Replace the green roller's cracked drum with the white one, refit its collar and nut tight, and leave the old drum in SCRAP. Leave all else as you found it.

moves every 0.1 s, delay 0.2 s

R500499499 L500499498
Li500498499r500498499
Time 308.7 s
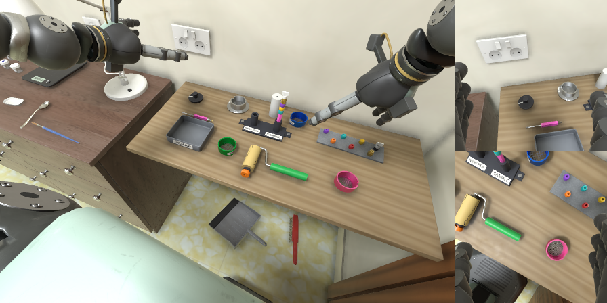C551 R565578343493594535598500519126t500425645i523574647m500574647r477574647e591477249 L457559387543538582585513449126t500576645i523426647m500426647r477426647e381497276

Li500490495r500490495
L501499499i500486493r500486493
Li500480489r500480489
Li500485491r500485491
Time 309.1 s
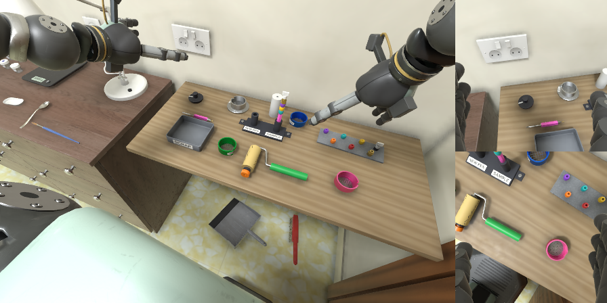C551 R565578343493594534598500519126t500425645i523574647m500574647r477574647e591477249 L457559387543538582585513449126t500576645i523418643m500426647r477418643e381497276

Li500487491r500487491
R501499498 Li500491493r500491493
hold
hold
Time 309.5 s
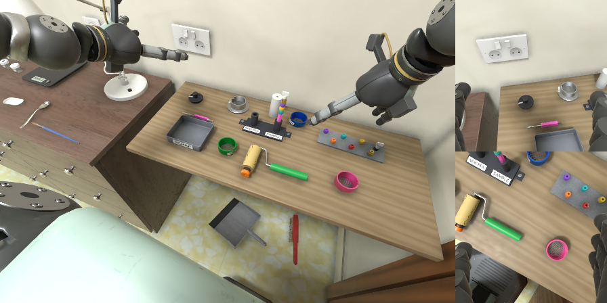C551 R565578343493594534598500519126t500425645i523574647m500574647r477574647e591477249 L457559387543538582585513449126t500576645i523400631m500426647r477400631e381497276

B500504500
B500515501
B500530501
B499544502
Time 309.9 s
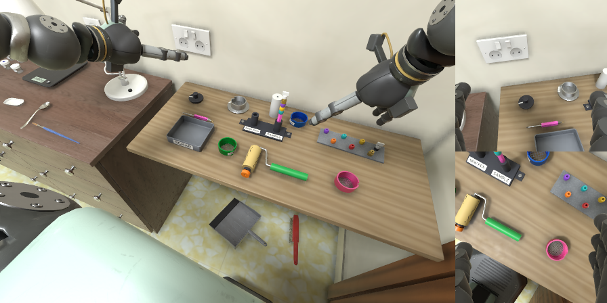C551 R565578343493594535598501519126t500425645i523574647m500574647r477574647e589477250 L456558388543538582585514449126t500576645i523398630m500426647r477398630e380497277

B499553502
B499557503
B500554503
B500547502
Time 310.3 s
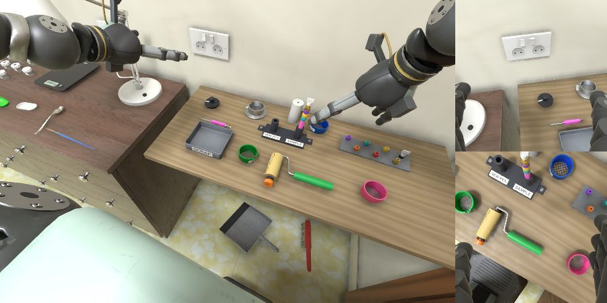C551 R565578343493594534598500519126t500425645i523574647m500574647r477574647e591477249 L457559387543538582585513450126t500576645i523398630m500426647r477398630e381497276

B500536501
B500524501
hold
hold
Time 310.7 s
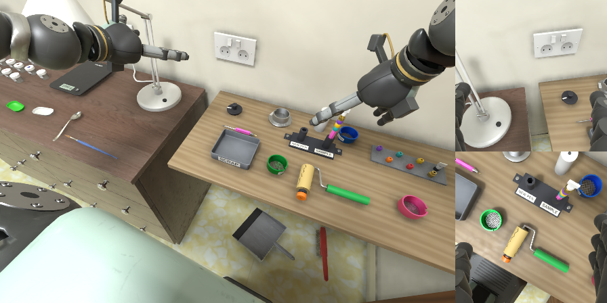C551 R566578343493594534598500519126t500425645i523574647m500574647r477574647e592477248 L457559387543538582585513449126t500576645i523398630m500426647r477398630e382497275

hold
hold
hold
hold
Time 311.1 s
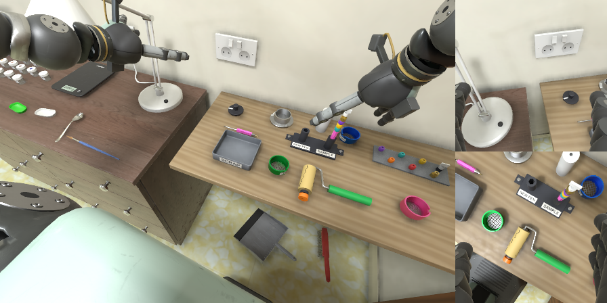C551 R565578343493594535598501519126t500425645i523574647m500574647r477574647e590477249 L457559387543538582585514449126t500576645i523398630m500426647r477398630e380497276

hold
hold
hold
hold
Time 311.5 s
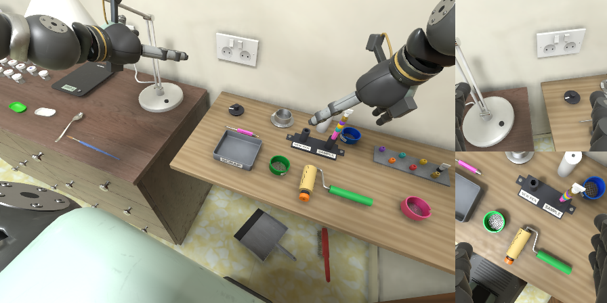C551 R565578343493594534598500519126t500425645i523574647m500574647r477574647e591477249 L457559387543538582585513449126t500576645i523398630m500426647r477398630e381497276

R506502499498508503500t500502500i500498500m500498500r500498500e511508505 L504497497498501499500t500498500m500502500
R513505500496518506500t500505500i500495500m500495500r500495500e524518509 L509496496495502499500t500495500m500506500
R525510499494527508500t500508500i500492500m500492500r500492500e536528511 L517494495493502499500t500492500m500509500e502499506
R535515498493533509500t500510500i500490500m500490500r500490500e542537512 L523492493493503498500t500490500m500510500e498504509
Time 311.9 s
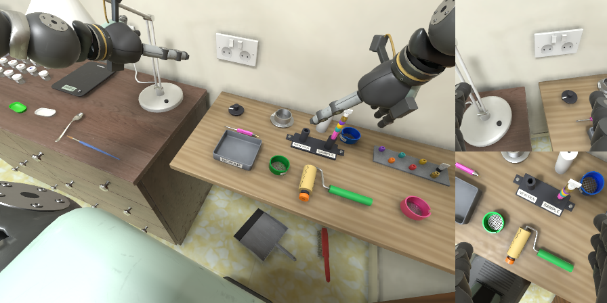C551 R568579343493594532600505507126t500427645i523571647m500571647r477571647e596480251 L459558387544541580585510448126t500573645i523398630m500429647r477398630e383496276

R537518495492537510500t500510500i500490500m500490500r500490500e538538511 L527491491492503498500t500490500m500510500e502499511
R535520492491540510500t500508499i500490499m500490499r500490499e526530509 L530492490491504498500t500491500m500510500e510490514
R527519490492541508500t500506499i500489499m500489499r500489499 L535492489489504498500t500493500m500510500e513489518
R518519488492541507500t500506500i500489500m500489500r500489500 L538492489488504498500t500494500m500511500e511496525
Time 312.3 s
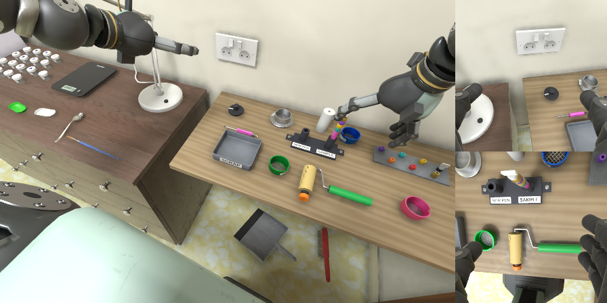C551 R583587341495597524587516453102t500438646i523558647m500558647r477558647e611495255 L470555384549549572582501443102t500562646i523398630m500442647r477398630e383495280

R509519486492542506500t500507500i500489500m500489500r500489500 L539493490487504498500t500494499m500511500e514494527
R502518484492542506500t500508500i500489500m500489500r500489500 L539496492486504497500t500493499m500511500e521487526
R493518482492542505500t500509500i500489500m500489500r500489500 L539499492484505497500t500492499m500504500
R485519480493542503500t500509500i500495500m500495500r500495500 L536502493484505498500t500492500m500505500e522493529
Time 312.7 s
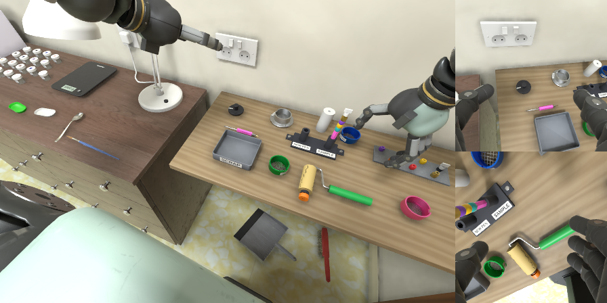C551 R588595336497599514540514410082t500445645i523545646m500545646r477545646e615501257 L486553380555560559579486440082t500555645i523398630m500455647r477398630e390491290

R477522480493542502500t500510499i500495500m500495500r500495500 L529506496484504499500t500491500m500504500e516502532
R474524482493540501500t500510499i500495500m500495500r500495500 L521508499485504499500t500491500m500504500
R480526488495530501500t500510500i500496500m500496500r500496500 L514508501487504499500t500499500i500499499m500506499r500499499
R489527493497519500500t500502500i500497500m500497500r500497500 L508507501489503499500t500491499i500501501m500520496r500501501
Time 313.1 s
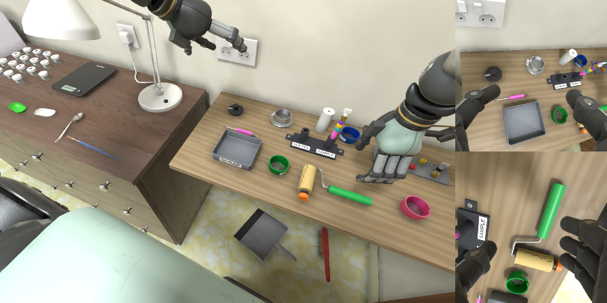C551 R579604328500600504480504402064t500455645i523537646m500537646r477537646e614507263 L499556378559570539575470441068t500546645i523398630m500460647r477398630e398489302

R497522497499509500500t500511499i500493499m500493499r500493499 L504505500492502499500t500501500i500499499m500499500r500499499
R500515498t500502500i500499500m500499500r500499500 L502502500495501500500t500498500m500495501
Rt500504500i500499500m500499500r500499500 L501500499497500500500t500497500i500498498m500492501r500498498
R501502498t500500501i500503500m500503500r500503500 Lt500498500m500496500
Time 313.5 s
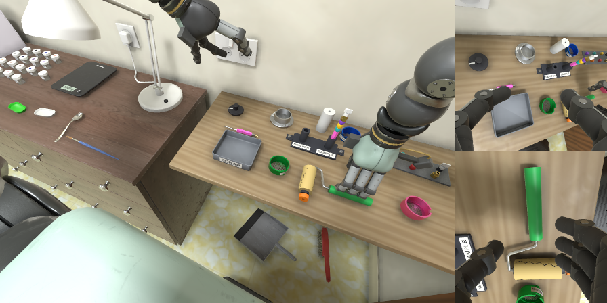C551 R576614326501600501463502407051t500463645i523532646m500532646r477532646e614513267 L502559379561574528573462443060t500543645i523399631m500465646r477399631e401490307

Ri500502500m500502500r500502500 Lm500498500
R500499499 Li500497497r500497497
hold
hold
L500498498
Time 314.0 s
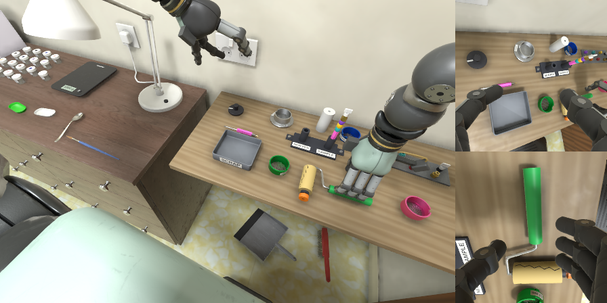C551 R576615326501600502463502407053t500463645i523535646m500535646r477535646e615513268 L502559379561574527573461444062t500541645i523399631m500461646r477399631e401490307

L500498497
R500498498
hold
R501499499
hold
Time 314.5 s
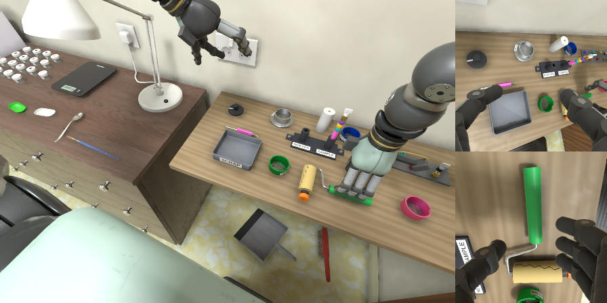C551 R576614326501600502463502407053t500463645i523535646m500535646r477535646e615513267 L502558378561574527573461443062t500541645i523399631m500461646r477399631e401490307

R500504498t500504499i500497500m500497500r500497500
R498510497499501501500t500506499i500495500m500495500r500495500
R498516497e499507506
R499520498t500505500i500495500m500495500r500495500
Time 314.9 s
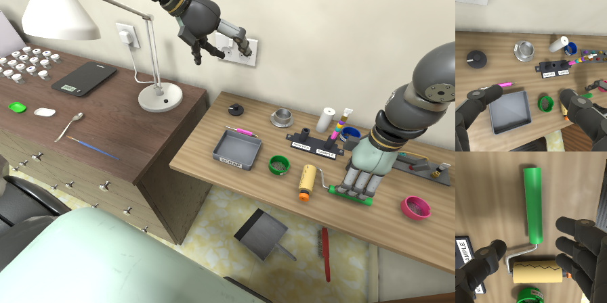C551 R576616325500600501463501407051t500465645i523533646m500533646r477533646e615514268 L502558378561574527573461444062t500541645i523399631m500461646r477399631e401490307

R499521498t500504500i500496500m500496500r500496500
R500519498t500504500i500495500m500495500r500495500
R500515499t500504500i500496500m500496500r500496500
R500510499t500504500i500496500m500496500r500496500
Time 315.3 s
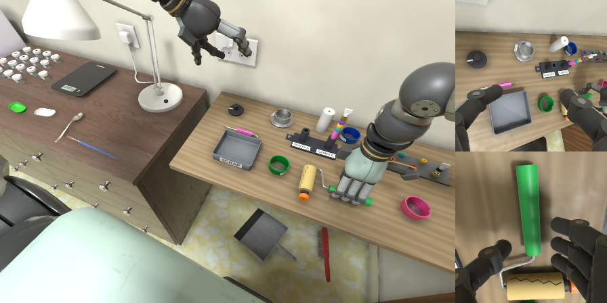C551 R576624325500600500462500407040t500470645i523528646m500528646r477528646e615519271 L502559378561574527573461444062t500541645i523399631m500461646r477399631e401490307

R499506499t500504500i500496500m500496500r500496500
Rt500504500i500496500m500496500r500496500
Rt500504500i500496500m500496500r500496500
Rt500504500i500496500m500496500r500496500
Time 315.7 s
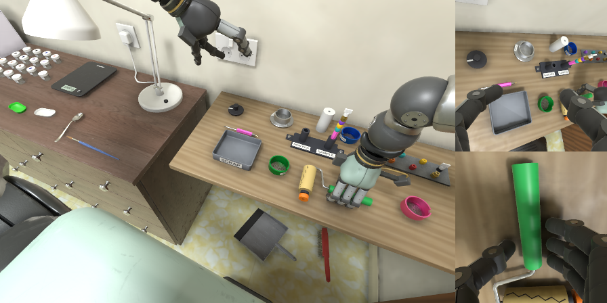C551 R575629325500600500463500407030t500475645i523523646m500523646r477523646e615521272 L502559378561574527573461444062t500541645i523399631m500461646r477399631e401490307

R501499498t500504500i500496500m500496500r500496500
Rt500504500i500496500m500496500r500496500
Rt500504500i500496500m500496500r500496500
Rt500501500i500496500m500496500r500496500
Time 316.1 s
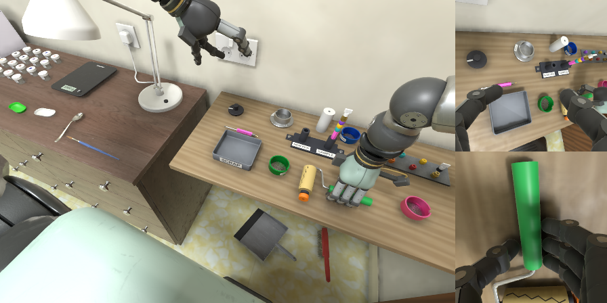C551 R575629325500600501462500407022t500479645i523519646m500519646r477518646e615521271 L502559378561574527573461444062t500541645i523399631m500461646r477399631e401490307

Rt500504499i500498500m500498500r500498500
Rt500515494i500493497m500493497r500493497
Rt500525488i500489495m500488495r500488495
Rt500527486i500487494m500487494r500487494
R500497499i500486495m500486495r500486495 L500499498501501500500
R500492499t500526487 L500499497503503501500
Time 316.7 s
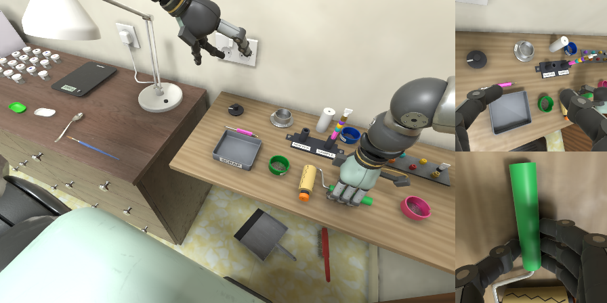C551 R575629325500600501462500407016t500482644i523516646m500516646r477516646e615521271 L502559378561574527573461444062t500541645i523399631m500461646r477399631e401490307

R500486499 L499500495504505502500
R500481499 L498501493505507502500
R500477499500501500500 L497502491506508503500
R499472499501502501500 L497503490507508503500
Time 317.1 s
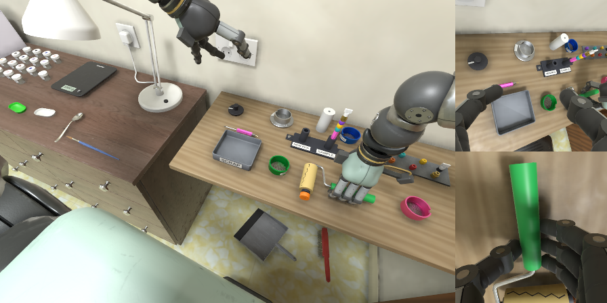C551 R575624325500600501463500407016t500482644i523516646m500516646r477516646e615518270 L501559377561574527569466437062t500541645i523399631m500461646r477399631e400490306

R495469502501505505500 L497504488508509503500
R490469507501509510500e506493489 L496505486509511504500
R482472513501514514500e506499492 L496506485510512504500
R474477518501517517500e506507497 L496507485510512504500
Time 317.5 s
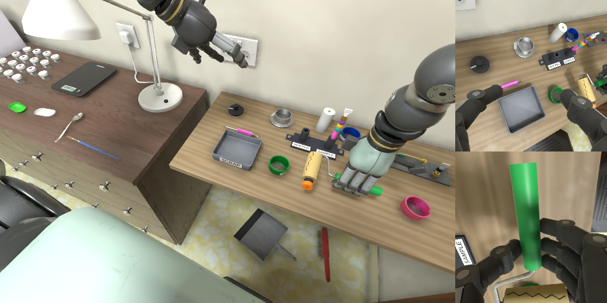C551 R573612327493600502455499411016t500482644i523516646m500516646r477516646e616514266 L500561373561574527561478424062t500541645i523399631m500461646r477399631e398490303

R466482521500517518500e505514503 L496509487510512505500
R461485523499518520500e503519508 L497509488510512505500
R459489523497518520500 L499510489509511504500
R458492523497517520500 L501510492508510503500
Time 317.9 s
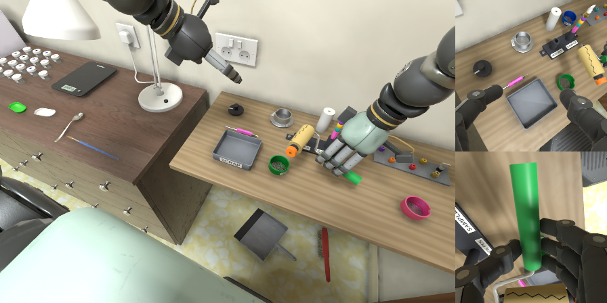C551 R558603336469595506436484425016t500482644i523516646m500516646r477516646e618518267 L498565367561575527547494412062t500541645i523399631m500461646r477399631e396490301

R456494522496517520500 L502510495507509503500
R457495521494516521500 L503509497505507503500
R457496519493515521500 L505507499503504502500
R460498517493514520500e498532511 L506505500
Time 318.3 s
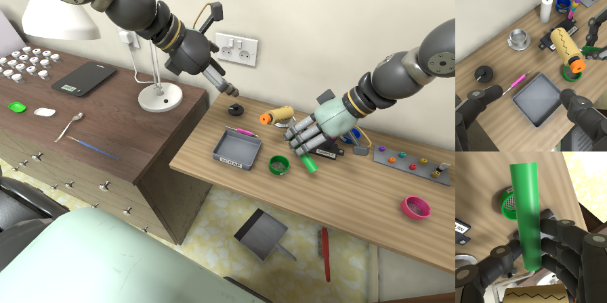C551 R539601346444582510427458446016t500482644i523516646m500516646r477516646e618530272 L499570365561575527535505406062t500541645i523399631m500461646r477399631e397490302

R465498513493513519500 L505505500
R472498510493511517500 L504503500
R480499506494508513500t500525488m500485494r500485494 L503502499
R488500503496505510500 L503501499
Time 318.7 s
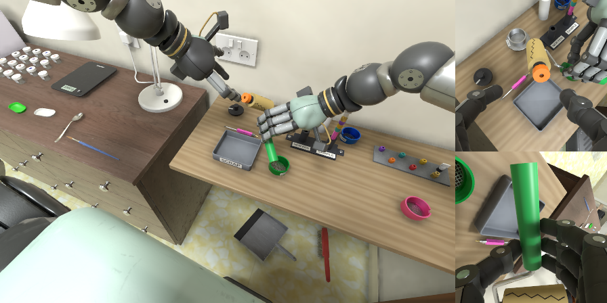C551 R523600352427566514433434466016t500482644i523516646m500516646r477516646e617544276 L501573366561575527534506406062t500541645i523399631m500461646r477399631e399490304

R495499500498503507500 L502501499
hold
hold
hold
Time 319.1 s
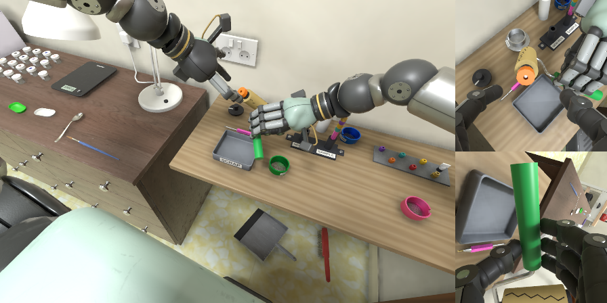C551 R520600354421559515439426473016t500482644i523516646m500516646r477516646e617549276 L502573366561575527534506406062t500541645i523399631m500461646r477399631e400490305

hold
L500499499
hold
R500499498
hold
R500499498
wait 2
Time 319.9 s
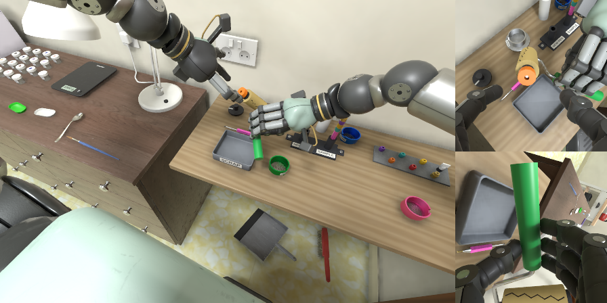C551 R519600353421559515439426473016t500482644i523516646m500516646r477516646e617550276 L502573366561575527534506406062t500541645i523399631m500461646r477399631e400490305

hold
B499501494
B496503484
B493506472
L500498497501500500500 B491508461
B488510451
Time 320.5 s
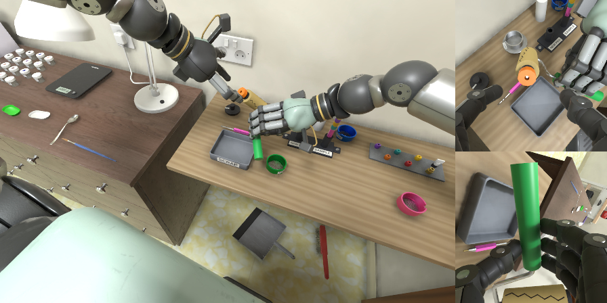C551 R519600353421559515439426473016t500482644i523516646m500516646r477516646e617550276 L502573366561575527534506406062t500541645i523399631m500461646r477399631e399490305

B486511443
B485513436
B484515429
B483516425
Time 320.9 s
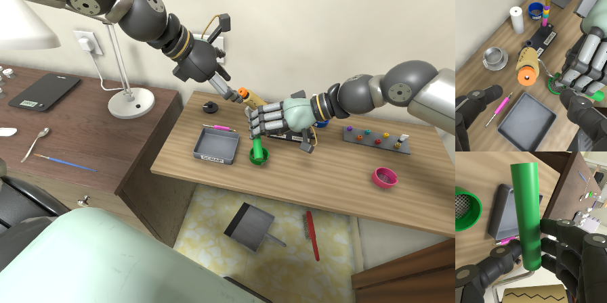C551 R519600353421559515439426473016t500482644i523516646m500516646r477516646e617550276 L502573366561574527534507406062t500541645i523399631m500461646r477399631e399490305

B482516422
B482516422
B482515423
Rt500524489r500485493 B483515426
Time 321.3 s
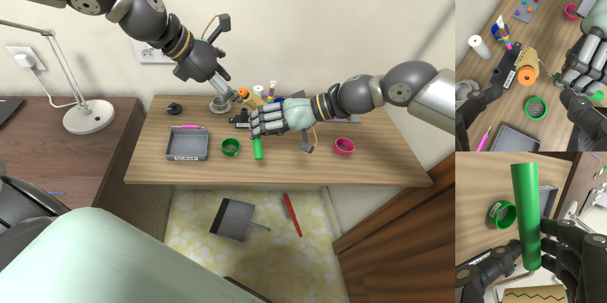C551 R520600353421559515439426473016t500482644i523516646m500516646r477516646e617550276 L502573366561575527534507406062t500541645i523399631m500461646r477399631e400490305

B484515429
B486513436
B487511442
B489510451
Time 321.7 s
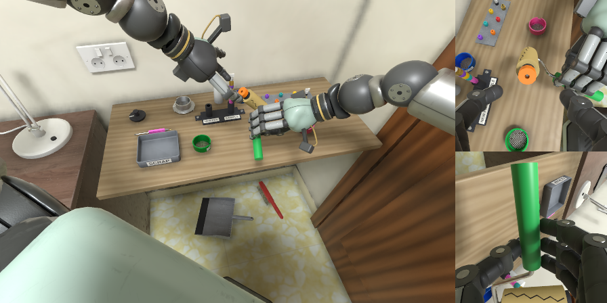C551 R520600353421559515439426473016t500482644i523516646m500516646r477515646e617550276 L502573366561575527534507406062t500541645i523399631m500461646r477399631e400490306

B491508462
B493505473
B496502485
hold
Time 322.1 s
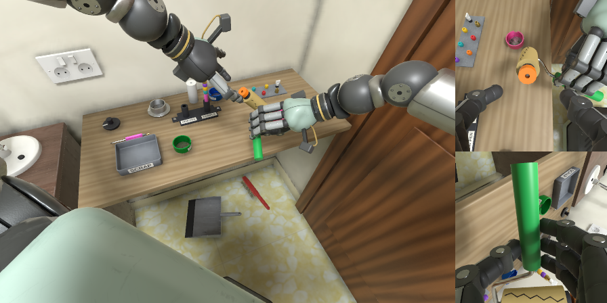C551 R520600353421559515439426473016t500482644i523516646m500516646r477515646e617550276 L502573366561575527534507406062t500541645i523399631m500461646r477399631e400490305

hold
hold
hold
L500499498
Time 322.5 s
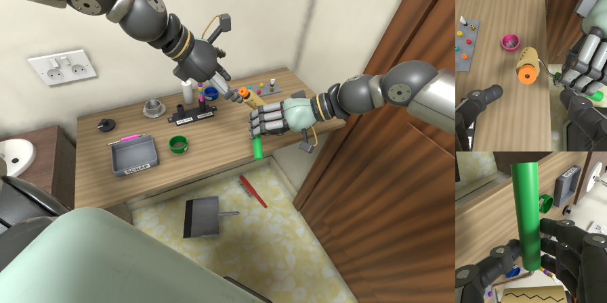C551 R520600353421559515439426473016t500482644i523516646m500516646r477515646e617550276 L502573366561575527534507406062t500541645i523399631m500461646r477399631e400490305

hold
hold
L504502504498502499500t500499500i500498498m500501500r500498498
L509506508497503498500t500496500m500505500
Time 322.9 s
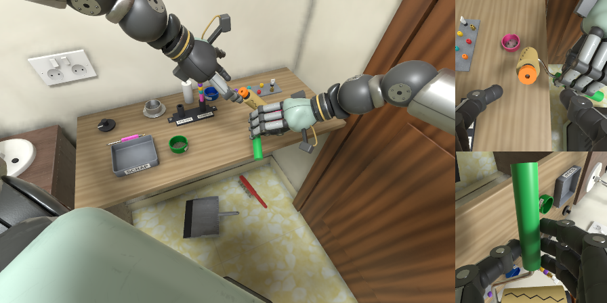C551 R519600353421559515439426473016t500482644i523516646m500516646r477515646e617550276 L502573366561574527534507406062t500541645i523399631m500461646r477399631e400490305

L512510509497503498500t500492500m500508500
L512511506498502499500t500489500m500510500
L510509503499501499500t500488500m500511500
L507506501t500488500m500512500
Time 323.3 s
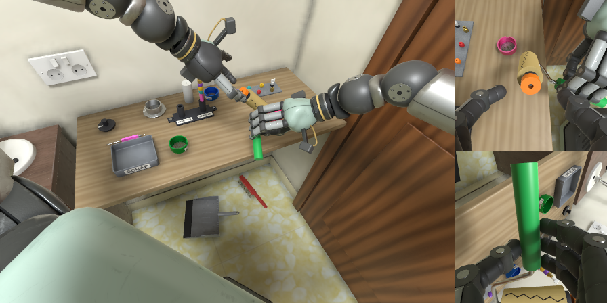C551 R520600353421559515439426473016t500482644i523516646m500516646r477515646e617550276 L506578370563574521530502405049t500535645i523400632m500468647r477400631e404492312

L504503499t500488500m500512500
Lt500488500m500511500
Lt500495499i500498498m500506498r500498498
Lt500499500m500501500
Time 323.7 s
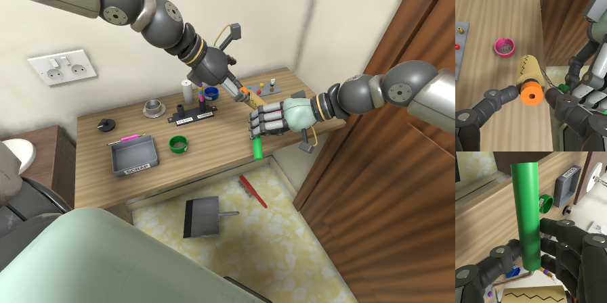C551 R519600353421559515439426473016t500482644i523516646m500516646r477515646e617550276 L508580371564574521530502405022t500521645i523400632m500482647r477400632e405492315

L500499498499499500500t500494498m500509497
L500499498498497499500t500487495i500501500m500519493r500501500
L500498499496495499500t500482493i500504503m500526488r500504503
L500499499494493498500i500506504r500506504
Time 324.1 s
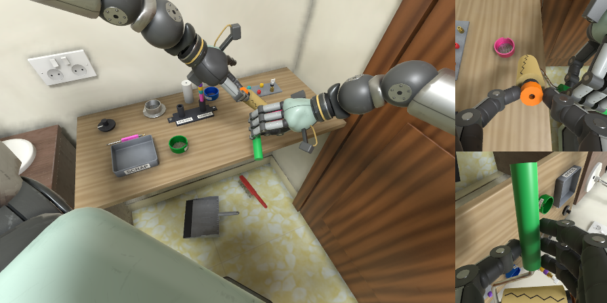C551 R519600353421559515439426473016t500482644i523516646m500516646r477515646e617550276 L508580371564574521532500405018t500520645i523402633m500483646r477402633e405493315

L500499499493491497500i500504503r500504503
L500499498490489497500i500502501r500502501
L501498498487486496500
L501498498484482495500i500499500r500499500
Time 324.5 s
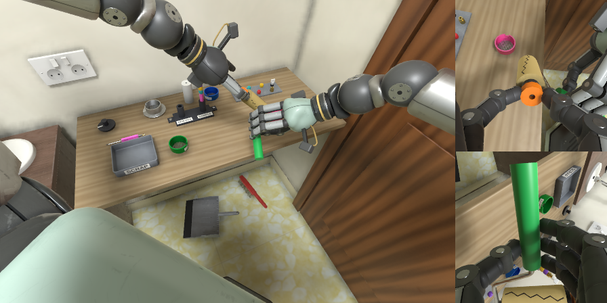C551 R520600353421559515439426473016t500482644i523516646m500516646r477515646e617549276 L508580371564574521543488411017t500519645i523411640m500484646r477411640e404494315

L500498499480477494500
L500499499476472492500
L500499499470465490500i500501500r500501500
L500498498465459489500i500503501r500503501
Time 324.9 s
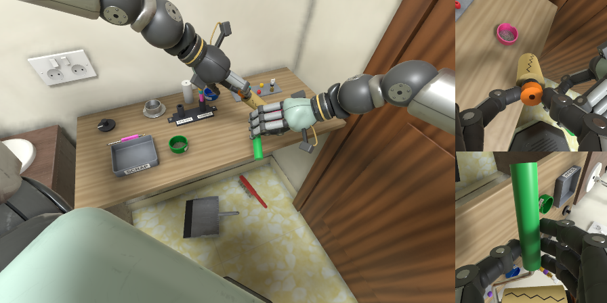C551 R519600353421559515439426472016t500482644i523516646m500516646r477515646e617550276 L508580371564574521567460437017t500519645i523412640m500484646r477412640e402496316

L500498498462456489500i500504502r500504502
L500499499463457488500i500505503r500505503
L501499499463457488500i500506503r500506503
L500498499462457488500
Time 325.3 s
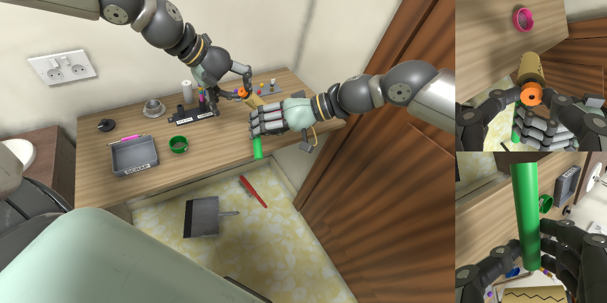C551 R519600353421559515439426472016t500482644i523516646m500516646r477515646e617550276 L508580371564574521573433514017t500519645i523416642m500484646r477416642e399501318

L500498499462457488500
L500498499463457489500i500503501r500503501
L500498498462456489500
L500499498462457488500
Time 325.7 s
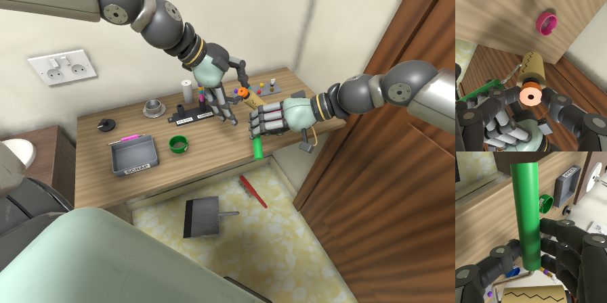C551 R519600353421559515439426473016t500482644i523516646m500516646r477515646e617550276 L508580371564574521527452584017t500518644i523421645m500483647r477421645e397505320

L500499499462456488500
L500498499463457488500
L500498498462457488500
L500498498462457488500
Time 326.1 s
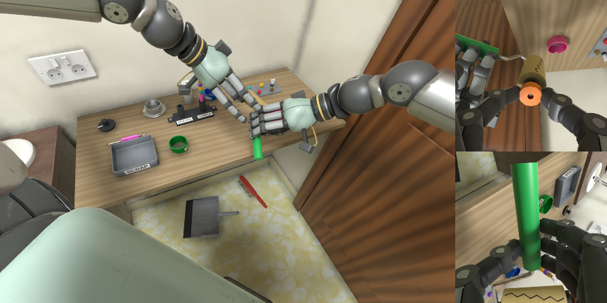C551 R519600353421559515439426473016t500482644i523516646m500516646r477515646e617550276 L508580371564574522462506592017t500518644i523423645m500483647r477423645e396509321

L500499499462456488500
L501499499462457488500
L500498498462457488500
L500498498462456488500
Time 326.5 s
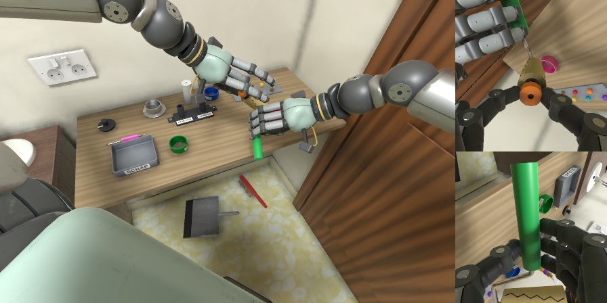C551 R520600353421559515439426473016t500482644i523516646m500516646r477515646e617549276 L508580371564574521424556535017t500518644i523423645m500483647r477423645e395512322

L500499498462456488500
L500499499462456488500
L500498499463457488500t500485494m500526487e499508504
L500498499465460489500
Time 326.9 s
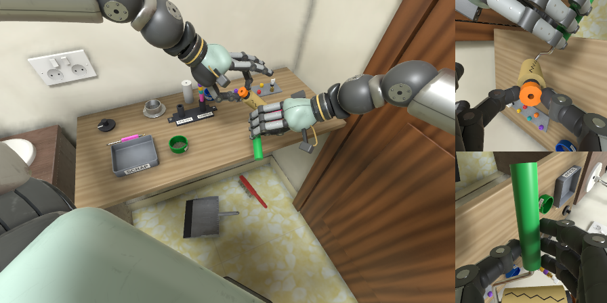C551 R520600353421559515439426472016t500482644i523516646m500516646r477515646e617550276 L508579371564574521442565451017t500518644i523423645m500483647r477423645e394514323

L500499498478474493500
hold
L501498498499499500500
hold
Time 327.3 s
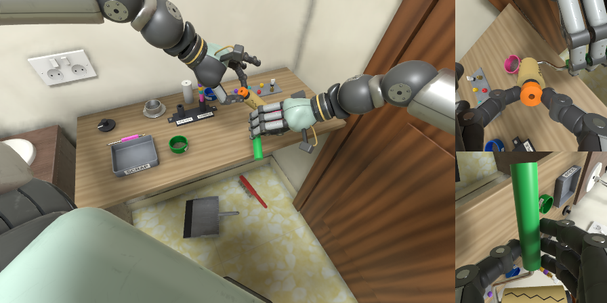C551 R519600353421559515439426473016t500482644i523516646m500516646r477515646e617550276 L508580370564574522475547415017t500519645i523423645m500484646r477423645e393517324

L500499499
Lt500488496m500519492
L500499499501502500500t500496499m500507498
L500498498503503501500t500501500m500499500
L500499498504504501500
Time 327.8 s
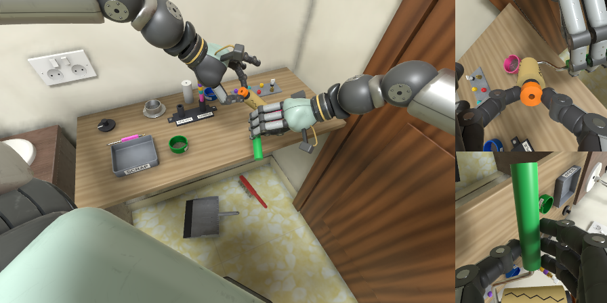C551 R520600353421559515439426473016t500482644i523516646m500516646r477515646e617550276 L508580371564574521474547416017t500519645i523423645m500484646r477423645e393517324

L500499498504505501500
L500499499507508502500t500501500m500500499
L501498499512514504500t500503500m500498500
L501499498523526508500t500504500m500496500
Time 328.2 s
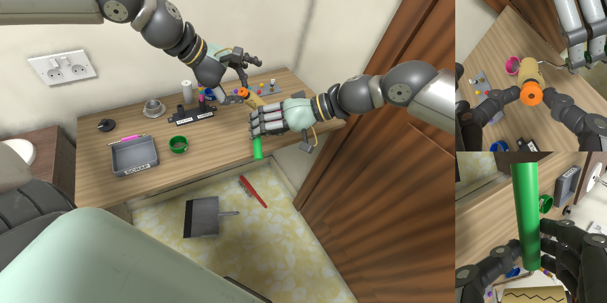C551 R520600353421559515439426473016t500482644i523516646m500516646r477515646e617550276 L508580370564574521468551420021t500521645i523423645m500481647r477423645e393516323

L500499498533537510500t500504499
L500499498537543512500t500502499i500495498r500495498
L500499499538544512500i500487493r500487493
L501499499538543512500i500486492r500486492e503496500
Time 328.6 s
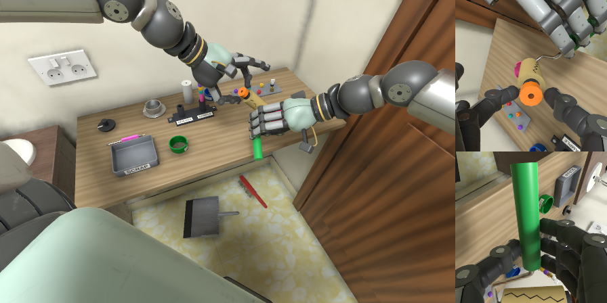C551 R520600353421559515439426473016t500482644i523516646m500516646r477515646e617550276 L508579370564574521434567466028t500524645i523423645m500478647r477423645e394514323

L500499499538543512500i500487492r500487492
L500498498538543512500t500500501i500488491r500488491
Ri500485494m500485494r500486495 L500498498538544512500i500490492r500490492
L500499498538544513500i500492494r500492494
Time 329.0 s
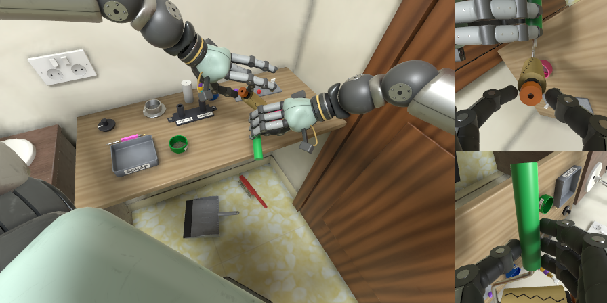C551 R520600353421559515439426473016t500482644i523516646m500516646r477515646e617549276 L508579371564574521427549548029t500525644i523407637m500478647r477407637e394512322

L500500499539544512500i500496497r500496497
L501499499538544512500i500498499r500498499
L500499499538543512500
L500499498538543512500
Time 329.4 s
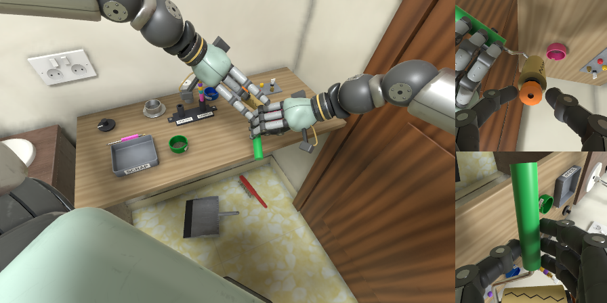C551 R519600353421559515439426473016t500482644i523516646m500516646r477515646e617549276 L508579371564574521474495596030t500525645i523398629m500478647r477398629e396508320

L500499498538543512500
L500499498538544512500i500499499r500499499
L501499498538544512500
L501498499538544512500
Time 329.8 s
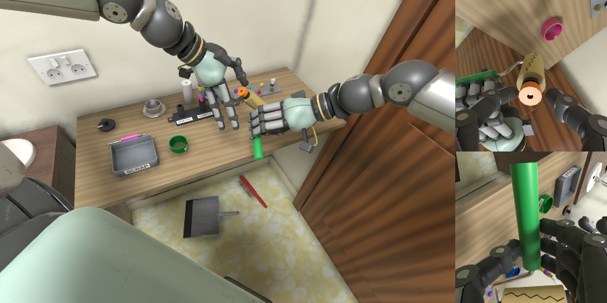C551 R520600353421559515439426473016t500482644i523516646m500516646r477515646e617549276 L508579371564574522538445574030t500525645i523399630m500478647r477399630e398504319

L500499499538543512500
L500499499538543512500
L500499498538543512500
L500499498538544512500
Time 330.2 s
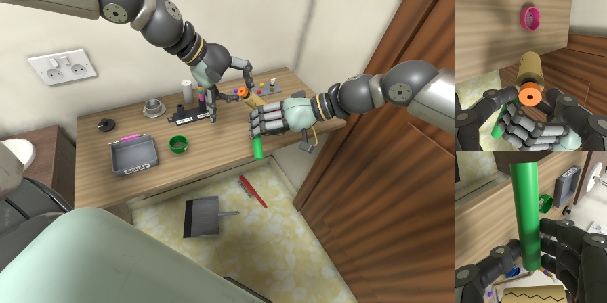C551 R520600353421559515439426473016t500482644i523516646m500516646r477515646e617549276 L508579371564574521576435498030t500525645i523399630m500478647r477399630e400499317

L500499498538544512500
L500498499538543512500
L500499498536541511500
L500499498522526507500
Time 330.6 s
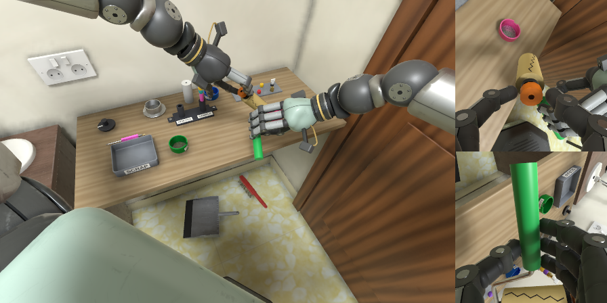C551 R520600353421559515439426473016t500482644i523516646m500516646r477515646e617549276 L508579371564574521558472423030t500525645i523399630m500478647r477399630e404494315

L500499499508509503500
hold
hold
L501499498499498499500t500498500m500502500
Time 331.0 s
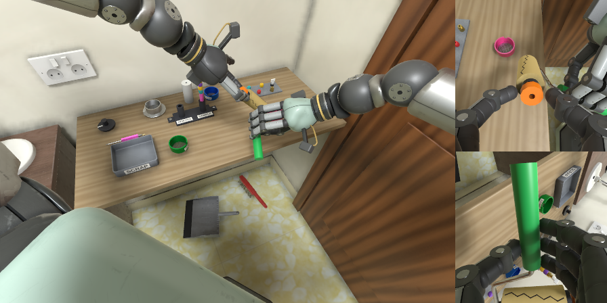C551 R519600353421559515439426473016t500482644i523516646m500516646r477515646e617549276 L508579371564574521532500405030t500525645i523399630m500478647r477399630e405492314

L501499498497497499500t500494500m500505500
L500499498496496499500
L500499498496495499500t500494500m500505500
L500499498493492498500t500495500m500505500
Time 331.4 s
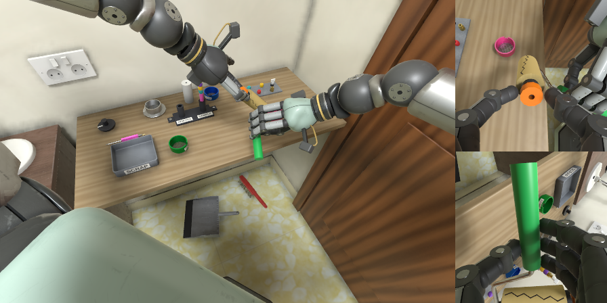C551 R519600353421559515439426473016t500482644i523516646m500516646r477515646e617549276 L508579371564574521535497406024t500522645i523399630m500480647r477399630e405492315

L501499499488486496500t500495498i500499499m500507497r500499499
L500499499478474493500t500491496i500502502m500515494r500502502
L500499499468463490500t500488494i500506505m500520491r500506505
L500499498464458488500i500508506m500519492r500508506
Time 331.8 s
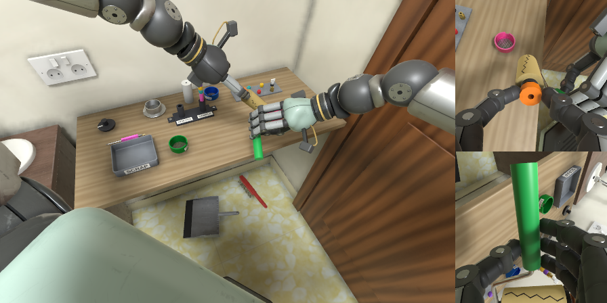C551 R519600353421559515439426473016t500482644i523516646m500515646r477515646e617549276 L508579371564574521550481416019t500519645i523399631m500482647r477399631e403494315

L501499498463456488500t500487495i500508506m500519492r500508506
L501498498462456488500i500507505r500507505
L501498499462457488500i500507504r500507504
L500499499463457488500
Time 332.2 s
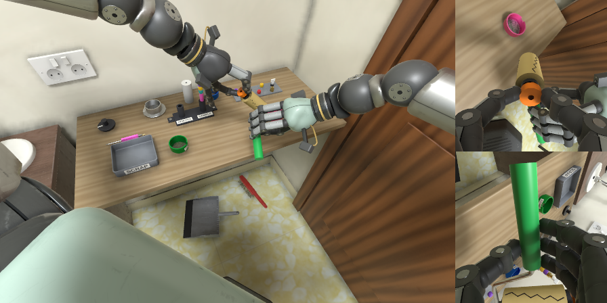C551 R520600353421559515439426473016t500482644i523516646m500515646r477515646e617549276 L508579370564574522577439481018t500518644i523408637m500483646r477408637e400499317

L500499499463456488500t500488496i500505503m500520492r500505503
L500498498463456488500i500506503r500506503
L500499498462456488500
L500499498462457488500
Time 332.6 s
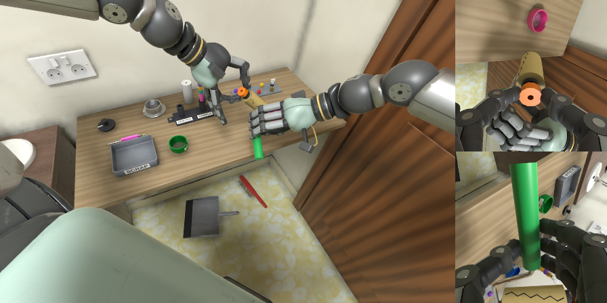C551 R520600353421559515439426473016t500482644i523516646m500515646r477515646e617549276 L508579371564574522549439562017t500518644i523414641m500483646r477414641e398504319

L501499498462457488500i500504502r500504502
L500499499462457488500
L500498499462457488500
L500498498462456488500
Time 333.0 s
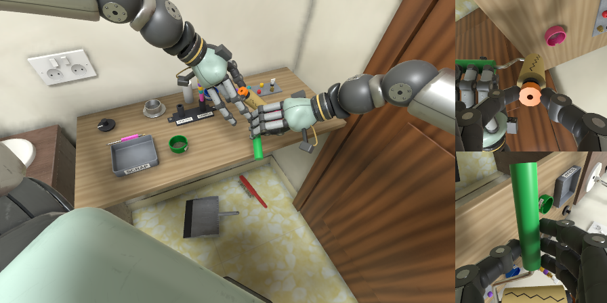C551 R520600353421559515439426473016t500482644i523516646m500515646r477515646e617549276 L508579370564574522486483598017t500518644i523420644m500482647r477420644e396508320

L501498498462456488500
L501499498462456488500
L501498499463456488500
L500499499462456487500
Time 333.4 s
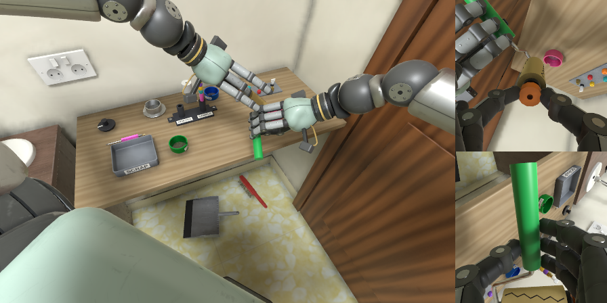C551 R520600353421559515439426473016t500482644i523516646m500515646r477515646e617549276 L508579370564574521433540563017t500518644i523421645m500482647r477421645e395511321

L500498499463457487500
L500499499462456488500e499510506
L500498499462456488500
L500498499462456487500
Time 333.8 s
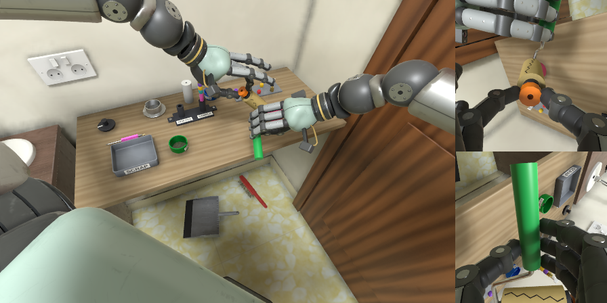C551 R520600353421559515439426473016t500482644i523516646m500515646r477515646e617549276 L508579370564574522428567482017t500518644i523421645m500483647r477421645e394514323

L500498498465459488500
L500499498478474493500
hold
L501498499499499500500
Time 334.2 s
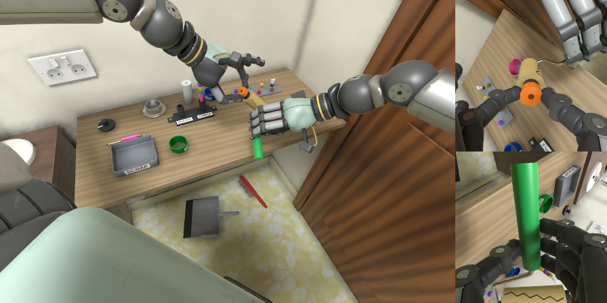C551 R519600353421559515439426473016t500482644i523516646m500515646r477515646e617550276 L508579370564574522472549418018t500518645i523421645m500483646r477421645e393517323

hold
hold
L500499498502502500500t500491497i500501500m500515494r500501500
L500499498503503501500t500497499m500505498
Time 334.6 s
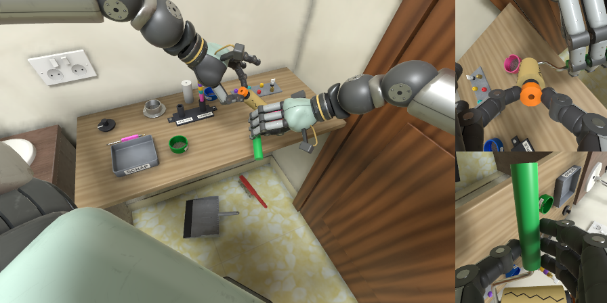C551 R520600353421559515439426473016t500482644i523516646m500515646r477515646e617550276 L508579370564574522474547415018t500519645i523421645m500483646r477421645e393516324

L500499499503504501500t500501500i500499500m500499500r500499500
L500499499504505501500i500499500r500499500
L500499499507508502500t500501500
L500499498512514504500m500499500
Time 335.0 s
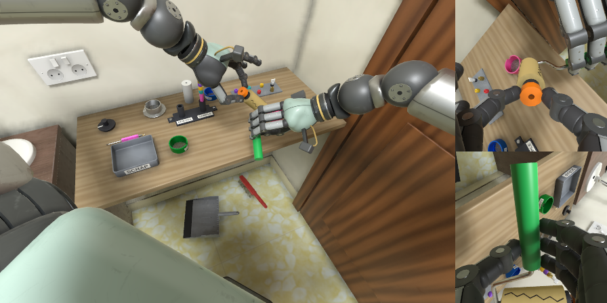C551 R520600353421559515439426473016t500482644i523516646m500515646r477515646e617550276 L508579371564574522470550419021t500520645i523421645m500482647r477421645e393517324

L500499498523526508500t500503500m500497500
L500499498532537511500t500504500m500495500
L500499499537542512500t500504499
L501498499538544512500i500493496m500498500r500493496
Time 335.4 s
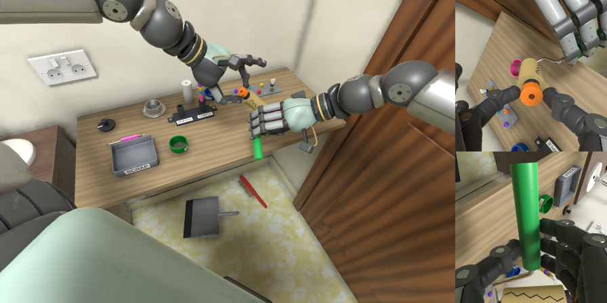C551 R520600353421559515439426473016t500482644i523516646m500515646r477515646e617550276 L508579370564574522444564447025t500522645i523421645m500480647r477421645e394515323

L500499498538544512500t500501500i500486492r500486492
L500499498538544512500i500482489r500482489
L500499498538543512500i500487491r500487491
L501499499538544513500i500490492r500490492e503493500
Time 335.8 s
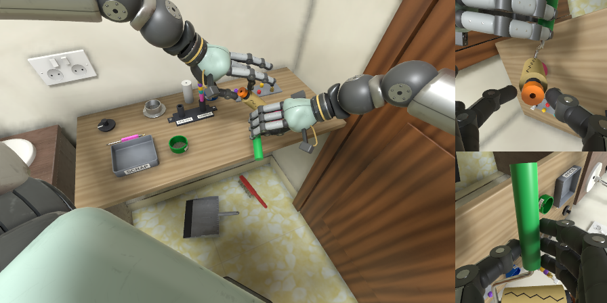C551 R520600353421559515439426473016t500482644i523516646m500515646r477515646e617550276 L508579370564574521424558528030t500525645i523412640m500477647r477412640e394512322

L500499499538543513500
L500499499538543512500i500495496r500495496
L500499498538544512500
L500499498538544512500
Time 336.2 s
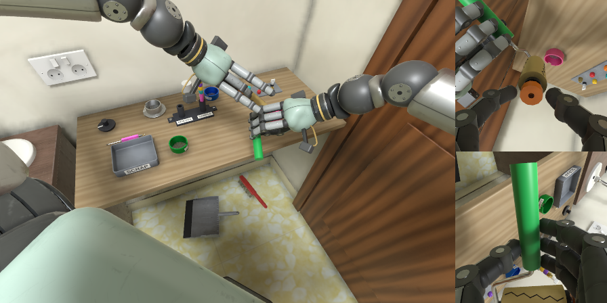C551 R520600353421559515439426473016t500482644i523516646m500515646r477515646e617550276 L508579370564574522458510590030t500525645i523400631m500477647r477400631e395509321

L501499498538543512500
L501499499538543512500
L500499499538544513500
L500499498538544513500
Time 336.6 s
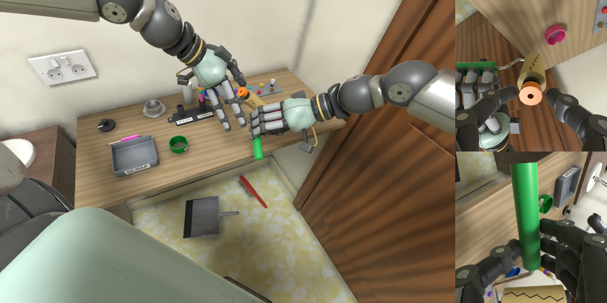C551 R520600353421559515439426473016t500482644i523516646m500515646r477515646e617550276 L508579370564574522523455586030t500525645i523397629m500477647r477397629e397505319

L500498498538543512500
L500499498538544512500
L500499498538544512500
L501499499538543512500
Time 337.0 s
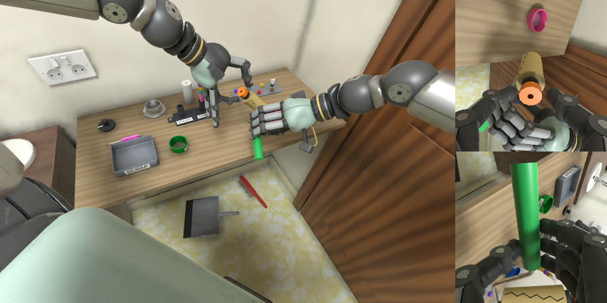C551 R519600353421559515439426473016t500482644i523516646m500515646r477515646e617550276 L508579370564574522571433519030t500525645i523397629m500477647r477397629e399500318

L500499499538543512500
L500499498537543512500
L500498498537543512500
L500499498535541511500
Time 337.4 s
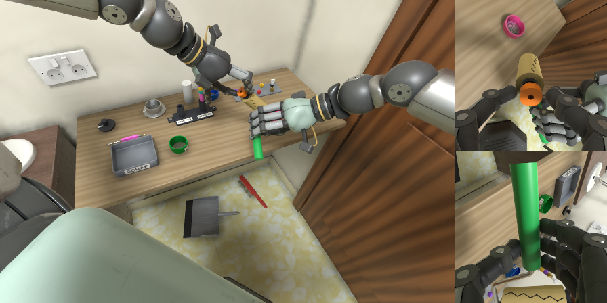C551 R519600353421559515439426473016t500482644i523516646m500515646r477515646e617550276 L508579371564574522568460438030t500525645i523397629m500477647r477397629e402496316

L500499499523526507500
L501499499509509503500
hold
hold
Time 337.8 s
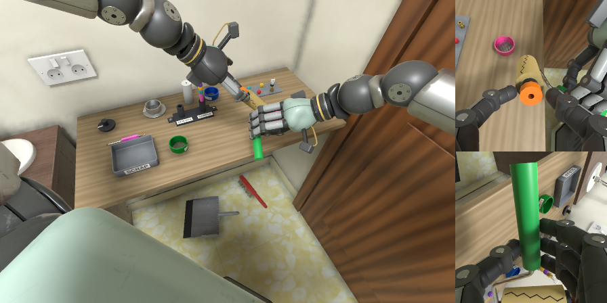C551 R519600353421559515439426473016t500482644i523516646m500515646r477515646e617550276 L508579371564574522533500405030t500525645i523397629m500477647r477397629e404493315

L500499498498498499500t500498500m500502500
L500499498497497499500t500495500m500505500
L500499499497496499500t500495500m500505500
L500499499496495499500t500495500m500505500
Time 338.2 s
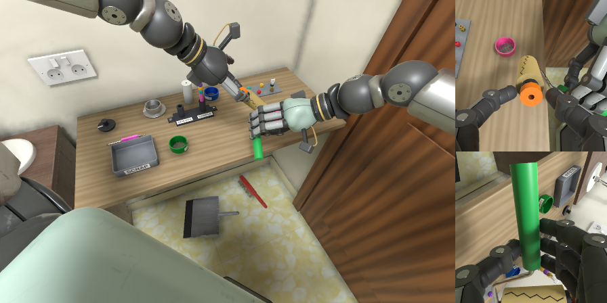C551 R519600353421559515439426473016t500482644i523516646m500515646r477515646e617550276 L508579370564574522534498406029t500524645i523397629m500478647r477397629e404493315

L500499499493492498500t500495500m500505500
L500499499488486496500t500498499m500504499
L500499498478474493500t500493498i500502502m500511496r500502502
L500499498468463490500t500489495i500505504m500518492r500505504
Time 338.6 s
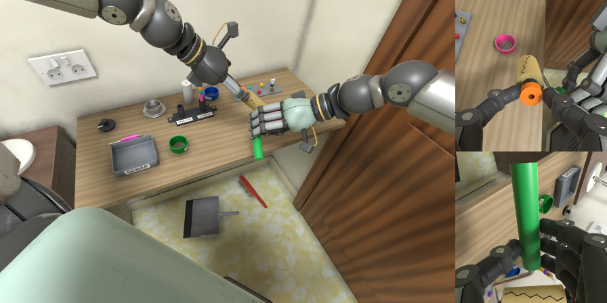C551 R519600353421559515439426473016t500482644i523516646m500515646r477515646e617550276 L508579371564574522543489411021t500520645i523397629m500482647r477397629e403494315

Rt500524489r500485493 L500499498464458488500t500487495i500508506m500519492r500508506
L501499499463457488500t500487495i500506505m500520492r500506505
L501499499463456488500i500506505r500506505
L500499498463456488500i500507505r500507505
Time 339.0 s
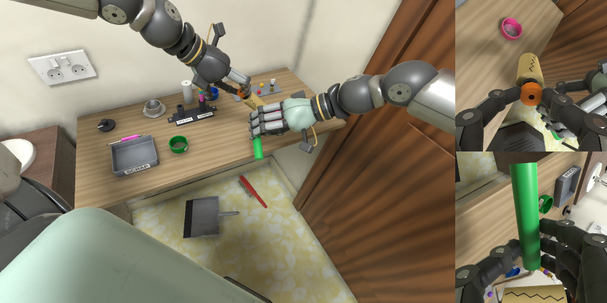C551 R519600353421559515439426473016t500482644i523516646m500515646r477515646e617550276 L507579370564574522575447460018t500519645i523404634m500483646r477404634e400499317

L500498498462456488500
L500498498462456487500
L500499499463456488500i500504503r500504503
L500499499463457488500i500505503r500505503
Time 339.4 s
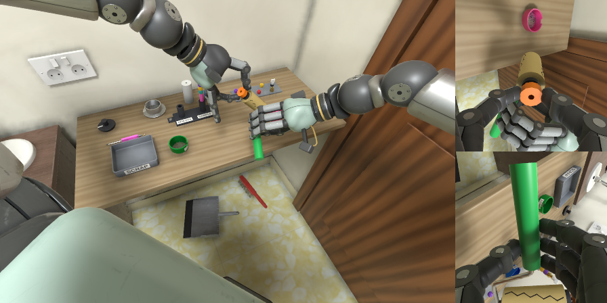C551 R519600353421559515439426472016t500482644i523515646m500515646r477515646e617550276 L508579370564574522561434544018t500519644i523411640m500483647r477411640e398503318

L501498499462456488500i500503502r500503502
L500498498462456487500i500500499r500500499
L500499498462456487500i500500499m500521491r500500499
L500499499463457488500i500501501r500501501
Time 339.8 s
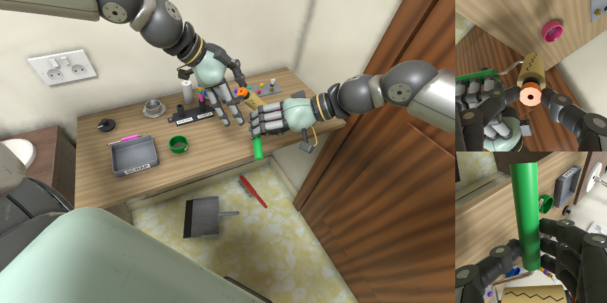C551 R519600353421559515439426473016t500482644i523515646m500515646r477515646e617550276 L508579371563574522503469595018t500518644i523415642m500483647r477415642e396507320

L501498499463457488500i500505503r500505503
L501498498463456488500i500504502r500504502
L500498498463457488500i500499499r500499499
L500499499462457487500i500500499r500500499
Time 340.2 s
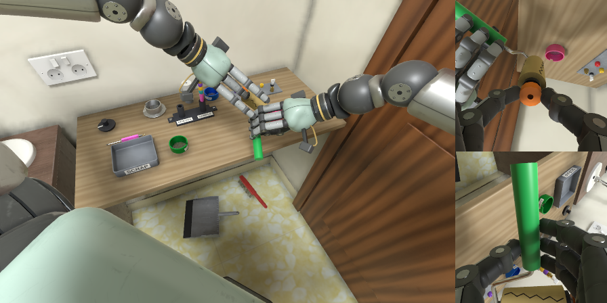C551 R520600353421559515439426473016t500482644i523516646m500515646r477515646e617550276 L508579370564574522442526577018t500518644i523417644m500483647r477417644e395510321

L500499499462456487500i500502501r500502501
L500498499462456488500
L500498499462456488500i500504502r500504502
L500498499463456487500e498510504
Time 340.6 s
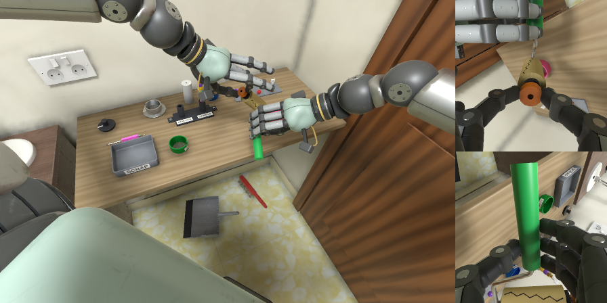C551 R520600353421559515439426473016t500482644i523516646m500515646r477515646e617550276 L508579370564574522424565503018t500518644i523419644m500483647r477419644e394513322

L500498499463456487500
L500499499465459488500
L500499498478475493500
L500499498492491498500
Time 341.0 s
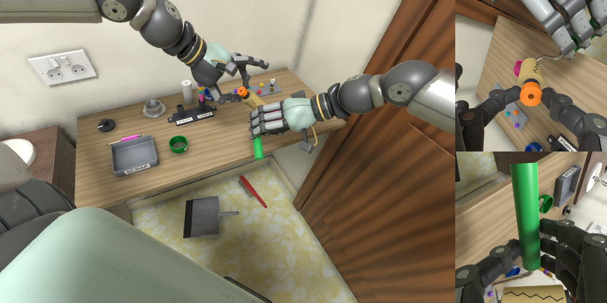C551 R519600353421559515439426473016t500482644i523516646m500515646r477515646e617549276 L508579370564574522460556427018t500519645i523422645m500483647r477422645e393516323

hold
L500498499500500500500
Lt500491497m500515494
L500498499502502500500t500497499m500505498
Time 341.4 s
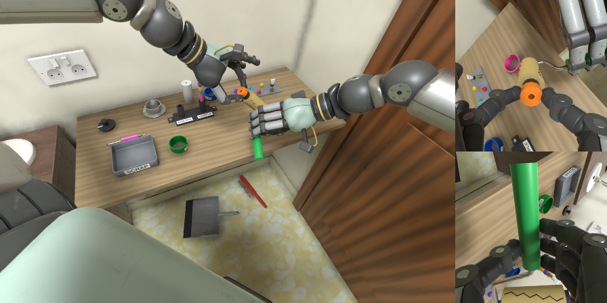C551 R519600353421559515439426473016t500482644i523516646m500515646r477515646e617550276 L507579370564574522474547416018t500519645i523422645m500483647r477422645e393516323

L500499498503503501500t500500499m500499500
L500499498503504502500t500500499
L500499498504505502500t500501500m500499500
L500499499508508502500
L500499499512514504500t500503500m500497500
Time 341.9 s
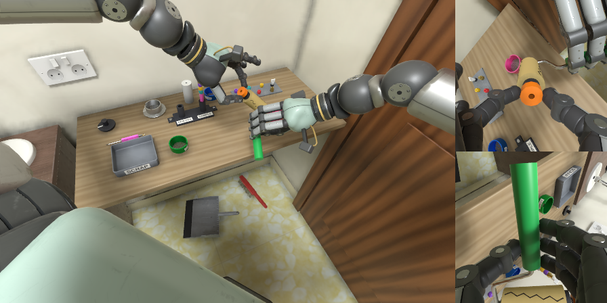C551 R520600353421559515439426473016t500482644i523516646m500515646r477515646e617550276 L507579370563574522470550419021t500521645i523422645m500482647r477422645e393516323

L500499498522526508500t500504500m500496500
L501499498532537511500i500498499r500498499
L501499498537543512500t500501500i500487493r500487493
L500499498537543512500i500485491r500485491e502497500
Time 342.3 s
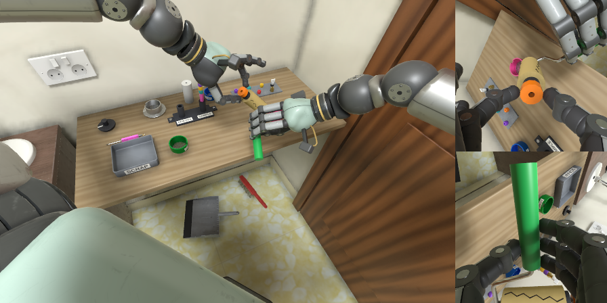C551 R520600353421559515439426473016t500482644i523515646m500515646r477515646e617550276 L507579370563574522444563447027t500524645i523422645m500479647r477422645e394514323

L500498499538544512500i500486492r500486492
L500499499538544513500i500488491r500488491
L500499498538544513500i500490492r500490492
L501499498538544513500t500501500
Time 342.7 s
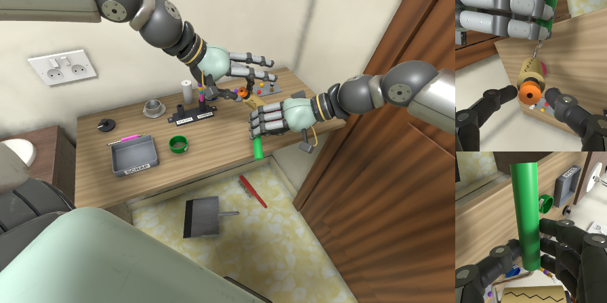C551 R520600353421559515439426473016t500482644i523515646m500515646r477515646e617550276 L507579371564574522423558528029t500524645i523406636m500477647r477406636e394512322

L501499499537543512500
L500499499538544512500
L500498499538544512500i500499499r500499499
L500499498538543513500
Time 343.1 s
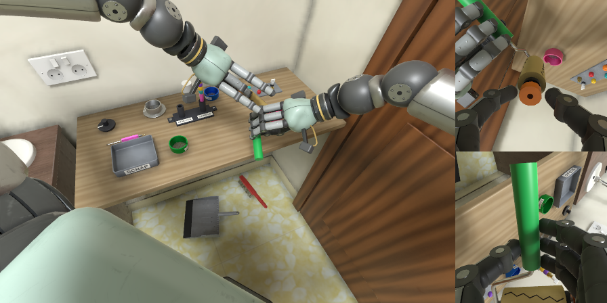C551 R520600353421559515439426473016t500482644i523515646m500515646r477515646e617550276 L507579371564574522458510590030t500525645i523399630m500477647r477399630e395509320

L500499498538544513500
L500499498537544513500
L500499499537544512500
L500499499538543512500e505494499
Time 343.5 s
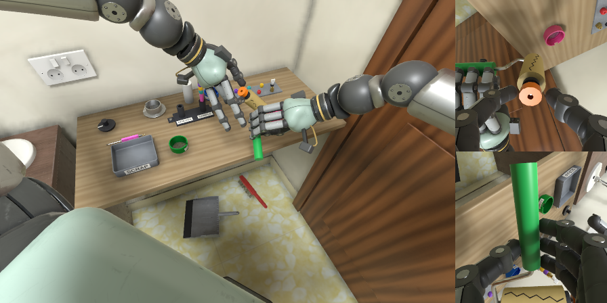C551 R520600353421559515439426473016t500482644i523515646m500515646r477515646e617550276 L507579370563574522523455586030t500525645i523398629m500477647r477398629e397504319

L500499498538543512500
L501499498538544512500
L501499498538544513500
L500498498538544513500
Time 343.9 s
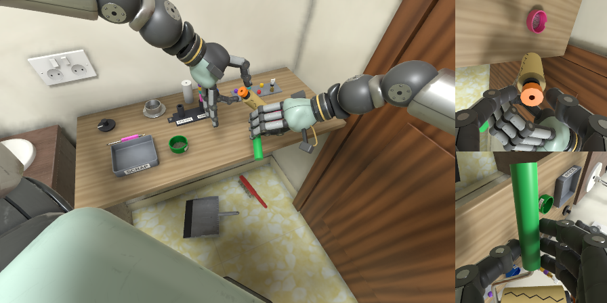C551 R520600353421559515439426473016t500482644i523515646m500515646r477515646e617550276 L507579370564574522571433520030t500525645i523398629m500477647r477398629e399501318

L500499498537543512500
Ri500486495r500486495 L500499499537543512500
L500499499538544512500
L500499498535541512500
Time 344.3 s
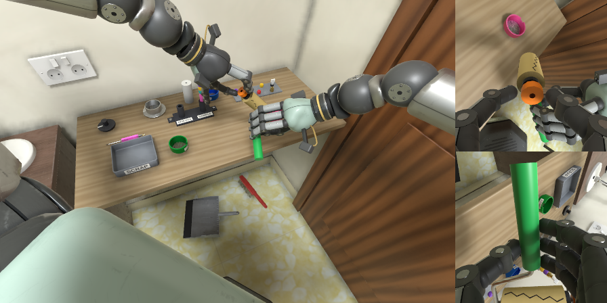C551 R519600353421559515439426473016t500482644i523515646m500515646r477515646e617550276 L507579370564574522568459439030t500525645i523398629m500477647r477398629e402496316

L500499498522526508500
L500499499508509503500
L501499499502501500500
hold
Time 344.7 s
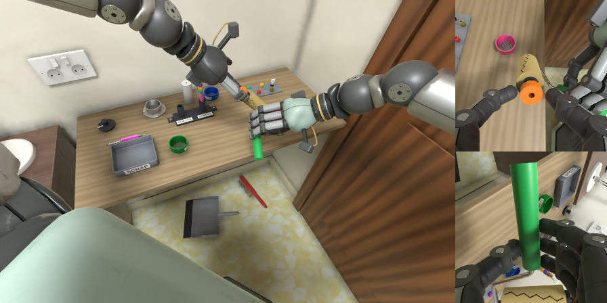C551 R519600353421559515439426473016t500482644i523516646m500515646r477515646e617550276 L507579370563574522533500406030t500525645i523398629m500477647r477398629e404493315

hold
L500498498498499499500t500498500m500503499
L500498498497497499500t500495500m500506500
L500499499497495499500
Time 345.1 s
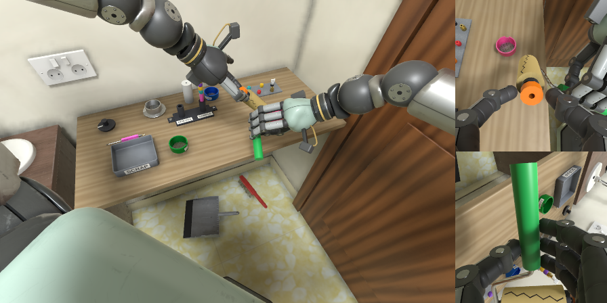C551 R519600353421559515439426473016t500482644i523516646m500515646r477515646e617550276 L507579370564574522533500406030t500525645i523398629m500477647r477398629e404493315

L501499499497494499500t500495500m500505500
L501499498494491498500t500495500m500501500
L501499498488486496500t500497499m500506498
L501499498478475493500t500493497i500504503m500514494r500504503
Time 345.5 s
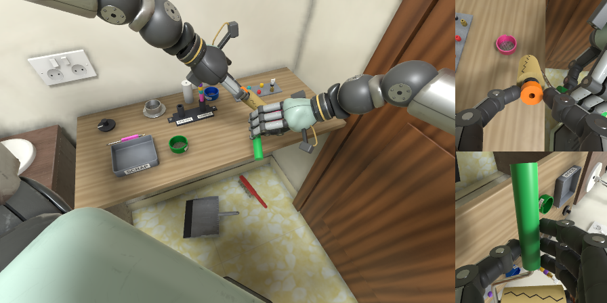C551 R520600353421559515439426473016t500482644i523516646m500515646r477515646e617550276 L508579371563574523540494409021t500521645i523398629m500482647r477398629e403494315

L500499499469463489500t500489495i500506505m500521491r500506505
L500499499464457488500i500506505r500506505
L500499498463456487500t500488496i500506505m500520492r500506505
L501498498463457487500t500489496i500506505r500506505
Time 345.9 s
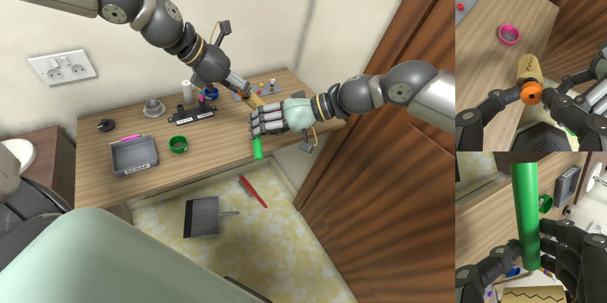C551 R519600353421559515439426473016t500482644i523516646m500515646r477515646e617550276 L508579370563574523570458442018t500519644i523402632m500483646r477402632e401497316

L501498499463457487500i500507504r500507504
L500499499463456487500i500507504r500507504
L500499499463456487500i500507504r500507504
L500498498462456487500i500507504r500507504
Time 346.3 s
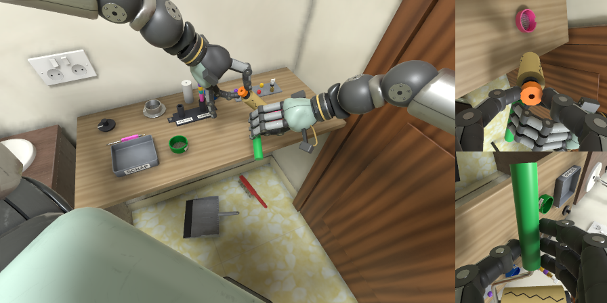C551 R520600353421559515439426473016t500482644i523516646m500515646r477515646e617550276 L508579370563574523571433523018t500519644i523410638m500484646r477410638e398502318

L500498499463456487500
L501498499464457488500i500507503r500507503
L501499499463457488500i500506503r500506503
L500499498462456487500
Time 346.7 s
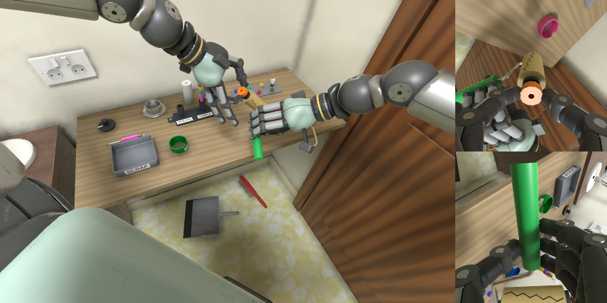C551 R519600353421559515439426473016t500482644i523516646m500515646r477515646e617550276 L508579370563574523519456588018t500519644i523417642m500483647r477417642e397506319

L500499498463456487500
L500498498464457487500
L500498498463457487500
L500498499462456487500
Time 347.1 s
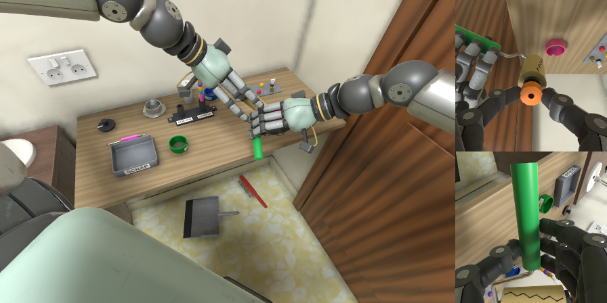C551 R520600353421559515439426473016t500482644i523516646m500515646r477515646e617550276 L508579370563574523455511589018t500519644i523422645m500483647r477422645e395509321

L501499499463457487500
L501499499463457487500
L500499498463456487500
L500498498464457487500
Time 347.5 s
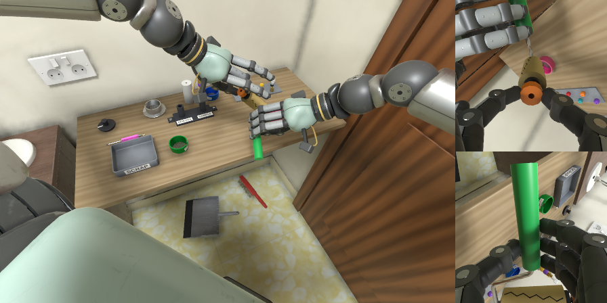C551 R520600353421559515439426473016t500482644i523516646m500515646r477515646e617550276 L508579370563574523423558525018t500519644i523422645m500483647r477422645e394512322

L500498498463456487500e500509505
L500499499463456487500
L500499499465459488500
L500499498478474492500
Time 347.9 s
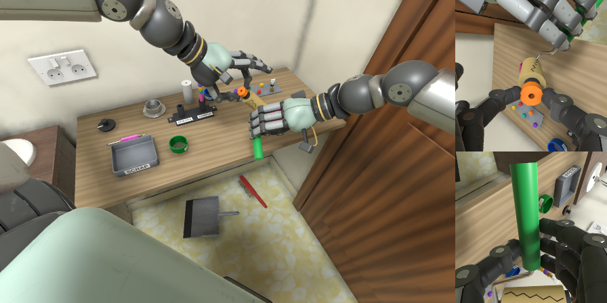C551 R520600353421559515439426473016t500482644i523516646m500515646r477515646e617550276 L508579370563574523446563444018t500519644i523422645m500484646r477422645e393515323

L501498498
hold
L500499499500500500500
L500499499t500491497m500515494
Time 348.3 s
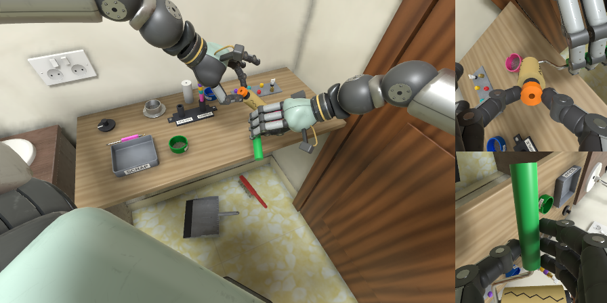C551 R520600353421559515439426473016t500482644i523516646m500515646r477515646e617550276 L508579370563574523474548416018t500519644i523422645m500484646r477422645e393516323

L500499498501502500500t500497499m500505498
L500499498503504501500t500501500m500499500
L500499498504504502500
L501499499504505502500t500501500
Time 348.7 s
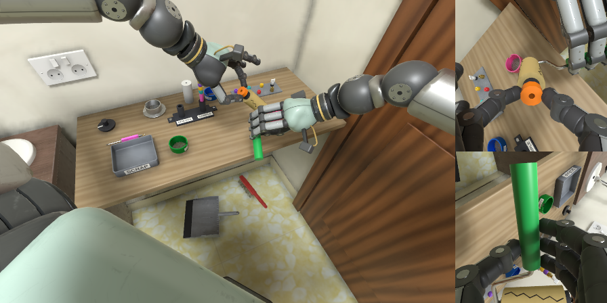C551 R520600353421559515439426473016t500482644i523516646m500515646r477515646e617550276 L507579370563574523472550418020t500520644i523422645m500482647r477422645e393516323

L501499499507508502500t500501500m500499500
L500499499512514504500t500503500m500497500
L500498498522526508500t500504500
L500498498532537511500t500503500i500498499r500498499
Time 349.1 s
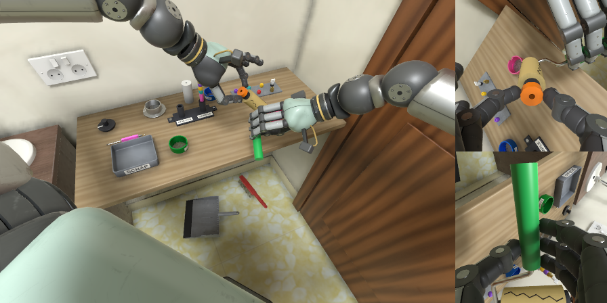C551 R520600353421559515439426473016t500482644i523516646m500515646r477515646e617550276 L507579370563574523459557429023t500522645i523422645m500481647r477422645e393516323

L500499498536542512500t500501500i500488494m500497500r500488494
L501499498537543513500i500486492r500486492
L500499499537544513500i500486492r500486492
L500499499537544513500i500487491r500487491
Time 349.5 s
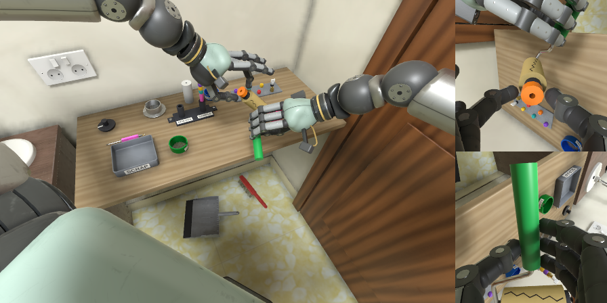C551 R520600353421559515439426473016t500482644i523516646m500515646r477515646e617550276 L508579370563574523424565498029t500525645i523413641m500478647r477413641e394513322

L500499499538544513500i500489492r500489492e504495500
L500499498538543513500
L501499498538544513500i500496496r500496496
L501499498538544513500
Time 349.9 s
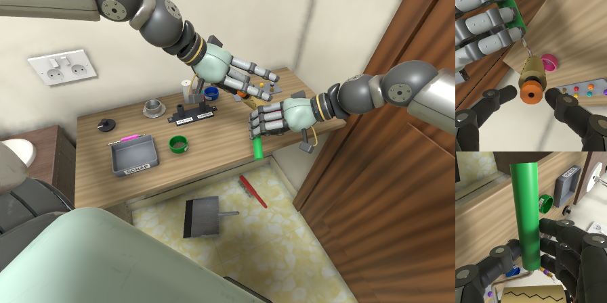C551 R520600353421559515439426473016t500482644i523516646m500515646r477515646e617550276 L507579370563574523439530573030t500525645i523399631m500477647r477399631e395510321

L500499499537543513500i500499499r500499499
L500499499537543513500
L500499499537543513500i500497498r500497498
L500499498538544513500i500496497r500496497
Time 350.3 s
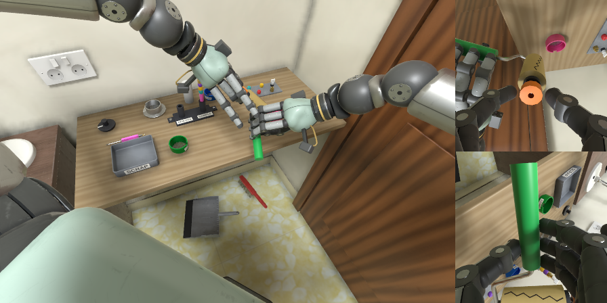C551 R520600353421559515439426473016t500482644i523516646m500515646r477515646e617550276 L507579370563574523497473596030t500525645i523400632m500477647r477400632e396506320

L500499498538544513500i500498498r500498498
L500498498537543513500
L501499498537543513500i500499499r500499499
Rr500486493 L501499499537543513500
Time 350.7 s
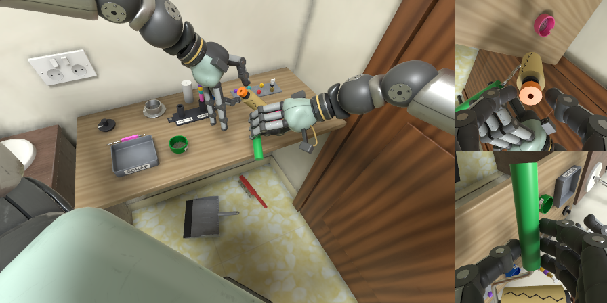C551 R520600353421559515439426473016t500482644i523516646m500515646r477515646e617550276 L507579370563574523558435549030t500525645i523399631m500477647r477399631e398502318

L500499499537544513500
L500499498537544513500
L500499498537543513500
L500499499537543513500
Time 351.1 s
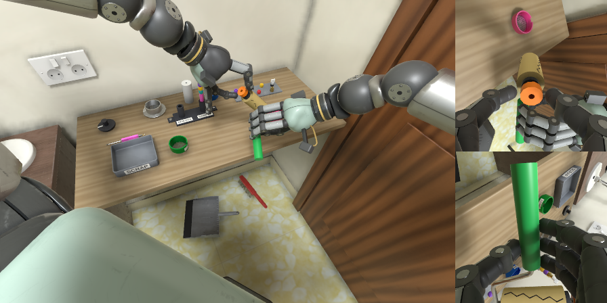C551 R520600353421559515439426473016t500482644i523516646m500515646r477515646e617550276 L508579370563574523577445467030t500525645i523399630m500477647r477399630e401498316

L500498499538544513500
L500499498535541512500
L500499498522526507500
hold
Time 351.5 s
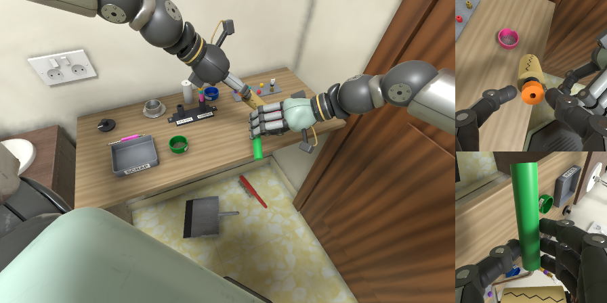C551 R519600353421559515439426473016t500482644i523516646m500515646r477515646e617550276 L507579370563574523542493409030t500525645i523399630m500477647r477399630e404493314

hold
L500499499500500500500
hold
hold
L501499498498498500500t500499500i500499499m500502500r500499499
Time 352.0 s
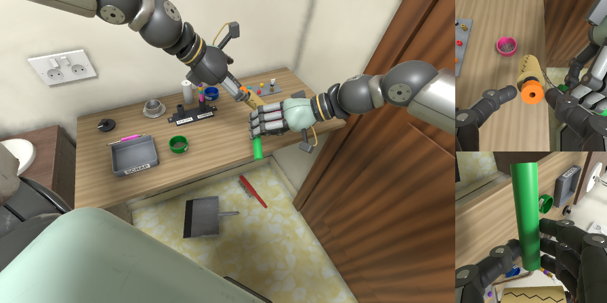C551 R519600353421559515439426473016t500482644i523516646m500515646r477515646e617550276 L507579370563574523534500406030t500525645i523399630m500477647r477399630e404493314

L501499498497497500500t500496500m500506500
L501499499497496499500
L502498499497494499500t500496500m500506499r500498498
L502498498494491498500t500496500i500498498m500505499
L501499498489486497500t500496499i500499499m500507498r500499499
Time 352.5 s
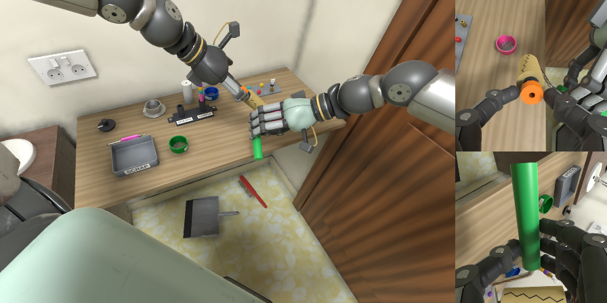C551 R519600353421559515439426473016t500482644i523516646m500515646r477515646e617550276 L508579371563574523539496408023t500522645i523399631m500481647r477399631e404493314

L500499499479474493500t500492497i500501501m500514495r500501501
L500499499469462489500t500488495i500505504m500520491r500505504
L500499499465457487500i500507505m500519492r500507505
L500499499464456486500t500488496i500507505m500519492r500507505
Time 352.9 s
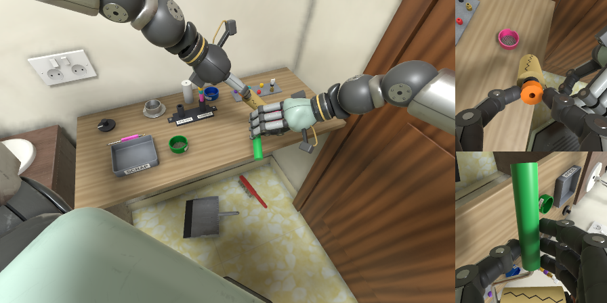C551 R519600353421559515439426473016t500481644i523516646m500515646r477515645e617550276 L508579370562575524563471428019t500520645i523401632m500483647r477401632e403495315

L501498498464456486500i500507505r500507505
L501498498464456487500i500507504r500507504
L500499499463456486500i500507504r500507504
L500499499464457486500i500506503r500506503
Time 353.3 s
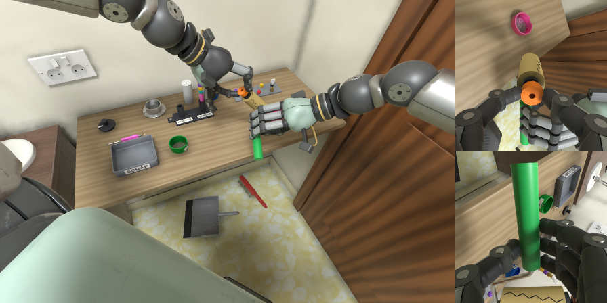C551 R520600353421559515439426473016t500481644i523516646m500515646r477515645e617550276 L508579370562575524576436503018t500520644i523409639m500484646r477409639e400499317

Rr500487495 L500498499464456487500i500507503r500507503
L500498499464456487500
L501498499464456486500i500506503m500520492r500506503
L500499498463456486500
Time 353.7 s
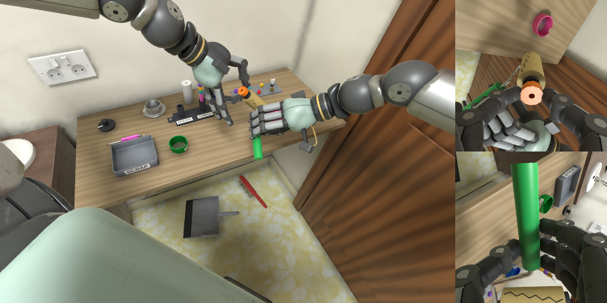C551 R519600353421559515439426473016t500481644i523516646m500515646r477515646e617550276 L508579370562575524536446576018t500519644i523418643m500483646r477418643e398503319

L500499498464457487500
L500499499463456487500
L500498499464456487500
L500498498463456486500
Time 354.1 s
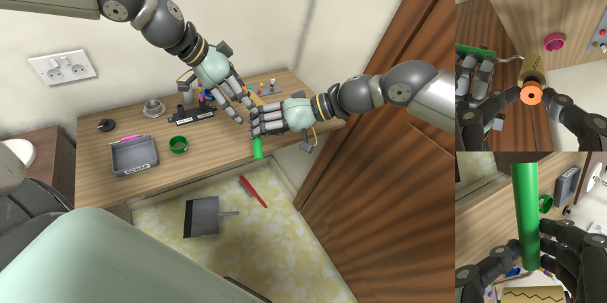C551 R520600353421559515439426473016t500481644i523516646m500515646r477515646e617550276 L508579370562575524469495595018t500519644i523422645m500483647r477422645e397507320

L500499498464457486500e498511506
L500499499464457486500
L501499499464456487500
L501499498463456487500
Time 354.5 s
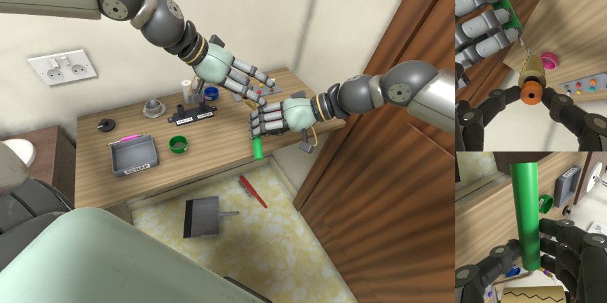C551 R520600353421559515439426473016t500481644i523515646m500515646r477515646e617550276 L508579370562575524425548546018t500519644i523423645m500483647r477423645e395511322

L501499498464457486500
L500499498464456486500
L500499498463456486500
L500499498466459487500
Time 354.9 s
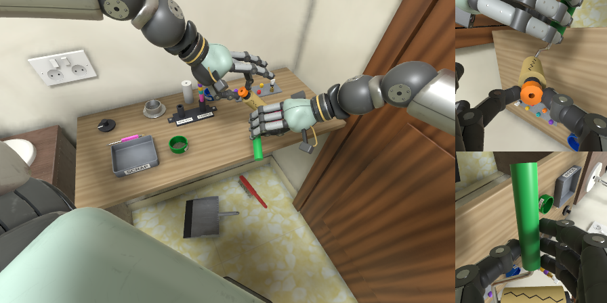C551 R520600353421559515439426473016t500481644i523515646m500515646r477515646e617550276 L508579370562575524435566463018t500519644i523423645m500483647r477423645e394513323

L500499499479474492500
hold
L501498498499499500500
hold
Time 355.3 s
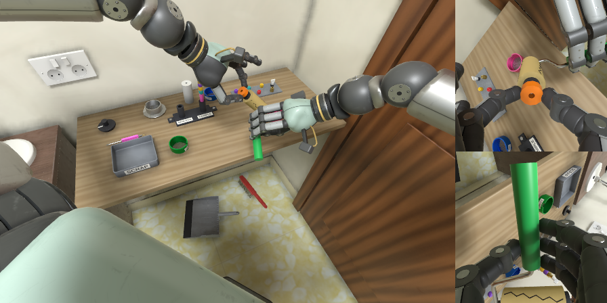C551 R520600353421559515439426473016t500481644i523515646m500515646r477515646e617550276 L508579370562574524473549417018t500519644i523423645m500483647r477423645e394515323

hold
hold
L499498498
L498496498
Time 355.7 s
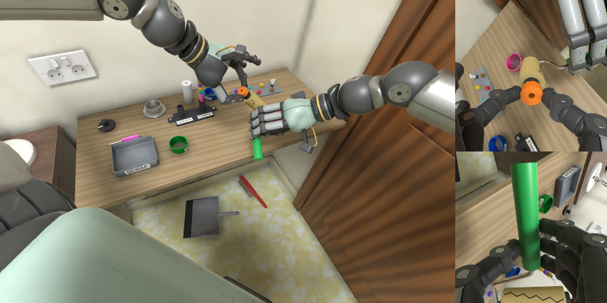C551 R520600353421559515439426473016t500481644i523515646m500515646r477515646e617550276 L508579370562575524473549417018t500519644i523423645m500483647r477423645e394515323

L497495497
L497495497
L498496498
L498496498
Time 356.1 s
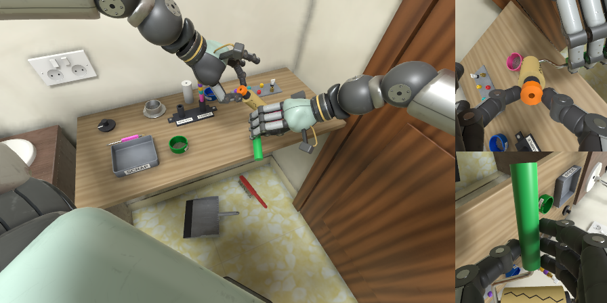C551 R520600353421559515439426473016t500481644i523515646m500515646r477515646e617550276 L507577370562575524473549417018t500519644i523423645m500483647r477423645e393515322

hold
hold
hold
L495493497
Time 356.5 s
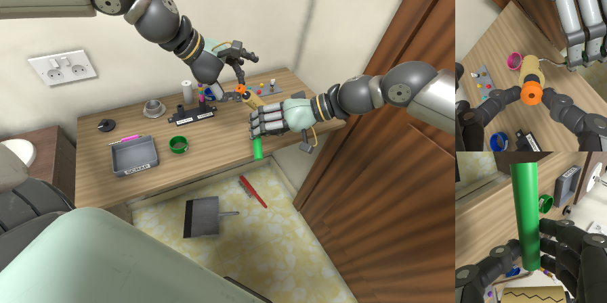C551 R520600353421559515439426473016t500481644i523515646m500515646r477515646e617550276 L506576370562575524473549417018t500519644i523423645m500483647r477423645e392515322

L489487494500500501500
L480484490499501505500e492502492
L473488486498502511500
L468503481496504516500
L466520478495505521500
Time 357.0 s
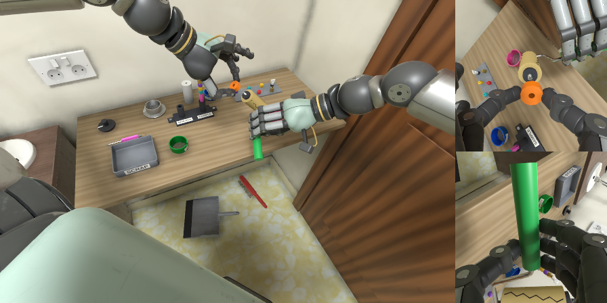C551 R520600353421559515439426473016t500481644i523515646m500515646r477515646e617550276 L500572367559578523470547417018t500519644i523423645m500483647r477423645e389516318

L469534478494505522500
L474543480493505522500
L480548483493505521500
L484551484493505520500
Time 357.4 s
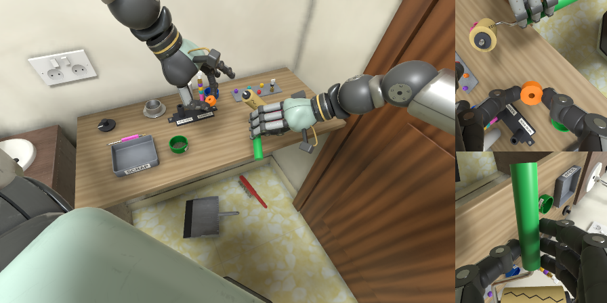C551 R520600353421559515439426473016t500481644i523515646m500515646r477515646e617550276 L486582358535593513453529416018t500519644i523423645m500483647r477423645e394508319

L490550487494505516500
L494546491495504513500
L497540495497503509500
L499533497499502505500e522511519
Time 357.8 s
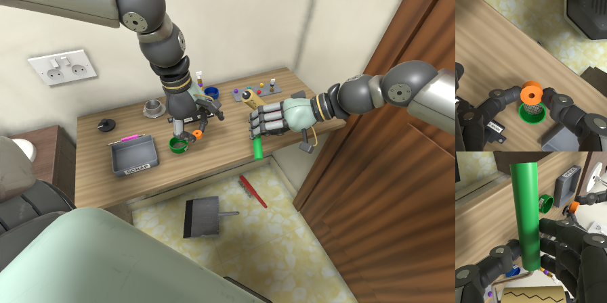C551 R520600353421559515439426473016t500481644i523515646m500515646r477515646e617550276 L479605352509600501443506418018t500519644i523423645m500483647r477423645e410503328

L499529498
L500525498500500500500
L500519499
L500512499
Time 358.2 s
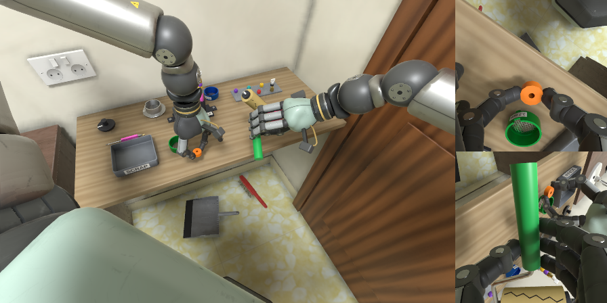C551 R519600353421559515439426473016t500481644i523515646m500515646r477515646e617549276 L478619352502600499440500420018t500519644i523423645m500483647r477423645e416508335

L500506499
hold
hold
hold
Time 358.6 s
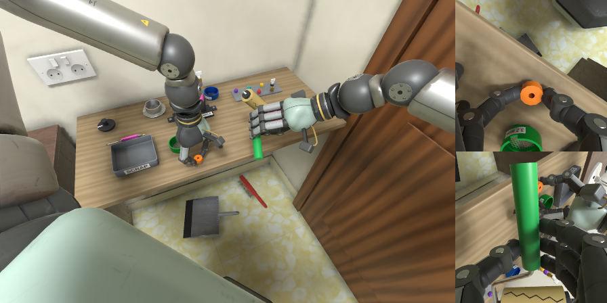C551 R519600353421559515439426473016t500481644i523515646m500515646r477515646e617549276 L478624352502600498440500420018t500519644i523423645m500483647r477423645e417510336

Rt500525488i500486494r500488496
hold
L501500499
L501502499
L500504498
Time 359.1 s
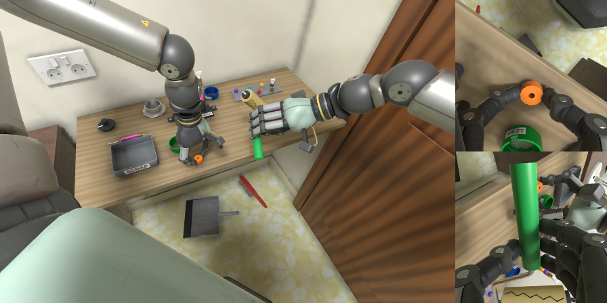C551 R519600353421559515439426473016t500481644i523515646m500515646r477515646e617549276 L478624352502600498441500420018t500519644i523423645m500483647r477423645e417510337

L500504498
L500503499
L500503499
L500503498
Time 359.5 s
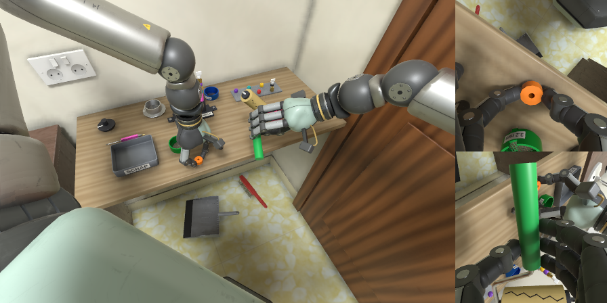C551 R519600353421559515439426473016t500481644i523515646m500515646r477515646e617549276 L478626352502600499441500420018t500519644i523423645m500483647r477423645e418511337

L500499499
hold
hold
hold
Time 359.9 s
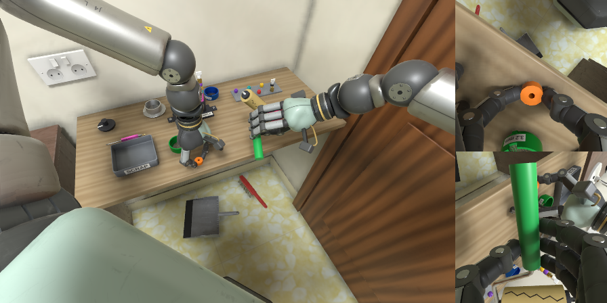C551 R519600353421559515439426473016t500481644i523515646m500515646r477515646e617549276 L478627352502600499441500420018t500519644i523423645m500483647r477423645e418511338

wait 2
Lm500519492
L500499498500502500500t500495498m500509497
L500499498500504500500t500501500m500500501
Lm500499500
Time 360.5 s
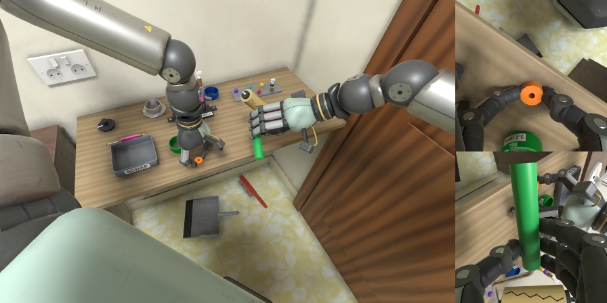C551 R519600353421559515439426473016t500481644i523515646m500515646r477515646e617549276 L478627352502600498440500420018t500519644i523423645m500483647r477423645e418511337

hold
Lt500501500m500499500
L501499499m500499500
L501493499t500506500i500497499m500494500r500497499
L500487499t500507500i500487493m500492499r500487493
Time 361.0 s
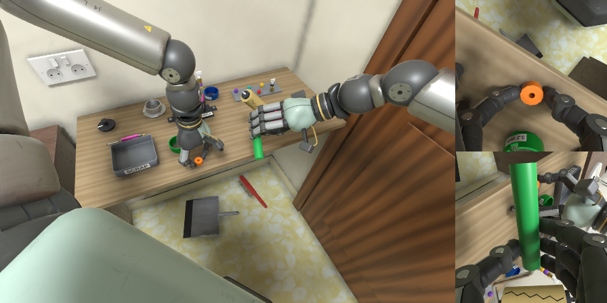C551 R519600353421559515439426473016t500481644i523515646m500515646r477515646e617549276 L478627352502600498438500422023t500522645i523423645m500481647r477423645e418511337

L500479499500499500500t500505500i500484490m500494499r500484490
L501473499501498500500t500501500i500484489m500498500r500484489
L501470499500498500500i500488492r500488492
L500471499500498501500i500493495r500493495
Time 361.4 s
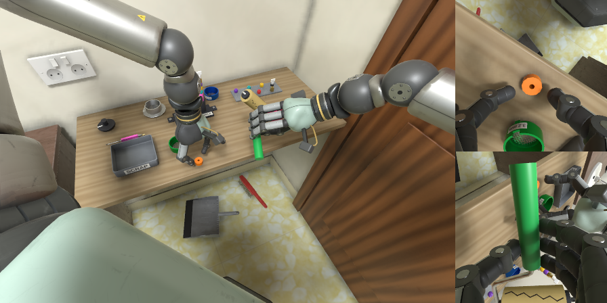C551 R519600353421559515439426473016t500481644i523515646m500515646r477515646e617549276 L478619352503600499439501421035t500527645i523408637m500475646r477408637e416507334

L500481500500498501500i500494496r500494496
hold
hold
Li500499499r500499499
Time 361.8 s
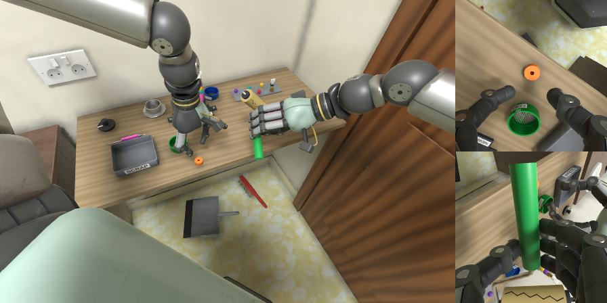C551 R519600353421559515439426473016t500481644i523515646m500515646r477515646e617549276 L478611352502600499441500419034t500526645i523399630m500475647r477399630e414503331

Lt500501500
L500499498t500507503m500493502
Lt500521505m500477504
Lt500539503m500462502
Lt500539499m500460498
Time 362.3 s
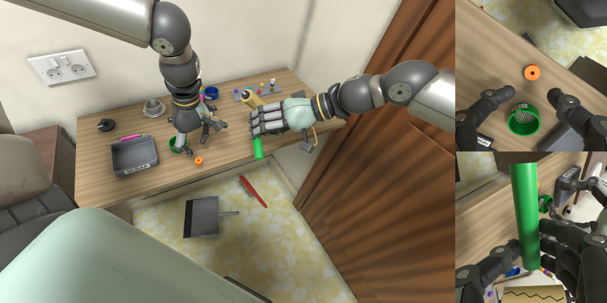C551 R519600353421559515439426473016t500481644i523515646m500515646r477515646e617549276 L478611352502600499441500419041t500530646i523398629m500471648r477398629e414503331

Lt500531496m500472496
Lt500518495
Lm500495498
hold
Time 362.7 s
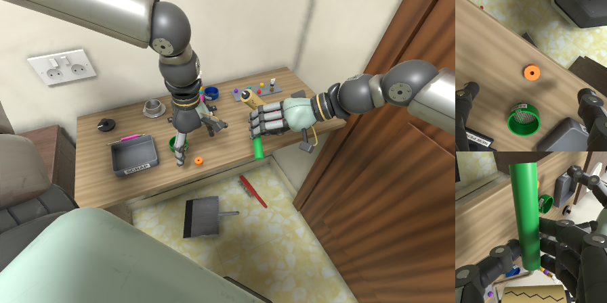C551 R519600353421559515439426473016t500481644i523515646m500515646r477515646e617549276 L478611352502600499441500419123t500570647i523398629m500429648r477398629e414503331

L500498499t500501499m500501500
L500494499t500496500m500505500
L500489499t500493500m500508500
Ri500487495r500487495 L501484499501500498500t500490499m500510499
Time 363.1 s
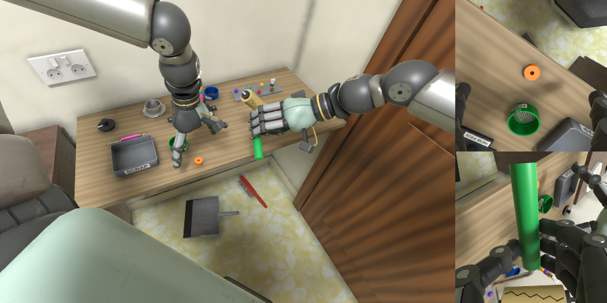C551 R519600353421559515439426473016t500481644i523515646m500515646r477515646e617549276 L478611352502600498441500419126t500574645i523398629m500427647r477398629e414503331

L502480500502500496500t500490499m500510499
L502475502503500494500t500492499m500510499
L503471504504500493500t500493500m500510500
L506468506505500491500t500494500m500511500
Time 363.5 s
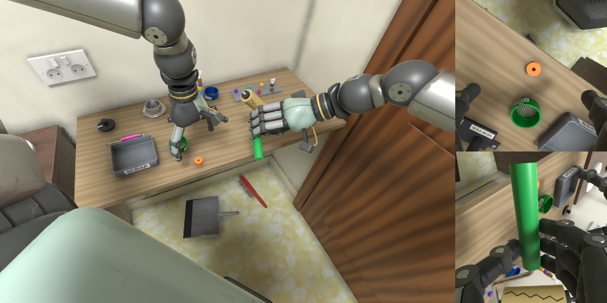C551 R519600353421559515439426473016t500481644i523515646m500515646r477515646e617549276 L479603352506600501441504419105t500563645i523398629m500440646r477398629e408502326

L510467509505500488500t500494500m500511500
L513467511506500487500t500493500m500511496
L515467512507500486500t500492499m500511491
L518469512507500486500t500491500m500511488
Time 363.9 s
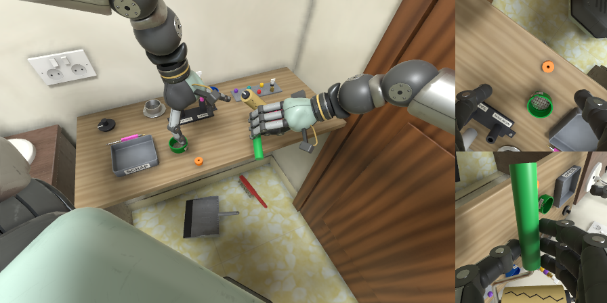C551 R519600353421559515439426473016t500481644i523515646m500515646r477515646e617549276 L482590356522597508443519420085t500556645i523398629m500453646r477398629e398504320

L521472512507500486500t500491497m500510488
L524476512507500486500t500491494m500510492e492514502
L527480512507500486500t500491491m500510496e494513504
L527488511506500487500t500491489m500503499
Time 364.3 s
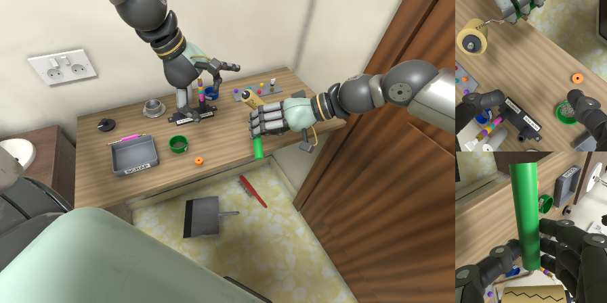C551 R520600353421559515439426473016t500481644i523515646m500515646r477515646e617549276 L490577362541589518449539424060t500546644i523398629m500468633r477398629e392509318

L526495510506500488500t500491489m500504500
L522503508504499490500t500490492m500503500
L518508506503499493500t500492496
L514510503502500496500t500493499
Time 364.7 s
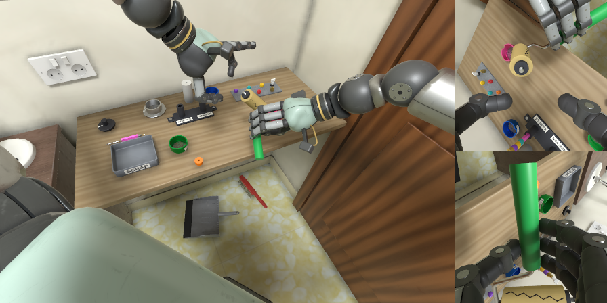C551 R520600353421559515439426473016t500481644i523515646m500515646r477515646e617549276 L502573368556579525457554428041t500534631i523398629m500475630r477398629e392513320

L510510502t500505504m500502500
L507507501t500497501m500501500
L505504500
Lm500499500
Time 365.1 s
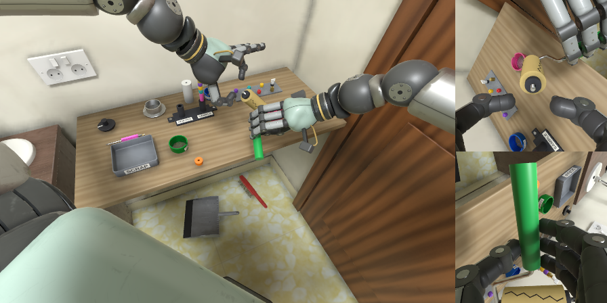C551 R520600353421559515439426473016t500481644i523515646m500515646r477515646e617549276 L507577370560575527460557429034t500530630i523398629m500477630r477398629e395513323

Lt500497499
L500499499
hold
L501500499m500502500
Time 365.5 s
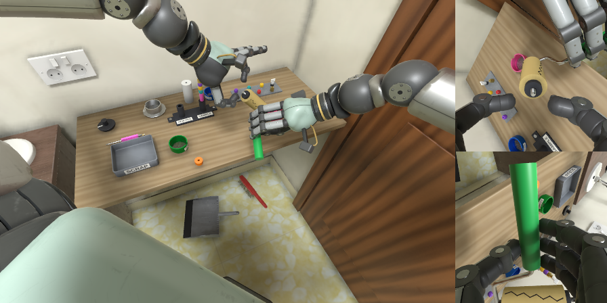C551 R520600353421559515439426473016t500481644i523515646m500515646r477515646e617549276 L508578370560575527460558429031t500525629i523398629m500477630r477398629e395513323

L503504500501500500500t500496500m500505500
L505508502
L507510503t500496500m500505500
L507508502t500496500m500505500
L506506500m500505500
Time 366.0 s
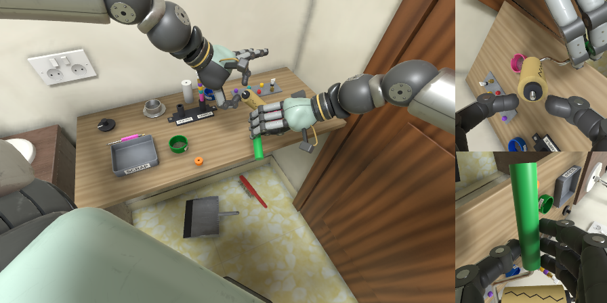C551 R520600353421559515439426473016t500481644i523515646m500515646r477515646e617549276 L510581372560575528460558429023t500522629i523398629m500482630r477398629e398513325

L504503500t500497499m500505500
Lt500496499m500505500
Lt500500499m500501500
Lt500499499i500502501m500503498r500502501
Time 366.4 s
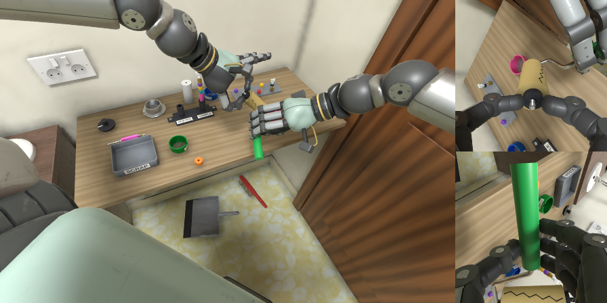C551 R520600353421559515439426473016t500481644i523516646m500515646r477515646e617549276 L512584372560575528460558429015t500519629i523398629m500486631r477398629e399512327

Lt500498498i500506505m500505497r500506505
Lt500497499i500506505r500506505
Li500505504m500506498r500505504
Lt500496498i500506505m500506497r500506505
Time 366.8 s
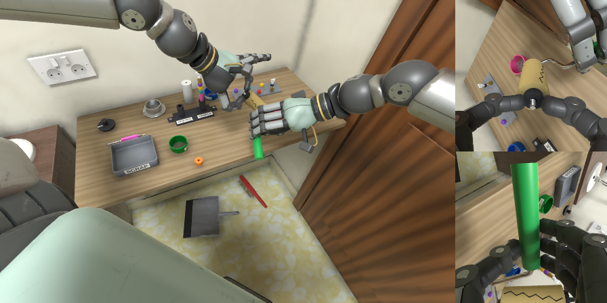C551 R520600353421559515439426473016t500481644i523516646m500515646r477515646e617549276 L512584372560575528460558429014t500519629i523402633m500487630r477402633e399512327

Lt500495498i500507505m500507497r500507505
L499497498i500507504m500508496r500507504
L497495497t500494498i500507504m500509496r500507504
L494492496i500507504r500507504
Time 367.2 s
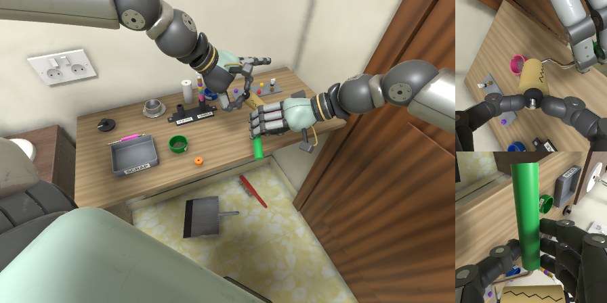C551 R519600353421559515439426473016t500481644i523515646m500515646r477515646e617549276 L511583372560575528460558429014t500519629i523410639m500487630r477410639e399512326

L492488495i500507504r500507504
L490485493i500507504m500509495r500507504
L487484492499500502500i500506503r500506503
L482484491498500505500
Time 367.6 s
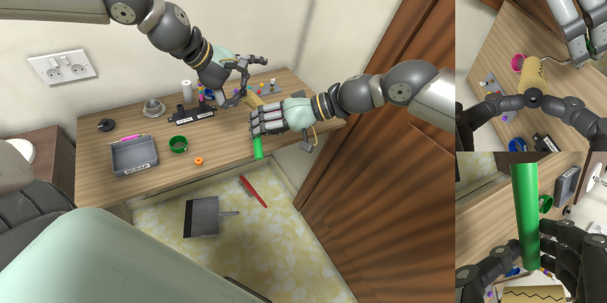C551 R519600353421559515439426473016t500481644i523515646m500515646r477515646e617549276 L508579371560575528460558429014t500519629i523418643m500487631r477418643e395513323

L478487490497500507500
L473494487496499510500
L470503485494499513500
L469514483493500516500
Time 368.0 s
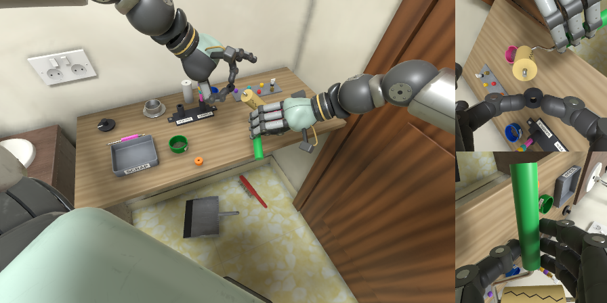C551 R520600353421559515439426473016t500481644i523515646m500515646r477515646e617549276 L498575366553581524455551426014t500519629i523421645m500487631r477421645e391512319

L471524482492500518500
L474534482492500519500e519486509
L478541482492500519500
L483548483492500519500
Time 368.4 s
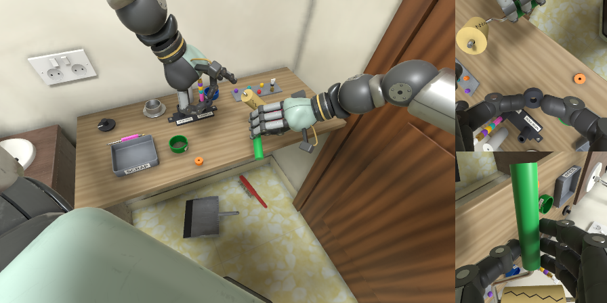C551 R520600353421559515439426473016t500481644i523515646m500515646r477515646e617549276 L485585359531594514446530422014t500519629i523422645m500487631r477421645e395507319

L488551485492500517500
L493550488493500514500
L497545491495500511500
L499537495498500506500
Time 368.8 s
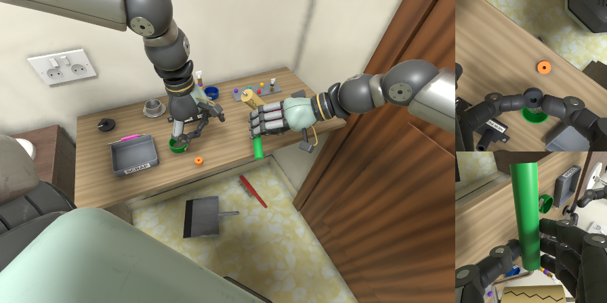C551 R520600353421559515439426473016t500481644i523515646m500515646r477515646e617549276 L479607353506600502441506419014t500519630i523422645m500487631r477421645e411503328

L500529497499500503500
L500521498
L500514499
L500506499
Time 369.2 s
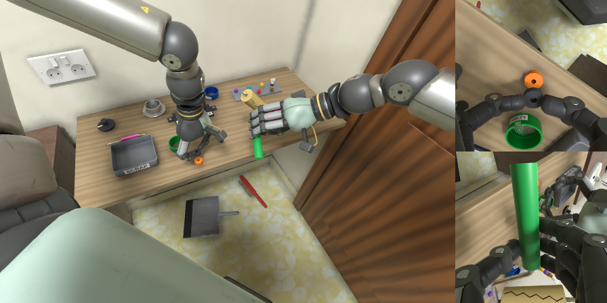C551 R519600353421559515439426473016t500481644i523515646m500515646r477515646e617549276 L479620352499600500441499419014t500519630i523422645m500487631r477421645e420506335

hold
hold
hold
L501504498
L501509498
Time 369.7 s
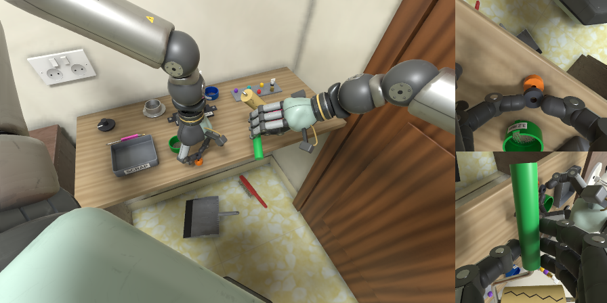C551 R519600353421559515439426473016t500481644i523515646m500515646r477515646e617549276 L479622352500600500441500419014t500519630i523422645m500487631r477421645e420507336

L501509498
L501505499
L500502499
hold
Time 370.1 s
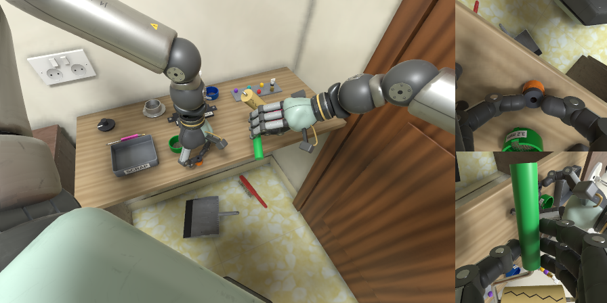C551 R519600353421559515439426473016t500481644i523515646m500515646r477515646e617549276 L479626352500600500441500419014t500519630i523422645m500487631r477421645e421509338

L500499498
hold
Lt500496498m500507497
L500499499500502500500t500499499m500502499
L500499499500504500500t500501500m500499500
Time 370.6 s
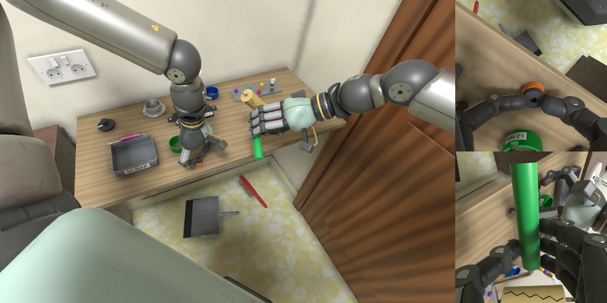C551 R519600353421559515439426473016t500481644i523515646m500515646r477515646e617549276 L479626352500600500441500419014t500519630i523422645m500487631r477421645e421509338

hold
L500499499500501500500t500502500m500498500
Lt500503500i500490495m500495500r500490495
L500498499t500506500i500484491m500492500r500484491
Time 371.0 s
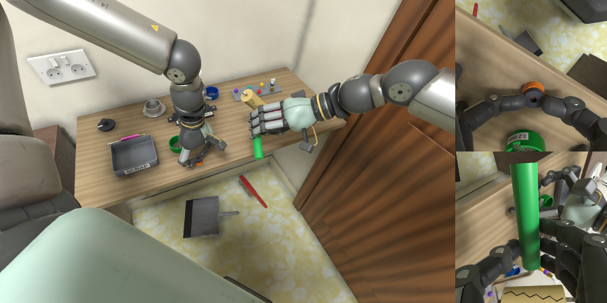C551 R519600353421559515439426473016t500481644i523515646m500515646r477515646e617549276 L479626352500600500438500422015t500519629i523422645m500486631r477421645e421509338

L500493499t500507500i500484490m500491500r500482488
L500487498500499500500t500504500i500487491r500487491
L501480498i500490493r500491493
L501475499500498500500i500494495r500495496
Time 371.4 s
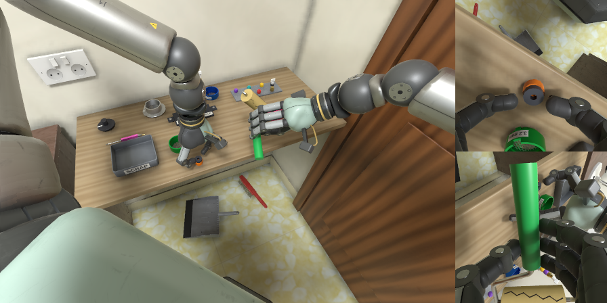C551 R519600353421559515439426473016t500481644i523515646m500515646r477515646e617549276 L479624352500600500438499421030t500525629i523404635m500477631r477403634e420507336

L501471500500498500500i500497497r500498498
L500471499500498500500r500497497e493491491
L500482499i500496496
L500494499i500496496
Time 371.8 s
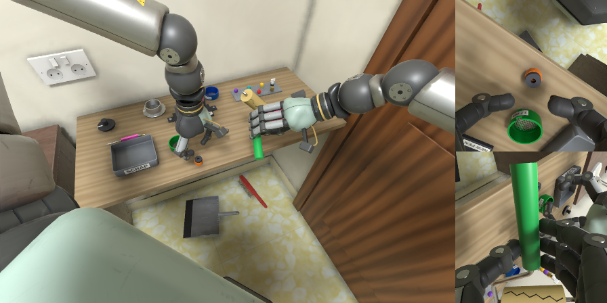C551 R519600353421559515439426473016t500481644i523515646m500515646r477515646e617549276 L479612352500600500441500420032t500526629i523401632m500476631r477400632e417503332

Lr500496496
hold
Rt500526487m500486494r500486494
Lt500505506m500494506
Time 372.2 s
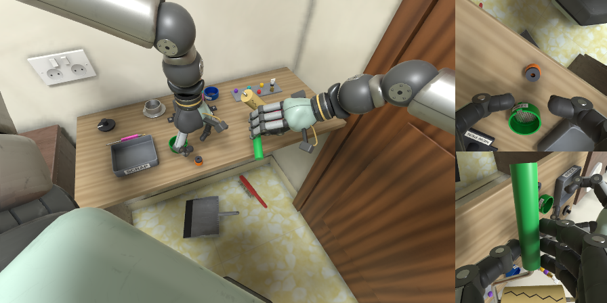C551 R519600353421559515439426473016t500481644i523515646m500515646r477515646e617549276 L479611352500600499441500419032t500526629i523400632m500476631r477400631e416502332

Lt500519514m500479514
Lt500537517m500462516
Lt500539511m500459509r500497498
Lt500532502
Lt500519498m500487499
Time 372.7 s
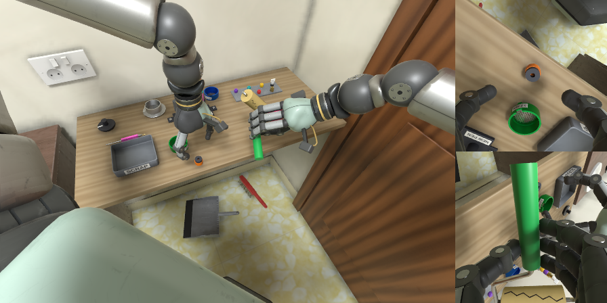C551 R519600353421559515439426473016t500482644i523516646m500515646r477515646e617549276 L479611352500600499441500419100t500557647i523400632m500439648r477399631e417502332

Lm500496499
hold
L501497499t500499500i500497497m500501500
L501490499500504499500t500495500m500505500
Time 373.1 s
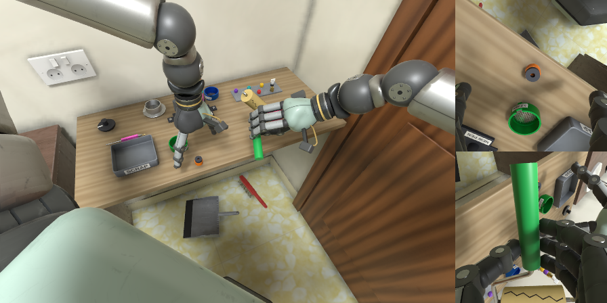C551 R519600353421559515439426473016t500482644i523516646m500515646r477515646e617549276 L479611352500600499441500419126t500576645i523400632m500427647r477397629e417502332

L500482499500510497500t500492500m500508500
L501476500500521494500t500490499m500510499
L502473503500532491500t500490499m500510499
L503473505501538489500t500492499m500510500
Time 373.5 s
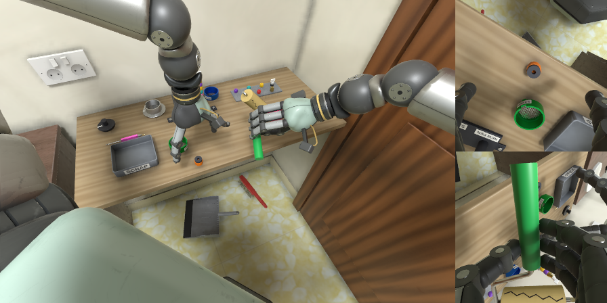C551 R519600353421559515439426473016t500482644i523516646m500515646r477515646e617549276 L479605352505600499428503430114t500567646i523401632m500435647r477397629e412501328

L504476506502540489500t500493499m500510500
L505478508504540488500t500494500m500511500
L506479509506540487500t500493500m500511500
L505481509508539487500t500493500m500511500
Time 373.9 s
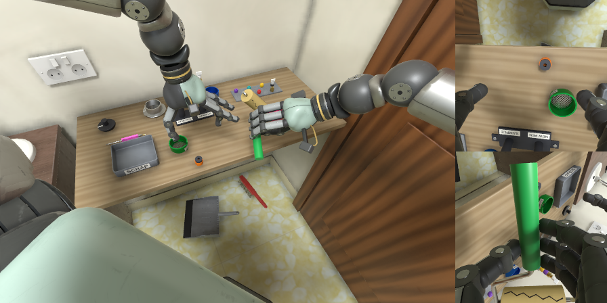C551 R519600353421559515439426473016t500482644i523516646m500515646r477515646e617549276 L481594355520598495404519482093t500558645i523401632m500448647r477397629e403502322

L505483509509539487500t500492500m500511500
L506484509511539487500t500491500m500505500
L507485510512538486500t500491500m500505500
L506486511514537486500t500491500e493509500
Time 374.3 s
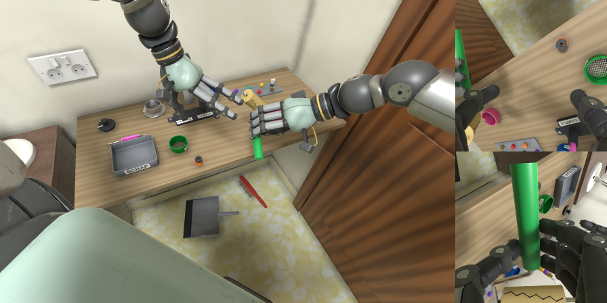C551 R520600353421559515439426473016t500482644i523516646m500515646r477515646e617549276 L484586359535593492416536540073t500551645i523401632m500460647r477397629e398504319

L506487512515536485500t500491500
L507489511517535485500t500501500m500504500
L508490511518534485500t500496500i500498498m500511499r500504503
L508490511520534484500t500498500i500496497m500501500r500500501
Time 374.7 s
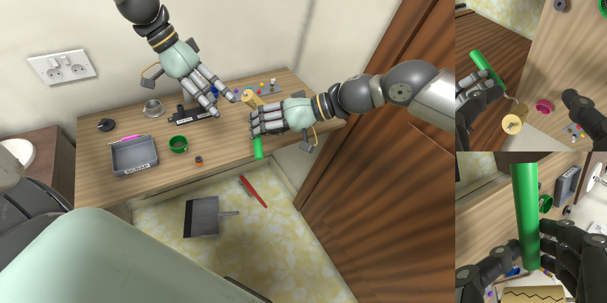C551 R520600353421559515439426473016t500482644i523516646m500515646r477515646e617549276 L487581365550586489459535584062t500542645i523401632m500463647r477397629e394507318

L508491512521533484500m500501500
Ri500488496 L509493512522532484500t500497500m500495501r500498498
L510495512523531483500m500496500
L511497511525529483500
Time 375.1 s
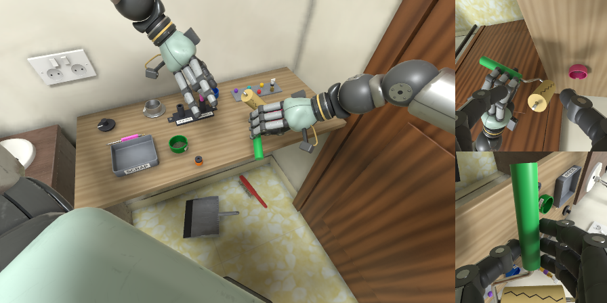C551 R520600353421559515439426473016t500482644i523516646m500515646r477515646e617549276 L490577371563577486511509599057t500541645i523398630m500466647r477398630e394509319

L511498510526528483500
L513500509527527482500
L515503507527525482500
L517507503524521484500
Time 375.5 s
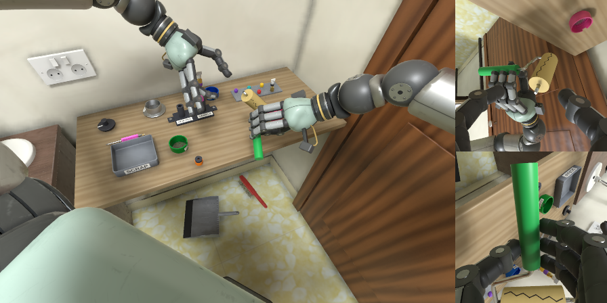C551 R520600353421559515439426473016t500482644i523516646m500515646r477515646e617549276 L496577376574565484548465580058t500539645i523398629m500463646r477398629e394513322

L518509500520516488500
L517508497512509493500
L513506496504503497500
L507503496
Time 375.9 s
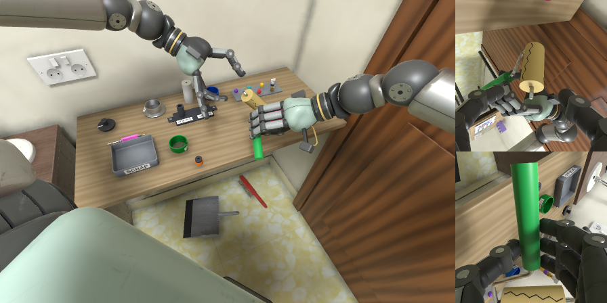C551 R520600353421559515439426473016t500482644i523516646m500515646r477515646e617549276 L503580377580557482556437553058t500539645i523397629m500463646r477398629e397516326

hold
hold
hold
L507504498t500498499m500502500
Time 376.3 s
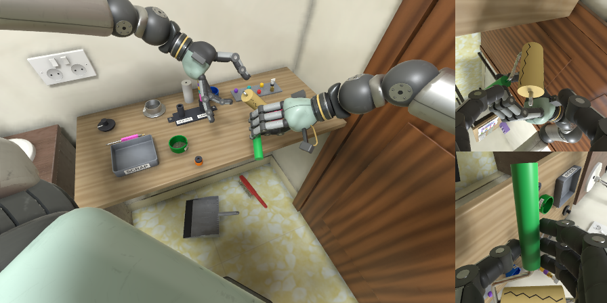C551 R520600353421559515439426473016t500482644i523516646m500515646r477515646e617549276 L505582376581556482556436552058t500539645i523397629m500463646r477398629e398516327

L515510496t500495499m500505500
L519513495500501500500t500495500
L519512494t500495500m500505500
L515510495t500495500m500505500
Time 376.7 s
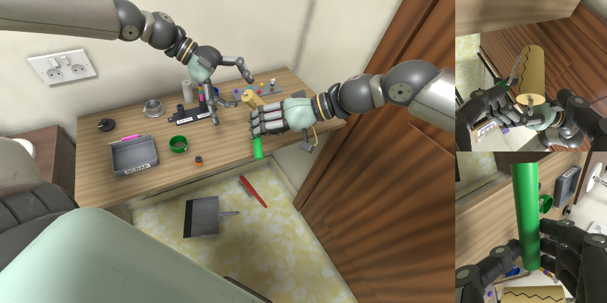C551 R520600353421559515439426473016t500482644i523516646m500515646r477515646e617549276 L510585376581556481556436552052t500536645i523397629m500466647r477398629e401517331

L511506495t500495500m500505500
L505502497t500495500m500505500
L502500498t500495500m500505500
Lt500495500m500505500
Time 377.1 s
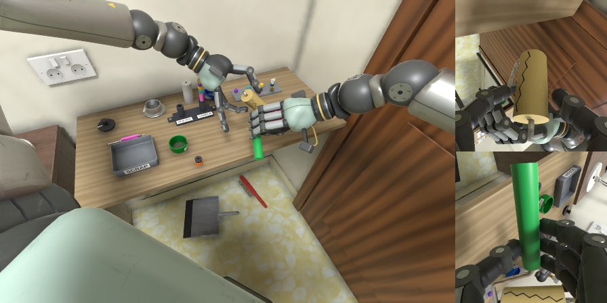C551 R519600353421559515439426473016t500482644i523516646m500515646r477515646e617549276 L515589374581556481557436552041t500531645i523397629m500472647r477398629e405517333

Lt500495500m500505500
Lt500495500m500505500
Lt500498499m500503499
Lt500494498i500503502m500510497r500501502
Lt500489497i500506505m500517494r500504503
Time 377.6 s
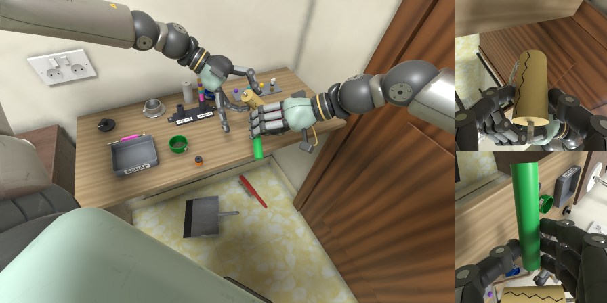C551 R519600353421559515439426473016t500482644i523516646m500515646r477515646e617549276 L515589375581556481556436552032t500526645i523398629m500476647r477398629e405517333

Lt500487496i500506505m500519493r500506505
L499498498t500487496i500506505m500519493r500506505
L497495498t500487496i500506505r500506505
L495492496i500507505r500507505
L491488495i500507504r500507505
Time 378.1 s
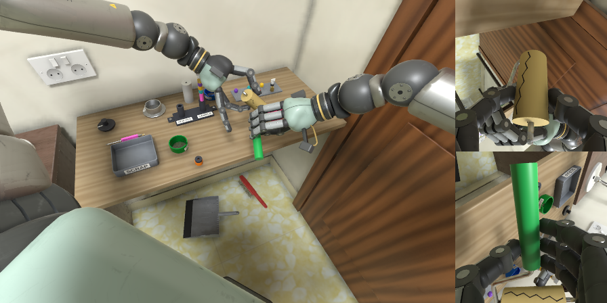C551 R519600353421559515439426472016t500482644i523516646m500515646r477515646e617549276 L514589374581556481556436552029t500525645i523405635m500478646r477403634e404517333

L487483493i500505503r500507504
L484478491i500506504r500507504
L481475490i500507504r500507504
L480474490i500505503r500507504
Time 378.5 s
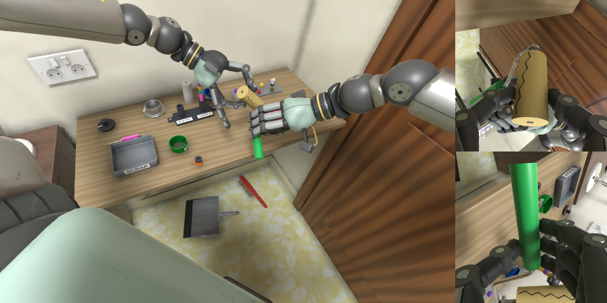C551 R519600353421559515439426472016t500482644i523516646m500515646r477515646e617549276 L510583372581556481556436552029t500525645i523412640m500478646r477412640e398516328

L479473490i500502501r500507503
L479472490i500502501r500506503
L479473490498498502500e483503483
L481477492491490509500
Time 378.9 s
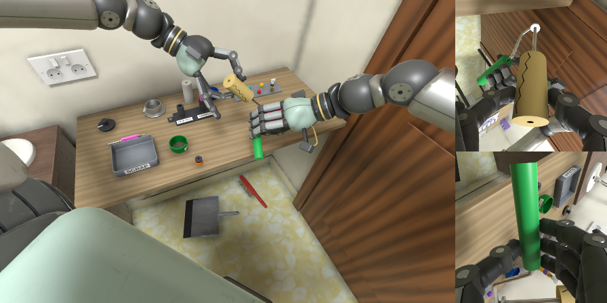C551 R520600353421559515439426472016t500482644i523516646m500515646r477515646e617549276 L501572368581556481556436552029t500525645i523417643m500478646r477420644e389515319

L483482494483483516500
L485488497479477519500
L487493500479474519500
L486498501481473519500
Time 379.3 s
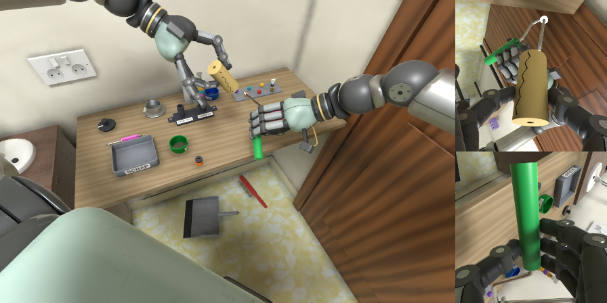C551 R520600353421559515439426472016t500482644i523516646m500515646r477515646e617550276 L493564366575565485553455572029t500525645i523419644m500478646r477423645e387511313

L485501501482472518500
L484502500483470517500
L484503499485469517500
L483504498487468517500
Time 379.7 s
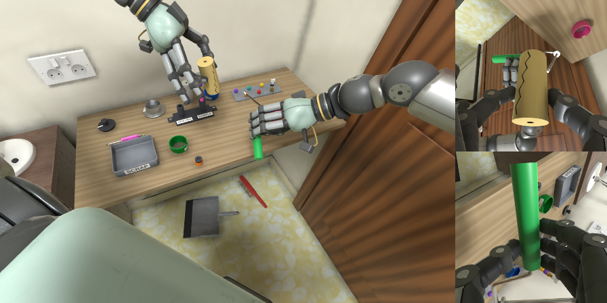C551 R520600353421559515439426472016t500482644i523516646m500515646r477515646e617550276 L486564367560579492524491597029t500525645i523419644m500478646r477423645e391503310

L482506498488467516500
L480507497489465514500
L479507496491465513500
L478508496493464513500
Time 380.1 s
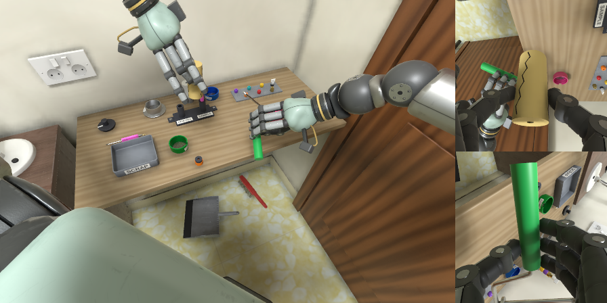C551 R520600353421559515439426472016t500482644i523516646m500515646r477515646e617550276 L478567367542591500475512596029t500525645i523419644m500478646r477423645e394497308

L478508495495465513500
L477509494497464512500
L477510493499464511500
L475511492500462511500
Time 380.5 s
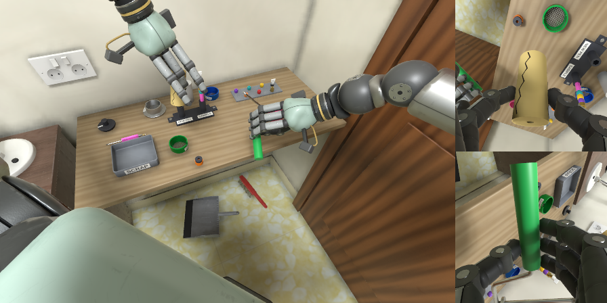C551 R520600353421559515439426472016t500482644i523516646m500515646r477515646e617550276 L468571366522597508427511568029t500525645i523419644m500478646r477423645e397493306

L474511491502462510500
L473512491504463509500
L473513490506463508500
L472514489508463507500
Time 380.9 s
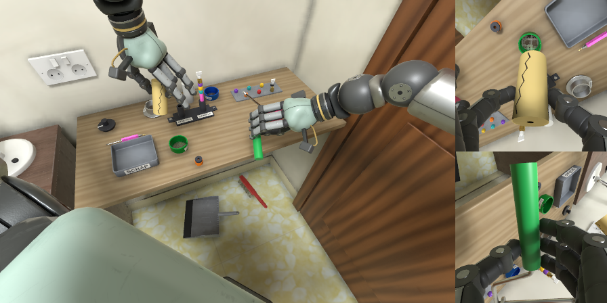C551 R520600353421559515439426472016t500482644i523516646m500515646r477515646e617550276 L456576363500599515402498518029t500525645i523419644m500478646r477423645e399491305

L472515488510463507500
L473516488512464507500e514490501
L474518487513465506500e519487503
L476520487515465505500e520491510
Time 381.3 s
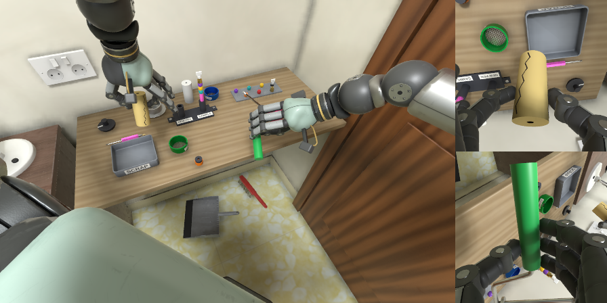C551 R520600353421559515439426472016t500482644i523516646m500515646r477515646e617550276 L443583359479595522408489463029t500525645i523419644m500478646r477423645e401489305

L479523489516467504500
L486526493513475503500e521506528
L494526496509484502500e519511530
L499521497505492501500
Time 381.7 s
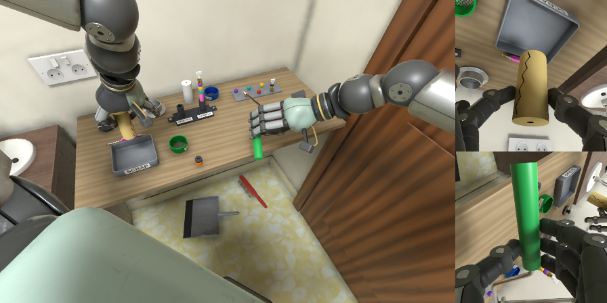C551 R520600353421559515439426472016t500482644i523516646m500515646r477515646e617549276 L433593355460588527438495422029t500525645i523419644m500478646r477423645e409487313

L500514497502497500500
L500506497
L500501498
hold
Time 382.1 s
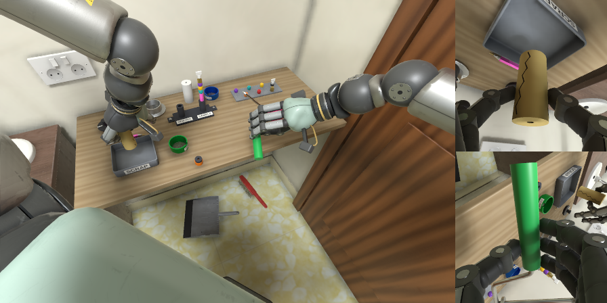C551 R519600353421559515439426472016t500482644i523516646m500515646r477515646e617549276 L432602354456585527447500415029t500525645i523419644m500478646r477423645e413490319

hold
hold
hold
L502508500
L504518500501500499500
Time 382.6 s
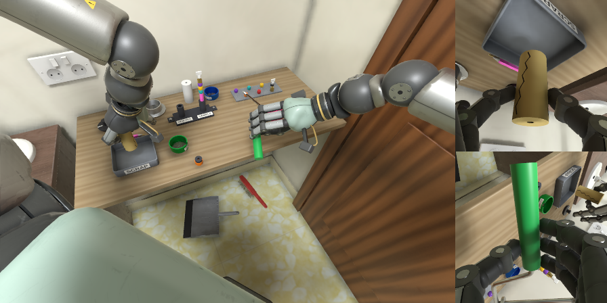C551 R520600353421559515439426472016t500482644i523516646m500515646r477515646e617549276 L432602354456585527447500415029t500525645i523419644m500478646r477423645e413490319

L503522500
Ri500487495m500487495 L501522499
L500518499
L501513498
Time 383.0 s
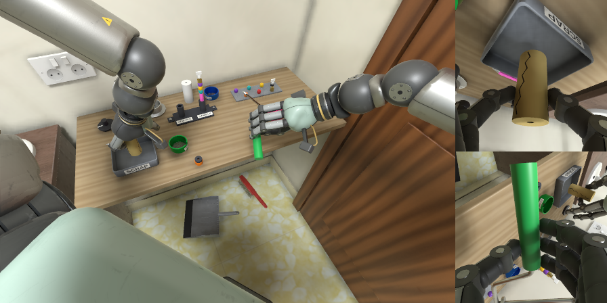C551 R520600353421559515439426472016t500482644i523516646m500515646r477515646e617549276 L432611355456586528447501415029t500525645i523419644m500478646r477423645e416495326

L501507498
L500503499
L500501499
hold
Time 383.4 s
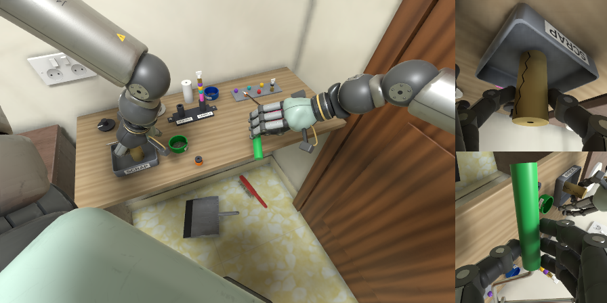C551 R519600353421559515439426472016t500482644i523516646m500515646r477515646e617549276 L433615355456585528447501415029t500525645i523419644m500478646r477423645e418498329

hold
hold
L501498499500498500500t500494498m500510497
L501499499500496500500t500499500m500501500
Lt500501500m500499500
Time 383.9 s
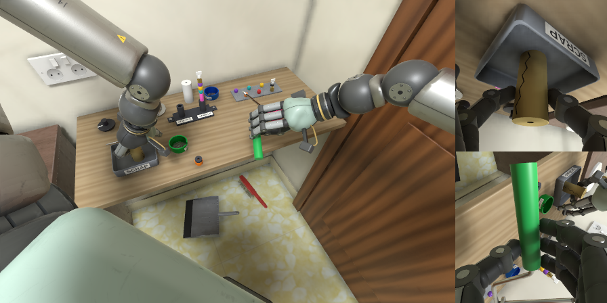C551 R520600353421559515439426472016t500482644i523516646m500515646r477515646e617549276 L433616355456586528447501415029t500525645i523419644m500478646r477423645e418498329

hold
L500498498500499500500t500501500m500500499
L500497498t500501500m500500499
L501490498t500505500i500499499m500495500r500498499
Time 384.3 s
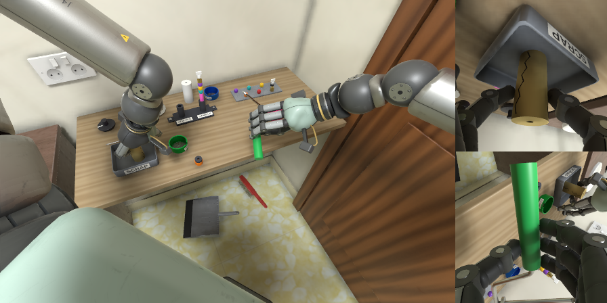C551 R520600353421559515439426472016t500482644i523516646m500515646r477515646e617549276 L433616355456586526450501413033t500527645i523419644m500475646r477423645e419498329

L503482497t500510500i500489493m500490501r500487493
L505474496t500512500i500486492m500488501r500484491
L506468495t500508500i500487491m500492500r500484490
L506466495i500488491r500487491
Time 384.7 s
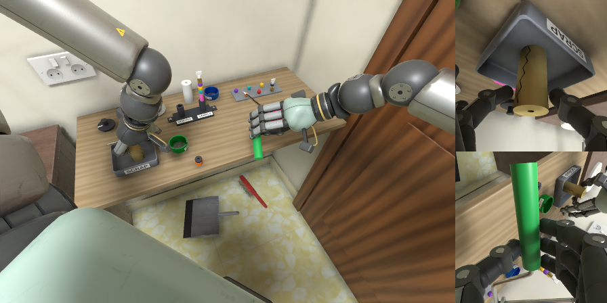C551 R519600353421559515439426472016t500482644i523516646m500515646r477515646e617549276 L433611354456586526451501413046t500532645i523414641m500469647r477416642e418494325

L507466496500501501500r500490492
L509465500499503500500i500494495
L512464507497505499500
L517466520495509498500r500498498
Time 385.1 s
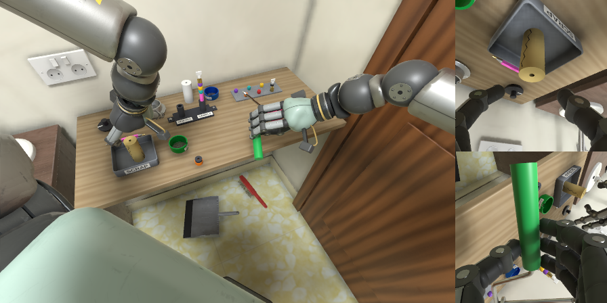C551 R520600353421559515439426472016t500482644i523516646m500515646r477515646e617549276 L436596353456586527449501414057t500538645i523400631m500463646r477400631e416486316

L523470534493513497500i500499499
L526477545493515497500
L526483549494515497500
L525489552494516496500e518507521
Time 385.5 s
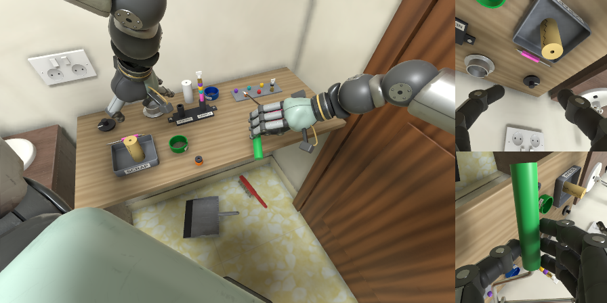C551 R520600354421559515439426472016t500482644i523516646m500515646r477515646e617549276 L445583364463590525437496423057t500538645i523398629m500463646r477398629e417483313

L523494552494517496500e515515527
L520500553495517496500e514521530
L519506553495518495500e515524531
L516513553495519495500e515527531
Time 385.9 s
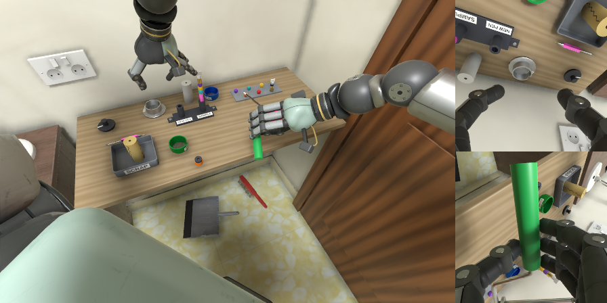C551 R519600353421559515439426472016t500482644i523516646m500515646r477515646e617550276 L455579387475594523420493440057t500538645i523398629m500463646r477398629e423489323

L513520551496520495500e514532532
L508528543497519495500e508536530
L503533534498516495500e505533524
L500532521499511496500e503525517
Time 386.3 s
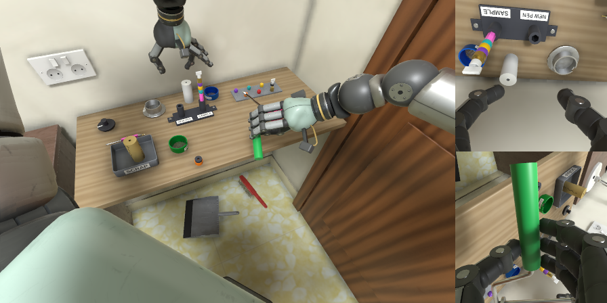C551 R519600353421559515439426472016t500482644i523516646m500515646r477515646e617549276 L462586409488597521406496466057t500538645i523398629m500463646r477398629e428501336

L500527510500507498500
L500520504
L500514501
L500506500
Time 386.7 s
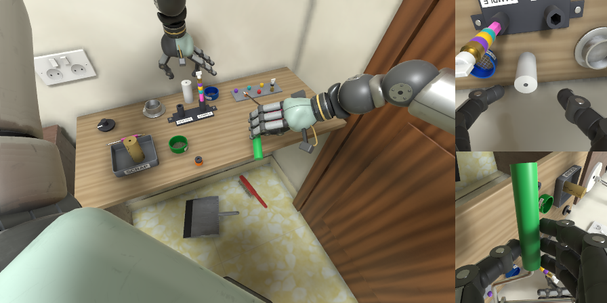C551 R519600353421559515439426472016t500482644i523516646m500515646r477515646e617549276 L462600418495598520402499480057t500538645i523398629m500463646r477398629e429510341

L500501499
hold
hold
hold
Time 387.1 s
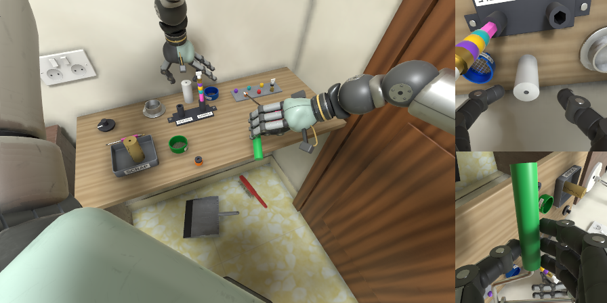C551 R519600353421559515439426472016t500482644i523516646m500515646r477515646e617549276 L462603419495598520402500480057t500538645i523398629m500463646r477398629e429511341

hold
hold
L501498498
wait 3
L502505506t500497500m500503500
L503512512t500495500m500505500
L502519512500499500500
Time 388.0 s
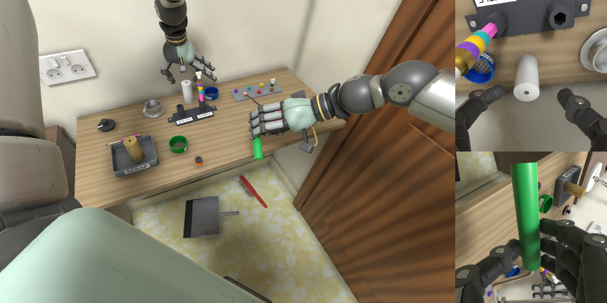C551 R519600353421559515439426472016t500482644i523516646m500515646r477515646e617549276 L462603420496598520402500480057t500538645i523398629m500464646r477398629e430511342

L500520508t500495500m500505500
L499517504t500495500m500505500
L499512502t500495500m500505500
L500506500t500495500m500505500
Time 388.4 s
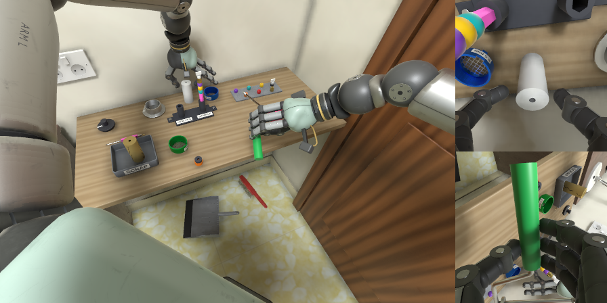C551 R519600353421559515439426472016t500482644i523516646m500515646r477515646e617549276 L462612424495598520402500479045t500533645i523398629m500469647r477398629e434516345

Lt500495500m500505500
Lt500495500m500505500
Lt500495500m500505500
Lt500499500m500505500
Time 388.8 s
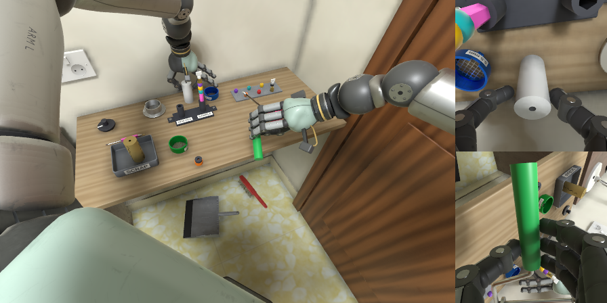C551 R519600353421559515439426472016t500482644i523516646m500515646r477515646e617549276 L462614425495598520402500479034t500527645i523398629m500475646r477398629e434518346

Lt500497499m500504499r500500501
Lt500492497i500504504m500511496r500503503
Lt500487496i500506505m500518494r500506505
Lt500487496i500506505m500519493r500506505
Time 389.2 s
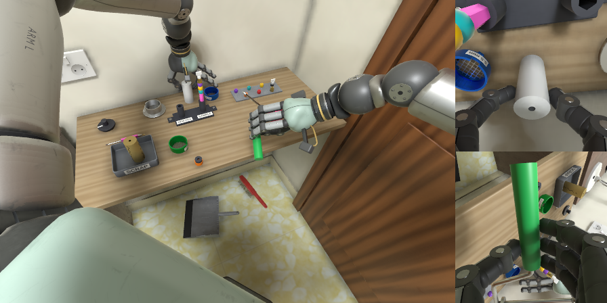C551 R519600353421559515439426472016t500482644i523516646m500515646r477515646e617549276 L462614425496598520402500479031t500526645i523398630m500477646r477398629e434518346

L500497499t500487496i500506505r500506505
L500492499t500487496i500506505r500506505
L501486498i500507505r500507505
L501478498r500507505
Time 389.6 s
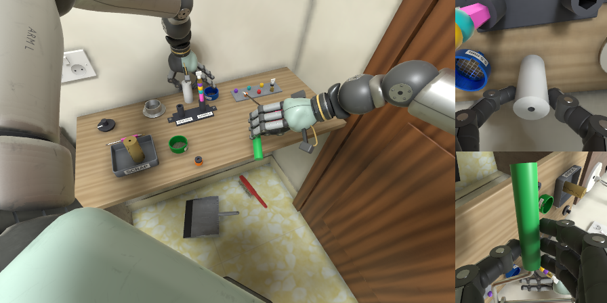C551 R519600353421559515439426472016t500482644i523516646m500515646r477515646e617549276 L462613425496598520402500479029t500525644i523405636m500478646r477405636e434517345

L500471498m500519493r500507504
L500466497501498498500i500504503r500506504
L501461495501496497500i500505503r500505503
L502456488502493495500i500503502r500504502
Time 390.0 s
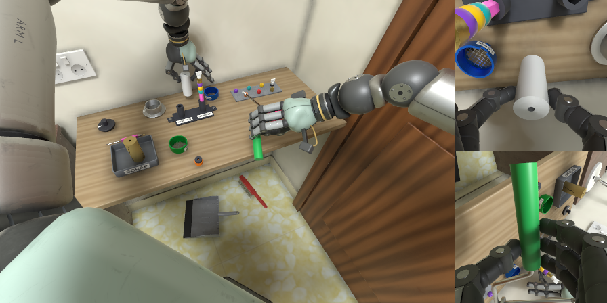C551 R519600353421559515439426472016t500482644i523516646m500515646r477515646e617549276 L462602424497598521402501478029t500525644i523411640m500478646r477413641e433512343

L504452481502491493500i500500499r500502501
L506450473503490491500i500501500r500502501
L508449468503489490500
L510450463502489489500i500505502r500502501
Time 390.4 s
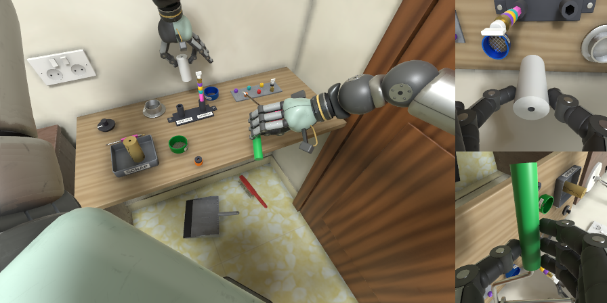C551 R519600353421559515439426472016t500482644i523516646m500515646r477515646e617549276 L464582417504597524407512467029t500525644i523415642m500478646r477417643e423503335

L512454460501488489500
L514459457501487488500i500505502
L517463454501487487500i500504502r500501500e474491473
L520469450500486486500e475492472
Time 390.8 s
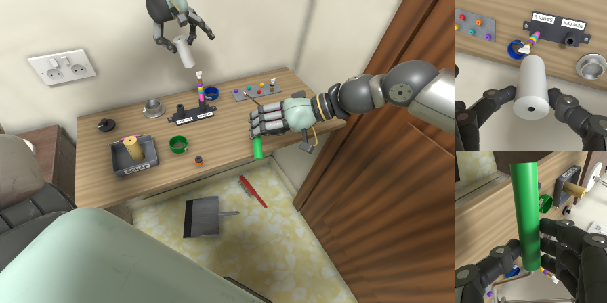C551 R520600353421559515439426472016t500482644i523516646m500515646r477515646e617550276 L469563401515594529417529451029t500525644i523420644m500478646r477419644e409499324

L523476447499486485500e474502478
L526486446499485483500r500503501
L529497449498485483500
L531509455497486483500
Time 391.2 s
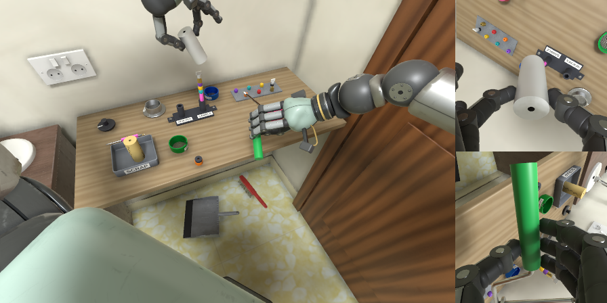C551 R520600353421559515439426472016t500482644i523516646m500515646r477515646e617549276 L479552380529589535438545436029t500525644i523422645m500478646r477420644e397499314

L532518464497488484500
L529523477497491487500
L523522491498494491500
L516517499498496495500
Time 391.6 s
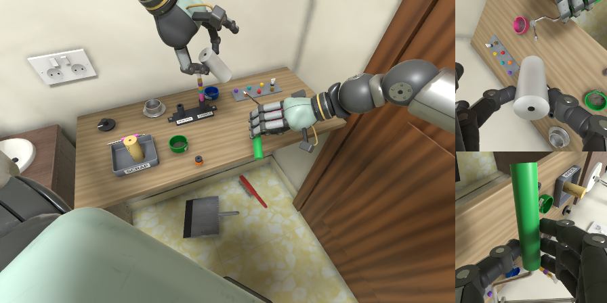C551 R520600353421559515439426472016t500482644i523516646m500515646r477515646e617549276 L493559365542582539462554425029t500525644i523422645m500478646r477422645e392505314

L510512501499499498500
hold
L501500499
hold
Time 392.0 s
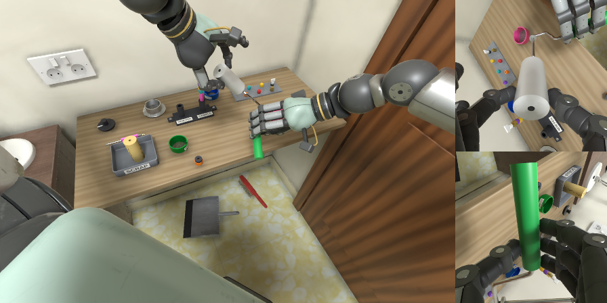C551 R519600353421559515439426472016t500482644i523516646m500515646r477515646e617549276 L497565365544581539467555423029t500525644i523423645m500478646r477422645e394506317

hold
L502502498500501497500
L502505498500502494500
L501503498500502495500
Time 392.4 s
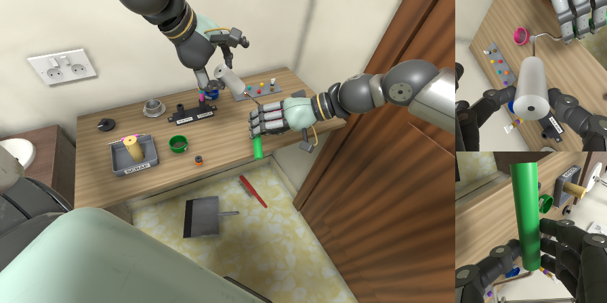C551 R519600353421559515439426472016t500482644i523516646m500515646r477515646e617549276 L498565365546580539467555424029t500525644i523422645m500478646r477422645e393507317

hold
hold
hold
L501499499
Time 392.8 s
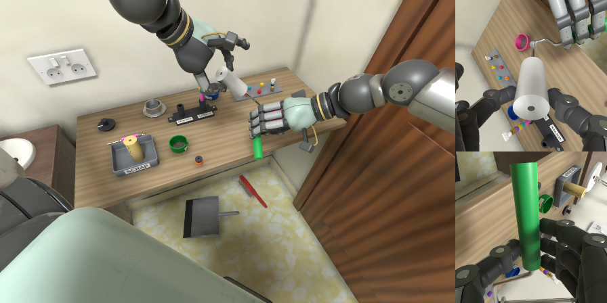C551 R520600353421559515439426472016t500482644i523516646m500515646r477515646e617549276 L498566365550578538468557424029t500525644i523423645m500478646r477422645e391511317

L501500499
L501501499
hold
L501500499
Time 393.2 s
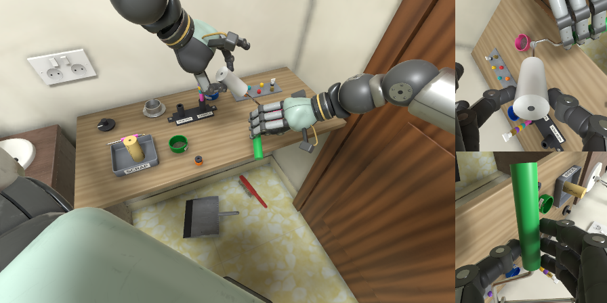C551 R520600353421559515439426472016t500482644i523516646m500515646r477515646e617549276 L498567365550578538468557424029t500525644i523423645m500478646r477422645e391511317

Rt500525488i500486494 L502501499
L503502500
L503502500
L503502500
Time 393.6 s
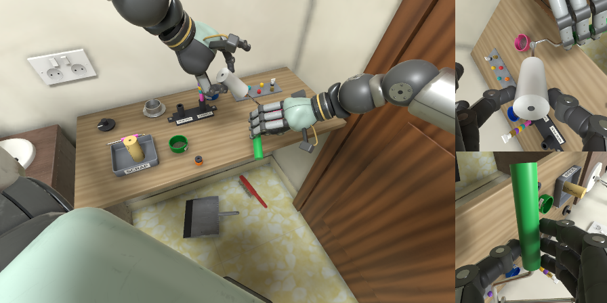C551 R520600353421559515439426472016t500482644i523515646m500515646r477515646e617549276 L499567366550578538468557424029t500525644i523423645m500478646r477422645e392510318

L503502499
L503501499
hold
hold
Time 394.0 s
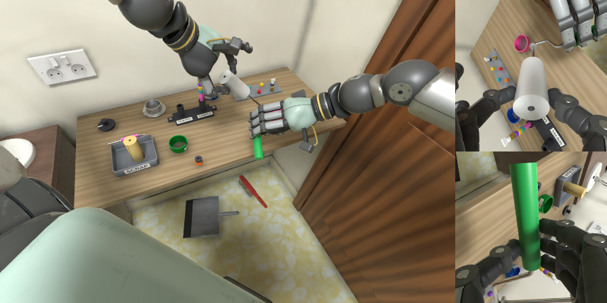C551 R520600353421559515439426472016t500482644i523515646m500515646r477515646e617549276 L500569366550578538468557424029t500525644i523423645m500478646r477422645e393510319

hold
L504504500
L508509502
L513514504
L515517505
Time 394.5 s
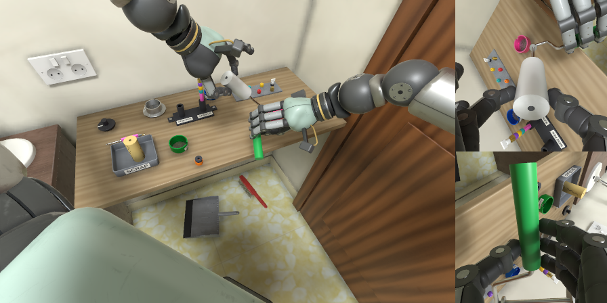C551 R520600353421559515439426472016t500482644i523515646m500515646r477515646e617549276 L502571367550578538468557424029t500525644i523423645m500478646r477422645e395509320

L517520506
L518520506
L517518505e519502517
L514515504e516503514
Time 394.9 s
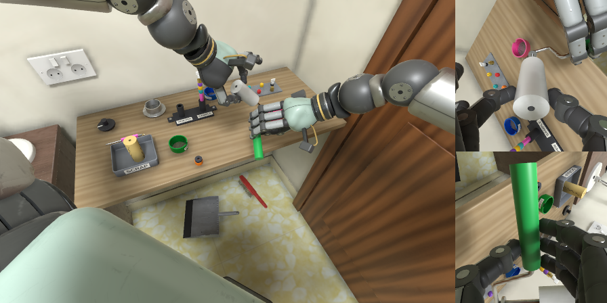C551 R520600353421559515439426472016t500482644i523515646m500515646r477515646e617549276 L509580370549578538468557424029t500525644i523422645m500478646r477422645e402507326

L510511503
L507507501
L504503499
hold
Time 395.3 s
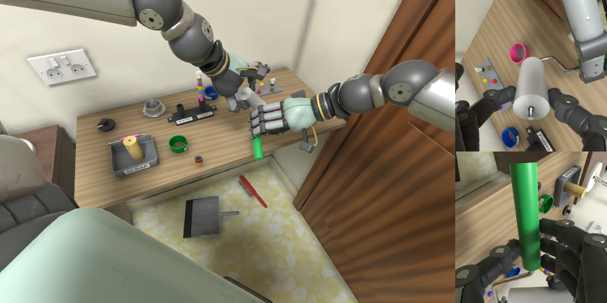C551 R519600353421559515439426472016t500482644i523515646m500515646r477515646e617549276 L514585372550578538468557424029t500525644i523423645m500478646r477422645e408508330

L500499499
hold
hold
hold
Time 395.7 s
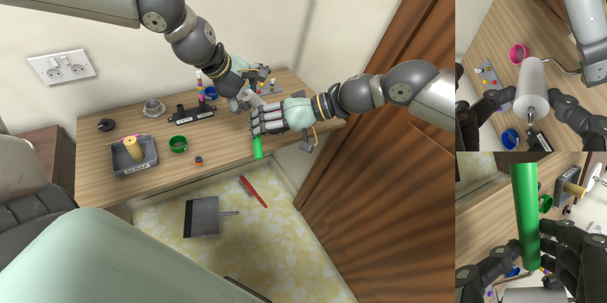C551 R519600353421559515439426472016t500482644i523515646m500515646r477515646e617549276 L514586373550578538468557424029t500525644i523423645m500478646r477422645e408508330

L500499498499498499500t500494498m500510497
L500498498498497498500t500499500m500501500
L500498498498498499500t500501500m500499500
hold
L501499499t500501500m500500499
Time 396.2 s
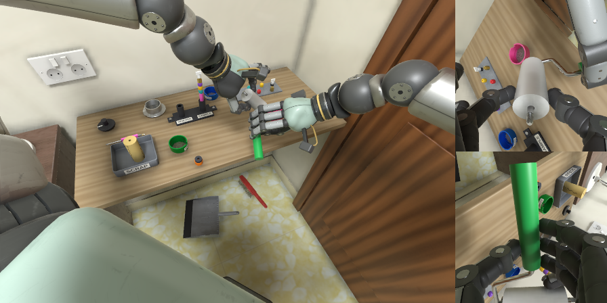C551 R519600353421559515439426472016t500482644i523515646m500515646r477515646e617549276 L514586373550578537471556422032t500526645i523423645m500476647r477422645e408508330

L500499499t500501500
L498496497t500504500m500497500
L496492495t500504500
L493487493i500498499m500497500r500498499
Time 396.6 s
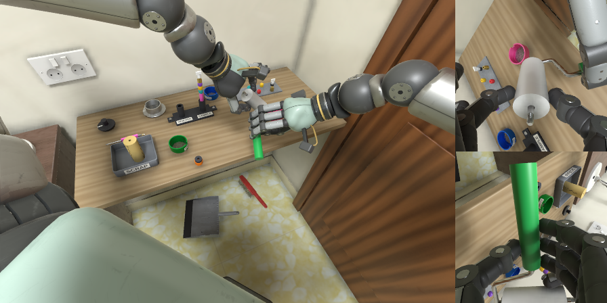C551 R519600353421559515439426472016t500482644i523515646m500515646r477515646e617549276 L514585372550578537471555422035t500528645i523423645m500475646r477422645e407508330

L490483491t500501500i500487493m500498500r500488494
L487479489i500483491m500498500r500486492
L484476487500500501500i500484490r500486492
L479476485498501505500i500488491r500487491
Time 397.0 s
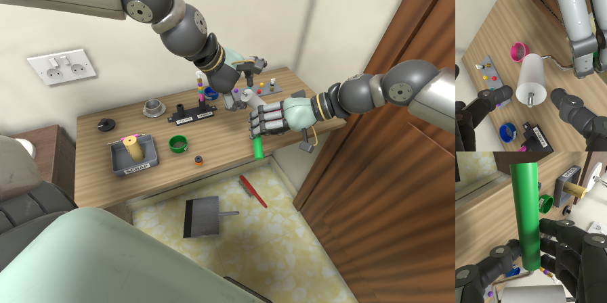C551 R519600353421559515439426473016t500482644i523515646m500515646r477515646e617549276 L509579369550578537471556422041t500531645i523412640m500472646r477413641e402507326

L473481483495502509500i500493494r500489492
L467496481493503514500i500491493r500493494
L462513480491504518500
L463529481489505519500i500496496r500499499e507495503
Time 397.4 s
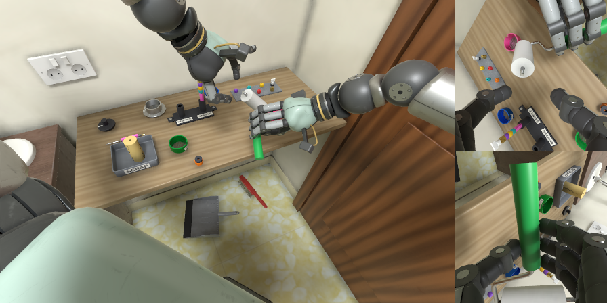C551 R520600353421559515439426473016t500482644i523515646m500515646r477515646e617549276 L498572362541586531463547420042t500531645i523402633m500471646r477399630e397505319

L468541483488505519500r500496496e515497512
L474550485489505518500r500496496
L480552486490505517500
L487552489491504514500r500496496
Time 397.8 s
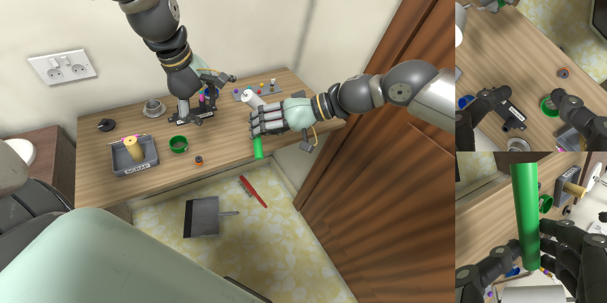C551 R520600353421559515439426473016t500482644i523516646m500515646r477515646e617549276 L483589355518597514448521417042t500531645i523398629m500471646r477400632e401504322

L492548492492503511500r500496496
L496540495495502508500
L498532496497502504500
L500523498
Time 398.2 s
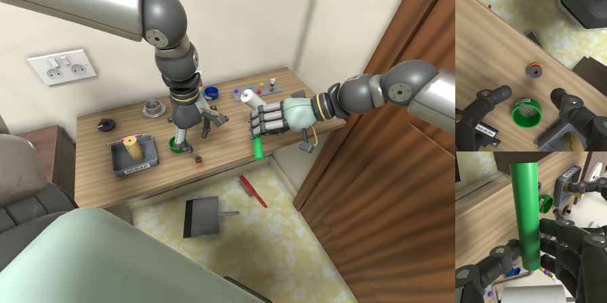C551 R519600353421559515439426473016t500482644i523516646m500515646r477515646e617549276 L479610351501600501442502419042t500531645i523398629m500471646r477400632e414505332

L500514498500500500500
L500506498
hold
hold
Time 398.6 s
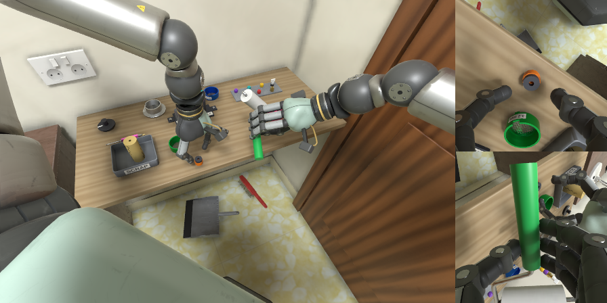C551 R519600353421559515439426473016t500482644i523516646m500515646r477515646e617549276 L479618351500600500441500419042t500531645i523398629m500471646r477400632e417507335

L500505500502500499500t500498500m500501500r500497497
L500511500504500498500t500495500m500504500
L499513499503500498500
L500510499t500495500m500504500
L500508498501500499500t500495500m500504500
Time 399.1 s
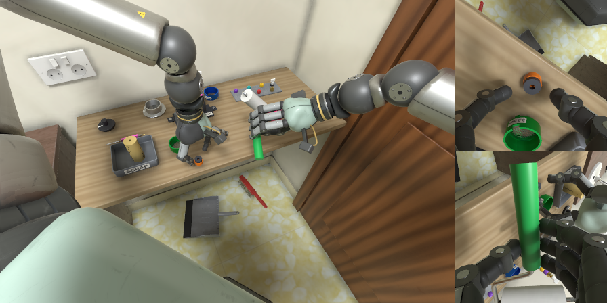C551 R519600353421559515439426473016t500482644i523515646m500515646r477515646e617549276 L479621351502600503441504419037t500528645i523398629m500473646r477401632e416510336

L500505499t500495500m500504500
Lt500495500m500504500
Lt500495500m500504500
Lt500495500m500504500
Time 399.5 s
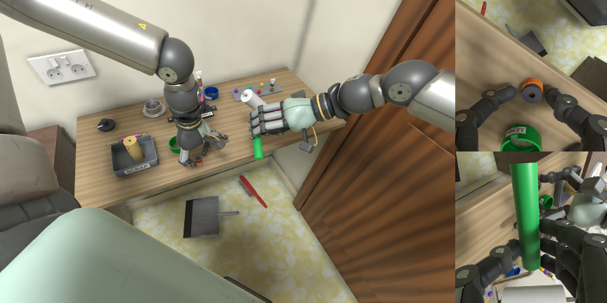C551 R519600353421559515439426473016t500482644i523516646m500515646r477515646e617549276 L478625351503600504441505419027t500523645i523398629m500478646r477401633e416511337

Lt500495500m500504500
Lt500495500m500504500
Lt500499500m500501500
L501494499t500497499i500501501m500505498r500497497
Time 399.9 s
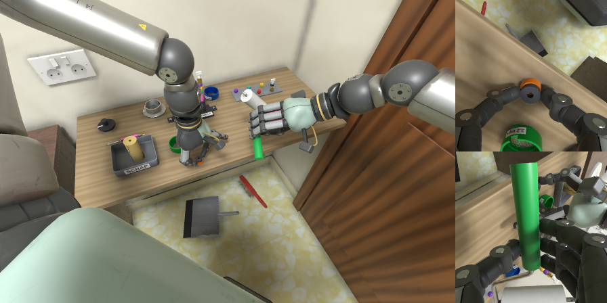C551 R519600353421559515439426473016t500482644i523516646m500515646r477515646e617549276 L478625351503600504441505419018t500518645i523398629m500482646r477401633e416511337

L501489499t500494497i500504504m500511496r500501500e498498498
L500482498t500492497i500506505m500513495r500504503e496495495
L499477498t500493497i500506505m500512496r500505504e495492493
L501469500501500498500t500492497i500506505m500512496r500504503e489490488
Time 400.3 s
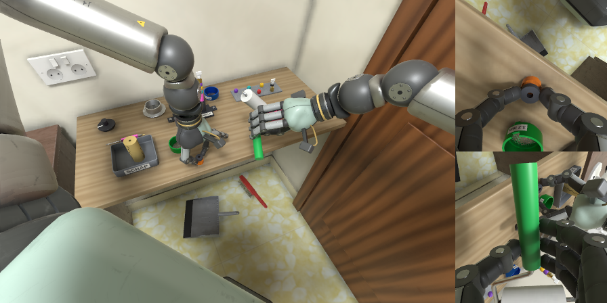C551 R519600353421559515439426473016t500482644i523516646m500515646r477515646e617549276 L479622351503600504441505419016t500517645i523399631m500483646r477404635e414510335

L502464501502500496500i500506505e482492485
L503458503504499492500i500507505r500502501
L506452506505499489500
L510448509506499486500
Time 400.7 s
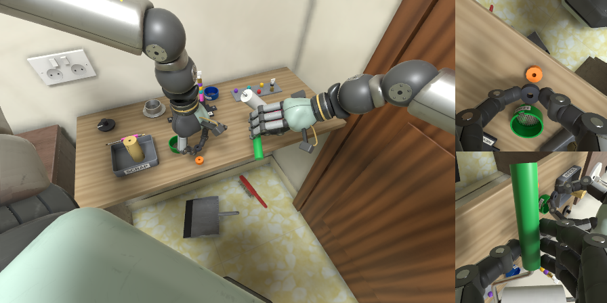C551 R519600353421559515439426473016t500482644i523515646m500515646r477515646e617549276 L479608352508599507442510419015t500516644i523407637m500483646r477409639e405507328

L514445512508499483500i500504502r500504502
L519445514509499480500i500505503r500505503
L523449515509499479500
L528458516508499479500i500505502r500505502
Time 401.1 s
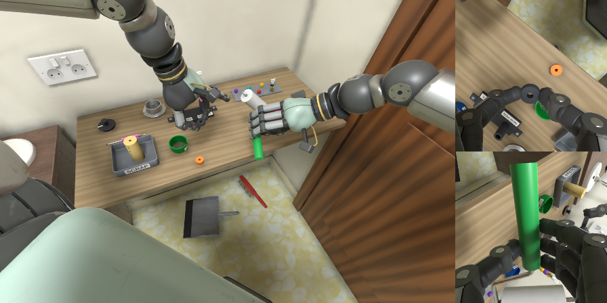C551 R520600353421559515439426473016t500482644i523516646m500515646r477515646e617550276 L484585357530594517448531421015t500516644i523413641m500483646r477413641e391511318

L532470516508499479500
L531488515507499482500
L526505512505499487500i500504502r500504502
L519512507503500493500
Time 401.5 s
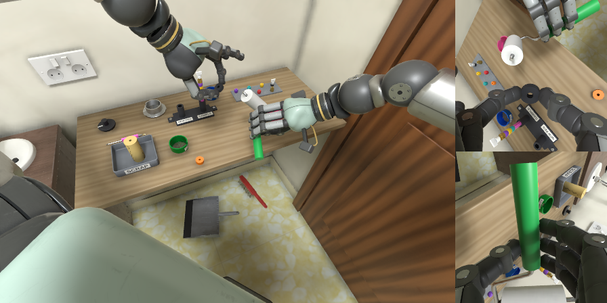C551 R520600353421559515439426473016t500482644i523516646m500515646r477515646e617550276 L497569365557577529462555425015t500516644i523419643m500483646r477419643e387518317

L512511502e507503509
L506506500
hold
L500500498
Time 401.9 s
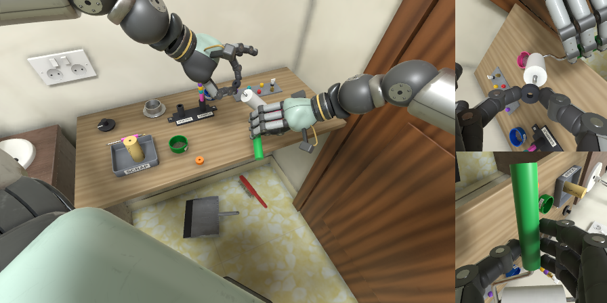C551 R520600353421559515439426473016t500482644i523516646m500515646r477515646e617549276 L504573368563571531467561427015t500516644i523422645m500483646r477422645e388520320

hold
hold
hold
L502504500
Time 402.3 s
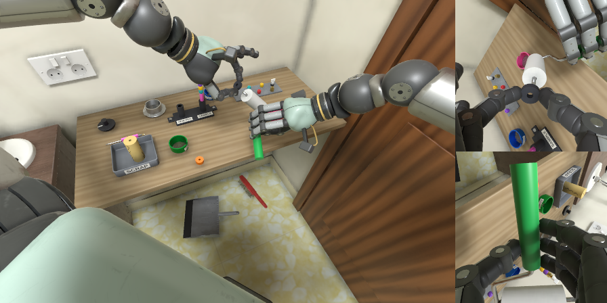C551 R520600353421559515439426473016t500482644i523516646m500515646r477515646e617549276 L504573368563571531467561428015t500516644i523422645m500483646r477422645e388520320

Ri500487495r500485493 L504509502
L505510502
L505507501
L505505500
L505504500
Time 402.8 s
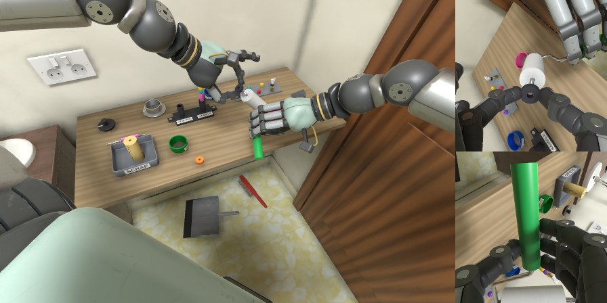C551 R520600353421559515439426473016t500482644i523516646m500515646r477515646e617549276 L506577369563571531467561428015t500516644i523422645m500483646r477422645e390519322

L504504500
L504503500
L504503500
L503503500
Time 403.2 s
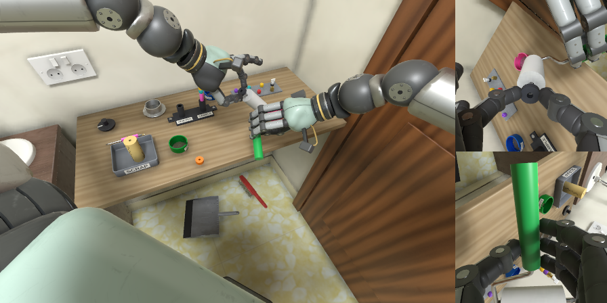C551 R520600353421559515439426473016t500482644i523516646m500515646r477515646e617549276 L508579370563571531467561428015t500516644i523422645m500483646r477422645e392518323

L502503499
L502501499
L502500499
hold
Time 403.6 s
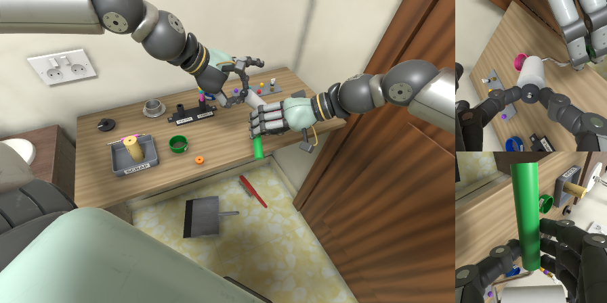C551 R520600353421559515439426473016t500482644i523516646m500515646r477515646e617549276 L509581371563571531467561428015t500516644i523422645m500483646r477422645e393518324

hold
hold
L500499498499498500500t500496499m500506498
L500499498498497499500t500499500m500501500
L501498498498498499500t500501500m500499500
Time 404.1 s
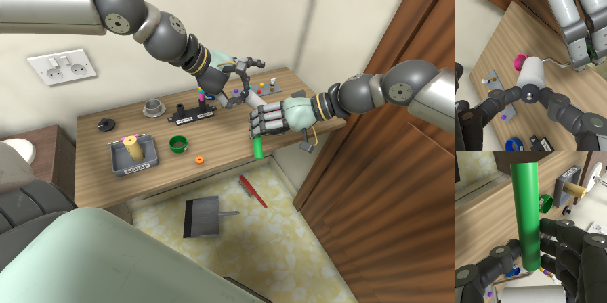C551 R520600353421559515439426473016t500482644i523516646m500515646r477515646e617549276 L509581371563571531467561427015t500516644i523422645m500483646r477422645e393518324

L500499499499499500500
L500499499t500501500m500500499
Lt500502500m500499500
L498495497t500506500i500498499m500495500r500498499
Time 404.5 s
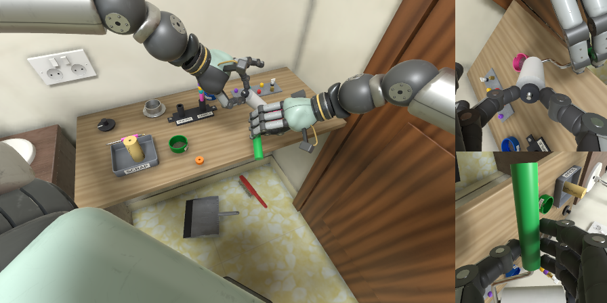C551 R520600353421559515439426473016t500482644i523516646m500515646r477515646e617549276 L509581371562572531470559425019t500518645i523422645m500481646r477422645e394518324

L494492495t500510500i500487493m500491500r500487493
L490488493t500511500i500484490m500491500r500482489
L487485492i500484490r500482488
L481483490498500504500i500488491r500488491
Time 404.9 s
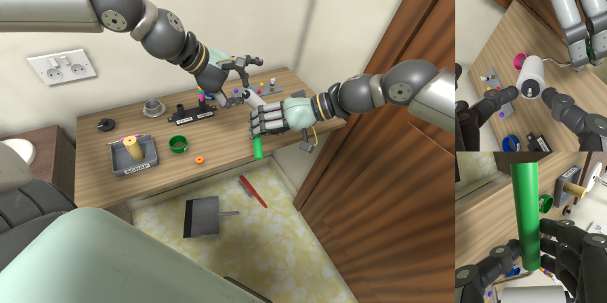C551 R519600353421559515439426473016t500482644i523516646m500515646r477515646e617549276 L507579370562572531470559425031t500524645i523415642m500475646r477415642e391519322

L475485487497501509500i500491494r500492494
L471497484495501515500i500494495r500495496
L467511482493502519500
L468527481491503522500
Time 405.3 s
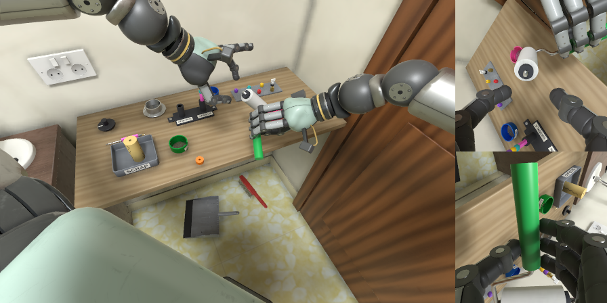C551 R520600353421559515439426473016t500482644i523516646m500515646r477515646e617549276 L498573365557577529465554424041t500530645i523400631m500471646r477399631e388517318

L471539481490503523500i500499499e523479511
L476549481490503524500e533478519
L482553482490503522500e541480524
L488552485491502519500e546485527
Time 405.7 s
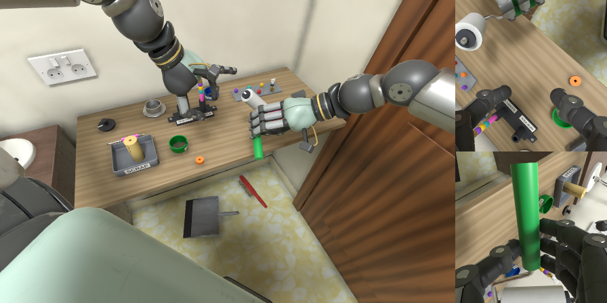C551 R520600353421559515439426473016t500482644i523516646m500515646r477515646e617549276 L484587357530594515449529419042t500530645i523398629m500471646r477398629e396509321

L493550488493502516500e547494529
L496544491495501512500
L499535495497501507500
L500524498
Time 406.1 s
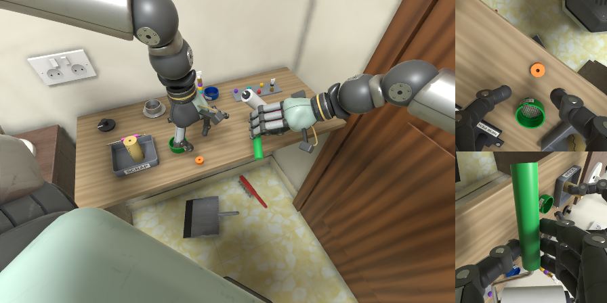C551 R519600353421559515439426473016t500482644i523516646m500515646r477515646e617549276 L479610352503600502441504419042t500530645i523398629m500471646r477398629e414506333

L499514498500500500500
L499506498
hold
L501499499
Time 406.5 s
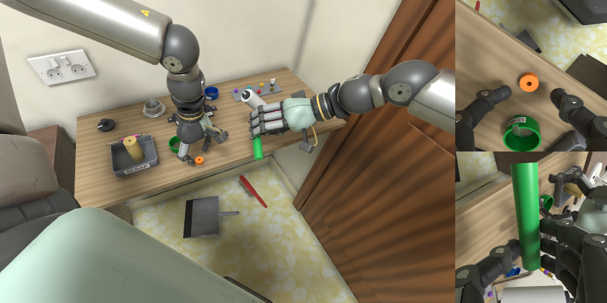C551 R519600353421559515439426473016t500482644i523516646m500515646r477515646e617549276 L478620351499600500441500419042t500530645i523398629m500471646r477398629e418508336

L501499499
hold
hold
L501505500t500497500m500503500
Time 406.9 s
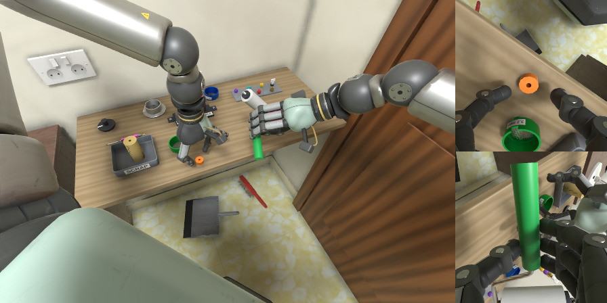C551 R519600353421559515439426473016t500482644i523516646m500515646r477515646e617549276 L479620351500600500441500419042t500530645i523398629m500471646r477398629e418509336

L501510501t500495500m500504500
L501512501m500504500
Rr500486494 L501510500t500495500m500504500
L500507499t500495500m500504500
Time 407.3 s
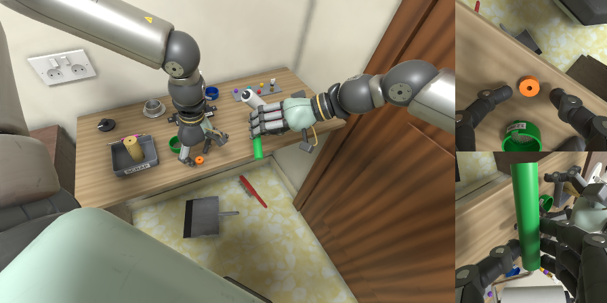C551 R519600353421559515439426473016t500482644i523516646m500515646r477515646e617549276 L479623352500600500441500419036t500528645i523398629m500474646r477398629e419510338

L500504499t500495500m500504500
Lt500495500m500504500
Lt500495500m500504500
Lt500495500m500504500
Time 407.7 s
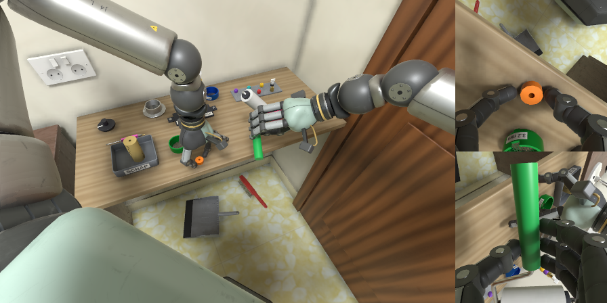C551 R519600353421559515439426473016t500482644i523516646m500515646r477515646e617549276 L479627352500600500441500419026t500522645i523398629m500478646r477398629e420511339

Lt500495500m500504500
Lt500498499m500503499
Lt500496498i500503503m500508497r500503503
L500495499t500493497i500506505m500513495r500506505
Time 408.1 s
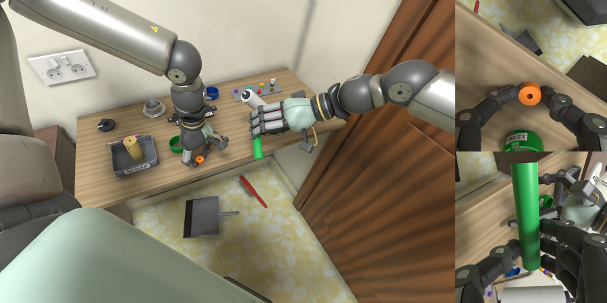C551 R519600353421559515439426473016t500482644i523516646m500515646r477515646e617549276 L479627352500600500441500419020t500518645i523398629m500480647r477398629e420511339

L500489499i500506505r500506505
L500481499t500492497i500506505m500512496r500506505
L500475499i500506505r500506505
L501468500501500498500i500507505r500507505
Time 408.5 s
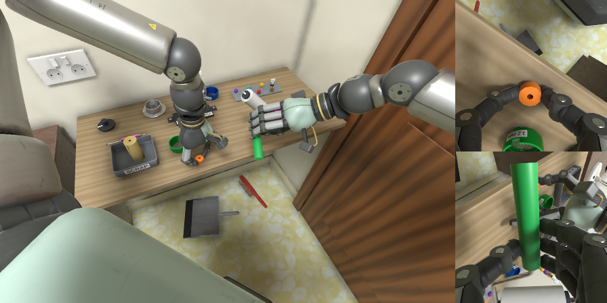C551 R519600353421559515439426473016t500482644i523516646m500515646r477515646e617549276 L479624352500600500441500419019t500518645i523403634m500482646r477403634e418509337

L501462501502499495500i500507505m500512496
L500455502504498491500
L501451505505498488500i500505503r500504503e461503476
L505446508506498485500i500503502r500505503e460510476
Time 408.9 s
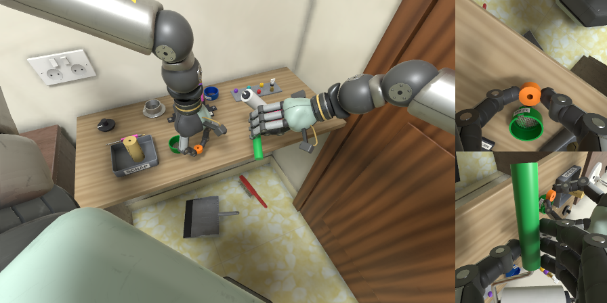C551 R519600353421559515439426473016t500482644i523516646m500515646r477515646e617549276 L479609352505600503442505419018t500518644i523410639m500482646r477410639e408505329

L510443511507497483500i500503501r500503502e463513477
L516443514508496481500i500502501r500500499
L522446515508496479500i500502501r500501500
L529457516507497479500i500504502r500502501
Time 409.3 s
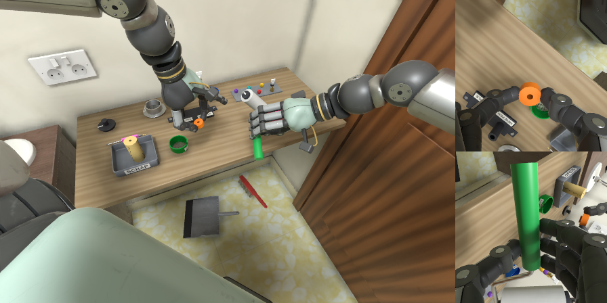C551 R520600353421559515439426473016t500482644i523516646m500515646r477515646e617550276 L483586357529595513449527418018t500518644i523415642m500482646r477414642e392511318

L535469516507498480500r500505503
L534488515506498483500
L529503511504498487500
L520511507502499493500i500502501r500501500
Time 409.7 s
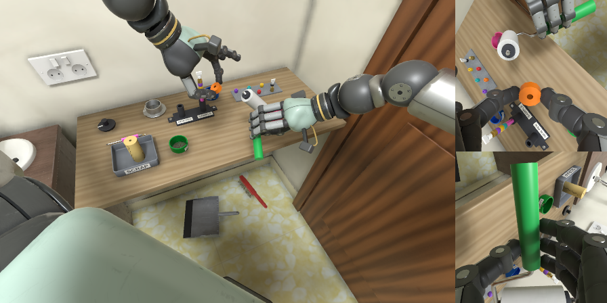C551 R520600353421559515439426473016t500482644i523516646m500515646r477515646e617550276 L496569365554580525464549421018t500518644i523418644m500482646r477417643e388516318

L512511503
L506506500
Lr500502501
hold
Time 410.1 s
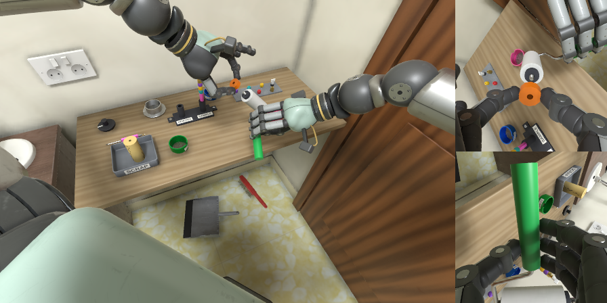C551 R520600353421559515439426473016t500482644i523516646m500515646r477515646e617549276 L503573368560575527469553421018t500518644i523420644m500482646r477420644e390517320

hold
hold
hold
L504504500501500499500
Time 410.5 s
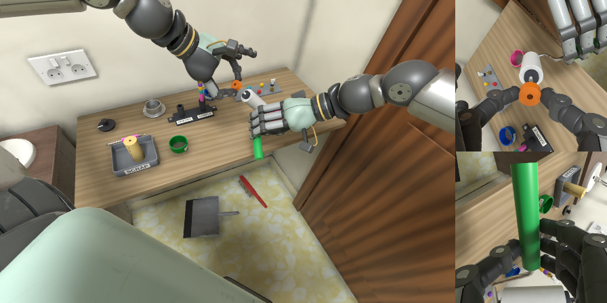C551 R520600353421559515439426473016t500482644i523516646m500515646r477515646e617549276 L503573368560575527469554421018t500518644i523420645m500482646r477421645e390517320

L507508501501500498500
L507508501500500498500
L505505500
L503502499
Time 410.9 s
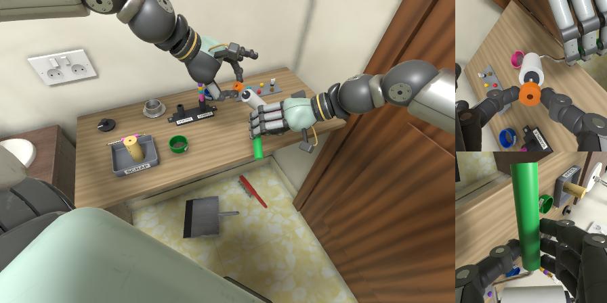C551 R520600353421559515439426473016t500482644i523516646m500515646r477515646e617549276 L505576369562574528470555422018t500518644i523420645m500482646r477421645e391517322

hold
hold
L500500499t500491497i500501500m500515495
L501501499t500489496m500518493
L502502499501501500500t500488496i500501500
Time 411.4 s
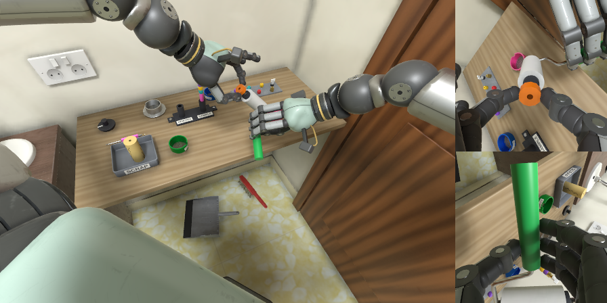C551 R520600353421559515439426473016t500482644i523516646m500515646r477515646e617549276 L506577369562573528470555422018t500518644i523420645m500482646r477421645e391517322

L502502499502502501500i500501500m500518493
L502501500503503501500
L503501500504505502500
L503502499506507503500
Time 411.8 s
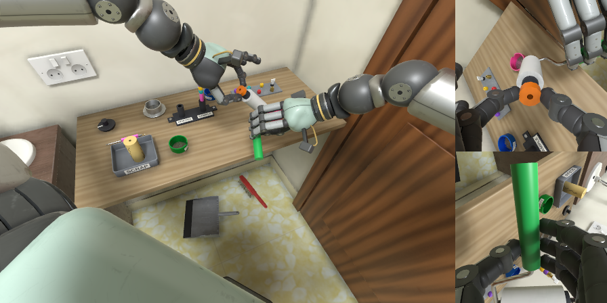C551 R520600353421559515439426473016t500482644i523516646m500515646r477515646e617549276 L507578369562573528468556423018t500518644i523422645m500482646r477421645e392517323

L503502499509510504500
L501500499514516505500
L500499498519522508500
L500499498527531512500e502498501
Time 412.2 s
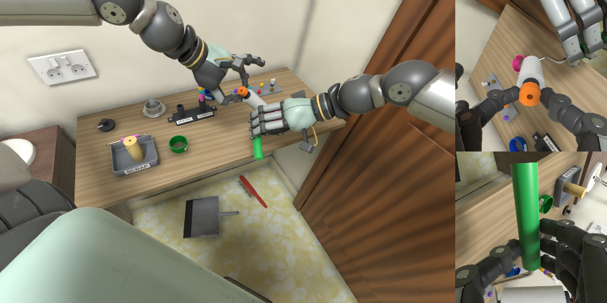C551 R520600353421559515439426473016t500482644i523516646m500515646r477515646e617550276 L508579370562573528456562435018t500517644i523422645m500482646r477421645e393516323

L501499498534539515500
L501500498537543516500
L501499498537544516500
L500500498537545516500
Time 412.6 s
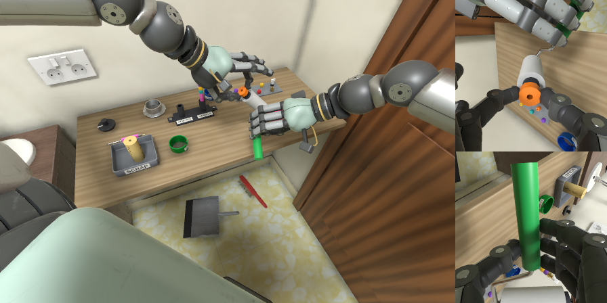C551 R520600353421559515439426473016t500482644i523516646m500515646r477515646e617549276 L508579370562573528425566494018t500517644i523422645m500482646r477421645e393515323

L501500499537544516500
L501500499538544516500
Rt500526487r500487495 L501500498538544516500
L501499497538544516500e504495500
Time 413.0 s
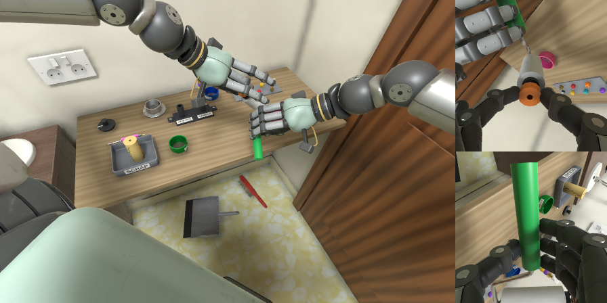C551 R520600353421559515439426473016t500482644i523516646m500515646r477515646e617550276 L508579370562573528436528571018t500517645i523422645m500482646r477421645e394512322

L500500497538544517500
L500500498537544516500
L501500498537544516500
L501500498538544516500
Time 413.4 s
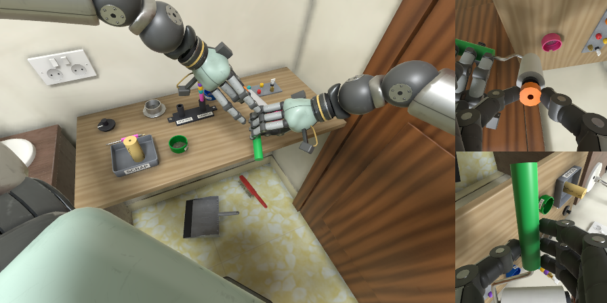C551 R520600353421559515439426473016t500482644i523516646m500515646r477515646e617550276 L508579370562573528494469595018t500518645i523422645m500483646r477421645e395509320

L501500497538543516500
L501500498537543516500
L501500498537544517500
L500500498537544516500e505494500
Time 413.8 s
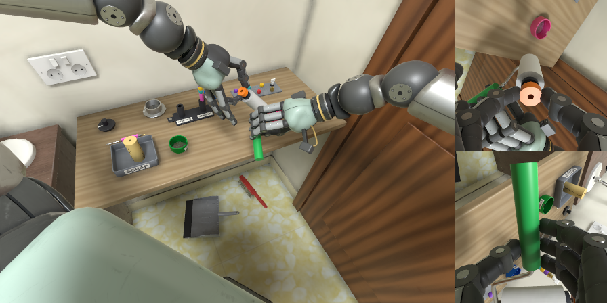C551 R520600353421559515439426473016t500482644i523516646m500515646r477515646e617550276 L508579370562573528557433547018t500518645i523422645m500483646r477421645e397505319

L501500497538544516500
L500501498537544516500
L500500498537544516500
L501500498537544516500
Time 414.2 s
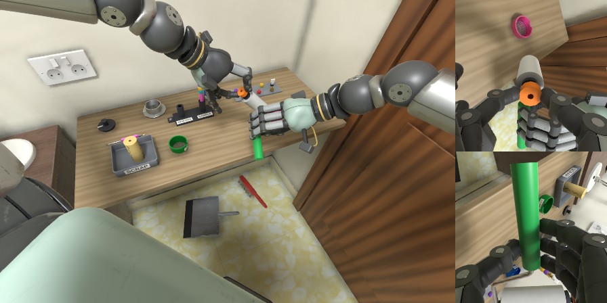C551 R520600353421559515439426473016t500482644i523516646m500515646r477515646e617550276 L508579370562573528578448465018t500518645i523422645m500483646r477421645e398502318

L501500498535541515500
L500500498523526510500
hold
L501500498501502500500
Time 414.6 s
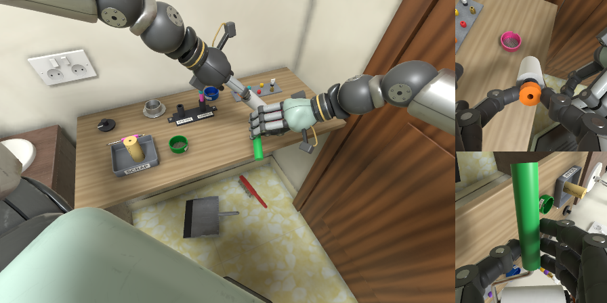C551 R520600353421559515439426473016t500482644i523516646m500515646r477515646e617550276 L508579370562573528544496410018t500518645i523422645m500482646r477421645e400498316

hold
hold
L501499498498498500500t500491496m500514495
L501499498497496499500t500497499m500505499
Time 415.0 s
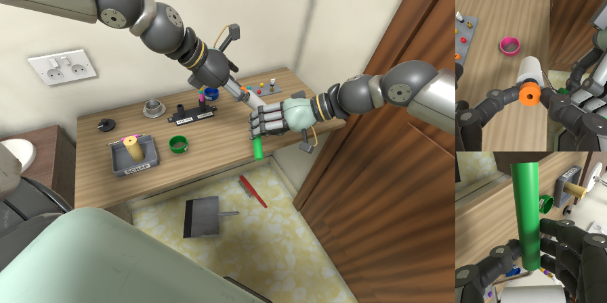C551 R520600353421559515439426473016t500482644i523516646m500515646r477515646e617550276 L508579370563573527540500409018t500517645i523422645m500482646r477421645e400498316

L501500498497495498500t500501500m500501500
L500500498496495498500m500500499
L500499498493492497500t500501500m500500499
L500499499488486495500t500502500
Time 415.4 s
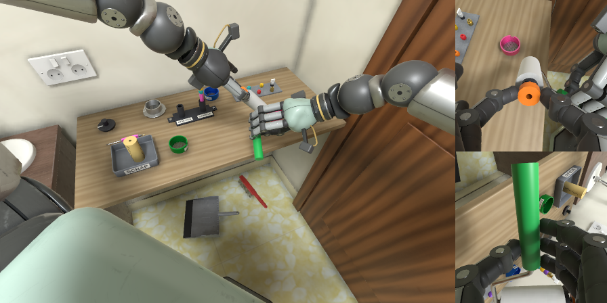C551 R520600353421559515439426473016t500482644i523516646m500515646r477515646e617550276 L508579370562573528545496411020t500518645i523422645m500480647r477421645e400499317

L501500499478474491500t500504500m500498500
L501499499469464487500t500505500m500498500
L501498499466459485500
L500499499465458485500t500503500i500489494r500489494
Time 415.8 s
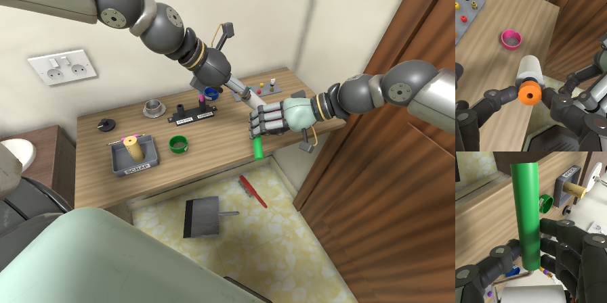C551 R519600353421559515439426473016t500482644i523516646m500515646r477515646e617549276 L508580370562573528567469432025t500521645i523422645m500478646r477421645e399501318

L500499498464458485500i500483491r500484490
L500499498464458484500r500483489
L501498499464458484500i500488492r500487491
L501498499464458485500i500491493r500491493
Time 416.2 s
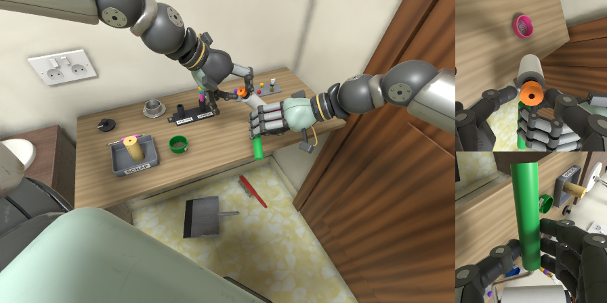C551 R519600353421559515439426473016t500482644i523516646m500515646r477515646e617550276 L508580370562573527575434507029t500524645i523410639m500477646r477410639e397505319

L500499498464458485500i500493494r500494495
L500499498464457485500i500495496e498510505
L500499499464457485500
L501499499464457485500
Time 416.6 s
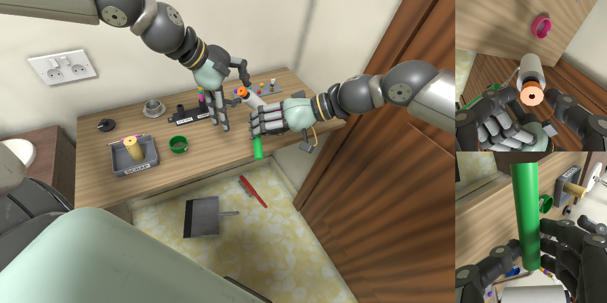C551 R520600353421559515439426473016t500482644i523516646m500515646r477515646e617550276 L508580370562573527531445577030t500524645i523399631m500477646r477399630e395509320

L501499498464458485500
L501499498464457484500
L500499499465458484500
L500499499464458485500
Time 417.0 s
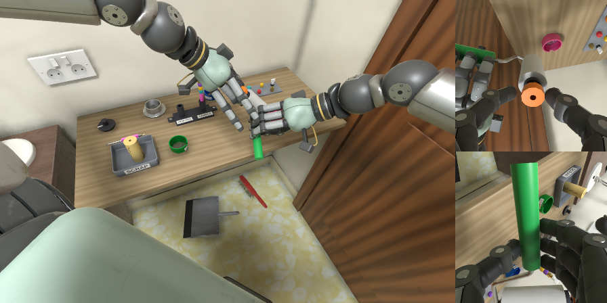C551 R520600353421559515439426473016t500482644i523516646m500515646r477515646e617549276 L508579370562573527465495593030t500524645i523397629m500477646r477398629e395511322

L500498499464457485500
L501499498464457485500
L501499498464458484500
L500499498464457484500
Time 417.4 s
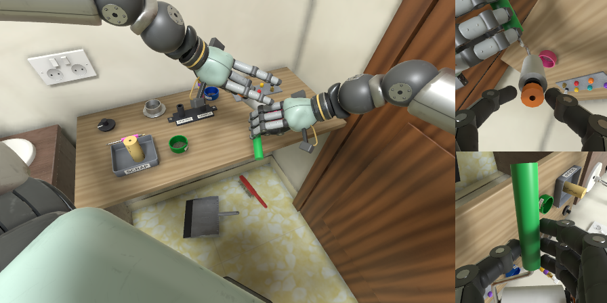C551 R520600353421559515439426473016t500482644i523516646m500515646r477515646e617549276 L508579370562573528424547544030t500524645i523397629m500477646r477398629e394513322

L500499499464458484500e499508504
L500499498464458484500
L500499498464458485500
L501499498466460486500
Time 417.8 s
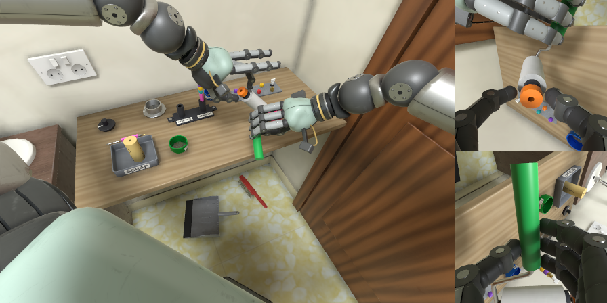C551 R520600353421559515439426473016t500482644i523516646m500515646r477515646e617549276 L508579370562573528437568463030t500524645i523397629m500477646r477398629e393516323

L501499499479474491500
L500499499493491496500
L500499498499499499500
hold
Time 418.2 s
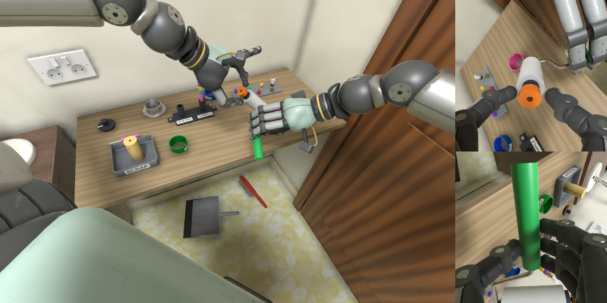C551 R520600353421559515439426473016t500482644i523516646m500515646r477515646e617549276 L508579370562573528475552418030t500524645i523397629m500477646r477398629e393517324

hold
L500499499501502501500t500499500
L500499499503503501500t500495500m500504500
L500498499503505502500m500507500
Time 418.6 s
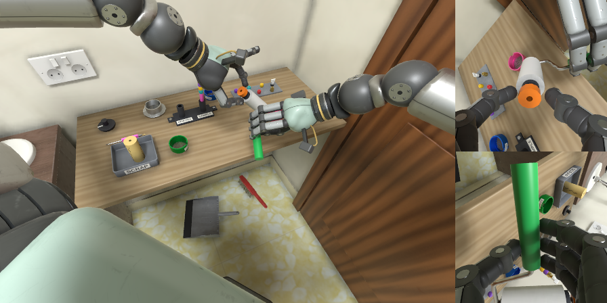C551 R520600353421559515439426473016t500482644i523516646m500515646r477515646e617549276 L508579370562573528475552418030t500524645i523397629m500477646r477398629e393517324

L499497500502506502500t500495500m500504500
L499497500505509503500t500495500m500504500
L500498499511515505500t500499500m500502500
L500498499522526509500t500494498i500502502m500510497r500503503e503498501
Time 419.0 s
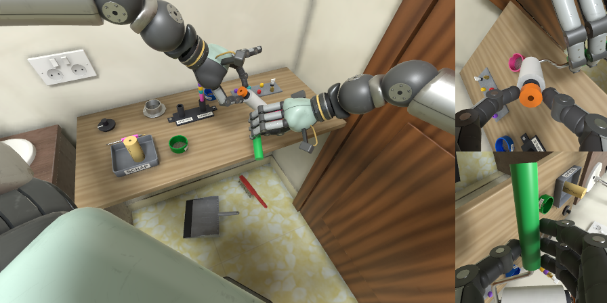C551 R519600353421559515439426473016t500482644i523516646m500515646r477515646e617549276 L508579370562574525467554422021t500520645i523397629m500481646r477398629e393517323

L500498499531537512500t500490496i500505505m500517494r500506505
L500499499536543514500t500488495i500507506m500518493
L500499499537543514500t500486495i500507505m500518493r500506505
L500498499537543514500i500506505r500506505
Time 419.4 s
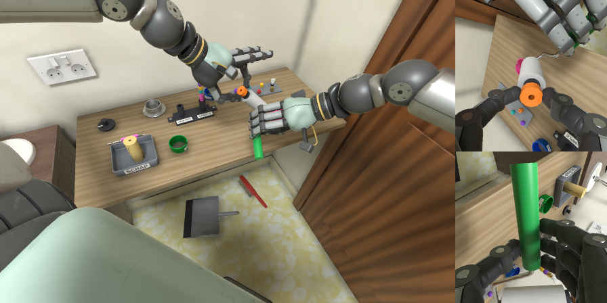C551 R519600353421559515439426472016t500482644i523516646m500515646r477515646e617549276 L508579370562574525433567467018t500519645i523401632m500483646r477401633e394515323

L500498499537544514500i500507505r500507505
L501498499537544514500i500507504m500519492
L500499499537544514500e503495500
L500499499537544515500i500505503r500504503
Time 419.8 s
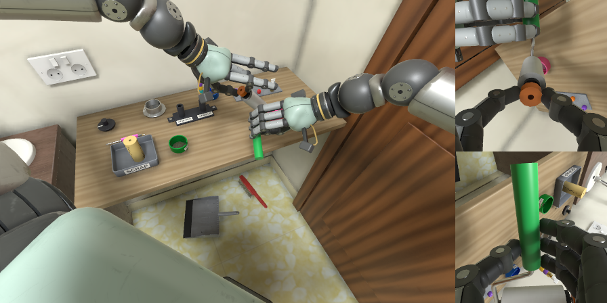C551 R519600353421559515439426473016t500482644i523516646m500515646r477515646e617549276 L508579370563574525426546549018t500518645i523409638m500483646r477409639e394512322

L500498499537543514500i500507504r500505503
L500498498537544514500i500507504r500503502
L500499498537544514500
L500499499537544514500
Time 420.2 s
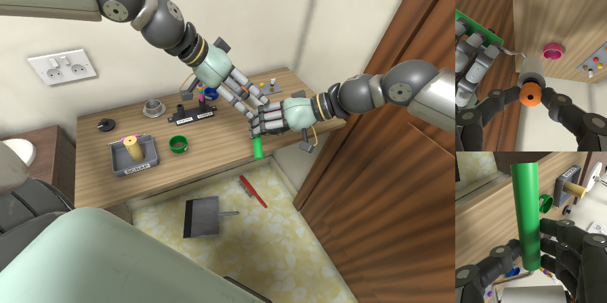C551 R519600353421559515439426473016t500482644i523516646m500515646r477515646e617549276 L508579371562574525471492595018t500518645i523417643m500483646r477414642e395509321

L500498499537543514500e504494499
L500498499537543514500
L500499498537544514500
L500499498537544514500
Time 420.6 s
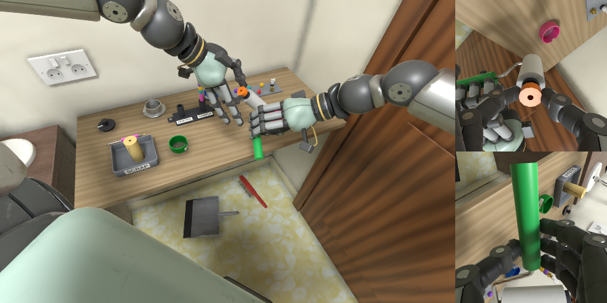C551 R519600353421559515439426472016t500482644i523516646m500515646r477515646e617549276 L508579371562574525538443573018t500518645i523420644m500483646r477414642e396506320

L500499498537543514500
L501498499536543514500
L500499499537544514500
L500499499537544514500
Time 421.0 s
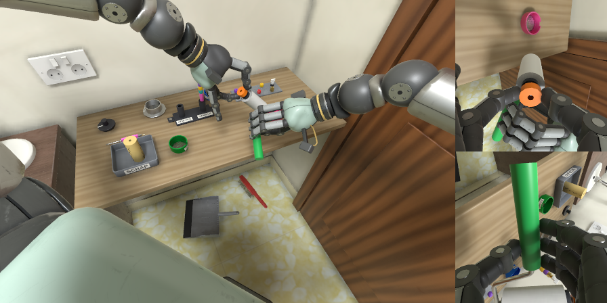C551 R519600353421559515439426472016t500482644i523516646m500515646r477515646e617549276 L508579370562574525577436498018t500518645i523420644m500483646r477414642e399502318

L500498498537543514500
L500498498537544514500
L500499498534541513500
L500499499521526508500
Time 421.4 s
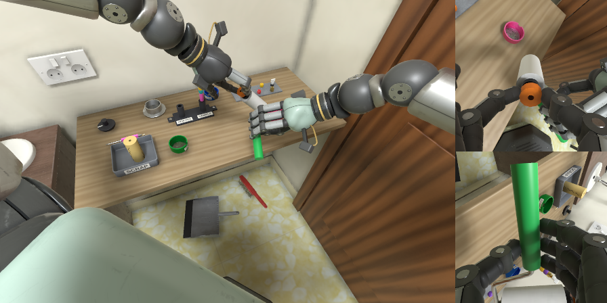C551 R519600353421559515439426473016t500482644i523516646m500515646r477515646e617549276 L508579370562574525560475424018t500518645i523420644m500483646r477414642e401497316

L500499499508509503500
hold
L500498498500500500500
Lt500490497i500501500m500514495
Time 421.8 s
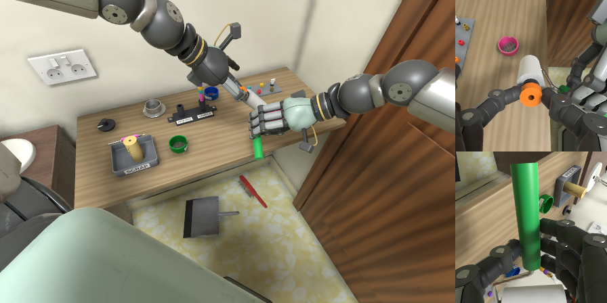C551 R519600353421559515439426473016t500482644i523516646m500515646r477515646e617549276 L508579371562574525535502406018t500518645i523420644m500483646r477414642e402496316

L500499499499499499500t500497499m500505499
L500499499497497499500t500501500i500499500m500499500
L500499499496496499500i500499500
L501498498496495499500m500499500
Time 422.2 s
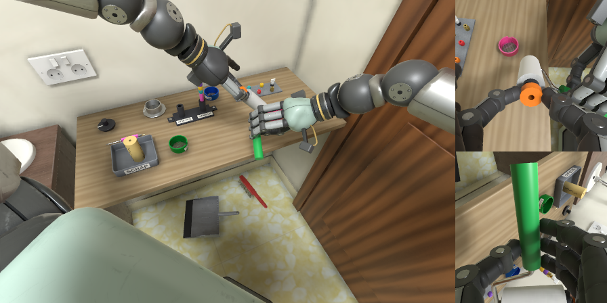C551 R519600353421559515439426473016t500482644i523516646m500515646r477515646e617549276 L508579371563574525536501407019t500519645i523421645m500482647r477414642e402496316

L501499498493492497500t500501500
L500499498489486495500t500503500m500497500
L499499499479474492500t500504499m500496499
L500499499469463488500i500499499r500499499
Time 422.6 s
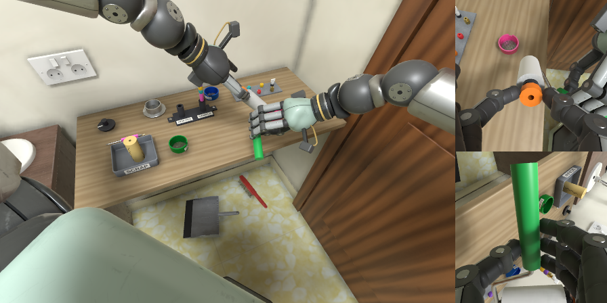C551 R519600353421559515439426473016t500482644i523516646m500515646r477515646e617549276 L508579371562574525546491411022t500521645i523420644m500481647r477414642e401497316

L501499498465458487500t500502500i500489493m500498500r500492494
L500499498463457486500i500486492r500488491
L501499498463457486500i500487491r500489492
L500499499464456486500i500488491r500491493
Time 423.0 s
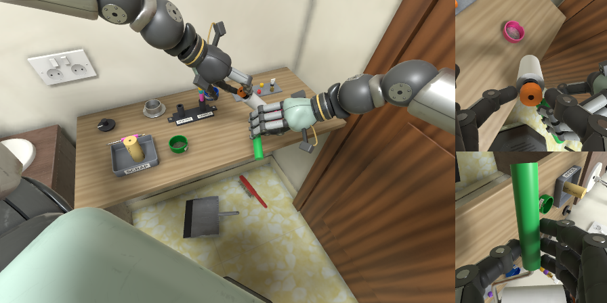C551 R520600353421559515439426473016t500482644i523516646m500515646r477515646e617549276 L508579370562574525577449461029t500524645i523414641m500477646r477410639e399501318

L500499499464456487500i500493494r500494495e498511507
L501499498463456486500i500491493
L501499499464457486500i500494495
L500499499464457486500r500499499
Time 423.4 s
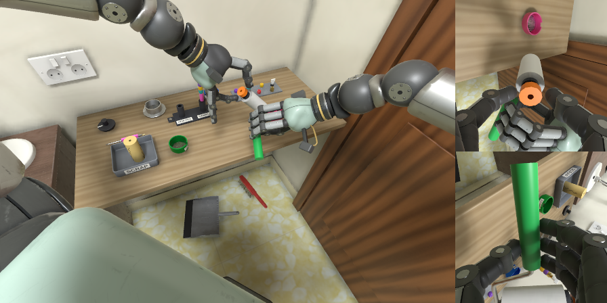C551 R520600353421559515439426473016t500482644i523516646m500515646r477515646e617549276 L508579371562574525561434544030t500525645i523402634m500477646r477399631e397506320

L500498498464456486500
L501498498463456486500
L501499498463456486500
L500499499463456486500
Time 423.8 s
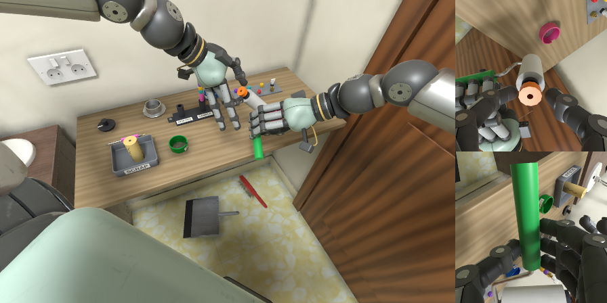C551 R520600353421559515439426473016t500482644i523516646m500515646r477515646e617549276 L508579370562574525502466594030t500525645i523397629m500477646r477398629e395509321

L500499499464457486500
L500499499464457486500
L501499498464457486500
L501499498464457486500
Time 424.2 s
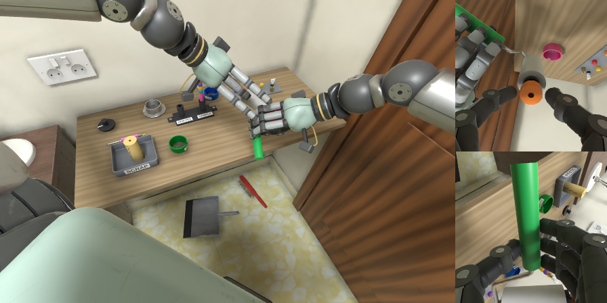C551 R520600353421559515439426473016t500482644i523516646m500515646r477515646e617549276 L508579371562574525441524577030t500525645i523397629m500477646r477398629e395512322

L500499498463456486500
L500499499463456486500e500508505
Rm500486494 L500499498463456486500
L500499498463456486500
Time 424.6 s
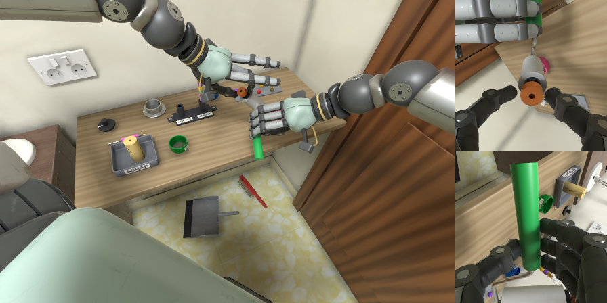C551 R520600353421559515439426473016t500482644i523516646m500515646r477515646e617549276 L508579371562574525423563505030t500525645i523397629m500477646r477398629e394514323

L501499498463456486500
L501499499466459487500
L501499499479474491500
L500499498
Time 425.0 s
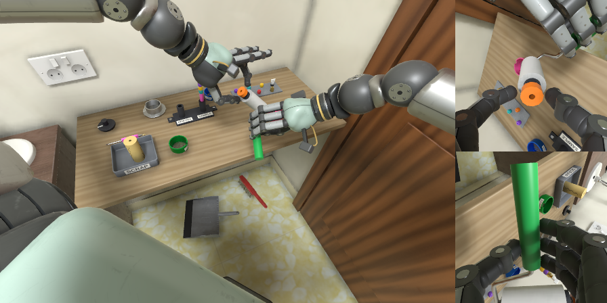C551 R520600353421559515439426473016t500482644i523516646m500515646r477515646e617550276 L508579370562575525459557429030t500525645i523397629m500477646r477398629e394516324

hold
hold
L501499499501502501500t500498500m500501500
L501499499502503501500t500495500m500504500
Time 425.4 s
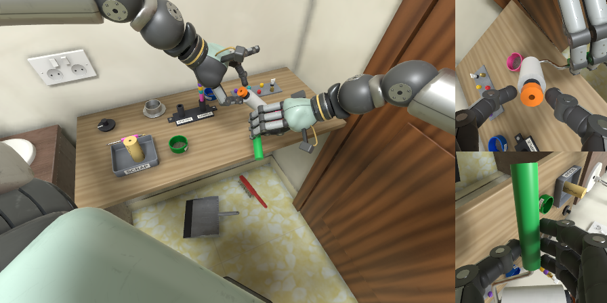C551 R520600353421559515439426473016t500482644i523516646m500515646r477515646e617550276 L508579370562574525474550417030t500525645i523397629m500477646r477398629e393517324

L500499499503504501500t500495500m500504500
L499499499504506502500t500495500m500504500
L499498499506509503500t500499500m500504500
L500498499511514504500m500504500
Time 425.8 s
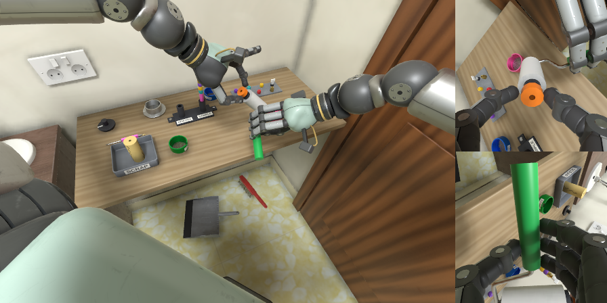C551 R520600353421559515439426473016t500482644i523516646m500515646r477515646e617550276 L508579371563574524469552420023t500521645i523397629m500480646r477398629e393517324

L500499499522526508500t500496499m500503499
L500499499532538511500t500490497i500502502m500510497r500504503e502497500
L500499498536543513500t500485495i500506505m500516493r500506505
L500499499537543513500t500485494i500508506m500518492r500506505
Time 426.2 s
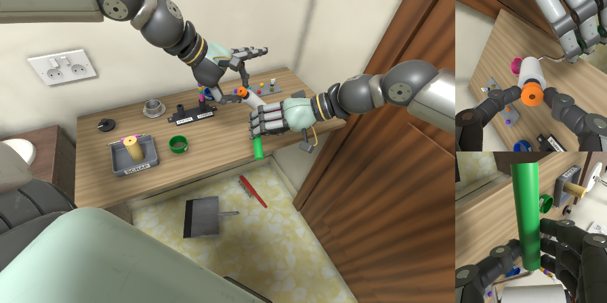C551 R519600353421559515439426473016t500482644i523516646m500515646r477515646e617549276 L507579371562575523443564448021t500521645i523397629m500482647r477398629e394516323

L500498499537544513500i500507505m500519492r500506505
L500498499537544513500i500506505r500506505e503496500
L500498499537544513500t500487495i500507504r500507505
L500499499537543513500i500507504r500507504
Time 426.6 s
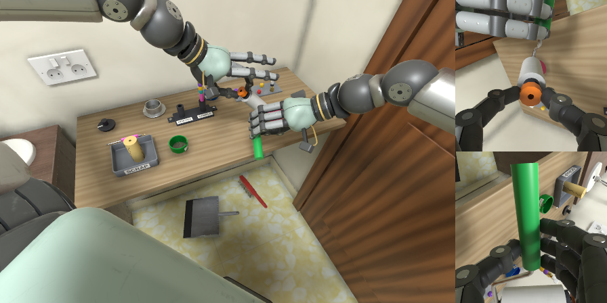C551 R519600353421559515439426473016t500482644i523516646m500515646r477515646e617549276 L507579371563574523423556530018t500518645i523406636m500483646r477405635e394514323

L500498499537544513500i500504503r500507504
L501498498537544513500r500507504
L501499498537544513500m500520492r500507504
L500499499537544513500
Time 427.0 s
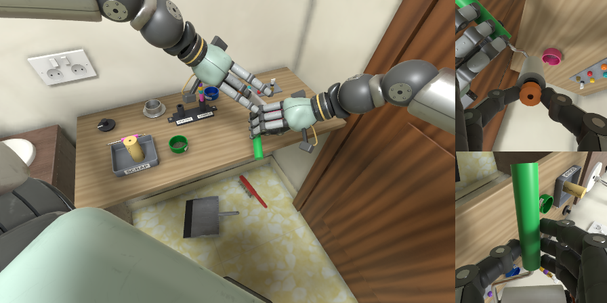C551 R519600353421559515439426473016t500482644i523516646m500515646r477515646e617549276 L507579371563574523458508590018t500518645i523414642m500482646r477413641e395510321

L499499499537543513500
L500498498538544513500r500503501e504494499
L500499498538544513500
L500499499537544513500r500503501
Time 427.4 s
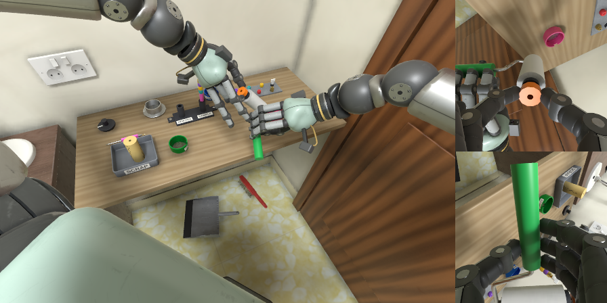C551 R519600353421559515439426473016t500482644i523516646m500515646r477515646e617549276 L507579371563574523523454586018t500518645i523411640m500482646r477419644e396507320

L500499499536543513500
L500499498537544513500
L501498498537543513500
L500498498537543513500
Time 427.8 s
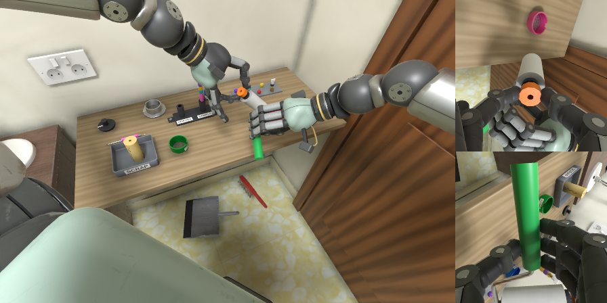C551 R520600353421559515439426473016t500482644i523516646m500515646r477515646e617549276 L508579371563575523572433520018t500518645i523411640m500482646r477422645e398503319

L500499499537544513500
L500499499537544513500
L500499499537544513500
L500499498534541512500
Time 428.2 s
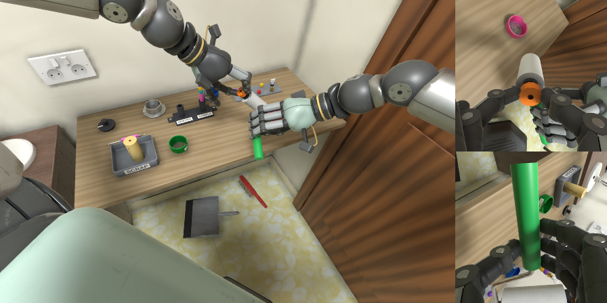C551 R519600353421559515439426473016t500482644i523516646m500516646r477515646e617549276 L508579371562575523569461440018t500518645i523411640m500482646r477422645e401499317

L500498498522526508500
hold
Lt500489496m500517493
L500499499t500493498m500511496
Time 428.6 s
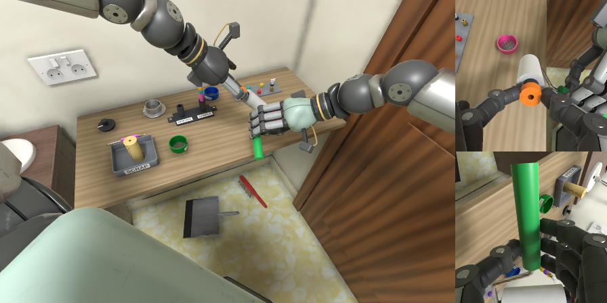C551 R519600353421559515439426473016t500482644i523516646m500516646r477515646e617549276 L508579371562575524535501406018t500518645i523411640m500483646r477422645e402496316

Lt500494498m500509497r500499500
hold
L500499499499500500500t500497499m500505499
L500499499498498499500t500499500m500501500r500501500
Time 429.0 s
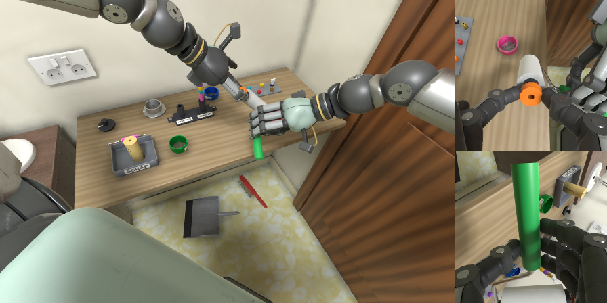C551 R519600353421559515439426473016t500482644i523516646m500516646r477515646e617549276 L508579371562575524535500406019t500519645i523411640m500483646r477422645e402496316

L500498498497496499500t500500499m500499500
L500498498497496499500t500500499
L501499498495494498500t500500499m500499500
L501499499491490497500t500501500m500499500
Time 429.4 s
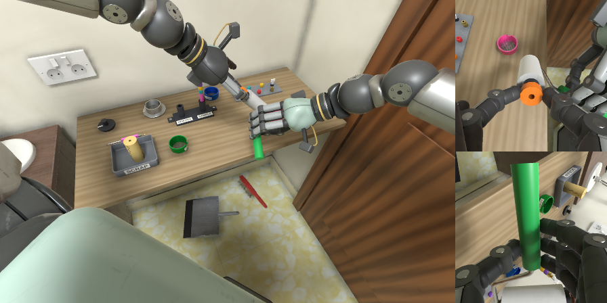C551 R520600353421559515439426473016t500482644i523516646m500516646r477515646e617549276 L507579371562575523538497408021t500521645i523411640m500481647r477423645e402496316

L500499499484480494500t500504500m500496500
L500499498473468490500t500505500
L500499498466459488500m500498500
L500499499464457487500t500502500i500494496r500489495
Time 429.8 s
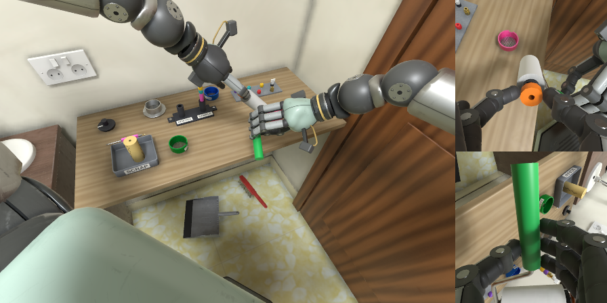C551 R519600353421559515439426473016t500482644i523516646m500516646r477515646e617549276 L508579371563574523557476422026t500523645i523411640m500479647r477423645e400498317

L501500498463456487500i500491493r500486492
L501499498464457487500t500499500i500493495m500499500r500486492
L501498499464457487500r500487491
L500499499463456487500i500496497r500489492
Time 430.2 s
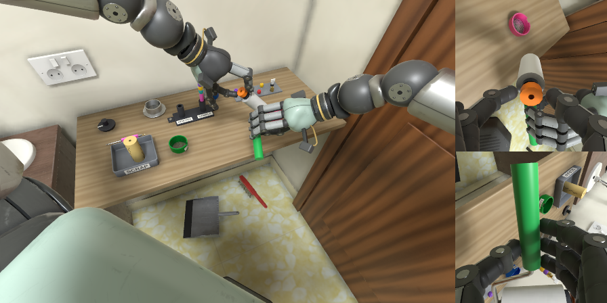C551 R520600353421559515439426473016t500482644i523516646m500516646r477515646e617549276 L508579371563574523577437492030t500525645i523407637m500478647r477412640e398503319

L500499499463456487500i500496496r500492493
L500499498463456487500i500496496r500495496
L500499498464457487500i500496497e498510505
L501499498464457487500i500497497
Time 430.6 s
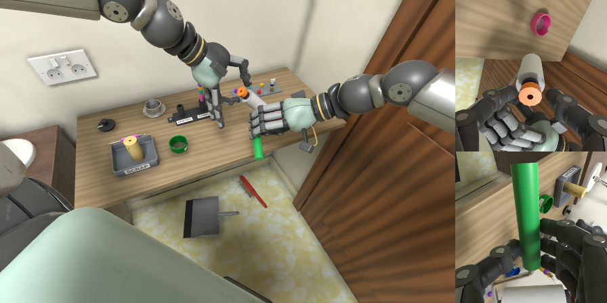C551 R520600353421559515439426473016t500482644i523516646m500516646r477515646e617549276 L508579371563574523542443570030t500525645i523403634m500477647r477400631e396507320

L501499499463456487500
L500499499463456487500i500496497
L500498498463456487500i500496497
L500499498463456487500
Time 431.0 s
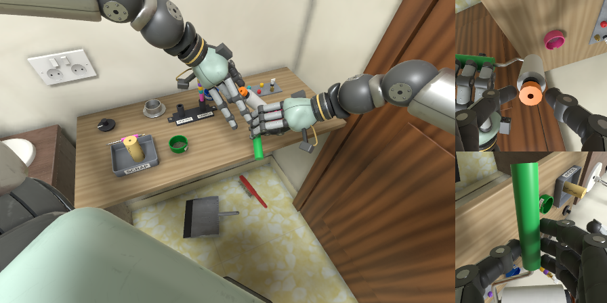C551 R520600353421559515439426473016t500482644i523516646m500516646r477515646e617549276 L508579371563574523477489597030t500524645i523404635m500477647r477398629e395510321

L501499498463457487500i500496496
L501499499464457487500i500496497e500508505
L500499499464456487500
L500499499463456487500
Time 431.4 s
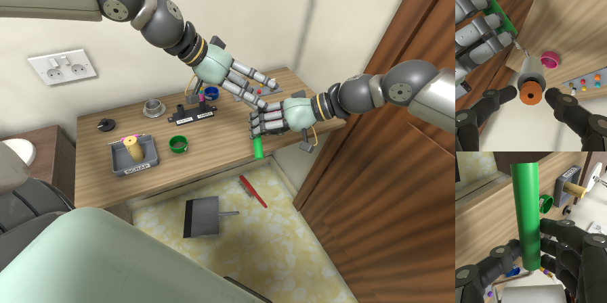C551 R520600353421559515439426473016t500482644i523516646m500516646r477515646e617549276 L508579371563574523428544554030t500524645i523400632m500477647r477398629e394513323

L501499498463456487500
L500499498464457487500
L500499498463456487500
L500499499463456487500
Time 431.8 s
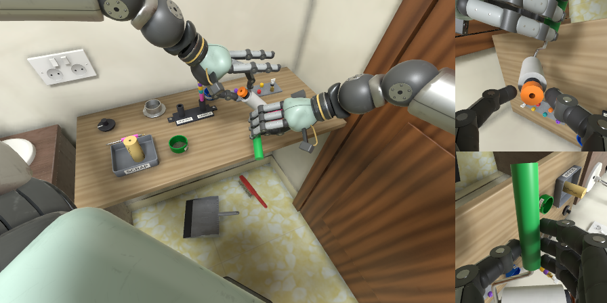C551 R520600353421559515439426473016t500482644i523516646m500516646r477515646e617549276 L508579371562575523431566472030t500524645i523398629m500477647r477398629e394515323

L501499499472466490500
L501498499486483494500
hold
hold
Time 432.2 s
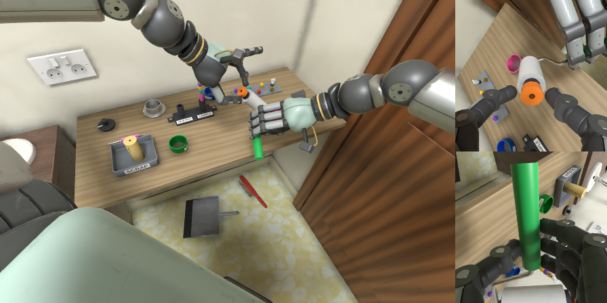C551 R520600353421559515439426473016t500482644i523516646m500516646r477515646e617549276 L508579371562575523472549417030t500524645i523398629m500477647r477398629e394517324

hold
hold
L500499498501501501500t500498500m500502500
L500499498503503501500t500495500m500505500
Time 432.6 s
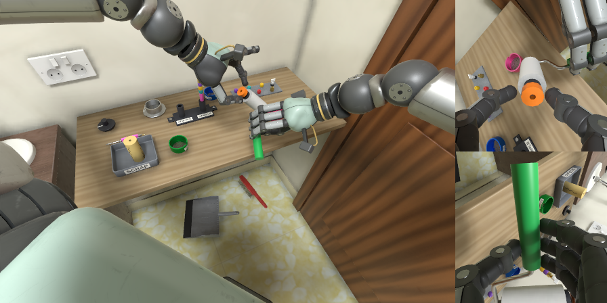C551 R520600353421559515439426473016t500482644i523516646m500516646r477515646e617549276 L508579371563574523474548416030t500524645i523398629m500477647r477398629e393517324

L500499498504504501500t500495500m500505500
L500499498504505502500t500495500m500505500
L500499499507509503500t500499500m500505500e502502503
L500499499511515504500t500496498i500501501m500507497r500501501
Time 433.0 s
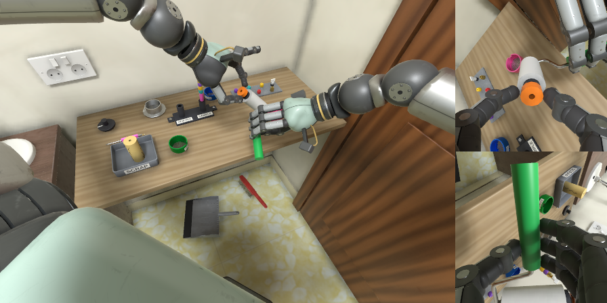C551 R520600353421559515439426473016t500482644i523516646m500516646r477515646e617549276 L507579371563574523469551420022t500521645i523398629m500481647r477398629e393517324

L500500499521526507500t500491496i500506505m500514494r500504503
L500499498532537511500t500486495m500519492r500506505
L500499498536542512500i500506505r500506505
L501498498537544513500i500506505r500506505
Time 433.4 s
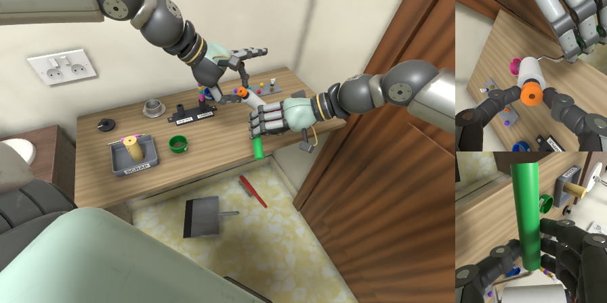C551 R519600353421559515439426473016t500482644i523516646m500516646r477515646e617549276 L507579371563574522444563447019t500520645i523401632m500483646r477400632e393516324

Rt500525488r500486494 L500499499537544513500i500507505r500506505
L500499499537544513500i500507505r500507505
L500498499537544512500
L500499499538544513500i500505503m500519492e503496500
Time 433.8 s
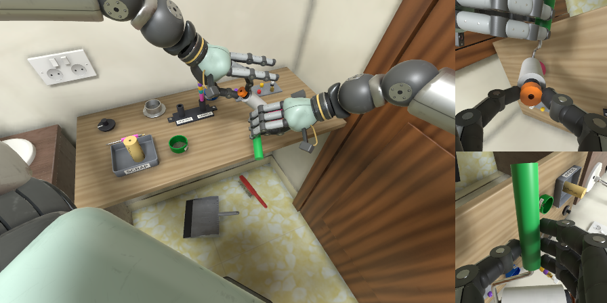C551 R519600353421559515439426473016t500482644i523516646m500516646r477515646e617549276 L507579371563575522423556529018t500519644i523408638m500483646r477407637e394513323

L501499499538544513500
L501499498537544513500
L500498498536544512500t500489496i500504502
L500499498537544512500
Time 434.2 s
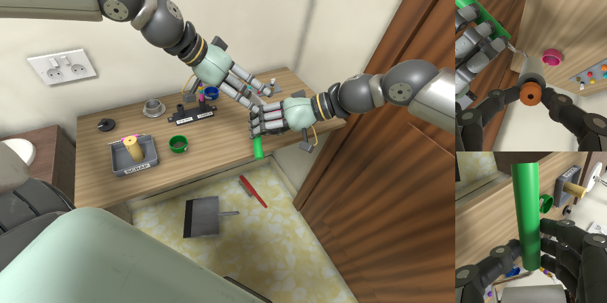C551 R520600353421559515439426473016t500482644i523516646m500516646r477515646e617549276 L508579371563575523457508590018t500518644i523414641m500483646r477414642e395511322

L500499499537544513500
L500499499537544513500i500504502
L500499498537544513500
L500499498537544512500
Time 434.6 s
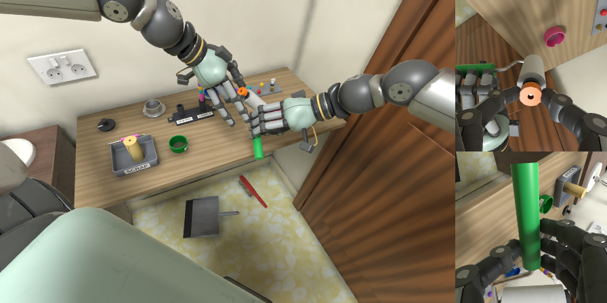C551 R520600353421559515439426473016t500482644i523516646m500516646r477515646e617549276 L508579371563575522523455586018t500518644i523417643m500483646r477414642e397507320

L500498498538544512500
L500499499537543512500
L500499499537543513500
L501499498537544513500e506492499
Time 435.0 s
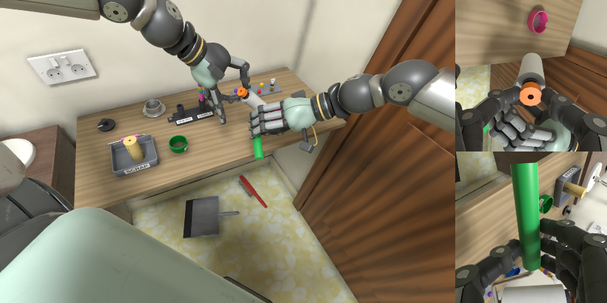C551 R519600353421559515439426473016t500482644i523516646m500516646r477515646e617549276 L507579371563574523572433520018t500519644i523420644m500483646r477414642e398503319

L501499498537544513500
L500499499537543513500
L500499498537544513500
L500499498535542512500
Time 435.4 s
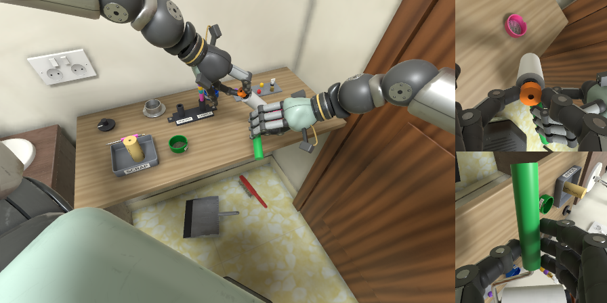C551 R519600353421559515439426473016t500482644i523516646m500516646r477515646e617549276 L508579371563575523569460440018t500519644i523420644m500483646r477414642e400499317

L500499498521526507500
L500499499507509502500
hold
hold
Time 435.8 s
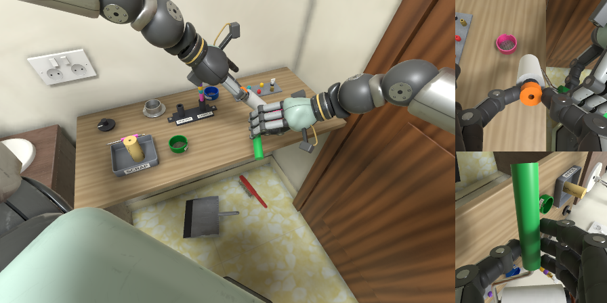C551 R519600353421559515439426473016t500482644i523516646m500516646r477515646e617549276 L508579371563575522534499406018t500519645i523420644m500483646r477414642e402496316

L500498498499498500500t500491497i500501500m500514495r500498499
L500498498498497499500t500497499m500505498r500499500
L500499498497496499500t500501500i500499500m500499500
L500499499496495499500i500499500
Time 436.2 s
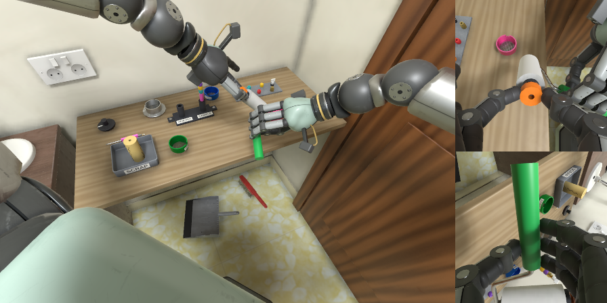C551 R519600353421559515439426473016t500482644i523516646m500516646r477515646e617549276 L508579371563575523536498407018t500519645i523421645m500483646r477414642e402496316

L501499499493492498500t500501500
L501499498488486496500m500499500r500499500
L500499498478474492500t500503500i500499499m500497500r500498499
L500499498469463489500t500504500m500496500
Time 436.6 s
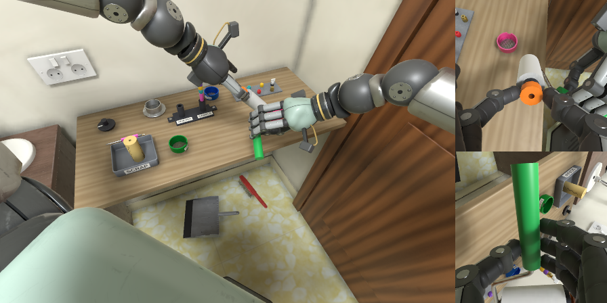C551 R520600353421559515439426473016t500482644i523516646m500516646r477515646e617549276 L508579371563575523545489411022t500521645i523420644m500481646r477415643e402497317

L500499499464457488500t500503500m500498500
L500499499463456488500i500494497m500499500r500496497
L501498498463456487500i500488493m500499500r500492494
L501499498464456487500i500487492r500492494
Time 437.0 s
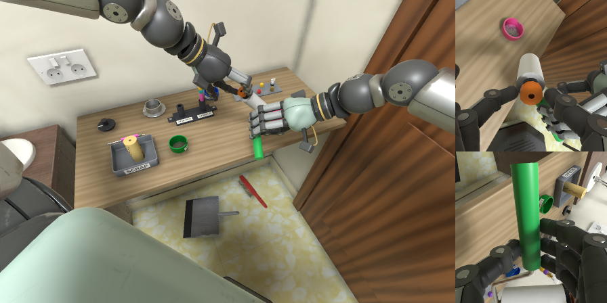C551 R520600353421559515439426473016t500482644i523516646m500516646r477515646e617549276 L508579371563575522576448462028t500524645i523419644m500478646r477413641e399501318

L500499499463456487500i500487491r500490492
L500499499463456487500i500490492r500491493
L500499499463457488500i500493494r500493494
L501499498463456488500i500496496
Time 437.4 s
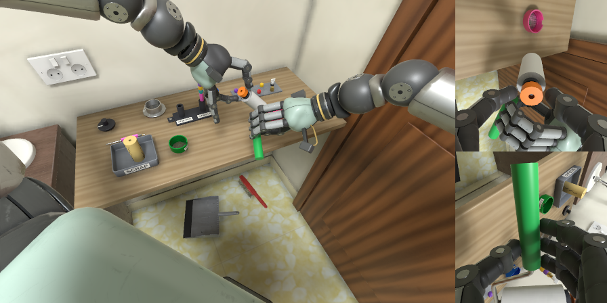C551 R520600353421559515439426473016t500482644i523516646m500516646r477515646e617549276 L507579371563574522561435544029t500524645i523403634m500477647r477403634e397506320

L501499498463456488500i500497498r500499499
L501499498463456487500r500496497
L500499499464456487500
L500498499463456487500r500498498
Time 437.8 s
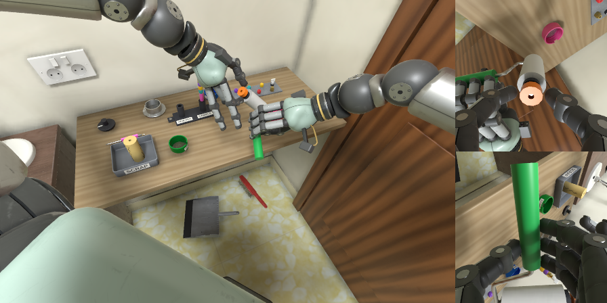C551 R520600353421559515439426473016t500482644i523516646m500516646r477515646e617549276 L508579371563575522503470595029t500524645i523397629m500477647r477400632e396509321

L500499499463457488500e499509506
L500499498463456488500
L500499499463456487500
L501499498463457487500
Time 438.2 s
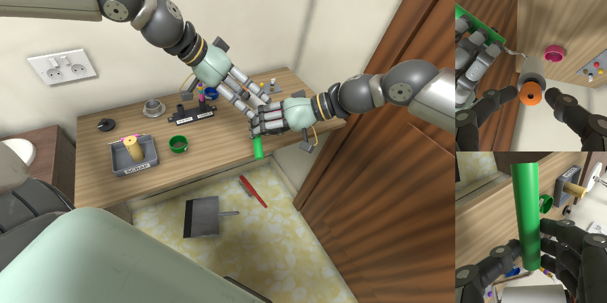C551 R520600353421559515439426473016t500482644i523516646m500516646r477515646e617549276 L507580371563575522441526577029t500524645i523397629m500477647r477397629e394513323

L501499498463456488500
L501499499463456488500
L501498499464457487500
L500499498463456487500
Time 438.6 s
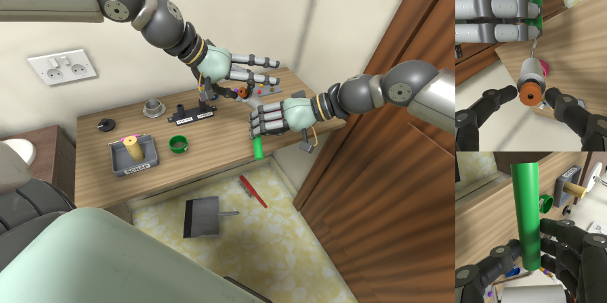C551 R520600353421559515439426473016t500482644i523516646m500516646r477515646e617549276 L508580371563575522423564503029t500524645i523397629m500477647r477397629e394515323

L500499498463456487500
L500499499465459488500
L500499499478474493500
Le501503503
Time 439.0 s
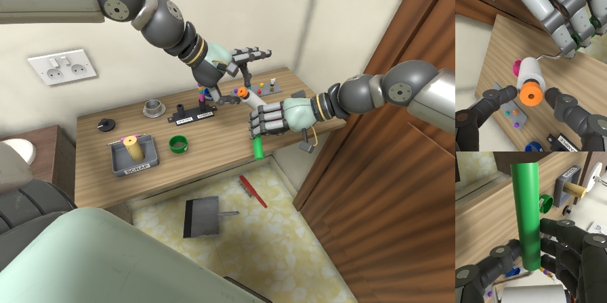C551 R520600353421559515439426473016t500482644i523516646m500515646r477515646e617549276 L508580371563574522460556427029t500524645i523397629m500477647r477397629e393517324

hold
L501498498500500500500
hold
hold
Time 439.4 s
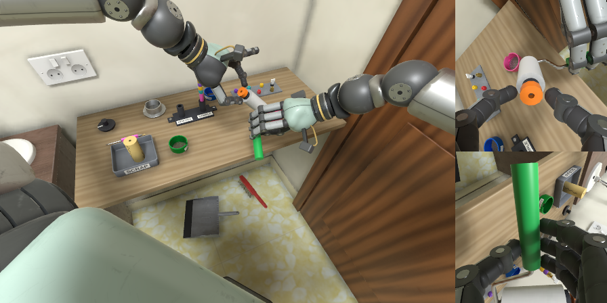C551 R520600353421559515439426473016t500482644i523516646m500515646r477515646e617549276 L507580371563575522474547416029t500524645i523397629m500477647r477397629e393518324

L500499499502502500500t500498500m500502500
L500499499503503501500t500495500m500505500
L500499499504504501500t500495500
L501499499504505501500t500495500m500505500
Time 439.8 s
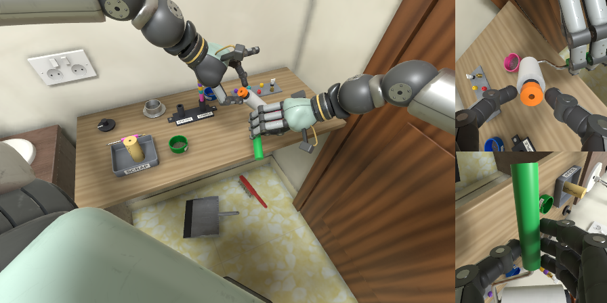C551 R520600353421559515439426473016t500482644i523516646m500515646r477515646e617549276 L508579371563574522473548417028t500524645i523397629m500478647r477397629e393518324

L501499498507509502500t500500499m500505500
L500498498512514504500t500494498i500501501m500509497r500502502
L500498498521525507500t500488495i500504503m500518492r500506505
L500499499530535510500t500482493i500506505m500525488
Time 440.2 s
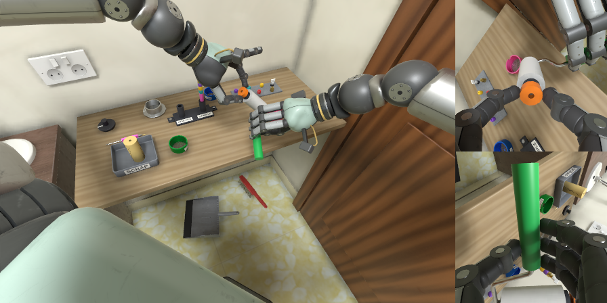C551 R520600353421559515439426473016t500482644i523516646m500515646r477515646e617550276 L508579371563574522463554425022t500521645i523397629m500482647r477397629e393518324

L500499499534540511500i500506505m500523489r500506505
L501499499535541512500i500506505m500523489r500506505
L500499499535541512500i500506505r500506505
L500499498535541511500i500507505r500507505
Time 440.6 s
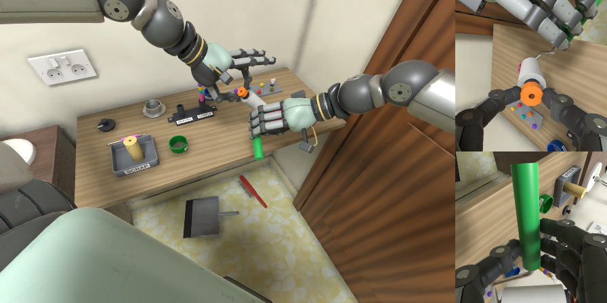C551 R519600353421559515439426473016t500482644i523516646m500516646r477515646e617549276 L508579371563574522428567482018t500519644i523403634m500483646r477404634e394515323

L500498498535541511500e502497500
L500499499535540512500
L501499499535541512500i500504502m500524489r500502501
L501499499535541512500i500504502r500502501
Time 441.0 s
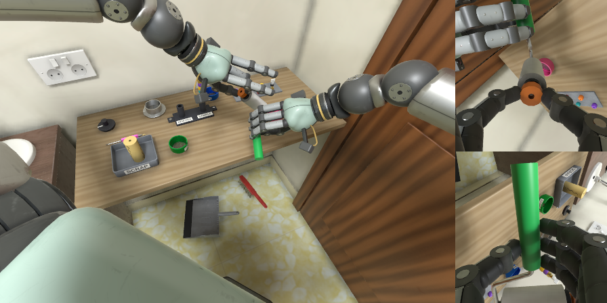C551 R519600353421559515439426473016t500482644i523516646m500516646r477515646e617549276 L508580371563574522430542558018t500519644i523411640m500483646r477411640e394513323

L500498499535541511500i500504502r500503502
L500498498535541511500i500505502r500504502
L500498498535542512500
L500499499533539511500i500505502r500501501
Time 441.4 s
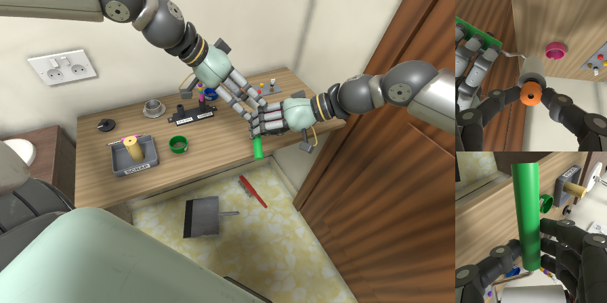C551 R519600353421559515439426473016t500482644i523516646m500516646r477515646e617550276 L508580371563574522477491597018t500518644i523415642m500483646r477413641e395510321

L500499499521524507500i500504502r500502501e502499500
Lr500501500
L500498499501501500500r500499499
Lr500501500
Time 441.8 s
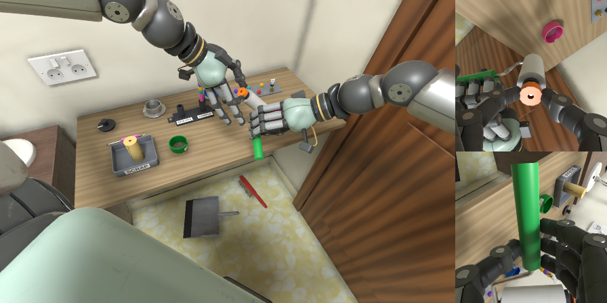C551 R519600353421559515439426473016t500482644i523516646m500516646r477515646e617549276 L508579371563574522523455586018t500518644i523421644m500483646r477417643e396508321

hold
L500499498501501501500r500503501
L500499498506507502500r500503501
L500499499511513504500r500504501
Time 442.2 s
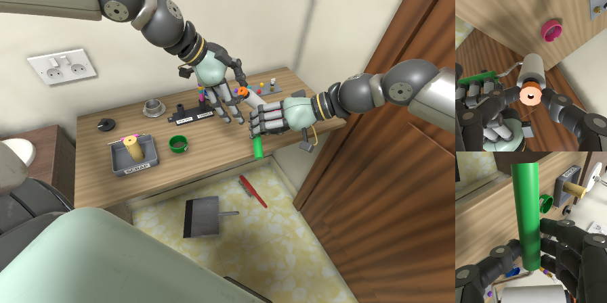C551 R519600353421559515439426473016t500482644i523516646m500516646r477515646e617549276 L508579371563574522523455586018t500518644i523422645m500483646r477418644e396508321

L500499499513516505500
L500498499514517505500
L500498498514517504500
L500499498514516504500
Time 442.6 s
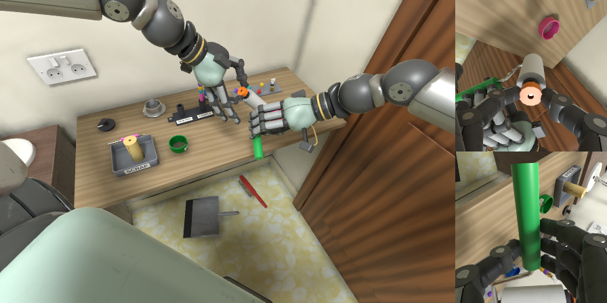C551 R519600353421559515439426473016t500482644i523516646m500516646r477515646e617549276 L508579371563575522541444572018t500518644i523422645m500483646r477423645e397507320

L500499499514516505500
L500499499514516505500
L500499499511512503500
L500499498507508502500
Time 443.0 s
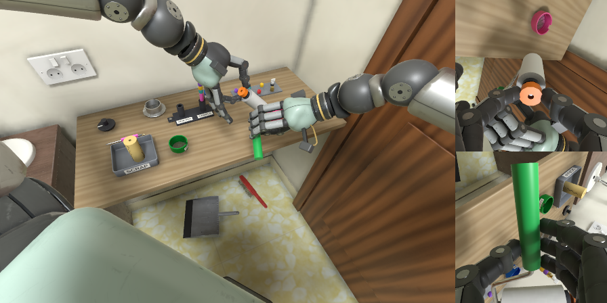C551 R519600353421559515439426473016t500482644i523516646m500516646r477515646e617549276 L508579371563575522560435547018t500518644i523422645m500483646r477423645e397505320

L500499498499499500500
hold
L500499499
hold
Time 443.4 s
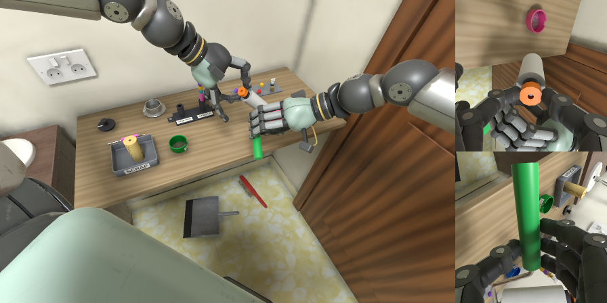C551 R519600353421559515439426473016t500482644i523516646m500516646r477515646e617549276 L508579371563574522564434540018t500519644i523422645m500483646r477423645e397505320

hold
L500499499499499500500t500488496m500521491
L500499499498498499500t500495498m500508497
L500499498499498499500t500501500m500499500
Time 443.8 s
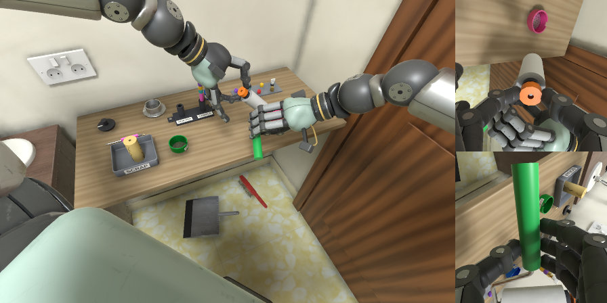C551 R519600353421559515439426473016t500482644i523516646m500516646r477515646e617549276 L508579371563574522563434541018t500519644i523422645m500483646r477423645e397505320

hold
Lt500501500
L500498499t500501500m500500499
L498496498t500503500i500497499m500497500r500497499
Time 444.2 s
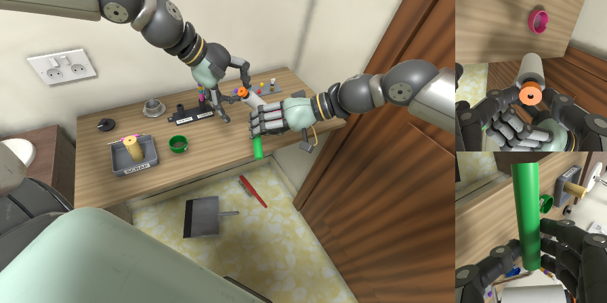C551 R519600353421559515439426473016t500482644i523516646m500516646r477515646e617549276 L508579371564574522562434544022t500520644i523422645m500480647r477423645e397506320

L496493497t500507500i500491495m500493500r500490496
L493489495t500510500i500486492m500490500r500484491
L491486494t500512500i500486492m500489500r500484490
L492487492i500487491r500487491
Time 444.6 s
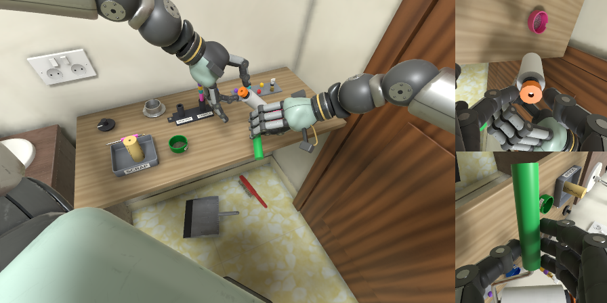C551 R520600353421559515439426473016t500482644i523516646m500516646r477515646e617549276 L506578370564574522562434543031t500525645i523417642m500476647r477416642e395506318

L497490490t500505500i500490492r500491493
L504495490i500496496r500493495
L509500491i500497498
L507502494
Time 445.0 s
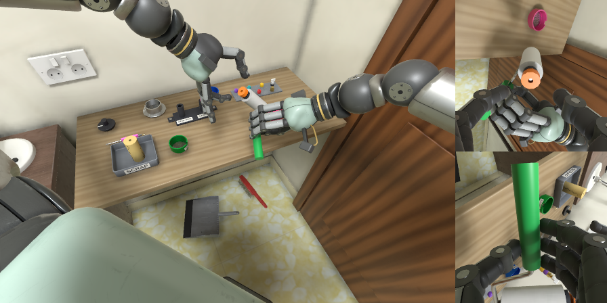C551 R520600353421559515439426473016t500482644i523516646m500516646r477515646e617549276 L504573367564574522561434543049t500534645i523404635m500467647r477401632e392506315

Li500496497
Li500495496
hold
hold
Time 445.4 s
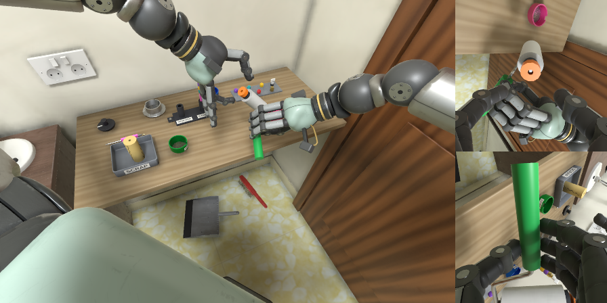C551 R520600353421559515439426473016t500482644i523516646m500516646r477515646e617549276 L506574366563574522562434543049t500534645i523400632m500467647r477398629e393505316

hold
B501500503
B502498510
B504496521
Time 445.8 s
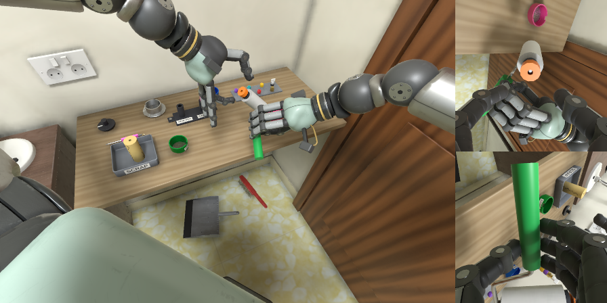C551 R520600353421559515439426473016t500482644i523516646m500516646r477515646e617549277 L506574366564574522562434543049t500534645i523398630m500467647r477398629e393505316

R500499499 B506494532
B509493542
B511492552
B513491561
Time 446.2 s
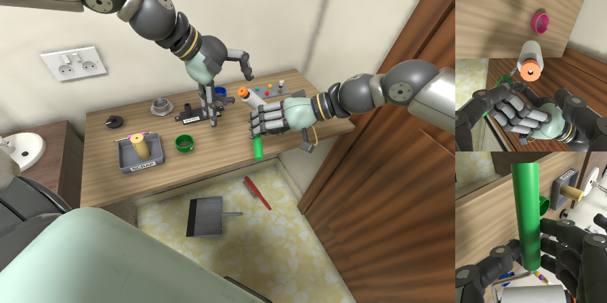C551 R520600354421559515439426473016t500482644i523516646m500516646r477515646e617549279 L506574366564574522562434543049t500534645i523398629m500467647r477398629e393505314

B514490568
B515489572
B516488575
B517487579
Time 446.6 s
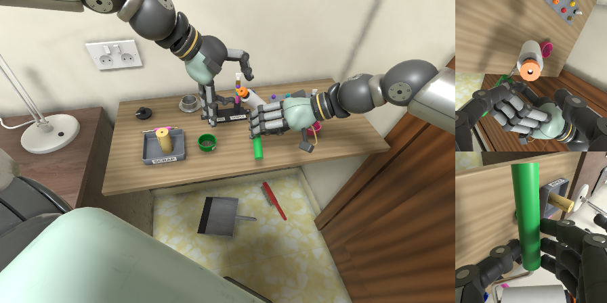C551 R519600353421559515439426473016t500482644i523516646m500516646r477515646e616549280 L506574366564574522562434543049t500534645i523398629m500467647r477398629e392505313

B517488580
B516488577
B515489574
B515489571
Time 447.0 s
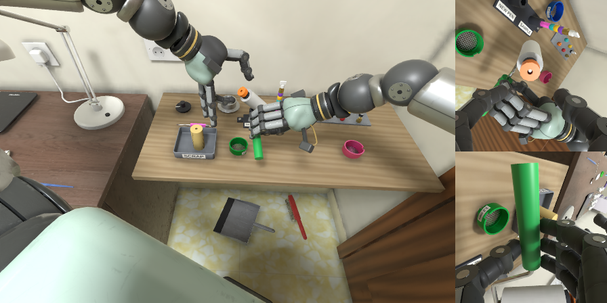C551 R519600353421559515439426473016t500482644i523516646m500516646r477515646e616549280 L506574366564574522562434543049t500534645i523398629m500467647r477398629e392505313

B514490565
B512491556
B510493548
B508494539
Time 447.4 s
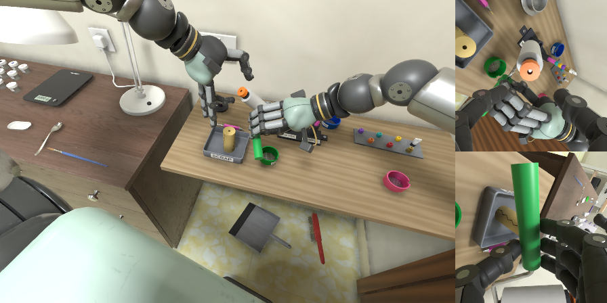C551 R519600353421559515439426473016t500482644i523516646m500516646r477515646e617549279 L506574366564574522562434543049t500534645i523398629m500467647r477398629e392505314

B505495528
B503497517
hold
hold
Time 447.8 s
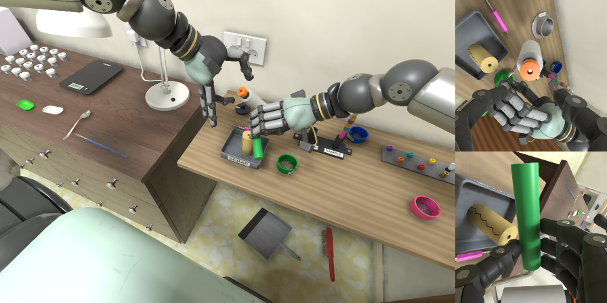C551 R519600353421559515439426473016t500482644i523516646m500516646r477515646e617549277 L506574366564574522562434543049t500534645i523398629m500467647r477398629e393505315

R501499498 B500500500
R503499495502498497500
R506498491504497494500
R511498485505496492500
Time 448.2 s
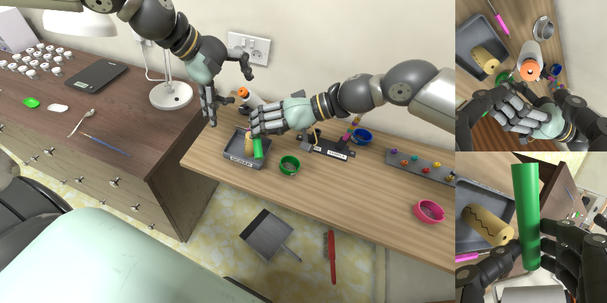C551 R520600353421560515439426472016t500482644i523516646m500516646r477515646e617549276 L506574366564574522562434543049t500534645i523398629m500467647r477398629e393505316

R517499480505495491500
R522499475505494490500
R526499472505493489500
R530499469505492487500
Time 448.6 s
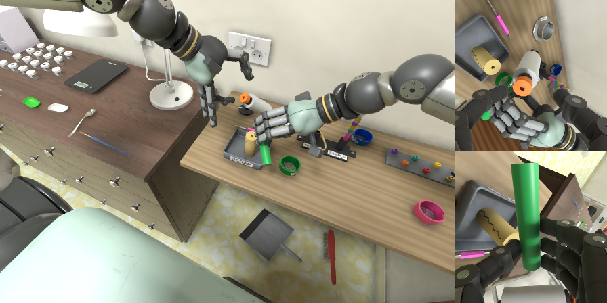C551 R525600347428568514432436463016t500482644i523516646m500516646r477515646e621543271 L506574366564574522562434543049t500534645i523398629m500467647r477398629e394505316

R535499467506490485500e513476478
R540499466506488484500e512474476
R543500467506487483500e509475477
R546501470505486482500e506474479
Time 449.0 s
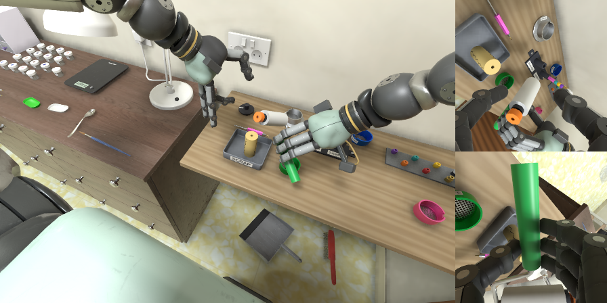C551 R539600334441580512427454449016t500482644i523516646m500516646r477515646e627533262 L506574366564574522562434543049t500534645i523398629m500467647r477398629e393505316

R549502474505484481500e502475483
R550504481504482480500e497476490
R549507488503481478500
R545511497501481478500
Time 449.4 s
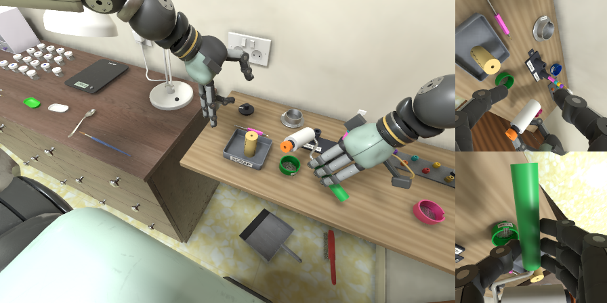C551 R560602322462592508432479430016t500482644i523516646m500516646r477515646e629523253 L506574366564574522562434543049t500534645i523398629m500467647r477398629e393505316

R540515504500481479500
R529521508499484482500
R518526508499487486500
R508528505499492492500
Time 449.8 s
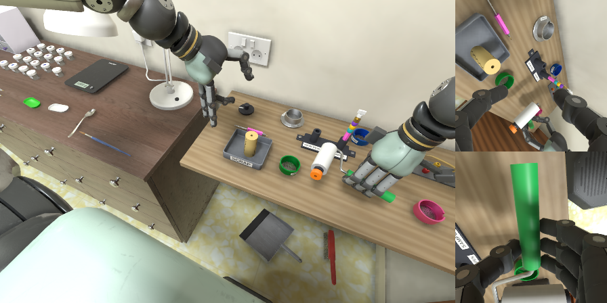C551 R579608321490599503451498413016t500482644i523516646m500516646r477515646e623517259 L506574366563574522562434543049t500534645i523398629m500467647r477398629e393505316

R502528501
R500525499
R500521499501500500500e499510507
R500516499
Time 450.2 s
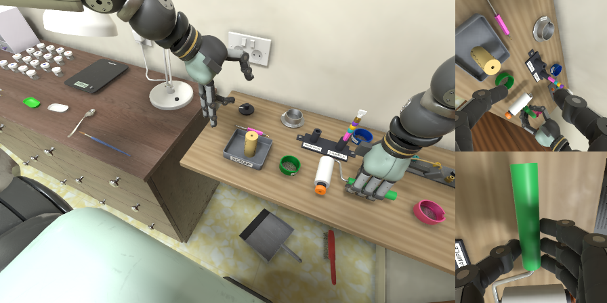C551 R583620323500600501460501408016t500482644i523516646m500516646r477515646e621522265 L506574366564574522562434543049t500534645i523398629m500467647r477398629e393505316

R500512499
R500508499500500500500
R500503500t500524489i500486494m500485493
R500501499
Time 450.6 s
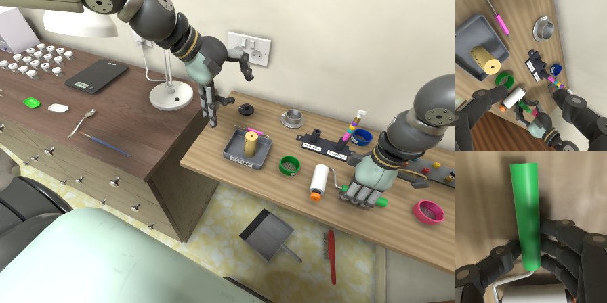C551 R583627323500600501460501408016t500482644i523516646m500516646r477515646e621525267 L506574366564574522562434543049t500534645i523398629m500467647r477398629e393505316

hold
hold
hold
R500500499t500521491i500488496m500487495r500488495
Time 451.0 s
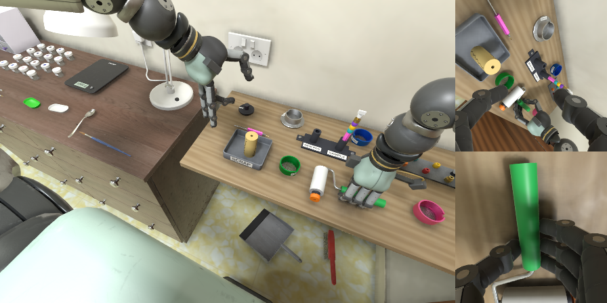C551 R583628323500600501460501408016t500482644i523516646m500515646r477515646e621525267 L506574366564574522562434543049t500534645i523398629m500467647r477398629e393505316

R500501499t500509497i500495498m500495498r500495498
Rt500499500i500501500m500501500r500501500
hold
hold
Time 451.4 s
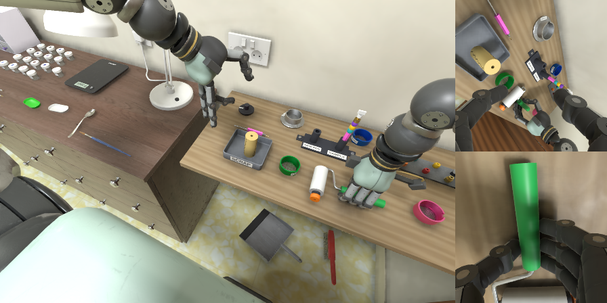C551 R583629323500600501460501408017t500481645i523516646m500516646r477516646e621525267 L506574366564574522562434543049t500534645i523398629m500467647r477398629e393505316

Rt500500499i500501500m500501500r500501500
Rt500498500i500502500m500502500r500502500
Rt500494500i500507500m500507500r500508500
R500494499t500490500i500510500m500510500r500511500
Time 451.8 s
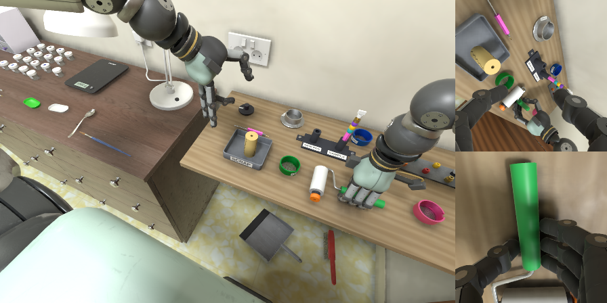C551 R583629323500600501460501408021t500479644i523518646m500518646r477518646e621525267 L506574366564574522562434543049t500534645i523398629m500467647r477398629e393505316

R500488498t500488500i500512500m500512500r500512500
R500481498t500488500i500512500m500512500r500512500
R500475498i500509500m500509500r500509500
R499468497504500498500
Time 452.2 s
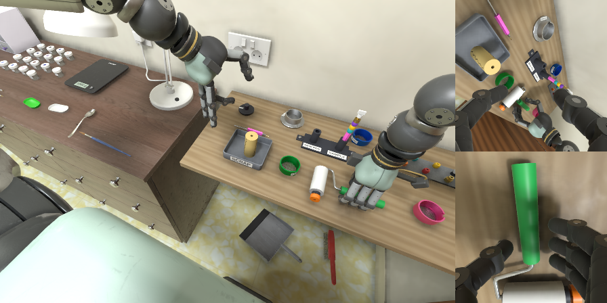C551 R583624323500600501460501408045t500468645i523530646m500530646r477530646e621523266 L506574366564574522562434543049t500534645i523398629m500467647r477398629e393505316

R498463495509500496500
R497462489515500495500e508478472
R495465485519500493500
R496474486518500493500
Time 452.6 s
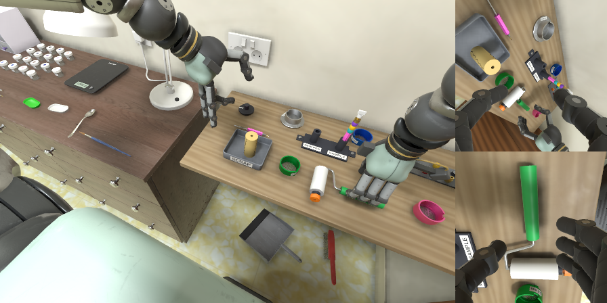C551 R582609321505599514460515409054t500463645i523535646m500535646r477535646e623515257 L506574366564574522562434543049t500534645i523398629m500467647r477398629e393505316

R497484491513500495500
R499493496507500498500
R500498499
hold
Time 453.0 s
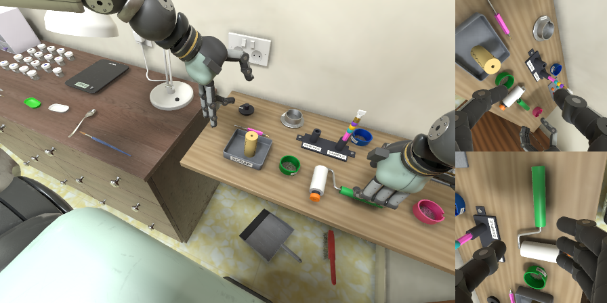C551 R581601318512593534462536415054t500463645i523535646m500535646r477536646e626511250 L506574366564574522562434543049t500534645i523398629m500467647r477398629e394505316

hold
hold
hold
hold
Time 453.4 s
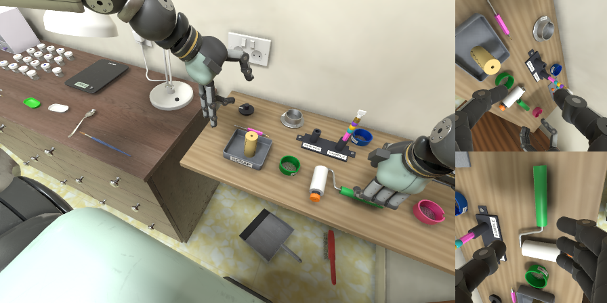C551 R581601318512593534462536415054t500463645i523535646m500535646r477536646e626511250 L506574366564574522562434543049t500534645i523398629m500467647r477398629e394505316

hold
hold
hold
hold
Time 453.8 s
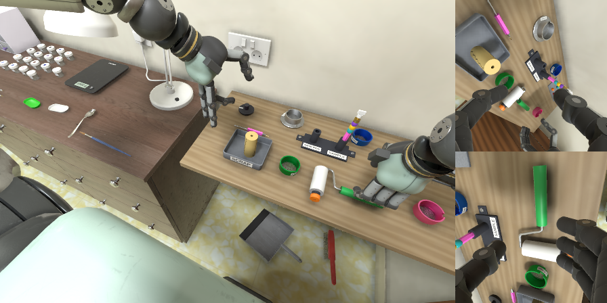C551 R581601318512593534462536415054t500463645i523535646m500535646r477536646e626511250 L506574366564574522562434543049t500534645i523398629m500467647r477398629e394505316

hold
hold
hold
hold
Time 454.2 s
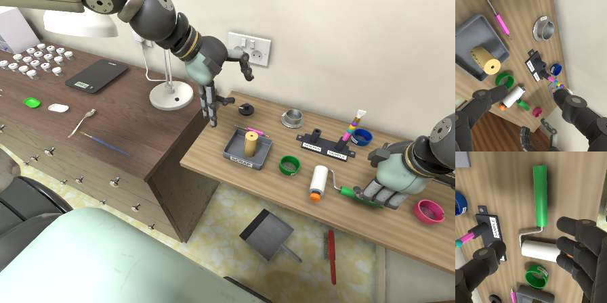C551 R581601318512593534462536415054t500463645i523535646m500535646r477536646e626511250 L506574366564574522562434543049t500534645i523398629m500467647r477398629e393505316

done
